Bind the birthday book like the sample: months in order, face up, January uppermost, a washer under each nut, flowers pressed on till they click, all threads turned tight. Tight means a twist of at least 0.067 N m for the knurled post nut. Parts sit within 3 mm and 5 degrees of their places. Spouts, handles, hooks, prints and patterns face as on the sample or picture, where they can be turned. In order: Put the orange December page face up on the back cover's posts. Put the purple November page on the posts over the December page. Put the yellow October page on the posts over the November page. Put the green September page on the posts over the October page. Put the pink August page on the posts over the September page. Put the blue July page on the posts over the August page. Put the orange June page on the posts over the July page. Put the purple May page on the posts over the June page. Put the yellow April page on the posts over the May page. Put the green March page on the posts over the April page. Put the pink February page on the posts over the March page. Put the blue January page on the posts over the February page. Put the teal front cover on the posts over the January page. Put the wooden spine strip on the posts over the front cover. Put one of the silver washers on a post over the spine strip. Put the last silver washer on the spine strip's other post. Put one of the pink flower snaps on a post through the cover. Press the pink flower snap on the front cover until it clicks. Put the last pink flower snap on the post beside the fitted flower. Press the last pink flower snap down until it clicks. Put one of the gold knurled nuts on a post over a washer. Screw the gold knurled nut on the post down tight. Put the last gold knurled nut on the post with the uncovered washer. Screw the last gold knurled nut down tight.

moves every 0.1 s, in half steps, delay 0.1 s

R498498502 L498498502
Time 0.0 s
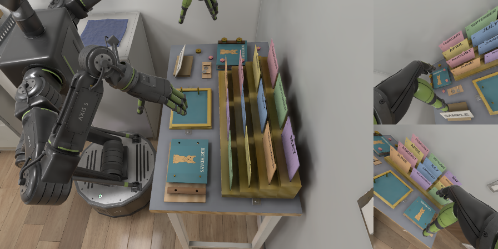C554 R469638364499600500599501510096t515488623i521606624m504606625r487607622l472604602e409631308 L499633458500600501401500490096t515512623i521394624m504394625r487393622l472396602e436612516

R498492502 L498494502
R498482502e500484500 L498482502e500484498
R496466502e498468500 L496466502e500468500
R496454502e500458500 L496452502e500458498
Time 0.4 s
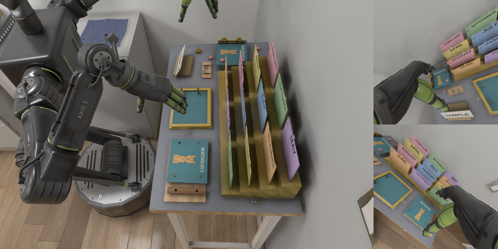C554 R470634364499600501599501510096t515488623i521606624m504606625r487607622l472604602e409627308 L499630457500600501400500490096t515512623i521394624m504394625r487393622l472396602e436608516

R498448502e504458502 L498448504e500456496
R498452502e504460502 L498454502e500458498
R498456502e502460500 L496456502e500458498
R498458502e500460500 L496458502e500460498
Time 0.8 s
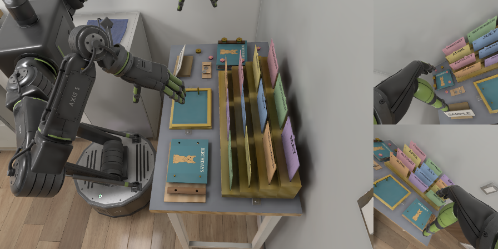C554 R470624364499600500599501510096t515488623i521606624m504606625r487607622l472604602e410618309 L499619458500600501400500490096t515512623i521394624m504394625r487393622l472396602e436598516

R496462502e500464500 L498462502e502464500
R496458504e500460500 L498460502e502462500
R498454502e500456500 L498456502e500458500
R498456502e500458500 L496456502e500458500
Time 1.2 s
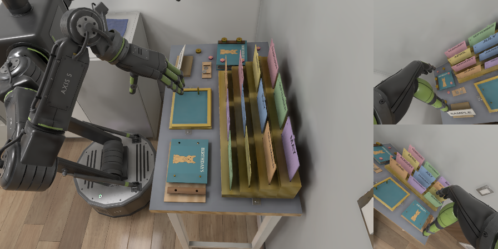C554 R470615364499600501599501510096t515488623i521606624m504606625r487607622l472604602e410609309 L499610458500600501400500490096t515512623i521394624m504394625r487393622l472396602e436589516

R496464502e496460498 L496464502e502462502
R496476502e494468496 L496476502e502472502
hold
hold
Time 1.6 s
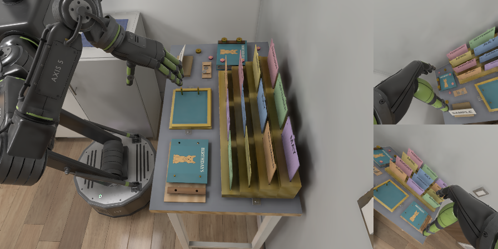C554 R469610364499600500599501510096t515488623i521606624m504606625r487607622l472604602e409603308 L499605458500600501401500490096t515512623i521394624m504394625r487393622l472396602e436583517

R498496502 L498498502
hold
hold
B500499498
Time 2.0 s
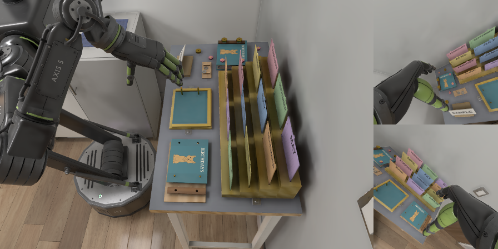C554 R470610364499600501599501510096t515488623i521606624m504606625r487607622l472604602e409603308 L499605458500600501401500490096t515512623i521394624m504394625r487393622l472396602e436584517

B503496490
B506491476
B510485461
B513479448
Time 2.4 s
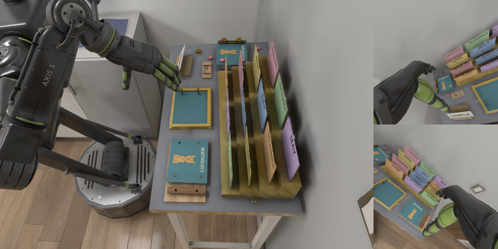C554 R467610354499600500600501503096t515488623i521606624m504606625r487607622l472604602e403603302 L502605446500600501400500497096t515512623i521394624m504394625r487393622l472396602e444584508

B515475438
B516473432
B517472430
B517473431
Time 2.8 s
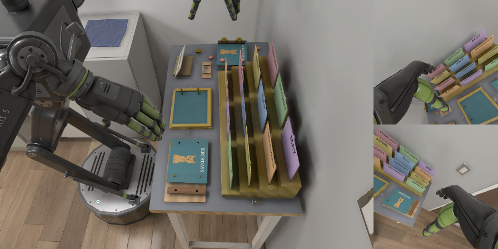C554 R457610322499600501599501483096t515488623i521606624m504606625r487607622l472604602e383603285 L510606405500600501401500517096t515512623i521394624m504394625r487393622l472396602e465583478

B515475436
B513478444
B511482455
B508488467
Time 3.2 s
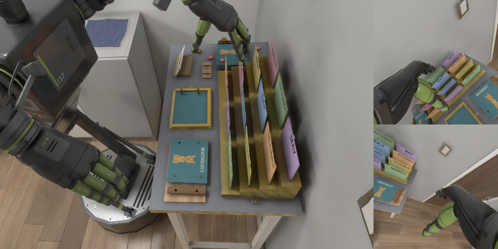C554 R442610298499600501594501467096t515488623i521606624m504606625r487607622l472604602e364603274 L509605370500600501406500534096t515512623i521394624m504394625r487393622l472396602e478583451

B504494482
hold
hold
hold
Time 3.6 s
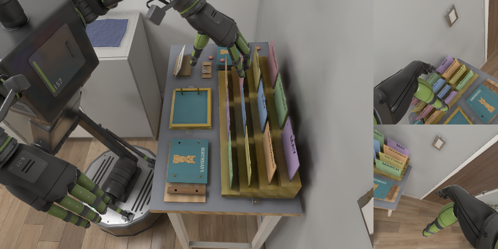C554 R439610295499600501593501464096t515488623i521606624m504606625r487607622l472604602e360603273 L508605365500600501407500537096t515512623i521394624m504394625r487393622l472396602e480584446

hold
hold
hold
hold
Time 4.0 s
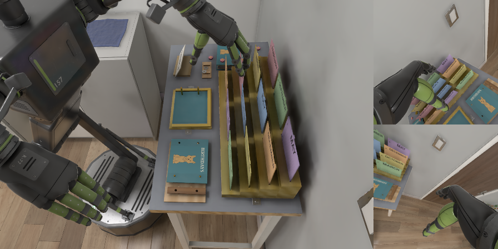C554 R439610294499600501593501464096t515488623i521606624m504606625r487607622l472604602e360603273 L508605364500600501407500537096t515512623i521394624m504394625r487393622l472396602e480583445

hold
hold
hold
R498498502
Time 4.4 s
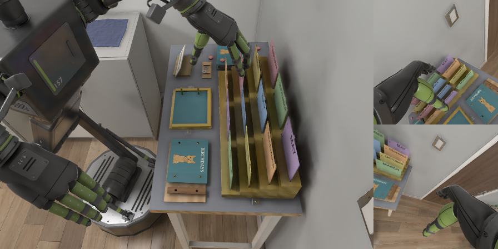C554 R439610295499600501593501464096t515488623i521606624m504606625r487607622l472604602e360603273 L508605365500600501407500537096t515512623i521394624m504394625r487393622l472396602e480584446

Li501500500r500508501l500501501
Li502500500m501500500r500538496l502520507
Lm502500500r502563471l505552498
Li502500500r502553451l507562471
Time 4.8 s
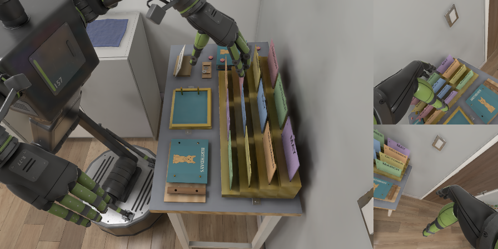C554 R439610294499600501593501464096t515488623i521606624m504606625r487607622l472604602e360603273 L508605364500600501407500537096t515512623i523395624m505394625r487435615l474421609e480583445

Lr502525452l505540452
Lr501504473l502513464
Ll500500483
hold
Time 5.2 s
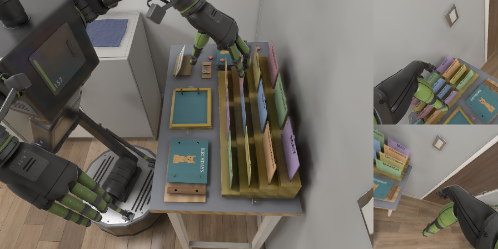C554 R439610294499600501593501464096t515488623i521606624m504606625r487607622l472604602e360603273 L508605364500600501407500537096t515512623i524395624m506394625r490460567l478462563e480583446

Lr500500499l500499497
Ri501500500r500492501l500499501 Ll501499499
Ri502500500m501500500r500462496l502480507
Rm502500500r502437471l505448498
Ri502500500m502500500r502447450l507438471
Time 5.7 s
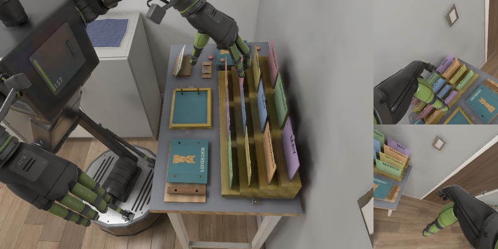C554 R439610294499600501593501464096t515488623i522605624m505606625r487580621l473591608e360603273 L508605364500600501407500537096t515512623i524395624m506394625r490460566l479461560e480583446

Rr502475452l505460452
Rr501496474l502487464
Rl500500483
Rr500500498
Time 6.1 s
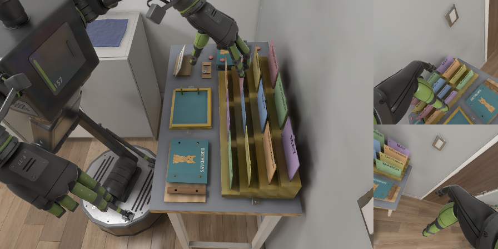C554 R439610294499600501593501464096t515488623i524605624m506606625r490540568l478538564e360603273 L508605364500600501407500537096t515512623i524395624m506394625r490460566l479461560e480583446

Rr500500498l500501497
L496500502500500502500
L494504500498502504500
L490506496496502508500e500500500
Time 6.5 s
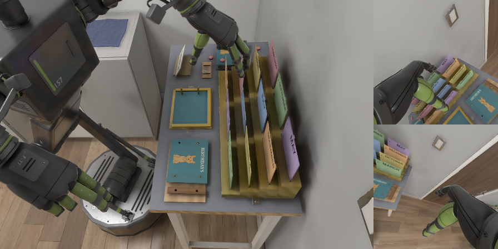C554 R439610294499600501593501464096t515488623i524605624m506606625r490540566l478539560e360603273 L508606364499600501407499537096t515512623i524395624m506394625r490460566l479461560e480584445

L486510494494502512500e500498500
L482512492492502514500e500500502
L478514490492504516500e500502502
L474514486490504520500e500502500
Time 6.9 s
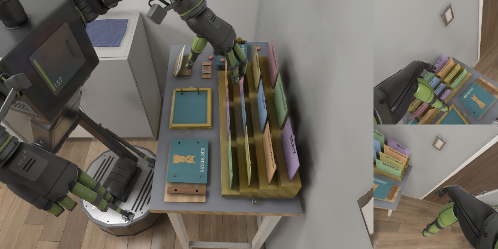C554 R439610294499600501593501464096t515488623i524605624m506606625r490540566l478539560e360603273 L504609361488599496409491539096t515512623i524395624m506394625r490460566l479461560e480584446

L470516484488502526500e502504500
L466516482486502528500e502502504
L462514482484502532500e502502506
L460512480482500536500e500500506
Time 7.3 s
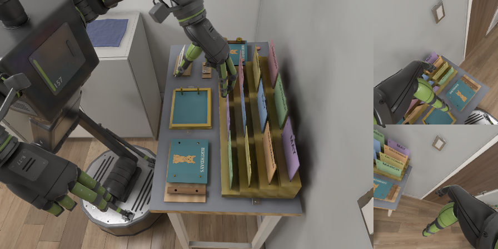C554 R439610294499600501593501464096t515488623i524605624m506606625r490540566l478539560e360603273 L497612357471595488412478542096t515512623i524395624m506394625r490460566l479461560e480584447

L458506480482498538500e500502506
L456500478480494542500e502506504
L456494476478492546500e502504506
L460488476478490550500e502504506
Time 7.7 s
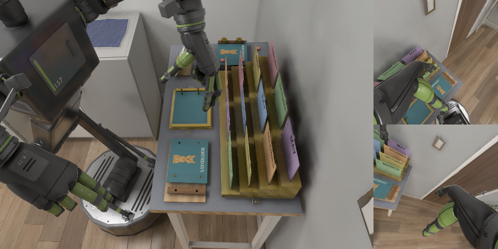C554 R439610294499600501593501464096t515488623i524605624m506606625r490540566l478539560e360603273 L487613351444579474421459544096t515512623i524395624m506394625r490460566l479461560e480584449

L464480476478486552500e502504506
L470472474476484556500e502506506
L480464474476480558500e502506508
L492458476476476560500e502504508
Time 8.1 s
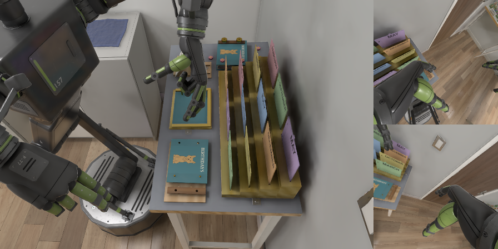C554 R439610294499600501593501464096t515488623i524605624m506606625r490540566l478539560e360603273 L479608344423545455437437546096t515512623i524395624m506394625r490460566l479461560e481585451

L504452476478472564500e502504508
L510442470478464574500e502508508
L510434456480454594500e504514500
L516436452486450612500e506520494
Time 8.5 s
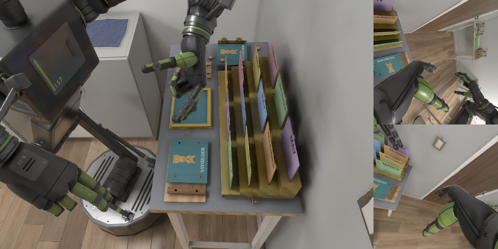C554 R439610294499600501593501464096t515488623i524605624m506606625r490540566l478539560e360603273 L481592334432485428471415545096t515512623i524395624m506394625r490460566l479461560e481587452

L528444456492452622500e506520492
L546458466496454626500e506522492
L564470478494454622500e504518494
L576474488492454614500e504516492
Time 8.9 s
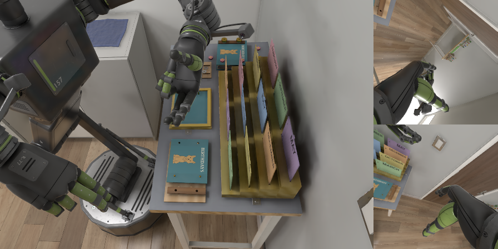C554 R439610294499600501593501464096t515488623i524605624m506606625r490540566l478539560e360603273 L491582325489447416528417549096t515512623i524395624m506394625r490460566l479461560e482590451

L580482498490456610500e504516492
L578492506488460610500
L572506512484462608500
L566518518482462608500e502514494
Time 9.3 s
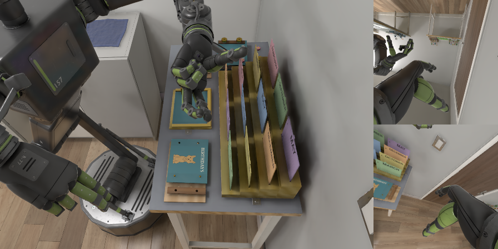C554 R439610294499600501593501464096t515488623i524605624m506606625r490540566l478539560e360603273 L511580324558461428562463569096t515512623i524395624m506394625r490460566l479461560e483593450

L556532522480464606500e502514492
L546536526476464604500e502514492
L536546528476464600500e502514492
L528550530474462596500e502512490
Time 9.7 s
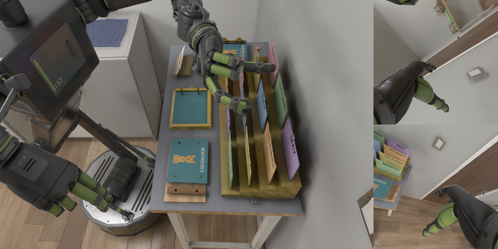C554 R439610294499600501593501464096t515488623i524605624m506606625r490540566l478539560e360603273 L524590330587513452545522586096t515512623i524395624m506394625r490460566l479461560e483596449

L524550534474460592500e502514490
L520548538474458586500e502514490
L516548540474456580500e500508496
L508544538476454572500e500508494
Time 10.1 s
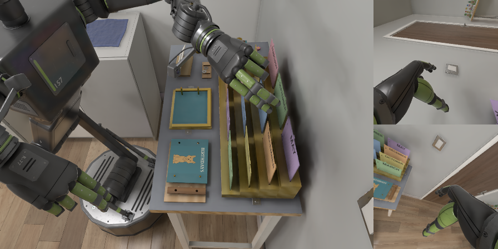C554 R439610294499600501593501464096t515488623i524605624m506606625r490540566l478539560e360603273 L529603337573562470490553584096t515512623i524395624m506394625r490460566l479461560e483598448

L502542538478454566500e500508494
L496540536478456562500e500506494
L494538536480456558500
L490532534484458552500
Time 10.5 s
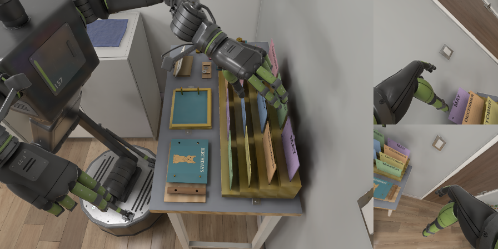C554 R439610294499600501593501464096t515488623i524605624m506606625r490540566l478539560e360603273 L529614345544587477438548562096t515512623i524395624m506394625r490460566l479461560e484600447

L488530532486460544500
L486528530488462540500
L486524528490466536500
L486520526492470530500e500500496
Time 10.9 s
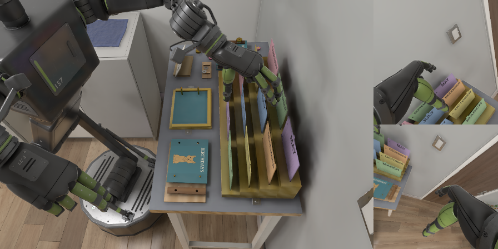C554 R439610294499600501593501464096t515488623i524605624m506606625r490540566l478539560e360603273 L525621352520595476410527534096t515512623i524395624m506394625r490460566l479461560e484603446

L486516524494472526500
L488512522496476520500
L490512518498480516500
L490508516498484514500
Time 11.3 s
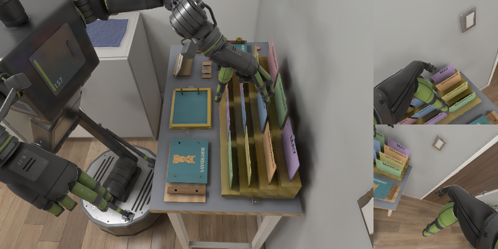C554 R439610294499600501593501464096t515488623i524605624m506606625r490540566l478539560e360603273 L522625356508596475402512514096t515512623i524395624m506394625r490460566l479461560e484603446

L492504512498488510500
L496502508498494506500
L498500506500498502500
hold
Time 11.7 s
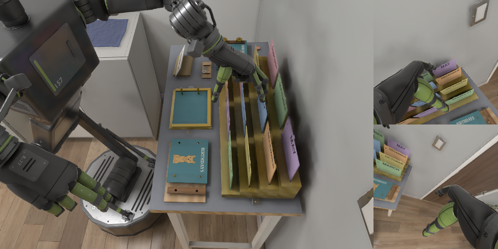C554 R439610294499600501593501464096t515488623i524605624m506606625r490540566l478539560e360603273 L521627358503596474400505507096t515512623i524395624m506394625r490460566l479461560e484604446

hold
L498496502
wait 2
L496494504
L496494506
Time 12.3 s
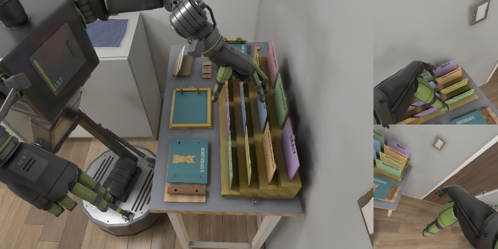C554 R439610294499600501593501464096t515488623i524605624m506606625r490540566l478539560e360603273 L521626358503597474400505507096t515512623i524395624m506394625r490460566l479461560e484604446

hold
hold
hold
R508516516514506504500t500511501i500485501m500488500 L506506500t500489501i500515501m500512500
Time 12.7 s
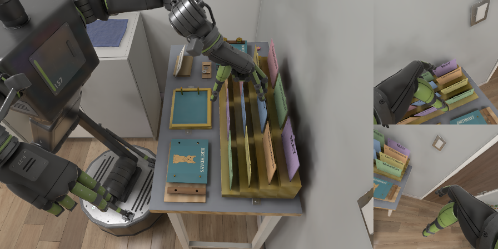C554 R439610294499600501593501464096t515488623i524605624m506606625r490540566l478539560e360603273 L520626358503597474400505507096t515512623i524395624m506394625r490460566l479461560e484603446

R518536530530512510500 L514514496
R526554540542518516500t500514501i500488500m500488500 L522522492t500486501i500512500m500512500
R532564548550522518500t500512500i500489500m500488500 L530528488t500488500i500511500m500512500
R532572552554524520500t500512500i500488500m500488500 L536536486t500488500i500512500m500512500
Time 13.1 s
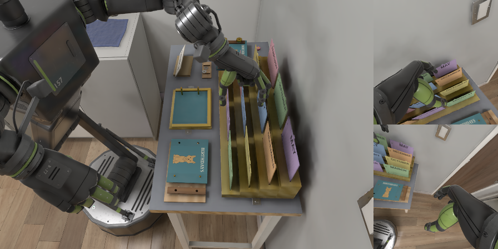C554 R444621303490595531586523456071t515504625i524588626m506591625r490540566l478539560e365606272 L525631356503597474400505507071t515496625i524412625m506409625r490460566l479461560e484606444

R532574554556524520500t500512500i500488500m500488500 L538540484498500500500t500488500i500512500m500512500
R530574554556524518500t500511500i500488500m500488500 L540540484t500489500i500512500m500512500
R528574554556524518500t500510500i500488500m500488500 L540542482t500490500i500512500m500512500e494514470
R528574554554524518500t500509500i500494500m500488500 L540542484t500491500i500506500m500512500
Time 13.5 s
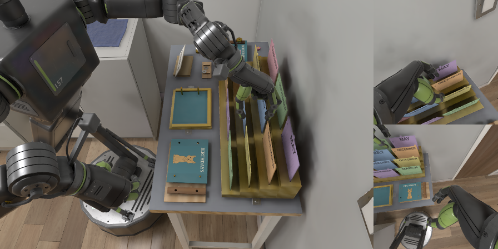C554 R451637316487571569572555458041t515517625i524571626m506575625r490540566l478539560e369612273 L535641352503597474400505507040t515483625i524429626m506425625r490460566l479461560e483610438

R528576556554524520500t500510500i500495500m500495500 L538540486t500490500i500505500m500505500
R528576558556524520500t500503500m500495500e514536504 L530540490t500497500m500505500
R528576556556524518500t500504500 L522534494t500496500
R528576556554524518500t500503499i499497499m500497499 L516532498t500497499i499503499m500503499r500500499l500500499
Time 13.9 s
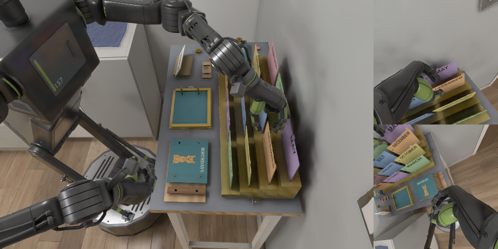C554 R458653329494533594555580475027t515525625i524567626m506567626r490540566l478539560e372621273 L542650349503597474400505507027t515475625i524433626m506433626r490460566l479461560e482613433

R524574558552524518500t501511497i499494498m500494498r500501498l501500498 L512530500t501489497i499506498m500506498r500500497l500500498
R518560548542520514500t500501500i500501500m501500500r500501500l501500500 L508524500t500499500i500499500m501500500r500500499l500500499
R512542534528514510500i500502501m500502501r500500501 L504518502i500498501r500500501
R506520518514506506500m500503501l500500501 Lm500497501l500500501
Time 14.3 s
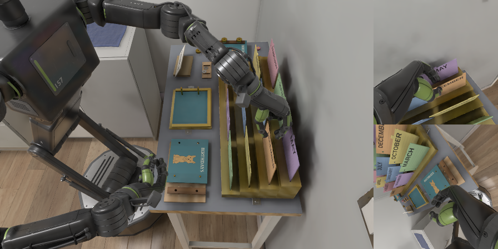C554 R463665339506502600543590496021t515529624i523565625m507565625r490540566l479539559e374632276 L544656348503596474400505507021t515471624i523435625m507435625r490460565l479461559e481616431

Ri500501500 Li500499500
L498496504
hold
hold
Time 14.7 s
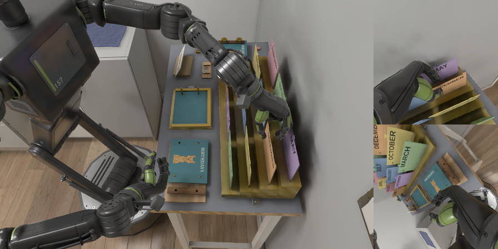C554 R464666340506500600542591497024t515527624i523566625m506566625r490540566l479539560e375632276 L544656348503596474400505507024t515473624i523434625m506434625r490460566l479461560e481617431

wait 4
R498494506
hold
hold
hold
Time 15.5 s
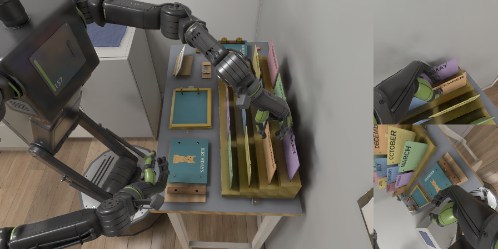C554 R463665340506500600542591497024t515527624i523566625m506566625r490540566l479539560e375632276 L544656348503596474400505507024t515473624i523434625m506434625r490460566l479461560e481617431

L498516502t500495500i500504500m500505500
L498536500
L498542498t500495500i500505500m500505500
L498536500t500495500i500505500m500505500
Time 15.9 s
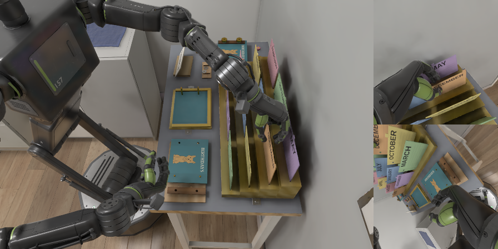C554 R464665340506500600542591497024t515527624i523566625m506566625r490540566l479539560e375632276 L544662348503596474400505507015t515468624i523438625m506439625r490460566l479461560e480620430

L498520502t500496500i500505500m500505500
Lt500496500i500505500m500505500
L496498502t500496500i500505500m500505500
Lt500495500i500505500m500505500
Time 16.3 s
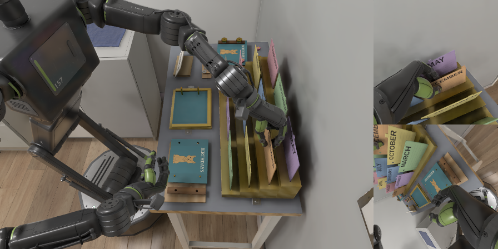C554 R463665340506500600542591497024t515527624i523566625m506566625r490540566l479539560e375632276 L544665347503596474400505507002t515462625i524445626m506446626r490460566l479461560e480621430

Lt500495500i500505500m500505500
Li500504500m500501500
Lt500495498i499502499m500502498r500500499
Lt501489496i499504498m500505497r500500497l500500497
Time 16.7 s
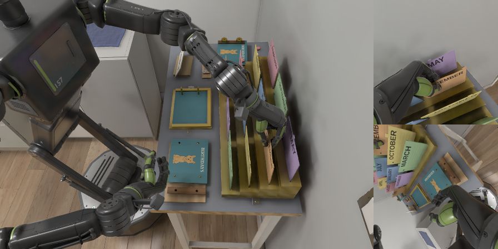C554 R463665340506500600542591497024t515527624i523566625m506566625r490540566l479539560e375632276 L544665347503596474400505507000t515461625i524447626m506447626r490460566l479461560e480621430

Lt501485494i498506497m499507496l501500497
Lr500500497
L498484504i498507497m499508496r500500497l501499497
L498462504500500502500
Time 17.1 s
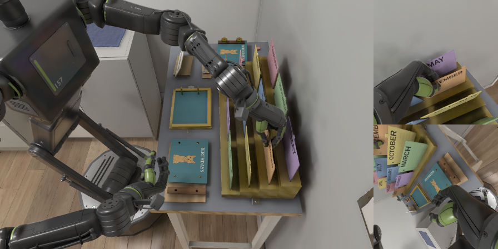C554 R464665340506500600542591497024t515527624i523566625m506566625r490540566l479539560e375632276 L544665347503596474400505507000t515460624i523447625m505447625r490460562l479461556e480621430

L500434504r500500497e502460494
L498412502500500504500t502486495m500507497r500499497l500500498
L498396504500498504500
L496394506500500504500r500499497l500500498
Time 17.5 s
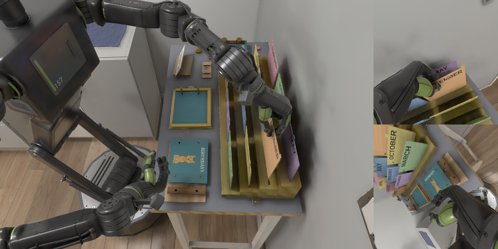C554 R464665340506500600542591497024t515527624i523566625m506566625r490540566l479539560e375632276 L544647347501597474400502506000t515460624i523447625m506448625r490459559l479460553e480611429

L488408526500500508500
L474434556500500512500
L464466584500500514500r499499499l500499499e520492584
L458494600500500514500e520506600
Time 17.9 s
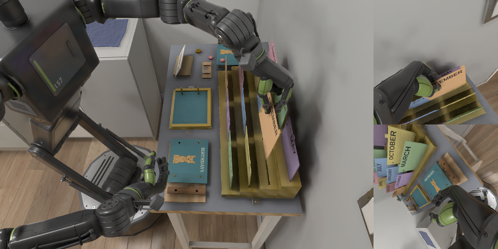C554 R463666340506500600542591497024t515527624i523566625m506566625r490540566l479539560e375632276 L539632357494596474400495506000t515460624i523447625m506448625r490459557l479460552e483605439

L454512606502500516500
L452518606502502516500r500498499l500499499
R506498512500500496500 L452520602502502516500
R522498534500500488500 L452520602502500516500
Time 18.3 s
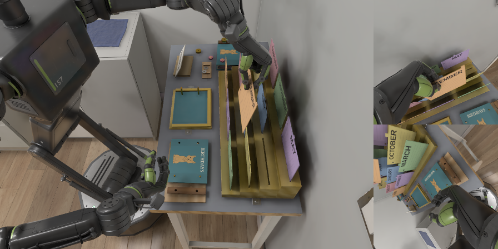C554 R465665342506500600544590497024t515527624i523566625m506566625r490540566l479539560e375632277 L527636382482595475402483506000t515460624i523447625m506448625r490457556l478458551e484610462

R540500562500500482500 L452520604502500516500
R556500586498500476500 L454520606500500516500e476514596
R566500600498502472500 L450528598502500522500e472510588
R568498602498502470500e578528538 L444544586504500532500e474518568
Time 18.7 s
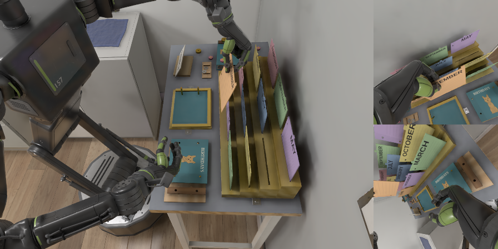C554 R476666358506500600558582497024t515527624i523566625m506566625r490540566l479539560e387639281 L518640402472593475404472505000t515460624i523447625m506448625r490457556l478458550e479613482

R566498600498500470500 L442560562504500542500
R566500598498502472500 L444570536504498548500
R558502584498502476500 L454566516506496544500
R542498562498502480500 L466548506504498532500
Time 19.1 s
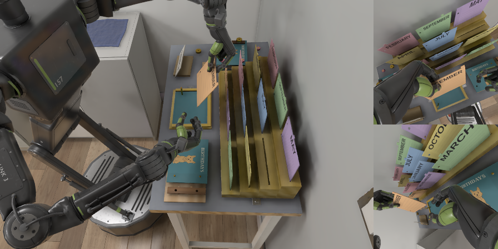C554 R490666379506500600573568496024t515527624i523566625m506566625r490540566l479539560e403645292 L506654411444580477418443502000t515460624i523447625m506448625r490457556l478458550e476619489

R524496536498502488500 L478528502502500520500
R506498514 L488510500502500508500
R498498502
hold
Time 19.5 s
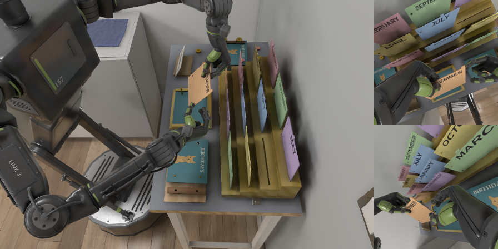C554 R493666384507500600577564495024t515527624i523566625m506566625r490540566l479539560e407646295 L503657411437574478423436502000t515460624i523447625m506448625r490457556l478458550e476621488

L498496500
hold
hold
R496498496
hold
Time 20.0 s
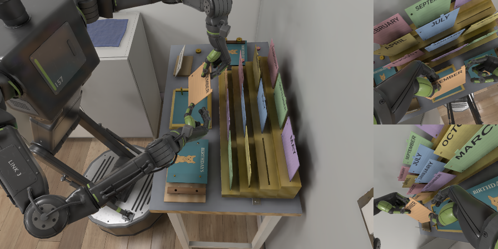C554 R493666384507500600576564495024t515527624i523566625m506566625r490540566l479539560e407646295 L503657412437575478423436502000t515460624i523447625m506448625r490457556l478458550e476621488

hold
hold
R502496516502498500500t500505500i500496500m500495500
R504492532504496502500
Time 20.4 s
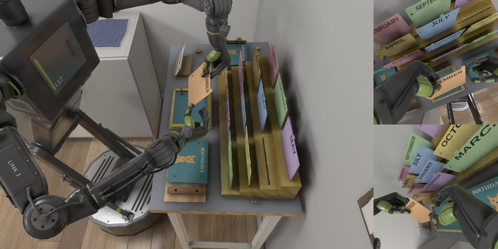C554 R494666385506500600577564495022t515528624i523566625m506565625r490540566l479539560e407647296 L503657411437575478423436502000t515460624i523447625m506448625r490457556l478458550e476621488

R506492536504496504500t500505500i500495500m500495500e526496518
R504492532502496504500t500505500i500495500m500495500
R502494518t500504500i500495500m500495500
Rt500504500i500495500m500495500
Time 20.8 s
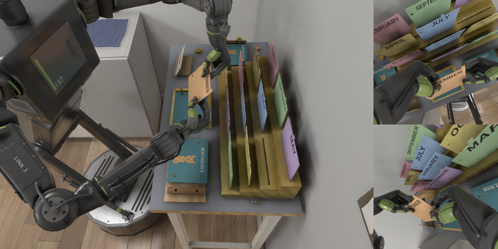C554 R495665391503498600575566499009t515535624i523559625m506558626r490540566l479539560e412646299 L503657412437575478423436502000t515460624i523447625m506448625r490457556l478458550e476621488

Rt500504500i500495500m500495500 L496498498
Rt500505500i500495500m500495500
Rt500505500i500495500m500495500
Ri500496500
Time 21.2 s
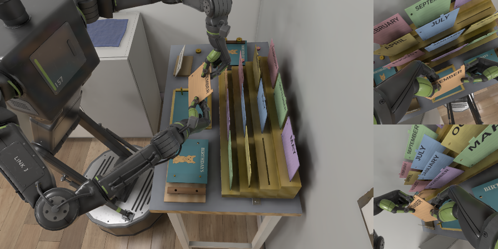C554 R495665391504498600575566499000t515539625i524554626m506553626r490540566l479539560e412646299 L503657411437575478423436502000t515460624i523447625m506448625r490457556l478458550e476621488

Rt500505498i499498499m500498498r500500499l500500499
Rt501511496i499496498m499496497r500500497l500500497
Rt502515494i498494497m499494496l501500497
R496498500r500500497
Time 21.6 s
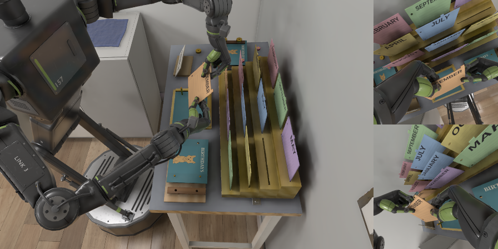C554 R495665391504498600575566499000t515540624i524553626m506553625r490540564l479539557e412646299 L503657412437575478423436502000t515460624i523447625m506448625r490457556l478458550e476621488

Rt501514495i498493497m500492496r500500497l501501497 Lt500493498i500503499m500504498
Lt501500500i500501500m500501500
Rr500500497l500500498 Lt500502500i500498500m500498500
Rm499493497r500500497l500500498 Lt500504500i500496500m500495500
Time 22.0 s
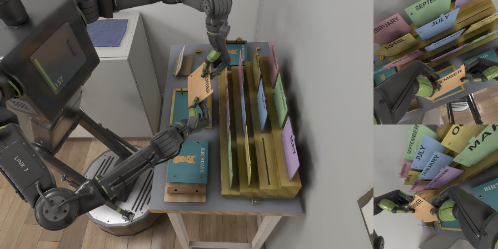C554 R495665391504498600575566499000t515540624i523553625m507552625r490540561l479540555e412646299 L503657412437575478423436502000t515462625i523446626m506447626r490457556l478458550e476621488

Lt500510499i501488500m500487499r500501502l500501501
Rr500501497l500501498 Lt500511500i500488500m500487500r500504504l501502505
Lt500508500i500492500m500491500r500501505l500501504
Lm500497500r500501503l500500504
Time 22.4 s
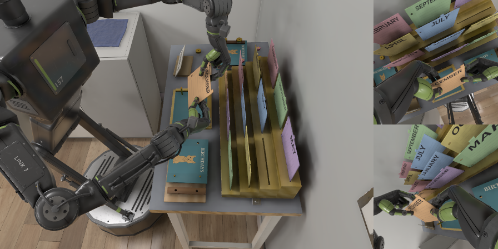C554 R495665391504498600575566499000t515540624i523553625m506552625r490541557l478541552e412646299 L503657412437575478423436502023t515472624i523434625m506434625r490459559l478460554e476621488

Rr500501499l500501499 Lr500499504l501501504
hold
Lr500499503l501501503
Rr499502499 Lr500500502
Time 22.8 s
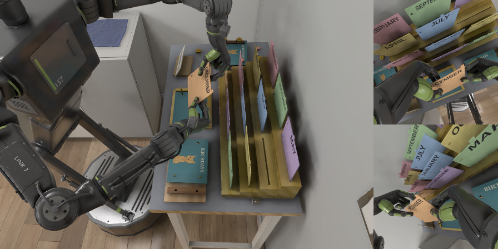C554 R495665391504498600575566499000t515540624i523553625m506552625r490541556l478542551e412646299 L503657412437575478423436502024t515473624i524434625m506433625r490458563l479461558e476621488

R492504500500500504500 L506488498
R480516504498502510500 L520474494500500496500r500501501
R474520506496504522500 L528470484498502484500r500501501
R476518508494504534500 L530482470496502466500
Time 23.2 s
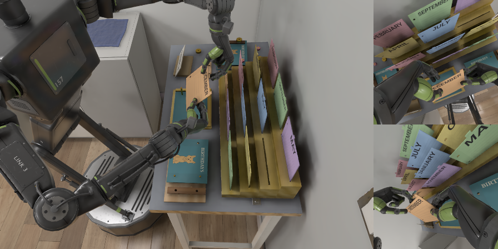C554 R492669392505500600568573496000t515540624i523553625m506552625r490543556l478542551e412643298 L507654410441577478420440502025t515473624i524434625m506433625r490459565l479461559e477619486

R480512510492504540500 L526498462496502456500
R482510512490506542500 L520512462498500452500
R482510512490506544500 L516518462496500450500
R482510512492504544500 L514520460496500450500e500512496
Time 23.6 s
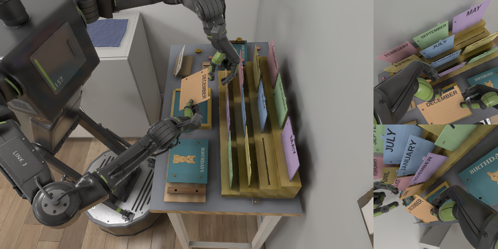C554 R488672394508509599542590488000t515540624i523553625m506552625r490543556l478542551e417635298 L514656402471593476404471505025t515473624i524434625m506433625r490460566l479461559e477621485

R484512512492504544500 L514526462496500454500
R484510510490506544500e532472522 L516536464496502458500
R484508510492504538500e528474520 L516542474496502468500
R488506508494504530500e520486518 L512542484498500480500
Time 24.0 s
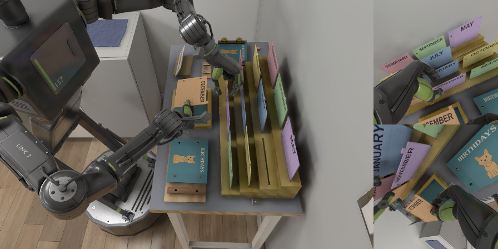C554 R485675396507518598511598481000t515540624i523553625m506552625r490543556l478542551e423630302 L519664394500596474400501506025t515473624i524434625m506433625r490460566l479461559e477625484

R492506504496502520500 L508530494
L502512498
hold
hold
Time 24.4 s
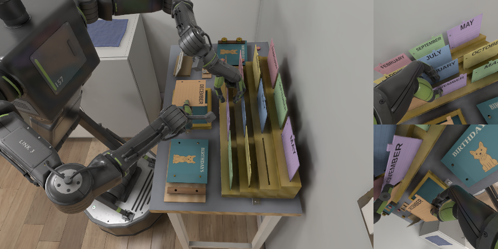C554 R484676397506520598502598479000t515540624i523553625m506552625r490543556l478542551e425629304 L520668393503596473400505506025t515473624i524434625m506433625r490460566l479461559e477628483

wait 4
L498498498
hold
hold
hold
R494504498498500500500 L496514498t500495500i500505500m500504500
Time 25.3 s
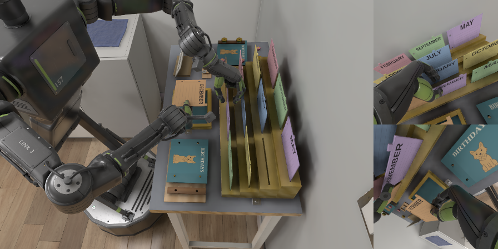C554 R485676397506520598502598479000t515540624i523553625m506552625r490543556l478542551e425629304 L520669393503596473400505506025t515473624i524434625m506433625r490460566l479461559e477628483

R492510498496500498500 L494530498
R490512496496500498500 L494534498500500498500t500495500i500505500m500505500
R490512496 L494528498t500495500i500506500m500505500
R494514498498500500500 L494516498i500505500m500505500
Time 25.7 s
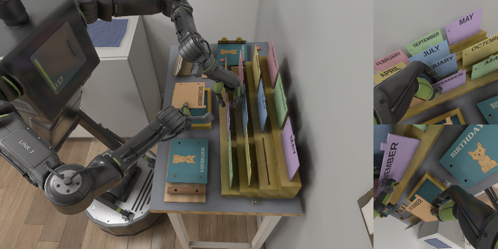C554 R483679396507523597503597477000t515540624i523553625m506552625r490543556l478542551e424630303 L520675393504596473400506506013t515467624i524440626m506439625r490460566l479461559e476631483

R496516500 L496504498t500496500i500506500m500505500
R496516500 Lt500495500i500506500m500505500
R496516500 L498498500i500506500m500505500
R498522500 Lt499495500m500505500
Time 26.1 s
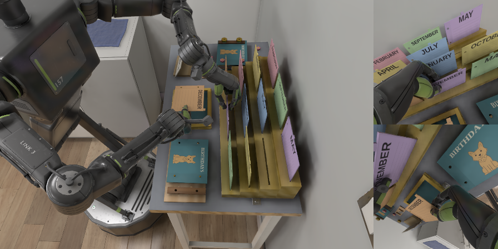C554 R483683396507523597503597477000t515540624i523553625m506552625r490543556l478542551e424632304 L519676393504596473400506506001t516462625i524447626m506445625r490460566l479461559e476632483

R498528500 Lt500499499m500501500
R498518500 Lt500493497i499504498m500501498
Lt501488495i498507497m499503497r500500497l500500497
Lt501485495i498507497m499505497l501500497
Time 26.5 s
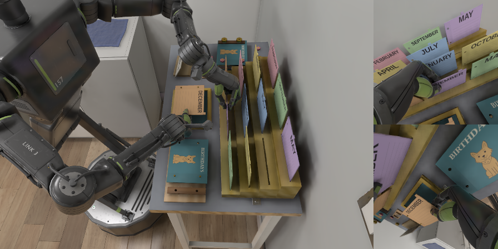C554 R483687396507523597503597477000t515540624i523553625m506552625r490543556l478542551e424634305 L520676393504596473400506506000t515461624i524448626m506447624r490460565l479461559e476632483

R496498502 Lr500500497
Li498508497r500500497l501499498
R496498500 Ll500500498
R496496496 Lr500500497l500500498
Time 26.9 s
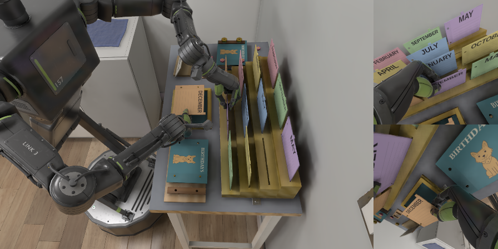C554 R483687396507523597503597477000t515540624i523553625m506552625r490543556l478542551e424634305 L519676393504596473400506506000t515460624i524448626m506447624r490460561l479460555e476632483

Lt502488495r500500497l500500498
R498498498
Lr500499498l500499498
hold
hold
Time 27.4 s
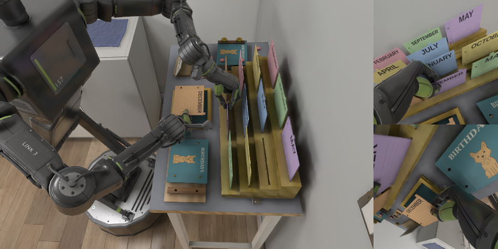C554 R483687396507523597503597477000t515540624i523553625m506552625r490543556l478542551e424634304 L520676393504596473400506506000t515460624i524448626m506447624r490459558l479460552e476632483

R498498502 Lr499499499l500499499
Rt500514495i499494498
R496498500
R494498498 Lr500499499
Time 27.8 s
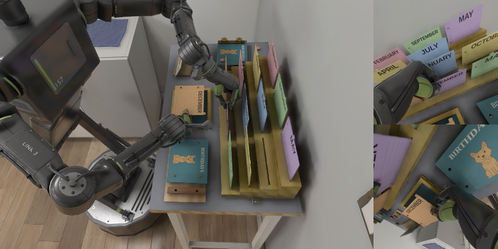C554 R483687396507523597503597477000t515540624i523553626m506552625r490543556l478542551e424634304 L520676393504596473400506506000t515460624i524448626m506447624r490458557l478459551e476632483

R496498498
R500498496
R502496498
R502498502
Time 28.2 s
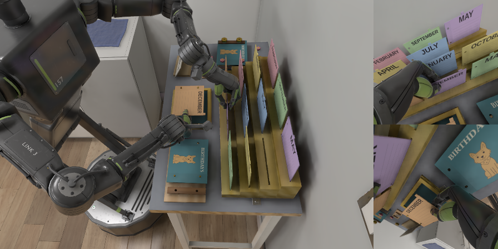C554 R483687396507523597503597477000t515540624i523553626m506552625r490543556l478542551e424634304 L519676393504596473400506506000t515460624i524448626m506447624r490458556l478459551e476632483

R498498502
R494498500
hold
hold
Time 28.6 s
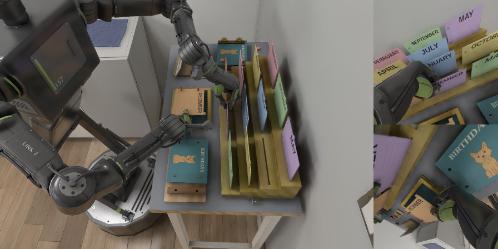C554 R483687396507523597503597477000t515540624i523553626m506552626r490543556l478542551e424634305 L519676393504596473400506506000t515460624i524448626m506447624r490458556l478459551e476632483

Li497509496m500504499
hold
hold
Rt500507498i500497499m500496498 L498476498502502502500
Rt501500500i500499500m500499500 L496454500502502506500
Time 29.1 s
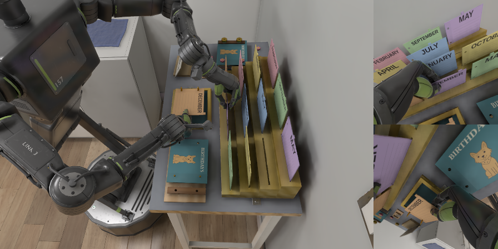C554 R483687396507523597503597476000t515540624i523553626m506552626r490543556l478542551e424634305 L520675393503597474400505507000t515461624i523449625m506448625r490458556l478459551e476631483

Rt500498500i500502500m500502500 L492438506502500516500
R496496498498500500500t500496500i500504500m500505500 L486436516502500526500e508460506
R496494486488500500500t499490500i500511500m500512500r500499502l500499501 L476452528502500534500e504462510
R498492474480500500500t500489500i500512500m500513500r501497503l500500503 L468470536504498542500
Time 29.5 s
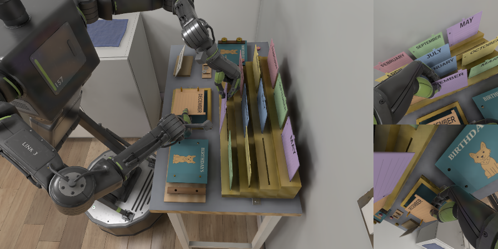C554 R483687395507527596503596473008t515535625i524558626m506558626r490543556l478541551e424632304 L516663397486596475401487506000t515461624i523449625m506448625r490458556l478459551e477623484

R498490468480498496500t500492500m500509500r500499505l500499503 L464480540504498546500
R500486464484496490500i500503500r500499504l501497504e498466484 L464484540504500546500
R508476464498494476500l501498505 L464486540504500546500
R514470468512490462500r500500502 L464486536504500546500
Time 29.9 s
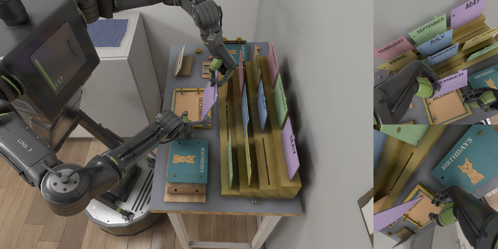C554 R484685387507536593512592464024t515527625i524566626m506567626r490541561l478539556e423626300 L508659406454586477411454504000t515461624i523449625m506448625r490458556l478459551e476621487

R514468468520488456500r500500502l500501503 L470486530502500538500
R516468468522488456500r500500502l500500502 L478490522502500526500
R516466474520490456500r500500502 L486496512502500514500
R518464482520492454500r500500502
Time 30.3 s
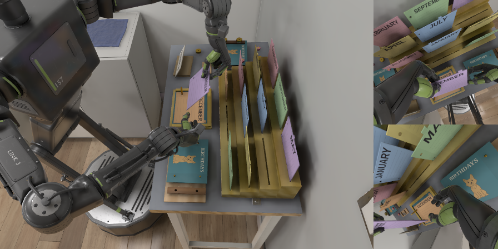C554 R488677381508518598545587480025t515527625i524566626m506567626r490541564l478539560e413633293 L502657411437575478423436503000t515461624i523449625m506448625r490458556l478459551e476621488

R518460496520492454500r500500502
R518460506518494454500 L498498500
R514464512512496460500
R510472514508498470500m500499500
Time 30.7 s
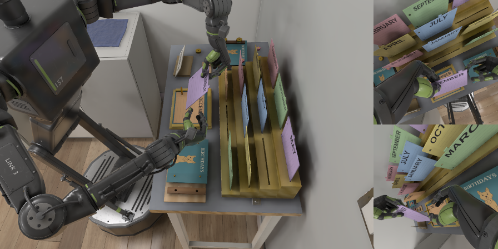C554 R492668382506503600572569493025t515527625i524566626m506567626r490541566l478539560e408642293 L502657411437574478423436503000t515461624i523449625m506448625r490458556l478459551e476621488

R504482510506500484500
hold
hold
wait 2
Lt501488496i498508497m500505497
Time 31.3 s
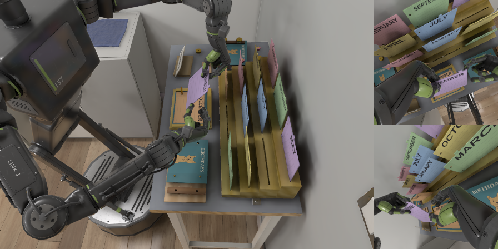C554 R493666383507500600577564495024t515527625i524566626m506566626r490541566l478539560e407645294 L502657411437575478423436503000t515461624i523449625m506448625r490458556l478459551e476621488

R496498502
hold
hold
hold
R492482508496502502500t500506500i500494500m500494500
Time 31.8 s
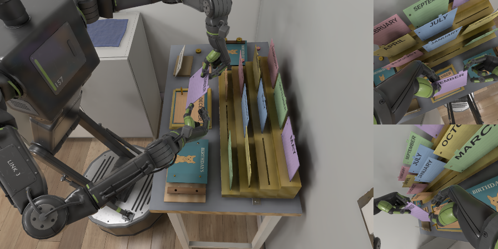C554 R493666383507500600576564495024t515527625i524566626m506566626r490541566l478539560e407645294 L502657411437575478423436503000t515461624i523449625m506448624r490458556l478459551e476621488

R490470518494504506500e522448488
R494480534t500506500i500494500m500494500e532456502
R498494546498500502500t500506500i500494500m500494500e532484518
R500498534t500505500i500494500m500494500e522496516
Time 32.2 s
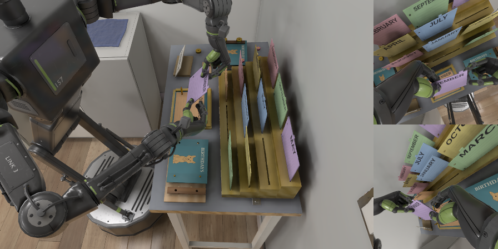C554 R492663389508503600574566492012t515533625i524560626m506560626r490541566l478539560e413637294 L502657411437575478423436503000t515461624i523449625m506448624r490458556l478459551e476620488

Rt500505500i500493500m500494500
Rt500506499i500494499m500494499
Rt500506499
Rt500503499m500498499
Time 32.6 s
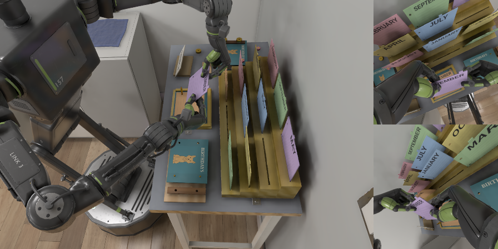C554 R493663392508504600574566492000t515538625i524553626m506553626r490541566l478539560e414636295 L502657411437574478423436503000t515461624i523449625m506448624r490458556l478459551e476621488

R496498500t501509497i499495498m499497498r500500499l501500498
Rt501514495i498492498m499494497r500500497
Rt501515494i498492497m499493496l501501497 Lt502487496i499507497
Ri497491497r500500497 Lt502490497i499505498m499503498
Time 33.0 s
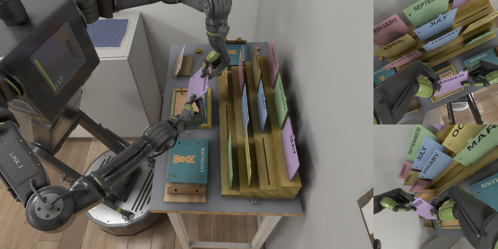C554 R493663392508504600574566492000t515539624i524552626m506552625r490541564l479539558e414636295 L502657411437575478423436503000t515461624i523449625m506448624r490458556l478459551e476621488

Rr500500497l501501497 Lt501497499i499502499m500501499
Rm500493497 Lt500501500i499499500m500499500
Rr500500497l500500498 Lt500503500i500497500m500498500
Rl500500498 Lt500505500i500495500m500496500
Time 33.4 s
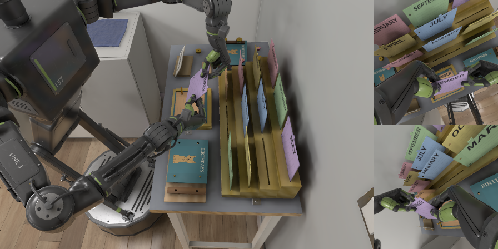C554 R493663392508504600574566492000t515539624i523551626m506552625r490541561l479540555e414636295 L502657411437575478423436503000t515462624i523448625m506446625r490458556l478459551e476621488

Rt502515495r500501497l500500498 Lt500513500i500485500m500488500r500500503l500501501
Lt500511500i500487500r500501504l501502505
Rr500501498l500501498 Lt500505500r500502507l500501504
Lr500501504l500501503
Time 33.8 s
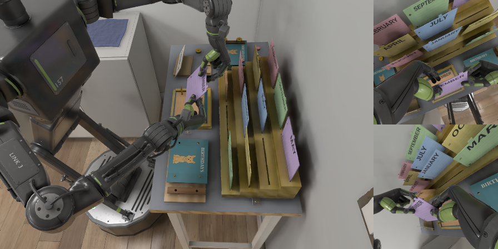C554 R493663392508504600574566492000t515539624i523551626m507552625r490541558l479540553e414636295 L502657411437575478423436503024t515474624i523435625m506435625r490458560l478460554e476621488

Lr500499503l500500502
Rr499501499l500501499 Lr500500502
Lr500501503l501500502
R496500500 L500494498
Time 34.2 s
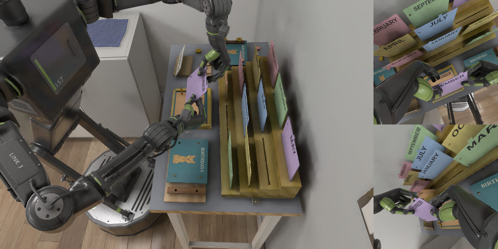C554 R493663392508504600574566492000t515539624i523551626m507552625r490542556l478542551e414636295 L502657411437575478423436503024t515473624i523433625m506434625r490459564l478461557e476621488

R490508502500500502500 L512482496502498500500l500500502
R482516502500500506500 L524468488502496496500l500500502
R480520502498502518500 L532468460500498486500
R482520504496504528500 L534476430500500476500
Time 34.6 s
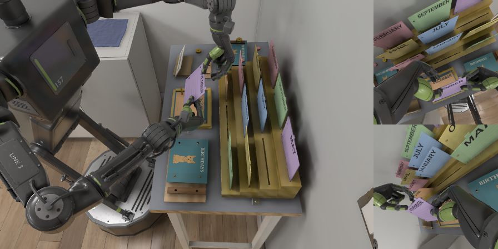C554 R490667392508505600569571491000t515539624i523551626m507552625r490542556l478542551e413636295 L508653407441577478421439501024t515473624i523433625m506434625r490460566l478461559e478618483

R484516506496504530500 L530488408498500470500
R484514506494502532500 L526498400498502466500e520490430
R486512508494502532500 L522502396498502464500e516490430
R488512508496504532500 L522502396496502462500
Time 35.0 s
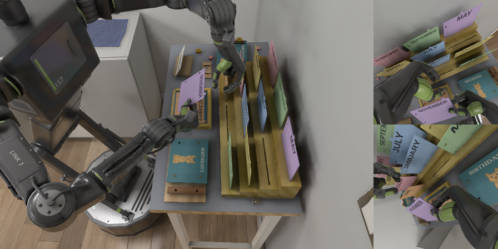C554 R487671393509511599550585486000t515539624i523551626m507552625r490542556l478542551e416633296 L516652386460589478408460503024t515473624i523433625m506434625r490460566l478461560e483616468

R488514508496504532500 L522504396496502462500
R488514506496504532500 L524504398496500464500
R488514506496502532500 L524504396496500464500
R488514506494502532500e522486518 L524508400496502464500
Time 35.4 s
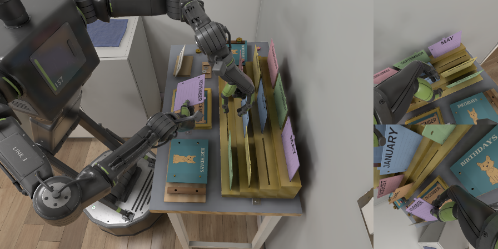C554 R485675395508516598527595482000t515539624i523551626m507552625r490542556l478542551e420631299 L522654363485596476401486505024t515473624i523433625m506433625r490460566l478461560e484616450

R490512508494504532500 L522518414496502468500
R490512508496504530500 L520530436496500476500
R490510508498502522500 L516536464498500484500
R494506504498502514500 L512536486
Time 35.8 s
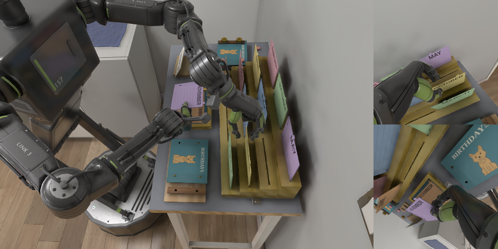C554 R483678396507521598506598479000t515539624i523551626m507552625r490542556l478542551e424629302 L528659348502597475400504507024t515473624i523433625m506434625r490460566l478461560e482619438

R496502504498500508500 L506522498
R498498502
hold
hold
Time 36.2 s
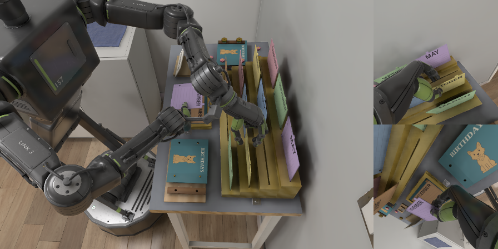C554 R483678396506522597503598478000t515539624i523551626m507552625r490542556l478542551e424629303 L529662348503597474400505507024t515473624i523433625m506434625r490460566l478461560e482621437

hold
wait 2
R500500500 L498498504
hold
R498498502
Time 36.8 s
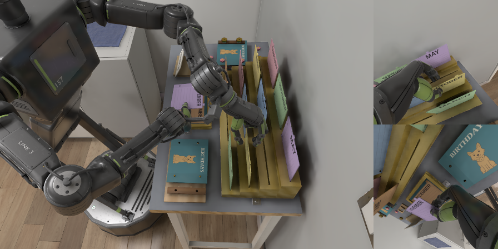C554 R483678396506522597503598478000t515539624i523551626m507552625r490542556l478542551e424629303 L529663348503597474400505507024t515473624i523433625m506434625r490460566l478461560e482621437

hold
hold
R500500504500500504500 L498514502t500495500i500505500m500504500e500500498
R500504504500502506500 L498530502
R500506506500502508500 L500536502i500505500m500504500
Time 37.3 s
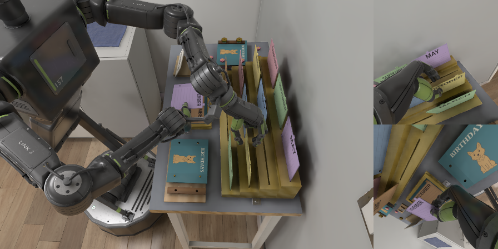C554 R483679396506522597501598478000t515539624i523551626m507552625r490542556l478542551e425630304 L529665348503597474400505507020t515470624i523436625m506435625r490460566l478461560e482621438

R500506506502502508500 L500532502t500496500i500505500m500504500
R500508504 L498518502t500496500i500505500m500504500
R498512500 Lt500496500i500505500m500504500
R498516500 Lt500496500i500505500m500504500
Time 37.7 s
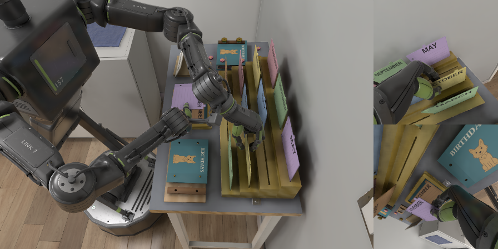C554 R484681397506521598496598479000t515539624i523551626m507552625r490542556l478542551e425631305 L529671349503597474400505507009t515465624i523442626m506441625r490460566l478461560e481624438

R498518500 Lt500496500i500505500m500504500
R498524502 Lt500496500i500506500m500505500
R498528502 Lt500496500m500505500
R496518500 Lt500501500i500501499m500505500
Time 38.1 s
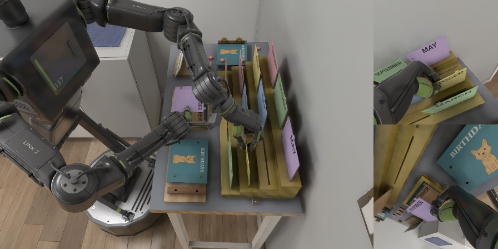C554 R484686397506521598496598479000t515539624i523551626m507552625r490542556l478542551e425635306 L529671349503597474400505507000t515462625i524447626m506446625r490460566l478461560e481624438

R498504502 Lt501494498i499504498m500501499l501500499
R498498502498500500500 Lt501488496i499506498m499502498r500500497l501500497
Lt502483494i498507497m499503497
Lt501485495i498508497m499504497r500500497l501500497
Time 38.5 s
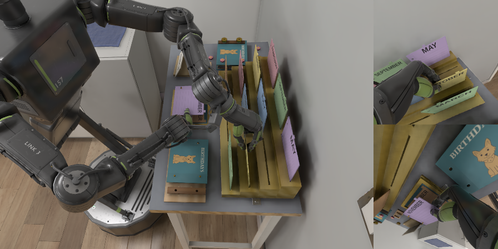C554 R484688397506522597496598478000t515539624i523551626m507552625r490542556l478542551e425635306 L529671349503597474400505507000t515461624i524448626m506447625r490460564l479461558e481624438

Li497509497m500505498r500500497l500500498
Ll500500498
Lm500506498r500500497l500500498
R498496504
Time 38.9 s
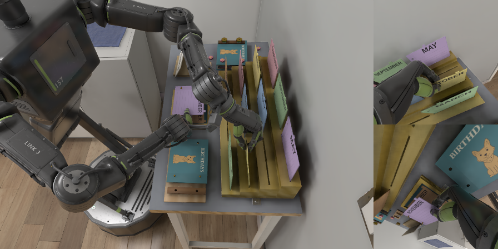C554 R484688397506522597496598478000t515539624i523551626m507552625r490542556l478542551e425635307 L529671348503597474400505507000t515460624i523448626m506447625r490460561l479460555e481624438

Lr500499497l500499498
hold
hold
R498498500 Lm500504497r500499498l500499498
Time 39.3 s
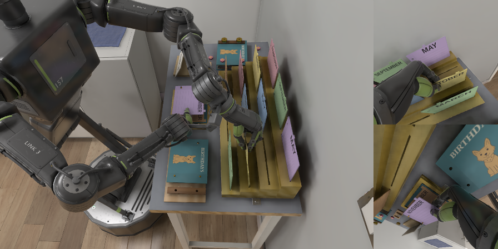C554 R484687397506522597496598478000t515539624i523551626m507552625r490542556l478542551e425635307 L529671348503597474400505507000t515460624i523448626m506448625r490459558l478460553e481624438

R498498498
hold
Lr499498499
hold
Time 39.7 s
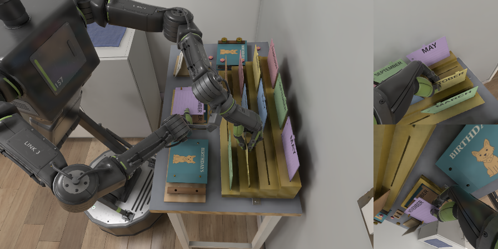C554 R484687397506522597496598478000t515539624i523551626m507552626r490542556l478542551e425635306 L529671349503597474400505507000t515460624i523448626m507447624r490459556l478459551e481624438

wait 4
R498500500
hold
R498498498
Rt503515495i499493497
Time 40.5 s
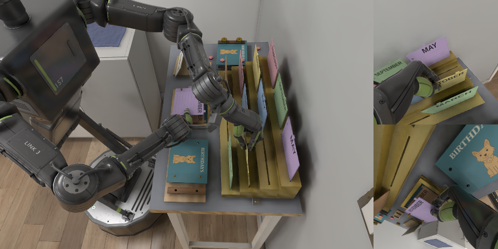C554 R484688397506522597496598478000t515539624i523551626m507552626r490542556l478542551e425635306 L529671349503597474400505507000t515460624i523448626m507447624r490457556l478459551e481624438

hold
Rt502511496i499495498m499494497 L498494500
Rt500504499i499498499m500498499 L498474500
Rt499499500i499501500m500501500 L498446502498500502500
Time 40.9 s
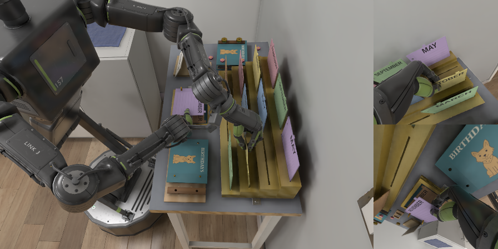C554 R484688396506522597496598478000t515539624i524552626m506552626r490542556l478542551e425635306 L529670348503597474400505507000t515460624i523448626m507447624r490457556l478459551e482623437

Rt500497500i499503500m500503500 L498416502500500504500
R496498500498500500500t500495500i499504500m500505500 L498396502500500504500
R496496488488500500500t500486499i499515499m500515499r500500503l500498504 L496390504500500504500e504438492
R498492474478500500500t500490500i500513500m500512500r500499504l500499503e512460496 L492396516500500506500
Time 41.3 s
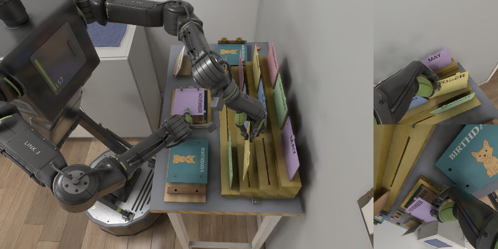C554 R484688396506524597496597477006t515535625i523556626m507556626r490542556l478542551e425633306 L529651349501596474400502506000t514460624i523449626m507447625r490457556l478459551e483613437

R498486468478498496500t500494500i500509500r500500505l501498506e506454490 L486422550502500512500
R502482466484496486500i501502500m500501500r500500504l501500503e494466482 L480454586500502516500
R506480468498494472500t500501500r500500503l500500503e476492468 L478488608500502516500
R512470470512490460500r500500502l500500502e462510460 L476500616502500516500
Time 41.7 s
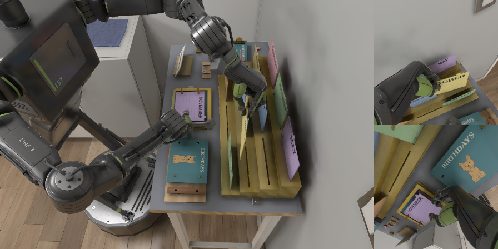C554 R484685388507536593504593464025t515527624i524567626m507567625r490542562l478540557e424626301 L526637361492596474400494507000t514460624i523449626m507447625r490457556l478459551e484607452

R512468470518488454500r500500502 L472510616502500518500
R514468470520488452500 L472510614502500518500t503485495i499508497
R514466474520488452500r500499501l501500501 L472512616502500518500
R516464482518490452500r500499501 L472514614502500520500
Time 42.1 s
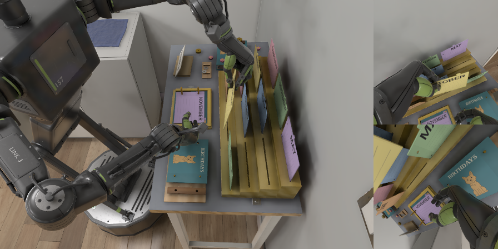C554 R488678382508520598539590479024t515527624i524567625m507566625r490542564l478540558e413633293 L520639387481595475402482506000t515460624i524449626m507446625r490457556l478459551e482611474

R516462494516492452500 L466528606504500528500
R516460506516494452500r500499501l500499501 L458544592504498536500
R514464512514496458500 L452560562506496546500
R512470514510498468500 L450568532506496548500
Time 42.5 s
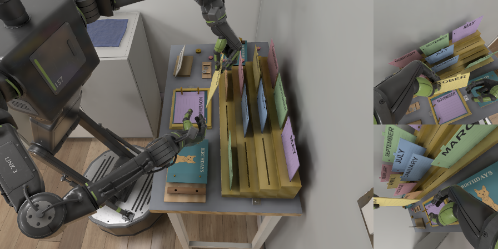C554 R492669382507505600569572492024t515527624i524567625m507566625r490540566l479539559e408642293 L511646408460588476409460504000t515460624i525449626m507446625r490457556l478459551e476615489

R506482508506500482500 L460560512506498540500
L472542504504498528500
L482520500502498516500
hold
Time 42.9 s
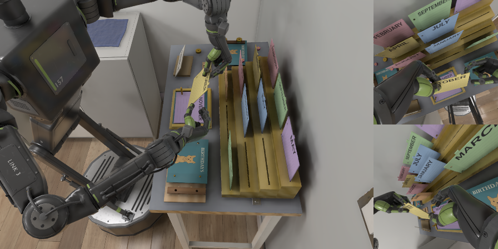C554 R493666383507500600577564495024t515527624i524567625m507566625r490540566l478539560e407644294 L503657411438575478423436501000t515460624i525449626m507446625r490457556l478459551e476620488

hold
hold
hold
hold
L498498498
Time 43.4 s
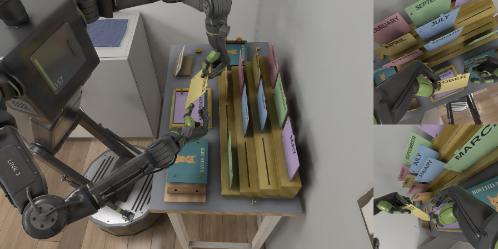C554 R493666383507500600577564495024t515527624i524567625m507566625r490540566l478539560e407644294 L502657411437575478423436501000t515460624i525449626m507446625r490457556l478459551e476620488

L498498498
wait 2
R488486510496506502500t500505500i500495500m500495500
R480476522494512502500
R486480536t500505500i500494500m500495500e518474500 Lt504485494
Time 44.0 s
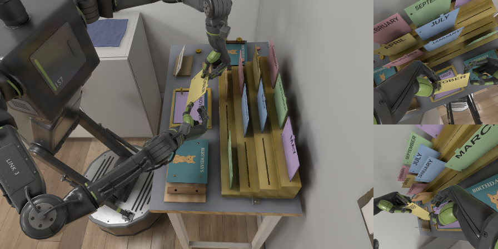C554 R492664386511503599576565490017t515531624i524563626m507563625r490540566l478539560e409638292 L503657411437575478423436501000t515460624i525449626m507446625r490457556l478459551e476620488

R498494544500504500500t500505500i500494500m500495500
R502500532t500504500i500494500m500495500
R500498512t500504500i500494500m500495500
Rt500505500i500494500m500495500
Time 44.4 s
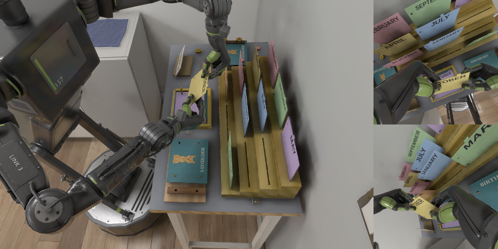C554 R492664392513503599575565488006t515536624i524556626m507557625r490540566l478539560e412640295 L503658411437575478423436501000t516460624i525449626m507446625r490457556l478459551e476620488

Rt500505500i500494500m500495500
Rt500505500m500495500
Rt500503499i499497499m499499499
Rt501509497i498495498m499497498r500500499l501501498
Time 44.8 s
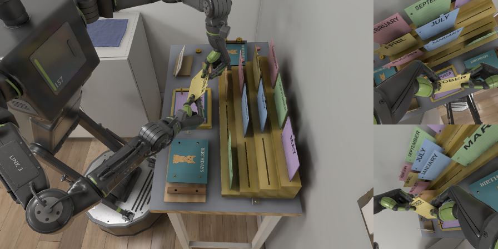C554 R492664392513503599575565488000t515538625i524552626m507553626r490540566l478539560e412640295 L503657411437575478423436501000t516460624i525449626m507446625r490457556l478459551e476620488

Rt501514495i498493497m499495497r500500497
Rt501515494m500494497l501501497 Lt502489496i498506497m499505498
Rt502515495i498491497m500493497r500500497 Lt501496499i499502499m500502499
Rr500500497l501500498 Lt500501500i500499500m500499500
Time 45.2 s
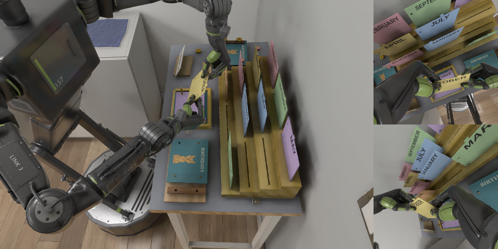C554 R492664392513503599575565488000t515540624i525552626m507553625r490540563l479540557e412640295 L503657411437575478423436501000t515460624i525449626m507446625r490457556l478459551e476620488

Rl500500498 Lt500503500i500497500m500497500
Rt501515494r500500497l500500498 Lt500505500i500495500m500495500
Lt500513500i500483501m500487500r500502504l500500503
Rr500501497l500501498 Li500487500m500491500r500501504l500501503
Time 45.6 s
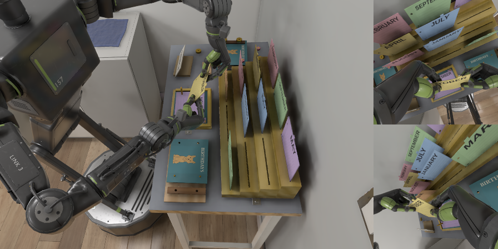C554 R492664392513503599575565488000t515540624i525551626m507553625r490540560l479540554e412640295 L503657411437575478423436501011t515467625i525441626m507439625r490458557l478459552e476620488

Lt500507500i499492499r500502507l501502506
Lt500501500m499499500l501501503
Rr500501498l500501498 Lr500500503l500500503
Lr500500502l500500502
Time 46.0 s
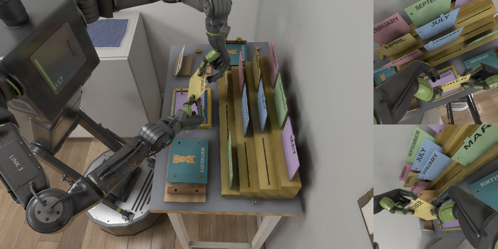C554 R492664392513503599575565488000t515540624i525551626m507553625r490541557l478541552e412640295 L503657411437575478423436501025t515473625i524434625m506433625r490459563l478460557e476620488

Lr500500502
R496500500t502515495r500502499 L500496498r500500502
R488510502500500506500 L512482498502498498500r500500502l501500501
R480520502498500512500 L530466494504498496500
R478522504496500522500 L554460484502500486500
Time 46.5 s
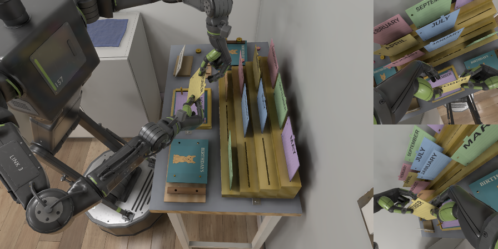C554 R491666392513504599573567488000t515540625i525551626m507553625r490543556l478542551e411640295 L505655411438575478423436499024t515473625i524434625m506433625r490459566l479460559e477618486

R482520506496502532500 L574462472500500474500
R486516506496502538500 L586470464498502464500
R488516506496502540500 L590478460496504456500e514480462
R490516508496502538500 L592480460494504454500
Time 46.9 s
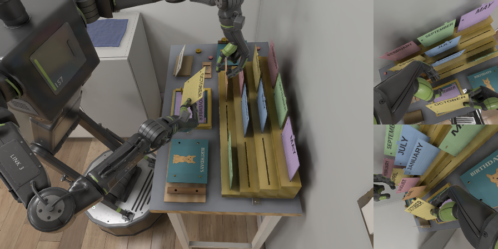C554 R487671393512510599554583485000t515540625i525551626m507553625r490543556l478542551e414638296 L523649405455586478411454501024t515473625i524434625m506433625r490459566l479460559e481614477

R488516508496502538500 L594480460494502454500
R488514506496502538500 L594482458496502454500
R490514506496502538500 L592484458496504454500
R490514506496502538500e526486520 L582498464496504460500
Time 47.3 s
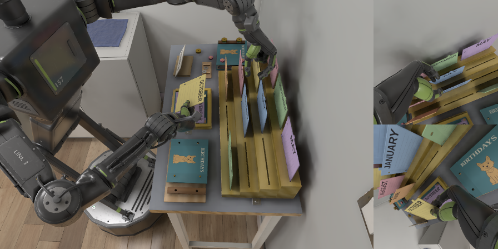C554 R485675395510516598528594481000t515540625i525551626m507553625r490543556l478542551e419635300 L545645396485596476401485504024t515473625i524434625m506433625r490459566l479460559e483613468

R490514506496502536500 L568514472496502468500
R492512506496502528500 L546526482496500480500
R492508504498500520500 L524532492498500490500
L506522498
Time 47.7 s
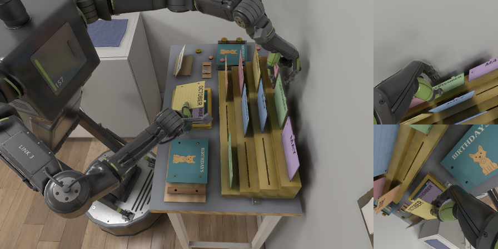C554 R484678396507521597504598478000t515540625i525551626m507553626r490543556l478542551e423634303 L559649390502597474400504506024t515473625i524433625m506433625r490459566l479460559e484616463

R496498500500500502500
hold
hold
L498498500
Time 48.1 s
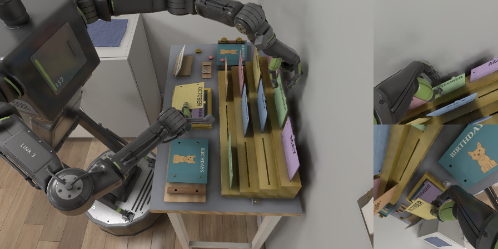C554 R483679396506522597501598478000t515540625i525551626m507553626r490543556l478542551e423634304 L560651390503596474400505506024t515473625i524434625m506433625r490459566l479460559e484617463

Rt503515494m499492496
hold
hold
hold
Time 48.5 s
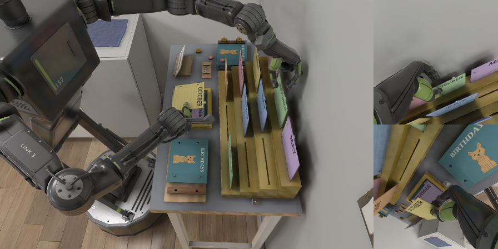C554 R484679396506522597501598478000t516540624i525551626m507552625r490543556l478542551e423634304 L560651391503596474400505506024t515473625i524434625m506433625r490459566l479460559e484617463

hold
L494496500
hold
hold
hold
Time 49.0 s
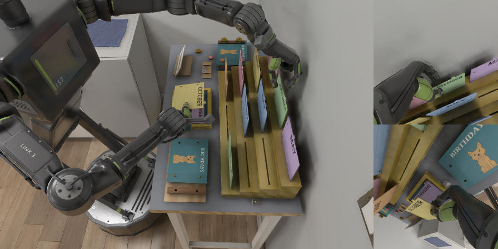C554 R484679396506522597501598478000t516539624i525551626m507552625r490543556l478542551e423634304 L560651391503596474400505506024t515473625i524434625m506433625r490459566l479460559e484617463

R498500502500502506500 L496514500t500494500i500504500m500505500e500502498
R496502506500502512500 L496532500e498510500
R496504508500502514500 L496536502t500495500i500504500m500505500
R496506506502502514500 L496532502t500495500i500504500m500505500
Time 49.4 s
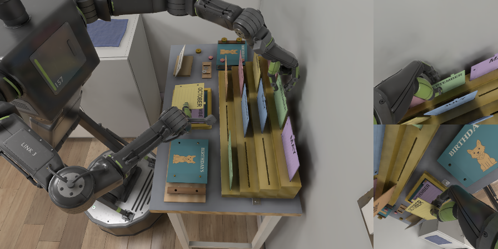C554 R483679397506522597494597478000t516539624i525551626m507552625r490543556l478542551e425634306 L560657391503596474400505506015t515467625i524437625m506438625r490459566l479460559e483619464

R498508502 L496518502t500495500i500504500m500505500
R498512500 Lt500495500i500505500m500505500
R496516500 L496496498t500495500i500505500m500505500
R496518500 Lt500495500i500505500m500505500
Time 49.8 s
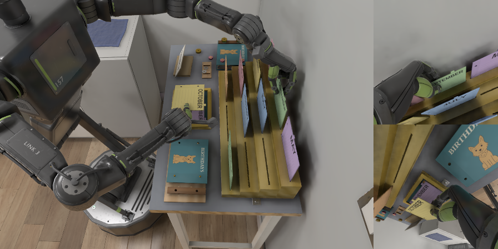C554 R483682398506521598491597479000t516539624i525551626m507552625r490543556l478542551e425636307 L560660391503596474400505506003t515462625i524443625m506444625r490459566l479460559e483620464

R496522500 Lt500495500i500505500m500505500
R498526498 Lt500499500i500505500m500501500
R498518498 Lt500494498i499501499m500502498r500500499
Lt501488495i498503498m500504497r500500497l500500499
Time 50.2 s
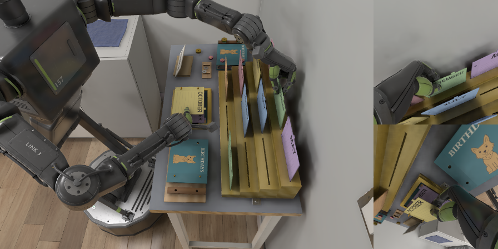C554 R483688397505521598491597479000t516540624i525551626m507552625r490543556l478542551e424639308 L560659391503596474400505506000t515461625i524447626m506446626r490459566l479460559e483620464

R498498500 Lt501483493i498505497m499507496l500500497
Lr500500497
Rt502511496i498494497m499494497 L496492500t501486495r500500497l501499498
Rt501504499i499498499m499498499 L496470500r500500497l501499498
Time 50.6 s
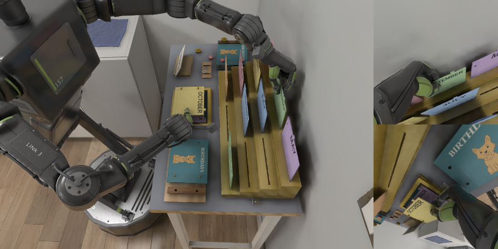C554 R483688397506521598491597479000t516539624i525551626m507552625r490543556l478542551e424639308 L559659391503596474400505507000t515458624i523446625m506446625r490459562l479460556e483620464

Rt500499500i500501500m500501500 L498444500500500502500r500500497l501499498
Rt500497500i500503500m500503500 L498414498500500504500
R496498498498500500500t500495500i500505500m501505500 L496396498500500504500r500499497l500500498
R496494484488502502500t500486499i500516499m500514499r500498504l501498502e502498500 L490388502502500506500e504440480
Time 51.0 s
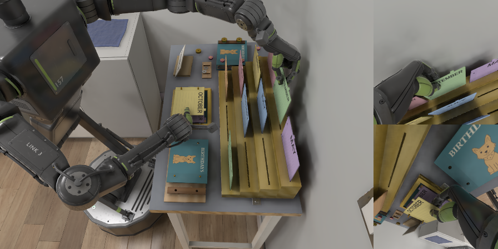C554 R483688397506522597491597479004t515536624i525554626m507555625r490543556l478542551e424638308 L560643391501596474400503506000t515458624i523446625m505446625r490459559l479459554e484612462

R496492472478500500500t500490500i500513500m499511500l501497503e512462492 L478396506502500508500r500499497l500500498e500440486
R498488464478498492500t500495500i499509500r500498507l500498505 L446436520502500514500
R502482462484496484500i499502500r500500504 L414484536502502520500
R506476464498494470500r500500504l500500502 L398518544502502520500r500499499l500499499
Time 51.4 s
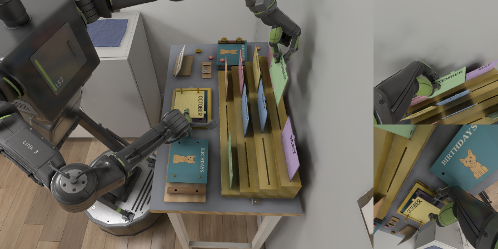C554 R484686390506535593496593465024t515527624i524567626m506566625r490541562l478539556e425631304 L549629395491596475400493506000t515458624i523446625m505446625r490458557l479459552e483605467

R512470468510490456500l501500502 L396532546502500522500
R514470466516488450500r500500502 L394538544502500524500e482522568
R514468466518488450500r500500502e472514478 L394542540502500524500e478518564
R514468470518488450500l500500502e454532474 L398552536502498530500e480522552
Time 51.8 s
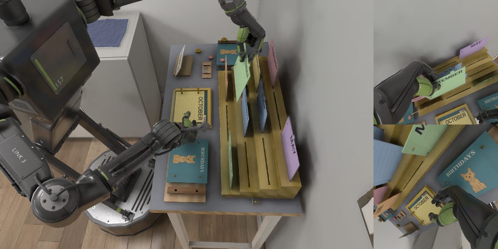C554 R487679383509523597531592476024t515527624i524567625m506566625r490541565l479539558e416633295 L526637405476594476403477506000t515458624i523446625m505446625r490458556l478458551e479610483

R514466478518490448500r500499501e454548482 L406562532504496538500e484524536
R514464490518492450500e464548494 L418572524506494546500
R518458502518492450500e476542504 L432574516508494550500
R516464510514496458500e486538512 L452566508508494542500
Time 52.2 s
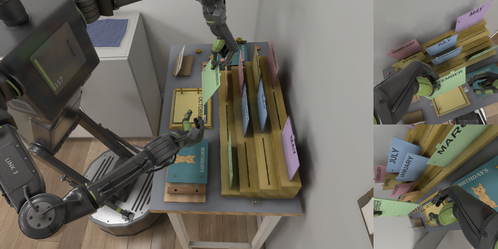C554 R491670381507506600565575491024t515527624i524567625m506566625r490540566l479539559e407642293 L507651410449583477415448501000t515458624i523446625m505446625r490458556l478458551e476615489

R512470516510498468500 L468548504506496530500
R506480512506498480500 L482522502502498516500
R498492506
hold
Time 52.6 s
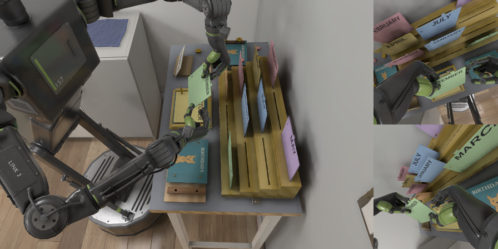C554 R493666384506500600577564495024t515527624i524567625m506566625r490540566l479539559e406647295 L502657411438575478423436498000t515458624i523446625m505446625r490458556l478458551e476618488

hold
R498498498
hold
hold
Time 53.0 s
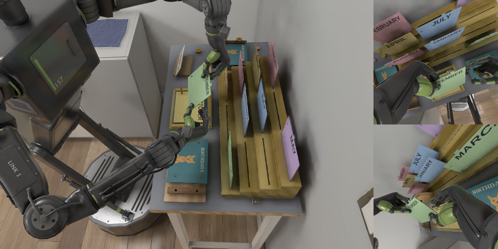C554 R493666383506500600576564495024t515527624i524567625m506566625r490540566l479539559e406647295 L502657411438575478423436498000t515458624i523446625m505446625r490458556l478458551e476618488

L500500500
hold
hold
hold
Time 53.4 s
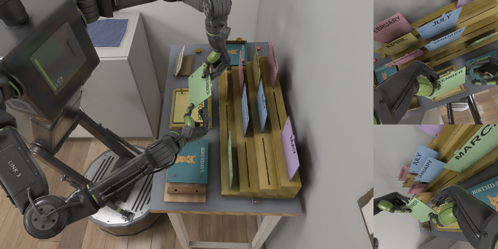C554 R493666383506500600576564495024t515527624i524567625m506566625r490540566l479539559e406647295 L503658411438575478423436498000t515458624i523446625m505446625r490458556l478458551e476618488

R508502506504496504500t500505500i500495500m500495500
R514504516508492506500
R508500534508494502500t499505500i500495500m500495500
R502496544t499504500i500495500m500495500
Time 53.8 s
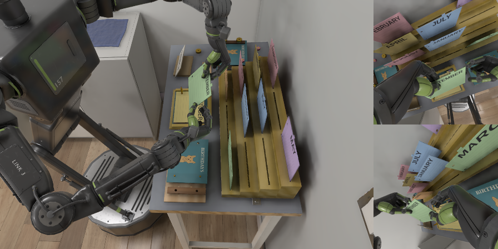C554 R495667387503496600575566501014t515532624i524562625m506561625r490540566l479539559e409650300 L503658411438575478423436498000t515458624i523446625m505446625r490458556l478458551e476618488

R498494532500500500500t500504500i500495500m500495500 L496496500
Rt500504500i500495500m500495500
Rt500505500i500494500m500494500
Rt500505500i500494500m500494500
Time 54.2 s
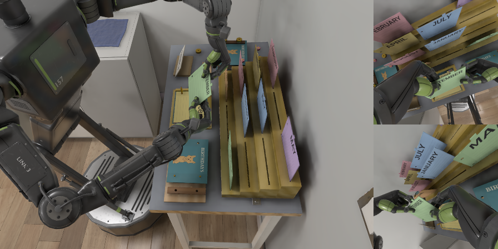C554 R495666391502496600575566501003t515537625i524556626m506555626r490540566l479539559e411649301 L503658411438575478423436498000t515458624i523446625m505446625r490458556l478458551e476618488

Rt500505500i500495500
Rt500502499i500498499m500499499 L498498498
Rt501507497i499497498m500497498r500500499l500500499
R496498500t501513495i498495497m499494496r500500497l501500497
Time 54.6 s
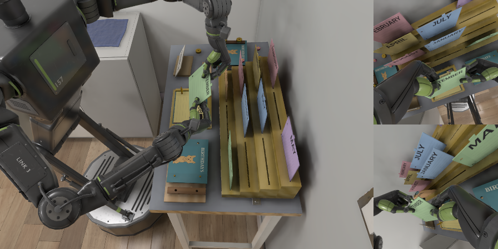C554 R495666391503496600575566501000t515539625i524553625m507553626r490540566l479539559e411649301 L503658411438575478423436498000t515458624i523446625m505446625r490458556l478458551e476618488

Rt502515494i498494497m499493496
Rr500500497l501501497
Rr500500497l501500497 Lt501487495i499507497m500507497r499499500
R496500496t501513496i498493498l500500498
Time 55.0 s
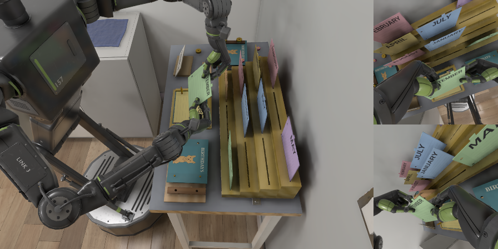C554 R495666391502496600575566501000t515540624i524553625m506552625r491540562l479539555e411649301 L503658411438575478423436498000t515458624i524446625m506446625r490457556l478458551e476618488

Rr500500497l500500498
R498498498
Rt501513495i499493497r499500497l500501498
hold
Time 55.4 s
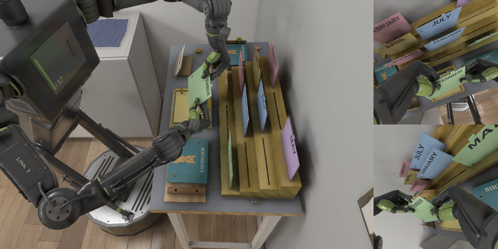C554 R495667391503496600575566501000t515540624i523552625m506552625r490540559l479540553e411650301 L503658411438575478423436498000t515458624i524446625m506446625r489457556l478458551e476618488

Lt500493498i499503499m500503499
Rr500501499l500501499 Lt500499500i500499500m500501500
R496498498 Lt500502500i500498500m500498500
Lt500504500i500496500m500496500
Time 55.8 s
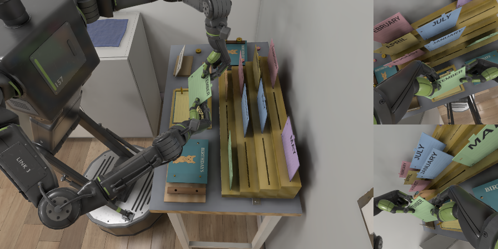C554 R495667391503496600575566501000t515540624i524552625m506552625r490541557l478541552e411650301 L503658411438575478423436498000t515460625i524444625m506445626r489457556l478458551e476618488

Rr500501499l500501499 Lt500511499i501490500m500489499r500501502l500501501
Lt500513499i500490500m500489499r500500504l500500503
Lt500509500m500492500r500501504l500501504
Rr500502499 Li499498500
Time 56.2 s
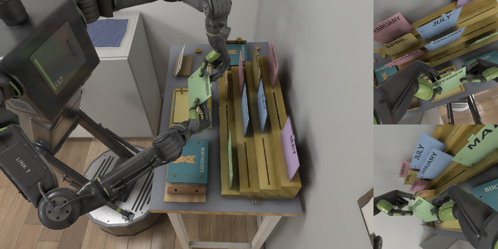C554 R495667391503496600575566501000t515540624i524552625m506552625r490541556l478542551e411650301 L503658411438575478423436498023t515472624i524434625m506434625r490458560l478459554e476618488

Lr501503504l501502505
Lr500502504l501502503
Lr500501505l501501503
Lr500500502
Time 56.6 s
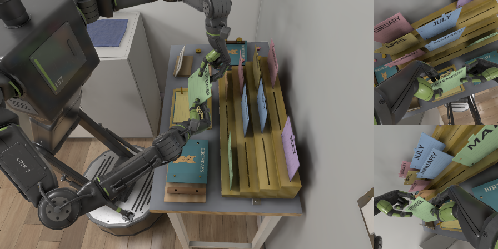C554 R495667391503496600575566501000t515540624i524552625m506552625r490543556l478542551e411650301 L503658411438575478423436498024t515473625i524434625m506433625r490460564l478461558e476618488

R490504502500500504500 L506488500r500500502l500500501
R478518504498502512500 L522470502500502498500
R474522504494504524500e508470484 L538464514498502486500
R474518508492504536500e522452486 L550474534496504470500
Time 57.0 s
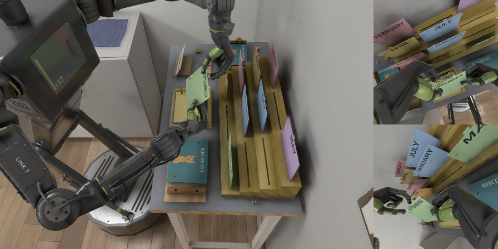C554 R492671392505499600565576497000t515540624i524552625m506552625r490543556l478542551e411647299 L510653413443580478419442499024t515473625i524434625m506433625r490460566l478461559e477616487

R478512508490504542500 L556486552496504456500
R480512510488506544500 L554498560494504450500
R480512510488506544500 L552506562494504448500
R480512510490506546500 L552506562496502448500
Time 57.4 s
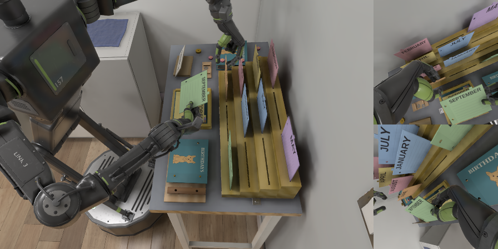C554 R488674394508509599540591489000t515540624i524552625m506552625r490543556l478542551e417637298 L522653425471593477404471504024t515473625i524434625m506433625r490460566l478461559e469616500

R480512508490506546500 L550512558496502452500
R480512508490504544500 L548522550496502456500
R484512508490504540500 L538532536496502466500
R486508506492504532500 L524538518498502482500
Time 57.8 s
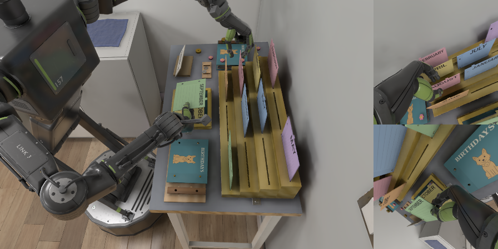C554 R484678396507520598505598480000t515540624i524552625m506552625r490543556l478542551e423632302 L534660436502597474400504506024t515473625i524434625m506433625r490460566l478461559e460618510

R490504502496502520500 L512530506
R496500500498500508500 L502512498
hold
L496496498
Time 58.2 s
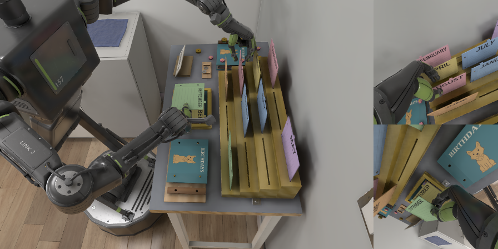C554 R484679396506522597498598478000t515540624i524552625m506552625r490543556l478542551e424631304 L536663437503597474400505507024t515473625i524434625m506433625r490460566l478461559e460620510

hold
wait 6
L496496498
hold
hold
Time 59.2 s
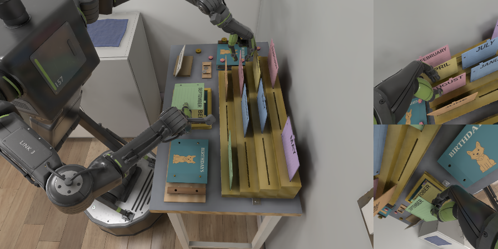C554 R483679396506522597498598478000t515540624i524552625m506552625r490543556l478542551e424631304 L535663437503597474400505506024t515473625i524434625m506433625r490460566l478461559e460620510

R496500500498500500500 L496514498t500494500i500504500m500505500
R496502502494500500500 L496530498
R496508502 L496534498t500495500i500504500m500505500
R496514500 L498530500t500495500i500504500m500505500
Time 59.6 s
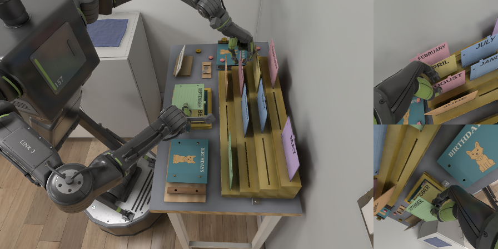C554 R483680396506525597498597475000t515540624i524552625m506552625r490543556l478542551e425631304 L535668436503597474400505507014t515467625i524438625m506438625r490460566l478461559e460621510

R496516500 L498518498t500495500i500504500m500505500
R496516500 L496504498500500498500t500495500i500504500m500505500
R498522498e502508506 Lt500495500i500504500m500505500
R498528498e500510506 Lt500495500i500504500m500505500
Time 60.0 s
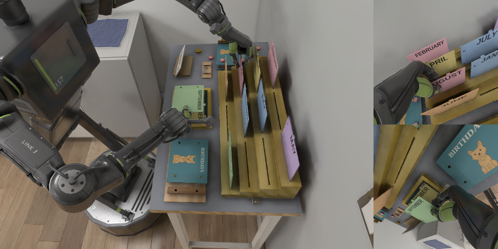C554 R483684396506525597498597475000t515540624i524552625m506552625r490543556l478542551e425633305 L535671436504596474400506507003t515462625i524443625m506444626r490460566l478461559e459622510

R498518498 Lt500495500i500505500m500505500
Lt500499499i500505500m500501499
Lt500497499i500501500m500502499
Lt500491497i499502499m500504498r500499499
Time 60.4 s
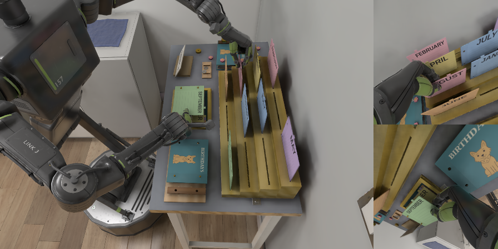C554 R483687396506525597498597476000t515540624i524552625m506552625r490543556l478542551e425634306 L535670436504596474400506507000t515461625i524447626m506446626r490460566l478461559e459622510

Lt501485495i499503498m500506497r500500497l501499497
Rm500494498 Lt501483494i498506497m499508496
R496498498 Lt501485494r500500497
R496498496500502500500 Lr500500497l501500498
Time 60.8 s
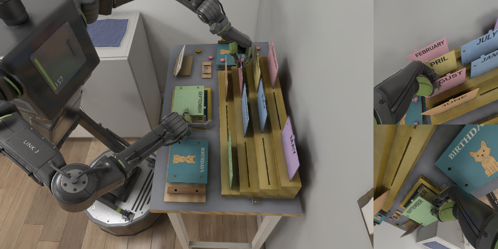C554 R483687396506525597498597475000t515540624i524552625m507552626r490543556l478542551e425634306 L535671436504596474400505507000t515458624i523446625m506447626r490460563l479460556e459622510

R496498496 Lr500500497l500500498
Lr500500497l500500498
hold
Lr500499497l500499498
hold
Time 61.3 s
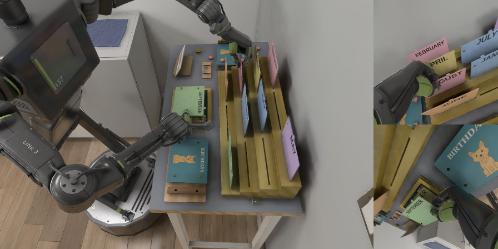C554 R483687396507525597498597475000t515540624i524552625m507552626r490543556l478542551e424634305 L535670436504596474400505507000t515458624i523446625m506447626r490460559l479460554e459622510

hold
Lr500499498l500499498
R496498502
R496498500
R494498498 Lt502486495r499498499
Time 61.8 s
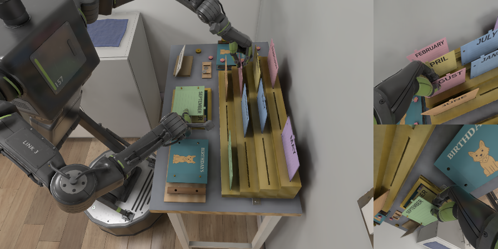C554 R483687396507525597498597475000t515540624i524552625m507552626r490543556l478542551e425634305 L535670436504596474400506507000t515458624i523446625m506447626r490459556l478458551e459622510

R496498494
R500498494
R502498496i498494498m499493496
R500498500
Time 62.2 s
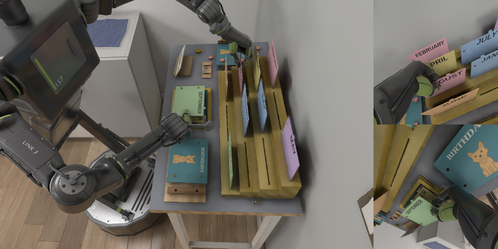C554 R483687396507525597498597475000t515540624i524552625m507552626r490543556l478542551e424634305 L535670437504596474400506507000t515459624i523446625m506447626r490457556l478458551e459622510

hold
R496496500
hold
hold
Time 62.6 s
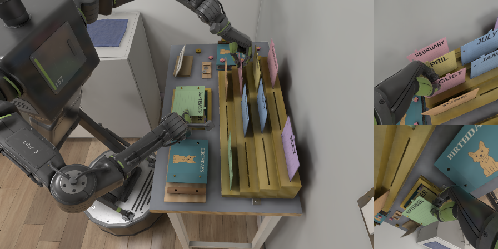C554 R483687396507525597498597475000t515540624i523552625m507552625r490543556l478542551e424634305 L535670436504596474400506507000t515459624i523446625m506447626r490457556l478458551e460622510

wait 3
R498498502
R496498504
R494498500
R492498496
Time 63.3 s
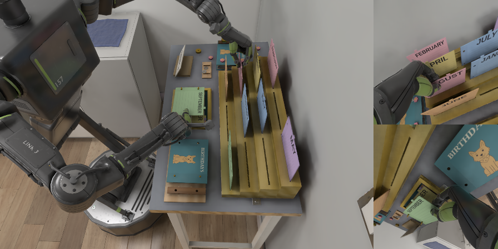C554 R483687396507525597498597475000t515540624i523552625m507552625r490543556l478542551e425634305 L535670436504596474400506507000t515459624i523446625m506447626r490457556l478458551e459622510

R496498492
R500498492
R504498496
R504498500
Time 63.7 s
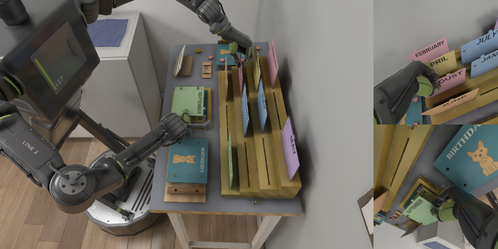C554 R483687396507525597498597475000t515540624i523552625m507552625r490543556l478542551e424634305 L535670436504596474400506507000t515459624i523446625m506447626r490457556l478458551e459622510

R498498502
R494498500
hold
hold
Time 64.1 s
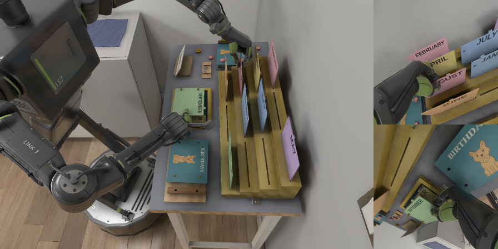C554 R483687396507525597498597475000t515540624i523552626m507552625r490543556l478542551e424634305 L535670437504596474400506507000t515459624i523446625m506447626r490457556l478458551e459622510

hold
hold
hold
Rt501507498i500497499m499497498 L498476498
Rt500499500i500499500m500499500 L498450498500500502500
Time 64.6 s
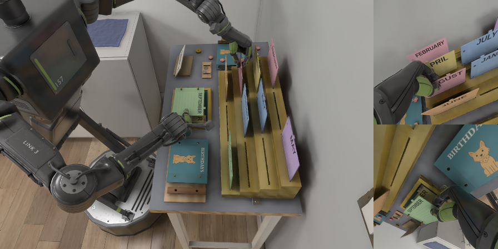C554 R483687396507525597498597475000t515540624i523552626m507552625r490543556l478542551e424634305 L535670436503596474400505507000t515459624i523446625m506447626r490457556l478458551e460622510

Rt500498500i500502500m500502500 L496422500500500504500e508476496
R496496494498500500500t500496500i500504500m500504500 L496406500500500504500e510468496
R496494484488500500500t500490499i500513500m500512499r500499502l500499501 L496398498500500504500
R496492472480500500500t500489500i500512500m500512500r500496503l501497503 L490402496502500508500
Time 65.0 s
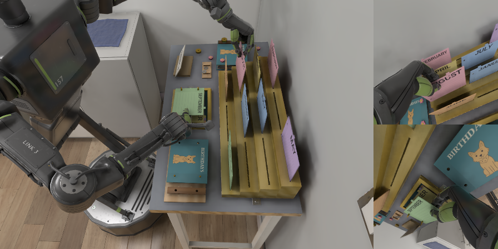C554 R483687395507527596498596474004t515536624i524556626m507556625r490543556l478542551e425632305 L535653437501596474400503506000t515459624i523446625m506447625r490457556l478458551e461616510

R500486468480498494500t500493500r500499505l500499504 L466420486502500520500
R502486466484496486500r500499504l500499503 L440450474502500532500
R506478466498494472500r499501505l501500506e478484470 L422488464504500540500
R512472466514490460500e462502460 L416522454504500546500t501486495i499507497
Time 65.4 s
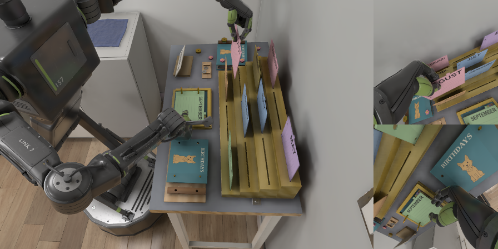C554 R484685388508538592506592462024t515528624i524566626m507566625r490541561l478540555e423627300 L526639433484596475401485506000t515459624i523446625m506447625r490457556l478458551e466612505

R514470468520488456500r500500503e454524462 L424544444504498546500
R516470470522488454500r500500502l500500501e452536468 L436554436506496546500
R516468476522488454500 L446558434506496544500
R518466480520488454500r500499501 L454558436506496538500
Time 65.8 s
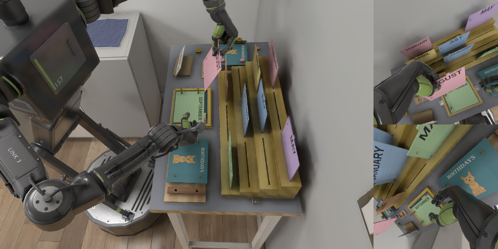C554 R487678382509520597539589478024t515527624i524566626m507566625r490541565l479539559e413633293 L509649420453585477412452502000t515459624i523446625m506447625r490457556l478458551e473615495

R518462492518490452500 L466544450504496528500
R516458506518494452500 L476528468502496520500
R512462514514498458500 L486512486502498510500
R510470516510498468500
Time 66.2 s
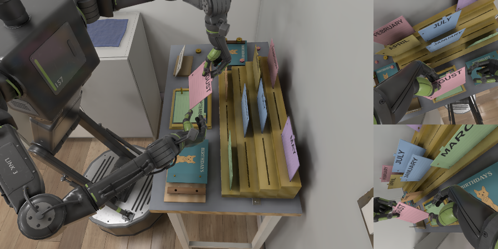C554 R492669381507504600569572492024t515527624i524566626m507566625r490540566l479539559e407642293 L502657411438575478423436498000t515459624i523446625m506447625r490457556l478458551e476618488

R504482512
R500494504502500496500
hold
hold
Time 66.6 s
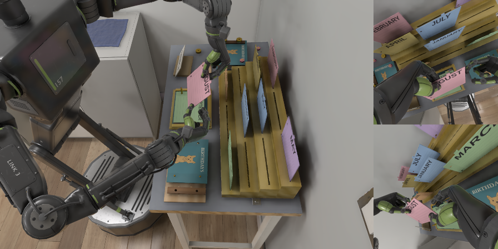C554 R493666383507500600576564495024t515527624i524566626m507566625r490540566l479539559e407645294 L502657411438575478423436498000t515459624i523446625m506447625r490457556l478458551e476618488

hold
hold
R496496502
L498498500
hold
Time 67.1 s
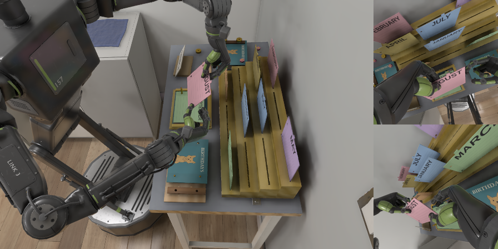C554 R493666383507500600576564495024t515527624i524566626m507566625r490540566l479539559e407645294 L503657411438575478423436498000t515459624i523446625m506447625r490457556l478458551e476618488

R498498500
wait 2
R506500508504496502500t500504500i500494500m500495500
R514502516508490506500
R508500534t500504500i500494500m500494500
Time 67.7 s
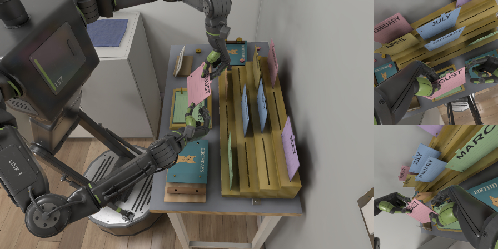C554 R495666385503497600575566500017t515530624i524562626m507563626r490540566l479539559e409647298 L502657411438575478423436498000t515459624i523446625m506447625r490457556l478458551e476618488

R500496546t500504500i500494500m500494500
R496494532500500500500i500494500m500494500
R496496510t500504500i500494499m500494499
Rt500504500i500493499m500494499
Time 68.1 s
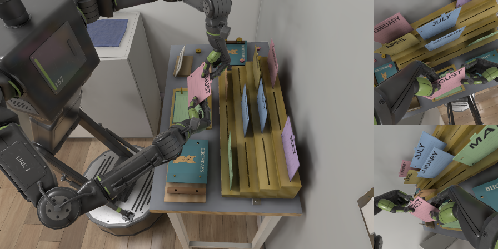C554 R495666392502496600574567501006t515534624i524555626m507556625r490540566l479539559e412647300 L503657411438575478423436498000t515459624i523446625m506447625r490457556l478458551e476618488

Rt500504500i500495500m500495500
Rt500504500
Rt500502499i499499499m500500499
Rt501507497i499497498m499498498r500500499l500500499
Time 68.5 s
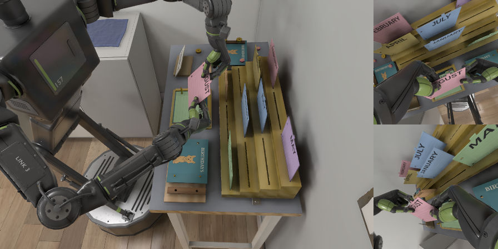C554 R495666391502496600574567501000t515537625i524551626m507552625r490540566l479539559e412647300 L503657411438575478423436498000t515459624i523446625m506447625r490457556l478458551e476618488

Rt501512495i498495497m499495497r500500497l500500497
Rt501513495i498494497m499494497l501500497
Rt501512496r500500497
R498498498r500500497l501501498
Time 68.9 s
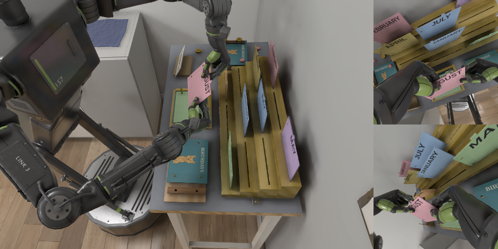C554 R495666392502496600574567501000t515539623i523551625m506551624r490540563l479539556e412647300 L503657411438575478423436498000t515459624i523446625m506447625r490457556l478458551e476618488

R498498496i499493498l501501498
Rr500500497l500500498
Rl500500498
Rr500501497l500500498
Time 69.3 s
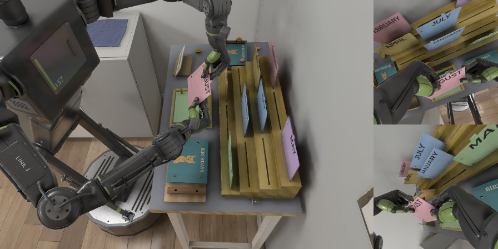C554 R495666391502496600574567501000t515538624i524551625m506551624r490540559l479540554e412647300 L503657411438575478423436498000t515459624i523446625m506447625r490457556l478458551e476618488

hold
Rr500501498l500501498 Lt500493498i499503499m500504498
Lt499500500i500501500m500501500
Lt500502500i500498500m500498500
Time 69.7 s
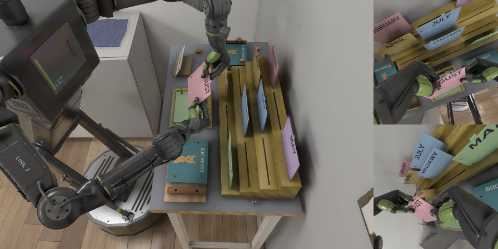C554 R495666391502496600574567501000t515538624i524551625m506551624r490541557l478541551e412647300 L503657411438575478423436498000t515460625i523446625m506447626r490457556l478458551e476618488

Rr500501499l500501499 Lt500504500i500496500m500496500
Lt500511499i501489500m500489499r500501502l500501501
Lt500512499i500489500m500488499r501503503l501503503
R498498500r499502499 Lt500509500i500493500m500492500r500501505l500501504
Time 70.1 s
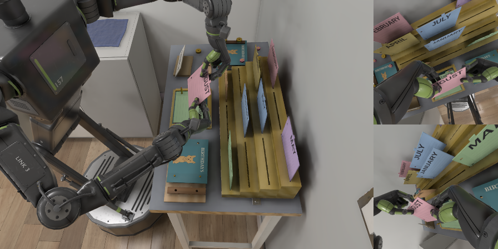C554 R495666391502496600574567501000t515538624i524551625m506551624r490542556l478542551e412647300 L503657411438575478423436498018t515469624i524436625m506437625r490458558l478460552e476618488

Lt500504500r500501503l501501503
Lr500499505l500499504
Lr500501505l501501504
Ll501501504
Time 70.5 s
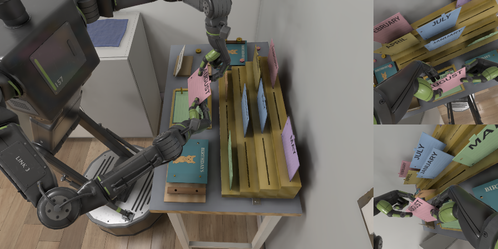C554 R495666391502496600574567501000t515538624i524551625m506551624r490543555l478542550e412647300 L503657411438575478423436498024t515473624i523434625m506434625r490459563l478460557e476618488

Lr500500502
R490504500500500504500 L506488498r500500501l500500501
R478518502498502512500 L522472496498502498500
R472522504494504522500e508468486 L544462486496502486500
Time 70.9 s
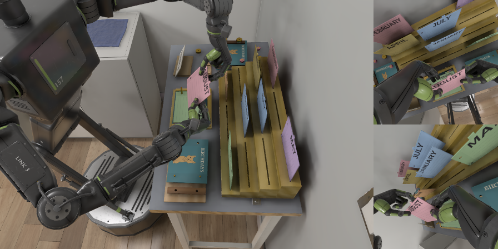C554 R493669391503497600571570500000t515538624i524551625m506551624r490543555l478542550e411646299 L505655411438575478423436499024t515473624i523434625m506434625r490460566l479461559e477617486

R474518508492504534500e522450488 L564466472496502470500
R478514508490504542500 L574474462496504458500
R480514508488506546500t500511496i498493497m500495498 L578484456496504450500
R482512508488506546500 L578490454496502446500
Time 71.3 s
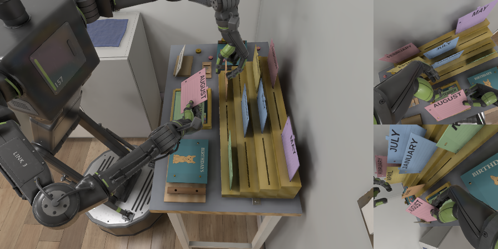C554 R489673393506506600548588492000t515538624i524551625m506551624r490543555l478542550e417635298 L522650403461589477408460503024t515473624i523434625m506434625r490460566l478461559e480615480

R480512510490506544500 L578492454494502446500
R480514510490506544500 L574500456494502450500e508506474
R480514508490506544500 L568512460496502454500e506512476
R482510508490504540500 L554524470496502464500e504520480
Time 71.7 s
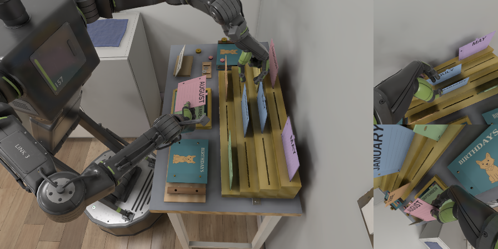C554 R485677395507517598515597483000t515538624i523550625m506551625r490543555l478542550e422629301 L540651394495597475400496506024t515473624i523434625m506434625r490460566l478461559e481616475

R486506506492504532500 L534536484498500480500
R490504504496502520500 L516532494
hold
L496500498
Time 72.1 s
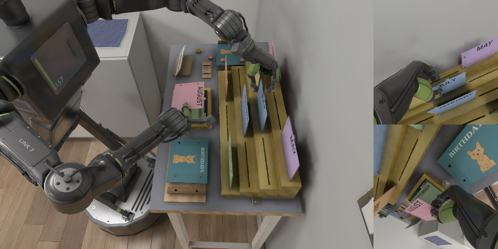C554 R483679396506521598499598479000t515538624i523550625m506551625r490543555l478542550e425628303 L546657392503597474400505506024t515473624i523434625m506434625r490460566l478461559e481619473

hold
hold
hold
R498504504496502508500 L500516500t500496500i500503500m501505500
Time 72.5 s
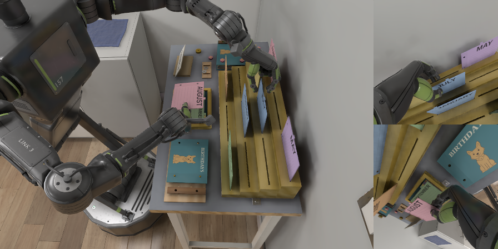C554 R483679396506521598499598479000t515538624i523550625m506551625r490543555l478542550e425628303 L546657392503597474400505506024t515473624i523434625m506434625r490460566l478461559e481619473

R498510506496504516500 L500532498
R498512506 L500538498t500496500i500504500m500505500
R496514502498502504500 L500532498t500496500i500504500m500506499
R496514498 L498518500500500498500i500504500m500506500
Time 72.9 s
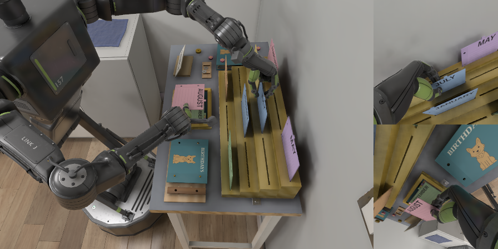C554 R483682397506524597491597476000t515538624i523550625m506551625r490543555l478542550e427628306 L546665392503596474400505506014t515468624i523438625m506440625r490460566l478461559e481623473

R496516498 Lt500496500i500504500m500505500
R496524500 Lt500496500i500504500m500505500
R496528500 L496498498t500496500i500504500m500505500
R498518500 Lt500496500i500504500m500504500
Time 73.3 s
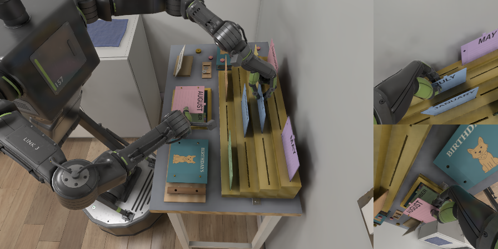C554 R483687397506524597491597476000t515538624i523550625m506551625r490543555l478542550e427631307 L546665392504596474400506506003t515464624i523443625m507447625r490460566l478461559e481624473

Lt500496500i500504500
Lt500501500i500504500m500501500
Lt500498499i500500499m500502499
Lt501492498i499502499m499505498r500500499l501500499
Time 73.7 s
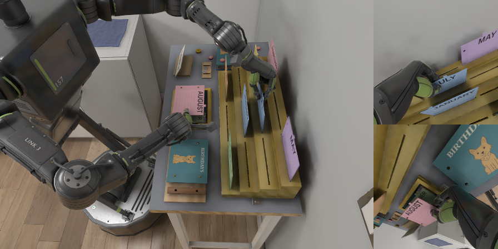C554 R483688397506524597491597476000t515538624i523550625m506551625r490543555l478542550e427632307 L546665392504596474400506506001t515463624i524447625m507448626r490460566l478461559e481624473

Lt501486495i499504498m499507496r500500497l501500497
R498498498 Lt501486495i499505498m499508496
R498498496500498500500 Li499505498r500500497l501500497
R496498494 Li499505498r500500497l501499497
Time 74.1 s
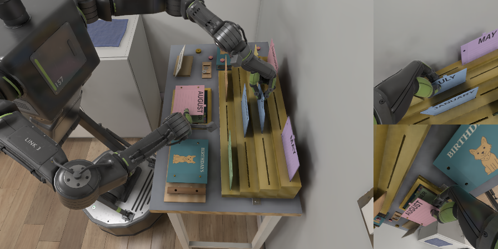C554 R483688397506524597491597476000t515538624i523550625m506551625r490543555l478542550e427632307 L546665392504596474400506506000t515460624i523447624m506448626r490460563l479461556e481624473

Lm499508496
Lr500500497l500500498
Rt501511497i499495498m499494497 Ll500500498
Lr500499497
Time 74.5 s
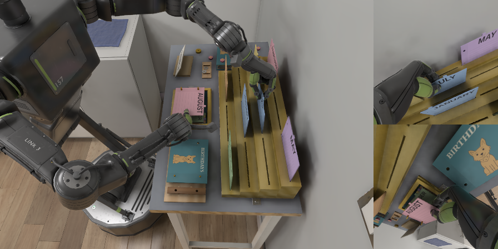C554 R483688396505524597491597476000t515538624i523550625m506551625r490543555l478542550e426632307 L546665392504596474400506506000t515460624i523448624m506449626r490460559l479461553e481624473

hold
R498496500 Ll500499499
hold
Lr499499499l500499499
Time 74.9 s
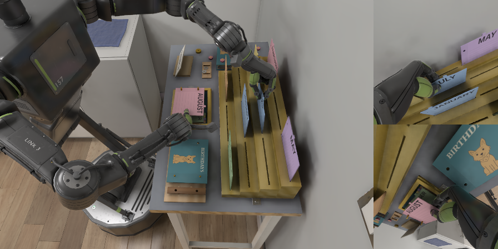C554 R483688396505524597491597476000t515538624i524550625m506551625r490543555l478542550e427632307 L546665392504596474400506506000t515460624i523448624m506449626r490459557l479460552e481624473

hold
Rt501509497i499496498m500496497 L498492500
Rt500503499i499498499m500498499 L498470500500500502500r500499499l500499499
Rt500499500i500501500m500501500 L498444500
Rt500497500i500503500m500503500 L496414498500500502500e508458492
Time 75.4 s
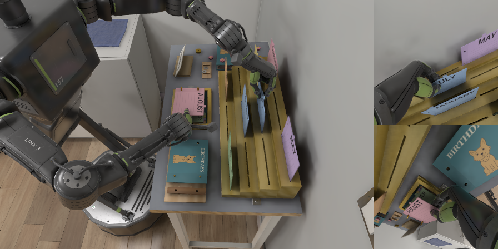C554 R483688396505524597491597476000t515538624i524551625m506552625r490543555l478542550e427632307 L547661392503596474400505506000t515460624i523448624m506449626r490458556l478459551e481621473

R496498496t500495500i500505500m500505500e504492500 L494394498500500504500e508446488
R496496484488500500500t500487500i500515500m500514500r500498504l500498504e506476498 L490388502500502508500
R496492472478500500500t500492500i500513500m500512500r500499503l500499503e510462498 L480396508502502510500
R500486466478498492500r500498506l501498505 L452436526502500516500
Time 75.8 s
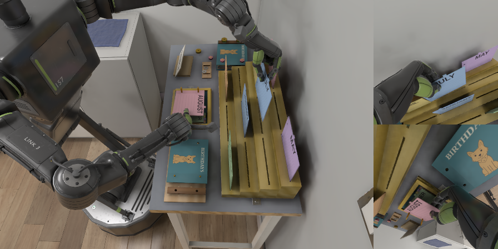C554 R483688394505530595491595471018t515529624i524561625m506562625r490542558l478541552e428627306 L545639392499596474400500507000t515461624i523447625m506449625r490457556l478458551e482609472

R502482464486496482500r500499503l501499502 L420480544502500524500
R506476466500492468500r500500502l500500502 L404512554502500530500
R512470468512488458500r500500502l500500502 L402530556502500532500
R514468468518488452500 L404546550504500536500
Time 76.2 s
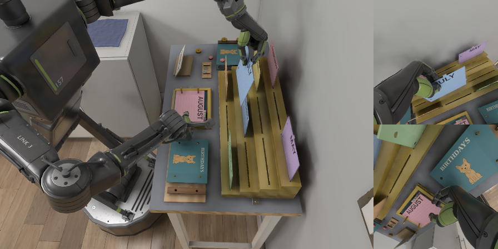C554 R485684387507534594509593465024t515527624i524566625m506567625r490541561l478540556e423624299 L528636402481595475402482506000t515461624i523447625m506449625r490457556l478458551e479610483

R514468468520488450500r500500502 L410558542506498542500e482520540
R516468472520488450500r500500502l501500502 L422568528506496548500e490518520
R516466480520490450500r500500502 L434574518506496552500
R518462494520490450500 L452566510506496544500
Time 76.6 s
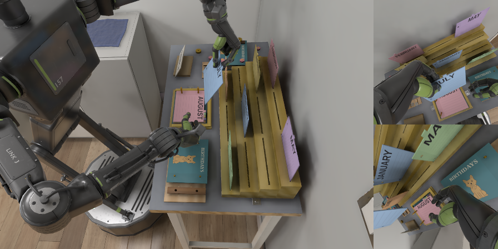C554 R489675380508514599550585484024t515527624i524566625m506567625r490541564l479539559e412632292 L507651410448583477415448503000t515461624i523447625m506449625r490457556l478458551e476615489

R518460504518492450500r500499501l500500501 L466546504504496530500
R514462512514496458500r500499501 L482522502502498516500
R510468516510498468500 L492506502
R504480512506500480500
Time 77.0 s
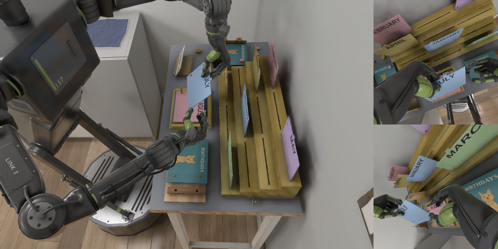C554 R493668382506502600573568494024t515527624i524566625m506567625r490540566l478539559e408642294 L503657411437575478423436500000t515461624i523447625m506449625r490457556l478458551e476618489

hold
L498498498
hold
Lt500488496i498506498
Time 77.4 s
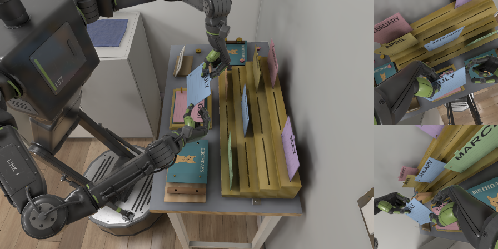C554 R493666383506500600577564495024t515527624i524566625m506567625r490540566l478539559e407643294 L502657411437575478423436500000t515461624i523447625m506449625r490457556l478458551e476618488

hold
hold
R498496502
hold
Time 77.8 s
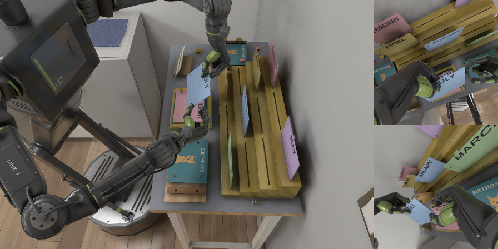C554 R493666383506500600577564495024t515527624i524566625m506567625r490540566l478539559e408643294 L502657411437575478423436500000t515461624i522448625m506449625r490457556l478458551e476618488

hold
R496498500
hold
R498498508502498502500t500504500i500496500m500496500
R502498526506496504500
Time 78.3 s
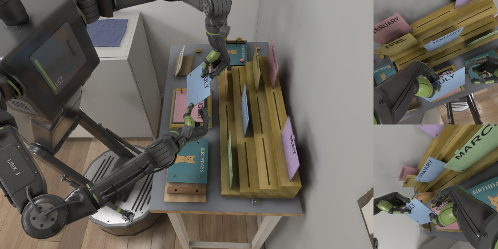C554 R493666384506500600576564496023t515528624i524566625m506566625r490540566l478539559e408644294 L502657411437575478423436500000t515461624i522448625m506449625r490457556l478458551e476618488

R504498536508496506500t500504500i500496500m500496500
R504500536508496508500t500504500i500496500m500496500
R502500526506496506500i500496500m500496500
R498498512t500504500i500496500m500496500
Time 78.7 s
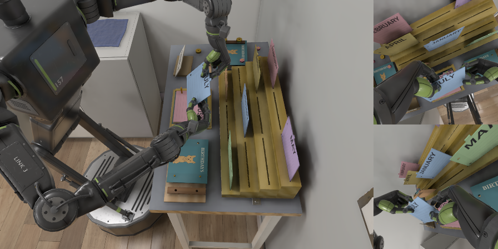C554 R495666392503494600573568502011t515533624i524559625m506560625r490540566l478539559e412646299 L503657411437575478423436500000t515461624i522448625m506449625r490457556l478458551e476618488

Rt500504500i500496500m500496500
Rt500504500i500496500m500496500
Rt500504500i500496500m500496500
Rt500504500i500495500m500496500
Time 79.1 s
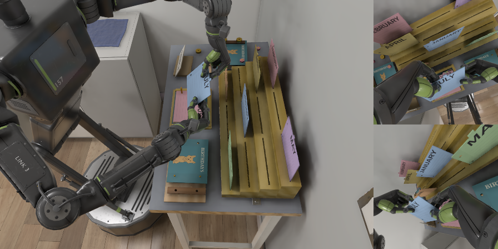C554 R494666392503494600573568502003t515537624i524555625m506555625r490540566l478539559e412646299 L502657411437575478423436500000t515461624i522448625m506449625r490457556l478458551e476618488

R498498500t500504500i500495500m500496500
Rt500501500i500498500m500501500
Rt501506498i499499499m500499499r500500499l501500499
Rt501511496i498497498m500496498r500500497l501500497 Lt500494498i500503499m500503499
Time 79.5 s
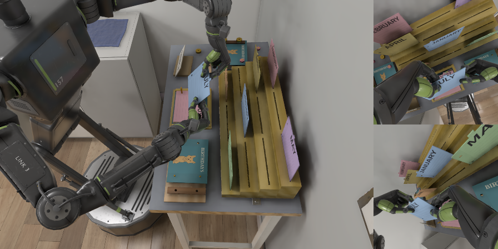C554 R494666392503494600573568502000t515540624i524553625m506554625r490540565l479539559e412646299 L503657411437575478423436500000t515461624i522448625m506449625r490457556l478458551e476618488

Rt502514494i498495497m500493496 Lt501500500i500499500m500501500
Rt501512495i498494497r500500497l501500497 Lt500502500i500498500m500498500
Rt501512496i499493498m499493497r500500497l501500498 Lt500504500i500496500m500496500
Ri499493498l500500498 Lt500510500i500490500m500486500r500501502l500501501
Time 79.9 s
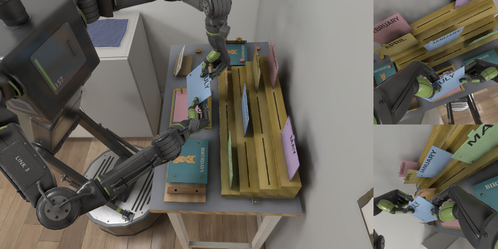C554 R494666392503494600573568502000t515541624i523553625m507553624r490540562l479540556e412646299 L502657411437575478423436500002t515464624i523445625m506447626r490457556l478458551e476618488

Rr500500497l500500498 Lt500511500i500489501m500486500r500503503l501503503
Rl500500498 Lt500507500i501492501r500502506l501502505
Rr500501497l500501498 Lt500502500i501496500r500501504
Lr500500503l500500502
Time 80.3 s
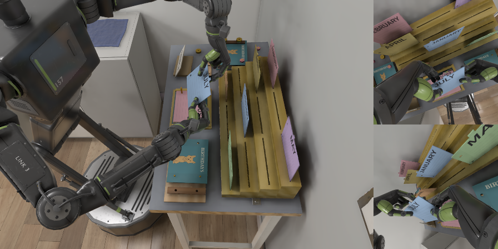C554 R494666392503494600573568502000t515540624i524553625m506553625r490540559l479540553e412646299 L502657411437575478423436500024t515473624i523435626m506433626r490460561l479461555e476618488

Lr500500502l500500503
Rr500501499l500501498 Lr500500502
Lr500500502l500500503
R490504500498500504500 L506488500r500500502
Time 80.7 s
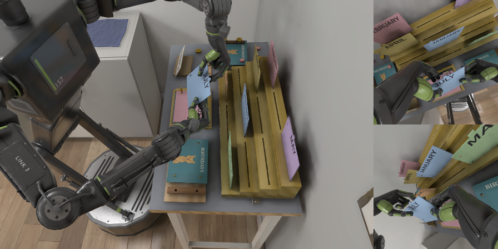C554 R494666392503494600573568502000t515540624i524553625m506553625r490541557l478541551e412646299 L502657411437575478423436500024t515473624i524434625m506433626r490460564l478461558e476618488

R480518502496502512500r500501499e502482490 L520472502500502496500r500500502l501500501
R474522506494504522500e510466488 L532470514498502484500l501500501
R476518508492504534500e522448490 L534484538496502468500
R478514508490504542500 L532500556496502456500
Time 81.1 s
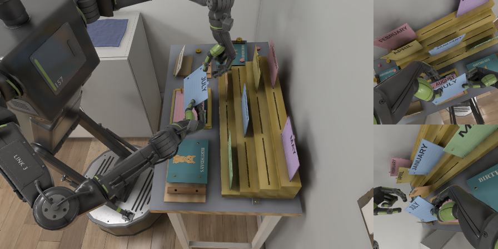C554 R490671393505499600561579497000t515540624i524553625m506553625r490542556l478541551e414639297 L509653415447582478416446502024t515473624i524434625m506433626r490460566l479461560e475616492

R480512510488506544500 L526512562496502450500
R482512510488506544500 L520516562496502448500
R482512510488504546500 L520518562496502450500
R482514508488504546500 L520526558496502454500
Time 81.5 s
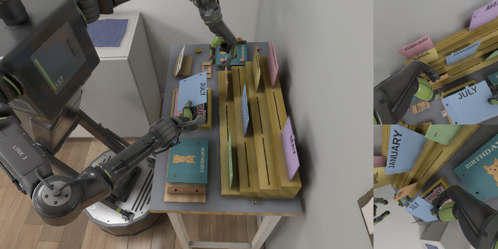C554 R487675395508511599530594487000t515540624i524553625m506553625r490542556l478541551e421629299 L517657429480595476402481505024t515473624i524434625m506433626r490460566l479461560e463617508

R484512508488504544500 L522536550496502458500
R486512506488504540500 L518542536498500468500
R488508504492504530500 L514542518498500482500
R490504502496502518500 L508530504
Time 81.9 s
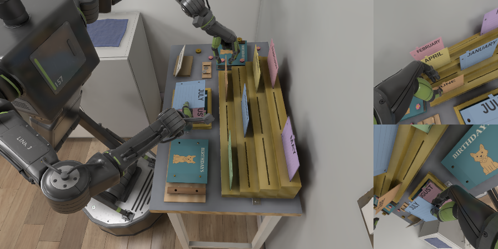C554 R484678396506521598501598479000t515540624i524553625m506553625r490542556l478541551e426625303 L522667437503596474400504507024t515473624i524434625m506433626r490460566l479461560e454618516

R494500500498500508500 L502512500500500498500
R496498500
R496498500500500500500
hold
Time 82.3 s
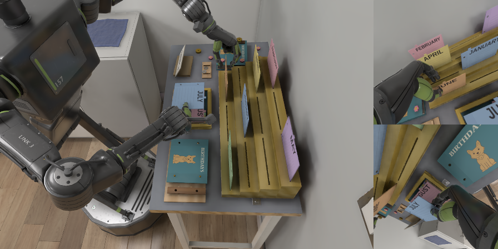C554 R483679396506522597497597478000t515540624i524553625m506553625r490542556l478541551e427624304 L522668437503596474400505507024t515473624i524434625m506433626r490460566l479461560e453618516

hold
hold
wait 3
R496500498498500500500 L496514498t500495500i500504500m500506500
R496504498494500500500 L496530498
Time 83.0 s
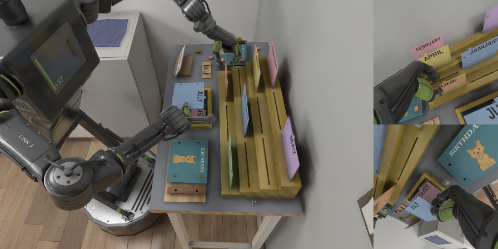C554 R483679396506522597497597478000t515540624i524553625m506553625r490542556l478541551e427624304 L522669437503596474400505507024t515473624i524434625m506433626r490460566l479461560e453619516

R496508500 L498536498t500495500i500504500m500506499
R498512500 L498532500t500496500i500504500m500506499
R498516498 L496518500t500496500i500504500m500505500
R496516498e502504504 Lt500496500i500505500m500504500
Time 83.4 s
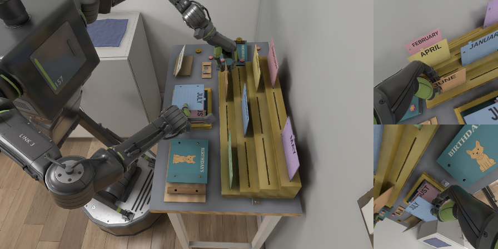C554 R483681396506525597497597475000t515540624i524553625m506553625r490542556l478541551e427625305 L522676437503596474400505507011t515466624i524440625m506442625r490460566l479461560e454621516

R496522500 Lt500495500i500505500m500505500
R498528500 Lt500495500i500505500m500505500
R498520500 Lt500495500i500505500m500505500
Lt500499500m500501500
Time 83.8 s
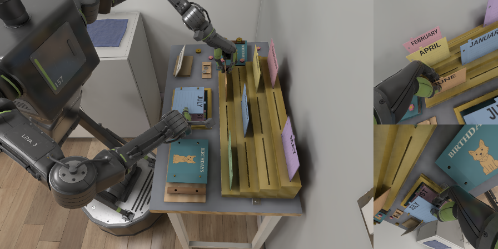C554 R483687397506525597497597475000t515540624i524553625m506553625r490542556l478541551e427627306 L522676437503596474400505507000t515462625i524445625m506447626r490460566l479461560e454621516

Lt500494498i499502499m500502498l500500499
Lt501488496i499503498m500505497r500500497l500500497
Rt501510497i499495498m500496498r500501500 L498494498t501485494i498505497m500507496l501500497
Rt500503499i500498499m500498499 L498476498500500502500r500500497
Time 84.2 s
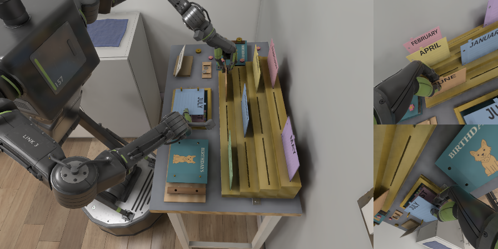C554 R483687397506525597497597475000t515540624i524553625m506553625r490542556l478541551e427627306 L522676437503596474400505507000t515460624i524446625m506447625r490460564l479461558e454621516

Rt500499500i500501500m500501500r500499500 L496456496500500506500i499507498m499508497r500500497l501499497
Rt500497500i500503500m500503500r500499500 L492440488502500514500
R496496496498500500500t500495500i500505500m500505500 L484436476502500524500m499508496r500500497l500500498e530486476
R496496484488500500500t500487500i500513500m500512500r500499504l500500503 L472452458504498534500t501486495m499507496r500499497l500500498e544490462
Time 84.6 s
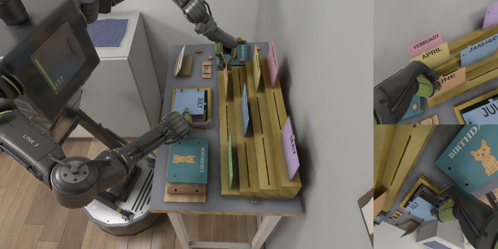C554 R483687397506525597497597475002t515538624i524555625m506555625r490542556l478541551e427627306 L521667436496597474400497506000t515460624i524447625m507448625r490460561l479460555e457618514

R496494472478500500500t500490500i500511500l500499503 L462472444504498542500e554496448
R498488466478500494500r500499507l501498506 L458482438504498546500i498505498r500499498l500499498
R502482464486498486500l500499503 L458484438504498546500
R508476464500492472500r500500504 L456484438504500546500r500499498l500499498
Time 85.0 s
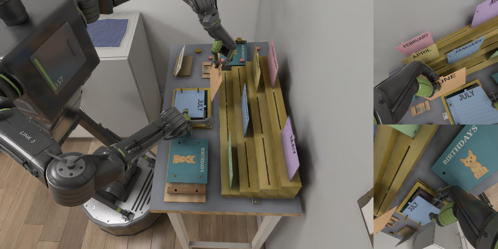C554 R483686390507538592500593462024t515527624i524566625m506566625r491540562l478540556e427619304 L512661424466591476406466504000t515460624i524447625m506448625r490459558l479460552e468618501

R512472466514488460500l500500502 L456484440504500546500
R514470466520488454500r500500502 L464486448504498538500
R514470468522488454500 L474490462504498526500r499499499l500499500
R514468476522488454500l501499502 L486494482502500514500
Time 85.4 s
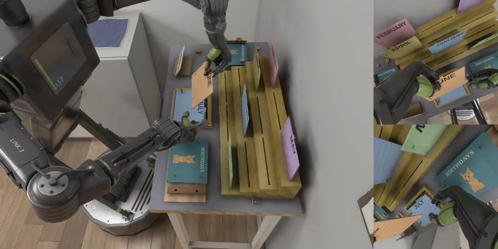C554 R487680383509526596531591473025t515527624i524567625m506566625r491540565l478540558e418625294 L504658412440577478421439501000t515460624i523447625m506448625r490458556l478459551e476618489

R516466482520490452500l501500501
R518462494518492452500l500500501
R518460504518494452500
R514462512514496458500
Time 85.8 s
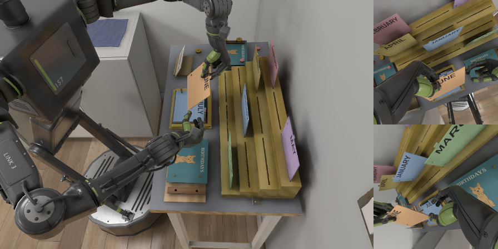C554 R491671381507508599563577489025t515527624i524567625m506566625r491540566l479539559e410636292 L502657411437575479424436501000t515460624i523447625m506448625r490458556l478458551e476618488

R510470514510498468500
R504482512506500482500
hold
hold
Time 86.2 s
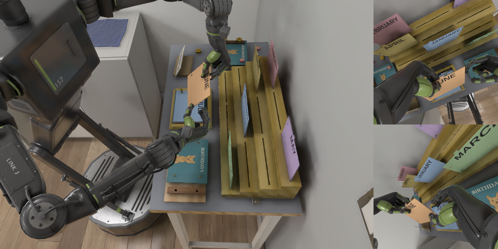C554 R493666383507500600577564495025t515527624i524567625m506566625r491540566l478539559e408642293 L503657411437575479423436501000t515460624i523447625m506448625r490458556l478458551e476618488

hold
R504498508508496504500t500505500i500495500m500495500
R510500520514494506500
R506498536t500505500i500495500m500495500
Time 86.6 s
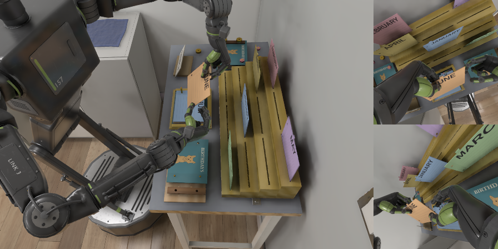C554 R494666385505495600575566500018t515530624i524563625m506563625r491540566l478539559e409645296 L503657411437575479423436501000t515460624i523447625m506448625r490458556l478458551e476618488

R502494546t500504500i500495500m500495500e528492518
R498494532500500500500t500504500i500495500m500495500e522488510
Rt500504500i500495500m500495500
Rt500504500i500495500m500495500
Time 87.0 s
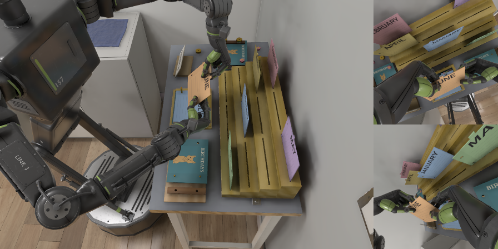C554 R495666392504494600575566501007t515535624i524557625m506557625r491540566l478539559e413644298 L503657411437575479423436501000t515460624i523447625m506448625r490458556l478458551e476618488

R498496498t500504500i500495500m500495500
Rt500504500i500495500m500495500
Rt500505500
Rt500504499i499498499m500499499
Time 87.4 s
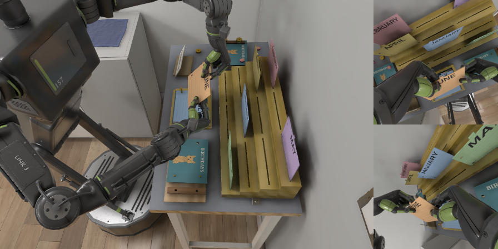C554 R495666392504494600575566501000t515538625i524552626m506552626r491540566l478539559e413644298 L503657411437575479423436501000t515460624i523447625m506448625r490458556l478458551e476618488

Rt501509496i498496498m499497497r500500498l501500498
Rt502514494i498494497m499494496r500500497 Lt501489496i499504498m499505497
Rl501500497 Lt500496499i500502499m500502499
Ri498493497m500493497r499500497 Lt500501500i500499500m500499500
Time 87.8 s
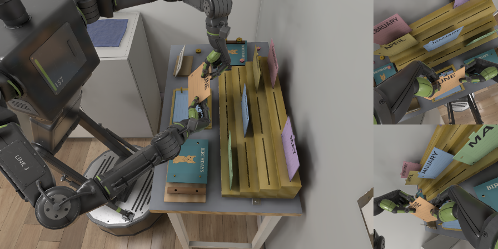C554 R495666392504494600575566501000t515540624i524552625m506552625r491540563l479539557e413644299 L503657411437575479423436501000t515460624i523447625m506448625r490458556l478458551e476618488

Rr499500497l500500498 Lt500503500i500497500m500497500
Rr500500497l500500498 Lt500505500i500495500m500495500
Rm499494497r500500497l500501498 Lt500513500i500488500m500486500r500500503l501502503
Lt500510500m500488500r500501504l500501503
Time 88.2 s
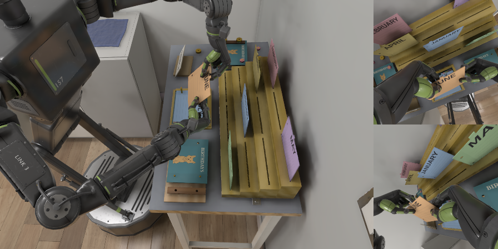C554 R495666392504494600575566501000t515540624i523552625m507552625r490540560l479540554e413644299 L503657411437575479423436501011t515467624i523441625m506441625r490458556l478458552e476618488

Rr500501497l500501498 Lt500506500i500493500r500502507l500501504
Lm500498500r500500504
Lr500500504l501502504
Rt501513496r500501499l500501498 Lr500500502
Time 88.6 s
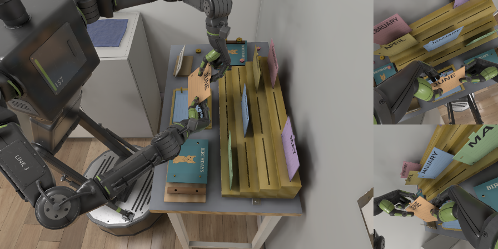C554 R495666392504494600575566501000t515540624i523552625m506552625r490541557l478541552e413644299 L503657411437575479423436501024t515473624i523434625m506433625r490459563l478460556e476618488

Lr500500502l501501503
R496500500 L500494498r500500502
R490506500500500502500t501513495i499494498r499501499 L512480496498500500500
R482514502498500506500 L526466490496500496500r500501501
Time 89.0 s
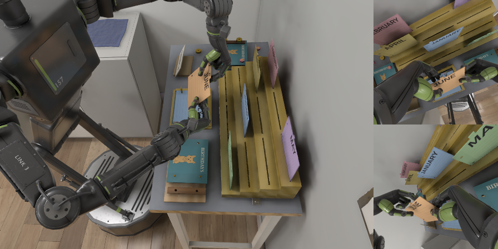C554 R494667392504494600574567501000t515540624i523552625m506552625r490542557l478542551e413644298 L504656411437574478424436502024t515473624i523434625m506433625r490459566l479461559e477618487

R478516504496502516500 L542464468494500488500
R480514504494502524500 L554468442492500482500
R484510504492502528500 L560476424490498476500e522486440
R486508504492502530500 L560482414488498472500e518490440
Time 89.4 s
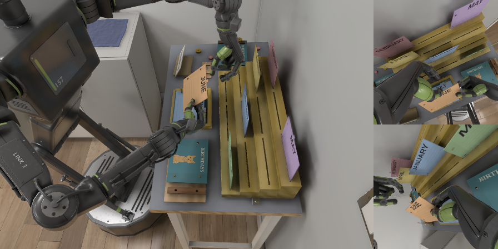C554 R491671393506499600563578497000t515540624i524552625m506552625r490542556l478542551e415637297 L516650400446580474416446505024t515473624i523434625m506433625r490460566l479461559e481615477

R484508506492504530500 L558484412486496470500e516496438
R484508506492504530500 L558486412486496468500e514496436
R486506506492502530500 L558486412488496468500
R486508506492502532500e522468512 L558488412488496468500
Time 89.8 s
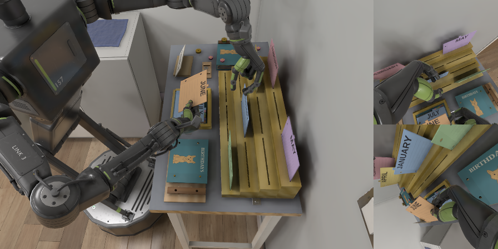C554 R488673394508507599543590490000t515540624i524552625m506552625r490542556l478542551e420628297 L531647380466587465406466507024t515473624i523434625m506433625r490460566l479461559e484614463

R488508504492504530500 L560486410486496468500
R488506506492504530500 L560486412486496470500
R486508508492502530500 L558488412486496470500
R486508506492502530500 L558490414486496468500
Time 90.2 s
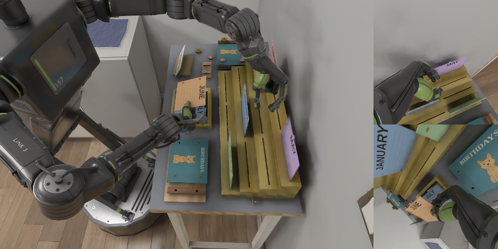C554 R485676395508516598518597483000t515540624i524552625m506552625r490542556l478542551e424622300 L547645358488588455401491508024t515473624i523434625m506433625r490460566l479461559e484613447

R486508506492502530500 L554504426488496472500
R488506506494502526500 L546518442490496478500
R492504506494502520500 L532530466494498486500
R494502504496502514500 L516534486
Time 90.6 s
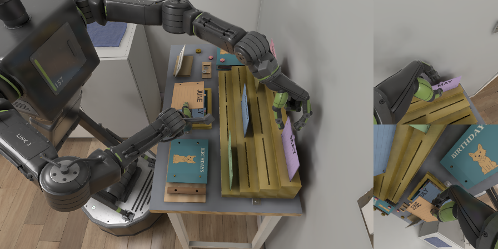C554 R484678396506522597500598478000t515540624i524552625m506552625r490542556l478542551e427620304 L556649347500587450400504507024t515473624i523434625m506433625r490460566l479461559e481615432

L506522498
R496500502
R496498500500500500500
hold
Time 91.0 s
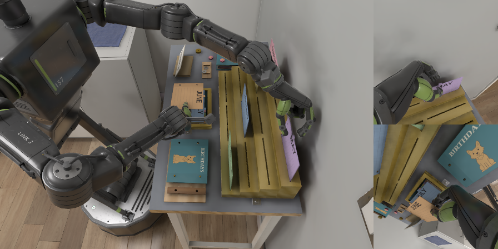C554 R483678396506522597498597478000t515540624i524552625m506552625r490542556l478542551e428620304 L557651347501587450400505507024t515473624i523434625m506433625r490460566l479461559e481617430

R498498500
hold
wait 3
L494496504
hold
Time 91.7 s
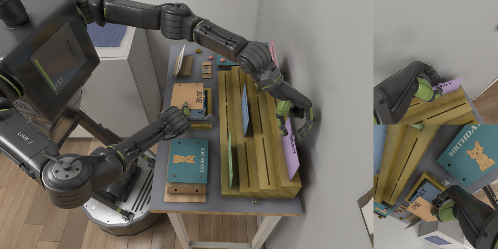C554 R483678396506522597498597478000t515540624i524552625m506552625r490542556l478542551e428620304 L557651347501587450400505507024t515473624i523434625m506433625r490460566l479461559e481617431

hold
hold
R500500502 L496516502t500495500i500504500m500504500
R502502502498500498500 L496532504500500498500
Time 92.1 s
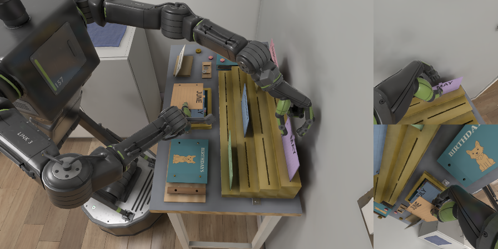C554 R483678396506522597498597478000t515540624i524552625m506552625r490542556l478542551e428620305 L557653347501587450400505507023t515472624i523434625m506434625r490460566l479461559e481618431

R502504504498500496500 L498538504t500495500i500505500m500505500
R500504504 L498530504t500495500i500505500m500505500e496512496
R498508502500500498500 L496518502t500496500i500505500m500505500e498502494
R498514500 Lt500496500i500505500m500505500
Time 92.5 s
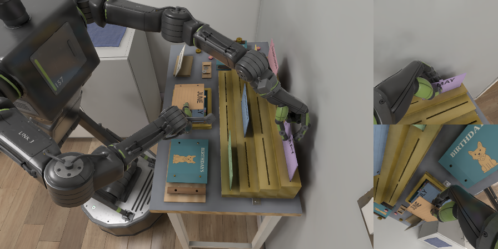C554 R484680397507523597500597477000t515540624i524552625m506552625r490542556l478542551e428620305 L557659347502587450400506507010t515466625i524441625m506441625r490460565l479461559e481620432

R498516500 Lt499500500i500505500m500505500
R498516502 Li500505500m500505500
R498522502 Li500505500m500505500
R498528500 Lt500497499i500501499m500500499
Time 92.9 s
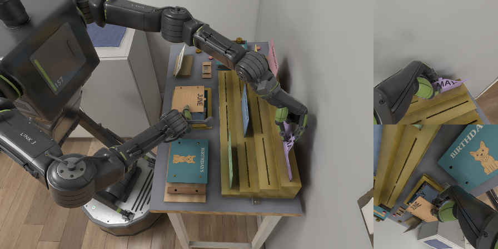C554 R484685397507523597500597477000t515540624i524552625m506552625r490542556l478542551e428623306 L557659347502587450400506507004t515466625i524447626m506447625r490460565l479461559e481620431

R498518500 Lt500492498i499502499m500501499r500500499
Lt500490497m500501498r500499498l500500498
Lt500490497i499503499m500502499r500500497
Lt501491497i499505498m500503499r500500497l501500497
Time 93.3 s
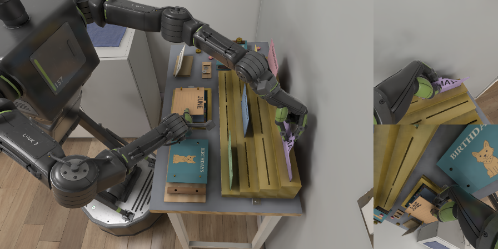C554 R484687397507523597500597477000t515540624i524552625m506552625r490542556l478542551e428625306 L557659347502587450400506507000t515462624i523446625m506448624r490459563l478461558e481620431

Lt501491497i499506497r500500497
Lt501490497i499506498m500503499r500500497l501499498
R500500500 Lt501489496i499506497r500499497l500499498
Lt501489496m499503498l500499498
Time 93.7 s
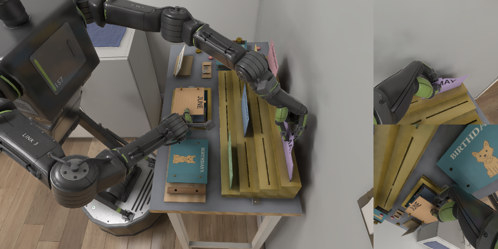C554 R484687397507523597500597477000t515540624i524552625m506552625r490542556l478542551e428625306 L557659347502587450400506507000t516461624i523447625m506449624r490459559l479460555e481620431

R500498502 Li498507497m499504498r500499498l500499498
Lt500489497r500499498l500499498
Ll500499498
hold
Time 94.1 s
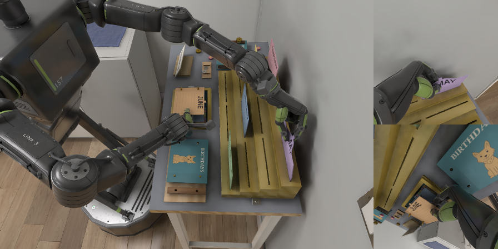C554 R484687397507523597500597477000t515540624i524552625m506552625r490542556l478542551e428625307 L557659347502586450400506507000t515461624i523447625m506449623r490458557l478459552e481620431

R498498500t500506498i499497499m500497499 L496490504r499499499
Rt499500500i500499500m500499500 L498466504500500502500
Rt500498500i500502500m500502500 L498432504500500504500t501491497i499505499m500504498
Rt500496500i500504500m500504500 L492402504500500506500t501493497i500503499m500503498
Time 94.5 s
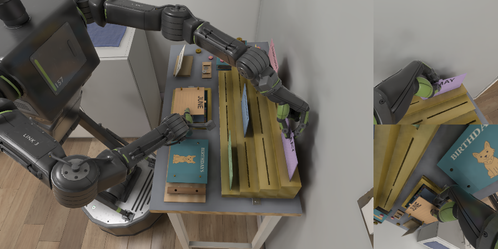C554 R484687397507523597500597477001t514537624i524554626m506553625r490542556l478542551e428625307 L557649348500587450400503506000t515461624i523448625m506449624r490457556l478459551e481616431

R496496494494500500500t500490500i501512500m500512500r500499502l500499501 L478404522500500510500
R496494482482500500500t500489500i500513500m500513500r501497503l501497503e510462504 L460428554502500512500m500503499
R498490472476500498500t500493500i500509500m500509500r500499506l501498505e510452502 L446460582502500514500t501492498m500503499
R500486468480498492500r500499504e502460494 L436488598500502516500t501490497i499504499m500504498
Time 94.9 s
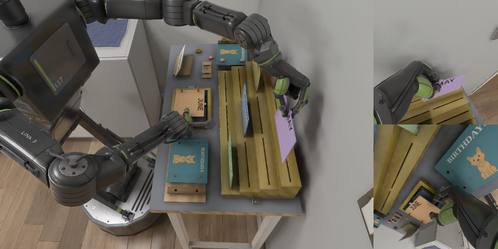C554 R484687392507533594501594467023t514528624i524566626m506566625r490540560l479539554e429618306 L550636357494587451400496506000t515462624i523448624m506449624r489457556l478459551e484610445

R502482466492496482500r500500503l500500502e486476476 L432508602500502516500t501489496m499505497
R508474466506492468500r500500502l500500502 L430510600502500516500t501488496i499505498e492512614
R510470466516488458500r500500502 L430508598502500516500i499506498
R514466466520488454500r500500502 L430506596502502516500m500505498
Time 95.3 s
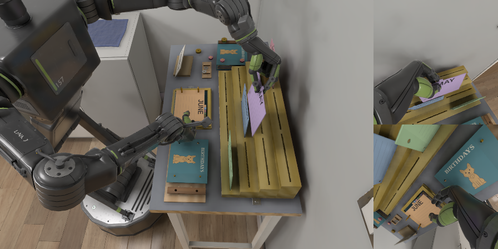C554 R486681386509529595523592469024t514527624i524566626m506566625r490540563l478539557e424616299 L535638380484585450401485506000t515462624i524449625m505449623r489457556l478459551e483613471

R512470470520488456500r500500502l501500502 L430514598502502516500
R514466476520490454500r500500502 L432510598502502516500
R516464488520492452500 L430518594502500520500
R516460500518492452500l500500501 L428532586502500528500
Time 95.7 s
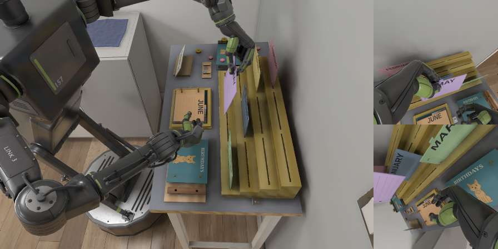C554 R490674381508512599556582486024t514527624i524566626m506566625r490540566l479539559e413628292 L520641400474583451404473505000t515462624i524449625m506449624r489457556l478459551e475616491

R516462508514494456500 L428550568504500540500e466504556
R512468512512498464500 L434566540504500548500e482510526
R508476512508500476500 L446568518504498546500
R502488506504500490500 L460554508504498538500t501490497i499503498
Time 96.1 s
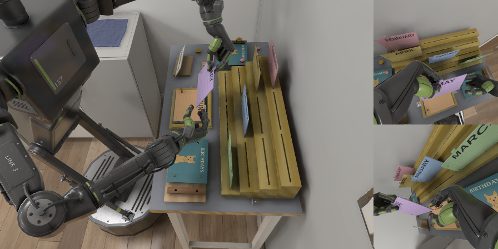C554 R493667383507501600576565494024t514527624i524566626m506566625r490540566l479539559e410638293 L505653411450572453417445503000t515462624i524449625m506449624r489457556l478459551e469619500

L476532502504500524500t501492498i499502499m500504498
R496498500 L488512500
Li499503499
hold
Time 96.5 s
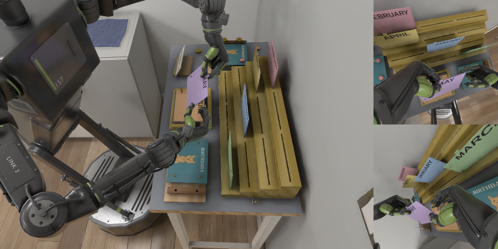C554 R494666384507500600576564495024t514527624i524566626m506566625r490540566l479539559e409639293 L502658411442567454423436502000t515462624i524448625m507449624r489457556l478459551e469620499

hold
hold
hold
R496498498 L500498496
hold
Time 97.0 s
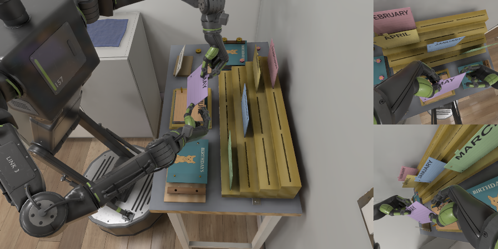C554 R493666383507500600576564495024t514527624i524566626m506566625r490540566l479539559e409639293 L502658411442567454423436502000t515462624i524448625m507449624r489457556l478459551e470620499

hold
hold
R496500516504498500500t501505500i500494500m500495500
R496502532506498500500
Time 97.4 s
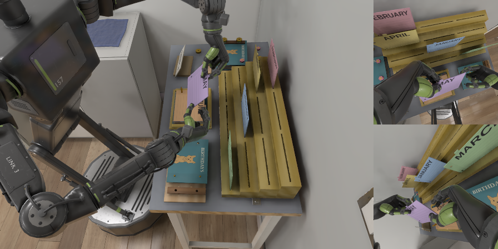C554 R493667385506499600576565496022t515528624i524565626m506565625r490540566l479539559e410640294 L503658411442568454423436502000t515462624i524448625m507449624r489457556l478459551e470620499

R496504538506498500500i500494500m500495500
R498502532506498502500t500504500i500494500m500495500
R498500518t500504500i500494500m500495500
Rt500504500i500493500m500495500
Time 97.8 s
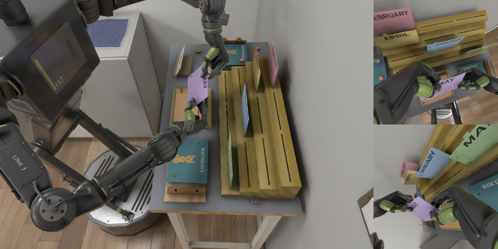C554 R493667391505495600575566499009t515534624i524557626m506558625r490540566l479539559e412643297 L503658411442567454423436502000t515462624i524448625m507449624r489457556l478459551e470620499

Rt500504500i500493499m500495500
Rt500504500m500495500
R496498500t500504500m500495500
Rt500503499i499498499m500499499
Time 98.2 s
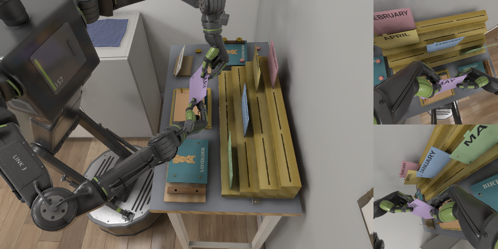C554 R493667391505495600576566499000t515537625i524552625m506552626r490540566l479539559e412642297 L503658411442567454423436502000t515462624i524448625m507449624r489457556l478459551e470620499

Rt501508497i498496499m500498498r500500498l500500498
Rt501513495i498493498m499496497r500500497l501500497
Ri498492497m499495497 Lt501494498i499502499
Rt501513496i498491497m499493497r500500497l501501497 Lt500498499i500501499m500501499
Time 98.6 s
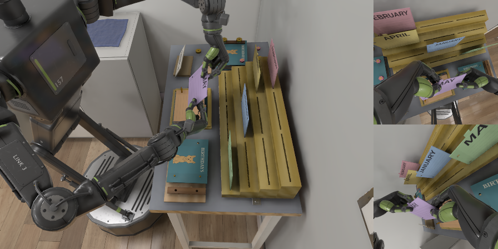C554 R493667391505495600576566499000t515539624i524551626m506553625r490540563l479539557e412642297 L503658411442567454423436502000t515462624i523448625m507449624r489457556l478459551e470620499

Rr500500497 Lt500501500i500499500m500499500
Rl500500498 Lt500503500i500497500m500497500
Rt501513495m500495497r500500497l500500498 Lt500505500i500495500m500495500
Lt500511500i500487501m500486501r500501502l500501502
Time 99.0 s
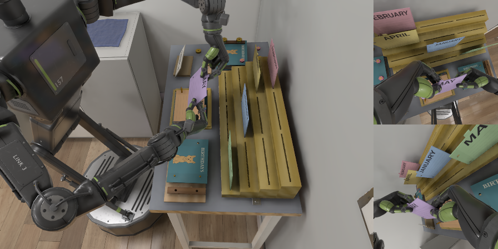C554 R493667391505495600576566499000t515539624i524550626m506552625r490540560l479540554e412642297 L503658411442567454423436502005t515465624i523445625m507446624r489457556l478459551e470620499

Rr500501497l500501498 Lt500508500r500502506l501502505
Lr500501504l500501504
Lt500501500
Rr500501499l500501499 Lr500500502l500500502
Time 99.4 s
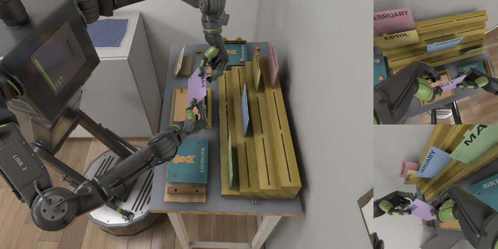C554 R493667391505495600576566499000t515539624i524550626m506552625r490541557l478541552e412642297 L503658411442567454423436502024t515473624i523434626m507434625r490459562l478460557e470620499

hold
hold
R496500500r499501499 L500496498r500500502l501500502
R486510502498500508500 L516478500
R476520504496502518500 L536462504500502494500r500500502
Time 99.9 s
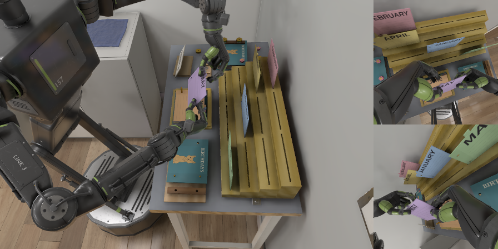C554 R492669392505496600574567499000t515539624i524550626m506552625r490542556l478541551e412642297 L504656411442567454423436502024t515473625i523434626m507434625r490459564l478460558e470620498

R476518506494504530500 L558462522504504478500
R480514510490504540500e540418500 L576472540510506462500r500501501l500501501
R484510510488504546500e544418510 L586480552512506452500r500501501
R484510510488504546500e538436518 L588488556512506448500
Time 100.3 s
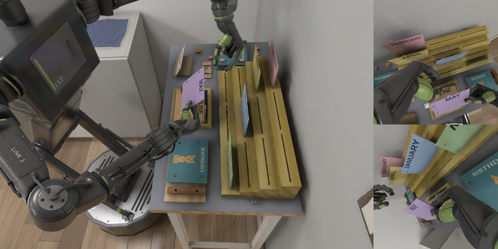C554 R488673393508505600552585492000t515539624i524550626m506552625r490542556l478541551e419626296 L521650419459582460410457503024t515473625i523434626m507434625r490460565l478461560e471616498

R484512510488504546500 L586490558514506446500
R484510510490504546500 L584492558514506446500
R484510508490504546500 L580504550512506452500
R486510508488504544500 L570516542510504458500
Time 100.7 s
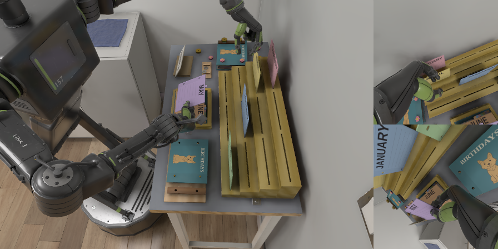C554 R485677395508516598519597483000t515539624i524550626m506552625r490542556l478541551e425618301 L542650432491595470400493506024t515473624i523434626m507434625r490460566l478461560e468616502

R488508508490504536500 L548532526508502474500
R490504506494504528500 L526538512504500488500
R494500502 L508524500
R496498500500500504500
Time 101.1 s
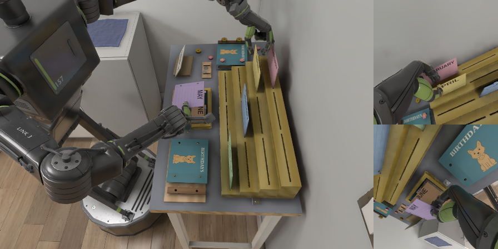C554 R484678397507523597498597477000t515539624i524550626m506552625r490542556l478541551e429616305 L550657436503597474400505507024t515473624i523434626m507434625r490460566l478461560e467619502

Rt502514495m500496498r500501499 L496496498500500498500
hold
hold
hold
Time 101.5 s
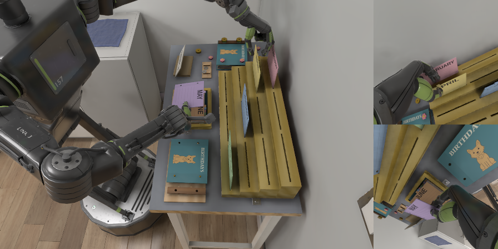C554 R483678397506523597498597477000t515539624i524550626m507553625r490543556l478541551e429616305 L550657436503596474400505507024t515473624i523434626m507434625r490460566l478461560e467619503

R498498498
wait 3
L496496498
hold
L496496498
hold
hold
R496500500500502506500 L496512500t500494500i500506500m500504501
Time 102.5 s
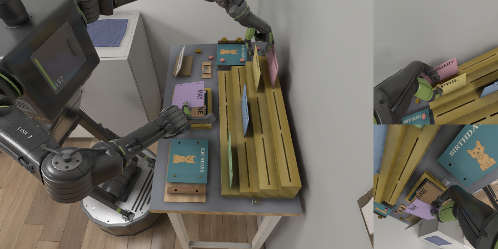C554 R484678396506523597498597477000t515539624i524550626m507553625r490543556l478541551e429616305 L549657436503596474400505507024t515473624i523434626m507434625r490460566l478461560e467619503

R496504500500504512500 L494530500
R496504500502504514500 L494536498t500495500i500507500m500505500
R496504498502504514500 L496532498t500495500i500507500m500506500
R496508498 L496518498t500495500i500507500m500506500e502500498
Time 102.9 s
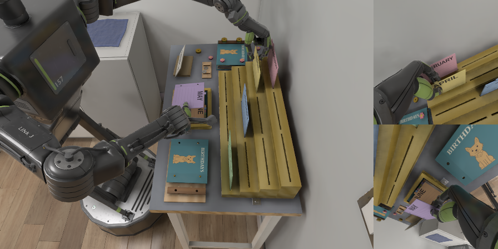C554 R483679397507523597489597478000t515539624i524550626m507553625r490543556l478541551e430617307 L549663436503596474400505507013t515467625i524441626m507438626r490460566l478461560e466622503

R496514498500502504500 Lt500495500i500507499m500506500
R496516498 Lt500495499i500505499m500506499
R496516500e502510506 Lt500495500m500506500
R496522500e504512508 Lt500497499m499501499
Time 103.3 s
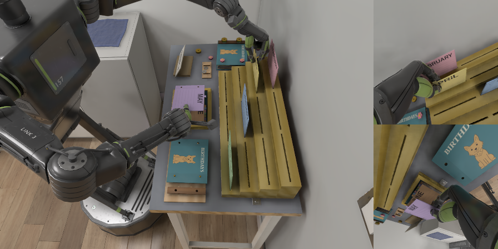C554 R483683396507523597485597478000t515539624i524550626m507553625r490543556l478541551e430620307 L549665436503596474400505507000t515462624i524448626m507446625r490460566l478461560e466621503

R498528500e502518508 Lt501493497i499505498m499502498r500500499l501499498
R498520498e502512506 Lt501488495i498507497m499504497r500500497
Re502504504 Lt501487495i498508497m500505497l501499497
Rt503514495i497492496 Lr500500497
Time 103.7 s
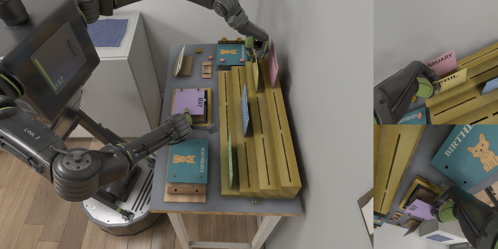C554 R483688397507523597485597478000t515539624i524550626m507553625r490543556l478541551e430622308 L549665436503596474400505507000t515461624i524448625m506447624r490460564l479460558e466621503

Lr500500497l501500498
Rt502510497i498494498m499497499 L496494498l500500498
Rt501503499i500498500m500499500 L496476498r500500497l500500498
Rt500499500i501500500m500501500 L498450498500500502500
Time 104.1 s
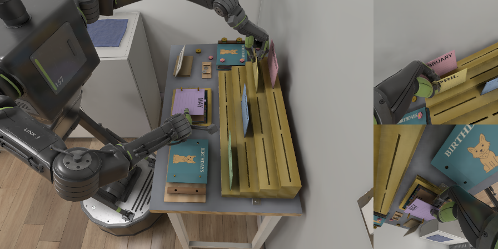C554 R483688396507523597485597478000t515539624i523551626m506553625r490543556l478541551e430622308 L549665436503597474400505507000t515461624i524449625m507448624r490460561l479460555e466621503

Rt500497500i501505501m500503500 L498422500500500504500r500499497l500499498
R496496498t500496499i501508501m500505499 L496404500500500504500
R496494486490500500500t500487500i500519500m500512500r500498504l500499502 L494396498500500504500
R496492474480500500500t500490500m500511500r500499504l501498505 L488400496502500506500r500499498l500499498
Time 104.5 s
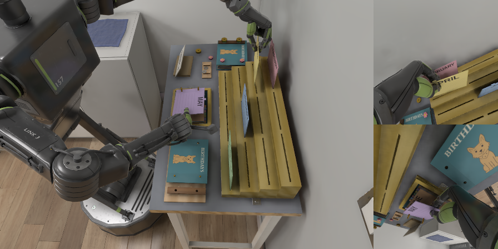C554 R483687396507524597485596477005t515535624i524553626m506556624r490543556l478541551e430620308 L549647436501596474400503506000t515461624i524449625m507447624r490459558l478459553e468615501

R498490470478498496500t500495500i500512499m500511500r500498507l500499504 L462426492502500514500
R500488468480496490500i500503499m500504500 L430458486502500522500e502476500
R502482468494494476500t500501500m500500501r500500503l500500502 L410494482502502526500r500498499e494484510
R508476472508490462500r500500502 L402520480502502528500
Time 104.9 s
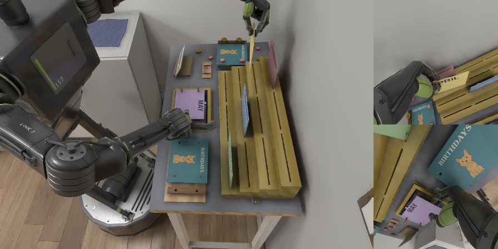C554 R483686389507537592492593463026t515527624i524567626m506568625r490540563l478540556e429612306 L538634434489596475401491506000t515461624i524449625m507447624r490458556l478458551e469610502

R510472472514488456500r500500502 L400536472502500532500
R512472472514488456500r500500502l500500502 L406542466502500534500
R514474472516488456500 L418550454504500538500
R514474476516488454500r500500501 L430558442504500542500
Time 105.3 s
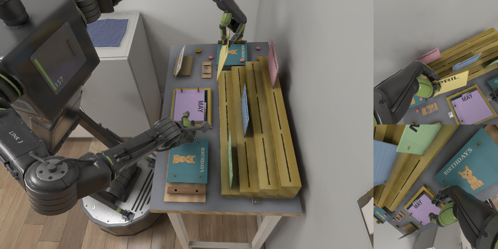C554 R486680384509525596525593474024t515527624i524567625m506567626r490541565l478540558e421617296 L517642428467591476406468506000t515461624i524449625m507447624r490457556l478458551e469612501

R514472480516490454500l501500501 L442562434504498542500
R514468488516492454500 L452558434504498538500
R514464498514492454500 L464544448502500530500
R514462508514494454500l500499501 L476528466502500520500
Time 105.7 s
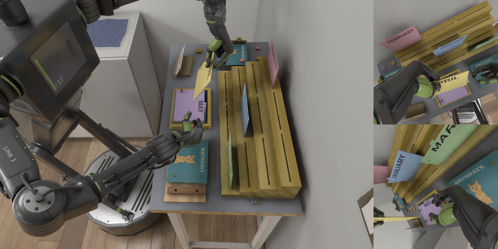C554 R490673380508510599557581487024t515527624i524567625m506567626r490540566l479540559e412629291 L505655414442578478419441504000t515461624i524449625m507447624r490457556l478458551e475617491

R512466514512498462500 L486512484500500510500
R510474514510500472500 L494502496t502488496i497508497
R504482510506498484500
hold
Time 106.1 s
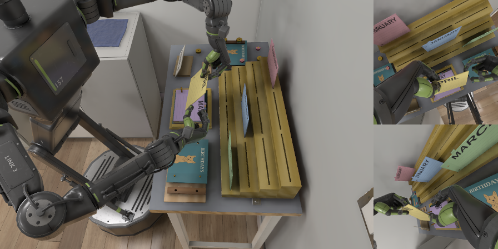C554 R493666383507500600576564495024t515527624i524567625m506567626r490540566l478539560e409638293 L502657411436574478424436504000t515461624i524449625m507447624r490457556l478458551e476618489

hold
hold
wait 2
L498498500
L498498502
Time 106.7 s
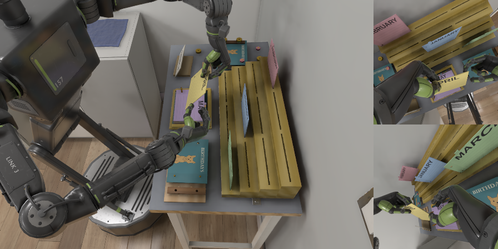C554 R493666383506500600577564496024t515527624i524567625m506567626r490540566l478539560e409639293 L502657411437574478423436504000t515461624i523449625m507447624r490457556l478458551e476618489

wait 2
R498498500
hold
R494492506498504500500t500504500i500495500m500494499 Lm499504499
R486484518496510500500e526420488
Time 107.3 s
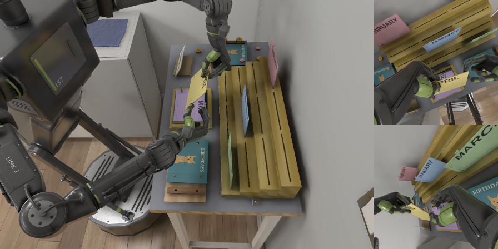C554 R493666384507500600576564494022t515528624i524566625m506565626r490540566l478539560e410637292 L502657411437574478423436504000t515461624i523449625m506447624r490457556l478458551e476618489

R484480532498510500500t500504500i500495500m500494500e546392500
R494488546t500503500i500495500m500495500e558404526
R500496542t500503500i500495500m500495500e552438536 L498500500
R500500520t500503500i500495500m500495500e524474520
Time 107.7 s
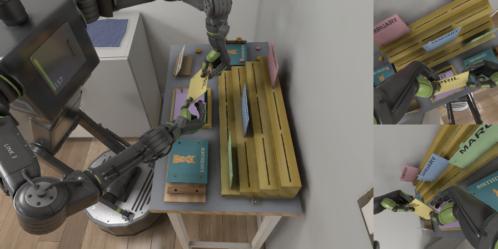C554 R492664391512501599576564490012t515532624i524560626m506558625r490540566l478539560e421617296 L502657411437574478423436504000t515461624i523449625m506447625r490457556l478458551e476618489

Rt500504500i500494500m500495500e506498506
Rt500504500i500494500m500495500e500504500
Rt500504500i500494500m500496500e500504500
Rt500504500e500502500
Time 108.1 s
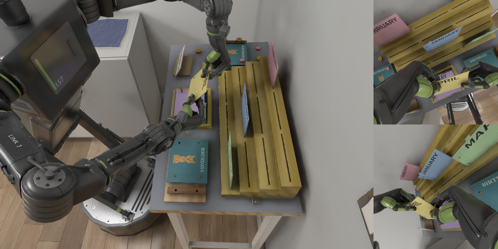C554 R492664392512501599576564490001t515536624i524553626m506552625r490540566l478539560e422616296 L502658411437574478424436504000t515461624i523449625m506447625r490457556l478458551e476619489

Rt500502499m500499499e500502500
Rt501507498i499496498m499496498r500500499l501501498e500506500 Le500492500
Rt501512495i498494497m499494496r500500497e498510500
Rt501514495i498494497m499493497l501500497e498504498
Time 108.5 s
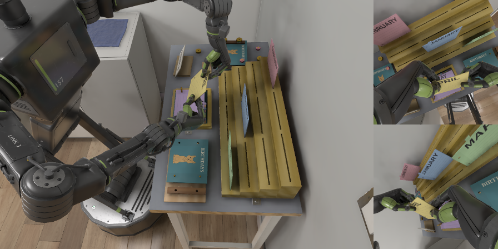C554 R492664392512502599576564490000t515537624i524551626m506551625r490540565l479539559e422616297 L503657411437574478423436504000t515461624i523449625m506447625r490457556l478458551e476617489

Rt501514495i498493497r500500497l501500497e500502500
Rr500500497e500504500
Rm500494497r500500497l500500498e498504498
Rr500500497l500500498e498506498
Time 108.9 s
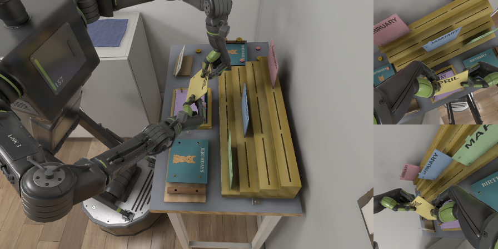C554 R492664392512502599576564490000t515538624i524551625m506550625r490540562l479540556e422615297 L502658411437574478423436504000t515461624i523449625m506447625r490457556l478458551e476618489

Re498508500
Rr500501497l500501498e498510500
Re498504498
Re500506500
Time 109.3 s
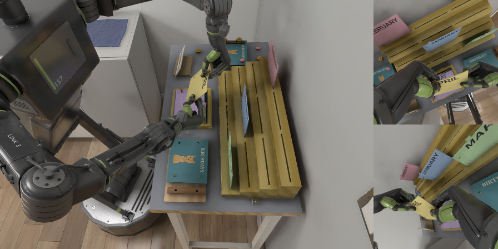C554 R492664392512502599576564490000t515538624i524551625m506550625r490541558l479540553e422616297 L503658411437574478423436504000t515461624i523449625m506447625r490457556l478458551e476618489

Rr500501498l500501498e498502498
Re498504498
Re498510500
Rr499502499e498510500
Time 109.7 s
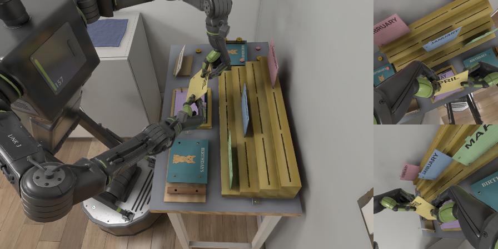C554 R492664392512502599576564490000t515538624i524551625m506550625r490542556l478541551e422616297 L502658411437574478424436504000t515461624i523449625m506447625r490457556l478458551e476617489

Re498502498
Re500506500
Re498504498
Re498504498
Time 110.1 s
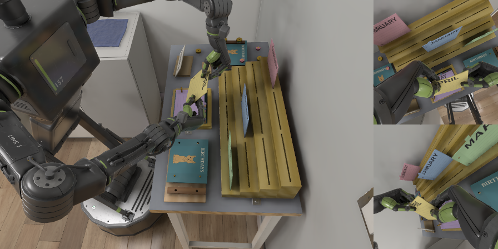C554 R492664392512502599576564490000t515538624i524551625m506550625r490543556l478541551e422615297 L503658411437574478424436504000t515461624i523449625m506447625r490457556l478458551e476618489

Re498504498
Re498506500
Re498508500
Re498504498
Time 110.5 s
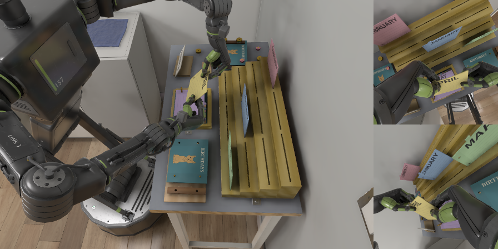C554 R492664392512502599576564490000t515538624i524551625m506550625r490543556l478541551e422615297 L502657411437574478423436504000t515461624i523449625m506447625r490457556l478458551e476617489

Re500506500 Lt501488496m500505497
R496494502 L498494500t501494498i499504498m500503498
L498492498t500499500i500501500m500500501
Lt500502500i500498500m500498500
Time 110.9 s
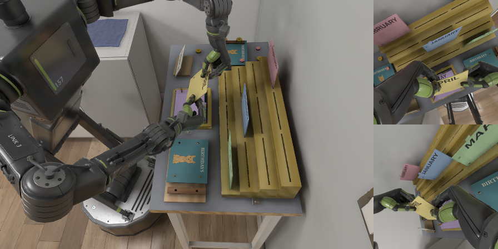C554 R492664392512502599576564490000t515538624i524551625m506550625r490543556l478541551e422615297 L503657411437574478423436504000t515461624i523449625m506447625r490457556l478458551e476617489

Lt500504500i500496500m500496500
Lt500510499i500486500m500489499r500501502l500501501
Lt501512500i500485500m500488500r500504503l500500503
L496498500t501507500i500490500m500492500r500501505l500501503
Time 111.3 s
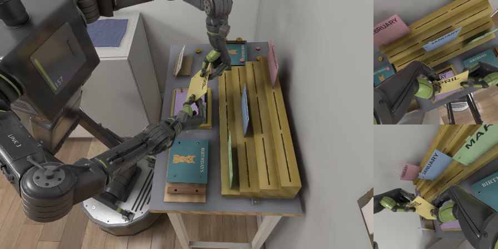C554 R492664392512502599576564490000t515538624i524551625m506550625r490543556l478541551e422615297 L503657411437574478423436504014t514468624i523440626m506439625r490458557l478459552e476617489

Lr500501504l501502506
Lr500499505
Lr500501505l500500503
Ll500500502
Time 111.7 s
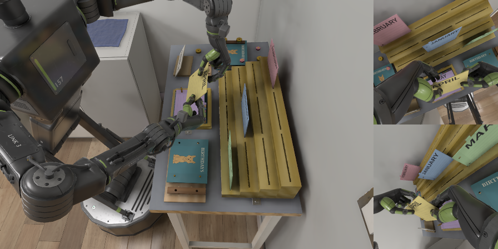C554 R492664392512502599576564490000t515538624i524551625m506550625r490543556l478541551e422615297 L503657411437574478423436504024t515473624i523434625m506434625r490459563l478461558e476617489

Lr500500502
R488504502500500504500 L504490498i501500500r500500501
R478518504498502512500 L518474494502498498500l501500501
R474526506496502524500 L528468476502496490500
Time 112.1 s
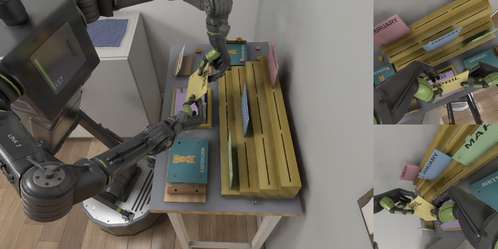C554 R491665392512502599574566490000t515538624i524551625m506550625r490543556l478541551e423612298 L504656411437574478423436503024t515473624i524434625m506434625r490460566l478461559e477616487

R480524508496502538500 L534474448502498476500
R484520508494502546500 L532488424500500464500
R484516508494504546500 L526498410496502456500
R486516508494504546500 L522506406496502452500e516496446
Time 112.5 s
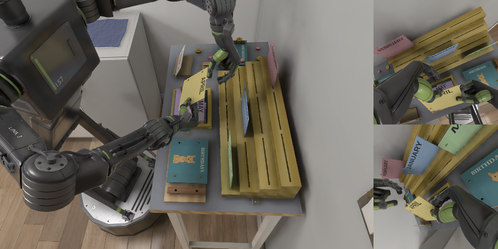C554 R487672394513510599548586485000t515538624i524551625m506550625r490543556l478541551e426607301 L513653396457587478410456503024t515473624i524434625m506434625r490460566l479461560e481615477

R486518508492502546500 L522508406496502452500
R486518508494502546500 L522508406496502452500
R488518508494502546500 L522512408496500454500
R488514508494502542500 L518508420494500460500
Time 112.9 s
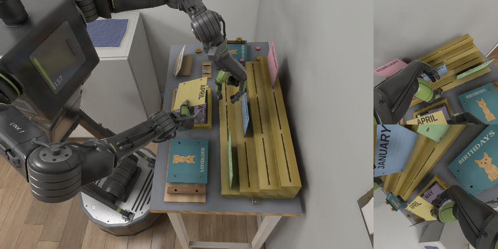C554 R485676395510518598519596480000t515538624i524551625m506550625r490543556l478541551e429608305 L519655378485596476401486505024t515473624i524434625m506434625r490460566l479461560e484615464

R490512506496502534500 L512506442496502470500
R492508504496500522500 L506504468498502482500
R494502502498500508500 L500500488498500492500
hold
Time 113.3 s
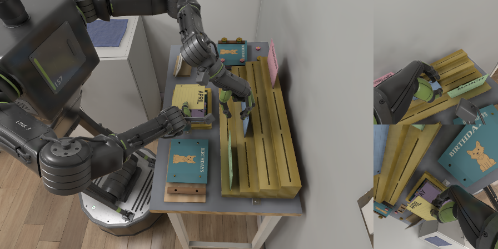C554 R483679396506523597497597477000t515538624i524551625m506550625r490543556l478541551e431609308 L523656367503597474400505507024t515473624i524434625m506434625r490460566l479461560e484617458

hold
hold
hold
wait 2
L498498502
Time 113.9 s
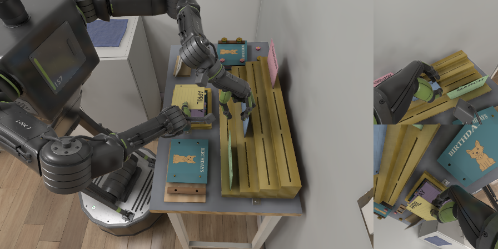C554 R483679396507523597498597477000t515538624i524551625m506550625r490543556l478541551e431609308 L523656367503596474400505506024t515473624i524434625m506434625r490460566l479461560e484617458

hold
hold
hold
R498502502502498498500 L498498500
R498506504
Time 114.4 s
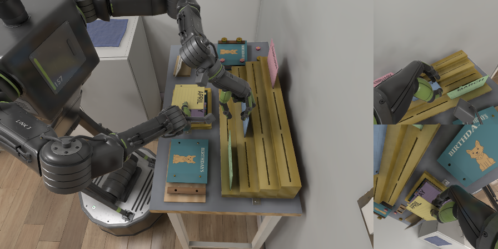C554 R483679396506523597498597477000t515538624i524551625m506550625r490543556l478541551e431610308 L523656367503596474400505506024t515473624i524434625m506434625r490460566l479461560e484617458

R498506504504498496500
R496506506
R496510502502500498500
R496512502
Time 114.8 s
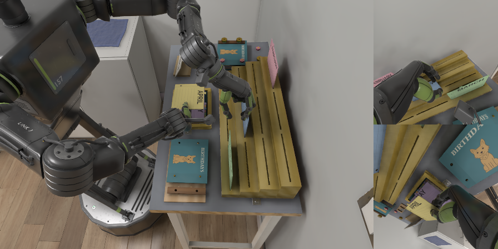C554 R483680397506521598500598479000t515538624i524551625m506550625r490543556l478541551e431613308 L523657367503596474400505506024t515473624i524434625m506434625r490460566l479461560e484617458

R498514500
R498516500
R498524500
R498528500
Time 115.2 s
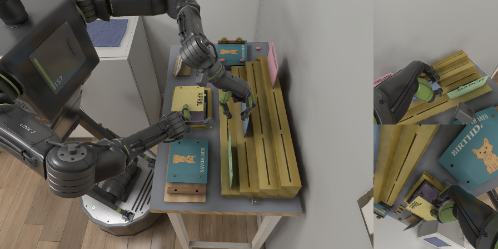C554 R483684397506520598500598480000t515538624i524551625m506550625r490543556l478541551e431616308 L523657367503596474400505506024t515473624i524434625m506434625r490460566l479461560e484617458

R496518500
hold
hold
Rt501510497i499495499m499496498
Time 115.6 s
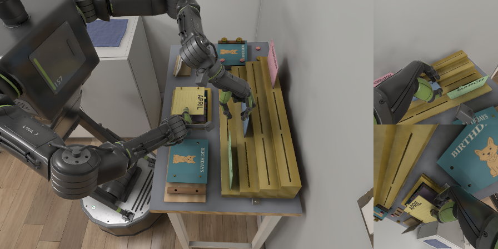C554 R483688397506520598500598480000t515538624i524551625m506550625r490543556l478541551e431618308 L523656367503596474400505506024t515473624i524434625m506434625r490460566l479461560e484617458

Rt500503499i499498499m500498499
Rt500499500i500501500m500501500
R496500500t500497500i500504500m500504500
Rt500497500i501508501m500506500
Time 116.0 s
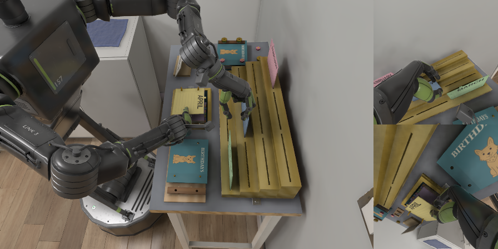C554 R483688397506520598500598480000t515535624i523549625m506550625r490543556l478541551e431618309 L523657367503596474400505506024t515473624i524434625m506434625r490460566l479461560e484617458

Rt500489499i501519499m500519500r500498504l500500503
Rt500488499i501518499m500523501r500499503l500499503
Rt500494500i500511498m500525502r500498507l501498506
Rt500501501m500525505r500499504l501499503
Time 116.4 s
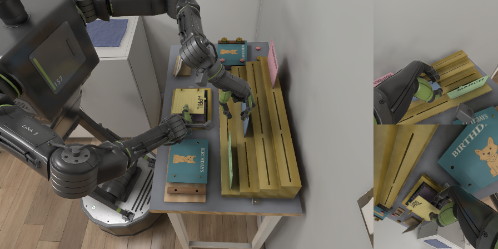C554 R483686397506520598501598480020t515524624i524565625m506554620r490542559l478541554e431617309 L522656367503596474400505506024t515473624i524434625m506434625r490460566l479461560e484617458

Rm501526506r500500504l500500503
Rm501526506r500500502l500500502
Rm501528506r500500502
R494512500m501529506r500500502 L498500498
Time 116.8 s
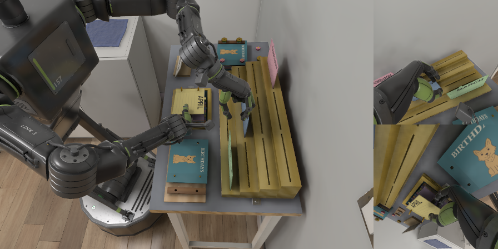C554 R483686397506521598501598479021t515527625i524567625m506558620r490541564l478540558e431617309 L522656367503596474400505506024t515473624i524434625m506434625r490460566l479461560e484617458

R494510488488498502500m501530507r500500502l501500501e506482506 L492504486
R492508474478498502500m501531506r500499501e512452510 L484508468e500500470
R484502466478500498500m501530505r500499501 L474512448e500496446
R472488468488498492500m501522503 L468514434e496506438
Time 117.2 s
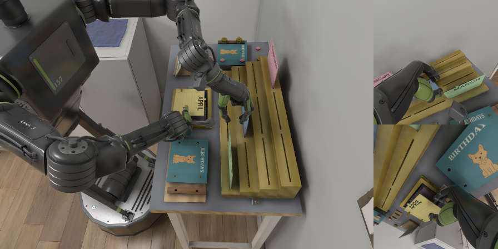C554 R483686393505531595500595469028t515527625i524567625m506573626r490541566l479540559e432607310 L520658362503596474400505506024t515473624i524434625m506434625r490460566l479461560e484617451

R444472464504494480500m501514502 L470530440e494516440
R424452468520492468500m500500501 L482536454e492520454
R430452474524494470500m500483499 L494534476
R450462484518494478500m499479497 L500530492
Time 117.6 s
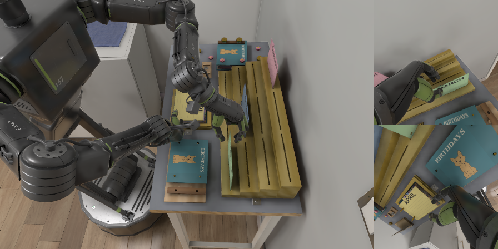C554 R471679386507524597517595475035t515527625i524567625m507587628r490540566l479540559e421602296 L516665350503596474400505506024t515473624i524434625m506434625r490460566l479461560e483621442

R472482494510496488500m499483497 L502520502
L502504504500500500500
L502498504
hold
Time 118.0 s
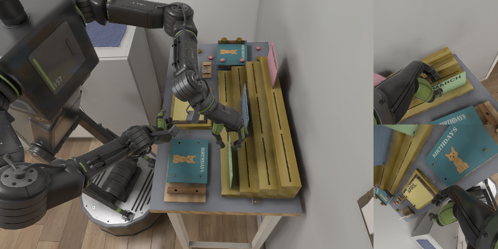C554 R466676384507517598525595482025t515527625i524567625m506567625r490540566l479540559e416604291 L516669350503596474400505506024t515473624i524434625m506434625r490460566l479461560e482622441

hold
hold
hold
R498500504 L496496502
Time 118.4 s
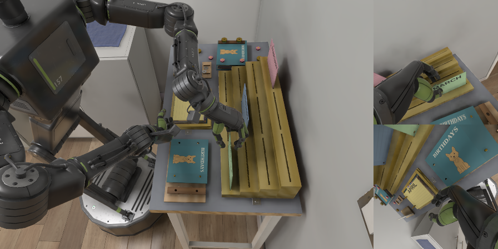C554 R466676384507517598525595482024t515527625i524567625m506567625r490540566l479540559e416604291 L516669350503596474400505506024t515473624i524434625m506434625r490460566l479461560e482622441

hold
hold
hold
L500516500t500496500i500505500m500504500
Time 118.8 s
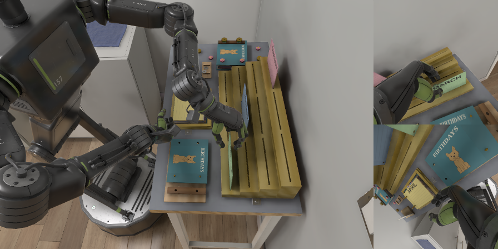C554 R467676385507517598525595482024t515527625i524567625m506567625r490540566l479540559e417604292 L516668350503596474400505506024t515473624i524434625m506434625r490460566l479461560e482622441

L500532498
L500538498i500506500m500504501
L500532498t499497501i500506500m500504501
L498520498i500506500m500505500
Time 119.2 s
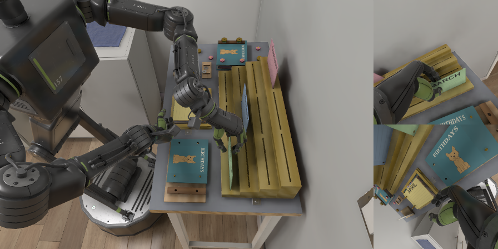C554 R467676385507517598525595482024t515527625i524567625m506567625r490540566l479540559e417604292 L517676349503597474400505506014t515469624i524441626m506439626r490460566l479461560e481626440

L498504500t500496500i499506499m500506499
Lt500494500i499506500m500506500
Lt500494500i500505500m500505500
Lt500495500m500505500
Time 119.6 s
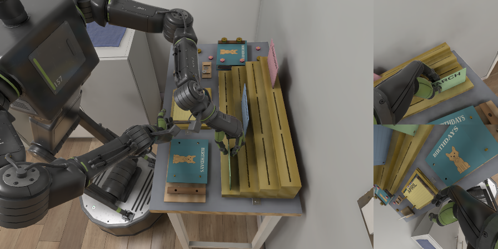C554 R466676385507517598525595482024t515527625i524567625m506567625r490540566l479540559e417604292 L517677349503596474400505506002t515463625i524448626m506446626r490460566l479461560e481627440

Lt500494500
Lt500494498i499504499m500502499l500500499
Lt501489495i498506497m500504497r500500497l500500497
Lt502485494i497509496m499506496
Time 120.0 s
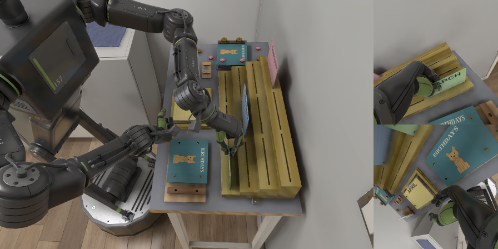C554 R467676385506517598525595482024t515527625i524567625m506567625r490540566l479540559e417604292 L517677349503596474400505506000t515461624i524449626m506448625r490460564l479461558e481627440

Lr500500497l501500497
L498498502r500500497l501499498
Ll501499498
Lr500500497l500500498
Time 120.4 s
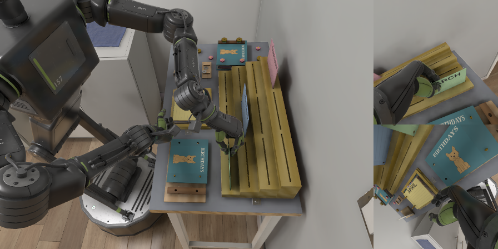C554 R466676385507517598525595482024t515527625i524567625m506567625r490540566l479540559e417604292 L517677349503596474400505506000t515461624i523449625m506448625r491460561l479460555e481627440

hold
Lr500500497l500500498
hold
L500484502
L500460502500500504500r499499499l500499498
L498436518500500508500e510462512
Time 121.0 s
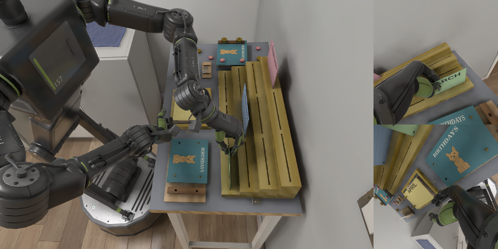C554 R467676385507517598525595482024t515527625i524567625m506567625r490540566l479540559e417604292 L517673349502597474400504506000t515461624i523449625m506448625r490460558l479460552e481625440

L498426544500500512500
L498436578502500516500t502486495r500499499l500499499
L498460604502502518500
L498476618500502518500
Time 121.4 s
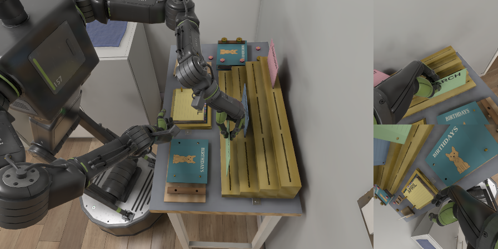C554 R466676384506517598525595482024t515527625i524567625m506567625r490540566l479540559e417604292 L516661361493597475400495506000t515461624i523449625m506448625r490459557l478458551e484619454

L496482622502500518500r500498499e492488606
R510494500500500492500 L496482620502500518500e484486604
R528486498504498478500 L496480618502500520500e478486598
R548480498508496466500 L492484614502500524500
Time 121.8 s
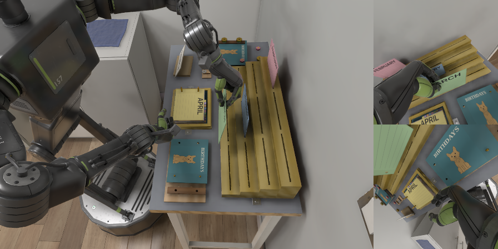C554 R469675385507517598529594482024t515527625i524567625m506567625r490540566l479540559e416606291 L515657387481595475402481506000t515461624i523449625m506448625r490457556l478458551e480616478

R562478496510496458500 L482488608504500532500
R570474494510496452500 L470496588504498540500
R572474494510496450500 L460506556506496548500
R566476492508498454500 L456512530506498546500
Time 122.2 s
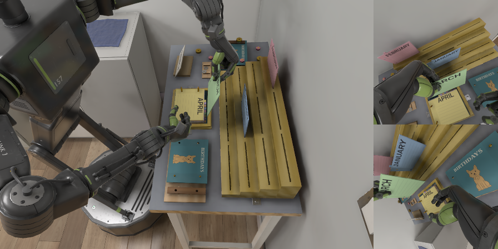C554 R483670385507507600559580490024t515527625i524567625m506567625r490540566l479540559e413623290 L510656408457587477410457504000t515461624i523449625m506448625r490457556l478458551e476615490

R552482492508500462500 L462510512506498538500
R532488496506500476500 L474506504504498524500
R510494498502500490500 L488500500502500510500
hold
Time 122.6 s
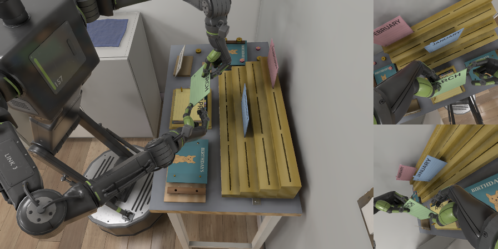C554 R493667383506501600576565495024t515527625i524567625m506567625r490540566l479540559e411635293 L503657411438575478423436501000t515461624i523449625m506448625r490457556l478458551e476616489

R498496502 L498498500500500500500
hold
R500494510t500506500i500496501m500495500
R502490524502500498500
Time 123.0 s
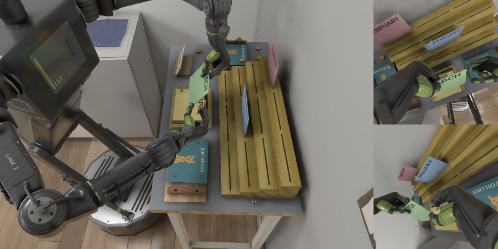C554 R493667384507501600576565495024t515527625i524566625m506566625r490540566l479540559e411635293 L503657411437575478423436501000t515461624i523449625m506448625r490457556l478458551e476616489

R504488536t500506500i500495500m500495500
R504490536502502500500t500506500i500493500m500495500
R502490526t500506500i500493500m500495500
R498494512t500506500i500493500m500495500
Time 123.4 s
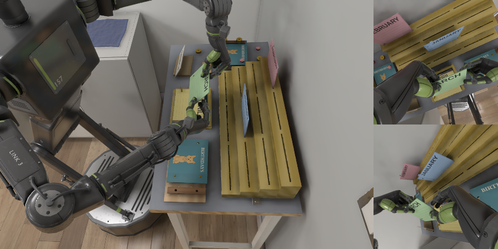C554 R495665391507499600577564495009t515535625i524559626m506559626r490540566l479540559e416632296 L503658411437575478423436501000t515461624i523449625m506448625r490457556l478458551e476616489

Rt500506499i500493499m500494499
Rt500505499i500494499m500494499
Rt500502499i500498499m500499499
Rt501508498i499497499m500499499r500500499
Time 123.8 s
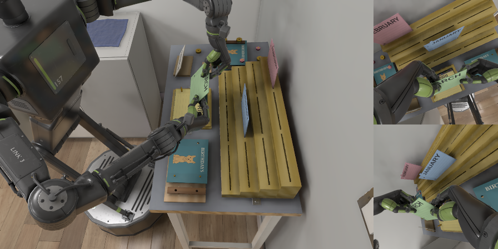C554 R495664392507499600577564495000t515539625i524553626m506554625r490540566l479540559e417632296 L503657411437575478423436501000t515461624i523449625m506448625r490457556l478458551e476616489

Rt501514495i498495498m500497498r500500497l500500498
Rt502516494i498493497m500494497
Ri498492497r500500497l501500497
Rm499493497r500500497
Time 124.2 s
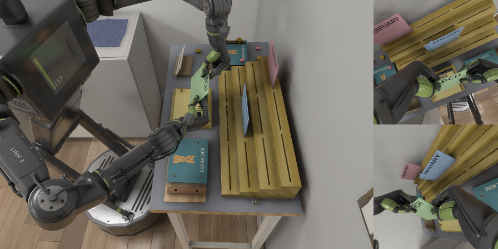C554 R495664392507499600577564495000t515542624i524553626m507555625r490540564l478540557e417632296 L503658411437575478423436501000t515461624i523449625m506448625r490457556l478458551e476616489

Rl501501498
R498496498r500500497l500500498
hold
R496496498r500501497l500500498
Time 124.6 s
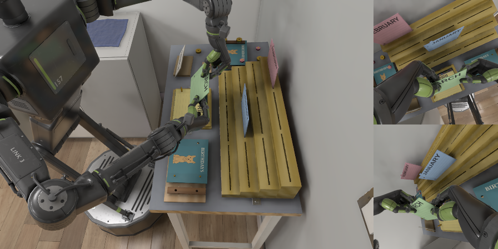C554 R495664392507499600577564495000t515542624i524553626m506554625r490540560l479540554e417632296 L503658411437575478423436501000t515461624i523449625m506448625r490457556l478458551e476616489

hold
hold
Rr500501498l500501498 Lt501489497i499507498m500504499
Lt500496499i500502499m500501499
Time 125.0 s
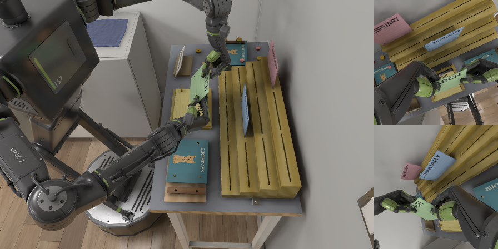C554 R495664392507499600577564495000t515542624i524553626m506554625r490541558l479540553e417631296 L503658411437575478423436501000t515461624i523449625m506448625r490457556l478458551e476616489

Lt500501500i500499500m500499500
Rr500501499l500501499 Lt500503500i500496500m500497500
Lt500505500i500495500m500495500
Lt500513499i500484500m500487499r500502504l500502504
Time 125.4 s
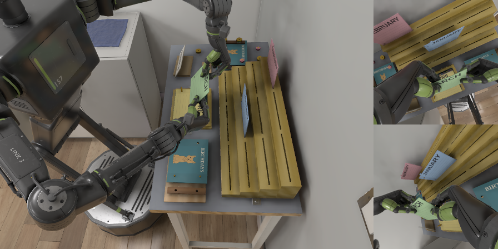C554 R495664391507499600577564495000t515541624i524553626m506554625r490542556l478542551e417631296 L503658411437575478423436501002t515464625i524447626m506446625r490457556l478458551e476616489

Lt500509500i499488500m500489500l500501503
Lr500502507l501502505
Li500498500r500500504l500501503
Lr500500504
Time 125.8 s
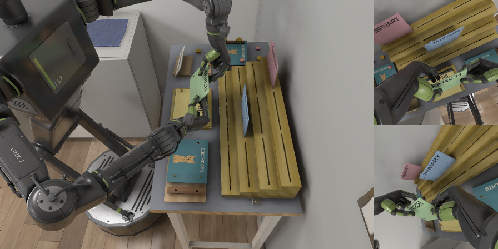C554 R495664391507499600577564495000t515541624i524553626m506554625r490542556l478542551e417631296 L503657411437575478423436501024t514473625i523434626m506434625r490459562l479460555e476616489

Ll500500502
Lt500499500r500500502
R496500500 L500494498r500500502l501500502
R486510500500500504500 L514480498
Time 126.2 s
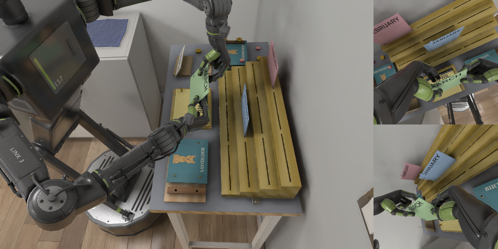C554 R495664391507499600577564495000t515541624i524553626m506554625r490542556l478542551e416632296 L503657411437575478423436501024t515473625i524434626m506434625r490459565l478461558e476616489

R478520502498500512500 L532464502500500496500r500501501l500500502
R476520506496502524500 L558460514500500484500l500500501
R480516510494504534500 L578466528498500472500
R482514510492504540500e536428518 L590472538496502464500e494482512
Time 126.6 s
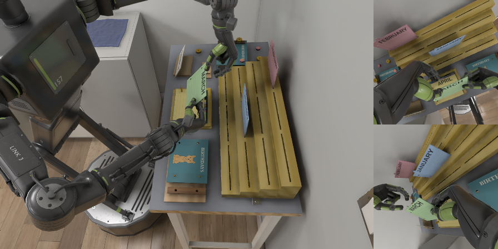C554 R491669392509503600564576492000t515542624i524553626m506554625r490542556l478542551e420622296 L516650414446581478417445501024t515473625i524434626m506434625r490460566l479461559e477613487

R484514510492504540500e530440522 L596478546496502458500e494488518
R484514508492504540500e526456522 L598480546496502456500e490492518
R484514506492504540500e522466522 L598482546496502456500
R482514506494502540500e522476524 L598482546496502456500
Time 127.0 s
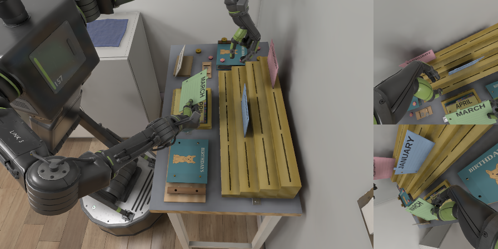C554 R488673394510511599541590486000t515542624i524553626m506554625r490542556l478542551e426611301 L536647423469592477405469504024t515473625i524434626m506434625r490460566l479461559e475611491

R482514508494502540500e520484524 L594484544496500456500
R484512508492504538500e520492524 L586496538496500460500
R486514508492504538500e518498524 L574512532498502468500
R488512506494502530500e516502522 L550528518498500480500
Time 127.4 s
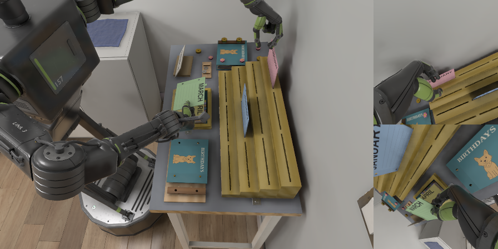C554 R485676396508519598512597480000t515542624i524553626m506554625r490542556l478542551e430608306 L557646433497597474400498506024t515473625i524434626m506434625r490460566l479461559e474613493

R490508504496502522500e512500518 L526534504498500490500
Re508502510 L506522498
R496498498500500502500
hold
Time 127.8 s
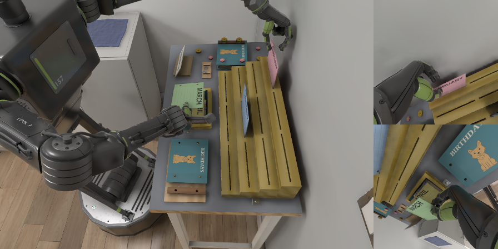C554 R484678397506523597498597477000t515542624i524553626m506554625r490542556l478542551e431608308 L563652434503596474400505507024t515473625i524434626m506434625r490460566l479461559e474615493

hold
hold
Ri498491497r499501500
hold
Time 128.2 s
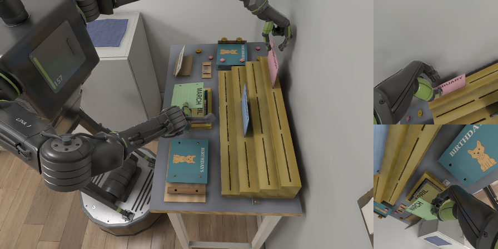C554 R484678396506523597498597477000t515541624i524553626m506554625r490542556l478542551e431608308 L563652434503596474400505507024t515473625i524434626m506434625r490460566l479461559e474615493

hold
L496496496
hold
hold
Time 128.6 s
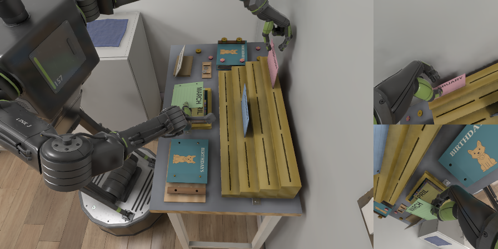C554 R484678396506523597499597477000t515541624i525552626m506554625r490543556l478542551e431608308 L563652434503596474400505507024t515473625i524434626m506434625r490460566l479461559e474615492

hold
R498498498500502506500 L496512500t500494500i500506500m501505500
R500500498500502510500 L494528502
R502502500502502512500 L492534502t500494500i500506500m500505500
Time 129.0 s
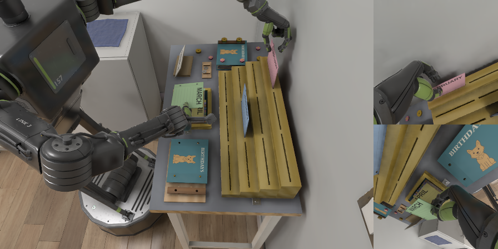C554 R484679396506523597495597477000t515541624i525552626m506554625r490543556l478542551e432608309 L563655434503596474400505507016t515468625i524438626m507437625r490460566l479461559e474616493

R500502500502504510500 L494528502t500495500i500506500m500505500
R498506498500502506500 L496514500t500495500i500506500m500505500
R498512498 L496502500t500495500i500506500m500505500
R498516500500500500500 Lt500495500i500507500m500505500
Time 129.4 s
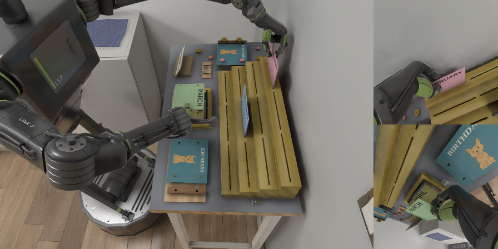C554 R484681396506523597489597478000t515541624i525552626m506554625r490543556l478542551e432611310 L563659435503596474400505507004t515463625i524445626m507443625r490460566l479461559e473618493

R498516500 Lt500494500m500505500
R496522498 Lt500498499i499503499m500501500
R496528498 Lt501492497i498504498m500501499r500500499
R496520498 Lt502486495i498506497m499504497r500500497l500500497
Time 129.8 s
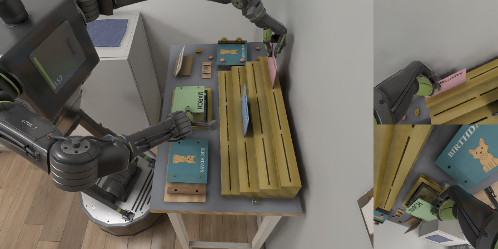C554 R484686396506523597489597478000t515541624i525552626m506554625r490543556l478542551e432615310 L562659435503596474400505507000t515462625i523449626m507446625r490460566l479461559e473618493

Lt502482493i499505497m499505497l501500497
Lr500500497
Li499505497r500500497l501499498
Rt502511496i498494497m500496498 L496494498t502484494r500500497l500500498
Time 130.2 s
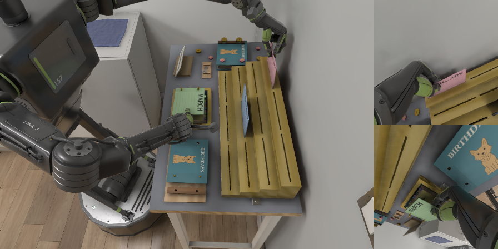C554 R484687396506523597489597478000t515541624i525552626m506554625r490543556l478542551e432615310 L562659435503596474400505507000t515461625i524449626m506448624r490460562l479460556e473618493

Rt501504499i499498499m500499499 L496474498r500500497l500500498
Rt500499500i500501500m500501500 L496448498502500502500r500500497l500500498
Rt500497500i500503500m500504500 L496422498502500504500
R498498496498500500500t500495500i500505500m500506500 L490406498500500506500r500499498l500499498
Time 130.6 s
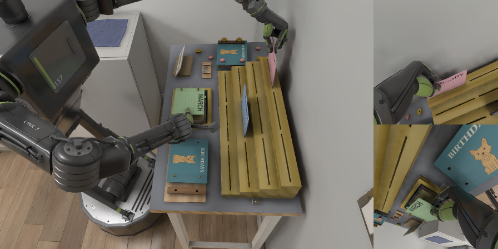C554 R484687396506523597489597478001t515538625i524554626m506554625r490543556l478542551e432615310 L562650435502597474400503506000t514461625i524450625m506447625r491460559l479460553e474614492

R496496484488500500500t500487500i500515500m500516501r500498503l501498504 L462416494500500512500
R496494472478500500500t500489500i500512500m500518501r500498506l500499503e506462506 L432440490502502518500
R498488466478498492500t500493500i499507500m500517501r500499504l501498506e500462498 L408474490502502520500i499503498r499499499l500499499
R500482466486496482500m500502500r500500502l500499503 L394500488502500522500
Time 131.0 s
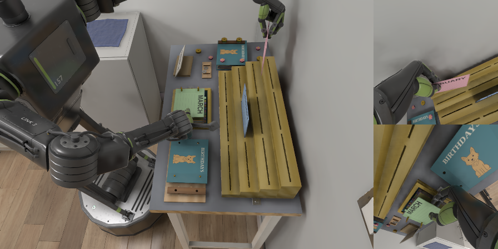C554 R484686391506535594491594466027t515527625i524567626m506572625r490541561l478540554e433608310 L550637433491596475401492507000t514461625i524450625m506447625r490459557l478459552e473609495

R506476466500492468500m500495501r500500502l500500503 L390512488502500522500
R510472466512490456500l500500502 L390514484502500522500i499503498r500499499
R512472468518488450500m500497500r500500502 L392520480502500526500e486500520
R512470470518486450500t500501500r500500502l501500502 L398526472502500530500e494498508
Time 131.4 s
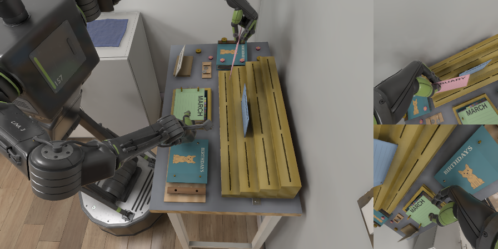C554 R487681384509527596522593472025t515527625i523566626m506567626r490541563l478540558e425609300 L526640430475594476403476506000t514461625i524450625m506447625r490458556l478458551e468610502

R512468474518488450500r500500502 L410538458504498534500
R514466480518488450500r500500502l501500501 L424550444504498538500
R516464492518490448500 L438560434504498542500
R518462502518494450500r500499501 L452560434506496542500
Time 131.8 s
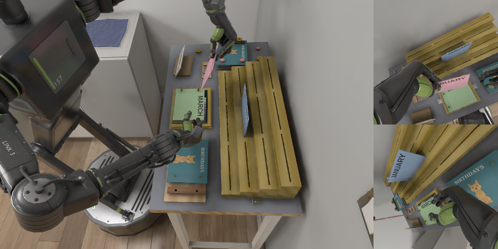C554 R490673381507510599558581488024t515527625i523566626m506567625r490541565l479540559e415624292 L508650419451584478413450503000t514461624i524450625m506447625r490458556l478458551e472612496

R514464510514496456500 L464546448504496532500
R510468514510498466500 L474530466502498520500
R504478512506500482500 L486512486
L494502498500500502500
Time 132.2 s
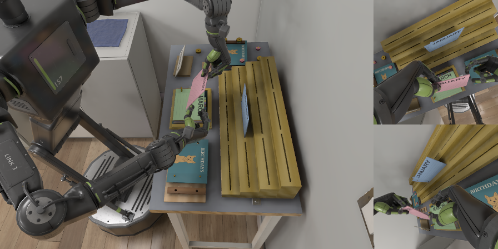C554 R493666383507500600576565495024t515527625i523566626m506567625r490540566l479540559e411635292 L502657411438575479423436500000t514461624i524450625m506447625r490458556l478458551e476616489

R496498504502500498500
hold
R498498498500500500500 L498496498
R498498498
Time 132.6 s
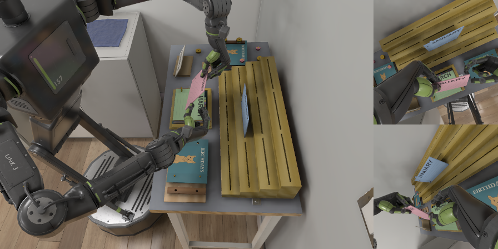C554 R493666383507500600577564495024t515527625i523566626m506567625r490540566l479540559e410636292 L502657411437575478423436500000t514461624i524450625m506447625r490458556l478458551e476616489

R496498502t500506500i500494500m500495500
R488490508496506498500
R480480520494510496500t500506500i500494500m500495500
R478480524494510496500t500506500i500494500m500495500
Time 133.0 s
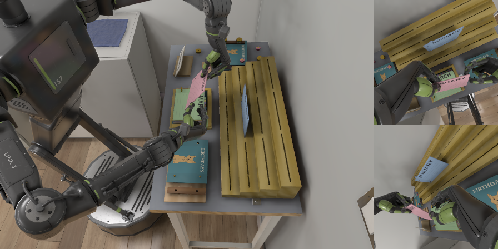C554 R492665385511502599577563490013t515533625i523561626m506562625r490540566l479540559e413626291 L502657411437575478423436500000t514461624i524450625m506447625r490458556l478458551e476616489

R490490534496506498500t500505500i500494500m500495500e554404528
R502498540t500505500i500493500m500495500e546456538
R502502528500500500500t500506500i500493500m500495500e524486522
Rt500506500m500495500e508500508 Le502496496
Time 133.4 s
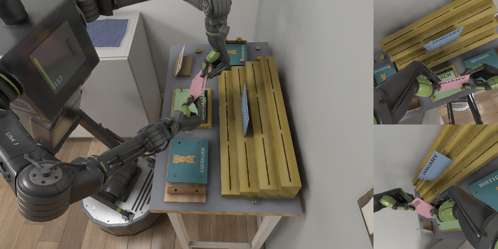C554 R492664392514504599577562487001t515539625i524553626m506556626r490540566l479540559e422612297 L503657411438575478423436500000t514461624i524450625m506446625r490458556l478458551e476616489

R496498500t500502499i500498499m500495500
Rt501508497i499495498m500498498
Rt501514495i498493497m500496497r500500497l500500498
Rt502518494i498491497m500496497
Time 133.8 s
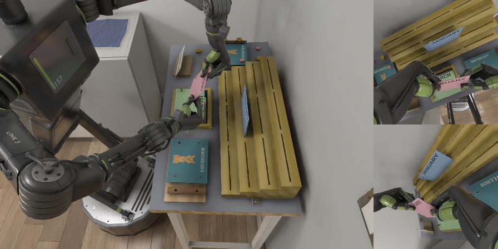C554 R491664392514504599577562487000t515540625i524552626m506554625r490540565l479540559e423612297 L502657411438575478423436500000t514461624i524450625m506446625r490458556l478458551e476615489

Rt502516494m500494497r500500497l501500497 Lt504484494i499503498m500506497r500499499
Rm499494497r500500497
Ri497491496l501501498
Rr500500497l500500498
hold
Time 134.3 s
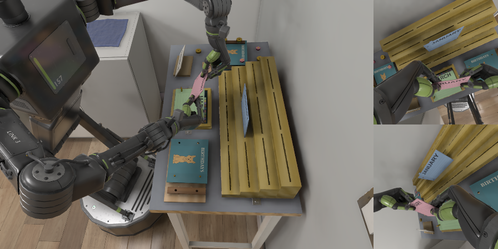C554 R491664392514504599577562487000t515541625i525552626m506554625r490540561l479540555e423612297 L502657411437575478423436500000t514461624i523451625m506446625r490457556l478458551e476615489

R496496502r500501497l500500498
hold
Rr500501498l500501498
hold
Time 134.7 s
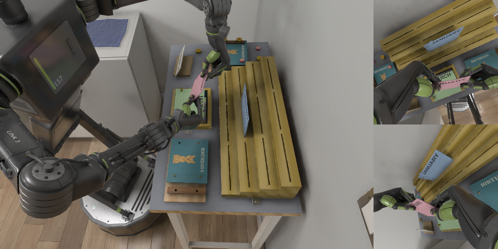C554 R491664392514504599577562487000t515541625i525552626m506554625r490541557l478541552e423612297 L502657411437575478423436500000t514461624i523451625m506446625r490457556l478458551e476615489

Li500500499
Rr500501499l500501499 Lt502492498i500501500m500503499
Lt500501500i500499500m500499500
Lt500503500i500498501m500498500
Rr500501499 Lt500504500i500494502m500496500
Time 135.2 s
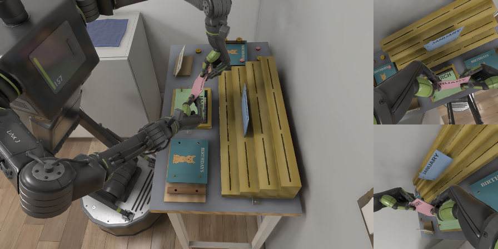C554 R491664392514504599577562487000t515541625i525552626m506554625r490542557l478542551e423612297 L502657411438575478423436500001t513464625i523450626m507445625r490457556l478458551e476615489

Lt501510499i500484500m500488500r500502502l500501501
Lt501511499i500484500r500501503l501503503
Lt501508500m500493501r500502507l501502505
Lt501502500i500495499l500501503
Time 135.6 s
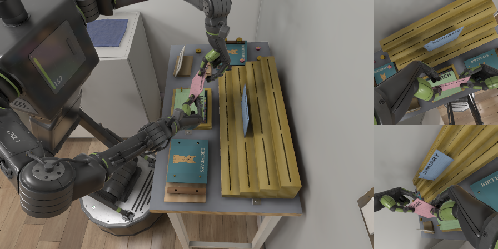C554 R491664392514504599577562487000t515541625i525552626m506554625r490542556l478542551e423612297 L502657411438575478423436500024t514473624i523434626m507434625r490459559l479461554e476615489

Ll500500502
Lr500500502l500500502
Lr500500502
Lr500500502
R490508500500500506500 L508488498502498498500i500501500r500500502l501500502
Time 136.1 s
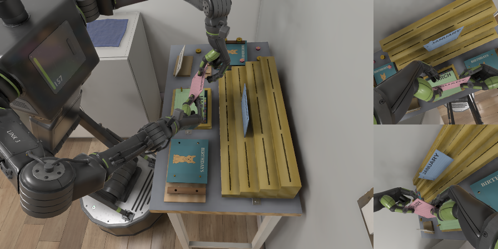C554 R491664392514504599577562487000t515541625i525552626m506554625r490542556l478542551e423612297 L502657411438575478423436500024t515473624i523433625m507434626r490460564l478461557e476615489

R480522504498502514500 L524472494502496496500
R476526506498502526500 L540466482500498484500l500500502
R482520506496502540500 L550474470498500468500l500500501
R486518508496502546500 L552488462498502456500
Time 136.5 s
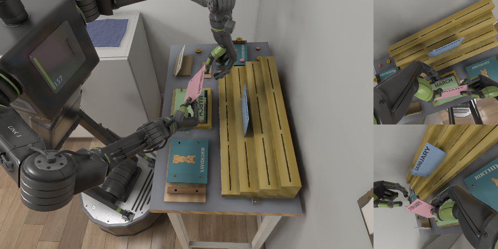C554 R488670393514508599563576485000t515541625i525552626m506554625r490542556l478542551e426606301 L511652407448582478416446499024t515473624i523434625m507434626r490460566l479461560e478613485

R488516508496502548500 L548498460496504450500
R488518508496502548500t503516494i497491496r499501500 L544502458496504448500
R490516508494502548500e514498520 L544506458494504450500e504504488
R490518506494502548500e512516514 L544514460494504452500
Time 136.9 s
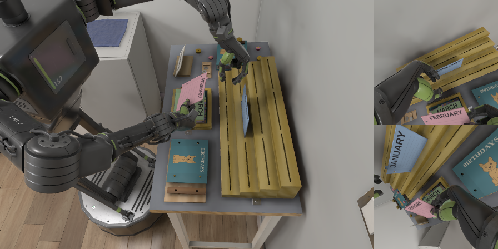C554 R486674395511516598531593481000t515541625i524552626m506554625r490543556l478542551e429601306 L524654399480595476402481503024t515473624i523434625m507434626r490460566l479461560e479613482

R490518504494502546500e512526514 L544524464496504456500
R490514506496502542500e510530512 L534534472496504468500
R490512506498502534500e508528510 L520542484498502482500
R494504502498502520500 L510526494
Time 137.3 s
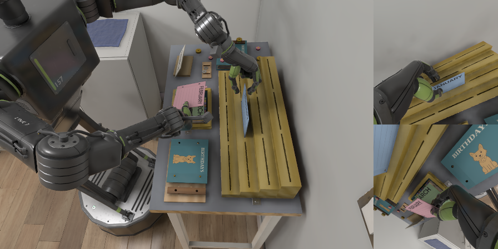C554 R484678396507522597501597478000t515541625i524552625m506554625r489543556l478542551e431606308 L533661393503597474400505507024t515473624i523434625m507434626r490460566l479461560e480618480

R496502500 L502512498
hold
R496498500
hold
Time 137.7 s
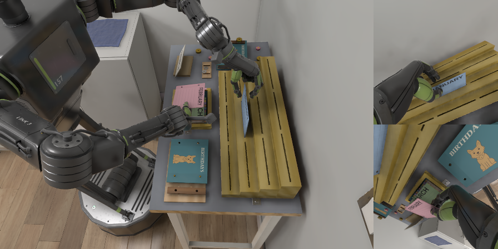C554 R484678396506523597497597477000t515541625i524552625m506554625r489543556l478542551e432607309 L533662393503597474400505506024t515473624i523434625m507434626r490460566l479461560e480619479

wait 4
R498500498
hold
R498498498
hold
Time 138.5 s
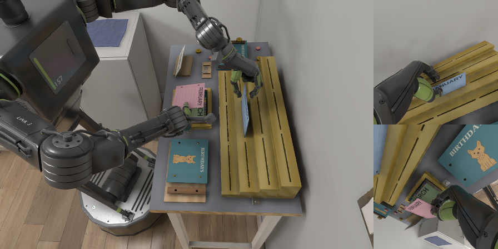C554 R484679396506523597498597477000t515541625i524552625m506554625r489543556l478542551e432607309 L533662393503597474400505506024t515473624i523434625m507434626r490460566l479461560e480619479

hold
R496500498502500506500 L498514500t500496500i500504500m500506499
R496502498504500512500 L498530498
R496504500506502514500 L498536498t500496500i500504500m500506499
R496504502506502514500e500530502 L498530498t500497500i500504500m500505500
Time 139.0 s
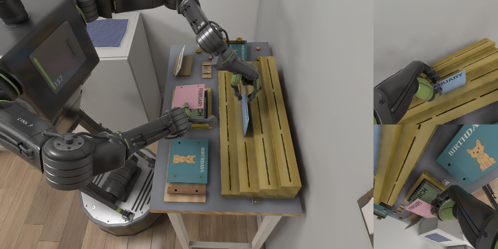C554 R484679396505521598490597480000t515541625i524552625m506554625r489543556l478542551e432610309 L534668392503597474400505507015t515469624i523438625m507439625r490460566l479461560e479621479

R498508500 L496518498t500497500i500504500
R498512498e498526500 L498502498t500497500i500504500m500504500
R496514498 Lt500496500i500504500m500505500
R496514498 Lt500501500i500504500
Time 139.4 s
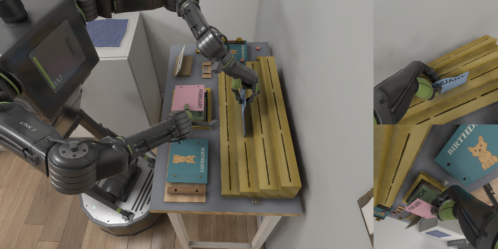C554 R484682396505520598487597481000t515541625i524552625m506554625r489543556l478542551e431615309 L533670392503597474400505507007t515466624i523443625m507445625r490460566l479461560e479622479

R498522500t504516494 Li500504500m500505500
R498528500 Li500505500
R498518498 Lt500499500m499500500
Lt500494499i500501499m499501499l500500499
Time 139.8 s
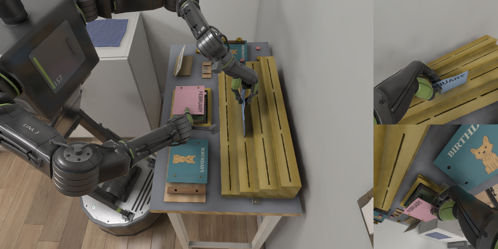C554 R484687396505519598487597481000t516540625i524552626m506553625r489543556l478542551e431618310 L534670392503597474400505507004t515467624i523448625m506449625r490460566l479461560e479622479

Lt501489497i499502498m499504498r500500498l500500498
Lt501485496i499504498m500506497r500500497l501500497
Lt501490497m500505498r500500497
R498502498500498500500 Lt500494498i499503499m500504498r500500497l501499497
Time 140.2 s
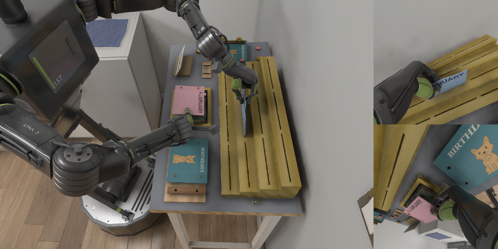C554 R484687396505520598487597481000t516540625i524552626m506552625r489543556l478542551e432618310 L533670392503597474400505507000t516462623i523449625m506450624r490460563l479461557e479622479

R498502496i497490496m500497498 Lr500500497
Lr500500497l500500498
Lt500493498i500503499r500500497l500500498
hold
Lr499499498l500499498
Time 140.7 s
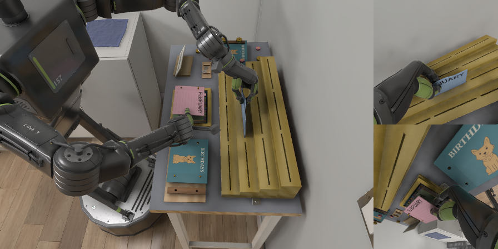C554 R484687396504520598487597481000t516540625i524552626m506552625r489543556l478542551e432619310 L533670392503597474400505507000t515463624i523449625m506450624r490460558l479460553e479622479

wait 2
R498502498 Lr500499499l500499499
R498502500
R496502498
R494502496 Lr500499499
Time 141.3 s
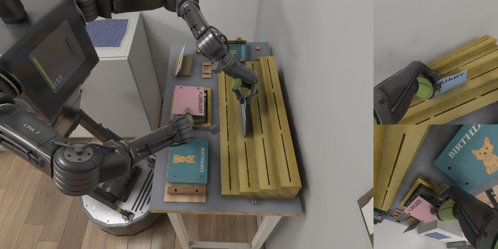C554 R484687396504520598487597481000t516540625i524552626m506552625r489543556l478542551e432619310 L533670392503597474400505506000t515463624i523449625m506450624r490458557l478459551e479622479

R496502494
R498502494
R500502494
R500500496
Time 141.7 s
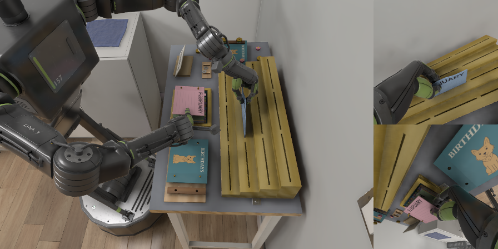C554 R484687396504520598487597481000t516540625i524552626m506552625r489543556l478542551e432619310 L533670392503597474400505506000t515463624i523449625m506450624r490458556l478459551e479622479

R498500498
R496502498t502517493m500498498
hold
hold
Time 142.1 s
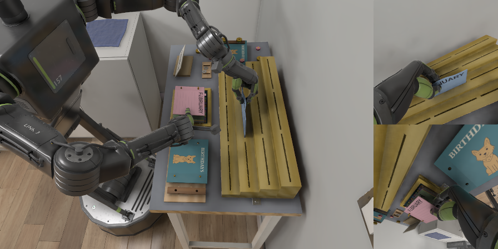C554 R484687396504520598487597481000t516540625i524552626m506552624r489543556l478542551e432619310 L533670392503597474400505507000t515463624i523449625m506450624r490458556l478459551e479622479

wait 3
R496502500
R496502502
R494502500
R492502496
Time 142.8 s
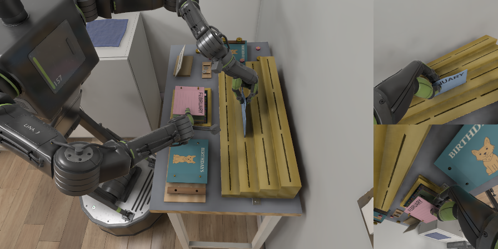C554 R484687396504520598487597481000t515540624i524552626m506552624r489543556l478542551e432619310 L533670392503597474400505506000t515463624i523449625m506450624r490458556l478459551e479622479

R494502494
R498502492
R500502494
R500502498
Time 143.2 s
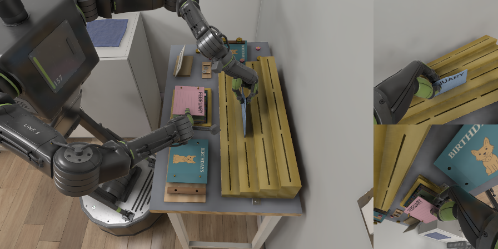C554 R484687396504520598487597481000t515540624i524552626m506553624r489543556l478542551e432619310 L533670392503597474400505507000t515463624i523449625m506450624r490458556l478459551e479622479

hold
R496502498
R494502498
Rt502517494m500498500
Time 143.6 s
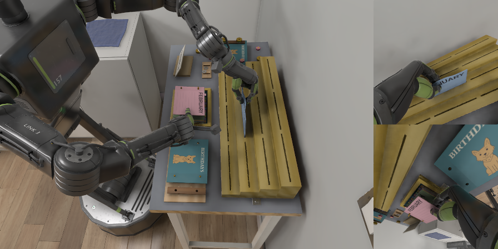C554 R484687396504520598487597481000t515540624i524552626m506553624r489543556l478542551e432619310 L533670392503597474400505507000t515463624i523449625m506450624r490458556l478459551e479622479

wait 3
R496500498
hold
hold
R496482500
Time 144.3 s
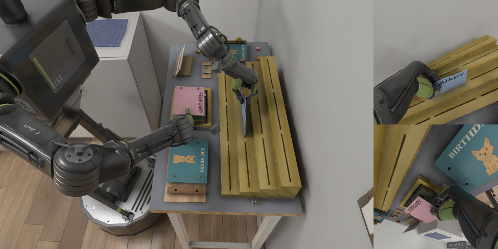C554 R484687396504520598487597481000t515540625i524552626m506553625r489543556l478542551e432619310 L533670392503597474400505507000t515463624i523449625m506450624r490458556l478459551e479622479

R496464502
R496454502t502516494m500496497
R496460502
R498474500
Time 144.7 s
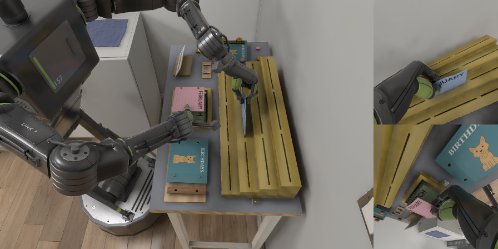C554 R484679397504520598487597481000t515541624i524552626m507555625r489543556l478542551e431614309 L534670392503597474400505507000t515463624i523449625m506450624r490458556l478459551e479622479

hold
hold
hold
Lt501493498m499505498r500499500
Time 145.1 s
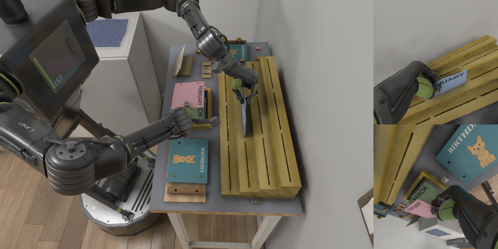C554 R484678397504520598487597481000t515541624i524552626m507555625r489543556l478542551e431613308 L534670392503597474400505507000t515463624i523449625m506450624r490458556l478459551e479622479

hold
hold
R498502498498500506500
R498508496498500512500
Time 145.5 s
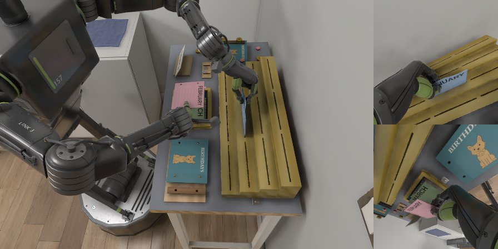C554 R484678397504520598486597481000t515541624i524552626m507555625r489543556l478542551e432613309 L533670392503597474400505507000t516463624i523449624m506450625r490457556l478459551e479622479

R498512496498500510500
R496514498
R496514500
R496516500t503516494m499494497
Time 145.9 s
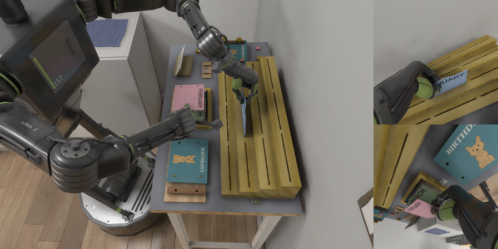C554 R484681396503521598481596480000t515541624i524552626m507555625r489543556l478542551e432616310 L534670392503597474400505507000t516463624i523449624m506450625r490457556l478459551e479622479

R498522500
R498528500
R498520500
hold
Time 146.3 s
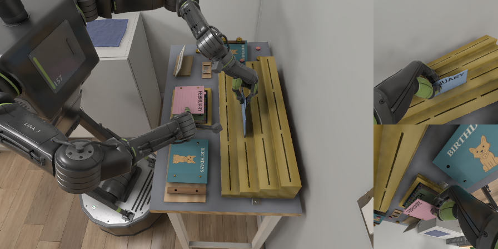C554 R484686396503521598481596480000t515541624i524552626m506554625r489543556l478542551e432619311 L533670392503597474400505507000t516463624i523449624m506450625r490457556l478459551e479622479

hold
Rt502508497i499495498m500498499 L498476500500500502500
Rt499500500i500499500m500501500 L496450502500500506500
Rt500498500i500502500m500503500 L484430514500500514500
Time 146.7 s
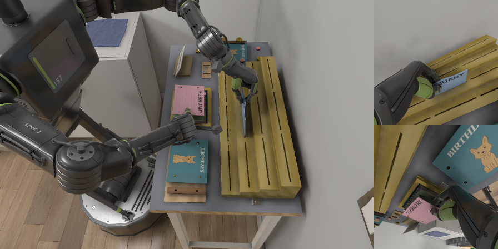C554 R484687396503521598481596480000t515539625i524552626m506553624r489543556l478542551e432619311 L533665393501597474400503506000t516463624i523449624m506450625r490457556l478459551e479620479

R496500498t500497500i500504500m500506500 L464430530500500524500
R496498486490500500500t500491499i500510499m500513501r500499502l500500501 L444450548502500532500t500491498
R496494474478500500500t500487499i499515500m500519502r500500504l500500503 L430476562504500538500t500490497m500505497
R496490468476498494500t500490500i499510500m501520502r500499504l500499504 L426494558504498544500t500489496i499504498m500506497e484484538
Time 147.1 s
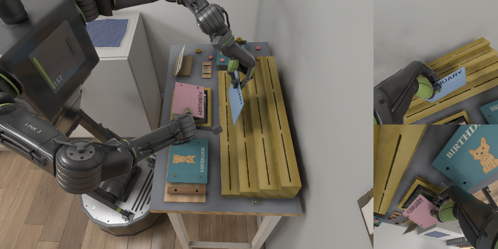C554 R484687394503526596481595475010t515533624i524559625m506558624r490542557l478542552e433615311 L524656401484595475401484506000t516463624i523449625m506451624r490457556l478459551e477615487

R498486466482498486500t500496500m501508501r501497504l501497504 L428500544506496548500t501488496i499505498
R504480468496496472500m500498500r501497504l501498504 L434506528508494550500i499506498m499507497
R508478470508492460500m500494500r500499505 L442512518508494548500
R510474472514490454500 L454512510506494540500t500488496
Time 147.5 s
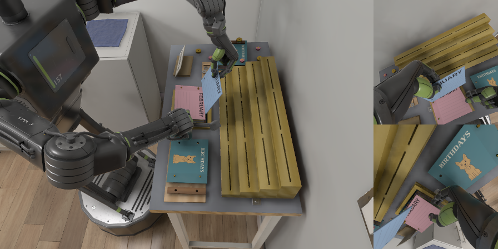C554 R485684388505534594496594466026t515527624i523567625m506570625r490540563l478539557e429609305 L508656410452585477413451501000t516462624i524449625m506451625r490457556l478459551e476613490

R510474472514490454500r500500502l500500502 L468508504504496530500t500490497i498504499m500505497
R510474474514490452500r500500501 L482504502502498516500t500492497i499503499m501504497
R510474476514490452500
R510472482514490452500 L498498500502500500500m500504498
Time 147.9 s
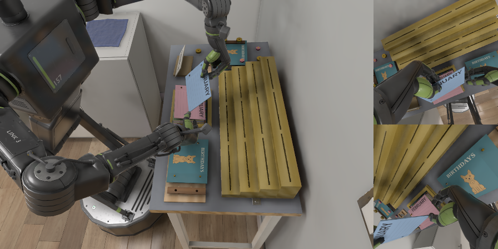C554 R488679382508521597532592478025t515527624i523567625m506567625r490540566l478539559e420616295 L502657411438575477423436497000t516463624i523449625m506451624r490457556l478459551e476614489

R512470488516492452500l501500500 L498498500
R514466496516494454500
R516464506514496454500
R514466514512496460500
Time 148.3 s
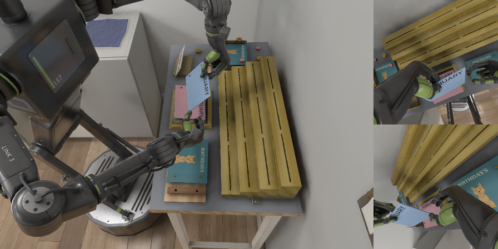C554 R491671381507507600563577490025t515527624i523567625m506567625r490540566l479539559e412629292 L502657411438576478423436497000t516463624i524449625m506451625r490457556l478459551e476614488

R510472516510498470500
R504482510506500484500
hold
hold
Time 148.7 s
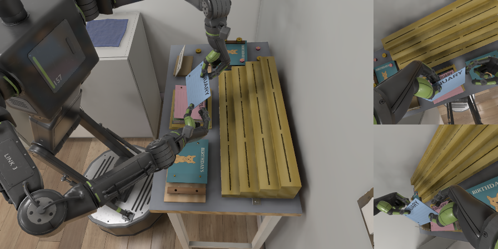C554 R493666383506500600577564495025t515527624i523567625m506567625r490540566l479539559e410636293 L502657411438576478423436497000t516463624i524449625m506451625r490457556l478459551e476614488

hold
R506506508508494502500t500505500i500495500m500495500 Le502512496
R514512518516488504500
R508508534512490502500t500505500i500495500m500495500
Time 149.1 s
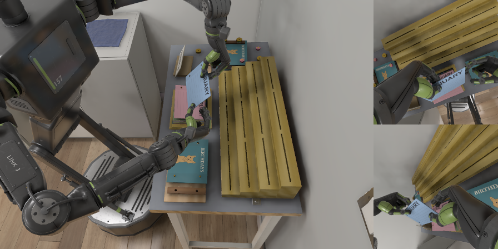C554 R495668385502494600575566503018t515530624i523563626m506563625r490540566l479539559e411644297 L502658411438576478423436497000t516463624i524449625m506451625r490457556l478459551e476616488

R500492544t500504500i500494500m500495500
R496494532t500504500i500495500m500495500
R496494510500500500500t500504500i500494500m500495500
R496496500t500504500i500494500m500495500
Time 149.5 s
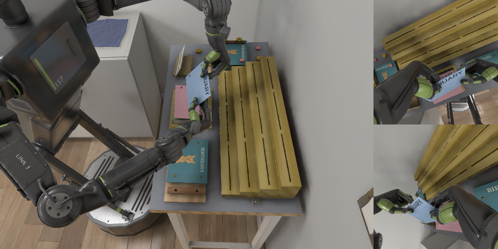C554 R495667392500493600576565505006t515536624i523556626m506556625r490540566l479539559e413644300 L502657411438576478423436497000t516463624i524449625m506451625r490457556l478459551e476616488

Rt500504500i500494500m500495500
Rt500505500m500495500
Rt500505500
Rt500504499i499497499m500498499
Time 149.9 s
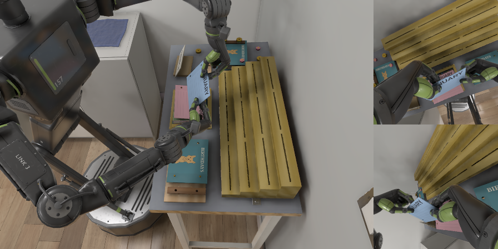C554 R495667391500493600576565505000t515538625i524552626m507553626r490540566l479539559e413644299 L503657411438576478423436497000t516463624i524449625m506451625r490457556l478459551e476616488

Rt501509496i499494497m499496497r500501498l500500498
Rt502514494i498491496m499494496r500500497 Lt500493498i499502499m499503498
Rr500500497l501500497 Lt500498500i500501500m500501500
Rt502514495m500494497r500500497 Lt500501500i500499500m500499500
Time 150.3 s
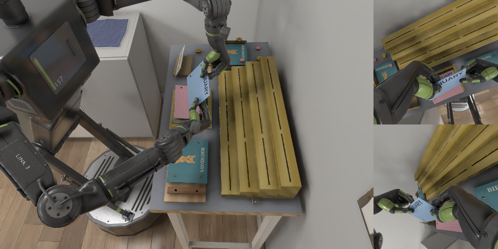C554 R495667392500493600576565505000t515539624i524551625m506552625r490540563l479539557e413644300 L502657411438576478423436497000t516464624i524449625m506451625r490457556l478459551e476616488

Rr500500497l501501498 Lt500503500i500497500m500497500
Rr500500497l500500498 Lt500505500i500495500m500495500
Lt500512500i500486500m500484500r500502503l500501501
Rr500500497l500500498 Lt500508500r500503504l500502505
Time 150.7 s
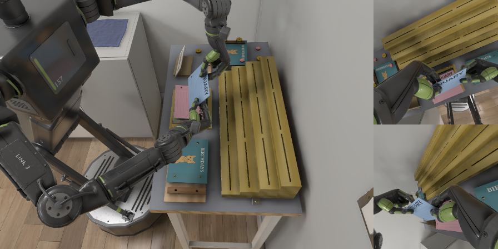C554 R495667391500493600576565505000t515539624i524551625m507552625r490540560l479539555e413644299 L502657411438576478423436497012t516470624i524443625m506443625r490458557l478459552e476616488

Lt499503500r500502506l500501504
Rr500501497l500501498
Lr500500502l501500502
Lr500500502
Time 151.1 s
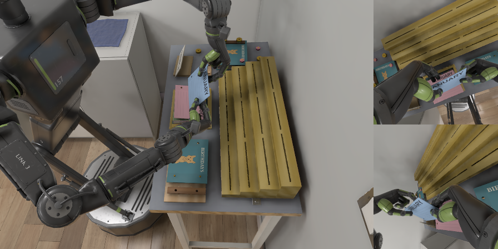C554 R495667391500493600576565505000t515539624i524551625m507552625r490541557l479540552e413644299 L502657411438576478423436497024t515473624i524434625m506433625r490460563l478460556e476616488

Rr499501499l500501499 Lr500500502l500500502
R496500500500500502500 L500494498r500500502l500500502
R486512502498502510500 L510482500498502500500r500500502
R474522504496502518500r500502499l500501499 L520468504498504496500
R472518508492504530500 L518464526502506484500l500500501
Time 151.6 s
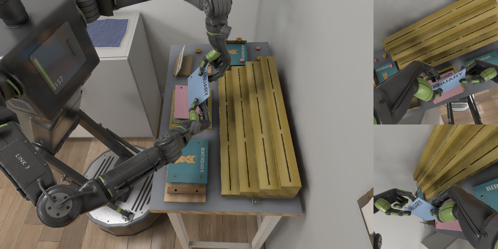C554 R493669392501494600572569504000t515539624i524551625m507552625r490542556l478541551e414642298 L504655411438575478423436498024t515473624i524434625m506433625r490460565l478460558e477614488

R476512510488506540500 L510468552506508472500
R480510510486506544500 L498480572508508462500
R480510510486506546500e542420514 L488490582510508458500l501501501
R480510510486506548500e540428522 L484494584512508458500
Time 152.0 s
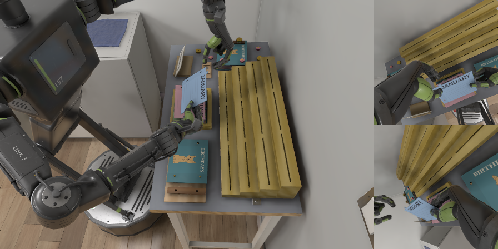C554 R489673394506504600548587494000t515539624i524551625m507552625r490543556l478542551e422624298 L507650424456589485410456500024t515473624i524434625m506433625r490460566l478460559e469612501

R482510508486506548500 L486496582512508458500
R482510506486506546500 L486496578512508458500
R482512506488506544500 L484498574512508460500
R484510506490506538500 L486498560510506468500
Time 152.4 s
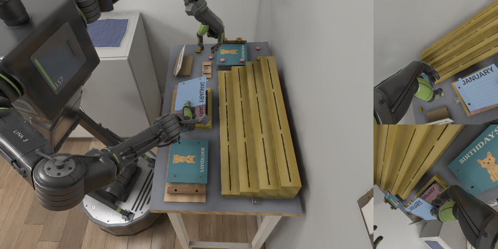C554 R485677395507517598514597482000t515539624i524551625m507552625r490543556l478542551e428614304 L505650442486599495401486504024t515473624i524434625m506433625r490460566l479461560e454611517

R488504506492504528500 L490498542506506478500
R494502502496500514500 L494498520504504488500
L496498504
R498498498500500500500
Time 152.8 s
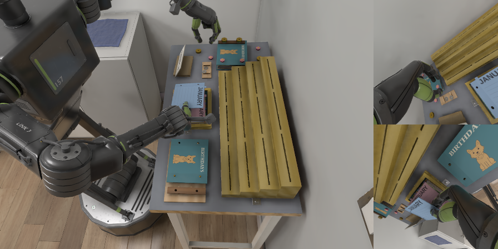C554 R484678396506523597497597478000t515539624i524551625m507552625r490543556l478542551e430612307 L504650450501600500400501507024t515473624i524434625m506433625r490460566l479461560e447610521

hold
R496498500
hold
hold
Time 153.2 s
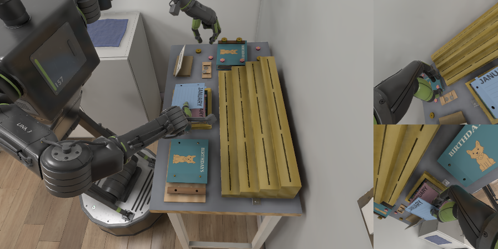C554 R484678396506523597497597478000t515539624i524551625m507552625r490543556l478542551e430612307 L505650450500600500400500507024t515473624i524434625m506433625r490460566l479461560e447610521

hold
R496486478 Lt500495500i500504500m500504500
R494474454 L496500496500502500500
R492474428e468486458 L484510482500518500500t500495500m500504500
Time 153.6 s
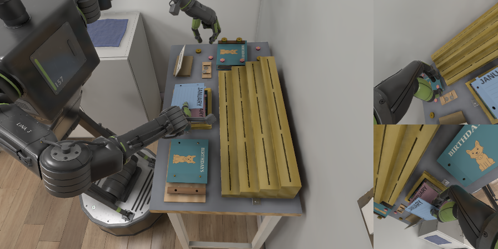C554 R483677393506523597497597477000t515539624i524551625m507552625r490543556l478542551e428611303 L505650450500600500400500507020t515471624i524436625m506435625r490460566l479461560e447610521

R492480410 L470522466500536500500t500496500i500504500m500504500
R492486400 L460532452500552498500t500496500m500504500
R490492398 L452540446500562498500t500496500i500504500m500504500
R490494396 L450542444500564500500t500500499i500500501m500499500
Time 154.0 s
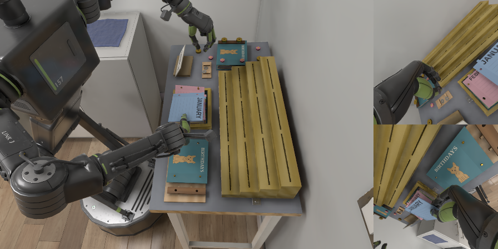C554 R482673374506523597497597478000t515539624i524551625m507552625r490543556l478542551e418611292 L498656442500600500407500537010t515465624i524440625m506440625r490460566l479461560e445611522

R492494400e462498468 L452540442500564500500t501496499i500502500m500502500l500500499
R492494422e470496478 L452540442498564500500t500499500i500503500m500503500
R494494446 L452542444498564500500t500496499i499503499m500502499
R496498472 L452542442500566500500t501492497i499505498m500504498r500500497l500500498
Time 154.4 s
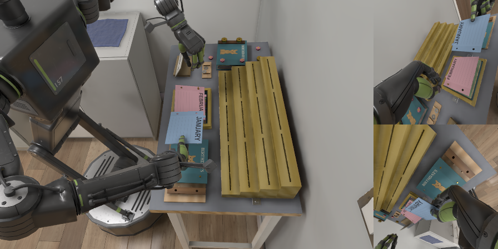C554 R481672355506522597497598478000t515539624i524551625m507552625r490543556l478542551e410611287 L488666430500600500436500577005t515463624i524443625m506443625r490460566l479461559e448613520

L452542444500564500500t500499500i500501500m500501500r499500500l500499500e540514472
L460534454500552500500t500497499i500502499m500503499r500500499l500499499e536510474
L470522466500540498500t500493498i499504499m500504499r500500497l500500498e528516476
L480512480500522500500t501491497i499505498r500500497l501500497e516514486
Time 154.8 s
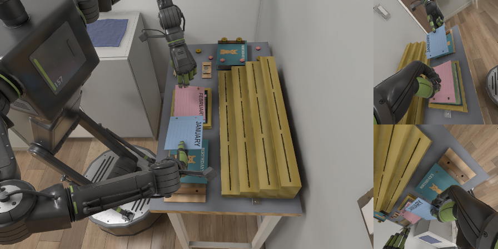C554 R481672352506522597497598478000t515539624i524551625m507552625r490543556l478542551e410611286 L478675418500600500477500597000t515457622i523447624m506446623r490460564l479460558e456617514

L492502494498506500500r500500497e506502492
Rt502515495i498493498 L498498500t500507503i501497502m500497502r500499503l500500502
L498498502500500500500
L498498500i500497501
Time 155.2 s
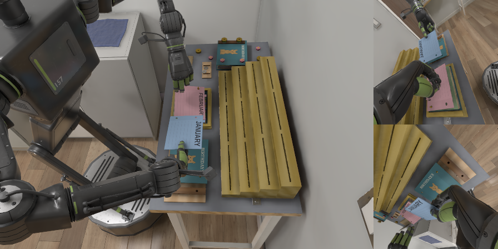C554 R481672352506522597497597478000t515539624i524551626m507552625r490543556l478542551e410611286 L477676417500600499480501598000t515459623i523445625m506446625r490460563l479461557e456617514

Lr500500502l500500502
hold
hold
hold
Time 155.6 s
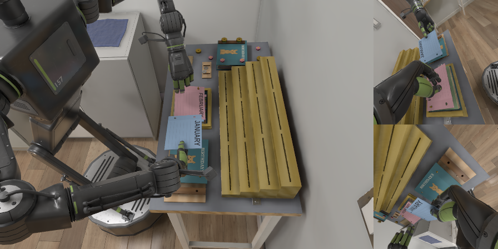C554 R481672352506522597497597478000t515539624i524551626m507552625r490543556l478542551e410611286 L477676417500600500480500598004t515463625i523443626m506444625r490459566l478461560e457617514

hold
L498498502
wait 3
R496498478 L496502476
R494498454 L494506452
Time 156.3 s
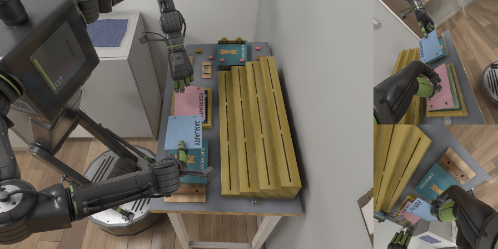C554 R481672352506522597497597478000t515539624i524551626m507552625r490543556l478542551e409611286 L477676417500600500480500598004t515463625i523443626m506444625r490459566l478461560e458618512

R494498430 L494510430
R492498418500500500500 L492512418
R492498430 L490512414
R494498452 L490512416
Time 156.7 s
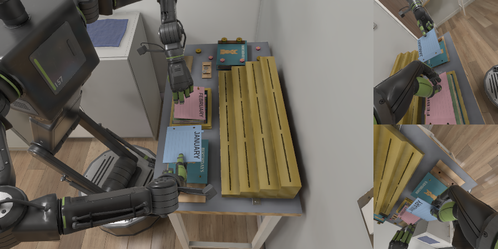C554 R480672337506522597497597478000t515539624i524551626m507552625r490543556l478542551e404613283 L476679401499600500480500598004t515463625i523443626m506444625r490459566l478461560e469624498

R496498478 L494520436
L496530458
R498496504 L496536480
L496534496
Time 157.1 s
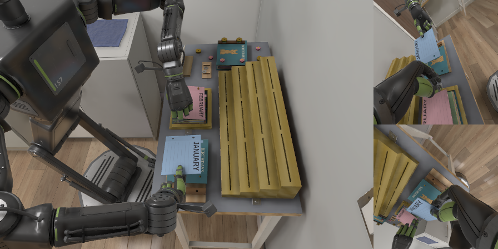C554 R479672332506522597497598478000t515539624i524551626m507552625r490543556l478542551e403613282 L475684388499600500480500598004t515463625i523443626m506444625r490459566l478461560e474630488

L498520506
L498504510
hold
L498498506
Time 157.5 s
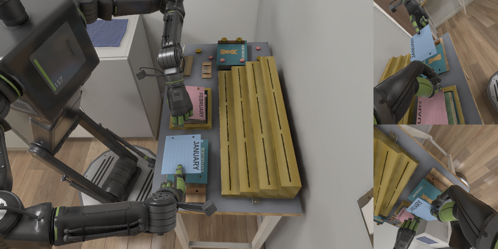C554 R479672332506522597497597478000t515539624i524551626m507552625r490543556l478542551e403613282 L475688389500600500480500598004t515463625i523443626m506444625r490459566l478461560e473631489

hold
L500498504
L500498504
L498498504
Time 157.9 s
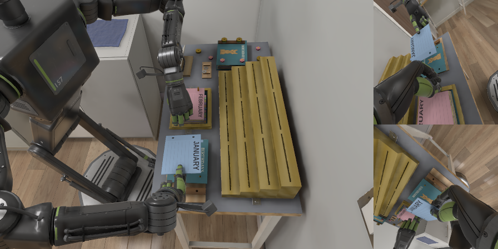C554 R479672332506522597497597478000t515539624i524551626m507552625r490543556l478542551e403613282 L475688389500600500480500598004t515463625i523443626m506444625r490459566l478461560e473631489

hold
hold
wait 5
R498498502t503515494m499495498
Re504492502
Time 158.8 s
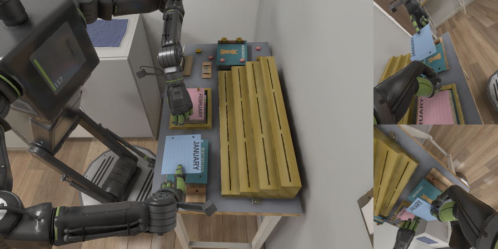C554 R479672332506522597497597478000t515539624i524551626m507552625r490543556l478542551e403613282 L475688390500600500480500598004t515463625i523443626m506444625r490459566l478461560e473631489

Le504492496
hold
hold
L498478502t500505500i500495500m500494500
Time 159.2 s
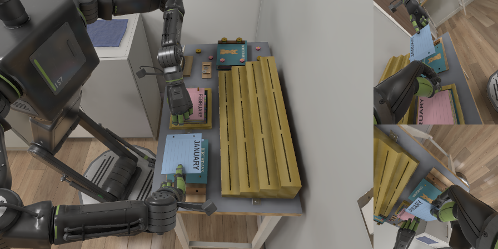C554 R479672333506522597497598478000t516540624i524551626m506552625r490543556l478542551e404611283 L475688390500600500480500598004t515463625i523443626m506444625r490459566l478461560e473630489

L500452506t500513500i500487500m500486500
L508440526500494500500m500488500
L518440552500488500500
L530450580500484500500
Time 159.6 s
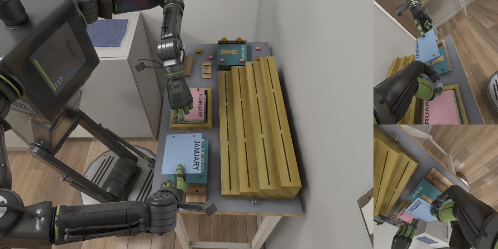C554 R479672332506522597497598478000t516540624i524551626m506552625r490543556l478542551e404611283 L477678393500600500477500597027t515474625i523432626m506432625r490459566l478461560e471623495

R498498506 L540464602500480500500
R500500526 L544472612500476500500
R502500550498500502500 L546472612500476500500
R506502576 L546472610500476500500
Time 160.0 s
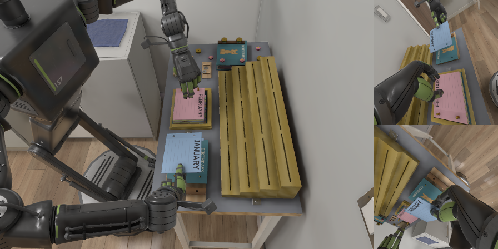C554 R480673338506523597496597477000t516540624i524551626m506552625r490543556l478542551e405611284 L487670419500600499460501592030t515476625i523430626m506431625r490459566l478461560e456616514

R506504594 L544472610502476500500
R506506602500502500500 L542472606502478500500
R506504602500502502500 L538474596500480500500
R506506602498502502500e546492536 L530480572500484500500
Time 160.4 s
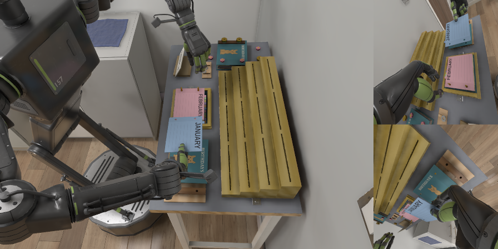C554 R481674357506523597495597477000t516540624i524551626m506552625r490543556l478542551e413611289 L496665439500600500446500584030t515476625i523430626m506431625r490459566l478461560e441611525

R506506600e550490542 L518488546502490500500
R506504600e550494546 L508492522
R504506598500502502500e550496550
R504506590
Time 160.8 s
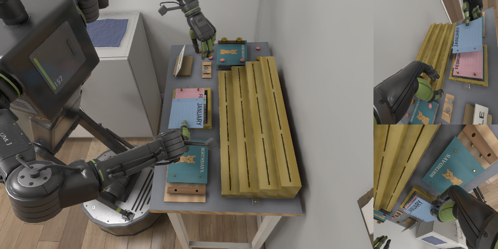C554 R483676379507525597494597476000t516540624i524551626m506552625r490543556l478542551e424610299 L500663449500600500441500581030t515476625i523430626m506431625r490459566l478461560e438610526

R502508578
R500510560
R500508544
R500504522
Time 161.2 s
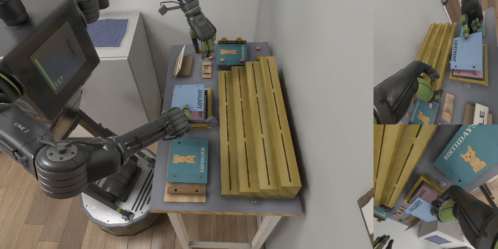C554 R484678395507525597493597476000t516540624i524551626m506552625r490543556l478542551e431611308 L500663449500600500441500581030t515476625i523430626m506431625r490459566l478461560e438610526

hold
hold
hold
hold
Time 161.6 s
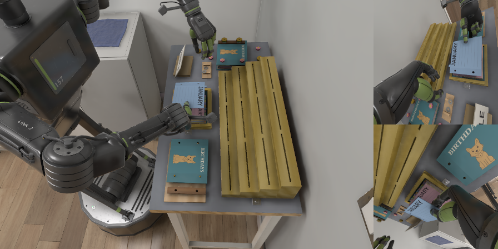C554 R484679397507525597493597476000t516540624i524551626m506552625r490543556l478542551e431611308 L500663448500600500441500581030t515476625i523430626m506431625r490459566l478461560e438610526

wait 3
Rt502514495i498492497m499494497
R496496496
hold
R498498498
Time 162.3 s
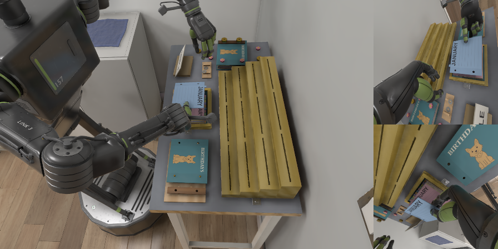C554 R484679397507525597493597476000t515539624i524551626m506552625r490543556l478542551e431611308 L500663448500600500441500581030t515476625i523430626m506431625r490459566l478461560e438610526

hold
hold
R496502500498500502500
R496506500496500502500
R496510498
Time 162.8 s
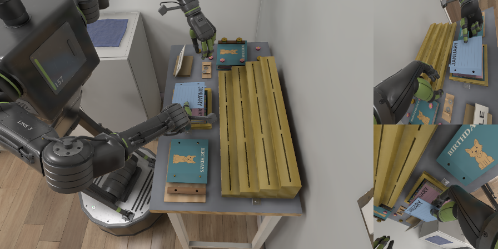C554 R484679397507526596492596475000t515539624i524551626m506552625r490543556l478542551e432611309 L500663448500600500441500581030t515476625i523430626m506431625r490459566l478461560e438610526

R496514498
R496516498
R496516500
R498522500
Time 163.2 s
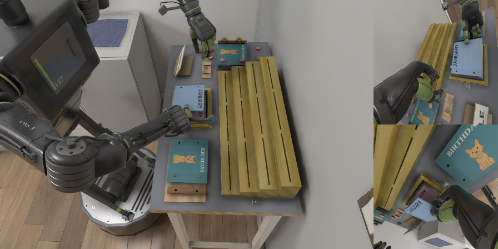C554 R484683397507527596492596474000t515539624i524551626m506552625r490543556l478542551e432613309 L500663448500600500441500581030t515476625i523430626m506431625r490459566l478461560e438610526

R498528500
R496518500
hold
hold
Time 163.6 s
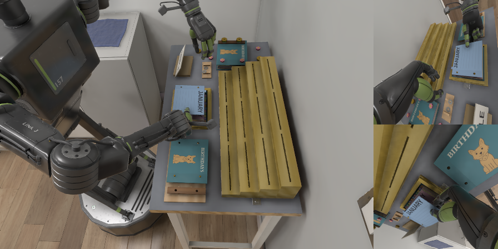C554 R484687397507526596492596474000t516539624i524551626m506550625r490543556l478542551e432616310 L500663448500600500441500581030t515476625i523430626m506431625r490459566l478461560e438610526

hold
Ri497492496m500497498
R496502500
hold
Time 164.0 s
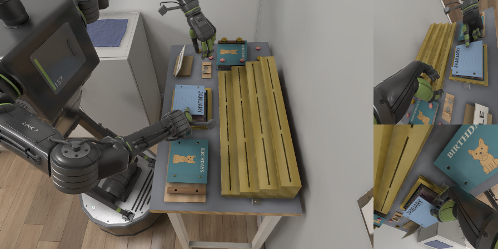C554 R484687397507527596492596474000t516538624i524551626m506550625r490543556l478542551e432616310 L500663448500600500441500581030t515476625i523430626m506431625r490459566l478461560e438610526

hold
R498500500
R498498500
R496496502500500500500
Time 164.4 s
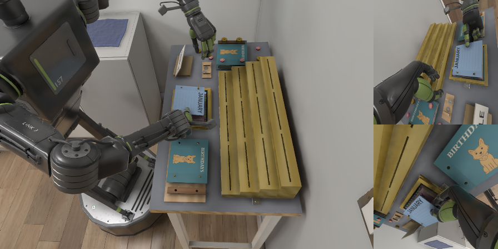C554 R484687397507527596492596474000t516539624i523551625m506550625r490543556l478542551e432616310 L500663448500600500441500581030t515476625i523430626m506431625r490459566l478461560e438610526

R496498502
R496502502
R496504502e504498506
Rt501515494m500498499
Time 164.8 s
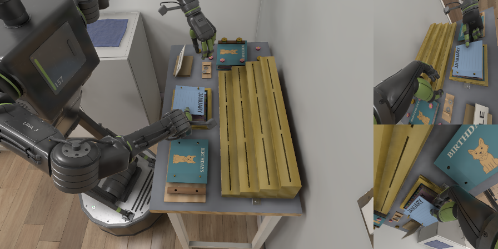C554 R484687397507527596492596474000t516539624i523551625m506550624r490543556l478542551e432615310 L500663448500600500441500581030t515476625i523430626m506431625r490459566l478461560e438610526

hold
hold
hold
hold
R498502502500500496500
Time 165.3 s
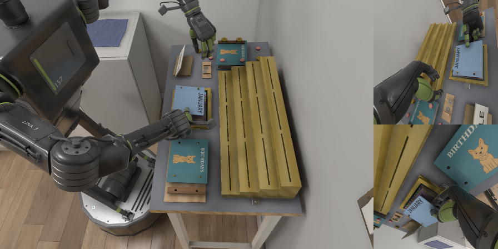C554 R484687397507527596492596473000t515538624i523551625m506550624r490543556l478542551e433615310 L500663448500600500441500581030t515476625i523430626m506431625r490459566l478461560e438610526

R498502502500498494500
R498500502500498492500
R500500502500498492500
R500500502500498492500
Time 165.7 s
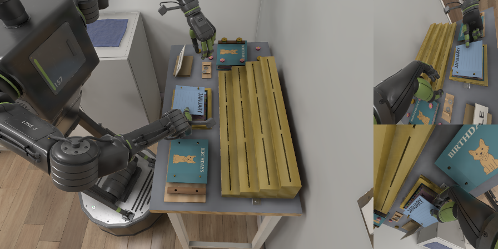C554 R484687397507528596496596473000t515538624i523551625m506550625r490543556l478542551e432614310 L500663448500600500441500581030t515476625i523430626m506431625r490459566l478461560e438610526

R500502502502498492500
R500502500502498494500
hold
hold
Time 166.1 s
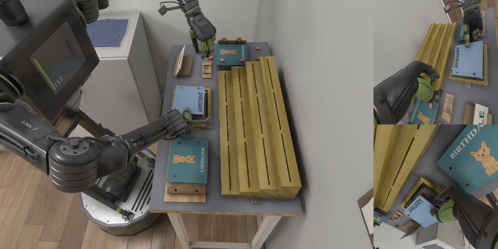C554 R484687397507527596501596473000t515538624i523551625m506550624r490543556l478542551e432614310 L499663448500600500441500581030t515476625i523430626m506431625r490459566l478461560e438610526

Rt500516494i498492497m500500499
hold
hold
hold
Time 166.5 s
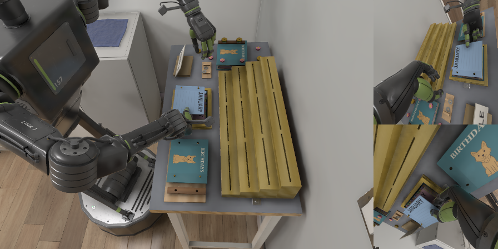C554 R484687397507527596501596473000t515538624i523551625m506550624r490543556l478542551e432614310 L500663448500600500441500581030t515476625i523430626m506431625r490459566l478461560e438610526

R498502500
R496504500
hold
hold
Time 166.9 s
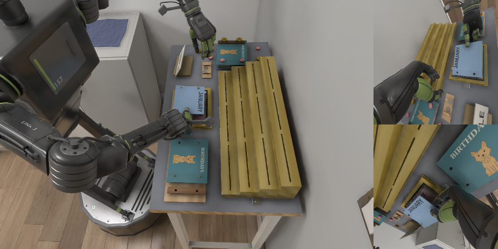C554 R484687397507527596501596473000t515538624i523551625m506550624r490543556l478542551e432614310 L500663448500600500441500581030t515476625i523430626m506431625r490459566l478461560e438610526

hold
hold
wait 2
R496500500498500500500
R496498500496500500500
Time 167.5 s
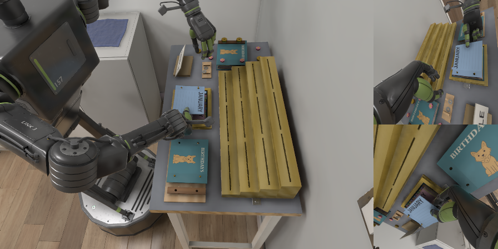C554 R484687397507527596501596473000t515538624i523551625m506550624r490543556l478542551e432613310 L500663448500600500441500581030t515476625i523430626m506431625r490459566l478461560e438610526

R496498500496500500500
R494496498496500500500
R494496498496500500500
R496496500496500500500
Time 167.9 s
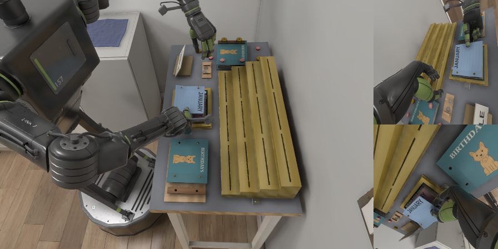C554 R484686397507531595500595469000t515539624i523551626m506552625r490543556l478542551e433611311 L500663448500600500441500581030t515476625i523430626m506431625r490459566l478461560e438610526

R498498500494500500500
R498498500494498500500m500496499
Re502502502
hold
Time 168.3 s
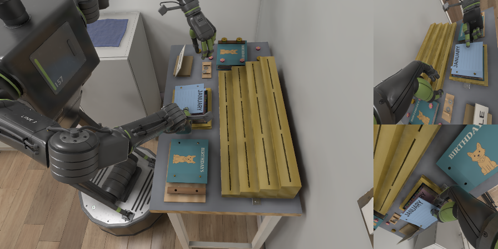C554 R483686397506535594500594465000t514540624i523551625m506553626r490543556l478542551e434609312 L500663448500600500441500581030t515476625i523430626m506431625r490459566l478461560e438610526

hold
hold
hold
R498496500500502502500t501514495m499495497
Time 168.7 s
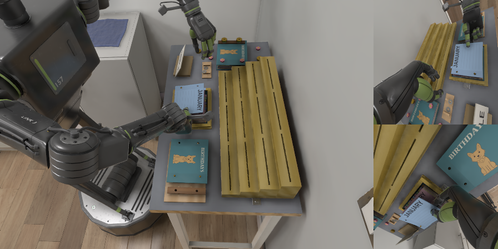C554 R483686397506534594501594466000t514540624i523551625m507553626r490543556l478542551e434609312 L500663448500600500441500581030t515476625i523430626m506431625r490459566l478461560e438610526

R498496500500502504500
R498498498500502506500
R498498498500502506500
R498496498502502504500
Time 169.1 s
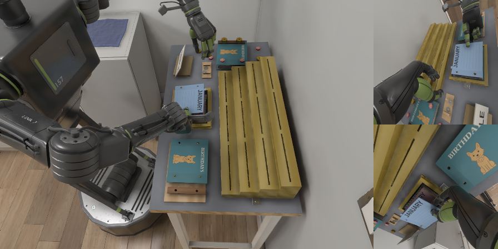C554 R484686397507535594497594465000t514540624i523551625m506553625r490543556l478542551e434610312 L500663448500600500441500581030t515476625i523430626m506431625r490459566l478461560e438610526

R496498498502502504500
R498498496
hold
hold
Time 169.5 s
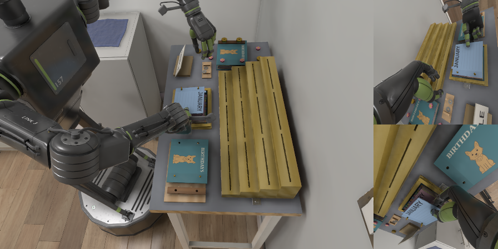C554 R484686396507534594494594466000t514540624i523551625m506553625r490543556l478542551e434610312 L500663448500600500441500581030t515476625i523430626m506431625r490459566l478461560e438610526

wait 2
Rt501507498i499496499m500497499
Rt501500500i500499500m500499500
Rt500498500i500502500m500502500
Rt500496500i500505500m500504500
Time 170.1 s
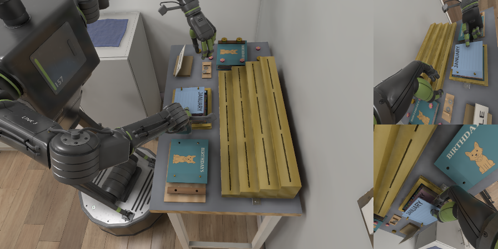C554 R484686396507534594494594466000t515538624i523552626m506553626r490543556l478542551e434610312 L500663448500600500441500581030t515476625i523430626m506431625r490459566l478461560e438610526

Rt500490499i500513500m500512499r500499502l500499501
Rt500489500i500514500m500512500r500496504l501497503
Rt500493500m500513500r500499505l500498504
Ri500504499m500514502r500499503l501499506
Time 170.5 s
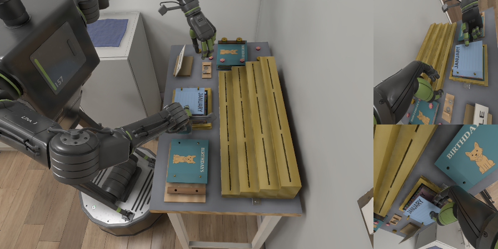C554 R484685397507534594494594466020t514527624i523566626m506558623r490540559l478540553e434610312 L500663448500600500441500581030t515476625i523430626m506431625r490459566l478461560e438610526

Ri500501500m501514503r500501505
Rm501515504l501499504
Rm501516504l500500502
Rm501517505r500500502
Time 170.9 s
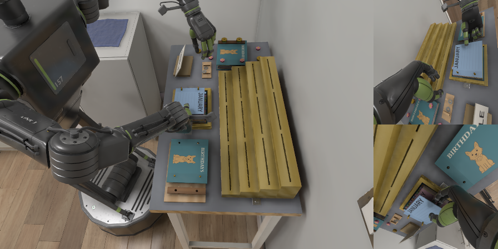C554 R484685397507534594494594466021t515527624i523567626m506560622r490541564l479539558e434610312 L500663448500600500441500581030t515476625i523430626m506431625r490459566l478461560e438610526

R494506490492500502500m501518505l500500501
R494504476482500502500m501519505r500499501
R494500466474498500500m501518504r500499501e502470506
R494492466472492498500e500480502
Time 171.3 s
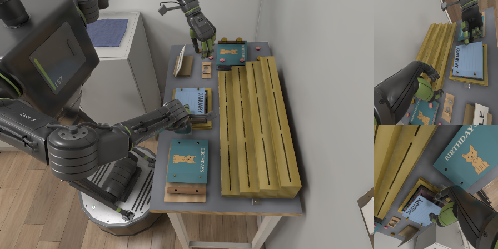C554 R484685393507542590493591458027t515527624i523567626m507572626r490541565l478539560e434605313 L500663448500600500441500581030t515476625i523430626m506431625r490459566l478461560e438610526

R494484462472482490500m500501500e498482498
R496474456472466480500m499490498e492470492
R498468454470456476500m499488498
R498468454470452474500m500491498
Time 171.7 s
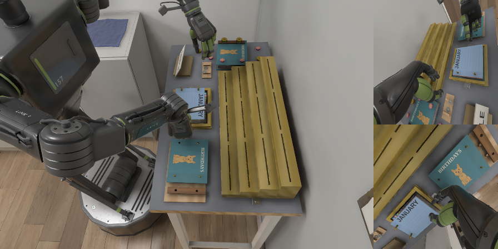C554 R483682384496561579512579440028t515527624i523567626m506573627r490540566l478539560e433598312 L500663448500600500441500581030t515476625i523430626m506431625r490459566l478461560e438609526

R498476456470452474500
R498486458470452474500
R498496462470452476500
R498506466472452476500
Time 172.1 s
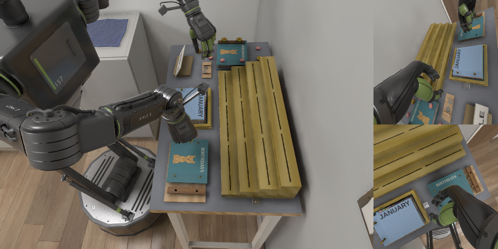C554 R483679374484579560549559436025t515527624i523567626m507567625r490540566l478539560e431591311 L500663448500600500441500581030t515476625i523430626m506431625r490459566l478461560e438609526

R498514468472452474500
R498518466472452474500e496504492
R496520468472452474500e494510486
R496522468472452474500e492524478
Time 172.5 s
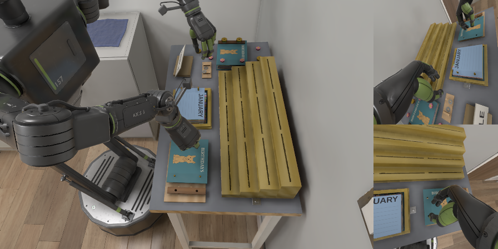C554 R483683365482592535580534450025t515527624i523567626m507567625r490540566l478539560e429591309 L500663448500600500441500581030t515476625i523430626m506431625r490459566l478461560e438609526

R496522468470452474500e490536472
R496522466470452474500e488536472
R496520470474458476500e488530476
R496516478480466480500e484532472
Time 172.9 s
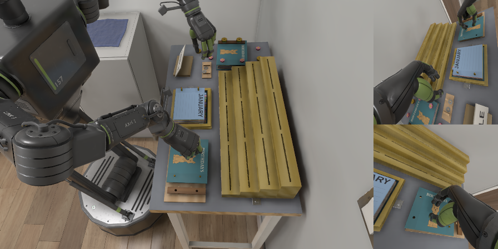C554 R483689358493599508597509479025t514527624i523567626m507567625r490540566l478539560e427598303 L500663448500600500441500581030t515476625i523430626m506431625r490459566l478461560e438609526

R496508484488478488500e486528478
R498502492
R498498498498498498500
R498498500500500498500
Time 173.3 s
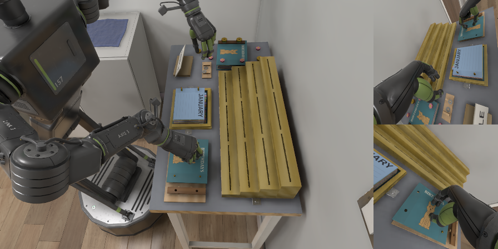C554 R483691355500600500600500492025t514527624i523567626m507567625r490540566l478539560e425601300 L500663448500600500441500581030t515476625i523430626m506431625r490459566l478461560e438610526

hold
hold
Rt500498501i501503500
Rt500484503i501520500m500511501r500499505l501500501
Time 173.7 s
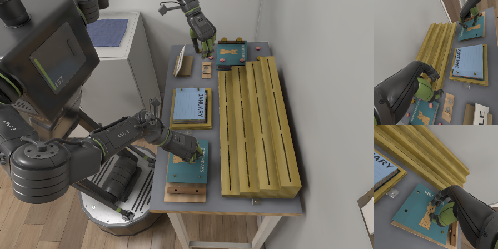C554 R483691355500600500600500492025t514527624i523567626m507567625r490540566l478539560e425601300 L500663448500600500441500581030t515476625i523430626m506431625r490459566l478461560e438610526

Rt500461498i500540494m499529499r498509529l501499514
Rt501447486i498553484m498546492r496545547l497520540
Rt500455481i497538485m498547485r496580534l492563538
Rt500473483i497524486r498575510l489584508
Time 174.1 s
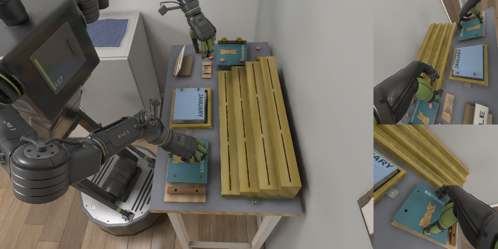C554 R483691355500600500600500492096t515474615i522620614m505612619r486582615l475560602e425601300 L500663448500600500441500581030t515476625i523430626m506431625r490459566l478461560e438610526

Rm499515491r502547491l493563484
Rm499508495r502519491l498527481
Ri500501499l500508491
R498504498t500504505i500495505m500497503r500498503l502499501
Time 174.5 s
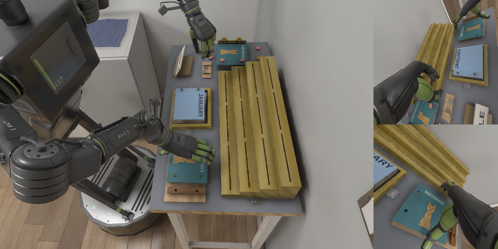C554 R483691355500600500600500492096t515464606i521630607m504630609r488630605l469624585e425601300 L500663448500600500441500581030t515476625i523430626m506431625r490459566l478461560e438610526

R500514498r500496504
R500522498500502498500t500504503i500498502m500498501
R498524498t500504502i500498501m500499501
R498522498t500501501
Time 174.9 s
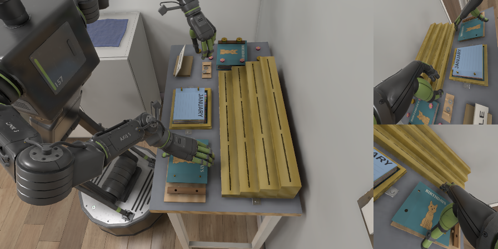C554 R483695354501600500600499491096t515469611i521626611m504626612r488626609l470621588e425605300 L500663448500600500441500581030t515476625i523430626m506431625r490459566l478461560e438610526

R500522496498500498500t500502500i500497502
R500516498t500505503i500495503m500497501
R498506500500500498500t500499499i501500500m500499500l500500501
Rt500497498m500501500
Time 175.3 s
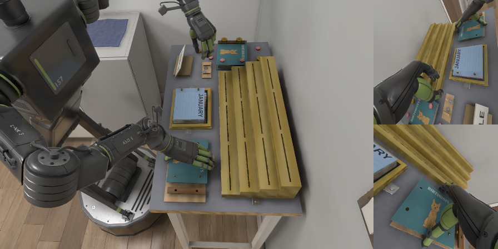C554 R484699354502600500600498491096t515470612i521623613m504624613r488626609l470621588e426608301 L500663448500600500441500581030t515476625i523430626m506431625r490459566l478461560e438610526

hold
Rt500499500m500501500
R498498498t500504503i500496503m500495504r500495504l501496504
Rt500505503m500494504
Rt500504503i500496503m500494504r500495504l501496504
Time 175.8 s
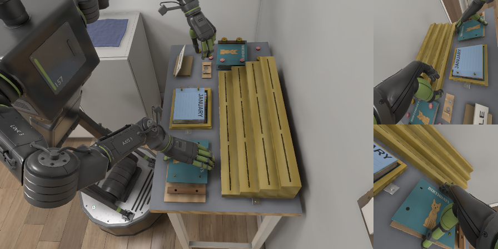C554 R484699354502600500600498491096t515470613i521622613m504623615r488623611l471619591e426609301 L500663448500600500441500581030t515476625i523430626m506431625r490459566l478461560e438610526

Rt500500501i500496503m500495504r500495504l501497503
Rt500497498i500497503m500495503r500495504l500496504
Ri500496503m500500499r500494504l500495504
Rt500501500i499500500m500499500l500495504
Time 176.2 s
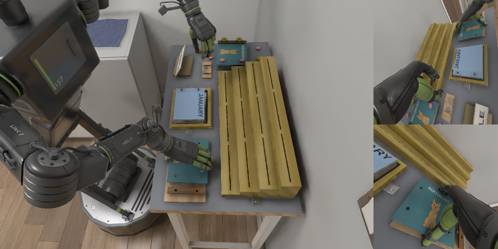C554 R484699354502600500600498491096t515470613i521618617m504617619r488617616l472614595e426609301 L500663448500600500441500581030t515476625i523430626m506431625r490459566l478461560e438610526

Rt500507504i500498500m500498501r500497501
Rt500512506i500496501m500496502r500497501
Rt500511506i500495502m500496501r500496501
Rt500511505i500494503m500494502l500499501
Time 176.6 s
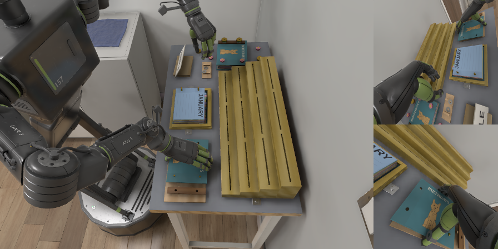C554 R483699354502600500600498491096t516475616i521617617m504617619r487617616l472610598e426608300 L500663448500600500441500581030t515476625i523430626m506431625r490459566l478461560e438610526

Rt499508503i500492503
Rt498507502
Ri500491504m500492502
Rr501494502
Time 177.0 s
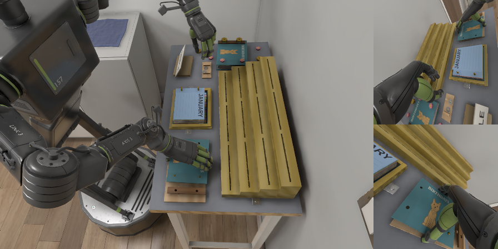C554 R483698354502600500600498491096t517477617i521618616m504618619r487617616l472609599e425608300 L500663448500600500441500581030t515476625i523430626m506431625r490459566l478461560e438610526

Rt496505501
hold
R498488498t495504501i500490504m501492502e504486506
R498466500
R500448506
R500440516
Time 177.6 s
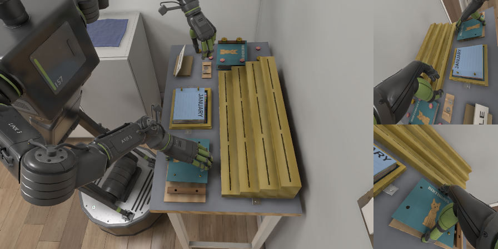C554 R484694354502600500600498491096t516477617i521618617m504618619r488618616l472609599e425603301 L500663448500600500441500581030t515476625i523430626m506431625r490459566l478461560e438609526

R498450540
R500472572t496503500r501492503e536486550
R502490592500498500500e546502564
R504496598e542532558
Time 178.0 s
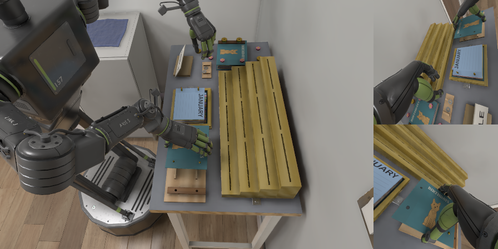C554 R484686366502600500600498491096t516477617i521618617m504618619r488617616l472609599e431600309 L499663448500600500441500581030t515476625i523430626m506431625r490459566l478461560e438610526

R504498598
R502498596502498500500
R500498596
R502496596
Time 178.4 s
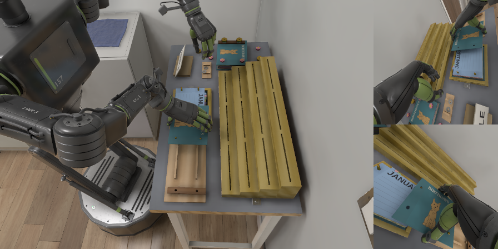C554 R485686387502600500600498493096t516477616i521618617m504618619r488617616l472609599e439607324 L500663448500600500441500581030t515476625i523430626m506431625r490459566l478461560e438609526

R502498586e520544564
R500498566e512550548
R498498540e504538526
hold
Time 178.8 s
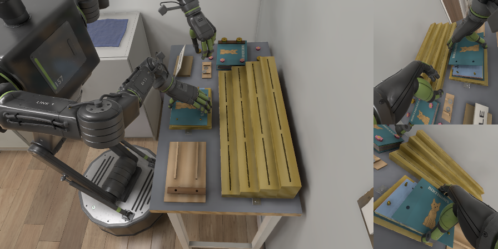C554 R486686405502600500600498493096t516477616i521618617m504618619r488617616l472609599e442615335 L500663449500600500441500581030t515476625i523430626m506431625r490459566l478461560e438609526

R498498500
hold
Rt497503501i500489504r500491503
R498496500
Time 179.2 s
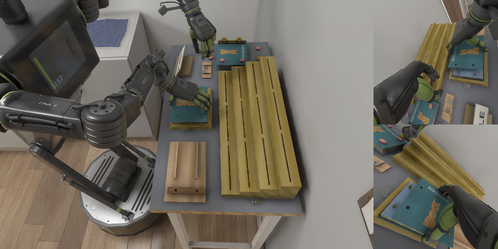C554 R486686406502600500600498493096t516477616i521618617m504618619r488617616l472609599e442616335 L500663448500600500441500581030t515476625i523430626m506431625r490459566l478461560e438609526

hold
hold
hold
R498498512498498500500e502514514
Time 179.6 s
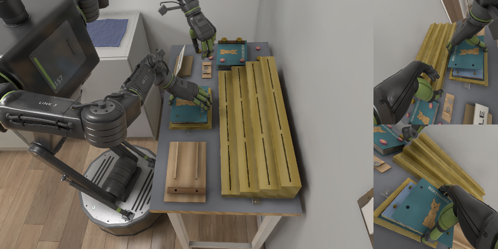C554 R486686406502600500600498493096t517477617i521618617m504618619r488617616l472609599e442616335 L500663448500600500441500581030t515476625i523430626m506431625r490459566l478461560e438609526

R498500526496498500500i500489505r501493503e502532526
R496500532496498498500e500542528
R496500530496498498500e498538526
R498506516e498530520
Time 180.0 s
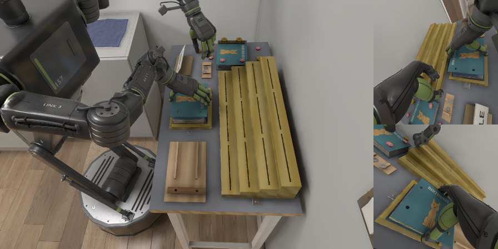C554 R486686412503600497600497495096t517477617i521618617m504618619r488617616l472609599e442623340 L500663449500600500441500581030t515476625i523430626m506431625r490459566l478461560e438609526

R498510504e496524508
R498512498e494524498
R498510496e494524500
R496512498e494526502
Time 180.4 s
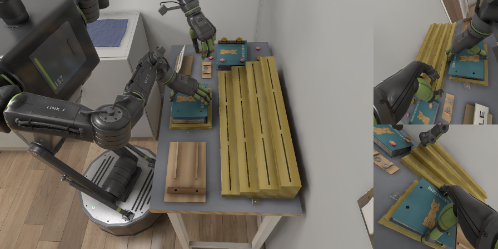C554 R486689413503600497600497495096t517477617i521618617m504618619r488617616l472609599e441628341 L500663448500600500441500581030t515476625i523430626m506431625r490459566l478461560e438609526

R496512500e494524502
R496512500e494524504
R498510498e494520502
Re496514502
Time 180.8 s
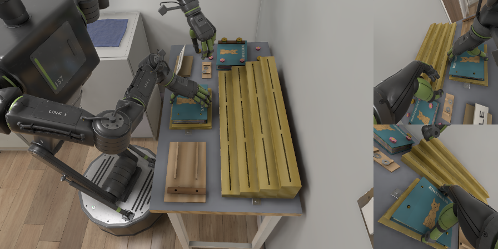C554 R486692413503600497600497495096t516477617i521618617m504618619r488616616l472609599e440633341 L500663448500600500441500581030t515476625i523430626m506431625r490459566l478461560e438610526

hold
hold
hold
R496504500
R494504500e494516504
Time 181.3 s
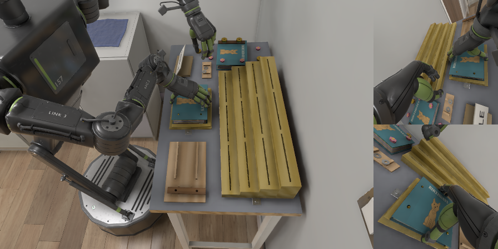C554 R486692413503600497600497495096t516477617i521618617m504618619r488616616l472609599e440634341 L500663448500600500441500581030t515476625i523430626m506431625r490459566l478461560e438610526

R494504498e492522502
R496504494e492520498
R500504494e494518500
R504498498e496514504
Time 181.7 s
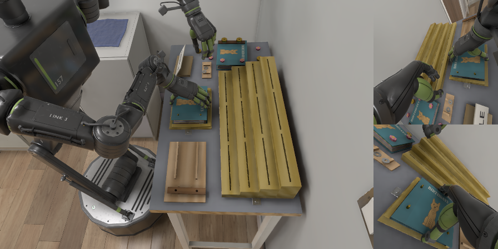C554 R486692412503600497600497495096t517477617i521618617m505618619r488616616l472609599e438638340 L500663448500600500441500581030t515476625i523430626m506431625r490459566l478461560e438609526

R502498500e494518508
R500498502e494516510
R498498502e494514508
R496498498e494514504
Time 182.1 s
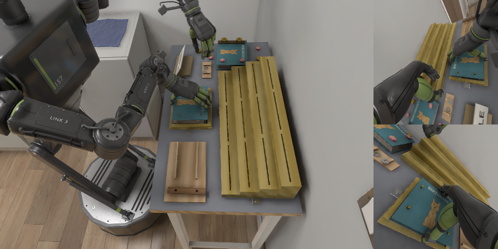C554 R486692413503600497600497495096t516477617i521618617m505618619r488616616l472609599e437642341 L500663448500600500441500581030t515476625i523430626m506431625r490459566l478461560e438609526

Re496510502
hold
hold
Rt499503501i500492503m500494502r500495502 Lt500503500i500497500m500497500
Rt499501500i500497501m500498500r500498501
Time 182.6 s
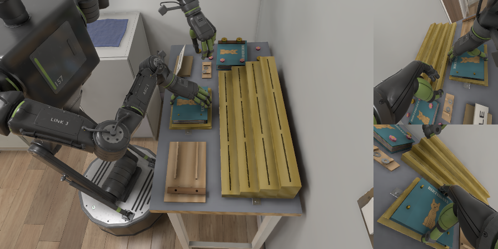C554 R486692413503600497600497495096t516477617i521618617m505618619r488616616l472609599e436643341 L500663448500600500441500581030t515476625i523430626m506431625r490459566l478461560e438609526

Rt497499499i500501499m500501499r500501499l500501499
Rt501497498i500503498m500503497r500503498l500503497 Lm500499500
Rt501495496i500505496m500505496r500504497l500505496
Rt498493495i500506495m500506494r500508494l499512490
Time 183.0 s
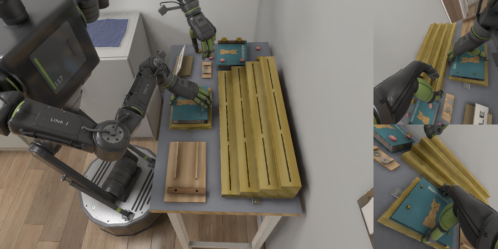C554 R486692413503600497600497495096t517474615i522621615m505622616r488620614l472610599e436643341 L500663448500600500441500581036t515478625i523427626m506428625r490459566l478461560e438609526

Rt498495496i500503497m500504496r500506495l499510491
Rt499497498m499501498l499506494
Rm499499500l499504496
hold
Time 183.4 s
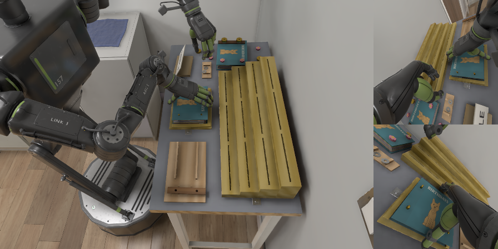C554 R486692413503600497600497495096t515469611i522624612m504625612r488626609l472617592e436643341 L500663448500600500441500581036t515478625i523427626m506428625r490459566l478461560e438609526

Rm500500501
hold
R498494498
R498476498
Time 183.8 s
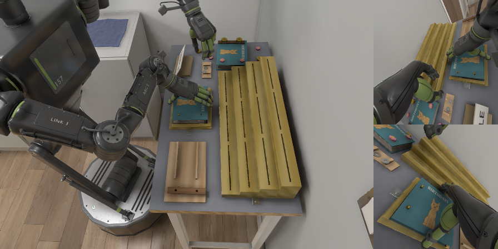C554 R486692413503600497600497495096t515469611i522624612m504625613r488626609l471621588e436643341 L500663448500600500441500581036t515478625i523427626m506428625r490459566l478461560e438609526

R496458498
R494446488
R492444472502500500500 L496498494
R484456438504500500500r499499500e494482438 L492498472
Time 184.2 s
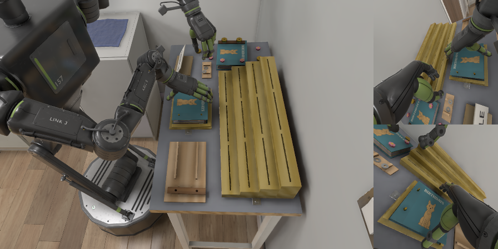C554 R486683411503600497600497495096t515469611i522624612m504625613r488626609l471621588e437639338 L500663448500600500441500581036t515478625i523427626m506428625r490459566l478461560e438609526

R476470406506500500500e476492404 L488500446
R472480384510500500500e458496386 L484502414500498500500
R470484376510500502500e442496378 L478502390
R470484374508500502500e430492384 L476504382e584518442
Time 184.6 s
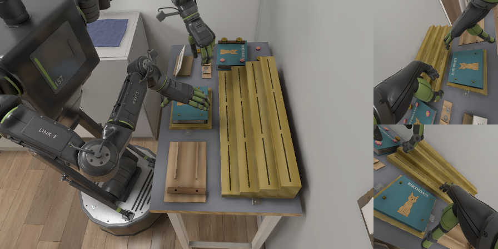C554 R481677390503600503600497495096t515469611i522624612m504625613r487625609l471621588e428637313 L497664434500600500441500580036t515478625i523427626m506428625r490459566l478461560e450613519

R468486376508500500500e418488390 L476504384500504498500
R468486376508500500500e408482396 L476506384500508498500
R468486376508502502500e398480404 L474512382498510500500
R468486376508502502500e390474414 L476516384498516500500
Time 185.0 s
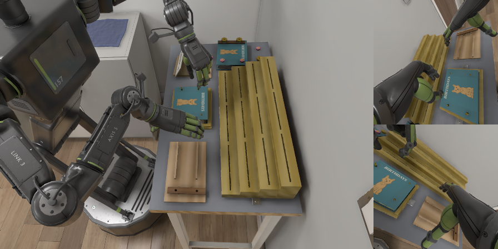C554 R475675363503600510600498495096t515469611i522624612m504625613r487625609l471621588e408634290 L493665408500600500444500583036t515478625i523427626m506428625r490459566l478461560e468618501

R468484374510500500500e382468426 L476518384500520500500
R468484374510500500500e380464440 L476522384500526500500
R468486374508500502500 L478524384500530498500
R468486374508500502500 L478528386498534498500
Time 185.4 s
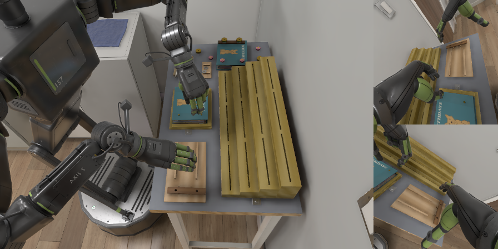C554 R468671336502599517600499494096t515469611i522624612m504625613r487625609l471621588e382626276 L488670382500600500459500591036t515478625i523427626m506428625r490459566l478461560e479623478

R468486376508502500500 L478530388498536500500
R470486382508502500500 L480530390498536500500
R474486392508500500500 L480530390498536500500e504516390
R480490420 L480530390498536500500e496512386
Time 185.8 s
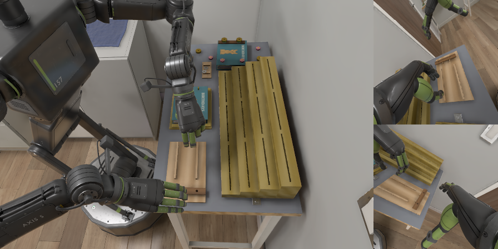C554 R462669309502597524600500493096t515469611i522624612m504625613r487625609l471621588e363619273 L484677357500600500485500599036t515478625i523427626m506428625r490459566l478461560e482627454

R486492452502500500500 L482528394498532498500e486516388
R494496480 L486530412498524498500e480518404
R498496498 L490532434498514500500
L496530454498506500500
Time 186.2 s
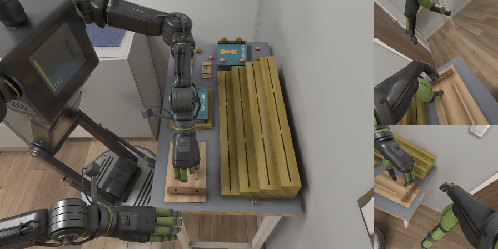C554 R460668299502597526600499493096t515469611i522624612m504625613r487625609l471621588e360618273 L480685335500600500506500600036t515478625i523427626m506428625r490459566l478461560e479631433

L498524468
R498498504 L498512484
hold
hold
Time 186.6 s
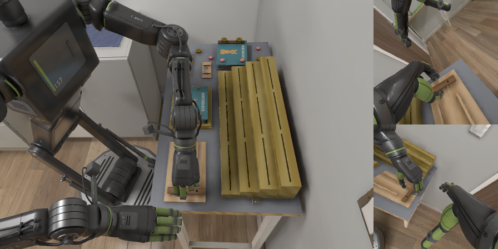C554 R460668300502597526600500493096t515469611i522624612m504625613r487625609l471621588e360618273 L479689328500600500508500600036t515478625i523427626m506428625r490459566l478461560e476633427

hold
hold
L498498502
hold
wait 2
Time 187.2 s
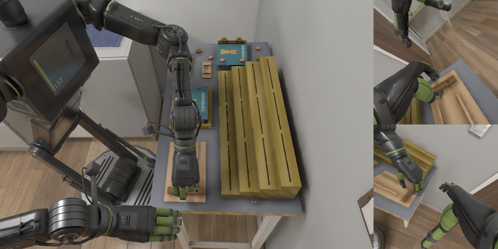C554 R460668300502597526600500493096t515469611i522624612m504625613r487625609l471621588e360618273 L479689328500600500508500600036t515478625i523427626m506428625r490459566l478461560e476633428

hold
R500498506 L500496504
R500498508
L500496504
L500498504
hold
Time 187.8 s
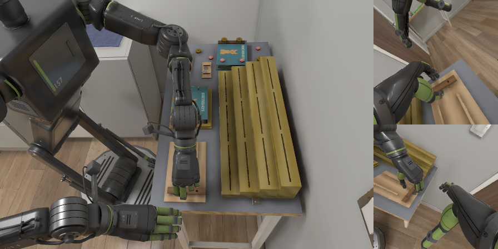C554 R460668300502597526600500493096t515469611i522624612m504625613r487625609l471621588e360619273 L480689329500600500508500600036t515478625i523427626m506428625r490459566l478461560e476633428

hold
L500512500
L502526498
L502532498500502500500
L502528498
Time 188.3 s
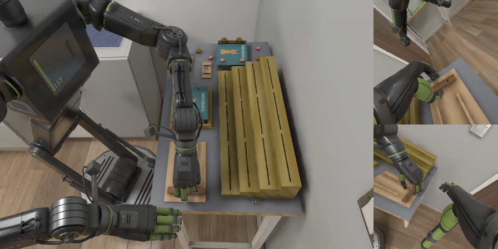C554 R460668300502597526600500493096t515469611i522624612m504625613r487625609l471621588e360619273 L480693328500600500508500600036t515478625i523427626m506428625r490459566l478461560e475635426

L500516500
hold
hold
hold
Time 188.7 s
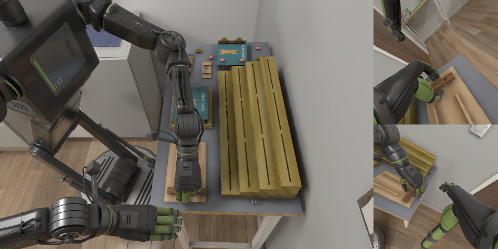C554 R460668300502597526600500493096t515469611i522624612m504625613r487625609l471621588e360619273 L480697328500600500508500600036t515478625i523427626m506428625r490459566l478461560e474637426

Lt500494500i500506500m500505500
hold
Lt500494500i500506500m500505500
Lt500494500i500506500m500505500
Lt500495500i500506500m500505500
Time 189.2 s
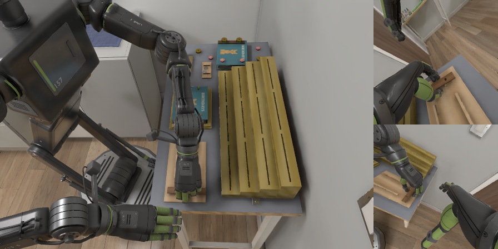C554 R460668300502597526600500493096t515469611i522624612m504625613r487625609l471621588e360619273 L480697328500600500508500600024t515472625i523434626m506433625r490459566l478461560e474637426

Lt500495500i500506500m500505500
Lt500499500i500501500
Lt500493498i500503499m500502499r500500499l500500499
Lt501487496i499505498m500504498r500500497l501500497
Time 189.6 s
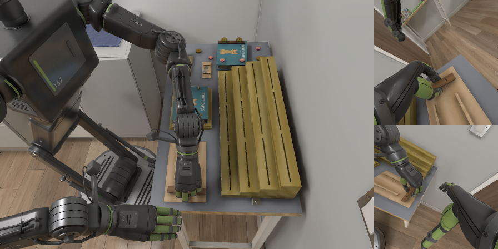C554 R460668300502597526600500493096t515469611i522624612m504625613r487625609l471621588e360619273 L480696328500600500508500600018t515471625i524437626m506437626r490459566l478461560e474637426

Lt501483494i499508497m499506497
Lr500500497l501499497
Li499509497m499508496r500500497l501500498
Lt502485496m500508497l500500498
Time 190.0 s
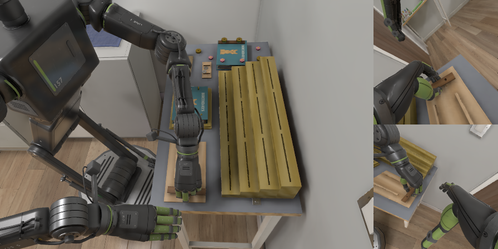C554 R460668300502597526600500493096t515469611i522624612m504625613r487625609l471621588e360619273 L480697328500600500508500600016t515468624i524438625m506437625r490459563l479460556e474637426

L498496504r500500497l500500498
hold
Lt502484495r500500497l500499498
hold
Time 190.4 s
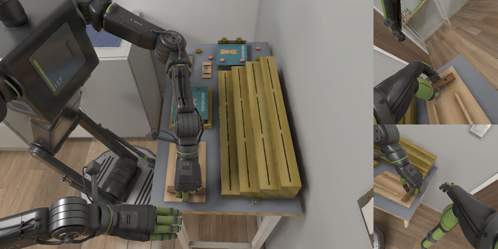C554 R460668300502597526600500493096t515469611i522624612m504625613r487625609l471621588e360619273 L480696328500600500508500600016t515469625i524438625m506437625r490460559l479460554e474637426

L498486502
L498464502r499499498l500499498
L498442506
L498432514e516462512
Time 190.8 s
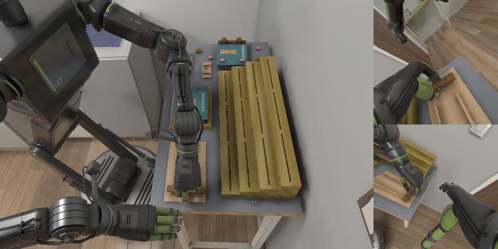C554 R460668300502597526600500493096t515469611i522624612m504625613r487625609l471621588e360619273 L480690328500600500508500600016t515469625i524438625m506437625r490459557l478459551e476634427

L500440538r500498499e522464536
L504462578
L506482608500500500500
L506494624
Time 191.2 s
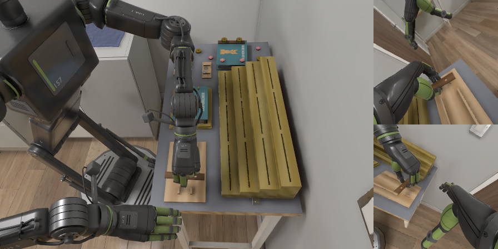C554 R460668300502597526600500493096t515469611i522624612m504625613r487625609l471621588e360618273 L481681339500600500508500600016t515469625i524438625m506437625r490457556l478458551e481629443

L504500630
L504502630e498492620
L504504628
L504502628
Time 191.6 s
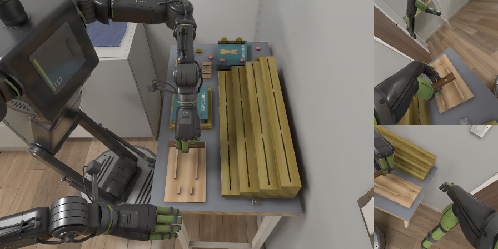C554 R460668301502597526600500493096t515469611i522624612m504625613r487625609l471621588e360618273 L482681367501600499508501600016t515469625i524438625m506437625r490457556l478458551e481628470

L504502630500498500500
L504502630
L504504632
L506502630
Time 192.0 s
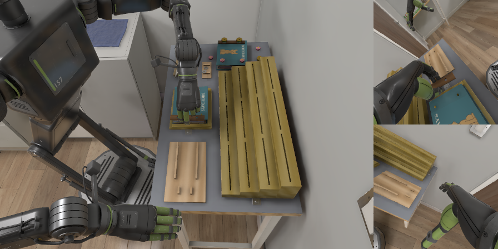C554 R460668300502597526600500493096t515469611i522624612m504625613r487625609l471621588e360618273 L483682395501600499507501600016t515469625i524438625m506437625r490457556l478458551e470625496

L506502626e436472590
L506502618e434470580
L504500598e442474562
L502500568
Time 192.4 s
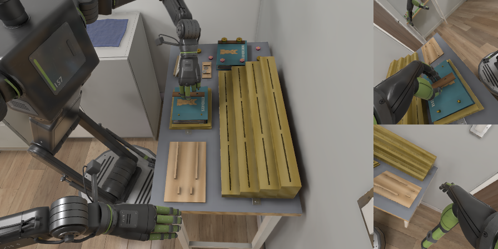C554 R460668301502597526600500493096t515469611i522624612m504625613r487625609l471621588e360618273 L485682422501600499507501600016t515469625i524438625m506437625r490457556l478458551e456619514

L500500538
L500500516502498500500
hold
hold
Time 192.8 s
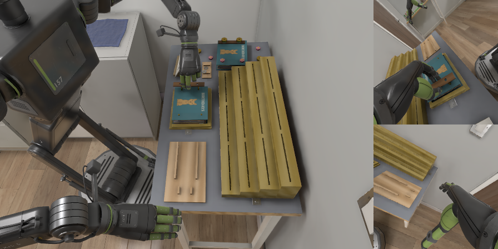C554 R460668301502597526600500493096t515469611i522624612m504625613r487625609l471621588e360619273 L485683429501600500507500600016t515469625i524438625m506437625r490457556l478458551e453618517

hold
hold
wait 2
L498500498
hold
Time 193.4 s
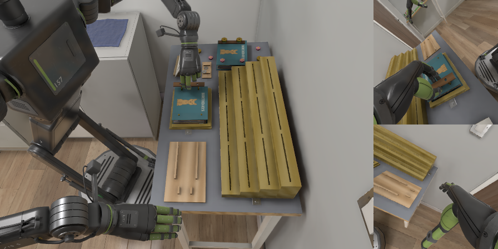C554 R460668301502597526600500493096t515469611i522624612m504625613r487625609l471621588e360619273 L485683429500600500506500600016t515469625i524438625m506437625r490457556l478458551e453618516

hold
hold
L500506506494498504500
L504512510492496504500
L504512508494496502500
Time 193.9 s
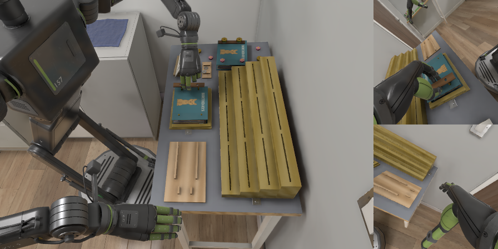C554 R460668301502597526600500493096t515469611i522624612m504625613r487625609l471621588e360619273 L485684429499600497505503600016t515469625i524438625m506437625r490457556l478458551e452618517

L500510504
L498510502
L498508500
L498510500
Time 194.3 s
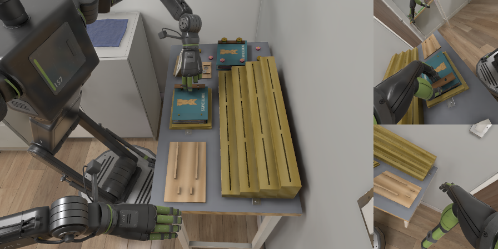C554 R460668301502597525600500493096t515469611i522624612m504625613r487625609l471621588e360619273 L485687430498600496504505600016t515469625i524438625m506437625r490457556l478458551e452619517

L498512500
hold
hold
hold
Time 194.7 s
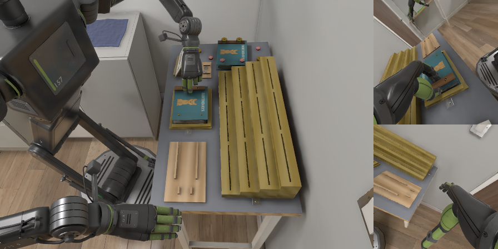C554 R460668301502597526600500493096t515469611i522624612m504625613r487625609l471621588e360619273 L485689430498600496504504600016t515469625i524438625m506437625r490457556l478458551e452620517

Lt501492498i499505499m500504499
Lt500499500i500501500m500501500
L500496500t500502500i500498500m500498500
Lt500504500i500496500m500496500
Lt500504500i500495500m500495500
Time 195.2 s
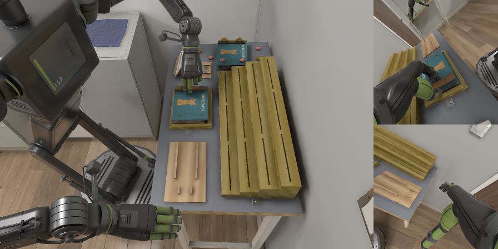C554 R460668301502597526600500493096t515469611i522624612m504625613r487625609l471621588e360619273 L486688429498600496504504600020t515471625i524437626m506436626r490457556l478458551e453620517

Lt500503500i500497500m500497500
Lr500501502l501502503
Lr500502506l500502505
Lr500501505l500501504
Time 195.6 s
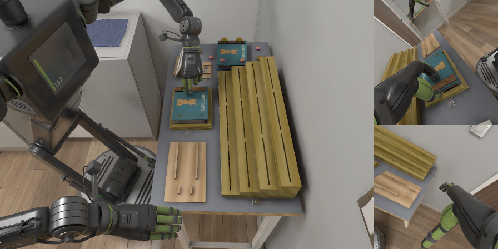C554 R460668301502597526600500493096t515469611i522624612m504625613r487625609l471621588e360619273 L486688429498600496504504600026t515474625i524433626m506432626r490458557l479460552e453620517

Lr500503504l500500502
Lr500502503l500500502
L498496502r500501503
Lr500500502
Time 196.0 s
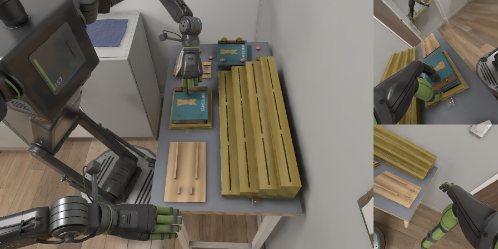C554 R460668301502597526600500493096t515469611i522624612m504625613r487625609l471621588e360619273 L486688429498600496504504600027t515474625i524433626m506432626r490461563l478460556e452620517

Lr500500502l501500502
Lr500499502
hold
Ll500500501
L498492500
L498480500
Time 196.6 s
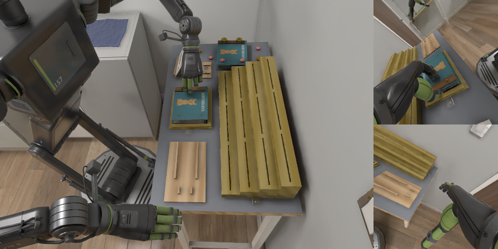C554 R460668301502597526600500493096t515469611i522624612m504625613r487625609l471621588e360619273 L485688430498600496504504600027t515474625i524433626m506432626r490460566l479460559e452619517

L498474502
L498474502
L498480500
hold
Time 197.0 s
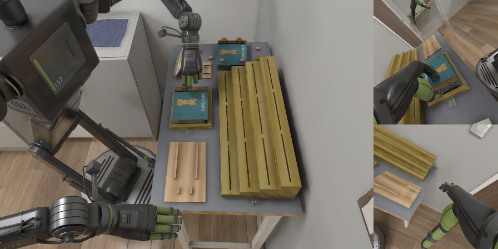C554 R460668301502597526600500493096t515469611i522624612m504625613r487625609l471621588e360619273 L486683430498600496504504600027t515474625i524433626m506432626r490460566l478460559e452618518

hold
hold
Lt500501500i500498500m500501499
Lt500509501i499488502m499509494
Lt500522502i497475502m499519478
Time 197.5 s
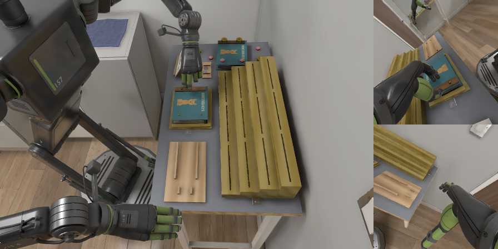C554 R460668301502597526600500493096t515469611i522624612m504625613r487625609l471621588e360619273 L485683430498600496504504600029t515476625i524429626m506435624r490460566l478460559e452618518

Lt500532499i494469499m499520463
Lt500528497i494475496m499512461
Lt500517496i496486496m501505473
Li498495498m501500489
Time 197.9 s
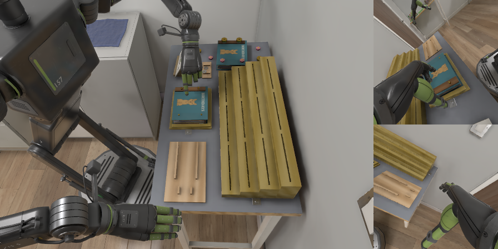C554 R460668301502597526600500493096t515469611i522624612m504625613r487625609l471621588e360619273 L485683430498600496504504600068t515509624i518397625m505455579r490460566l478460559e452618518

Li497497499m501501495
hold
L506498514500490500500t500485501i498512500
L516498536500470500500t500482498i500511501
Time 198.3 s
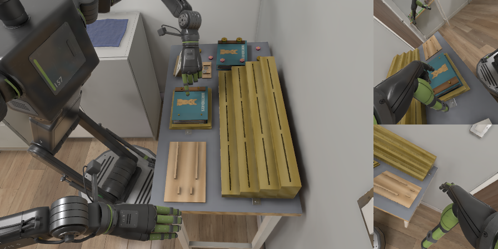C554 R460668301502597526600500493096t515469611i522624612m504625613r487625609l471621588e360619273 L486683431498600496501504600066t515508623i515399625m506456574r490460566l478460559e451618518

L526498558502452500500t500484495i500514496
L532498574502438500500t500488487i500513486
L536498580502432502500t501490485i501513483
L538498582502430502500t501488489i501510488
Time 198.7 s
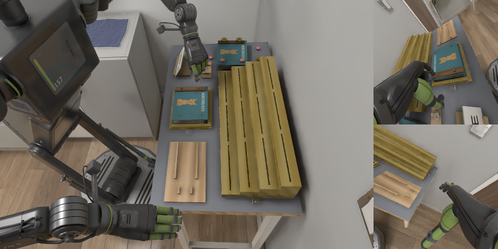C554 R460668301502597525600500493096t515469611i522624612m504625613r487625609l471621588e360619273 L493683445499600497459503591034t516487612i515420612m506456574r490460566l478460559e440612525

L540498580504430500500t501488494i501510495
L538500580504430500500t501490498i501510499
L536514578502432500500t501495500i500501500
L534538574502436500500t500499499i500501499m500500499r500500499l501500499
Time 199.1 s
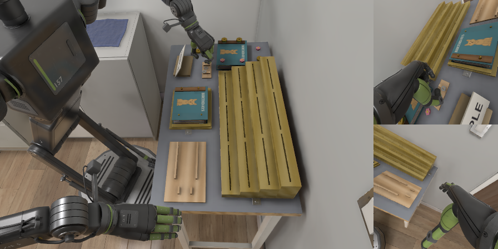C554 R460668301502597526600500493096t515469611i522624612m504625613r487625609l471621588e360619273 L502684463500600499419501558017t517475606i517430608m506456574r490460566l478460559e432608528

L526554556502450500500t501496500i501505500m499500500r499500500l500501500
L514554528502474500500t500499500i500505500r499500500
L504540508t500498500i500505500m500500501r500500501l500500501
L498516500500498500500t500498500i500503500
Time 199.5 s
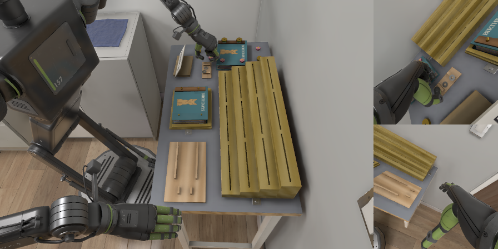C554 R460668301502597525600500493096t515469611i522624612m504625613r487625609l471621588e360619273 L506696471500600500407500538012t517473606i517434608m506457574r490460566l478461559e435610527

hold
L496498500t500500499i500502499m500500499r500500499
Lt500497498i501505498m500500497r500500497l500500498
Lt500501500i500501500m500499500r500500499l501500500
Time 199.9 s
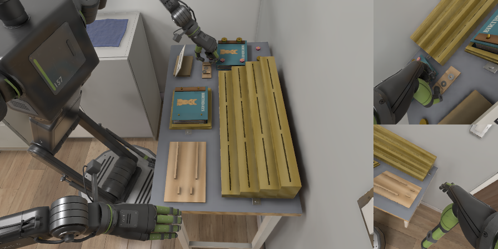C554 R460668301502597525600500493096t515469611i522624612m504625613r487625609l471621588e360619273 L505696471500600500407500537009t517471605i518437607m506457573r490460565l478461559e435610527

Lt500497499i500503499m500500499r500500499l500500499
Lt500500501i499498501m500500502r500500501l500500501
Li500498501r500500501
L496508496
L494528490
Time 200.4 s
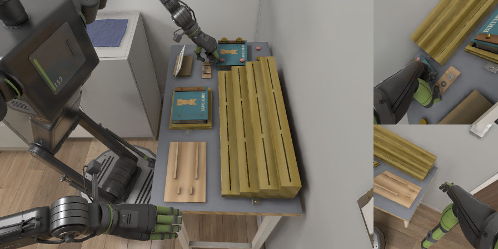C554 R460668301502597525600500493096t515469611i522624612m504625613r487625609l471621588e360619273 L505696471500600500407500537008t517470606i518436608m506457574r490460566l478461559e436611527

L494538490
L496532496
L498524500
Li499498501
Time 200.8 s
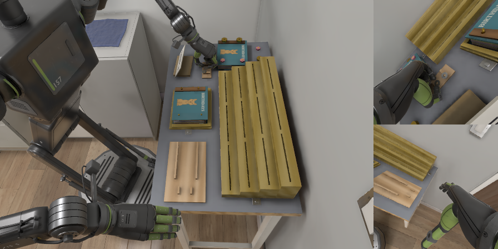C554 R459668301502597526600499493096t515469611i522624612m504625613r487625609l471621588e360619273 L504702469501600499407501538008t517470606i518438607m506457574r490460566l478461560e438613526

L504508506t500501501i499497501
hold
L504508506502498502500i499496501
hold
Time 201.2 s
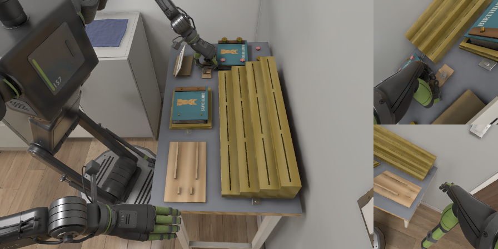C554 R459668300502597526600499493096t515469611i522624612m504625613r487625609l471621588e360619273 L504702469501600500407501538008t518470606i518437607m506457574r490460566l478461560e438613526

Lt500501502i498497502
hold
hold
L502504504500506502500
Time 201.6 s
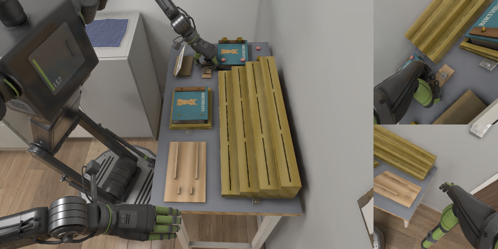C554 R459668301502597526600499493096t515469611i522624612m504625613r487625609l471621588e360619273 L504702469500600500407500537009t518470606i518436607m506457574r490460566l478461560e439613526

L502500504500514502500i499497502
L502496504500518500500
L502494502500518498500
L500498502
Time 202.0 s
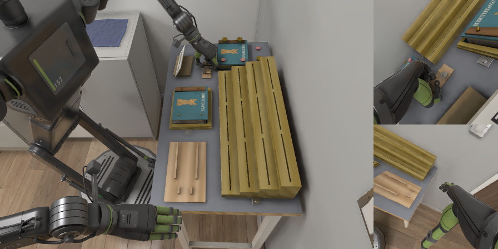C554 R460668301502597526600500493096t515469611i522624612m504625613r487625609l471621588e360619273 L505702469500600500413500549011t519471608i517434609m506457574r490460566l478461560e438612526

L500504504500504500500t498500500
L500508504t497499500i499500501
L500510504t497499500i499501501
Lt498498499i500501500
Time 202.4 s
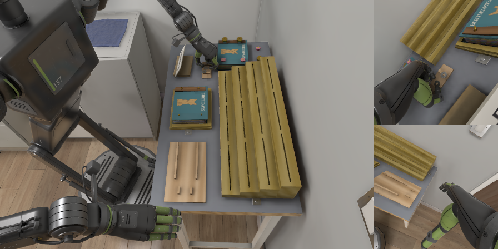C554 R460668300502597526600499493096t515469611i522624612m504625613r487625609l471621588e360619273 L505702468500600499413501550011t519472607i517434608m506457574r490460566l478461560e438613526

Lt499495498i501504498m500500499r500500499l501500499
Lt499492497i501507497m500500497r500500497l501500497
Lt499491497i501507497
Lm500500497r500500497l501500497
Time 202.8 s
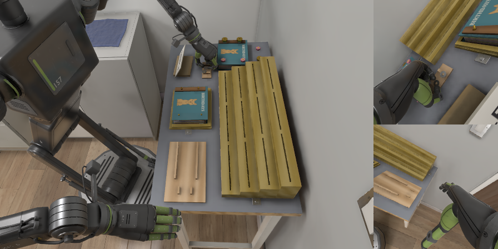C554 R460668301502597526600499493096t515469611i522624612m504625613r487625609l471621588e360619273 L504702469500600500413500550006t519469605i518439606m506457572r490460563l479461557e438613526

Lt499496500i500501500m500500497r500500497l501500498
Lt499501501i500498501m500500497l500500498
Lm500500497r500499498l500499498
Lt499501501m500500499r500499499l500499500
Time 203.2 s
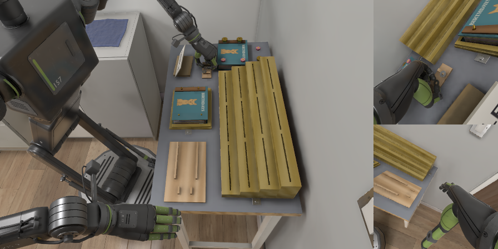C554 R459668301502597526600499493096t515469611i522624612m504625613r487625609l471621588e360619273 L504702469500600500413500550006t519469605i518439606m506457568r490460561l479460555e438613526

L500498502500494500500i500500501m500500501r500500501l500500501
L498494500500490500500t500501500i500499500
L498494500500492500500
hold
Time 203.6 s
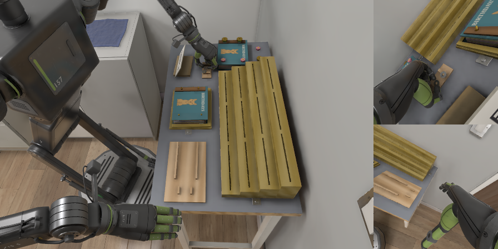C554 R460668301502597525600500493096t515469611i522624612m504625613r487625609l471621588e360619273 L504702469500600500411500545007t519470605i518438606m506457569r490460561l479460555e438613526

L498500500
L498504500
L498504500
L498504500
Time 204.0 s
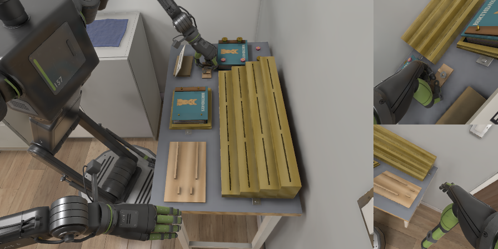C554 R460668301502597525600500493096t515469611i522624612m504625613r487625609l471621588e360619273 L504702469500600500411500545008t519470605i519438606m506457569r490460562l479460555e438613526

L498506502
Li499500500
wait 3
L498502502t499497502i500502502m500500505r500500505l500501504
hold
L498500502t499497502i500503502
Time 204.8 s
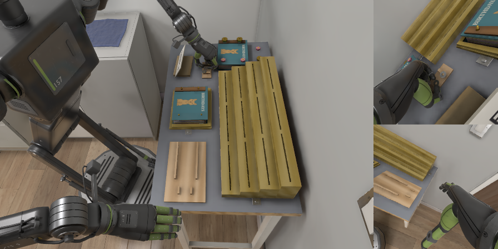C554 R460668301502597526600500493096t515469611i522624612m504625613r487625609l471621588e360619273 L504702469500600500411500545006t519469605i518438606m506457572r490460564l479461558e438613526

L498500502t499496501i500504501
L500500502t499500500i500500501
L498498502t499498499i500502499m500500499r500500499l501499499
Lt500497498i501503498m500500497r500500497l501500497
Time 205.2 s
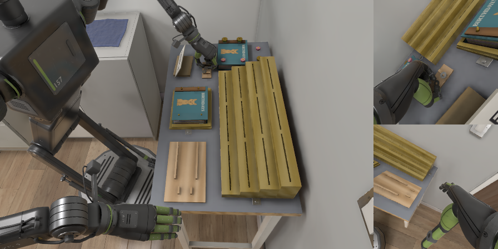C554 R460668301502597526600500493096t515469611i522624612m504625613r487625609l471621588e360619273 L504702468500600500411500545005t518468607i518439608m506457574r490460566l478461559e438613526

Li501502498l501500497
Li501503499m500500497r500500497
Li500503499m500500497r500500497l500499498
Lm500500497
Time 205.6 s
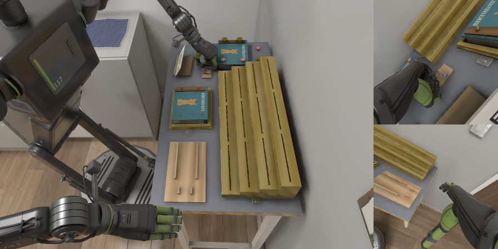C554 R460668301502597525600500493096t515469611i522624612m504625613r487625609l471621588e360619273 L504702469500600500411500545004t519467606i519439608m507457570r491460563l479461556e438613526

L498490502m500500497r500499498l500499498
L498480502m500499498
L498464500r499499498
L496446498500502500500
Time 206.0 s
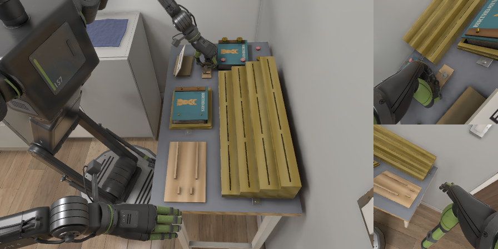C554 R460668301502597525600500493096t515469611i522624612m504625613r487625609l471621588e360619273 L504699469500600500411500545005t518468606i518440608m507456567r491459560l479460554e436611527

L494418492500506500500
L486404478500516500500m500500501r500499500
L466434446500536500500
L450478416500556500500l500500501
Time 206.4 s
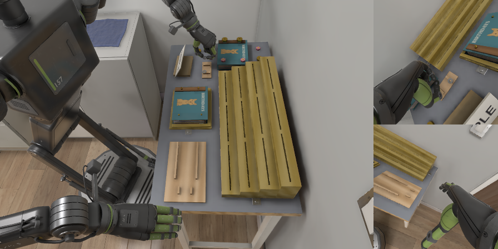C554 R460668301502597525600500493096t515469611i522624612m504625613r487625609l471621588e360619273 L501681463500600500418500557005t518468606i518440608m507456567r490459560l479460554e432607529

L442506404500566500500
R500498500 L442516402500568500500
L444518404500566500500
L446516412500562500500e556532470
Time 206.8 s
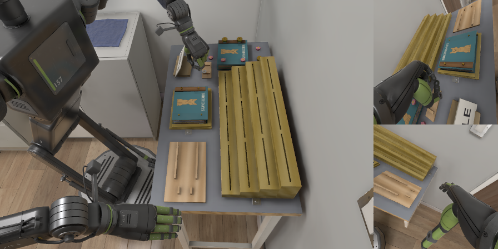C554 R460668301502597525600500493096t515469611i522624612m504625613r487625609l471621588e360619273 L490684444500600500450500587005t518467606i518440608m507456567r490458560l478460555e441613525

L458512432500548498500e548520472
L472506454498532498500
L484502478498516500500
hold
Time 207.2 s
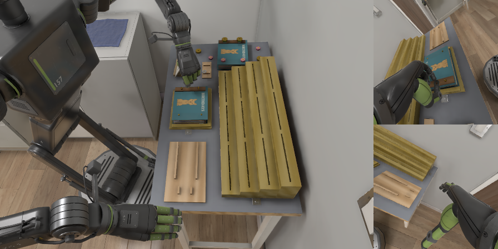C554 R460668301502597526600500493096t515469611i522624612m504625613r487625609l471621588e360618273 L482686431500600500480500598005t518467606i518440608m507456567r490458560l478460555e448617520

L498498502500500500500
hold
hold
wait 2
L492504500
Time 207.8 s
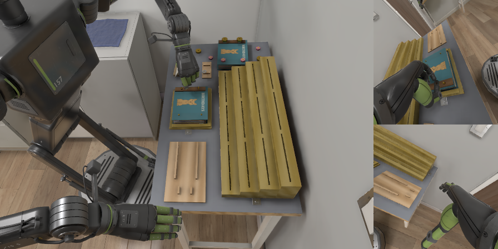C554 R460668301502597526600500493096t515469611i522624612m504625613r487625609l471621588e360618273 L482686431500600500481500598005t518467606i518440608m507456567r490458560l478460555e448617520

L484508502
L480508502
L482508500
L492508498
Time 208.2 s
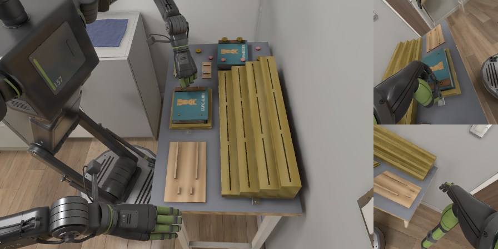C554 R460668301502597526600500493096t515469611i522624612m504625613r487625609l471621588e360618273 L479688431500600500481500598005t518467606i518440608m507456567r490458560l478460555e448617520

L500510498
L500512500
L500512500
hold
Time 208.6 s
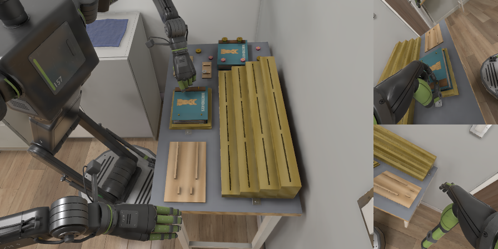C554 R460668301502597526600500493096t515469611i522624612m504625613r487625609l471621588e360618273 L479691430500600500481500598005t518467606i518440608m507456567r490458560l478460555e448618520

L498500502
hold
hold
hold
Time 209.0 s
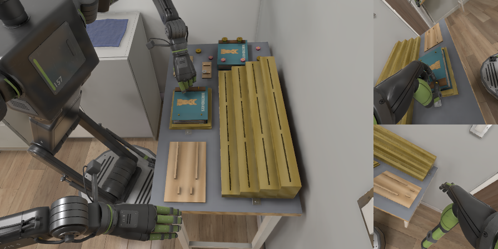C554 R460668301502597526600500493096t515469611i522624612m504625613r487625609l471621588e360618273 L479691430500600500481500598005t518467606i518440608m507456567r490458560l478460555e448618520

L498502500
L498504500
hold
hold
hold
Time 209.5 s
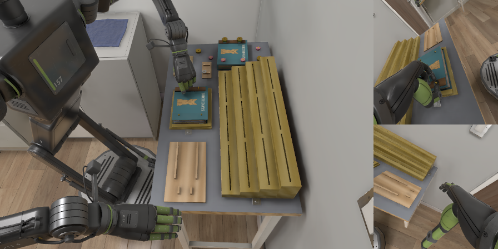C554 R460668301502597526600500493096t515469611i522624612m504625613r487625609l471621588e360618273 L479692430500600500481500598005t518467606i518440608m507456567r490458560l478460555e449618520

hold
hold
Lt500499499i500501499
Lt500499500i500501500
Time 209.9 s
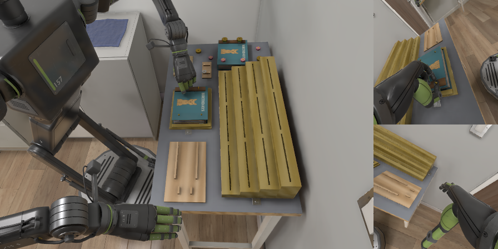C554 R460668301502597526600500493096t515469611i522624612m504625613r487625609l471621588e360618273 L479692430500600500481500598005t518468606i518440608m507456567r490458560l478460555e449618520

Lt500502500i500498500
Lt500503501i500497500
Lt500503500m500500501r500500501
Lm500501503r500501503l500500502
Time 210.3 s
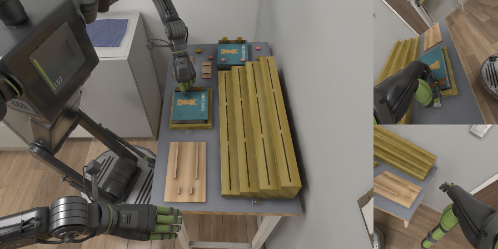C554 R460668301502597526600500493096t515469611i522624612m504625613r487625609l471621588e360618273 L479692430500600500481500598009t518470607i518437608m507456568r490458560l478460555e449618520

L500486504500496500500m500501505r500502503
L504464510500490500500t499500500m500500505r500502503
L514444526500472500500r500500502l500500502
L528432546500450500500r500500502
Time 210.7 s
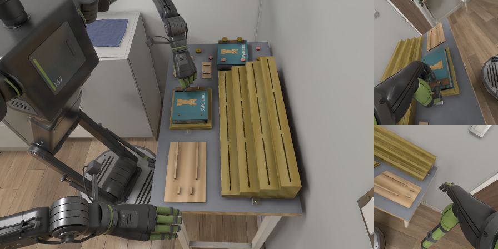C554 R460668301502597526600500493096t515469611i522624612m504625613r487625609l471621588e360618273 L481685433500600500470500595009t518470606i518436608m507456573r490460564l478460557e445615522

L538438558500434500500r500500502
L542460562500428502500m500500501r500500502
L542482562500428502500l501501501
L542494562500428500500
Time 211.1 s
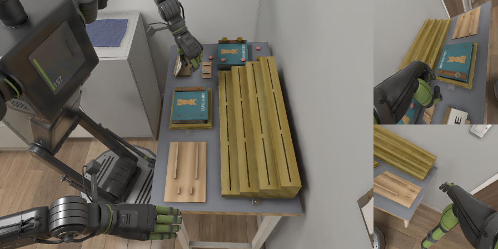C554 R460668301502597526600500493096t515469611i522624612m504625613r487625609l471621588e360618273 L490676446500600500427500568009t517470606i518436608m507456574r490460566l478460559e436609527

L542502562500428500500
L542510562500428500500
L538534556500436500500
L530568546500448500500
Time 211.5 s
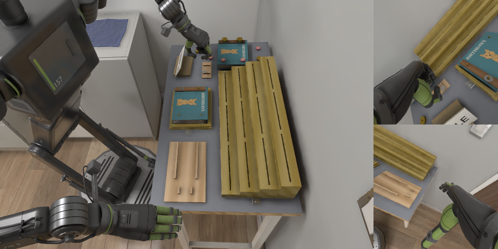C554 R460668301502597526600500493096t515469611i522624612m504625613r487625609l471621588e360618273 L499680459500600500403500522009t517470606i518436608m507456574r490460566l479461559e436609527

L518582530500464500500
L506570512
L500542502
L498516498
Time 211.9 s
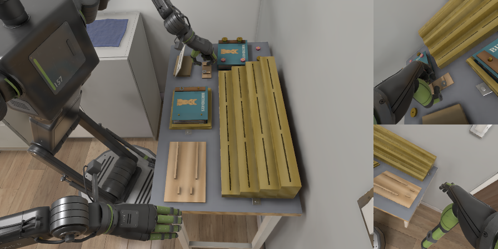C554 R460668301502597525600500493096t515469611i522624612m504625613r487625609l471621588e360618273 L502694463500600500400500507009t517470606i518436608m507456574r490460566l479461559e441614525

hold
L496498500
hold
hold
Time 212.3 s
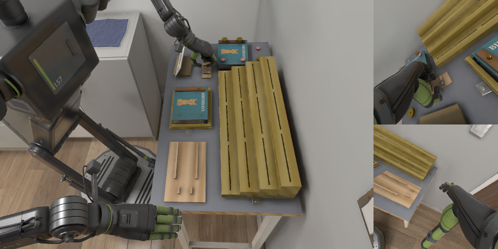C554 R460668301502597525600500493096t515469611i522624612m504625613r487625609l471621588e360618273 L502695463500600500400500507009t517470606i518436608m507456574r490460566l479461559e441614525

hold
L498512494
L498524488
L498526490
L500518496
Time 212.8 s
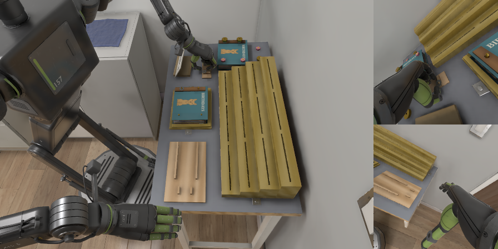C554 R460668301502597526600500493096t515469611i522624612m504625613r487625609l471621588e360618273 L502700461500600500400500507009t517470606i518437608m507456574r490460566l479461559e443616523

L498510500
Li499499501
Li499498501
hold
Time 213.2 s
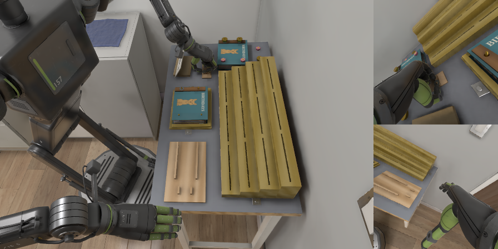C554 R460668301502597526600500493096t515469611i522624612m504625613r487625609l471621588e360618273 L502700461500600500400500507009t517470606i518437607m507456574r490460566l479461559e443617523

Li499498502
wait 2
Lt500495500i500503502
L498500502i500504501
hold
L496500500t500498500i500505501
Lt500501499i500501500
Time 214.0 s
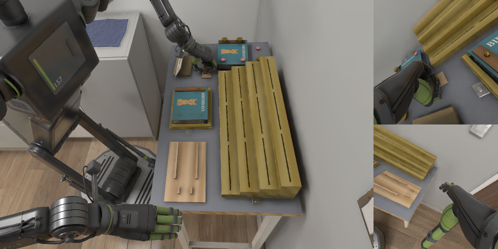C554 R460668301502597526600500493096t515469611i522624612m504625613r487625609l471621588e360618273 L502700461500600500400500507004t517467607i518439608m507456574r490460566l479461559e443617523

L494498500t501498497i501503498m500500497r500500497l500500498
hold
Lt501496498i501504498m500500497r500500497l501500497
Lm500500497r500500497
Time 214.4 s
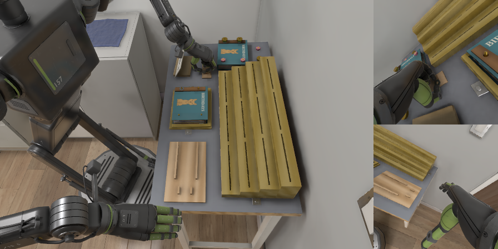C554 R460668301502597526600500493096t515469611i522624612m504625613r487625609l471621588e360618273 L502700461500600500400500507004t518467606i518440607m507456571r490460564l479461557e443617523

Lt500497499m500500497r500500497l501499498
Lm500500497r500500497l500500498
L500490500
L500482498m500500497r500499498l500500498
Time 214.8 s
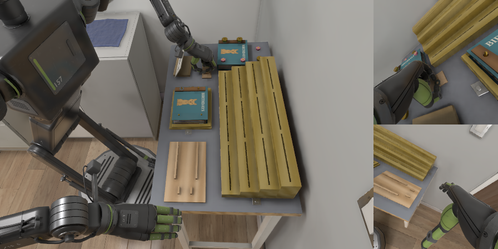C554 R460668301502597526600500493096t515469611i522624612m504625613r487625609l471621588e360618273 L502700461500600500400500507004t518467606i519440608m507456568r490460561l479460555e443616523

L498476488500514500500
L494474474500532500500
L492474460500550500500m500499498r499499499l500499499
L492478450500562498500
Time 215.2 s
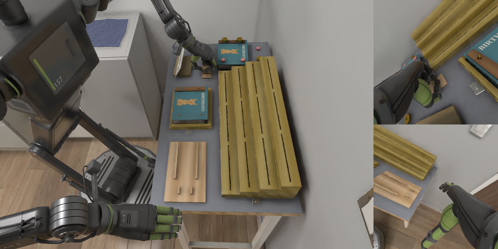C554 R460668301502597525600500493096t515469611i522624612m504625613r487625609l471621588e360618273 L501695457500600500403499523004t518467606i519440608m507456566r490459559l479460553e442615524

L494480446500566498500
L494482444500566500500r500499499
L492480446498568500500
L492480446498568500500e530500484
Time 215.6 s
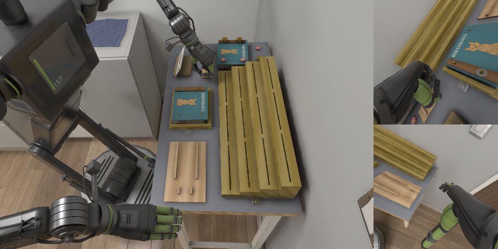C554 R460668301502597525600500493096t515469611i522624612m504625613r487625609l471621588e360618273 L500691445500600500426499567005t518467606i519440608m507455564r490458558l478459552e446616522

L492480446500568498500
L492480446500566498500
L490486454500556500500
L494488466500542500500
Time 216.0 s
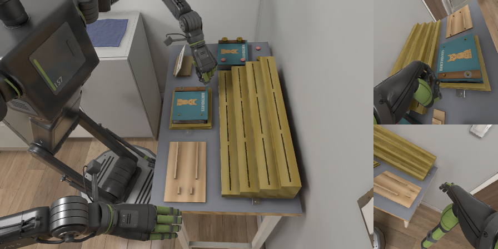C554 R460668301502597525600500493096t515469611i522624612m504625613r487625609l471621588e360619273 L499687432500600500470500595005t518467606i519440608m507455564r490458558l478459552e454617516

L496492484500524500500
L496496496
hold
hold
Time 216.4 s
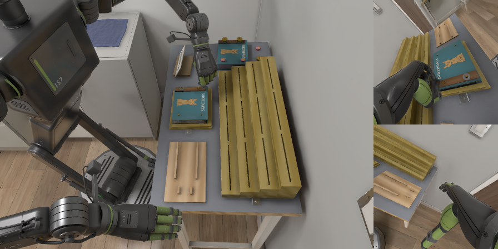C554 R460668301502597526600500493096t515469611i522624612m504625613r487625609l471621588e360619273 L499686430500600500481500598005t518467606i519440608m507455564r490458558l478459552e456618514

hold
hold
hold
L494504500
L488508500
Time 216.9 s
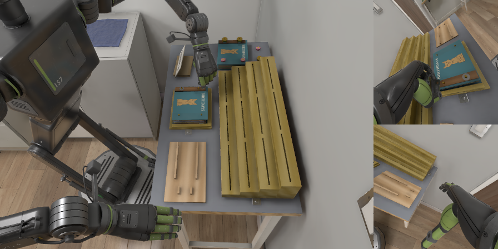C554 R460668301502597526600500493096t515469611i522624612m504625613r487625609l471621588e360619273 L498687430500600500480500598005t518467606i519440608m507455564r490458558l478459552e456618514

L486510500
L488510500
L494510500
L500510498
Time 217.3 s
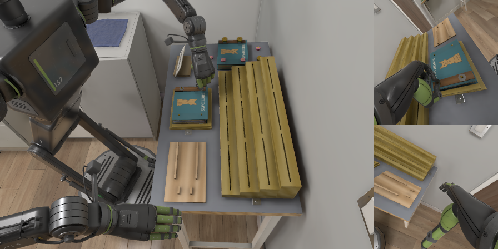C554 R460668301502597526600500493096t515469611i522624612m504625613r487625609l471621588e360619273 L496689430500600500480500598005t518467606i519440608m507455564r490458558l478459552e456619514

L502512498
L500512500
L498510502
L498508502
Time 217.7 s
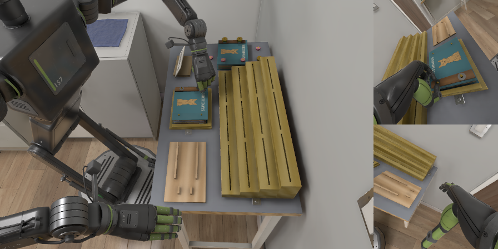C554 R460668301502597526600500493096t515469611i522624612m504625613r487625609l471621588e360619273 L497692429500600500481500598005t518467606i519440607m507455564r490458558l478459552e456620514

L498506502
hold
hold
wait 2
L498500502t500498499i500502499
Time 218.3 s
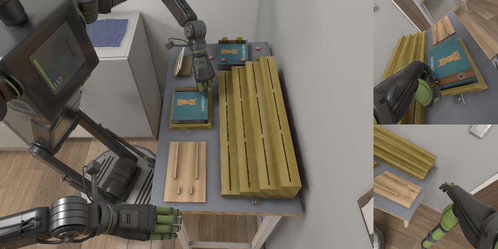C554 R460668301502597526600500493096t515469611i522624612m504625613r487625609l471621588e360619273 L497693429500600500480500598005t518467606i519440607m507455564r490458558l478459552e456620514

L500496502t500499500i500501500
L500486500t500502500i500498500
L500476504t500505500i500495500
L502480522500496498500m500500501r500500501l500500501
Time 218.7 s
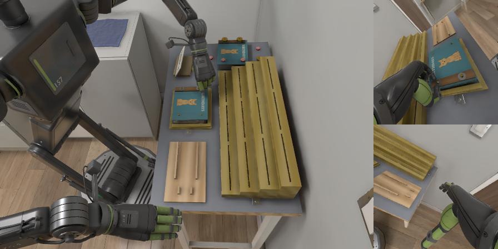C554 R460668301502597526600500493096t515469611i522624612m504625613r487625609l471621588e360619273 L497690430500600500480500598008t518469606i518438607m507455564r490458558l478459552e456619514

L506488546500492496500i499496500m500501505r500502503l500501504
L510494574502490492500m500501507r500503504l500501503
L516496598504486490500m500501507r500502504l500500503
L522496610504484488500m500500505r500500502l500500503
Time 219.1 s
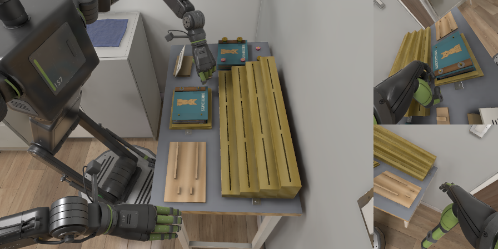C554 R460668301502597526600500493096t515469611i522624612m504625613r487625609l471621588e360619273 L500689445505600502473500596012t518472606i517434607m507456571r490461562l478460556e447615521

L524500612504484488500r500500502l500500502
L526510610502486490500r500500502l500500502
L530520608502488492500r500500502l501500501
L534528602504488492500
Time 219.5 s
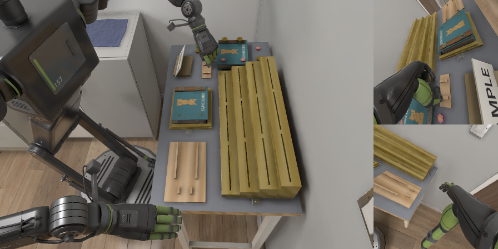C554 R460668301502597525600500493096t515469611i522624612m504625613r487625609l471621588e360619273 L506691469512599505462500593012t518472606i517434607m507456573r490461564l478460558e437611527

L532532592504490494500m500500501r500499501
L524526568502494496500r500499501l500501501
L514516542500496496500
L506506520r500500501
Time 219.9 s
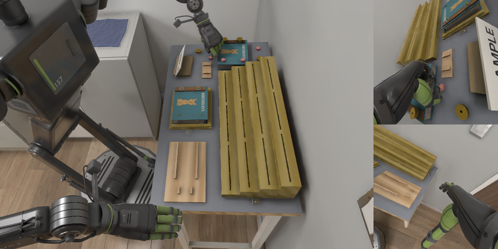C554 R460668301502597525600500493096t515469611i522624612m504625613r487625609l471621588e360619273 L512697485515599507457501590012t518472606i517434607m507456574r490460566l478461559e436611527

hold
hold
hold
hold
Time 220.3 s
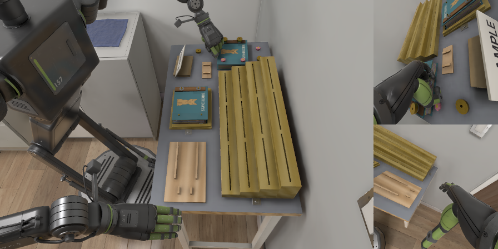C554 R460668301502597525600500493096t515469611i522624612m504625613r487625609l471621588e360619273 L512697486516599507457500590012t518472606i517434607m507456574r490460566l478461559e436611527

L498496508502518498500
L500496520502538496500
L502494528500552496500
L504494530500562496500
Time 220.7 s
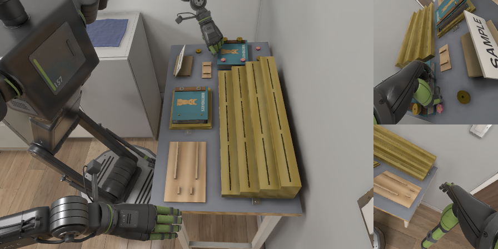C554 R460668301502597525600500493096t515469611i522624612m504625613r487625609l471621588e360619273 L513697489518598503480500598012t518472606i517434607m507456574r490460566l478461560e439612526

L506496532500566494500
L508498534500564494500e548520472
L506500530502554496500
L504500522502540496500
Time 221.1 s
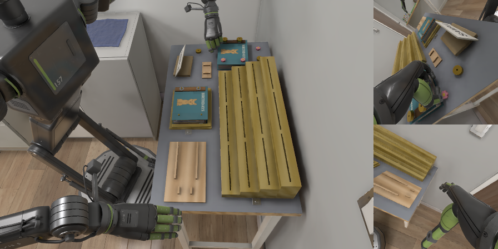C554 R460668301502597525600500493096t515469611i522624612m504625613r487625609l471621588e360618273 L515697496521598494526501597012t518472606i517434607m507456574r490460566l478461560e448617520

L500502512502522498500
L498498504
hold
L498498500500500500500
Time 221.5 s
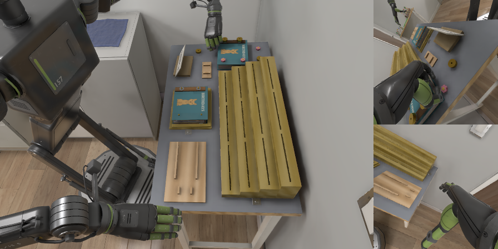C554 R460668301502597525600500493096t515469611i522624612m504625613r487625609l471621588e360618273 L515697498521597492535500594012t518472606i517434607m507456574r490460566l478461560e450618519

L498498500
hold
hold
hold
L498504516500504500500
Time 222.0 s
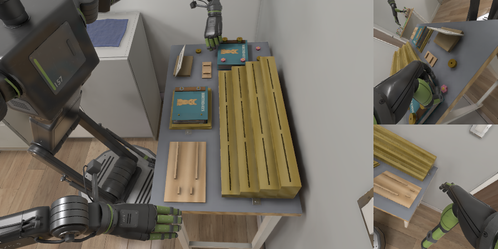C554 R460668301502597525600500493096t515469611i522624612m504625613r487625609l471621588e360618273 L515697498521597492535500594012t518472606i517434607m507456574r490460566l478461560e450618518

L500512530500508500500
L502518520
L504520504
L502518498
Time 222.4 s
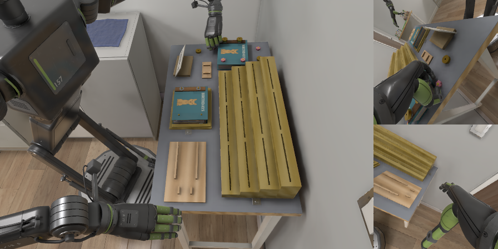C554 R460668301502597525600500493096t515469611i522624612m504625613r487625609l471621588e360618273 L516701502520597491539501592012t518472606i517434607m507456574r490460565l478461559e454621515

L502514498
L502512500502500500500
hold
hold
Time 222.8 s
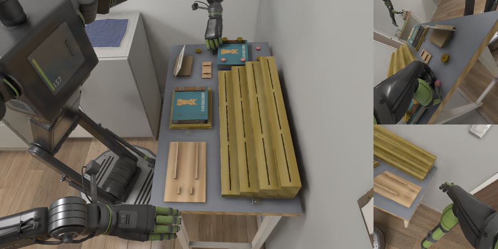C554 R459668300502597526600499493096t515469611i522624612m504625613r487625609l471621588e360618273 L516702501522597491539500592012t518472606i517434607m507456574r490460563l478461559e454622515

Lr500500504
L500510502
Lr500500505
hold
Lr500500506
L500510502500500502500
L498504502496500492500r500500507
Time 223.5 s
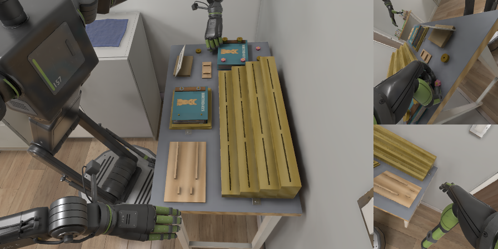C554 R460668300502597526600499493096t515469611i522624612m504625613r487625609l471621588e360618273 L516702501522597491539500592012t518472606i517434607m507456574r490460564l478461559e454622515

L498498502494498482500
L496500502492500478500r499499506
L496504500490500478500
L496504500494500486500r500500502
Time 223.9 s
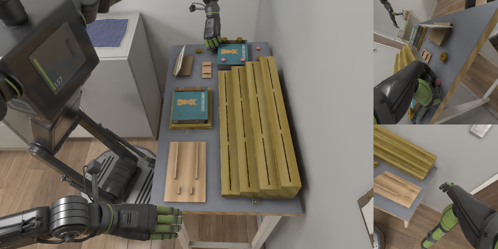C554 R460668301502597525600500493096t515469611i522624612m504625613r487625609l471621588e360618273 L516702502535592486539500592012t518472606i517434607m507456574r490460569l478461560e448620520

L496506498r500500502
hold
Lr500500501
hold
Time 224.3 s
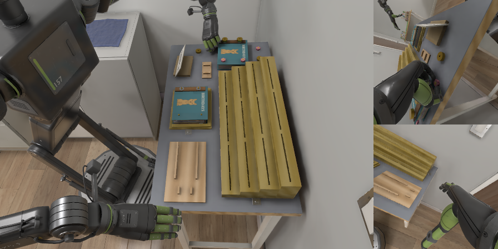C554 R460668301502597525600500493096t515469611i522624612m504625613r487625609l471621588e360618273 L516703501539591484539499592012t518472606i517434607m507456574r490460570l478461560e447620520

Lr501500500
Lr500500499
hold
L500498500r500500499
Lr500500498
hold
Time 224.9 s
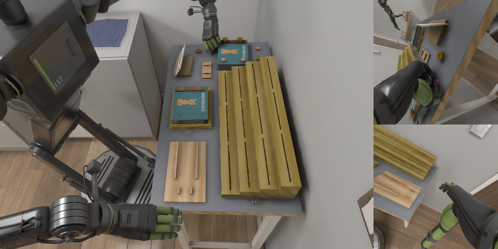C554 R460668301502597525600500493096t515469611i522624612m504625613r487625609l471621588e360618273 L516703501539591484539500592012t518472606i517434607m507456574r490460568l478461560e448620520

Lr500500498
hold
hold
L496496498
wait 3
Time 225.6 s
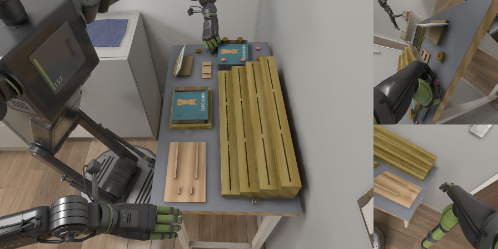C554 R460668301502597525600500493096t515469611i522624612m504625613r487625609l471621588e360618273 L516703501539591484539500592012t518472606i517434607m507456574r490460566l478461560e448620520

L500498498t500495500i501504500
hold
L498498498498500500500i500505500
L498498498i500504500
Lt500502499i500501499
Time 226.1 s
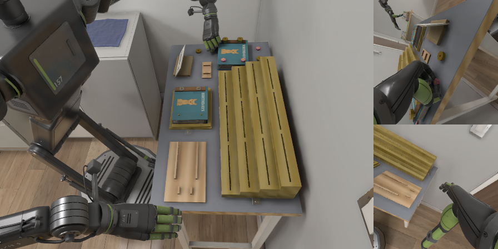C554 R460668301502597525600500493096t515469611i522624612m504625613r487625609l471621588e360618273 L516703501539591483539501592006t518468607i518438608m507456574r490460566l478461560e448620520

Lt500499498i501502498m500500497r500500497l501500498
hold
Lt500496499i500503499m500500497r500500497l501500497
Li500503500m500500497r500500497
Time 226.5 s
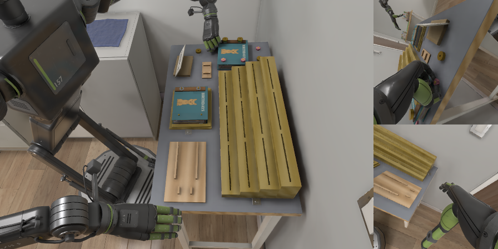C554 R460668301502597525600500493096t515469611i522624612m504625613r487625609l471621588e360618273 L517703501539591483539500592005t518468605i518439607m507456571r490460564l479461557e448620520

Lm500500497r500500497l500500498
Li500504499m500500497r500500497l500500498
Lt500497499m500500497r500500497l500499498
hold
Li501504499m500500497r500499498l500499498
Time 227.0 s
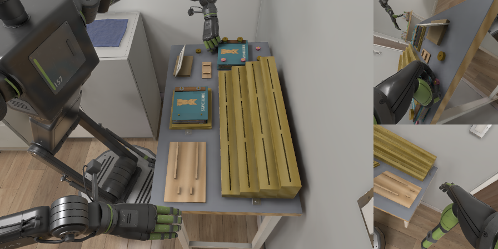C554 R460668301502597525600500493096t515469611i522624612m504625613r487625609l471621588e360618273 L517703501539591483539500592005t518468606i518439608m507456566r490460559l479460554e448620520

hold
L494492502
L490484502502500498500r499499499l500499499
L486466496
L482452484500502500500
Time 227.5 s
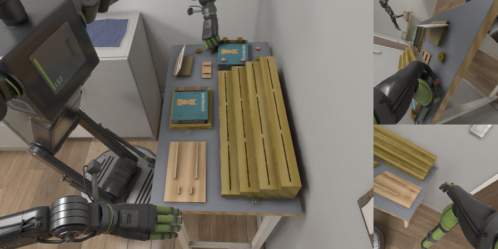C554 R460668301502597525600500493096t515469611i522624612m504625613r487625609l471621588e360618273 L515701501539591484539499592005t518468606i518439608m507456565r490459558l478459552e445617522

L472446456
L460448428500504500500
L452452406500506500500
L450458392498506500500
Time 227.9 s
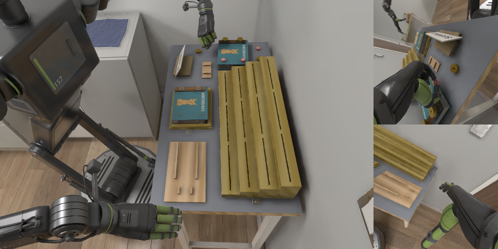C554 R460668301502597525600500493096t515469611i522624612m504625613r487625609l471621588e360618273 L509690490539591483541499591005t518468606i518439608m507456565r490459557l478459552e437611527

L450464386498508500500
L450468384500508502500
L452476384500506502500
L452484382498506500500
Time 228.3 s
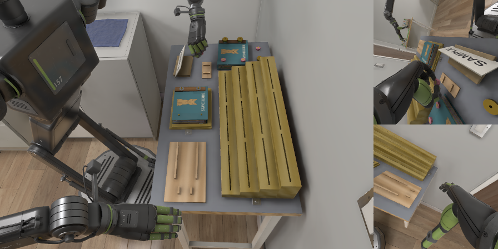C554 R460668301502597525600500493096t515469611i522624612m504625613r487625609l471621588e360618273 L499683464538591482545499589005t518468606i518439608m507456565r490458557l478459552e435609527

L454492382498508500500
L456496380500508500500
L458500380500506500500e558528470
L460502380498506500500
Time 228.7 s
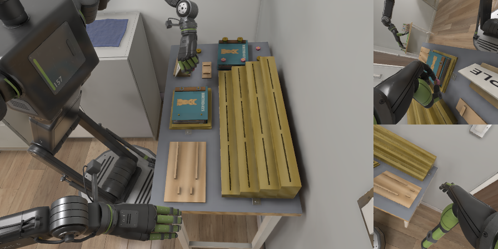C554 R460668301502597525600500493096t515469611i522624612m504625613r487625609l471621588e360618273 L489682438537591480550499587005t518468606i518439608m507456565r490458557l478459552e445615522

L464506380498506500500
L466516380500504502500
L472524386500504500500
L478526396498504500500
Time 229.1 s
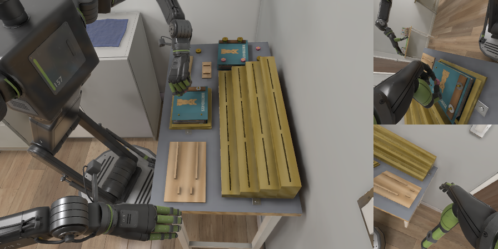C554 R460668301502597525600500493096t515469611i522624612m504625613r487625609l471621588e360618273 L482684411536591478553499585005t518468606i518439608m507456565r490458557l478459552e461623508

L484520422
L490512452500502500500e530514456
L494504480
hold
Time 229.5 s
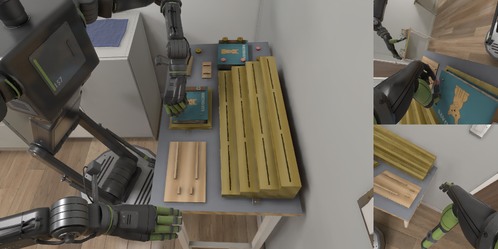C554 R460668300502597526600500493096t515469611i522624612m504625613r487625609l471621588e360618273 L479689396535591477555500583005t518468606i518439608m507456565r490458557l478459552e468628498

hold
hold
hold
hold
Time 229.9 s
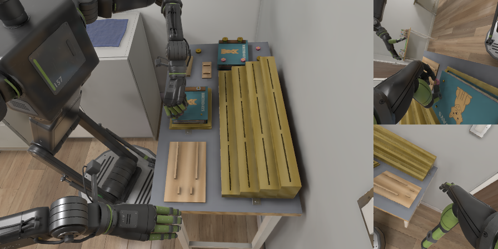C554 R460668300502597526600500493096t515469611i522624612m504625613r487625609l471621588e360618273 L479689396535591477555500583005t518468606i518439608m507456565r490458557l478459552e468628498

hold
L500500502
L500500504
hold
Lt501497499i500504497m500499500r500499500
hold
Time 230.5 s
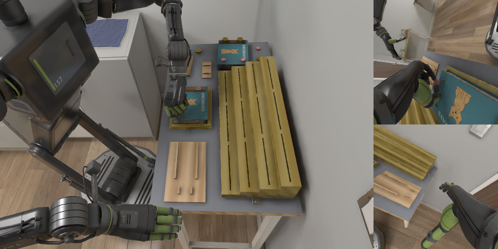C554 R460668300502597526600500493096t515469611i522624612m504625613r487625609l471621588e360618273 L480689396535591477555500583005t518468606i518439608m507456565r490458557l478459552e468628498

hold
L494502506
L490506510t500498499i500503499
L488508512i500502499m500501501r500500501l501501501
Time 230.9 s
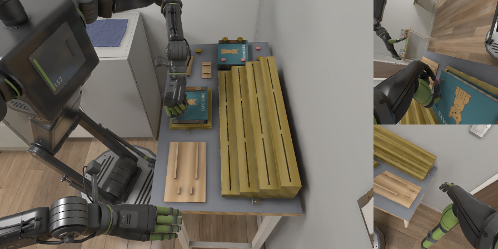C554 R460668300502597526600500493096t515469611i522624612m504625613r487625609l471621588e360618273 L479689396535591477555500583005t518468607i518440607m507455565r490458557l478459552e468628499

L490506510i500502500m500501502r500501502l501501502
L496506504m500501502
L500508498m500500502
L500508498
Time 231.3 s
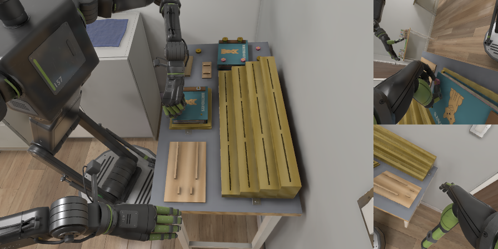C554 R460668301502597526600500493096t515469611i522624612m504625613r487625609l471621588e360618273 L478691398536591477555500583005t518468607i518439608m507456567r490459559l479460554e467628500

L500508500
hold
L498502502
hold
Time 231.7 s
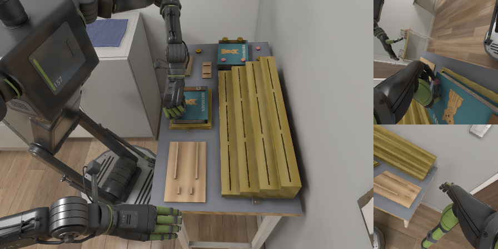C554 R460668300502597526600500493096t515469611i522624612m504625613r487625609l471621588e360618273 L478692397536591477555500583005t518468606i518439608m507456567r490459559l479460554e467629499

Li501503498r500500501l500500501
Li501504498
Lm500500499r500500499l500500499
Lt500497499m500500498r500499498
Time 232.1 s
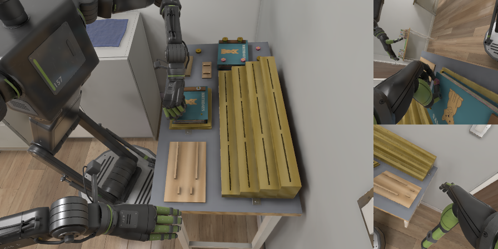C554 R460668300502597526600500493096t515469611i522624612m504625613r487625609l471621588e360618273 L478693397536591477555500583005t518468606i518439607m507456567r490459560l478460555e467629499

Ll500499498
Lt500498500
Lt500499500i500501500m500500501r500501500l500500501
L500498502t500501500i500499500r500501501
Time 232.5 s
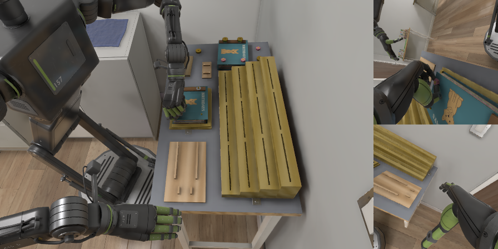C554 R460668300502597526600500493096t515469611i522624612m504625613r487625609l471621588e360618273 L478693397536591477555500583005t518468606i518439607m507456566r490458558l478459553e467629499

L500492502t501504501i500497500
L498486502502500504500t500506501i499495500
L498486500514500520500t500506501i499494500m500500504r500500502l500500502
L498488500526500538500t499503499i499496500m500501505r500501505
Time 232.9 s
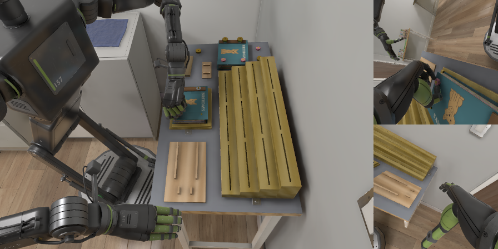C554 R460668301502597526600500493096t515469611i522624612m504625613r487625609l471621588e360618273 L478691397532592479555500583012t518472607i518435608m507456567r490459559l478459554e469628498

L498492498530500546500m499500505
L498496498528500544500m499500504r500501504l500500502
L498496500516500528500r500500502
hold
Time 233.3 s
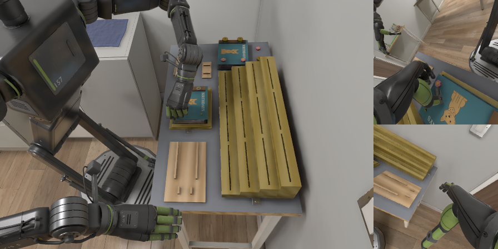C554 R460668300502597526600500493096t515469611i522624612m504625613r487625609l471621588e360618273 L476690398500600499555500583015t517474606i517432608m506457574r490460565l478460557e474628488

Lr500500501l501501503
hold
hold
hold
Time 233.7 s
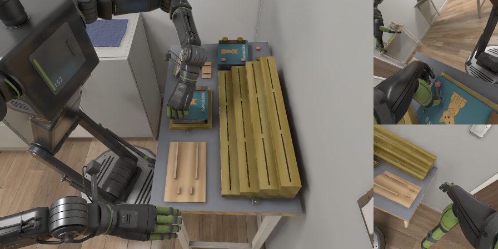C554 R460668301502597526600500493096t515469611i522624612m504625613r487625609l471621588e360618273 L476690398500600499555500583015t517474606i517432608m506457574r490460566l478461560e474628488

L500506500502510500500
L500512500502518500500
L500512500500514500500
L500510502
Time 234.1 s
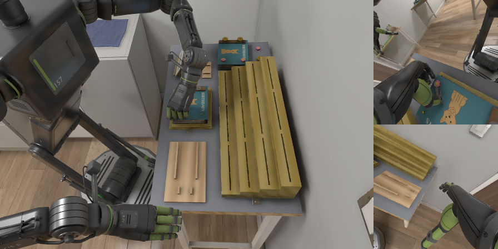C554 R460668300502597526600500493096t515469611i522624612m504625613r487625609l471621588e360618273 L477692398500600500562500579015t517474606i517432608m506457574r490460566l479461560e475629485

L498506502
hold
hold
hold
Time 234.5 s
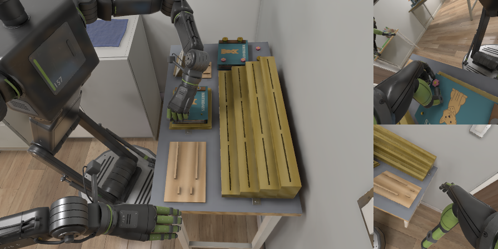C554 R460668300502597526600500493096t515469611i522624612m504625613r487625609l471621588e360618273 L476694398500600500562500578015t517474606i517432608m506457574r490460566l479461560e475630485

Lt501496500i501505500
hold
Li500505500
Lt500498500i500505500
Lt499498500i500505500
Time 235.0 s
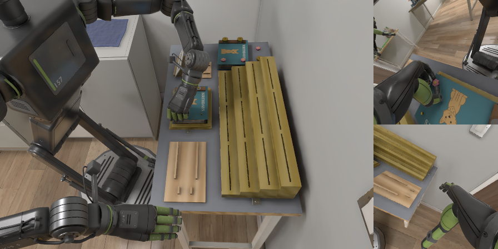C554 R460668300502597526600500493096t515469611i522624612m504625613r487625609l471621588e360618273 L476694398500600500562500578007t518470606i518438608m506457574r490460566l479461560e475630485

Lt500498501i501505500
Lt500501500i500501499
Lt500499499i500502498m500500499r500500499l500500499
Lt500497498i500503498m500500497r500500497l501500497
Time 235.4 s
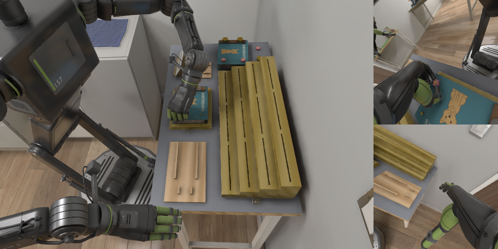C554 R460668300502597526600500493096t515469611i522624612m504625613r487625609l471621588e360618273 L476693398500600500562500578007t517470606i518440608m506457574r490460566l478461560e475630485

Li501504499
Lt501497499m500500497r500500497l501500497
Lm500500497r500500497l500500498
Li500505498m500500497r500500497l500500498
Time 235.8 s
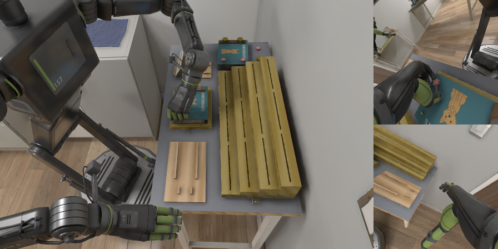C554 R460668300502597526600500493096t515469611i522624612m504625613r487625609l471621588e360618273 L477694398500600500562500578005t518468606i519440608m506456570r490460562l479460556e475630485

Lm500500497r500500497l500500498
L498498502500494500500
L498498502500484500500t499498499m500500497r500499498l500499498e498492510
L498498504500484500500
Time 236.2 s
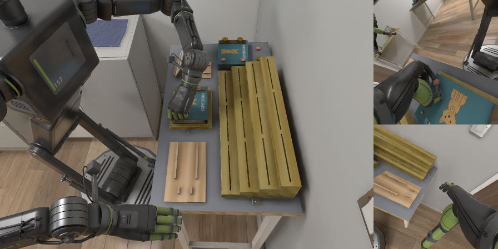C554 R460668300502597526600500493096t515469611i522624612m504625613r487625609l471621588e360618273 L476693398500600500558500582004t519468606i518440608m506456566r490460559l479460554e475629486

hold
Lm500499499r500499499l500499499
hold
hold
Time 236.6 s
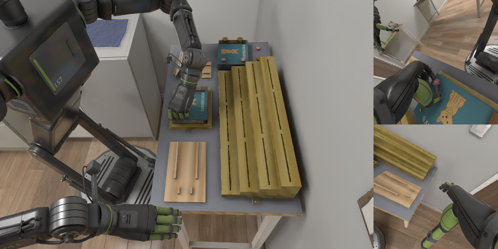C554 R460668300502597526600500493096t515469611i522624612m504625613r487625609l471621588e360618273 L476693398500600500555500583005t518468606i518440608m506456564r490459558l478459552e475629487

Lt500499499i500502499
Lt499500500i500501500m500501500
Lt500502500i500498500
Lt500505500i500496500
Lt500507500i499492499m500500503r500500502l500501502
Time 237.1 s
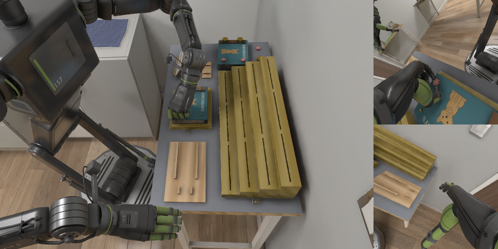C554 R460668300502597526600500493096t515469611i522624612m504625613r487625609l471621588e360618273 L476693398500600500555500583007t518469607i518438609m506456564r490459558l478459552e475629487

Lm500500506r500500504l500502504
Lt499501500i499497499m500500506r500501503l500500503
Lm500500506l500500503
L500492502t500499500i500501500m500500504r500500502
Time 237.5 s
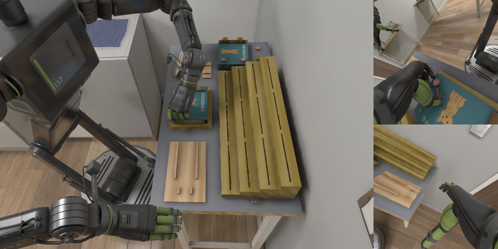C554 R460668300502597526600500493096t515469611i522624612m504625613r487625609l471621588e360618273 L476693398500600500555500583015t517475607i517432607m506457570r491459561l478460556e475629487

L500482502m500500503r500500502l500500502
L498480502
L498488502r500500502
L498496502r500500503l501501502
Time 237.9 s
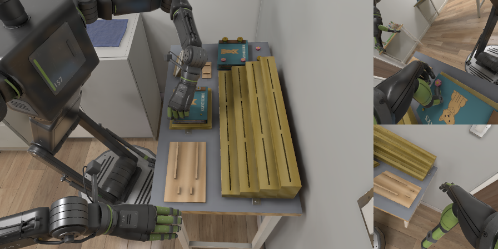C554 R460668300502597526600500493096t515469611i522624612m504625613r487625609l471621588e360618273 L477691398500600500555500583014t517474607i517432608m506457574r491460563l478460558e475628487

hold
hold
hold
L492498494496500502500
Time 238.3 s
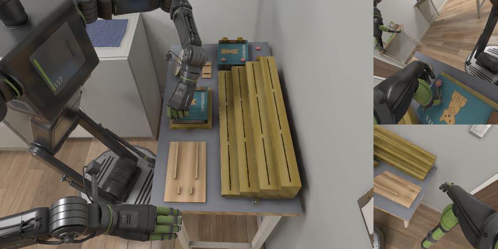C554 R460668300502597526600500493096t515469611i522624612m504625613r487625609l471621588e360618273 L477690398500600500555500583014t517474607i517432608m506457574r491460566l479461560e475628487

L488496486492500506500
L486494482490500506500
L486494482490500506500
L490502490
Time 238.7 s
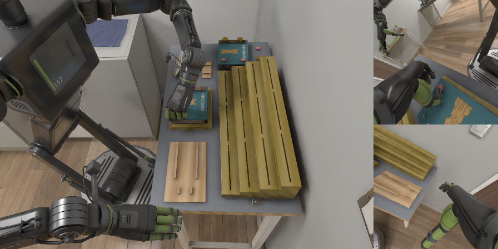C554 R460668300502597526600500493096t515469611i522624612m504625613r487625609l471621588e360618273 L474690394496600494555508583014t517474607i517432608m506457574r491460566l479461560e475630487

L496512500
L500516502498500500500
L500516502
L498522502
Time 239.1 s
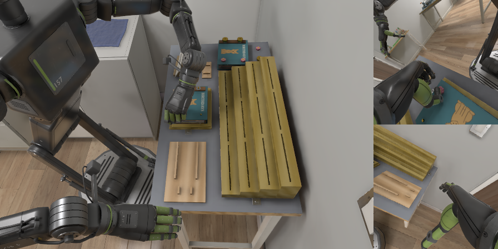C554 R460668301502597526600499493096t515469611i522624612m504625613r487625609l471621588e360618273 L474692393495600492555509583013t518473605i517432608m506457574r491460566l479461560e474631486

L498526502t499501502
L498530502
L496534502
L494534502t498503505
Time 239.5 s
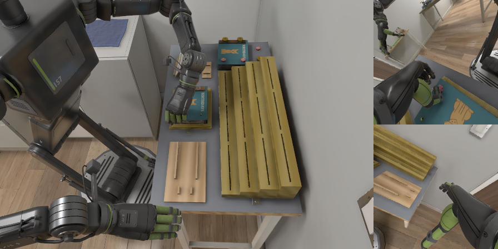C554 R460668301502597525600499493096t515469611i522624612m504625613r487625609l471621588e360618273 L474693393496600493555508583011t518471601i517432608m506457574r491460566l479461560e474632486

L494532502500500502500t498505506
Lt498505507
Lt498506508
L496532502t498506509
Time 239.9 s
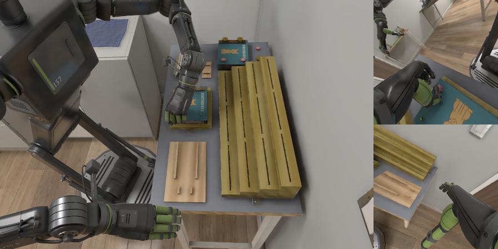C554 R459668301502597525600499493096t515469611i522624612m504625613r487625609l471621588e360619273 L474693393497600493554507584012t517471601i517432608m506457574r491460566l479461560e474632486

L496536502t498507509
L496540502t498508510
hold
Lt497509510
hold
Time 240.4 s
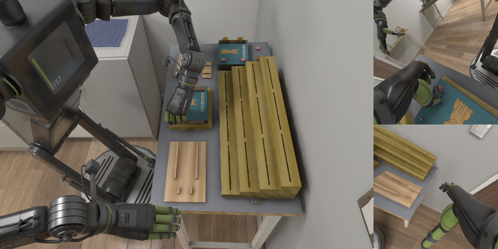C554 R459667301502597525600499493096t515469611i522624612m504625613r487625609l471621588e360619273 L474693393497600493554507584012t517472602i517432608m506457574r491460566l479461560e474632486

Lt497510510
L496540504t497510510
L498526504e498508500
L500512504500502504500
L500498502506502498500
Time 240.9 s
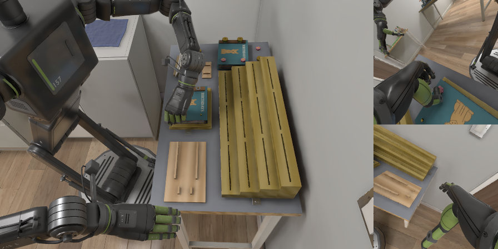C554 R459668300502597526600499493096t515469611i522624612m504625613r487625609l471621588e360619273 L474692393497600494555507583013t517473606i517432608m506457574r491460566l479461560e475630485

L502486504512500494500t497510507
L510478520508488496500
L518474544502474498500t500503501
R496496506500500500500 L532462572498456500500t502494495
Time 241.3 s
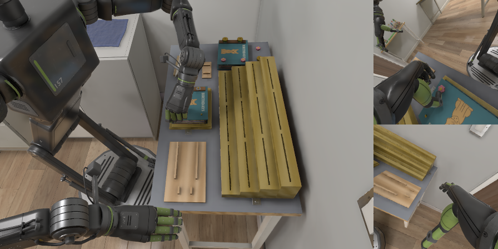C554 R460668300502597526600500493096t515469611i522624612m504625613r487625609l471621588e360619273 L476688397500600501547499588022t514482613i517432608m506457574r491460566l479461560e474626489

R496496504 L544454592498442500500t503492494
L552456602500434500500e436456598
L556464604500432500500t501497498e430458588
L560472602500430500500
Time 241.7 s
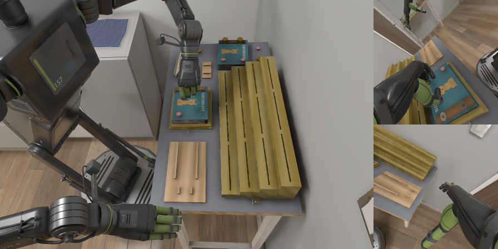C554 R460668301502597526600500493096t515469611i522624612m504625613r487625609l471621588e360619273 L487679418500600500500500600015t517474607i517432608m506457574r491460566l479461560e460617510

L562480602500430500500
L562482602500432500500
L562482600500432500500
L564486598500432500500
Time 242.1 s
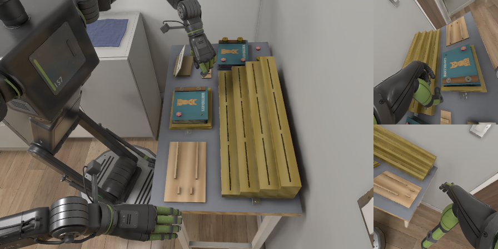C554 R460668301502597526600500493096t515469611i522624612m504625613r487625609l471621588e360619273 L501675441500600500450500586014t517474607i517432608m506457574r491460566l479461560e446613522

L568490594500432500500
L574494586500430500500
L578500578500430500500
L580504574500432500500
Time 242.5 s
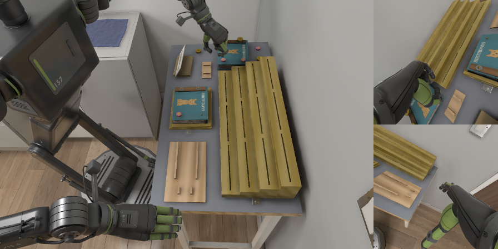C554 R460668301502597526600500493096t515469611i522624612m504625613r487625609l471621588e360619273 L518674460500600500413500549014t517474607i517432608m506457574r491460566l479461560e442612524

L582506572500432500500
L584506570500430500500
L584508570502430500500e548508470
L584514570502432500500
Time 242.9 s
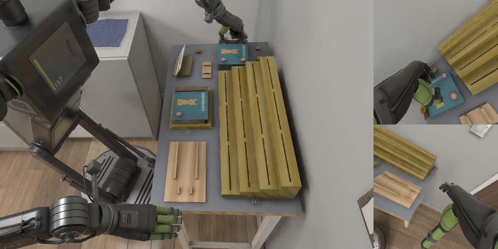C554 R460668301502597526600500493096t515469611i522624612m504625613r487625609l471621588e360619273 L536676476500600500400500499014t517474607i517432608m506457574r491460566l479461560e449614520

L586520566500434500500
L582536560500438502500
L578548552502444500500
L570558544502450500500
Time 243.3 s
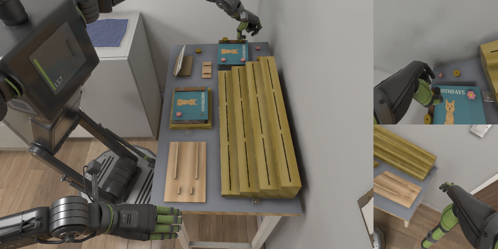C554 R460668301502597526600500493096t515469611i522624612m504625613r487625609l471621588e360618273 L555683491500600499411499454014t517474607i517432608m506457574r491460566l479461560e462618508

L560562536502458500500
L538556520502470500500
L514542504502484498500
L502522498500494498500
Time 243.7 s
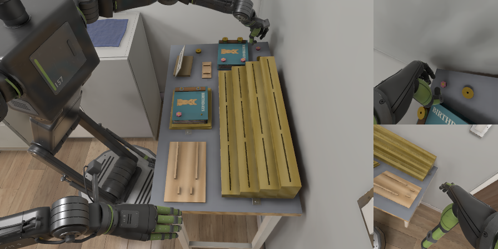C554 R460668301502597526600500493096t515469611i522624612m504625613r487625609l471621588e360618273 L564695496500600500425500434014t517474607i517432608m506457574r491460566l479461560e472625494

hold
hold
hold
hold
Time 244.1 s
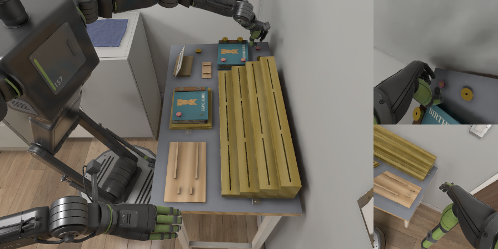C554 R460668301502597526600500493096t515469611i522624612m504625613r487625609l471621588e360618273 L564696496500600500425500434014t517474607i517432608m506457574r491460566l479461560e472626494

hold
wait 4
L496496498
hold
hold
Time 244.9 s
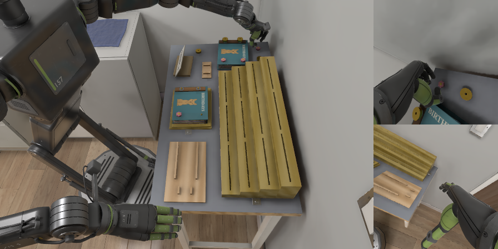C554 R460668301502597526600500493096t515469611i522624612m504625613r487625609l471621588e360618273 L564696496500600500425500434014t517474607i517432608m506457574r491460566l479461560e472626494

hold
L500520502500504500500
L504542504500508500500
L502538502500508500500
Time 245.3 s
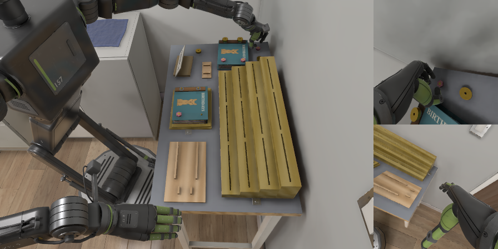C554 R460668301502597526600500493096t515469611i522624612m504625613r487625609l471621588e360618273 L564701496500600500423500436014t517474607i517432608m506457574r491460566l479461560e472628492

L500522502
L498508500
hold
hold
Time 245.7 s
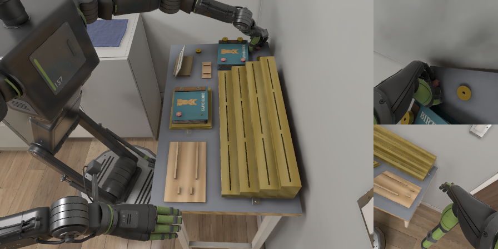C554 R460668301502597526600500493096t515469611i522624612m504625613r487625609l471621588e360618273 L565704496500600500422500437014t517474607i517433607m506457574r491460566l479461560e473630490

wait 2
Lt500496500i500504501
L498498500
Li500505501
Lt500498500i500505500
Lt500498500i501505500
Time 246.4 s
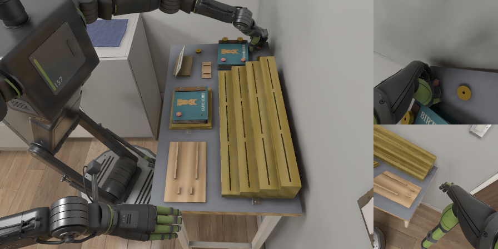C554 R460668301502597526600500493096t515469611i522624612m504625613r487625609l471621588e360618273 L565703496500600500422500437008t517470607i518437608m506457574r491460566l479461560e473630490

Lt500498500i501505500
Lt500501499i500501499
Lt500498498i500502498m500500498r499500498l500500498
Li500502498m500500497r500500497
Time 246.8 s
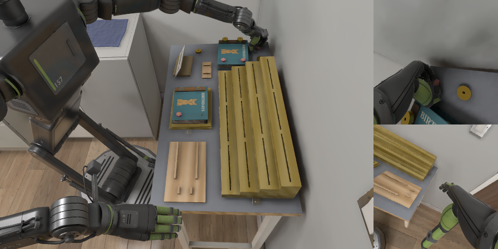C554 R460668301502597526600500493096t515469611i522624612m504625613r487625609l471621588e360618273 L565703496500600500422500437007t517470606i518440607m506457574r491460566l479461560e473630490

Lt501496498i501503499m500500497r500500497l501500497
Lt500499500i500502500m500500497r500500497
Lm500500497r500500497l500500498
L498494500r500499498l500500498
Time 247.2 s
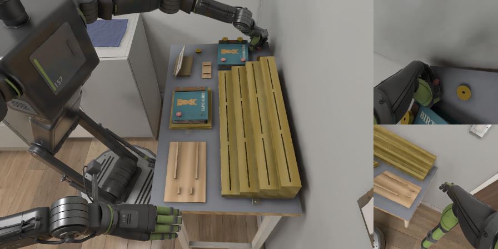C554 R460668301502597526600500493096t515469611i522624612m504625613r487625609l471621588e360618273 L565704496500600500422500438005t518468606i518440607m506457570r490460562l479460556e473630490

L496488502l500499499
L496480502e500484508
L496464500
L492446496500502498500
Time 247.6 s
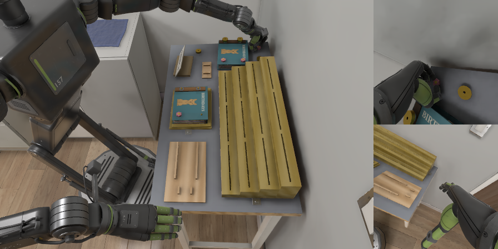C554 R460668301502597526600500493096t515469611i522624612m504625613r487625609l471621588e360618273 L564701496500600500422500438005t518468606i518440608m506457568r490459561l479460555e472627493

L474432484500512500500
L450424468500524500500
L426428452500536500500
L410438442500546500500
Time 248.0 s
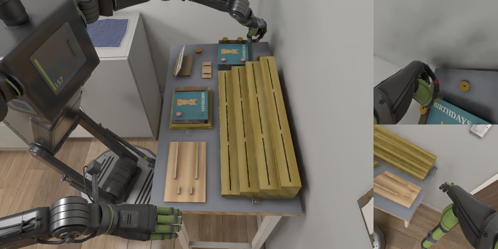C554 R460668301502597526600500493096t515469611i522624612m504625613r487625609l471621588e360618273 L557686491501600500415501448005t518468606i518440608m506457568r490459561l479460555e463619507

L402452430500554500500t500498499i500504499
L400464422500560500500i501504499m500499499r499500499l500500499
L400478414500564502500t501497499i501505499m500499498r499499498
L400488410500568502500t500497499i501505498m500499498l500500498
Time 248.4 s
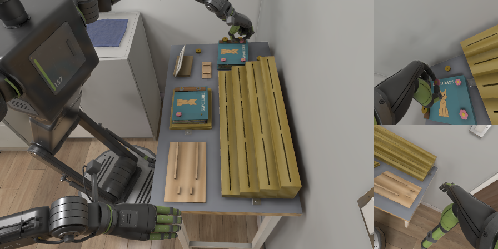C554 R460668301502597526600500493096t515469611i522624612m504625613r487625609l471621588e360619273 L534677473501600501400501492005t518468606i518440608m506456567r490459560l478459554e450614519

L404494406500568502500m500500498r500499498
L408496402498568502500
L418502394498564500500m500500499l500499499
L430508388500562500500e528506482
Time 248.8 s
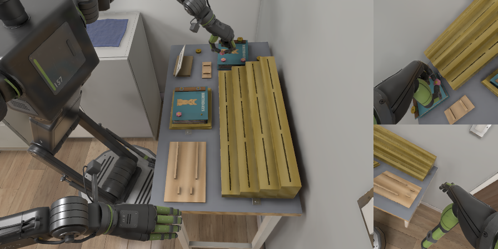C554 R460668301502597526600500493096t515469611i522624612m504625613r487625609l471621588e360619273 L516676455501600500407500536005t518468607i518441608m506456565r490458558l478459553e446613522

L444514380500560502500e548510468
L454518376498556500500e560516454
L460524378498550500500
L464526378500544500500t500499499i500503498m500500501r500500501l501501501
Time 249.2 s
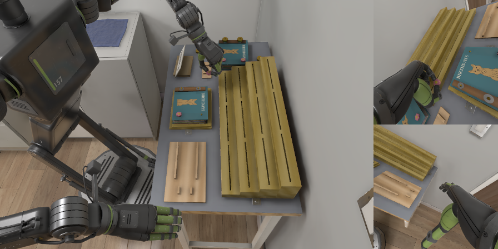C554 R460668300502597526600500493096t515469611i522624612m504625613r487625609l471621588e360618273 L505680428501600500431500572005t518468607i518441608m506456565r490458558l478458552e458617512

L474532382500536500500m500500502
L482536392498528500500r500501502l501501502
L488530418498518500500
L492520448500510500500
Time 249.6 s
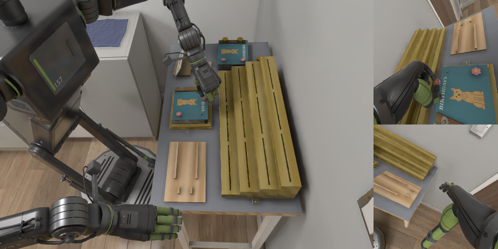C554 R460668300502597526600500493096t515469611i522624612m504625613r487625609l471621588e360618273 L500687404500600500451500587005t518468607i518440608m506456567r490458559l479460554e471624496

L496508478m500500501e514502476
L498500496
hold
hold
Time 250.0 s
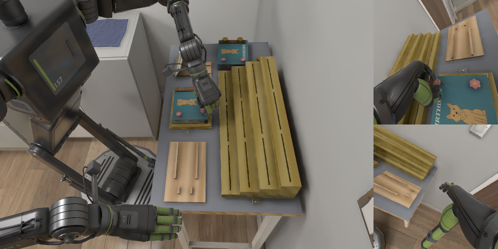C554 R460668300502597526600500493096t515469611i522624612m504625613r487625609l471621588e360618273 L500689399500600500453500588005t518468607i518440608m506456567r490459560l479460554e472624493

hold
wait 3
L500500504
hold
hold
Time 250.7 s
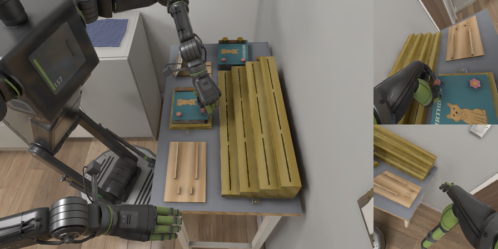C554 R460668300502597526600500493096t515469611i522624612m504625613r487625609l471621588e360618273 L500690399500600500453500588005t518468607i518440608m506456567r490459560l479460554e472624493

hold
L494502500500506500500
L490504498500510500500
L490506498498512500500
L490508500498510500500
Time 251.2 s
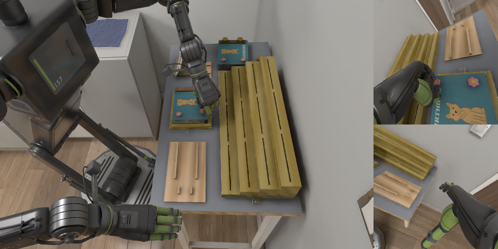C554 R460668300502597526600500493096t515469611i522624612m504625613r487625609l471621588e360618273 L499690398500600500458500591005t518468607i518440608m506456567r490459560l479460554e472624493

L494508502500506500500
L500506500
L502506500
L500506502
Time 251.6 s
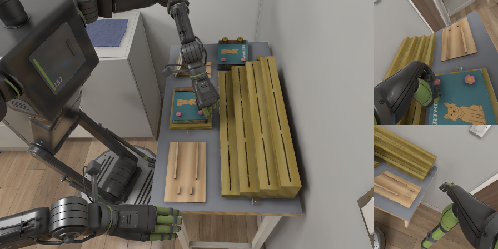C554 R460668300502597526600500493096t515469611i522624612m504625613r487625609l471621588e360618273 L498692398500600500461500592005t518468607i518440608m506456567r490459560l479460554e472625493

L498504502
hold
hold
hold
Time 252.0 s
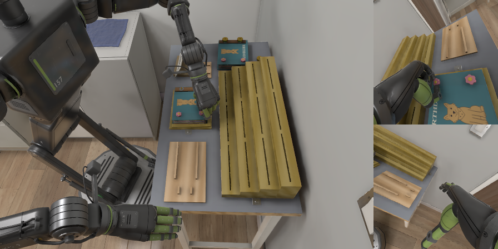C554 R460668300502597526600500493096t515469611i522624612m504625613r487625609l471621588e360618273 L498693398500600500461500592005t518468606i518440608m506456568r490459560l479460554e472625493

Lt500498499i501504498
Li501505498m500500499
Lt500497499r500499499l500500499
Lm500500498r500499498l500499498
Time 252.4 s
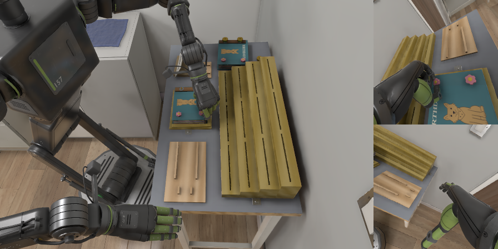C554 R460668300502597526600500493096t515469611i522624612m504625613r487625609l471621588e360618273 L498693398500600500461500592005t518468607i518441607m506456567r490459560l479460554e472625493

hold
L498498502t500498499i500503499
L496498502t500499500i500502500m500500501r500500501l500500501
hold
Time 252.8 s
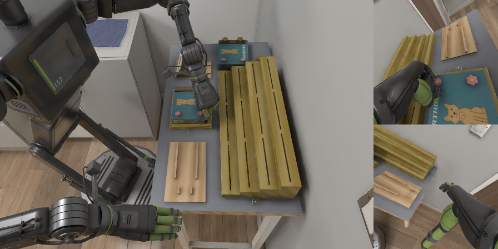C554 R460668300502597526600500493096t515469611i522624612m504625613r487625609l471621588e360618273 L498694398500600500461500592003t518467606i518442607m506456566r490458558l478459553e472626493

Lt500499499m500500502r500501502l501501502
hold
hold
hold
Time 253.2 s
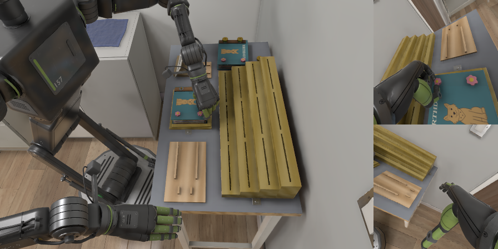C554 R460668300502597526600500493096t515469611i522624612m504625613r487625609l471621588e360618273 L498694398500600500461500592003t518467606i518442608m506456567r490459560l479460555e472626493

Li500501499
Lt500500501i500501500
Lt500502500i500498500
Lt500505500i500496500
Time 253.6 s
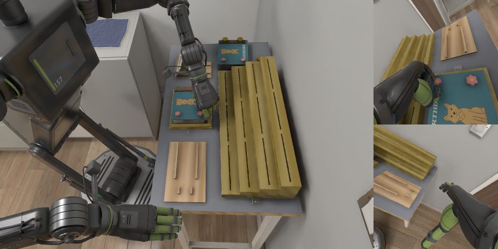C554 R460668300502597526600500493096t515469611i522624612m504625613r487625609l471621588e360618273 L498693398500600500461500592005t517468607i518440608m506456567r490459560l479460555e472626493

Lt500508501i499491500m500500502r500500501l500500501
Lt500505501i499492500m500501504r500501503l500500502
Lt500502500i499496500m500501505r500501504l500500503
Lm500500504r500501503l500500502
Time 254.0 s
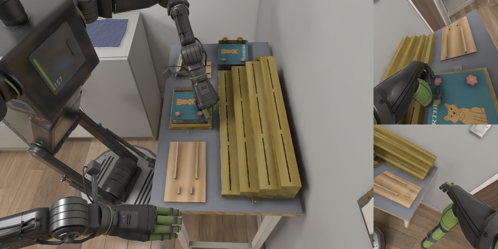C554 R460668300502597526600500493096t515469611i522624612m504625613r487625609l471621588e360618273 L498693398500600500461500592015t517474607i517432608m506457571r490460563l479460557e472626493

L498492502r500500502l500500502
L496480502r500500502
L496478502m500500501
Ll500501501
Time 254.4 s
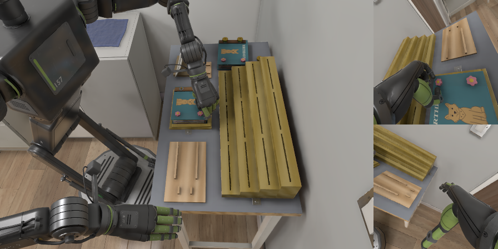C554 R460668300502597526600500493096t515469611i522624612m504625613r487625609l471621588e360618273 L498691398500600500461500592015t518474607i517432608m506456574r490460566l478460559e472624493

L498496502
hold
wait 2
L496502500500476500500
L494506500502450500500
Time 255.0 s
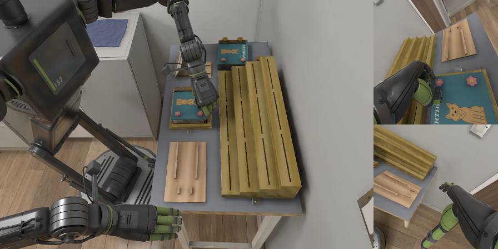C554 R460668300502597526600500493096t515469611i522624612m504625613r487625609l471621588e360618273 L498690398500600500459500591014t518474607i517432608m506457574r490460566l478461559e472625493

L492508498500440500500
L494506496498442498500
L496508498500464498500
L498510500500488500500
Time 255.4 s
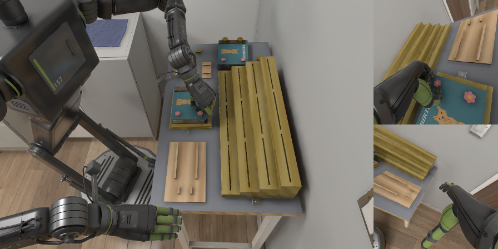C554 R460668300502597526600500493096t515469611i522624612m504625613r487625609l471621588e360618273 L496692398500600500426501567014t518474607i517432608m506457574r490460566l478461559e472632490

hold
hold
hold
hold
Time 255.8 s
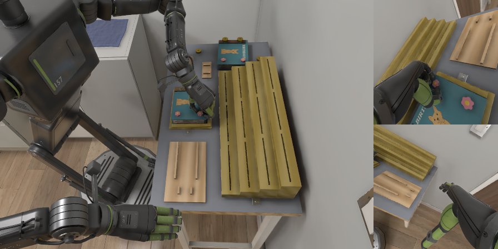C554 R460668300502597526600500493096t515469611i522624612m504625613r487625609l471621588e360618273 L497693398500600500425500566014t518474607i517433608m506457574r490460566l478461559e472632490

hold
Lt500495500i501505500
hold
Li501505500
Li500505500
Lt500503500i500505500
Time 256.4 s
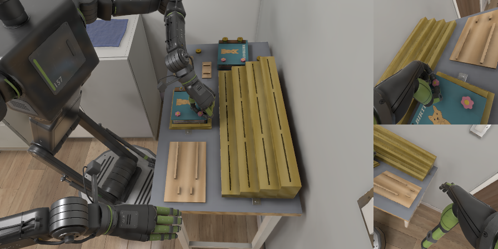C554 R460668300502597526600500493096t515469611i522624612m504625613r487625609l471621588e360618273 L496693398500600500425500566007t517470607i518438608m506457574r490460566l478461559e472632490

Li501505500
Lt500499499i500501499
Lt500496498i500501498m500500497r500500497l501499498
hold
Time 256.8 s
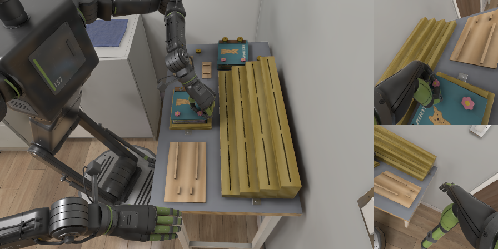C554 R460668300502597526600500493096t515469611i522624612m504625613r487625609l471621588e360618273 L497694398500600500425500566007t517470606i518441607m506456573r490460565l478461559e472632490

Lt500497499i500503499m500500497r500500497l501500497
L498498502m500500497r500500497l500500498
Li501504499m500500497r500500497l500500498
L498498502500508500500i501503499m500500497l500500498
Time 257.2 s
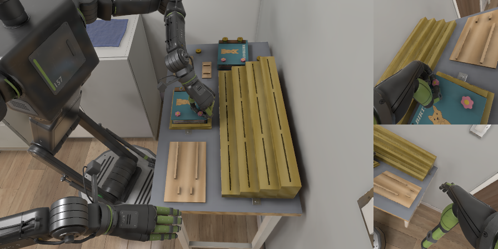C554 R460668300502597526600500493096t515469611i522624612m504625613r487625609l471621588e360618273 L496694398500600500425500566005t518469606i518440608m506456569r490460561l479460556e472632490

L498498502500522500500
L498498502500532500500m500500498r500499499l500499498
L500498502500536500500e504474508
L500498502500536500500
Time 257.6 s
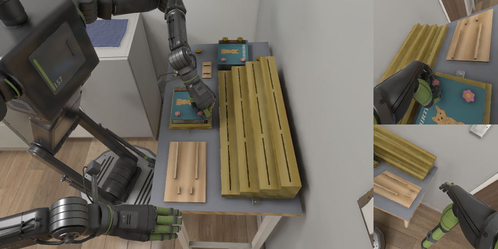C554 R460668300502597526600500493096t515469611i522624612m504625613r487625609l471621588e360618273 L496694398500600500440500580005t518468606i519440608m506456566r491459560l479459553e472628492

L498498500500536500500r499499499
L498498500500526500500
L500498502500512500500
hold
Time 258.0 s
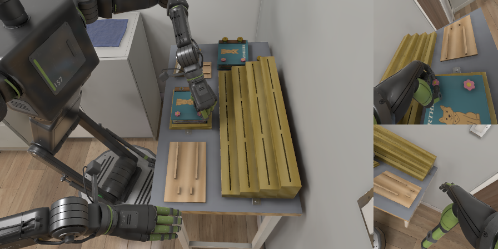C554 R460668300502597526600500493096t515469611i522624612m504625613r487625609l471621588e360618273 L497694397500600501457500590005t518468606i519440608m506456566r490459559l478459553e473626492

hold
hold
Lt500499500i500502499
Lt501500500i500501500
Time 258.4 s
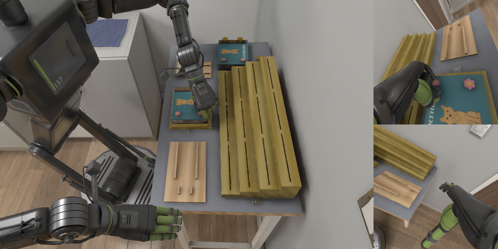C554 R460668300502597526600500493096t515469611i522624612m504625613r487625609l471621588e360618273 L497694398500600501457500590005t518468606i519440608m506456566r490459559l478459553e473626492

Lt500502500i500498500
Lt500505501i500496500
Lt499507501i499492500m500500502r500500502l500500501
Lt499504500m500500505r500502503l501502503
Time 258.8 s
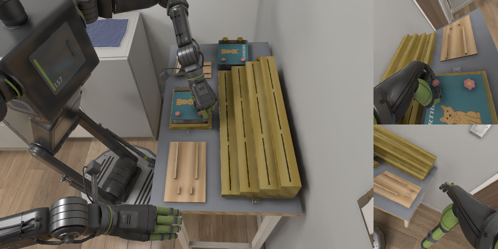C554 R460668300502597526600500493096t515469611i522624612m504625613r487625609l471621588e360618273 L497693398500600500457500590014t517474607i518434608m506456567r490459560l478459554e473626492

Lt499501499i499497500m500500506r500502503
Lt500499499i499499500m500500505r500501503l500500502
L498492502l500500502
L498482502498500500500m500500502r500500502
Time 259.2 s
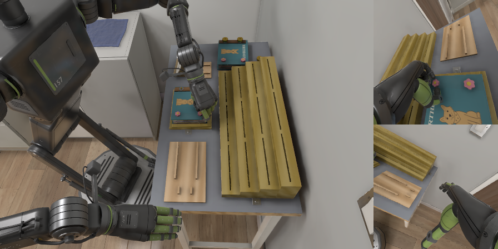C554 R460668300502597526600500493096t515469611i522624612m504625613r487625609l471621588e360618273 L496693397500600500457500590015t517474606i517432608m506457573r490460563l478461557e473625492

L498478502r500500502l501501502
Lr500500502l500500502
Ll500500502
L498498500
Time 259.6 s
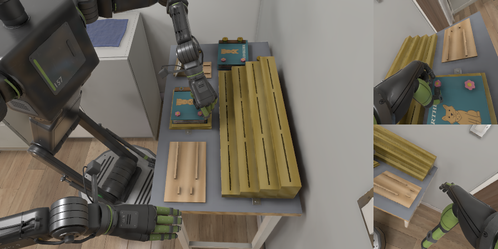C554 R460668300502597526600500493096t515469611i522624612m504625613r487625609l471621588e360618273 L496691398500600500457500590014t517474606i517432608m506457574r490460566l478461559e472624493

hold
hold
hold
L502496494496500498500
L506494484492500496500
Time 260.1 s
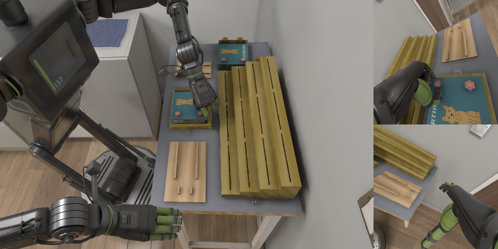C554 R460668300502597526600500493096t515469611i522624612m504625613r487625609l471621588e360618273 L497690396501600498457502590014t517474606i517432608m506457574r490460566l478461560e473625493

L510492480490500494500
L508494482490500494500
L504502490
L500510498
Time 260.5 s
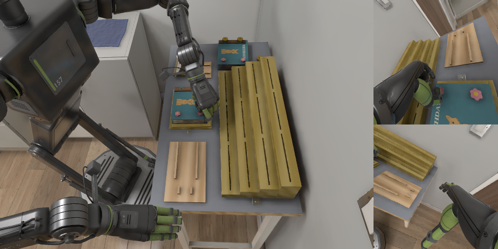C554 R460668300502597526600500493096t515469611i522624612m504625613r487625609l471621588e360618273 L499690393504600493457508590014t517474606i517432608m506457574r490460566l478461560e473626491

L498516502498500500500
L498518502
L498522504
L498528502
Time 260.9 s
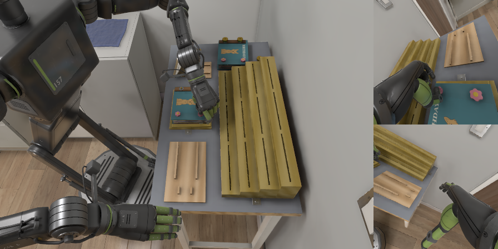C554 R459668301502597526600500493096t515469611i522624612m504625613r487625609l471621588e360618273 L499692393504600492457509590013t517472603i517432608m506457574r490460566l478461560e473628491

L500534502t501502503
L500538502
L500538502t501503505
Lt501504506
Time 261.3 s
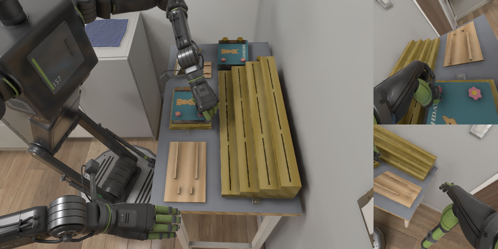C554 R459667301502597526600499493096t515469611i522624612m504625613r487625609l471621588e360619273 L498692393505600492457509590012t516471602i517432608m506457574r490460566l478461560e473628491

Lt501505507
hold
Lt502505508
L500542502t502506509
L500544502
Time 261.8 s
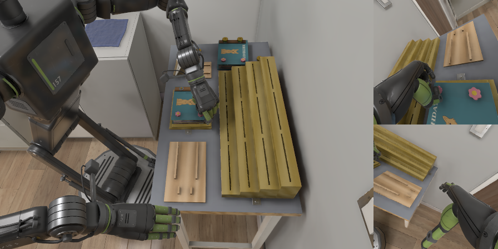C554 R459667301502597526600499493096t515469611i522624612m504625613r487625609l471621588e360619273 L498692393505600492457509590013t516472602i517432608m506457574r490460566l478461560e473628491

L500546502t502507509
hold
L506502498500500500500t503509510
hold
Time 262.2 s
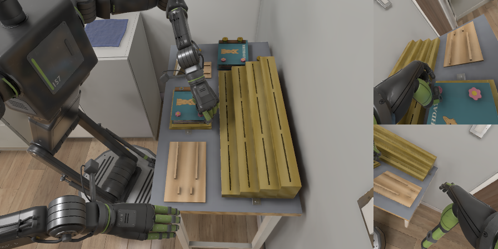C554 R459668301502597526600500493096t515469611i522624612m504625613r487625609l471621588e360619273 L499691392504600493457508590014t517473606i517432608m506457574r490460566l478461560e473627490

Lt502509507
Lt500505504
Lt500503503
L496514508t500503502
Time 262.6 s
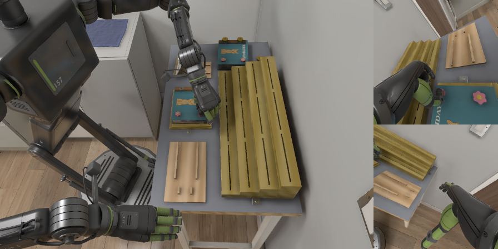C554 R460668300502597526600500493096t515469611i522624612m504625613r487625609l471621588e360619273 L500690391505600492457509590018t519477610i517432608m506457574r490460566l478461560e473627490

L496502508t500503501
L498490506t499503501
L498478504t499502500
L496472504t499499498
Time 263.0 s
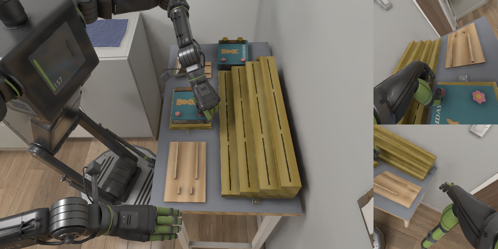C554 R460668300502597526600500493096t515469611i522624612m504625613r487625609l471621588e360619273 L500689392504600493457509590019t518479610i517432608m506457574r490460566l478461560e473626491

L496482502t499496497
L498492502t500497497
Lt500497498
Lt500499499
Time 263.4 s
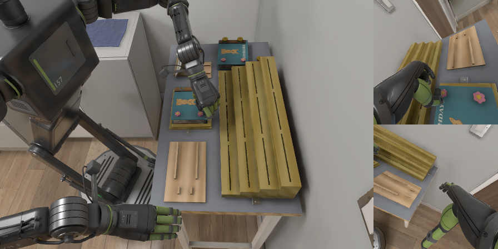C554 R460668300502597526600500493096t515469611i522624612m504625613r487625609l471621588e360618273 L499686392505600492457509590016t517475607i517432608m506457574r490460566l478461560e473626492

L500498504502500502500
L502492514504500504500
L504484522508498504500
L506482526510498506500
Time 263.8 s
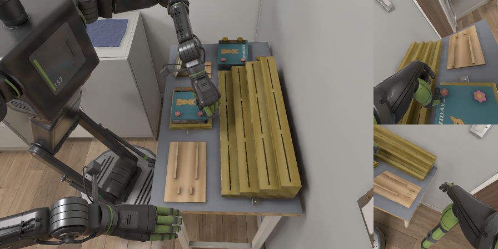C554 R460668300502597526600500493096t515469611i522624612m504625613r487625609l471621588e360618273 L500685394503600494457506590015t517475606i517432608m506457574r490460566l478461560e473624492

L506484524510500506500
L502490516
hold
hold
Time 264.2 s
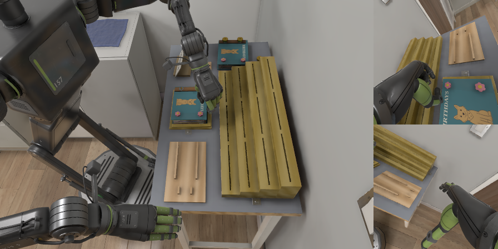C554 R460668300502597526600500493096t515469611i522624612m504625613r487625609l471621588e360618273 L501683398500600500456500590015t517475606i517432608m506457574r490460566l478461560e473621493

R498498502
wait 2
L492516500500504500500
L484532498500510500500
L480538498500512500500
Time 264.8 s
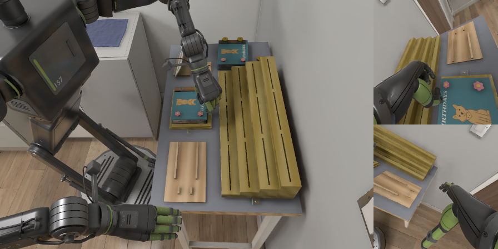C554 R460668300502597526600500493096t515469611i522624612m504625613r487625609l471621588e360618273 L499686398499600500459500591015t517475606i517432608m506457574r490460566l478461560e473623493

L482536498500510498500
L488530500500506498500e502506494
L496520502
L500508502
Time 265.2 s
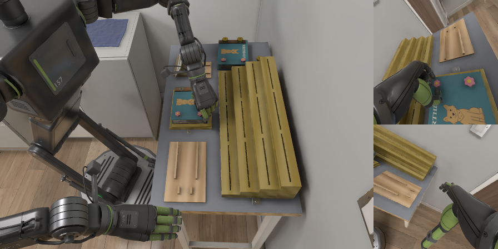C554 R460668300502597526600500493096t515469611i522624612m504625613r487625609l471621588e360618273 L497693397500600500464500593015t517475606i517432608m506457574r490460566l478461560e473625492

hold
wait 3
Lt501495500i501505500
hold
Lt500496500i500505500
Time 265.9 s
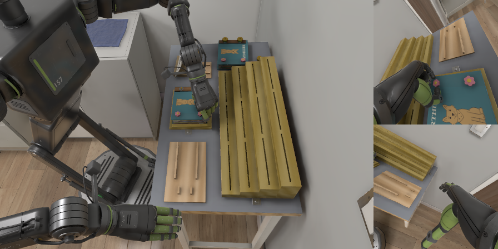C554 R460668300502597526600500493096t515469611i522624612m504625613r487625609l471621588e360618273 L497694397500600500464500593010t518471607i518436608m506457574r490460566l478461560e473625492

Lt500498500i500505500
Lt499503500i500505500
Li501505500
L498498502500494502500t500501499i500501499
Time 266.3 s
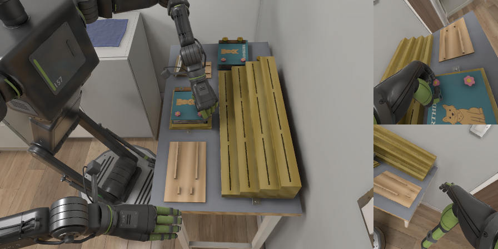C554 R460668300502597526600500493096t515469611i522624612m504625613r487625609l471621588e360618273 L497694397500600500464500593009t517472607i518440608m506457574r490460566l478461560e473625492

L498498502500488502500t501496499i501502498m500500498r500499499l501500499
L498500502500484500500m500500497r500500497l501500497
L498498502500486498500i500502499m500500497
L498498502500492500500t500498499i500503499m500500497r500500497l501500497
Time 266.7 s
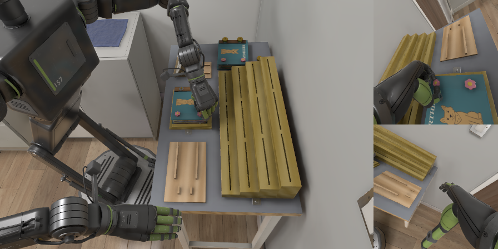C554 R460668300502597526600500493096t515469611i522624612m504625613r487625609l471621588e360618273 L497694397500600500455500589006t518469606i519440607m507457571r490460563l479461557e473626492

L498498502500496500500m500500497r500500497l500500498
Lm500500497l500499498
Lm500500497r500499498
hold
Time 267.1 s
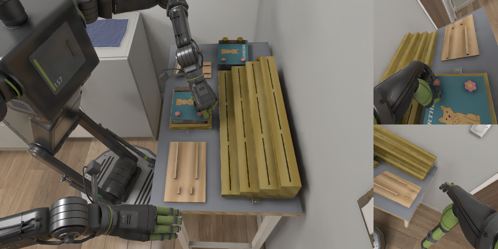C554 R460668300502597526600500493096t515469611i522624612m504625613r487625609l471621588e360618273 L497694397500600500453500588005t518469606i518441607m507456567r490460560l479460555e473627492

Lt500499500i500501500m500500501r500500501
Lt500501500i500499500l500501501
Lt500504500i500497500
Lt500506500i500495500
Lt499506501i499493500m500500503r500500502l500500502
Lt500501500i499495500m500500504
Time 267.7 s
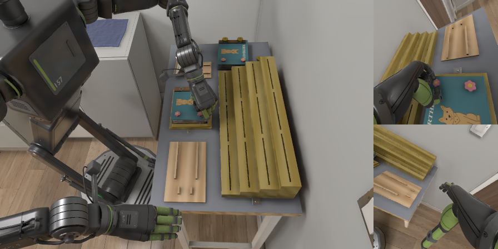C554 R460668300502597526600500493096t515469611i522624612m504625613r487625609l471621588e360618273 L497694397500600500453500588014t517475606i518435608m507457569r490460562l478461556e473627492

Lt500499500m500500504r500499503
L500496502m500500503r500500502l501500502
L500486502r500500502
L500476502
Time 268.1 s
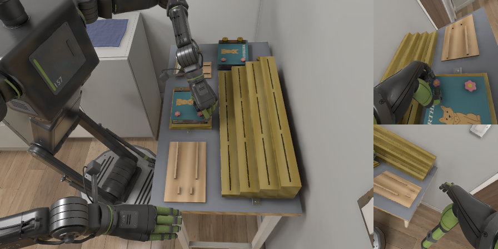C554 R460668300502597526600500493096t515469611i522624612m504625613r487625609l471621588e360618273 L497693397500600500453500588014t517474606i517432608m507457574r490460565l479461559e473626492

L506468504498502500500r500500501l500500501
L514464506498504500500
L516462506500504500500
L516464506
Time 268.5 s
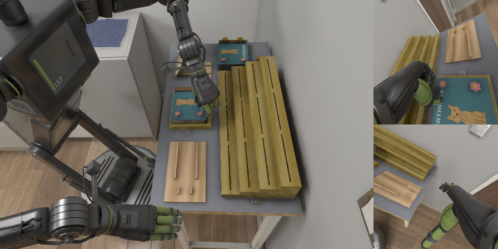C554 R460668300502597526600500493096t515469611i522624612m504625613r487625609l471621588e360618273 L499685398500600500455500589014t517474606i517432608m507457574r490460566l479461559e473623493

L508478504500502500500
L502492502
hold
L498498502
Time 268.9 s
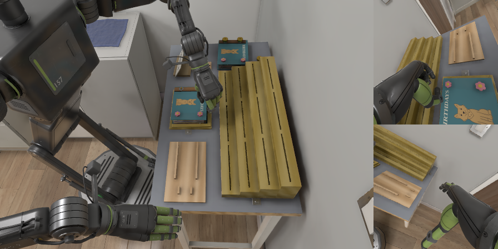C554 R460668300502597526600500493096t515469611i522624612m504625613r487625609l471621588e360618273 L501683398500600500456500590014t517474606i517432608m507457574r490460566l479461559e473621494

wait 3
Lt500502504i500496506m499500504
Lt500512513i500484515m498495523
Lt500526517i502471516m498472544
Lt500531512i505470509m501448544
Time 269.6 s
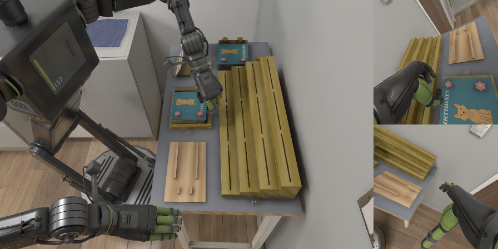C554 R460668300502597526600500493096t515469611i522624612m504625613r487625609l471621588e360618273 L501683398500600500456500590039t518486620i518412623m505452599r490460566l479461559e473621494

Lt500526503i503485502m502447526
Lt498514499i504493499m501464507
Li503497499m500483500
hold
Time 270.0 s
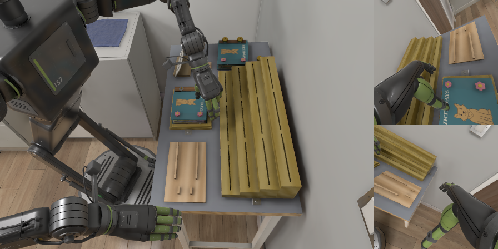C554 R460668300502597526600500493096t515469611i522624612m504625613r487625609l471621588e360618273 L501683398500600500456500590096t516512623i523395625m506397626r490460566l479461559e473621494

Ri499500501
Rt500502502i500497503m500499501r500499501
Rt501507506i501492507m501494504r500481506l500493506
Rt502513509i503490508m502488508r501436497l503460518
Rt502515509i502487508m502485510r502423472l507428501
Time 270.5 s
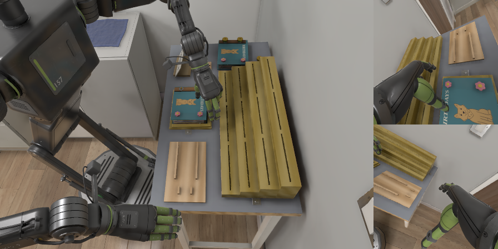C554 R460668300502597526600500493096t516475617i523618618m505619618r487597616l471608599e360618273 L501683398500600500456500590096t515512623i524394624m506394625r490460566l479461559e473621494

Rt500512506i501488507m501487508r502443455l508430468
Rt499507503r501479463l504462457
Rr501495481
Rr501499493l500500489
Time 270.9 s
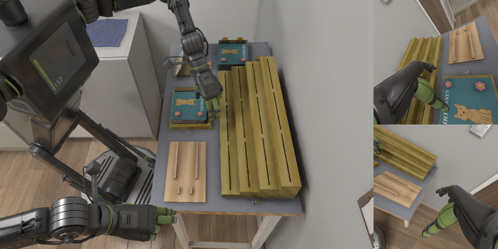C554 R460668300502597526600500493096t516487623i524606624m506607625r489541571l478539566e360618273 L501683398500600500456500590096t515512623i524394624m506394625r490460566l479461559e473621494

Rt499505502i500494501m500495500r501500496 L498498506t500495502i500508502m500506500
L498496524t500488501i500516501m500512499
Rt500504501i500497500r500500499l501500499 L498496548m500511500
Rt500505501m501496500 L498494580t500489500i500510499m500512500
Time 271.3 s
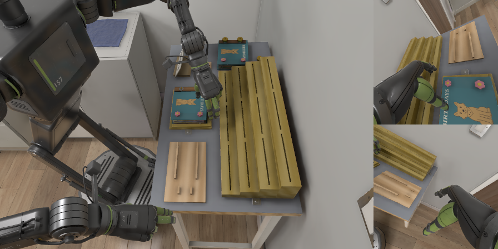C554 R460668300502597526600500493092t515492624i523596627m506602626r490541566l478539560e360618273 L501682402500600500456500590086t515506624i524407626m506403625r490460566l479461559e470621498

R500498508t500504500m501496500 L496492606i500512500m500512500
R506498528t500504500i501504498m500496500 L496492620t499494499i500513500m500512500
R514500554502500500500t500503500i501508498m500496500 L496492624t499489500i500512500m500512500
R526504584t500504500m500496500 L498494624500500500500t500488500i500505500m500510500
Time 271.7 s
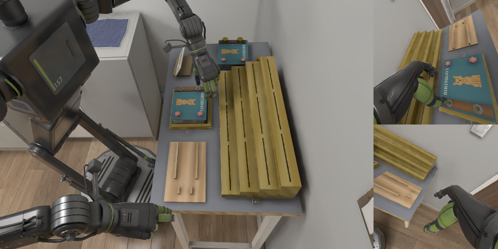C554 R461668304502597526600500493085t515497625i523596627m506597626r490540566l479539560e363620273 L500681425500600500456500590060t515495625i524421625m506417625r490460566l479461559e455616515

R534506606504500500500t500504500i500507498m500495500 L498494622t500490500i500503500m500505500
R536506616m500495500 L498492622t500501500m500501500
R536506616504500498500t500503500m500495500 L496492622t500497500i500504500m500503500r500499498l500500499
R534506616504500498500t500503500m500495500e588530524 L496500622t500496500i500501500m500502500r499500500l501500500
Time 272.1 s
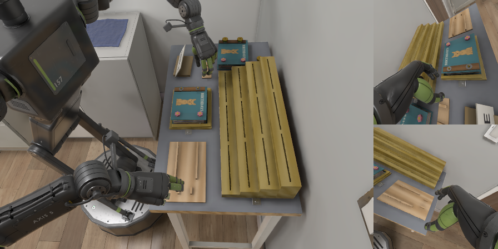C554 R468670327502596528600500494081t515501625i524604625m506591626r490540566l479539560e379627276 L500680452500600500456500590046t515486625i524426625m506424625r490460566l479461559e437610526

R534506616504500500500t500503500m500495500e594528532 L496510620r500500501
R534504616504500500500t500503500m500495500e596530542 L496528616i499500500m500501500r500500501e456494516
R534504614504500500500t500503500m500495500e594532552 L496540612t500498500i500499500m501500500
R534506614504500498500t500503500m500495500e590532560 L498544604500500498500
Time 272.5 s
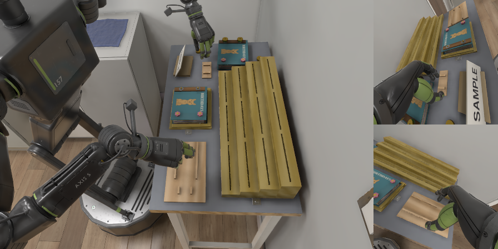C554 R476671353502595531600500494075t515505625i524604625m506585626r490540566l479539560e400633285 L499684478499600499456500590039t515481625i523427625m506427625r490460566l479461559e427608530

R534508614504500498500t500503500m500495500e588528568 L496544596m500499500
R530510614504500500500t500503500m500495500e582528576 L496532570
R526514614t500503500m500495500e574528582 L498518544
R516524612502502498500t500503500m500495500e562530586 L498508520
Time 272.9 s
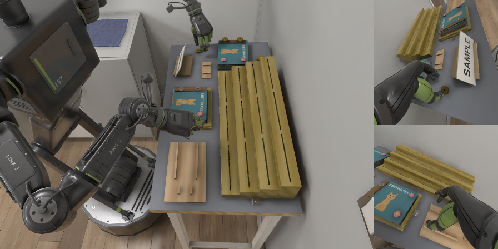C554 R484673379501594533600501494068t515508625i524604625m506579626r490540566l479539560e419639302 L499693497500600499455501590039t515480625i524426625m506426625r490460566l479461559e426609530

R508532604t500503500m500494500e550530584
R504526580t500503500m500494500e534524568
R502518554t500503500m500494500e522514546
R498508526t500503500m500494500e510508524
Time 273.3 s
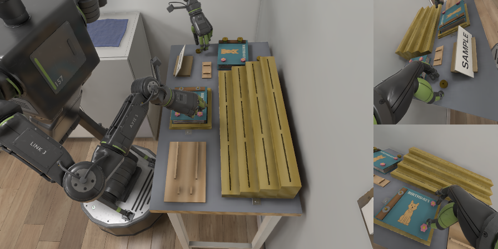C554 R486680399502594534600500493061t515512625i524604625m506572626r490540566l479539560e427644316 L499694499500600499456500590039t515480625i524426625m506426625r490460566l479461559e426609530

Rt500503500m500494500
Rt500503500m500494500
Rt500503500m500494500
Rt500503500m500494500
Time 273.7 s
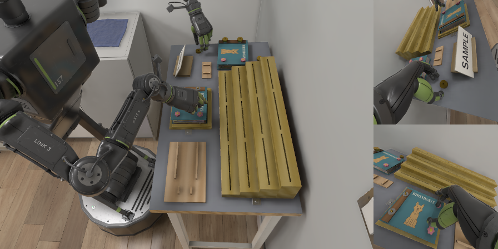C554 R486681401503594534600500493054t515515625i524604625m506564626r490540566l479539560e427645317 L499694498500600500456500590039t515480625i524426625m506426625r490460566l479461559e426609530

Rt500503500m500494500
Rt500503500m500495500
Rt500504500
hold
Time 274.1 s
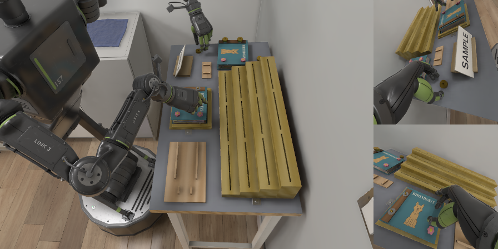C554 R486681401503594534600500493046t515519625i524604625m506557626r490540566l479539560e427645317 L499694499500600500456500590039t515480625i524426625m506426625r490460566l479461559e426609530

Rt500504500
R498498496t500504500 L496496496
Rt500504500
R496498496t500504500
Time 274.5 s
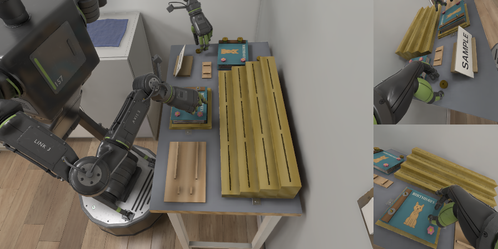C554 R486681401503594534600500493042t515523625i524604625m506556626r490540566l479539560e427645317 L499694498500600500456500590039t515480625i524426625m506426625r490460566l479461559e426609530

Rt500504500
Rt500504500
Rt500504500
Rt500504500
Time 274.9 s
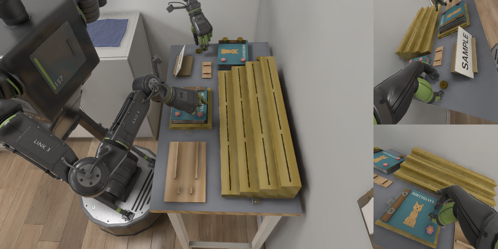C554 R486681401503594534600500493037t515528625i524604625m506556626r490540566l479539560e426645316 L499694498500600500456500590039t515480625i524426625m506426625r490460566l479461559e426609530

Rt500504500
Rt500504500
Rt499504500
Rt499504500
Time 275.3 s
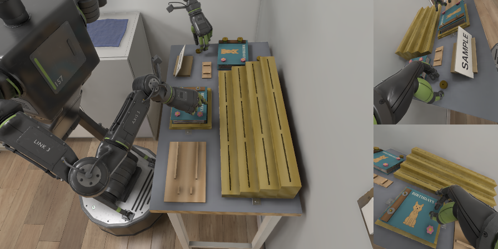C554 R486681401503594534600500493032t516533625i524604625m506556626r490540566l479539560e426645316 L499694498500600500456500590039t515480625i524426625m506426625r490460566l479461559e426609530

Rt500500499m500500499
Rt501504498i500497501m500498498r500500499l500500499
Rt500502500i500496501m500500499r500500501
Rt500501500i500496500m500501500
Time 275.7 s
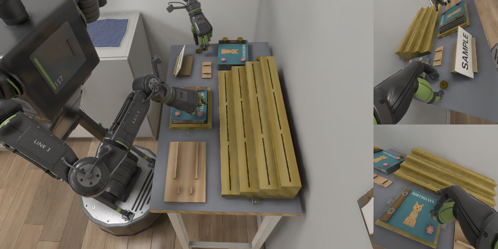C554 R486681401503594534600500493026t515537624i524600626m506556624r490540566l479539559e426645316 L499694498500600500456500590039t515480625i524426625m506426625r490460566l479461559e426609530

Rm500501501r500500501
Rt500501500i500497499l500500501
Ri500496500
Ri500495500
Ri500494500
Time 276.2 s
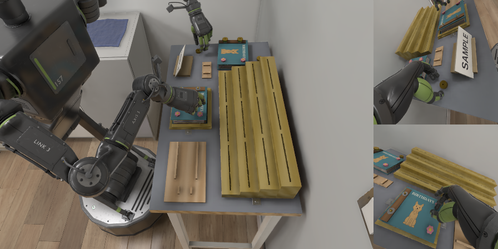C554 R486681401503594534600500493023t515538624i523596625m506556625r490540567l478539560e426645316 L499694498500600500456500590039t515480625i524426625m506426625r490460566l479461559e426609530

Ri500495500
Ri500495500
Ri500495500
Ri500495500
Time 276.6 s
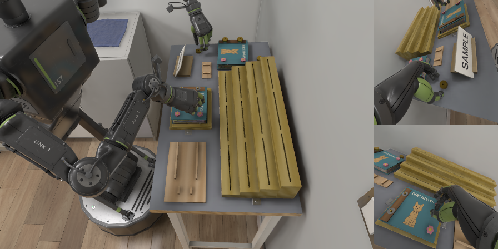C554 R486681401503594534600500493020t515538624i523589625m506556625r490540567l478539560e426645316 L499694498500600500456500590039t515480625i524426625m506426625r490460566l479461559e426609530

Rt500498500i500495500
Ri500495500
Ri500495500 L496498498
Rt500498500i500495500 L492510494
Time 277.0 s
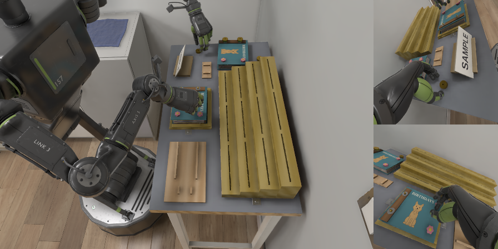C554 R486681401503594534600500493018t515536624i523582625m506556625r490540567l478539560e426645316 L499694498500600500456500590039t515480625i524426625m506426625r490460566l479461559e426609530

Ri500495500 L486522490
Rt500498500i500495500 L488522492
Ri500495500 L494516496
Rt500498500i500495500
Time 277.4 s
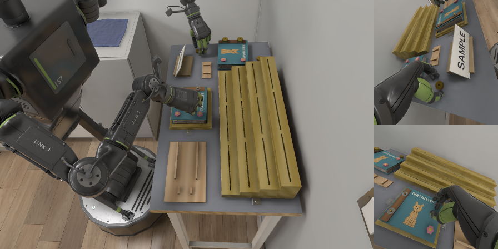C554 R486681401503594534600500493017t515534624i523576625m506556625r490540567l478539560e426645316 L497698497500600500456500590039t515480625i524426625m506426625r490460566l479461559e427609530

Ri500495500 L498500500
Ri500495500
Rt500499500i500495500
Ri500495500 L496500498
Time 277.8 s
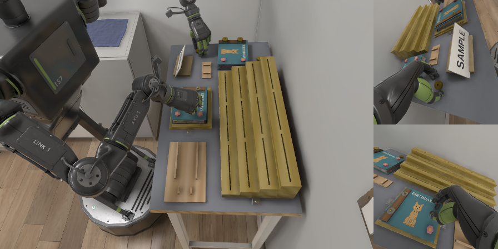C554 R486681401503594534600500493015t515533624i523570625m506556625r490540567l478539560e427645316 L497699497500600500456500590039t515480625i524426625m506426625r490460566l479461559e428609530

Ri500495500
Rt500499500i500495500
Ri500495500 Lt500500499
Ri500495500 Lt500495499i500504500m500505500
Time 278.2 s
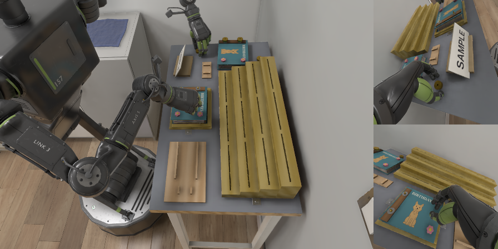C554 R486681401503594534600500493013t515532624i523564625m506556625r490540567l478539560e427645316 L497699497500600500456500590039t515480625i524426625m506426625r490460566l479461559e428609530

Ri500495500 L496498500t500495500i500505500
Ri500495500 L496494500t500496500i500505500m500505500
Rt501505499i500498499m500498499r500500499l500500499 Lt500496500i500505500m500505500
Rt500503500i500498500m500500501 Lt500496500i500505500m500505500
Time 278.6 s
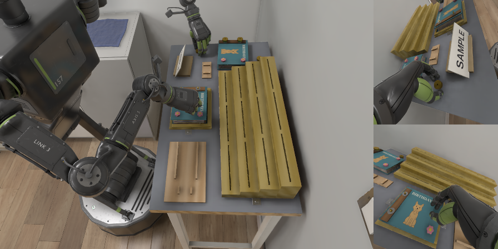C554 R486681401503594534600500493010t515531624i523558625m506556625r490540566l478539560e427645316 L497699497500600500456500590030t515476624i524431625m506431625r490460566l479461559e427609530

Rt500504500m500501500l501500500 Li500505500m500505500
Rm500501500 Lt500497500i500505500m500505500
Rt500503499i500498499m500498499 Lt500496500i500505500m500505500
Rt500502500i501500500m500500501 Lt500501500i500503500m500505500
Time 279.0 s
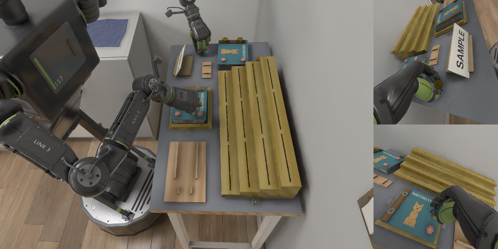C554 R486681401503594534600500493005t515536624i523556626m506556625r490540566l479539560e426645316 L497698497500600500456500590021t515473624i524437626m506437625r490460566l479461559e427609530

Rt500503499i500498499m500499499 Lt500498499m500501499
Rt501507498i499496499m500497498r500500498l500500498 Lt501492498i499503499m500502498r500500499l500500499
Rt500500501i500501500m500501500r500500501l499500500 L498496498t501485497i499505498m500504498r500500497l500500497
R496502500r500500501l500500501 L496490498t501484496i499506498m500506498
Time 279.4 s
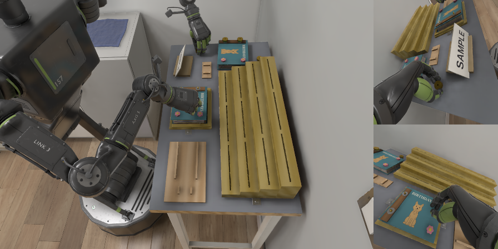C554 R486681401503594534600500493000t516541623i523553624m506554624r490540565l479539559e426645316 L497698497500600500456500590019t515473624i524438626m506439625r490460565l479461559e427609530

R494508500502498500500l500500501 L496480498i499508498r500500497l501500497
R494512500 L498462500502500498500i499509497m500507497r500500497l501499497
R494512500 L498442496
L492420480500500500500i498509497r500500497l500500498
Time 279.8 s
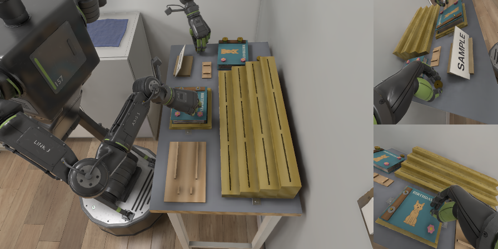C554 R485683401502594534600500494004t515538625i524556625m506556625r490540566l478539560e426646316 L497693497501600500456500590017t515471624i524438626m506439625r490460561l479460555e423607531

R496502498 L486408458l500500498
L478436422500498502500r500499497l500500498
R498498498 L470476388500496502500
L468494372500494500500
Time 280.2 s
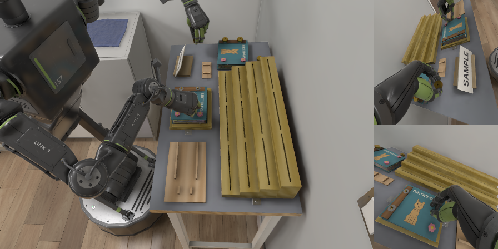C554 R485684401502594534600500494004t515538625i524556625m506556625r490540566l478539560e425647316 L493678484500600501455499589017t515471624i524439625m507439625r491459558l479460552e420605532

L468498370500494500500r499499499l500499499
L468500370498494500500
L466502372498494500500
L466508376r500499499l500499499
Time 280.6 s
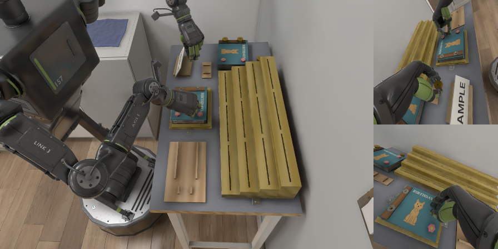C554 R485684401502594534600500494004t515538625i524556625m506556625r490540566l478539560e425647316 L487679456500600500451500587017t515471624i524439625m507439625r490458557l479459551e430607529

L470514384500496500500
L478512410500494500500
L486508440
L490504470
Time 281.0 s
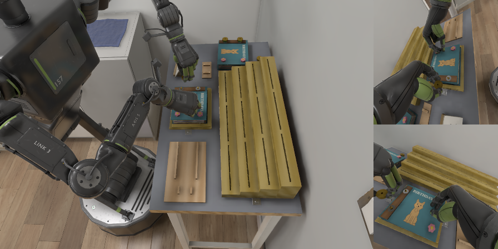C554 R485684401502594534600500494004t515538625i524556625m506556625r490540566l478539560e425647316 L482681434500600500449500586017t515471624i524439625m507439625r490458556l478458551e444614523

hold
hold
hold
Lt503486497r500499500
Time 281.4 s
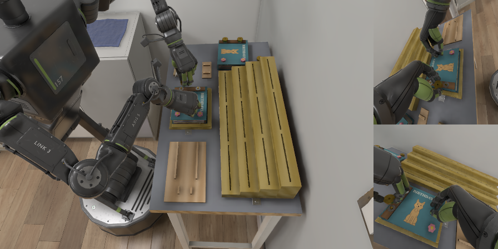C554 R485684401502594534600500494004t515538625i524556625m506556625r490540566l478539560e425647316 L481682432500600500448500586017t515471624i524439625m507439625r490458556l478458551e445615522

hold
hold
L492500496
L486504494
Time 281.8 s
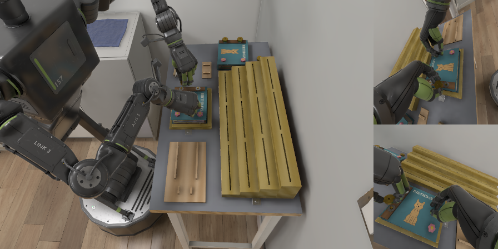C554 R485684401502594534600500494004t515538625i524556625m506556625r490540566l478539560e425647316 L481682432500600500448500586018t516472625i524439625m507440625r490457556l478458551e445615522

L482508492
L484508492t501485495m499505498
L490506494
L496506498
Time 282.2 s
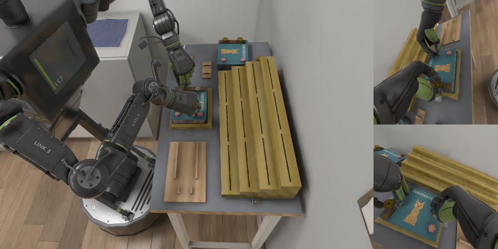C554 R485684401502594534600500494004t515538625i524556625m506556625r490540566l478539560e425647316 L478684430500600500448500586017t516471624i524438625m506440625r490457556l478458551e446616522

L500504498
L500504498
L498504500
L496504500
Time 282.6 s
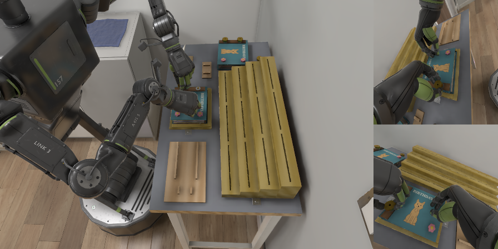C554 R485684401502594534600500494004t515538625i524556625m506556625r490540566l478539560e425647316 L479685430500600500448500586017t516471624i524438625m506440625r490457556l478458551e446617521

hold
hold
hold
Lt500486496
hold
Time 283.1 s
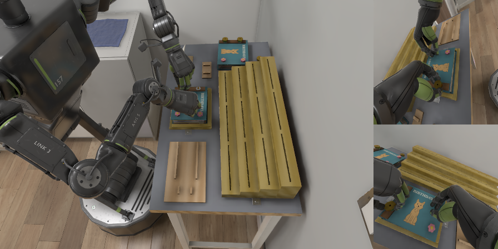C554 R485684401502594534600500494004t515538625i524556625m506556625r490540566l478539560e425647316 L478686430500600500448500586017t515471624i524438625m506440625r490457556l478458551e446617521

hold
R496510500 Lt501493498i499504499m500503499
R496520500 Lt501500500i500500501m500501500
R496518500 Lt501502500i500498500m500498500
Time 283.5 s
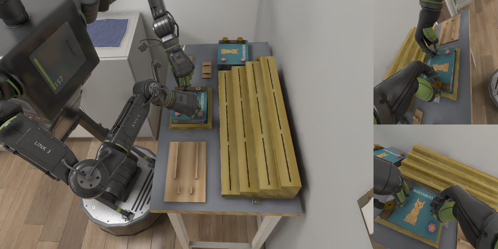C554 R485686401502594534600500494004t515538625i524556625m506556625r490540566l478539560e425648317 L478686430500600500448500586019t515472624i524438626m506439625r490457556l478458551e446617521

R498512498 Lt500504500i500496500m500496500
R498508498 Lt500507500i500491499m500490500r500501502l500501501
R498508498 L500500498i500491499m500490500r500500504l500502505
R496508498 L506500498t500502500i500495499m501494500r500502506l500501504
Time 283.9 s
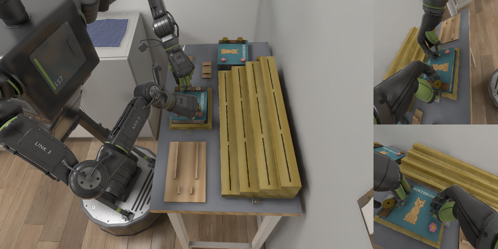C554 R485688401503594535600499494003t515538625i524556625m506555624r490540566l478539560e424649317 L478686430500600500448500586033t515478624i524430625m506430625r490458558l478460552e446617521

L514502496i500499500r500501503l501502504
Rm500502502 L518502492r500500502l501501504e514500492
L520502488r500500502l501501504e518502488
L520498486e516504490
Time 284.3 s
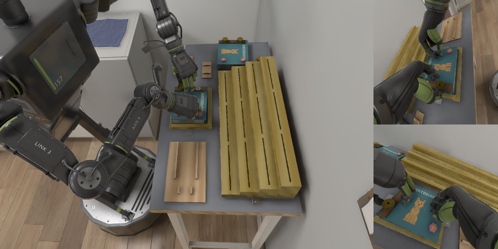C554 R485688401503594535600499494003t515538625i524556625m506555624r490540566l478539560e424649317 L482687429500600500448500586036t515480624i524428625m507428625r490458562l479461558e449617520

Rm500503503 L516498484t500498500r500500502e516504490
L510498480t500497500r500500502
Rm500504503 L506498478t501496500
L500498476t503495500r500501501
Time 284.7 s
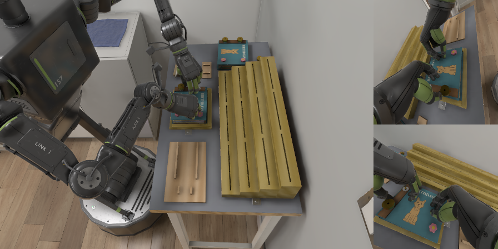C554 R485688401503594535600499494003t515538625i524556625m506554624r490540566l478539560e424649317 L486687426500600500448500586036t512480624i524429625m507428625r490459565l479461559e453619517

Rm500505503 L492498476r500501501
L484498480t504497500
Rm501506503 L478498484t504500500
L474498490
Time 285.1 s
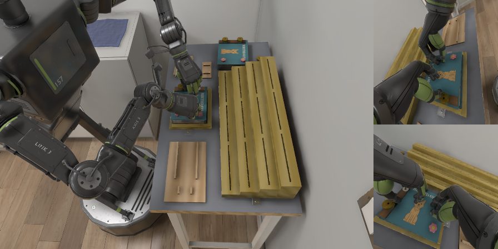C554 R485688401503594535600499494003t515538625i524556625m506555624r490540566l478539560e424649317 L484687421500600500449500586029t514472624i524429625m507428625r490460566l479461559e455620514

L474500498t504505501
Rm500506504 L476500506t503506501
Rm500506504 L478500514t501507501
L482500518t499507501
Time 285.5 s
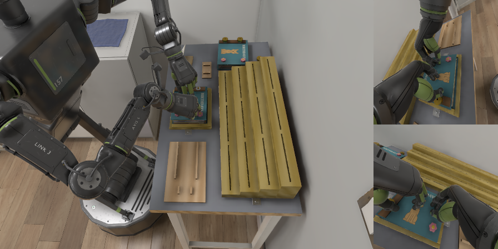C554 R485688401503594535600499494003t515538625i524556625m506555625r490540566l478539560e424649317 L479687422500600500449500586030t519474624i524429625m507428625r490460566l479461559e454620516

Rm500507503 L490500522t497507501
L498500522t496506501
L504498522
L512498520t494503500
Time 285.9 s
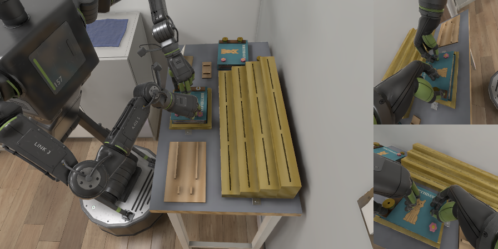C554 R485688401503594535600499494003t515538625i524556625m506556625r490540566l478539560e424649317 L478687426500600500448500586038t518481625i524429625m507428625r490460566l479461559e450618519

L518498514t495500499
Rm500507504 L520498504t496499499
L520498500t497497499
Rm500508504 L518498492t498496499
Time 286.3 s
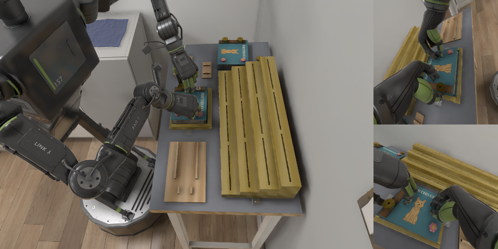C554 R485688401503594535600499494003t515538625i524556625m506556625r490540566l478539560e424649317 L483687428500600500448500586039t513482624i524429625m507428625r490460566l479461559e450618519

L516498486t499495500
Rm501508504 L510498482t501495500
L504498480t502495500
L498498476t502496500
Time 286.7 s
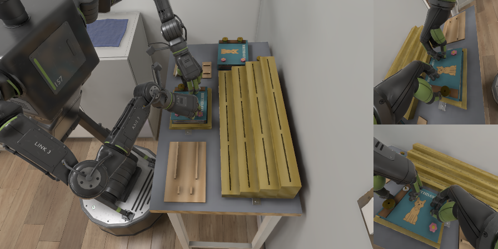C554 R485688401503594535600499494003t515538625i524556625m506555625r490540566l478539560e424649317 L486687425500600500448500586035t512479624i524429625m507428625r490460566l479461559e453619516

Rm501509504 L492498478t503496500
L492498486t505497500
hold
Rm500509504 Lt504501500
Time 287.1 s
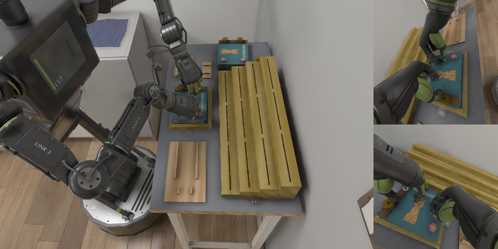C554 R485688401503594535600499494003t515538625i524556625m507556625r490540566l478539560e424649317 L485687422500600500448500586030t514474624i524429625m507428625r490460566l479461559e455620515

Rm500509504 Lt504503500
L494498498
R496510498 L488498494t503505501
R496512498m500510504 L480500490t503506501
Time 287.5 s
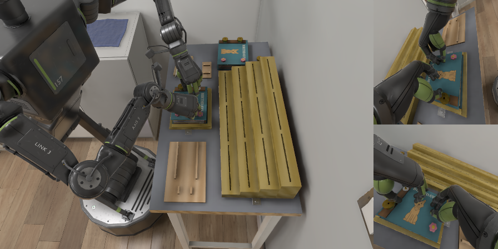C554 R485688401503594535600499494003t515538625i524556625m506556625r490540566l478539560e424649317 L485687422500600500449500586029t515473623i524429625m507428625r490460566l479461559e455620515

L476500494t503508501
L474500500
L478500510t500509501
L482500514t498508501
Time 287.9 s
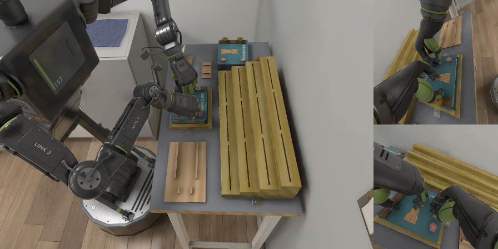C554 R485688401503594535600499494004t515538625i524556625m506556625r490540566l478539560e424649317 L480687421500600500448500586033t519476624i524429625m507428625r490460566l479461559e454621515

L488500518t497507501
Rm501510505 L494500522t496505501
L500500522t496503500
L506498520t495501500
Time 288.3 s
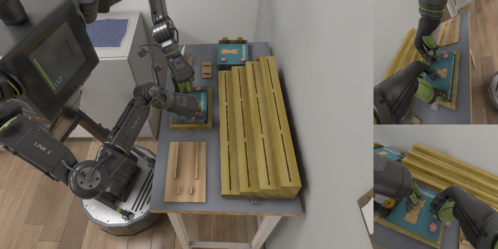C554 R485688401503594535600499494004t515538625i524556625m506556625r490540566l478539560e424649317 L478687426500600500448500586039t517483625i524429625m507428625r490460566l479461559e450619518

L512498516t496499500
L518498510t497497500
L520498504t498496500
L520498498t499495499
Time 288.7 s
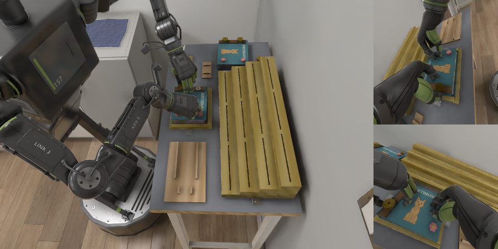C554 R485688401503594535600499494004t515538625i524556625m506556625r490540566l478539560e424649317 L482687429500600500448500586039t514482625i524429625m507428625r490460566l479461559e449618519

L518496490t499495499
L516496484t500495499
L510498480t501495499
L504498478t503495500
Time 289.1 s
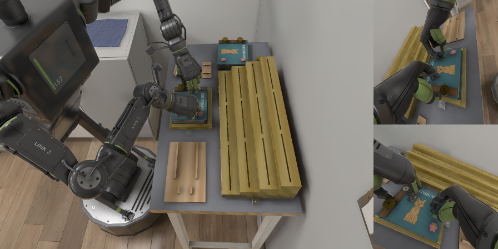C554 R485688401503594535600499494004t515538625i524556625m506556625r490540566l478539560e424649317 L485687426500600500448500586035t512479624i524429625m507428625r490460566l479461559e452619517

L496498476
L490498478t504497500
L482500482
Rm501511506 L478500488t504501500
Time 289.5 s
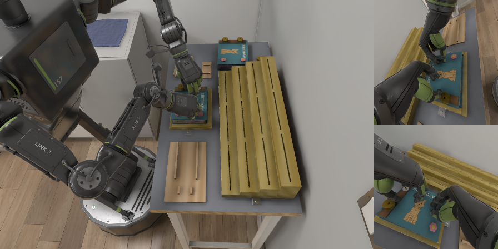C554 R485688401503594535600499494004t515538625i524556625m506556625r490540566l478539560e424649317 L484687422500600500449500586030t513473624i524429625m507428625r490460566l479461559e455621515

L476500496t504503501
L474500502t503505501
Rm500511505 L478500510t502506501
L482500514t500507501
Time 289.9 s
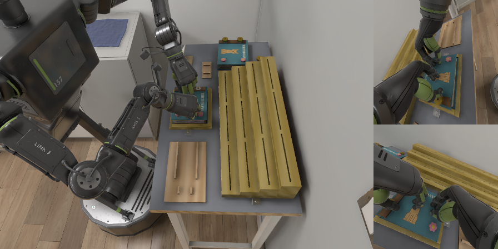C554 R485687401503594535600499494004t515538625i524556625m507556626r490540566l478539560e424649317 L479687421500600500448500586030t518473624i524429625m507428625r490460566l479461559e454621515

Rm500511505 L490500518t498507501
L494500522t497507501
L502498522t496505500
Rm500511504 L510498520t495504500
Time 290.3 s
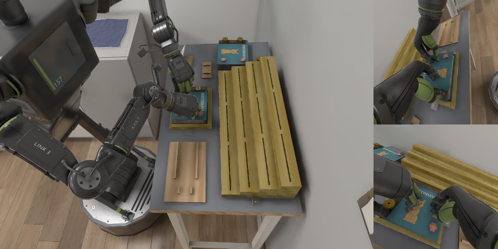C554 R485687401503594535600499494004t515538625i524556625m506556626r490540566l478539560e424649317 L478687426500600500448500586037t519480625i524429625m507428625r490460566l479461559e450619519

L516498516t495501500
L518498510t495499500
Rm501511504 L520498502t496498499
L522498496t497496499
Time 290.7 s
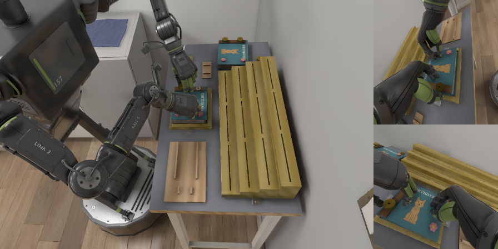C554 R485688401503594535600499494004t515538625i524556625m506557625r490540566l478539560e424649317 L482687429500600500448500586039t513482625i524429625m507428625r490460566l479461559e449618519

L520498488
L514498482t500496500
L508498480t502496500e518504486
L504498478t503496500e520500484
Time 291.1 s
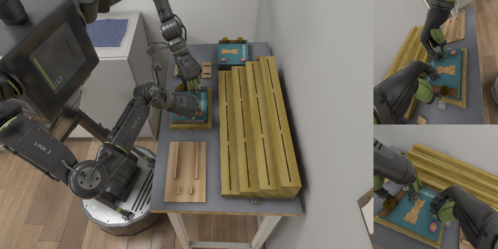C554 R485688401503594535600499494004t515538625i524556625m506557625r490540566l478539560e424649317 L486687426500600500448500586036t512480624i524429625m507428625r490460566l479461559e452619517

L496498476t503496500e516504488
L488498476t504497500
Rm501510505 L480498482
L476498490t504501500
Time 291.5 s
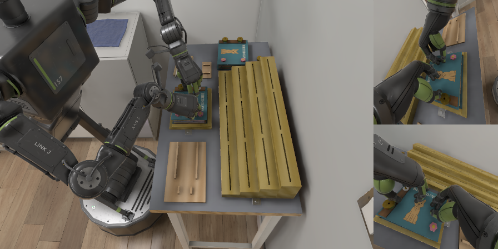C554 R485688401503594535600499494004t515538625i524556625m506557625r490540566l478539560e424649317 L484687421500600500448500586031t514474624i524429625m507428625r490460566l479461559e456620514

L474500498
Rm500510505 L474500504t503504500
L478500510t501505501
L484500516t500506501
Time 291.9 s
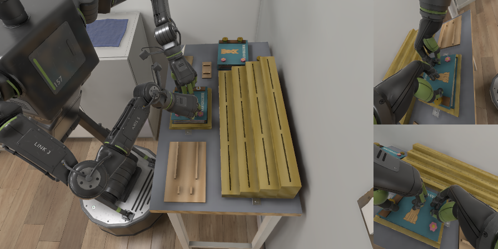C554 R485687401503594535600499494004t515538625i524556625m506557625r490540566l478539560e424649317 L479687421500600500448500586031t518474624i524429625m507428625r490460566l479461559e454620515

L490500520t498506501
L496500522
Rm500509505 L504498522t496504500
L512498520t495503500
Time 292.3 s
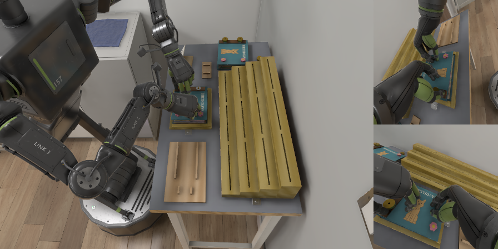C554 R485687401503594535600499494004t515538625i524556625m506557626r490540566l478539560e424649317 L478687426500600500448500586036t518479625i524429625m507428625r490460566l479461559e450618519

L518498516t495501500
L522498510
L524498500t496498500
L522498492
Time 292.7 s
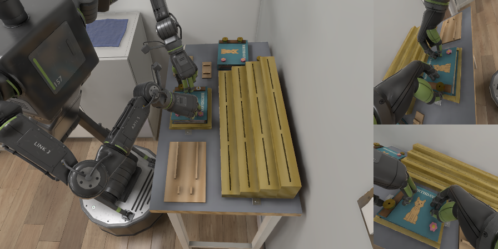C554 R485687401503594535600499494004t515538625i524556625m506557626r490540566l478539560e424649317 L482687429500600500448500586038t513481625i524429625m507428625r490460566l479461559e449617519

Rm501509504 L518498486t499497500
L512498478t501497500
L500498464t502496500
L484496456
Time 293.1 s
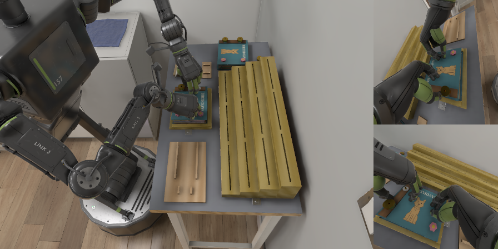C554 R485687401503594534600499494004t515538625i524556625m506556626r490540566l478539560e424649317 L485687425500600501448500586038t509482625i524429625m507428625r490460566l479461559e453620516

L460496472t506494499
L442498498t511491499
L456498528t517492500
L476496548t520497502
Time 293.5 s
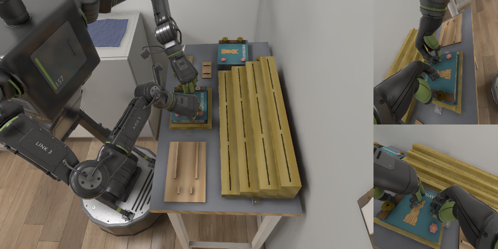C554 R486688401503594535600499494003t515538625i524556625m506554624r490540566l478539560e424649317 L481687425502600500449501586025t500469621i524429625m507428625r490460566l479461559e451619518

Rm500512506 L484496536t520504503
L482498516t520513504
Rm500512505 Lt521514503
Lt516507501
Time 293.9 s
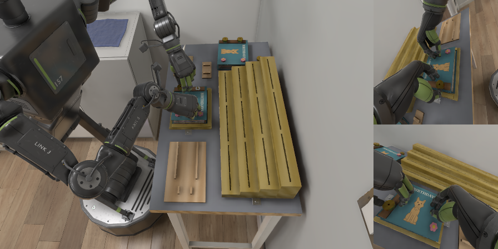C554 R485687401503594535600499494005t515538625i524556625m506558626r490540566l478539560e424649317 L478687430501600500449500586033t526477624i524429625m507428625r490460566l479461559e447617521

Rm501509504 Lt498503501
L502500500t489500500
Rm501509504 Lt488499500
hold
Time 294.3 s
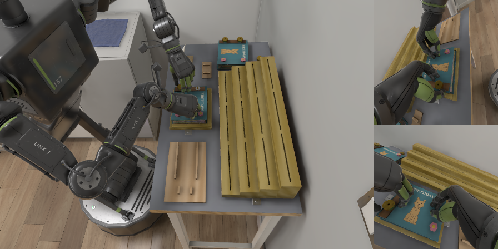C554 R485687401503594535600499494004t515538625i524556625m506557626r490540566l478539560e424649317 L479687430500600500448500586035t518478624i524429625m507428625r490460566l479461559e447617521

hold
hold
Rm500509504
L500500500
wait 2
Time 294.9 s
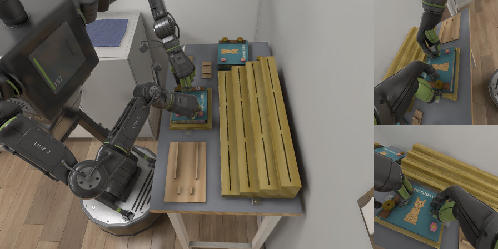C554 R485687401503594535600499494004t515538625i524556625m506557625r490540566l478539560e424649317 L479687430500600500448500586035t515478624i524429625m507428625r490460566l479461559e447617521

hold
Rm500509504 L496498498t500495500i500504500m500504500
L494498498
Lt500495500i500505500m500504500
Lt500495500i500505500m500504500
Li500505500m500504500
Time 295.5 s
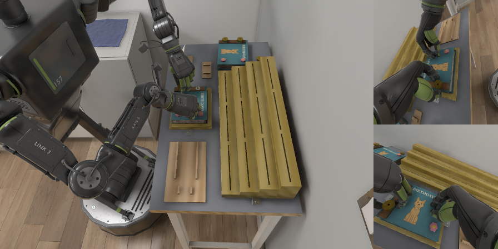C554 R485687401503594535600499494004t515538625i524556625m506557625r490540566l478539560e424649317 L478687430500600500448500586025t515473625i524433625m507433625r490460566l479461559e447617521

Lt500501500i500505500m500504500
L498498498i500505500m500504500
Li499500500m500505501
Rm501508503 Li500499500
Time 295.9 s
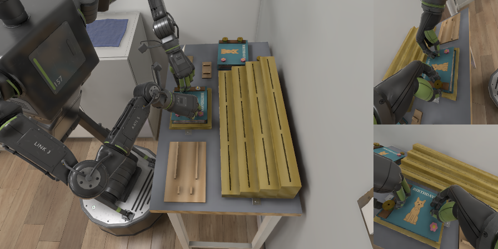C554 R485687401503594535600499494004t515538625i524556625m506557625r490540566l478539560e424649317 L478687430500600500448500586021t515474625i524438626m506438625r490460566l479461559e447617521

Lm500505500
L498498500500504500500t500493499i500504499m500503498
L496500500500528500500t501488497i499507498m499505497r500500497l500499498
L496500500500552500500t501485497i499508498m499506497l501500497
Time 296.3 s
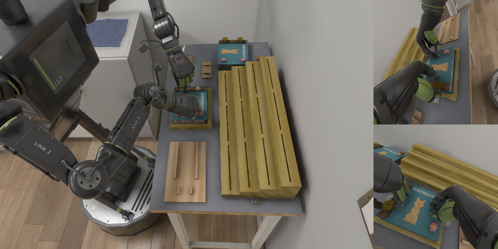C554 R485688401503594535600499494004t515538625i524556625m507557625r490540566l478539560e424649317 L478687430500600500456500590018t515472624i524438625m506440625r490460565l479461559e447617521

Rm500508504 L498498500500562500500t502484495i499509497m499508496r500500497l501500497
L498498500500564500500t502482494i498511496m500510495r500500497l501500497
L498496498500544500500t502479493i497513496m500511495
Rm500507505 L498496498500518500500t502477492i497515495m500512494r500500497l500500498
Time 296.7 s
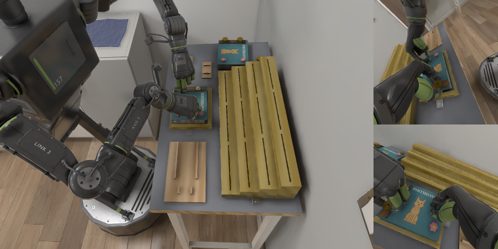C554 R485688401503594535600499494004t515538625i524556625m506557625r490540566l478539560e424649317 L478687430500600500494500600016t515470624i524438625m506441625r490460561l479461555e450617519

Lr500500497l500500498
Lt502482494i499512496m499509496l500499498
L498498500500502500500t503478492i498513495m499511495r499499498l500499498
L498498500500528500500r499499498
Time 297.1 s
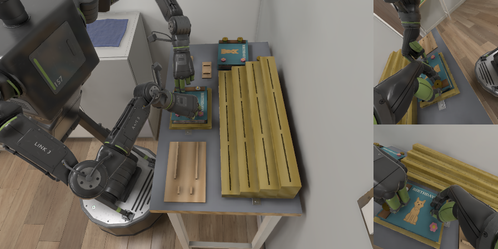C554 R485687401503594535600499494004t515538625i524556625m506556626r490540566l478539560e424649317 L478687430500600500498500600016t514471624i524438625m506441625r491460558l479460553e450617519

L496496500500562498500t502482494i498511496m500509496l500499499e532506474
L496496500500584498500r500499499
L498496500502594500500t503481494i498512496m499510495l500499499
L498496500500580500500t503478493i497514496m499512495r500499499
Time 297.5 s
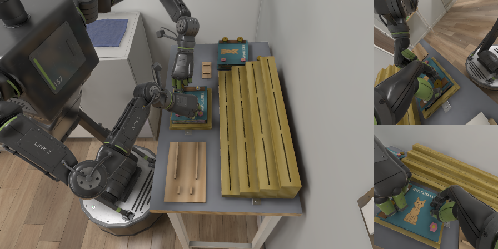C554 R485687401503594535600499494004t515538625i524556625m506556626r490540566l478539560e424649317 L478687430500600500545500589016t514470624i524438625m507440625r490459557l479459551e459620511

L498496502500542500500t503482494i498512496m499510495r500499499
Rm501509504 L498496502500512498500m500509496r500499499
Lt503481494m500510496
Lt503478493i497514495m500511495
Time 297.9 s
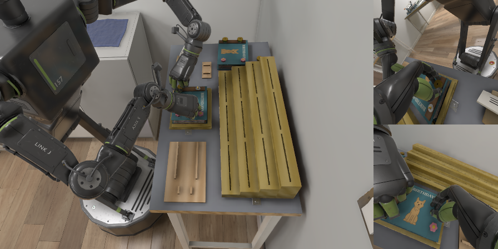C554 R485687401503594535600499494004t515538625i524556625m506556626r490540566l478539560e424649317 L478687430500600499568500573016t514470624i524438626m506440625r490457556l478459551e462621508

Rm500508503 L498496502502518500500t504474490i497516494m499513493
L498498502502558500500e536504458
L498498502502588498500
L498496502502600498500m500513494
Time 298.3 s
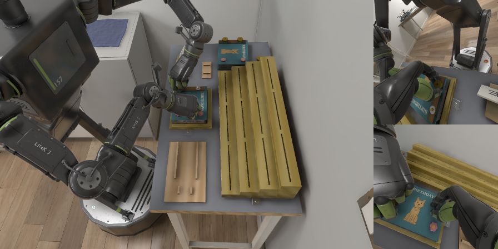C554 R485688401503594535600499494004t515538625i524556625m506557625r490540566l478539560e424649317 L478687430500600500586500550015t514470624i524438626m505441625r490457556l478459551e468623500

L498496502500582500500
L500496502500542500500
hold
hold
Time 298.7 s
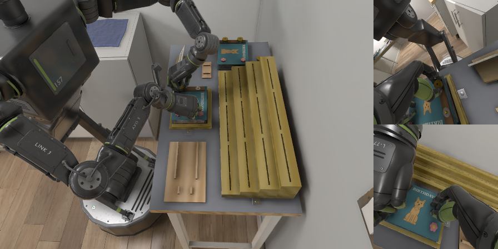C554 R485688401503594535600499494004t515538625i524556625m506557625r490540566l478539560e424649317 L478687430499600499600501505016t514470624i525438626m506441625r490457556l478459551e473624493

hold
Rm500507504 L498498502502540498500e516496472
L498498502502580498500
L498498502502594498500e528494442
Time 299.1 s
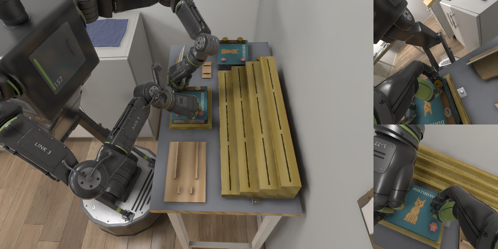C554 R485688401503594535600499494004t515538625i524556625m506557625r490540566l478539560e424649317 L478687430500600500599500484016t515470624i525438625m505441625r490457556l478459551e476624487

L498498502500588498500e524478452
L500496502500556498500
Li496516494m500510495
Rm500506504
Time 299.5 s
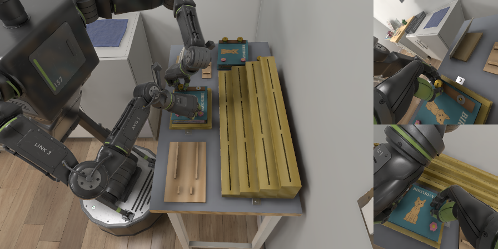C554 R485687401503594535600499494004t515538625i524556625m506557625r490540566l478539560e424649317 L478687430500600500578500438015t519470624i524438625m505443625r490457556l478459551e479621481

L500498502500500500500t498474490
hold
Rm500506503
Lt498480494i499513496m500507497
Lt499493498i500504499m500502499
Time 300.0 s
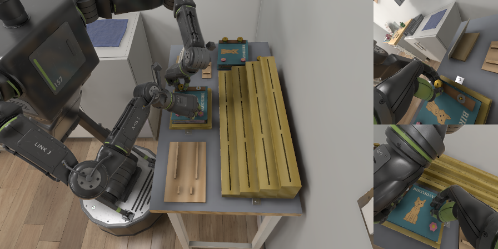C554 R485687401503594535600499494004t515538625i524556625m506557626r490540566l478539560e424649317 L478687430499600500578500437016t518471624i523437626m505442625r490457556l478459551e479621480

Lt500501500i500499500m500499500
Lt500503500i499497500m500497500
Lt500505500i499495500m500495500
Lt498508500i500491500m501486500r500500503l500500503
Rm500505503 Lt497505500i501494500m501485500r500501504l500501503
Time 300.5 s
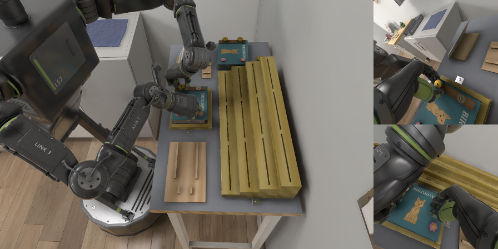C554 R485687401503594535600499494004t515538625i524556625m506557625r490540566l478539560e424649317 L478687430500600500578500437028t518477624i523431626m505436625r490457556l478459551e479621481

Lt497502500m501490500r500502507l501502506
L496498498500492500500t498499500m501499500r500501504l500501504
L496498498502456500500r500500504l500500503e494496518
L498498500502416500500r500500502l500500502
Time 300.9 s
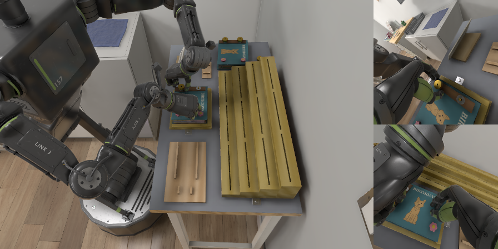C554 R485687401503594535600499494004t515538625i524556625m506556625r490540566l478539560e424649317 L478687430500600500586500449035t515478624i524428626m506428625r490459563l478460557e478621482

L498496500500398500500r500500502
L498498498498394500500r500500502e466498568
L498498498500394500500l500500501
L498498498500396500500r500501501
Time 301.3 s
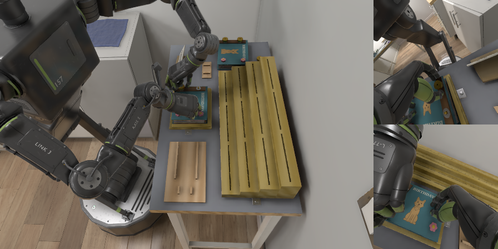C554 R486687401503594535600499494004t515538625i524556625m506556625r490540566l478539560e424649317 L478687430500600501594500535035t515478624i524428626m507428625r490459565l478460559e471621496

L498498498498396500500
L498498498498396500500
L500498498500396500500e440476568
L500498498500398500500l501501501
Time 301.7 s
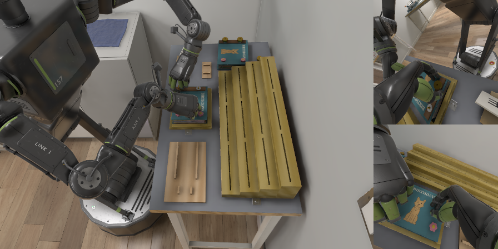C554 R485687401503594535600499494004t515538625i524556625m506556625r490540566l478539560e424649317 L478687430500600501541499591035t515478624i524428626m507428625r490460566l478460559e459618511

L498496498498408500500
Rm501506503 L496498498498420500500
L498500498500428500500
L498500498500432500500
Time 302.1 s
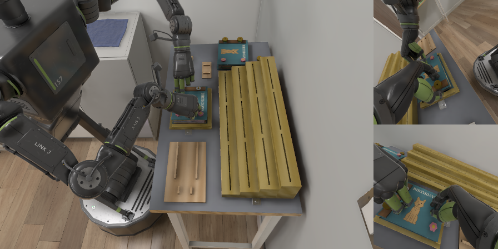C554 R485687401503594535600499494004t515538625i524556625m507557625r490540566l478539560e424649317 L478687430500600500489499599035t515478624i524428626m507428625r490460566l479461560e450615519

L498498500500434500500
L498498500500438500500
Rm500506503 L500498498500458500500
L500498498
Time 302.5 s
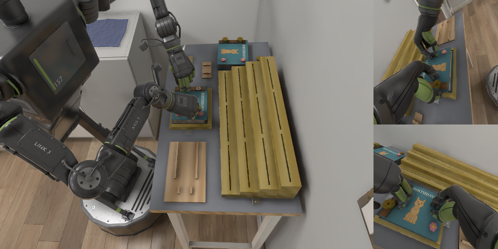C554 R485688401503594535600499494004t515538625i524556625m507557625r490540566l478539560e424649317 L478687430499600500449500586035t515478624i524428626m507428625r490460566l479461560e447616521

L500498498500496500500
Rm499505503
hold
hold
hold
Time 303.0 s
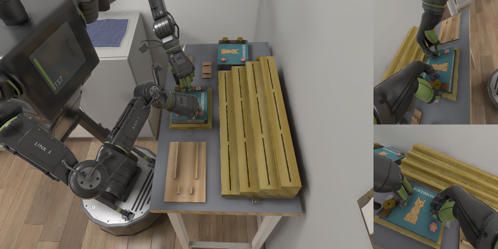C554 R485687401503594535600499494004t515538625i524556625m506557625r490540566l478539560e424649317 L478687430499600500448500585035t515478624i524428626m507428625r490460566l479461560e447616521

Rm500505503 L500498500t500495500i500507499m500505500
hold
L500496500t500495500i500506500m500505500
Lt500496500i500504500m500505500
Rm501505503 Lt500496500i500504500m500505500
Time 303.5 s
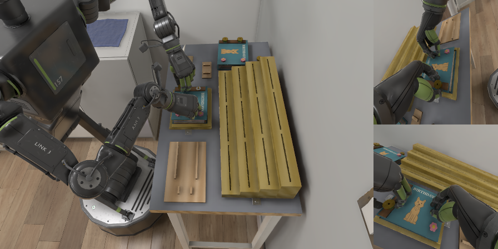C554 R485688401503594535600499494004t515538625i524556625m506557625r490540566l478539560e424649317 L479687430499600500448500585023t515473625i524436625m507434625r490460566l479461560e447616521

Lt500501500i500505500m500505500
Li500501500m500505500
Li500499500m500505500
Lt500491499i499504499m500502499l500500499
Lt501481495i499509497m499506496r500500498l500500498
L498500500500506498500t501483495r500500497l501500497
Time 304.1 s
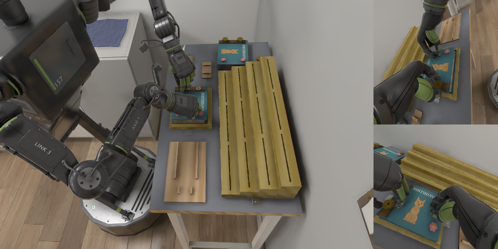C554 R485688401503594535600499494004t515538625i524556625m507556625r490540566l478539560e424649317 L479687430499600500448500585019t515472625i524438626m507439625r490460566l479461559e447615521

Rm500505503 L498500498500528498500t502484495i499509497m499507497r500500497
L498498498502550500500t502480494i498511497m500508497r500500497l501499497
L498498498500560500500t501481494r500500497
L496498498500564500500t499478492i498514495m500508496r500500497l500500498
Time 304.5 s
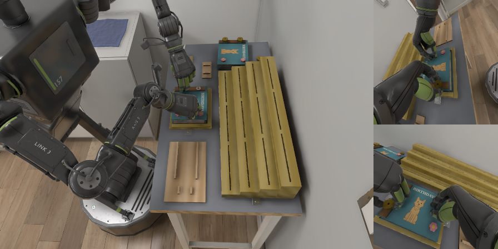C554 R485688401503594535600499494004t515538625i524556625m507556625r490540566l478539560e424649317 L479687430500600501471499596016t518471624i524437626m506441624r490460562l479461556e448615520

Rm499506504 L496498498500548500500t498475491i497516494m500509496r500500497l500500498
Lt496474490i497517494l500500498
L494496498t494474490i497517494r500499497l500499498
L494496498500502500500t493474490l500499498
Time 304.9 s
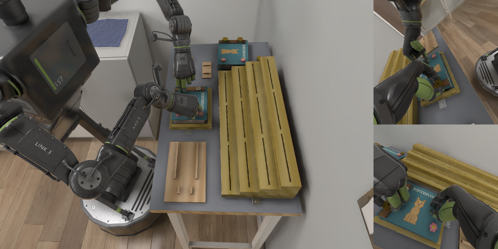C554 R486687401503594535600499494004t515538625i524556625m506556625r490540566l478539560e424649317 L479687430500600500497500600015t521470624i524437626m506443624r491460559l479460553e450616519

hold
Rm501506503 Lt492474490r499499499l500499499
hold
L494498498500518498500
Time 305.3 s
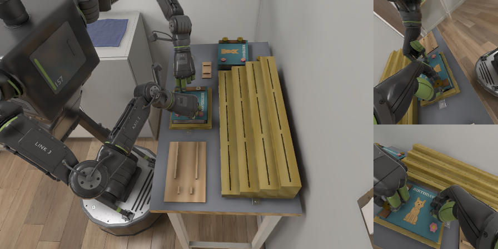C554 R486688401503594535600499494004t515538625i524556625m506556625r490540566l478539560e424649317 L479687430500600500499500600015t521469624i524437626m506442624r490459557l478459551e450616519

L494498498500540498500t490474490m500507497r500498499
Rm500507504 L494496498500554500500
L494496498500558500500
L494496498500542500500t485475489i498518493m501505497l500499500
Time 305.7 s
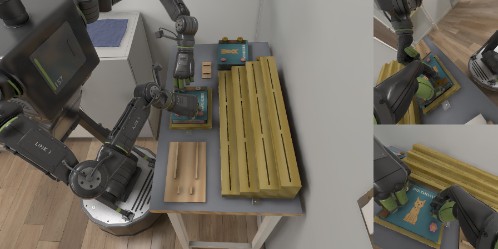C554 R486688401503594535600499494003t515538625i524556625m506555625r490540566l478539560e424649317 L479687430500600500531500595013t526468624i523436626m505445624r490457556l478459551e455617515

L492496500500520500500
L492496500t481476489i498519492m501503498
Rm500508504
hold
Rm500508504
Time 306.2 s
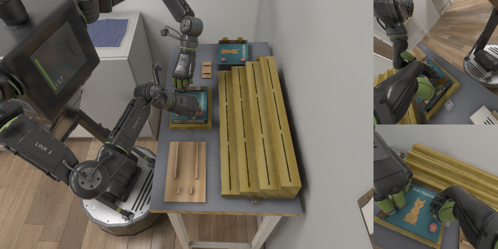C554 R485688401503594535600499494003t515538625i524556625m506556625r490540566l478539560e424649317 L479687430500600499537501593012t527467623i524436626m505445623r490457556l478458551e456618514

hold
Rm501509504
Lt487478492i498517494m500502499
Lt494491498i499508498m500501500
Lt500501500i500499500m500499500
Rm500509504 Lt499503500i500497500m500497500
Lt498505500i500496500m500494500
Lt493513501i500489500m501482501r500501502l500501501
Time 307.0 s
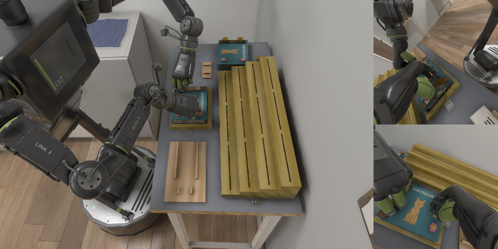C554 R485688401503594535600499494004t515538625i524556625m506556625r490540566l478539560e424649317 L479687430501600499538500592017t528470623i525433626m505444623r490457556l478458551e456618514

Rm500510504 Lt490512500i499491499m501479501r500502506l501502505
Lt491507501i499496500m502481501r500501505l500501503
Lt494501501m501495501r500501503l501502505
Lm500502501r500502504l500501504
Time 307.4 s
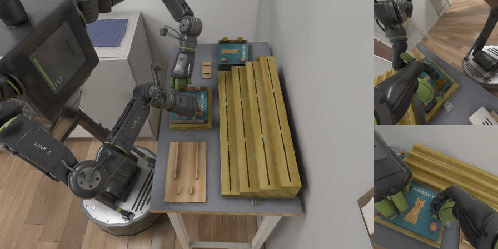C554 R485688401503594535600499494004t515538625i524556625m506557625r490540566l478539560e424649317 L478687430500600499539500592042t517481625i524425626m506422625r490459561l478460555e456618514

Lt498499500i500501500
Rm501508505 Ll500500502
Lr500500502
R496504498 L498482498l501500501
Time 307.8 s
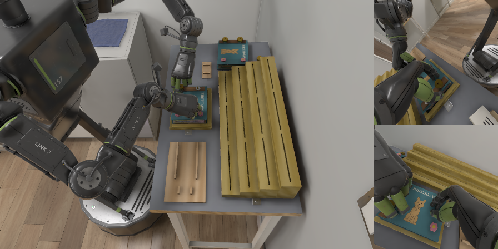C554 R485688401503594535600499494004t515538625i524556625m506556625r490540566l478539560e424649317 L478687430500600500539500592039t516480625i524426626m506426625r490461565l478461559e456618514

R496496498 L498462500r500499501
R496488498 L508458510502486500500
R498482498e508486500 L522464526502466500500
R498484500m500499499 L534466540500448500500
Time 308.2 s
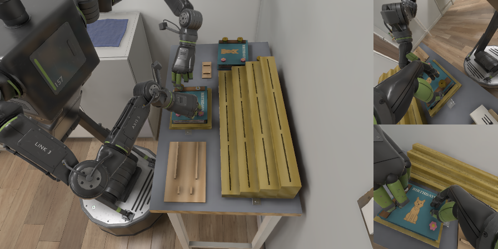C554 R485686401502594534600500494008t515538625i524556625m507564630r490540566l478539560e425648317 L481679433500600500527500596039t516480625i524426626m506426625r490460566l479461560e453615517

R496490500500500500500m499493497 L544464548500438500500
Rm499493496 L554464552500432500500
L560468554500430500500
Rm500498499 L564478556500430500500
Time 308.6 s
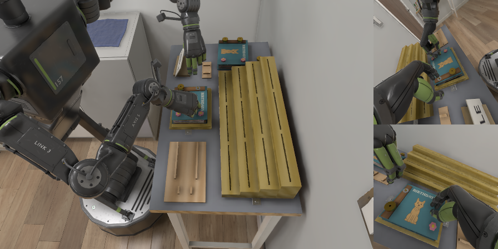C554 R485684401502594534600500494004t515538625i524556625m506557626r490540566l478539560e425647316 L493672444500600500477500597039t516480625i524426626m506426625r490460566l479461560e442611524

L568484556500430500500
L572486556500430500500
L572486558500430500500
L576488556500430500500
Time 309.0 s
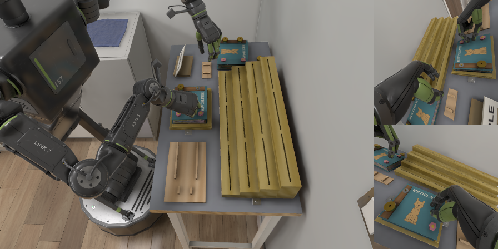C554 R485685401502594534600500494004t515538625i524556625m506557626r490540566l478539560e425647316 L509669457499600500431500572039t516480625i524426626m506426625r490460566l479461560e438610526

L582492552500430500500
L590500548500430500500
L602506546500428500500e554510472
L610510544502428500500e568510458
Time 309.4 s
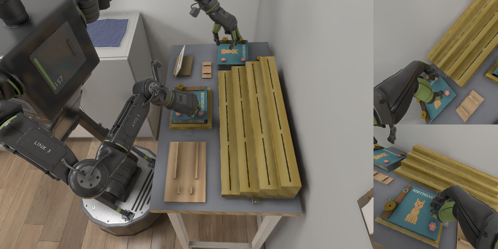C554 R485685401502594534600500494004t515538625i524556625m506557626r490540566l478539560e425647316 L530670469499600499404500527039t516480625i524426626m506426625r490460566l479461560e446612522

L614514542502430500500e578512444
L608528534502438500500e580518434
L596546526502448500500e572522430
L578564518502462498500
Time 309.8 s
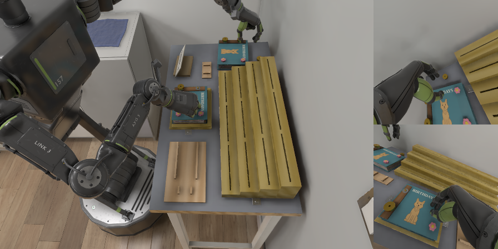C554 R485685401502594534600500494004t515538625i524556625m506557626r490540566l478539560e425647316 L553676477499600499402499480039t516480625i524426626m506426625r490460566l479461560e462615509

L560576508502476498500
L536572502502488500500
L514556500
L500532498500498498500
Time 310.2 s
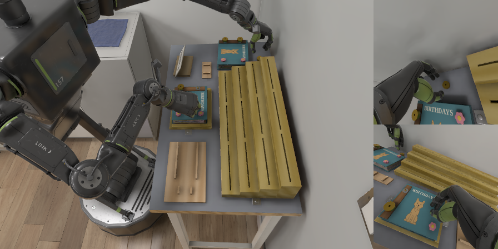C554 R485685401502594534600500494004t515538625i524556625m506557626r490540566l478539560e425647316 L563691479499600500405499469039t516480625i524426626m506426625r490460566l479461560e470622498

R496498500
hold
hold
L498498498
hold
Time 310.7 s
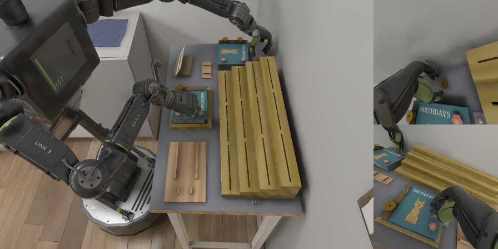C554 R485685401502594534600500494004t515538625i524556625m506557626r490540566l478539560e425647316 L563693479500600500405500468039t516480625i524426626m506426625r490460566l479461560e470623498

hold
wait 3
L496494498
hold
hold
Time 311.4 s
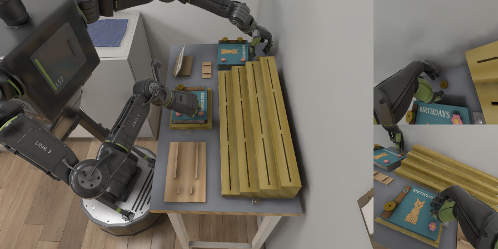C554 R485685401502594534600500494004t515538625i524556625m506557626r490540566l478539560e425647316 L563693479500600500405500469039t516480625i524426626m506426625r490460566l479461560e470623498

hold
L500512492
L504528486
L502528488
L500516496
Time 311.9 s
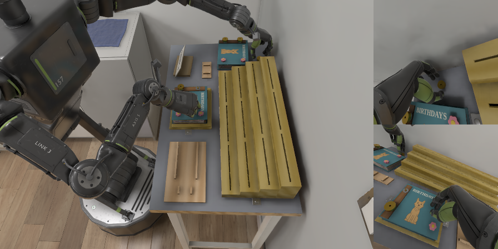C554 R485685401502594534600500494004t515538625i524556625m506557626r490540566l478539560e425647316 L564697477500600500405500469039t516480625i524426626m506426625r490460566l479461560e471625495

L498504498
L496498500
hold
hold
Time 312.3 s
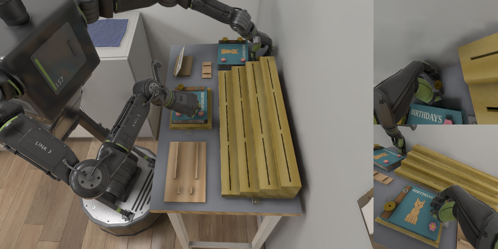C554 R485685401502594534600500494004t515538625i524556625m506557626r490540566l478539560e425647316 L564699477500600500405500469039t516480625i524426626m506426625r490460566l479461560e471626495

hold
L496496496t499495500i500506500m500505500
L496494496
Lt500495500i500507500m500505500
Lt500495500i500507500m500505500
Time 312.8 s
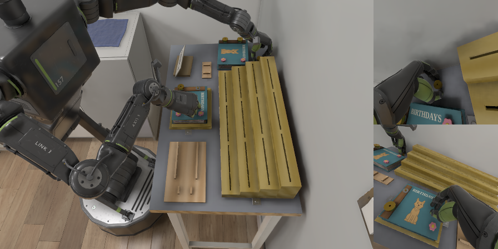C554 R485685401502594534600500494004t515538625i524556625m506557626r490540566l478539560e425647316 L564699477500600500405500469030t515476625i524431626m506430625r490460566l479461560e471625495

Lt500495500i500507500m500505500
Lt500495500i500507500m500505500
Lt500498500m500505500
Lt500500499i500501499m500505500
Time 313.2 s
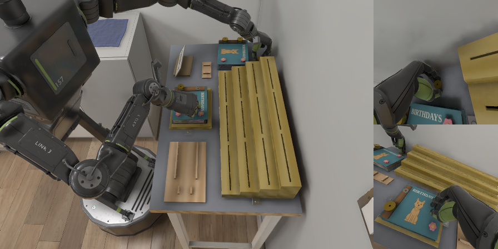C554 R485685401502594534600500494004t515538625i524556625m506557626r490540566l478539560e425647316 L564698477500600500405500469020t515472625i524438626m506436626r490460566l479461560e471625495

Lt501495499i500504499m500501499
Lt501488497i499506498m500502498r500500499l500500499
L498494498t501486497i499507498m500503498r500500497l500500497
L498488498
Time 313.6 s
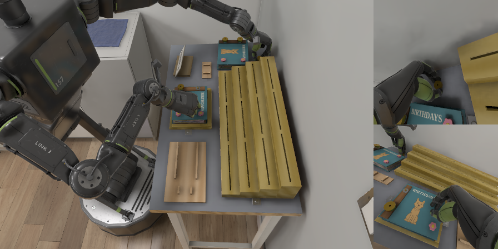C554 R485685401502594534600500494004t515538625i524556625m506557626r490540566l478539560e425647316 L564699477500600500405500469018t515471624i524439626m506437625r490460565l479461559e471625495

L496478498i499507498m500505498r500500497l501500497
L494460500r500500497l501499498
L490442498502504500500t502488497l501499498
L466428492502512500500i498507498r500500497l500500498e480466538
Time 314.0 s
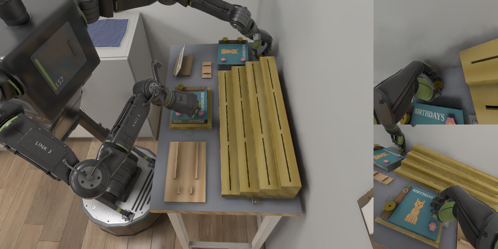C554 R485685401502594534600500494004t515538625i524556625m506557626r490540566l478539560e425647316 L563693477500600500405500469018t514471624i525440626m506437625r490460561l479460555e470622498

L438422484500520500500e460460560
L408430474500532500500i498508498r500499497l500500498e444464572
L388444462500544500500t502486496m500506498l500499498
L380464448500552500500t502484496i498509497
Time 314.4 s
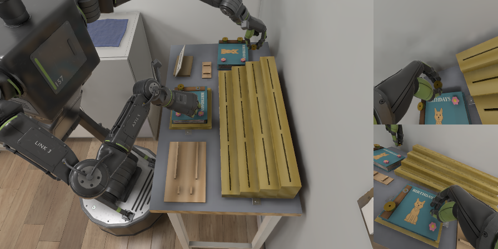C554 R485685401502594534600500494004t515538625i524556625m506557626r490540566l478539560e425647316 L549678472501600501401501488018t514471624i524440626m506437625r491460558l479460553e458615513

L380478436500556502500m500507498r499499499l500499499
L382490428500560502500r499499499l500499499
L384496424500560502500
L390506418500560502500
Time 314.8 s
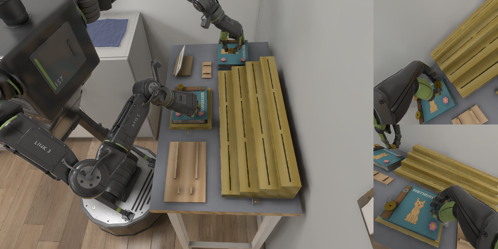C554 R485685401502594534600500494004t515538625i524556625m506557626r490540566l478539560e425647316 L524674459501600501404501529017t514471625i524440626m506437625r490458557l478458552e447612521

L400516410500558502500t503484495r500498499
L412528406498552502500
L424534406498546500500
L444528426500534500500e532510478
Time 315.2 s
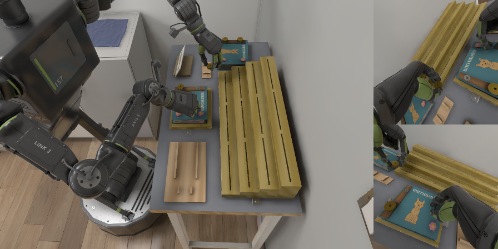C554 R485685401502594534600500494004t515538625i524556625m506557626r490540566l478539560e425647316 L503678440501600500424500565017t515471624i524440626m506437626r490457556l478458551e449614520

L464518452500522502500e524504484
L482506476
L492502492500504500500
L496498500
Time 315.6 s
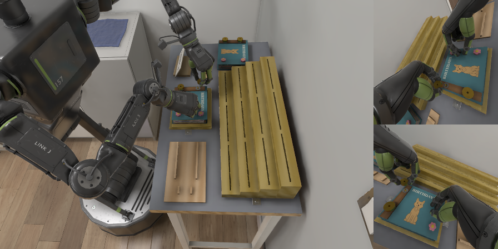C554 R485685401502594534600500494004t515538625i524556625m506557626r490540566l478539560e425647317 L497682431500600500434500575017t515470624i524440626m506437626r490457556l478458551e452615517

L496498500498500500500
hold
L498496498
Lt501485496m499507497
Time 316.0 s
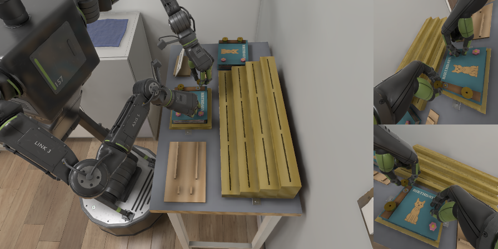C554 R485685401502594534600500494004t515538625i524556625m506557626r490540566l478539560e425647317 L497682431500600499434500575017t515470624i524440626m506437626r490457556l478458551e452615518

hold
hold
L492502496
L488506494
L486508492
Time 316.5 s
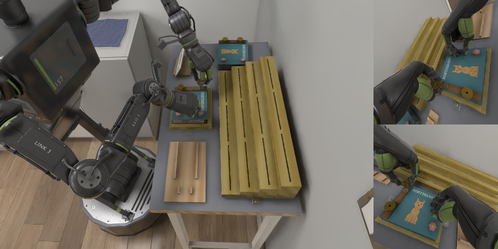C554 R485685401502594534600500494004t515538625i524556625m506557626r490540566l478539560e425647317 L496682430500600499434500575017t515471625i524440626m506438625r490457556l478458551e452615517

L486506492
L492506494
L496508498
L500506500
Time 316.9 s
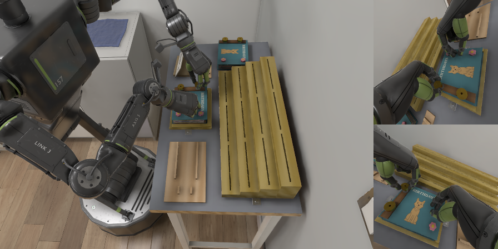C554 R485685401502594534600500494004t515538625i524556625m506557626r490540566l478539560e425647317 L495685429500600499434500575017t515471625i524440626m506438625r490457556l478458551e453616517

L500502500
L498504500
L498506500
hold
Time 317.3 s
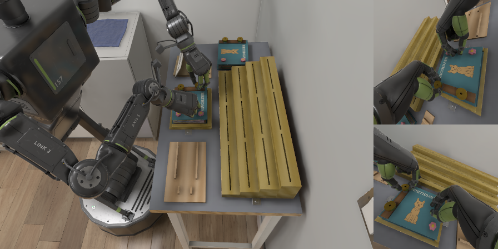C554 R485685401502594534600500494004t515538625i524556625m506557626r490540566l478539560e425647317 L495685429500600499434501575017t515471625i524440626m506438625r490457556l478458551e453616517

L498504500502500500500
hold
hold
hold
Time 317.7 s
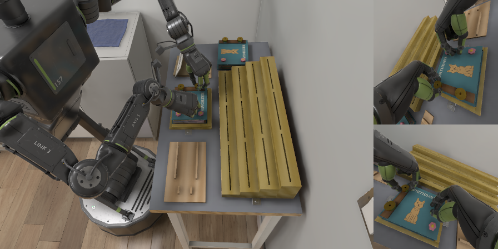C554 R485685401502594534600500494004t515538625i524556625m506557626r490540566l478539560e425647317 L495686429500600500434500576017t515471625i524440626m506438625r490457556l478458551e453617517

R498506500 L498500500t500488497i499506498m500504498
R498516500 Lt500496499i500502499m500501499
R498516498 Lt500501500i500499500m500499500
R498510498 Lt500503500i500497500m500497500
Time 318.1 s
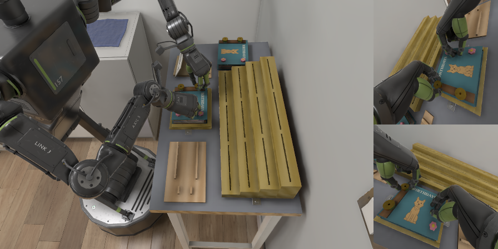C554 R485687401502594534600500494004t515538625i524556625m506556626r490540566l478539560e425648317 L495686429500600500434500575019t515472625i524439626m506437625r490457556l478458551e453617517

R498508498 Lt500505500i499495500m500495500
R496512498 Lt500508499i500488499m500491500r500502503l501502502
Lt500505499i500490499m500494500r500501503l501503503
Lt500501500i500495500r500502506l500502506
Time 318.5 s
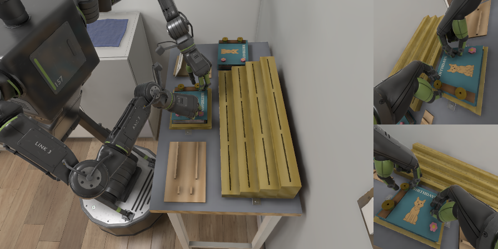C554 R486688401503594535600499494003t515538625i524556625m506554624r490540566l478539560e424649317 L495686429500600500434500575035t515479624i524429625m506429625r490458558l479460553e453617517

Rm500503502 Lm501500500r500501504
Li500501500
Rm500504502 Li500501500r500500502l501500502
Lr500500502
Rm500504503 Lr500500502l501500502
Rm500504503 Lr500500502l500500501
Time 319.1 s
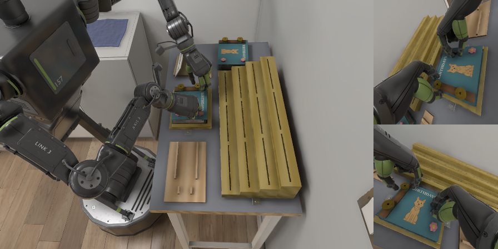C554 R485688401503594535600499494003t515538625i524556625m506555624r490540566l478539560e424649317 L495686429500600500434500575034t515478625i524429626m507429625r490459565l479461559e453617516

hold
Rm500505504
Lr500501501
hold
Rm500506504
hold
Rm500507504
hold
L502500500
Rm501508504 L510502500
L518504500
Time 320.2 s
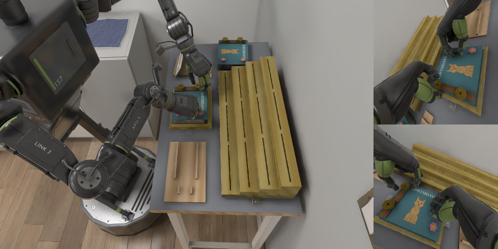C554 R485688401503594534600499494003t515538625i524556625m506555625r490540566l478539560e424649317 L495686429500600500434500576034t515478625i524429626m507429625r490460566l479461559e454617516

L522504496
L522500490
Rm501509504 L520498488
L516498486
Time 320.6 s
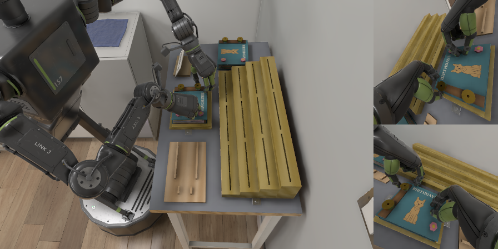C554 R485688401503594534600499494003t515538625i524556625m506555625r490540566l478539560e424649317 L501687428500600500434500575037t514480625i524429626m507429625r490460566l479461559e456618514

L512498480t501496499
Rm500510504 L508498478
L500496476t503496500
L492496476t504497500
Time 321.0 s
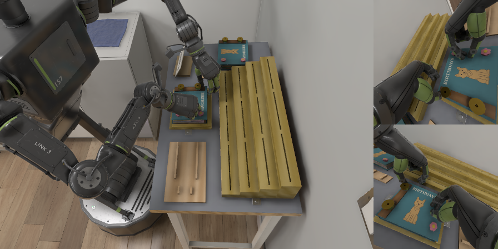C554 R485688401503594534600499494003t515538625i524556625m506555625r490540566l478539560e424649317 L503688425500600500435500576034t512478624i524429626m507429625r490460566l479461559e460619511

L484498478t505499500
Rm500511505 L478498484
L474500490t505504501
L474502498t503506501
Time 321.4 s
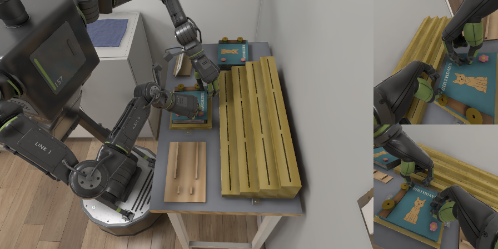C554 R485688401503594535600499494004t515538625i524556625m506556625r490540566l478539560e424649317 L501687421501600500435500576028t516472623i524429626m507429625r490460566l479461559e461620510

Rm501510505 L474502506t502507501
L478500514t500507501
L484500520t498507501
L490500522t496506501
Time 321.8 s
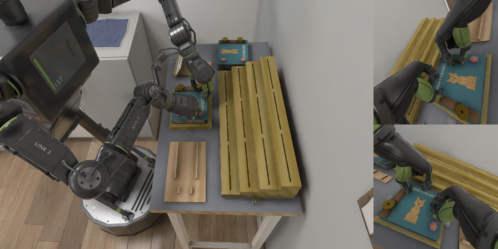C554 R485688401503594535600499494004t515538625i524556625m506557625r490540566l478539560e424649317 L496687423500600500434500575033t520477624i524429626m507429625r490460566l479461559e458619512

L498500522t495505501
L506500522t494503501
L512500520t494501500
L516498512t495498500
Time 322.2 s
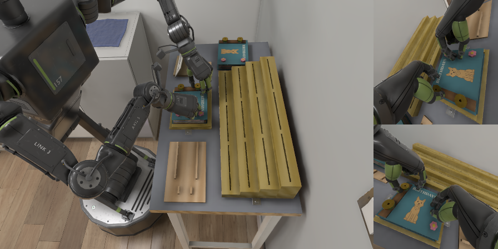C554 R485688401503594534600499494004t515538625i524556625m506557625r490540566l478539560e424649317 L496687427500600500434500575039t516483625i524429626m507429625r490460566l479461559e455618515

L518498506t497497499
L520496498t498496499
L518496490t500496499
Rm500510505 L516498486t501496499
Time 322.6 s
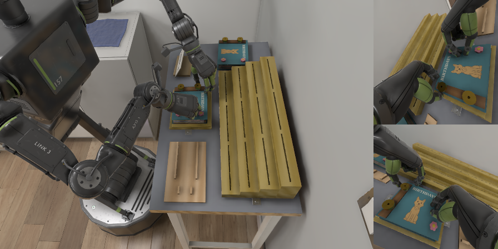C554 R485688401503594534600499494004t515538625i524556625m506556625r490540566l478539560e424649317 L500687428500600500434500575037t512480625i524429626m507429625r490460566l479461559e457618514

L510498482e518500482
L504498478t502496500e518500482
L498496476t503497500e514502486
L490498478
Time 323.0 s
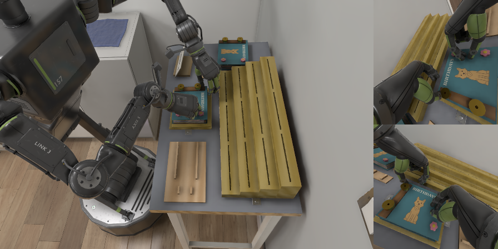C554 R485688401503594534600499494004t515538625i524556625m506556625r490540566l478539560e424649317 L503687424500600500434500576034t511477624i524429626m507429625r490460566l479461559e460618511

Rm501511505 L482498480t505499500
L482500488t505501501
Lt505504501
Lt504505501
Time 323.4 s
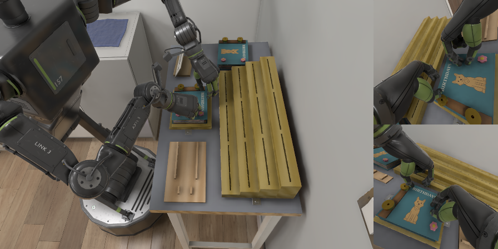C554 R485688401503594534600499494004t515538625i524556625m506556625r490540566l478539560e424649317 L501687421501600500435500576029t515472624i524429626m507429625r490460566l479461559e461619509

Lt503506501
Lt501507501
L490502500t500508501
L482502500t499509501
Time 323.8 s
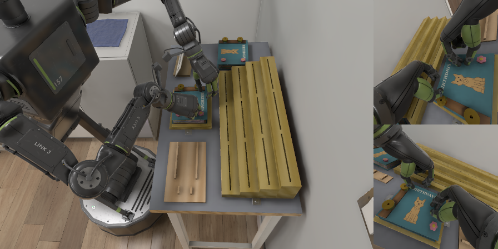C554 R485688401503594534600499494004t515538625i524556625m506556625r490540566l478539560e424649317 L501687421501600500435500576029t518473624i524429626m507429625r490460566l479461559e461619509

L476502504t499509501
L476502510t498510501
Rm500511505 L480502518t497509501
L486500522t496507500
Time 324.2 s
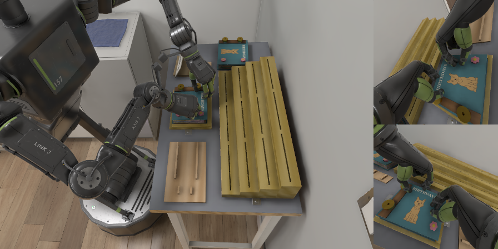C554 R485687401503594535600499494004t515538625i524556625m506556625r490540566l478539560e424649317 L496687421500600500434500576035t518479625i524429626m507429625r490460566l479461559e459619511

L494500522t495505500
L500498522t495502500
L508498520t496499500
Rm501511505 L514498516t497497500
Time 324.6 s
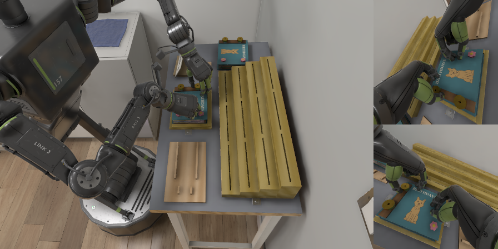C554 R485687401503594534600499494004t515538625i524556625m506556625r490540566l478539560e424649317 L496687426500600500434500575041t514484625i524429626m507429625r490460566l479461559e456618514

L516498510t500495500
L518498504t502495500
L520496496t502495499
L518496490t502495499
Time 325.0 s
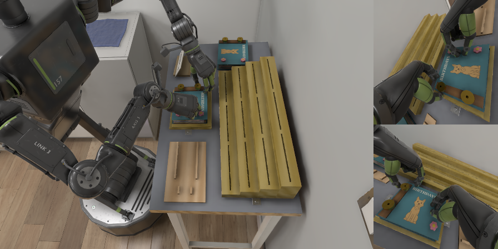C554 R485687401503594534600499494004t515538625i524556625m506556625r490540566l478539560e424649317 L500688428500600500434500575037t514481625i524429626m507429625r490460566l479461559e456618514

L514498484
L508498478t502494499
L502498476
L494498476t504496500
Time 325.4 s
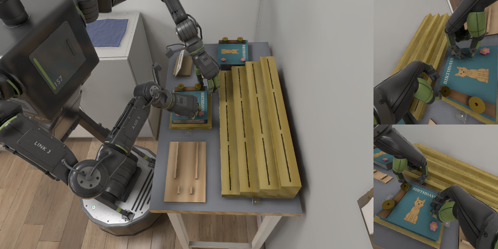C554 R485687401503594534600499494004t515538625i524556625m506556625r490540566l478539560e424649317 L503687425500600500435500576033t513477624i524429626m507429625r490460566l479461559e459619511

L488498478
L480500482t504500501
L476500490t503502501
L476500496t503505501
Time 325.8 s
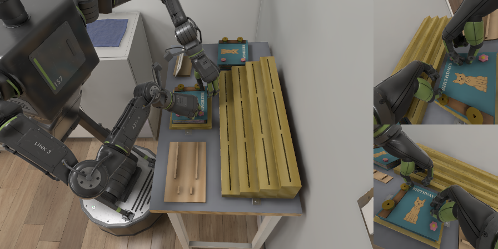C554 R485687401503594534600499494004t515538625i524556625m506556625r490540566l478539560e424649317 L501687421500600500435500576028t516472624i524429626m507429625r490460566l479461559e461620510

L476500504t502506501
L478500510t500507501
L484500516t498508501
L490500520t497507500
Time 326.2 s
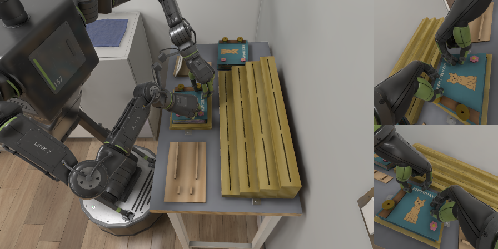C554 R485687401503594534600499494004t515538625i524556625m506557626r490540566l478539560e424649317 L496687422500600500434500575031t519475624i524429626m507429625r490460566l479461559e458620512

L496500522t496506500
L504498522t494505500
L510498518t494502500
L516498514t495500500
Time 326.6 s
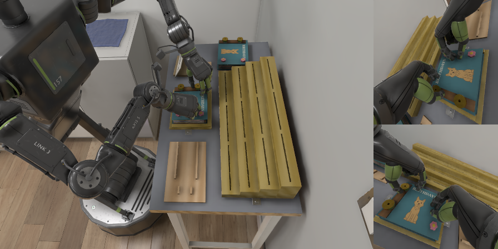C554 R485687401503594534600499494004t515538625i524556625m506557626r490540566l478539560e424649317 L496687427500600500434500575038t517482625i524429626m507429625r490460566l479461559e455618515

L518498508t496498500
L520498502t498497500
L520496494t499496500
Rm500511504 L518498488t502497500e516498486
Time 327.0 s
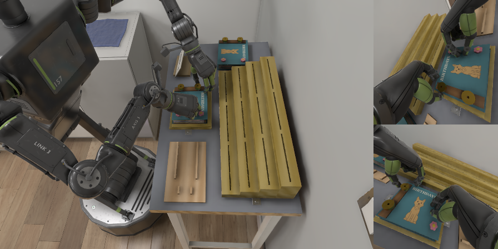C554 R485687401503594534600499494004t515538625i524556625m506557626r490540566l478539560e424649317 L500688428500600500434500575037t512481625i524429626m507429625r490460566l479461559e456618514

L514498482t503497500
L508498478t503496500
L500498476t503496499
Rm501510505 L492498476
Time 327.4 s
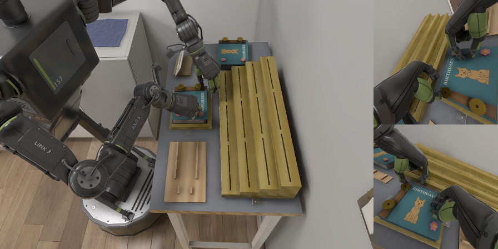C554 R485688401503594534600499494004t515538625i524556625m506556625r490540566l478539560e424649317 L503688425500600500434500576035t512479625i524429626m507429625r490460566l479461559e460619511

L484498478t505498500
L478498484
L474500490t504503501
L472500498
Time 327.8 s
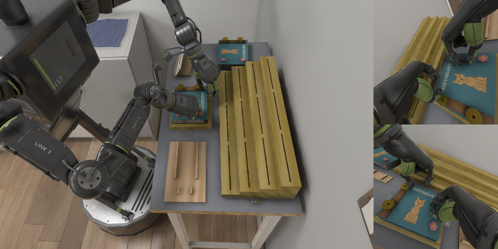C554 R485688401503594534600499494004t515538625i524556625m506557625r490540566l478539560e424649317 L501687421500600500435500576029t516473624i524429626m507429625r490460566l479461559e461619509

L476500506t502505501
L480500514t500506501
L484500518t498506500
L490498520t497506500
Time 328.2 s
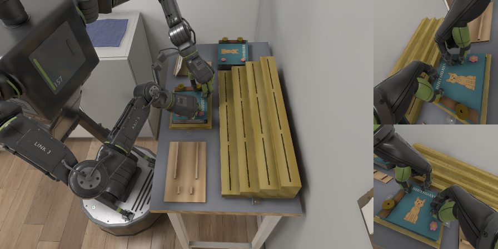C554 R485687401503594534600499494004t515538625i524556625m506557625r490540566l478539560e424649317 L496687422500600500434500575032t519476624i524429626m507429625r490460566l479461559e458619512

Rm500510505 L498498522t496505500
L506498522t495503500
L512498518
L518498512t496499500
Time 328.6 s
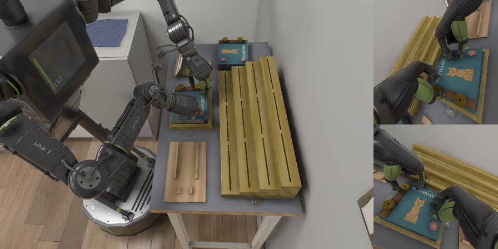C554 R485687401503594534600499494004t515538625i524556625m506557625r490540566l478539560e424649317 L496687427500600500434500575038t516481624i524429626m507429625r490460566l479461559e455618515

L522498506t497498500
L522496500t498497500
L520496490t499496500
L516498484t501497500
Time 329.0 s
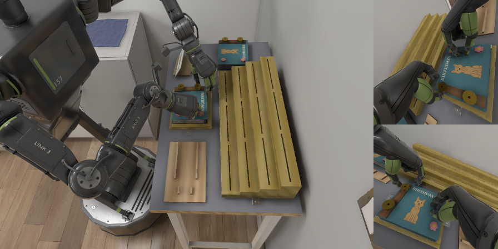C554 R485687401503594534600499494004t515538625i524556625m506556625r490540566l478539560e424649317 L501687428500600500434500575036t513480624i524429626m507429625r490460566l479461559e457618514

L510498480t502498500
L504498478t503497500
Rm501510504 L498498476
L490498476t504497500
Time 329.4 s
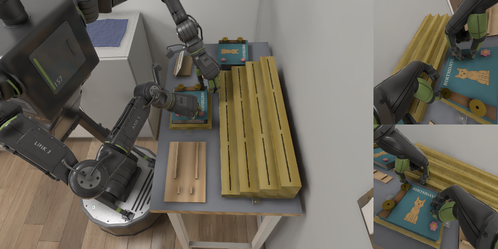C554 R485687401503594534600499494004t515538625i524556625m506556625r490540566l478539560e424649317 L503687425500600500434500575036t512480625i524429626m507429625r490460566l479461559e460619511

L478498476t505496500
L464500478t508496500e506498494
Rm501511505 L454500488t512497500
L450502512t512502501
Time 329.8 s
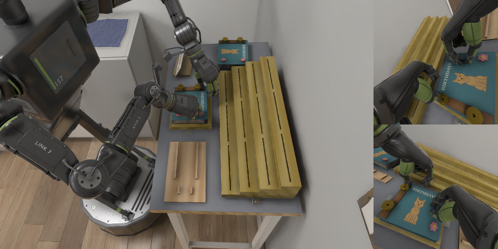C554 R486688401503594534600499494003t515538625i524556625m506556625r490540566l478539560e424649317 L499687420501600500435501576028t512471623i524429626m507429625r490460566l479461559e461619510

L468500536t505504500
L494498546t498503500
L506498538t495502500
L506498516
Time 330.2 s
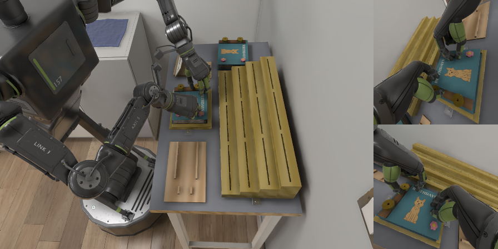C554 R485688401503594534600499494004t515538625i524556625m507557625r490540566l478539560e424649317 L494687428500600500434500575033t519477624i524429626m507429625r490460566l479461559e454617516

hold
Rm500510505 Lt499501500
hold
hold
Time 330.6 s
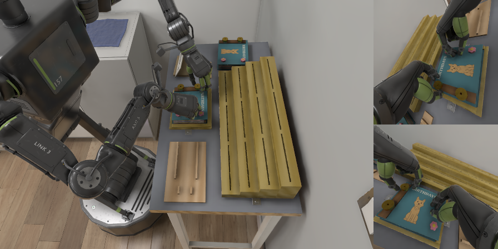C554 R485687401503594534600499494004t515538625i524556625m506557625r490540566l478539560e424649317 L495687429500600500434500575034t515478624i524429626m507429625r490460566l479461559e454617516

L498496498t500496500i500506500m500505500
hold
Lt500496500i500506500m500505500
Lt500501500i500506500m500505500
Li500506500m500505500
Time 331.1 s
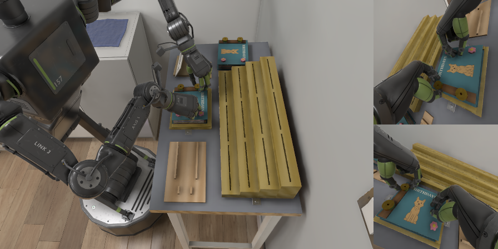C554 R485687401503594534600499494004t515538625i524556625m506557625r490540566l478539560e424649317 L495687429500600500434500575025t515475624i524436626m507435625r490460566l479461559e454617516

Li500506500m500505500
Li500506500m500505500
Li500501499m500505500
Rm501510505 Lt500499500i500503499m500501500
Lt501488498i499507498m499504498r500499499l500500499
L496498500500504500500t502479494i498512496m499508495r500500497l501500497
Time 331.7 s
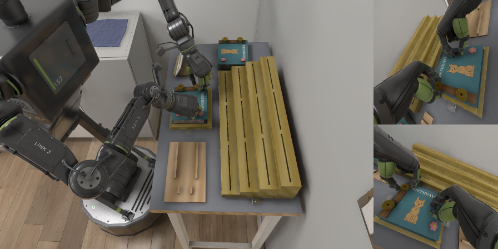C554 R485687401503594534600499494004t515538625i524556625m506556625r490540566l478539560e424649317 L495687429500600500434500576021t515476624i524441626m507440626r490460566l479461559e454617516

Rm501510505 L496498500502526500500m499509496
L498498500502550500500t501480495i497513496m500510496r500500497l501499497
L498498498500560500500t500480494i497514495m500510496r500500497l501499497
L496498498500562500500t498477493i497516494m500511495r500500497
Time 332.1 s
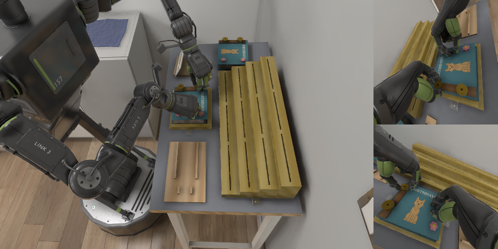C554 R485687401503594534600499494004t515538625i524556625m507556625r490540566l478539560e424649317 L495687429500600501455499589017t519473624i524441626m506442625r490460562l479460556e455616516

L496498498500548500500t496474491i496517493r500500497l500500498
L496498500498524500500t494473490i496518492m499510495r500500497l500500498
Rm500511505 Lt491472490m499508496l500500498
Lr500499498l500499498
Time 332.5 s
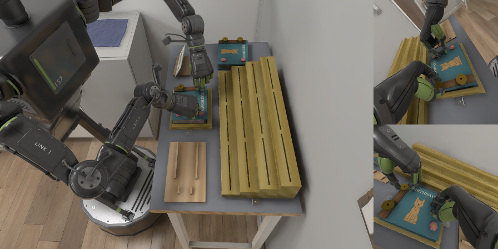C554 R485687401503594534600499494004t515538625i524556625m507556625r490540566l478539560e424649317 L495687429500600500480500598015t523473624i524441626m506444624r491460559l479460553e456616515

Lt490473491
L496498500502510500500
L496498500502522500500t488473490r499499499l500499499
L496496498500532500500
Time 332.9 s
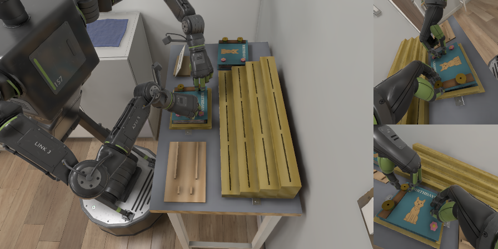C554 R485687401503594534600499494004t515538625i524556625m506556625r490540566l478539560e424649317 L495687429500600500485500599015t522472624i525440626m505444624r491459557l479459551e457617514

Rm501511504 L496496498500534500500
L494496498500526500500t494474490i496520492r500498499
hold
Lt493475490i495521492m501506497
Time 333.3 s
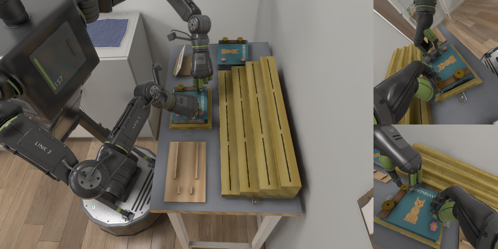C554 R485688401503594534600499494004t515538625i524556625m506556625r490540566l478539560e424649317 L495687429500600500504500600014t517472624i525440626m505445624r490458556l478458551e458618512

hold
hold
L496498500502528498500
Rm500511505 L496498500502554498500e528504472
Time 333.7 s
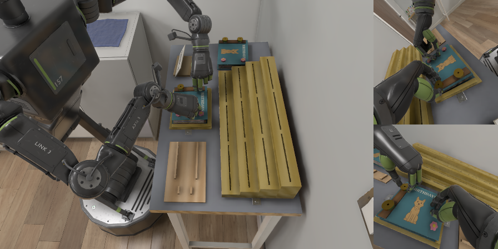C554 R485688401503594534600499494004t515538625i524556625m506557625r490540566l478539560e424649317 L495687429500600500511500599015t517472624i524439627m506445624r490457556l478458551e459618511

L496498500500562500500
L494496500500558500500t490475491i496522491m500504498
L494496500502538500500t488474490i497523490
Lt497478492i497524490m500501499
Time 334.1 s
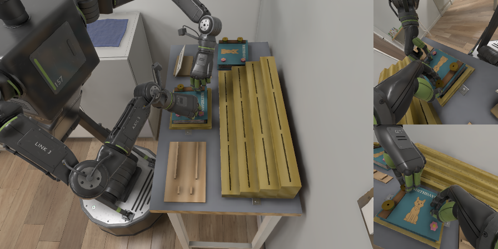C554 R485688401503594535600499494004t515538625i524556625m506556625r490540566l478539560e424649317 L495687428500600499545501589011t511469623i522438627m506448623r490457556l478458551e465619505

hold
Lt512482494i496521493m499508496
Rm501511505
Lm500508496
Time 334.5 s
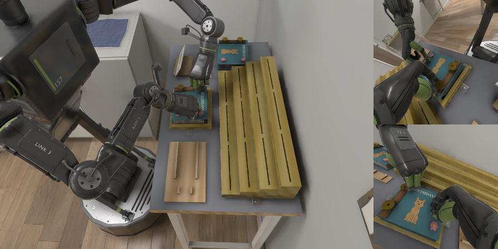C554 R485687401503594535600499494004t515538625i524556625m506557625r490540566l478539560e424649317 L495687428501600499548500588001t505461620i523441627m505450622r490457556l478458551e465619505

Lt511481493i495522492m501509496
Lt511480493i493522492
Lt511479492i493522492m499509496
Lt510478492i495524491m497510496
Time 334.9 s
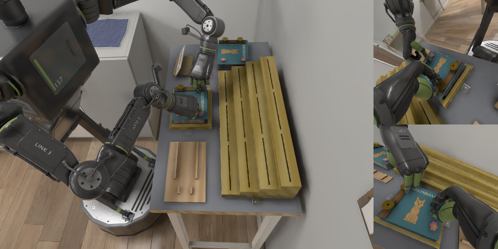C554 R485688401503594535600499494004t515538625i524556625m507557625r490540566l478539560e424649317 L495686427501600499548500588000t507461621i520442628m508451623r490457556l478458551e465619504

Li501523492
L496502504t509488496i500518494m500502498r500501502l500501501
L500502502t508507502i498497499m503490500r500501504l501501503
Rm500510505 L502502502t507518503i501486499m501482501r500503507l501502507
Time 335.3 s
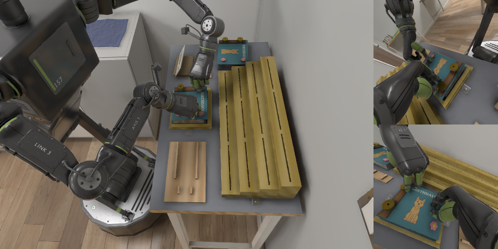C554 R485687401503594535600499494004t515538625i524556625m507557626r490540566l478539560e424649317 L495686427501600500548500588000t508459621i524443627m505447624r490458558l478459552e466619504

Lt508521503i501484499m501483501r500502508l500501505
Lt508523503i500486498m501487501r500501505l500501503
Lt506518502i500494499r500500502l500500502
Lt504510501i500499499r500500501
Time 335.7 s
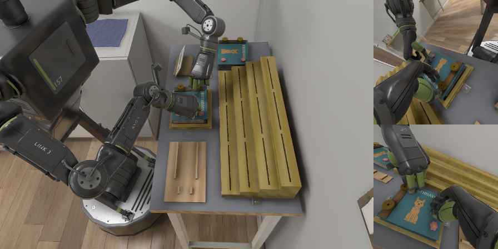C554 R485687401503594534600499494004t515538625i524556625m506557626r490540566l478539560e425649317 L495686427500600500548500587036t516480624i524428625m506429625r490460565l478461557e466619504

Lt499499500r500500501l500500502
L498498502t498494500
L496498504
L494500506t499497500
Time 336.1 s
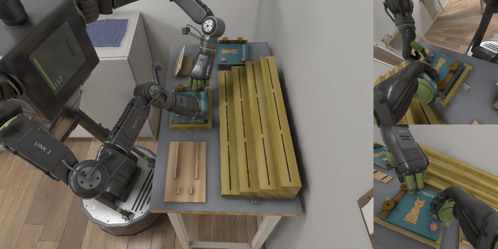C554 R485687401503594534600499494004t515538625i524556625m506556626r490540566l478539560e424649317 L495686428500600500548500588038t516481624i524428625m507428625r490460566l478461559e466619504

Rm501510504 L494500506
hold
hold
hold
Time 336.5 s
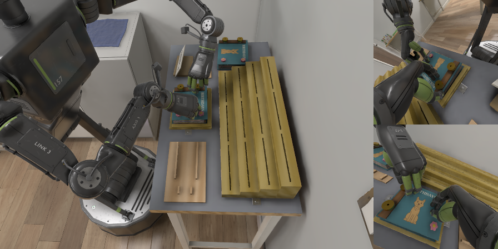C554 R485688401503594534600499494004t515538625i524556625m506556625r490540566l478539560e424649317 L495687429500600500548500588037t515479624i524428625m507428625r490460566l478461559e465619505

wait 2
L498500500t500495500i500504500m500505500
L496500502
Lt500495500i500504501m500506500
Lt500495500i500504501m500506500
Li500505500m500506500
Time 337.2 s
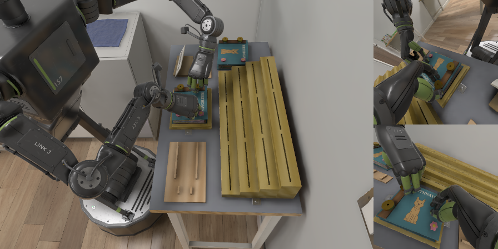C554 R485688401503594534600499494004t515538625i524556625m506556625r490540566l478539560e424649317 L494687429500600500548500588025t516474625i524432626m507435626r490460566l478461559e465619505

Lt499498500i500507500m500506500
Lt500501500i500507500m500506500
Li499506500m500501500
Lt500492498i499503499m500504498
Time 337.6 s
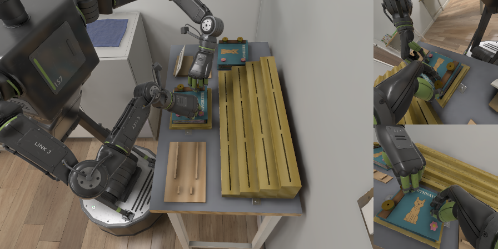C554 R485688401503594534600499494004t515538625i524556625m506557625r490540566l478539560e424649317 L494687429500600500548500588020t515474625i524438626m507439626r490460566l478461559e465619505

Lt501480495i498507497m499508496r500500498l501500498
Lt502472491i498511495m499512494r500500497
Rm500510505 Lt502479493i498509496m499510495l501500497
Lt503479493i498511496m500511495r500500497
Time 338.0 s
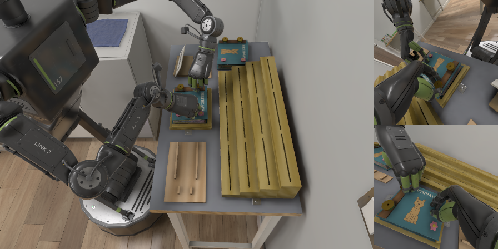C554 R485688401503594534600499494004t515538625i524556625m506556625r490540566l478539560e424649317 L494687429500600500548500588017t515471624i524438625m506440625r490460563l479461557e465619505

Lr500500497l501500498
L498498498498504500500r500500497l500500498
L498498500500528500500
L498498500500552500500t502478492i498512496r500500497l500500498
L496498500500562500500t501476492i498513496m499512495l500499498e534502454
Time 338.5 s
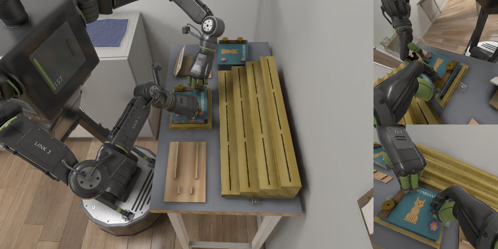C554 R485687401503594534600499494004t515538625i524556625m506557625r490540566l478539560e424649317 L494687429500600500560500580017t517471624i524438626m507440625r490460560l479461554e468621501

L496498502500560500500t499474491i498515495m499512495r500499498l500499498
L496498502502538500500t497472489i498517494m499512494r500499498
L496498502502514500500l500499499
Rm501511505 Lt493473489m500510495r499499499l500499499
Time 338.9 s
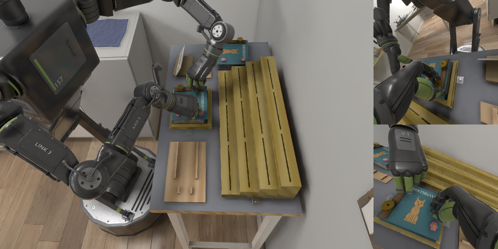C554 R485687401503594535600499494004t515538625i524556625m506556625r490540566l478539560e425649317 L495687429500600500584500555014t522470624i524438626m506443625r491459557l479460552e472621495

Lm500510495
hold
Lt491473489r500498499
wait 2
L496498504500514500500
L494498504500530500500t490473489i497516494
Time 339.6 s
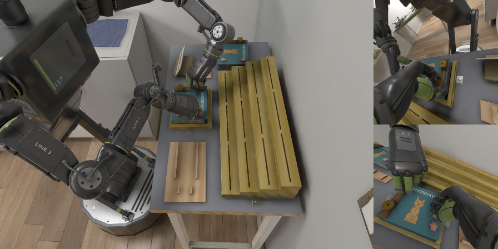C554 R485687401503594534600499494004t515538625i524556625m506556625r490540566l478539560e425649317 L495687429500600499586500552014t522469624i525438626m506442625r490457556l478459551e472621494

L494498504502536500500
L496498504502534500500t488473489
L496498504502522500500t486473489m500508496
Rm500511504
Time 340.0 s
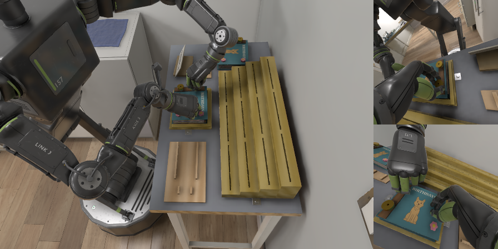C554 R485687401503594535600499494004t515538625i524556625m506556625r490540566l478539560e425649317 L495687429500600500595500532013t524469624i524438626m505444624r490457556l478459551e475621490

Lt484473488
L496498506500502500500
hold
hold
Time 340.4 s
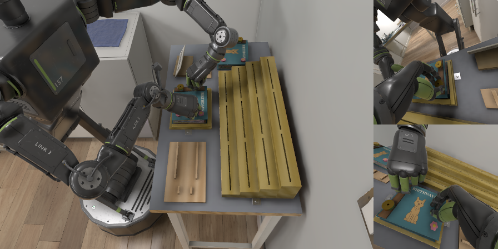C554 R485688401503594535600499494004t515538625i524556625m506557625r490540566l478539560e425649317 L495687429500600499595500532013t524468624i525437626m505444624r490457556l478459551e475621490

Lt492487496i499509497m501504498
Rm501510505 Lt500501500i500501500m500501500
Lt500502500i500498500m500498500
Lt499504500i500496500m500495500
Lt495510500i500490499m500485500r500501502l500501502
Lt491519500i499484499m501477500r500503503l500501504
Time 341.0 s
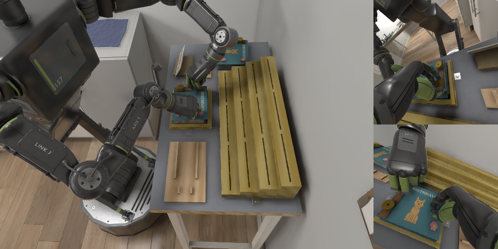C554 R485688401503594535600499494004t515538625i524556625m506557625r490540566l478539560e424649317 L495687429500600499595500531019t525472624i525434626m504442624r490457556l478459551e475621490

L496498502t493513501i499488500m502477500r500502506l500501503
Lt495506500m502489500r500501504l501501505
Lt497500500m501498501
L500498498m500502501r500500502l501501504
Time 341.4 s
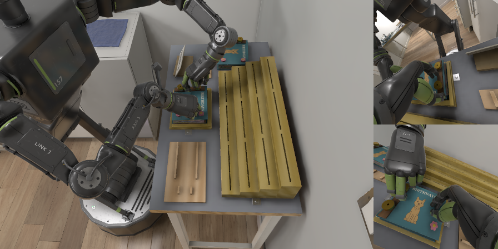C554 R485688401503594534600499494004t515538625i524556625m506557625r490540566l478539560e425649317 L494687429500600500595500531052t516486624i524420626m506419625r490460562l479461557e475621490

Lr500500502l500500502
Rm500510505 Lm500501500r500500502
L498486500r500500502l500500501
L498464500r500500502
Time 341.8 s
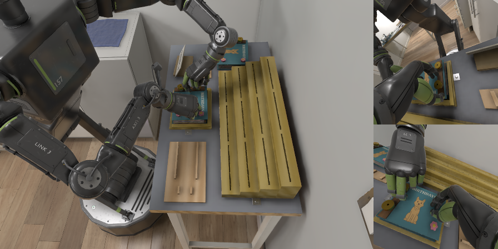C554 R485688401503594534600499494004t515538625i524556625m506557625r490540566l478539560e425649317 L494687429500600500595500531051t515486624i524420626m506420625r490460564l478461559e475621490

L496448504500488500500e494474518
L490446514500468500500r500500501
L488456524500452500500
L486472528500442500500
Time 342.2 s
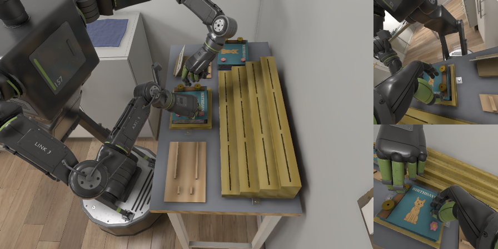C554 R485687401503594534600499494004t515538625i524556625m506557625r490540566l478539560e424649317 L493676431500600500589500546051t515486624i524420626m506420625r490460566l478461560e470616499

Rm501509505 L486480530500438502500
L486482528500438502500
L486484528500438500500
L486484528500438500500
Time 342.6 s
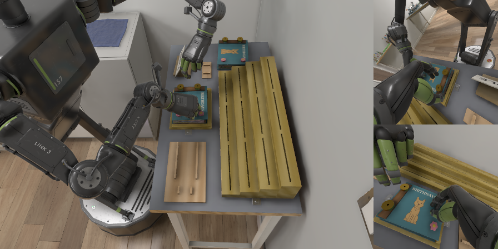C554 R485687401503594534600499494004t515538625i524556625m506556626r490540566l478539560e424649317 L491672438500600500558500581051t515486624i524420626m506420625r490460566l478461560e458614513

L486482530500440500500
L486482530500440500500
L486484528500438500500
Rm500510504 L484484528500438500500
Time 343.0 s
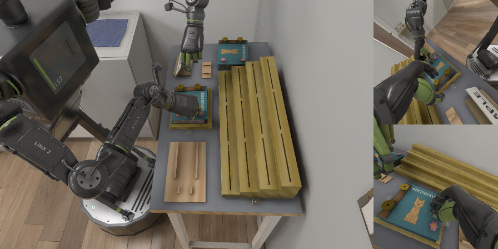C554 R485687401503594534600499494004t515538625i524556625m506556626r490540566l478539560e424649317 L488669445501600500515500599051t515486624i524420626m506420625r490460566l478461560e443611524

L486484528500438502500
L486484528498438502500
Re498506502 L486484528500440500500e430494524
Rm501510504 L484482528500438500500
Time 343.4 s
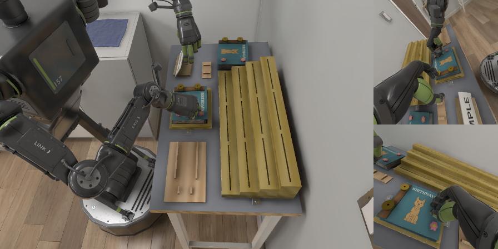C554 R485687401503594534600499494004t515538625i524556625m506556626r490540566l478539560e424649317 L485666451500600500468500595051t515486624i524420626m506420625r490460566l478461560e427608530

L488484524500444500500
L490488520500458502500
L494492512500472502500
hold
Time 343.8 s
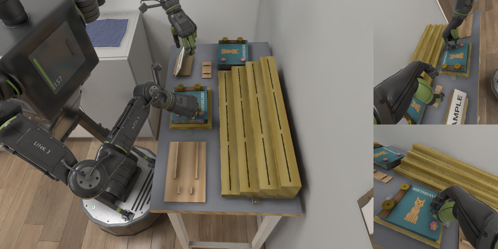C554 R485687401503594534600499494004t515538625i524556625m506557626r490540566l478539560e424649317 L482663456500600500436500577051t515486624i524420626m506420625r490460566l478461560e418607532

Rm500509504 L500500500500498500500
hold
Rm500509504
hold
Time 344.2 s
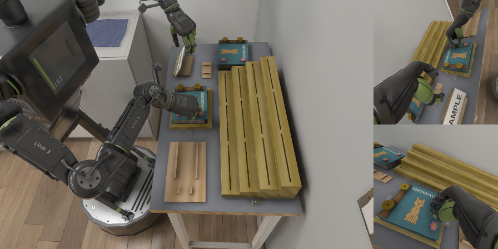C554 R485687401503594534600499494004t515538625i524556625m506557625r490540566l478539560e424649317 L482663457500600500434500575051t515486624i524420626m506420625r490460566l478461560e418607532

Rm501508504
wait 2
R496506500
R496502500
R494502500
R492502500
R490504500m500506502
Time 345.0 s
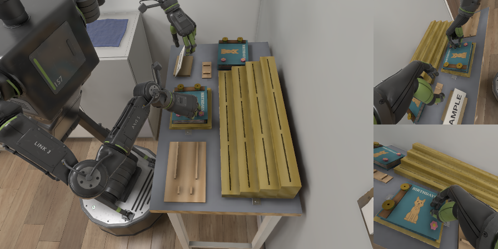C554 R485687401503594534600500494005t515538625i524556625m507559627r490540566l478539560e424649317 L483663457500600500434500575051t515486624i524420626m506420625r490460566l478461560e418607532

R490504500
Rm500503501
Rm500501501
Rm500499500
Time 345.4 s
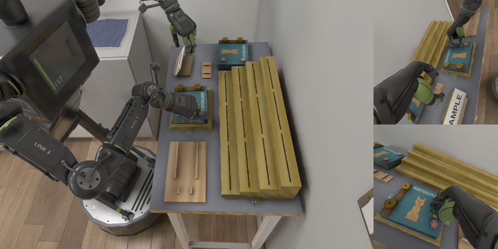C554 R484687401503594534600499494006t515538625i524556625m507561627r490540566l478539560e424649316 L483663457500600500434500575051t515486624i524420626m506420625r490460566l478461560e418607532

Rm500499500
Rm500498500
Rm500497500
Rm500496499
hold
Rm500497499
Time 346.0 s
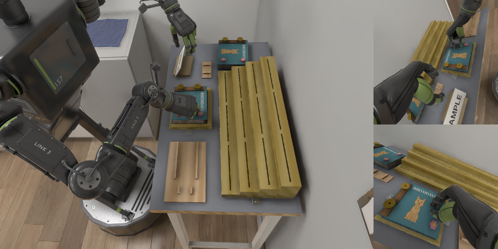C554 R484687401503594534600499494004t515538625i524556625m507558626r490540566l478539560e424649316 L483663457500600500434500575051t515486624i524420626m506420625r490460566l478461560e418607532

hold
Rm499498499
R494502500
R492502500
Rm500499500
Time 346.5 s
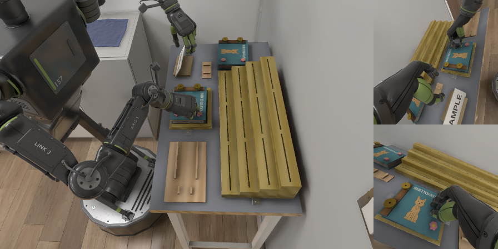C554 R484687401502594534600500494004t515538625i524556625m506556625r490540566l478539560e424649317 L483663457500600500434500575051t515486624i524420626m506420625r490460566l478461560e418607532

R492500498
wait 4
Rm500500501
hold
hold
Rm500501500
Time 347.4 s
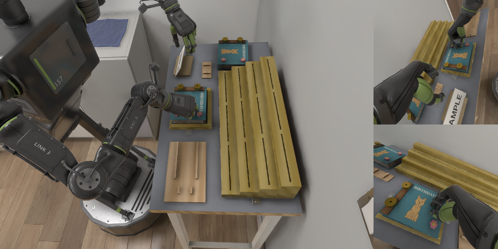C554 R483687401502594534600500494003t515538625i524556625m506555625r490540566l478539560e424649316 L483663457500600500434500575051t515486624i524420626m506420625r490460566l478461560e418607532

R498502500
R500502500
Rm500502501
R500500498
Rm501503501
hold
Rm501504502
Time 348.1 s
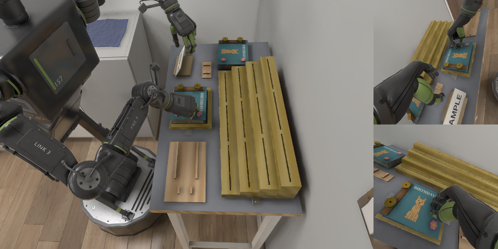C554 R483688401502594534600500494003t515538625i524556625m507555624r490540566l478539560e424649316 L483663457500600500434500575051t515486624i524420626m506420625r490460566l478461560e418607532

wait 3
R500500500m500504503
R502500500
Rm500505503
R500502498m500506503
hold
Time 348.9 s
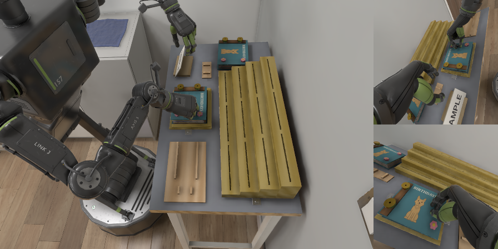C554 R484688401502594534600500494003t515538625i524556625m506555625r490540566l478539560e424649317 L483663457500600500434500575051t515486624i524420626m506420625r490460566l478461560e418607532

Rm500507503
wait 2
R500502498m500508503
R502502498
hold
Rm501507503
hold
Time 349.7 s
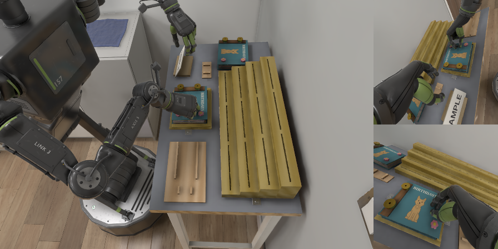C554 R484687401502594534600500494004t515538625i524556625m506557625r490540566l478539560e424649317 L483663457500600500434500575051t515486624i524420626m506420625r490460566l478461560e418607532

Rm501506503
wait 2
R496502498 L498498498
hold
R496502498m500505502
hold
R496500500m500504502
hold
R498498498m500503501
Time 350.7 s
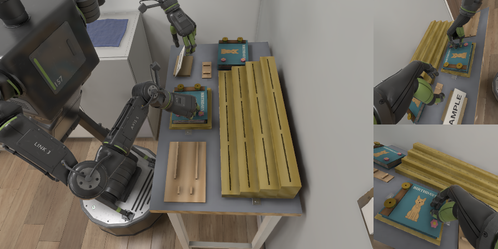C554 R484687401502594534600500494005t515538625i524556625m506559626r490540566l478539560e424649317 L483663457500600500434500575051t515486624i524420626m506420625r490460566l478461560e418607532

R498496498m500502501
R498486500m500501501
R498474500e510484500
R498468500m500497499e512480498
R498472498m500497498
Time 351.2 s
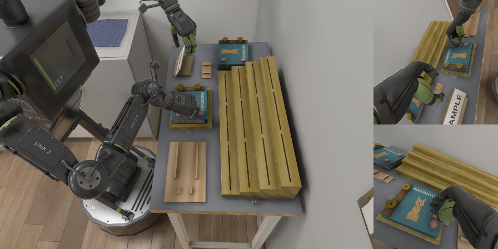C554 R484684401502594534600500494006t515538625i524556625m506560627r490540566l478539560e425646316 L483663457500600500434500575051t515486624i524420626m506420625r490460566l478461560e418607532

R498482498m500497498
hold
hold
hold
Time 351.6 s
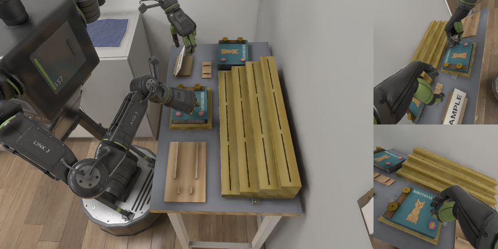C554 R484681401502594534600500494004t515538625i524556625m506557625r490540566l478539560e426646316 L483663457500600500434500575051t515486624i524420626m506420625r490460566l478461560e418607532

hold
R516498500
R540500500
R562502500
R576506502
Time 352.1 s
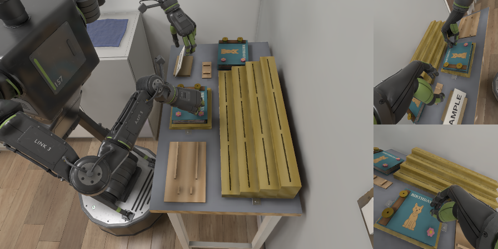C554 R492682401502594534600500494004t515538625i524556625m506557625r490540566l478539560e428644319 L483663457500600500434500575051t515486624i524420626m506420625r490460566l478461560e418607532

R576512500
R564516500
R540522498e512496526
R516528498
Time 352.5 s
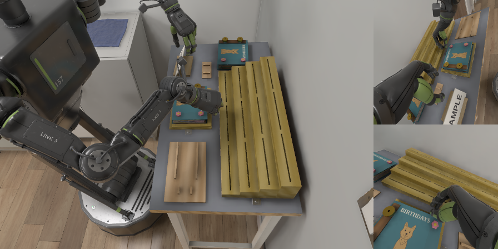C554 R506686402502594534600501494004t515538625i524557625m506557625r490540566l478539560e432643326 L483663457500600500434500575051t515486624i524420626m506420625r490460566l478461560e418607532

R500524498
R494518498
R492508498
hold
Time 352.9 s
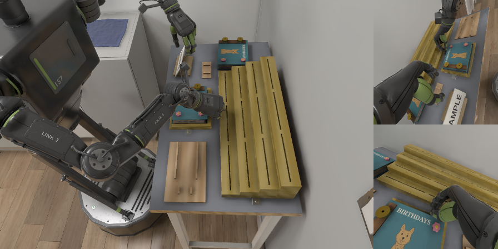C554 R506690402502594535600500494004t515538625i524557625m506557625r490540566l478539560e431645326 L483663457500600500434500575051t515486624i524420626m506420625r490460566l478461560e418606532

R492498500
hold
Rt500499500
R496496500
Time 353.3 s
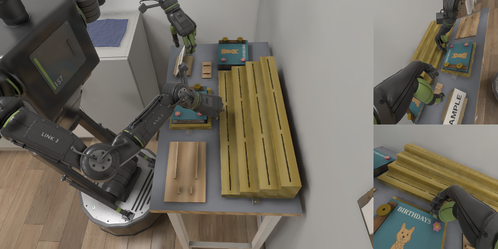C554 R506690402502594534600500494004t515538624i524557625m506557625r490540566l478539560e431645326 L483663457500600500434500575051t515486624i524420626m506420625r490460566l478461560e418606532

hold
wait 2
R502492498
R506484498
R504466498
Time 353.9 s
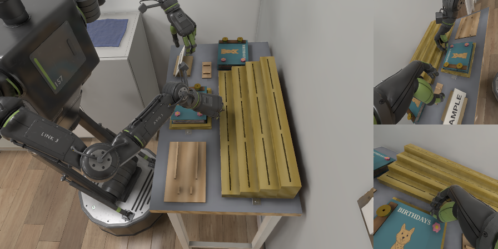C554 R506689402502594534600500494004t515537624i524557625m506557625r490540566l478539560e431644326 L483663457500600500434500575051t515486624i524420626m506420625r490460566l478461560e418606532

R502452498
R500464498
hold
hold
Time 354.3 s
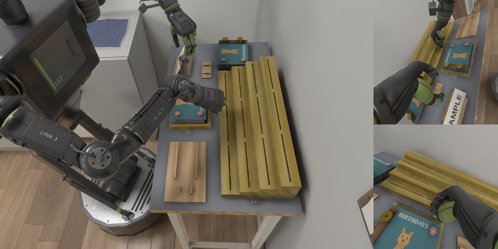C554 R507682402502594534600500494004t515537624i524557625m506557625r490540566l478539560e433642326 L483663457500600500434500575051t515486624i524420626m506420625r490460566l478461560e418606532

hold
R496478486t500488500i500512500m500512500
R488456468t500477500i500521500m500522500
R466446448i500520500m500520500e486474442
R440450434e472476424
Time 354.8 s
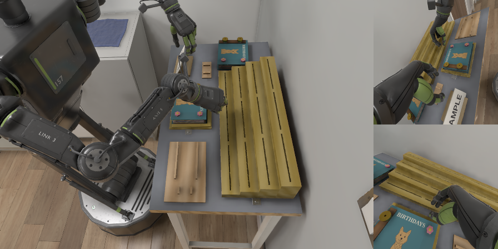C554 R505676397502594534600500494035t515522625i524572625m506572625r490540566l478539560e431638319 L483663457500600500434500575051t515486624i524420626m506420625r490460566l478461560e418607532

R422456428m500504500
R416460428
R414466430
R418468434 L498498500
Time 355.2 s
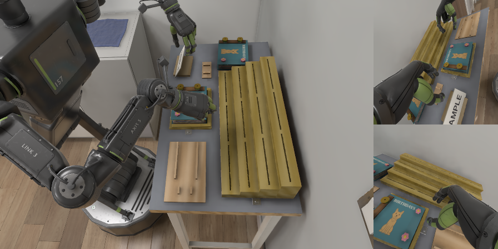C554 R489667382503594534600499493050t515514624i524579625m506579625r490540566l478539560e420636301 L483663457500600500434500575051t515486624i524420626m506420625r490460566l478461560e418607532

R436474448
R456482466e466484464
R476490482
hold
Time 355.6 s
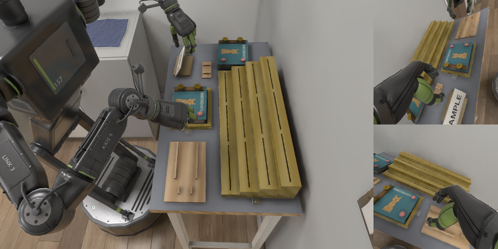C554 R477663372503594534600500493050t515514624i524579625m506579625r490540566l478539560e411633292 L483663457500600500434500575051t515486624i524420626m506420625r490460566l478461560e418607532

hold
hold
hold
hold
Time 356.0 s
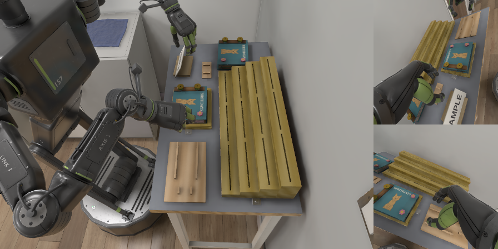C554 R477663372502594534600500494050t515514624i524579625m506579625r490540566l478539560e411633292 L483663457500600500434500575051t515486624i524420626m506420625r490460566l478461560e418607532

hold
hold
hold
hold
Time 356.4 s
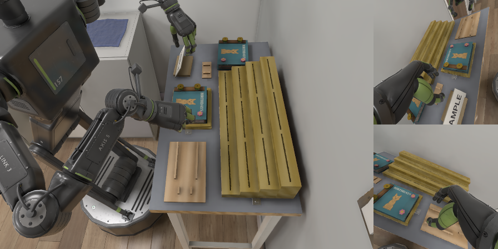C554 R477663372502594534600500494050t515514624i524579625m506579625r490540566l478539560e411633292 L483663457500600500434500575051t515486624i524420626m506420625r490460566l478461560e418607532

hold
hold
hold
hold
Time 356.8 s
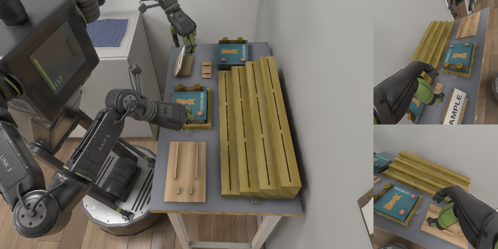C554 R477663372502594534600500494050t515514624i524579625m506579625r490540566l478539560e411633292 L483663457500600500434500575051t515486624i524420626m506420625r490460566l478461560e418607532

done
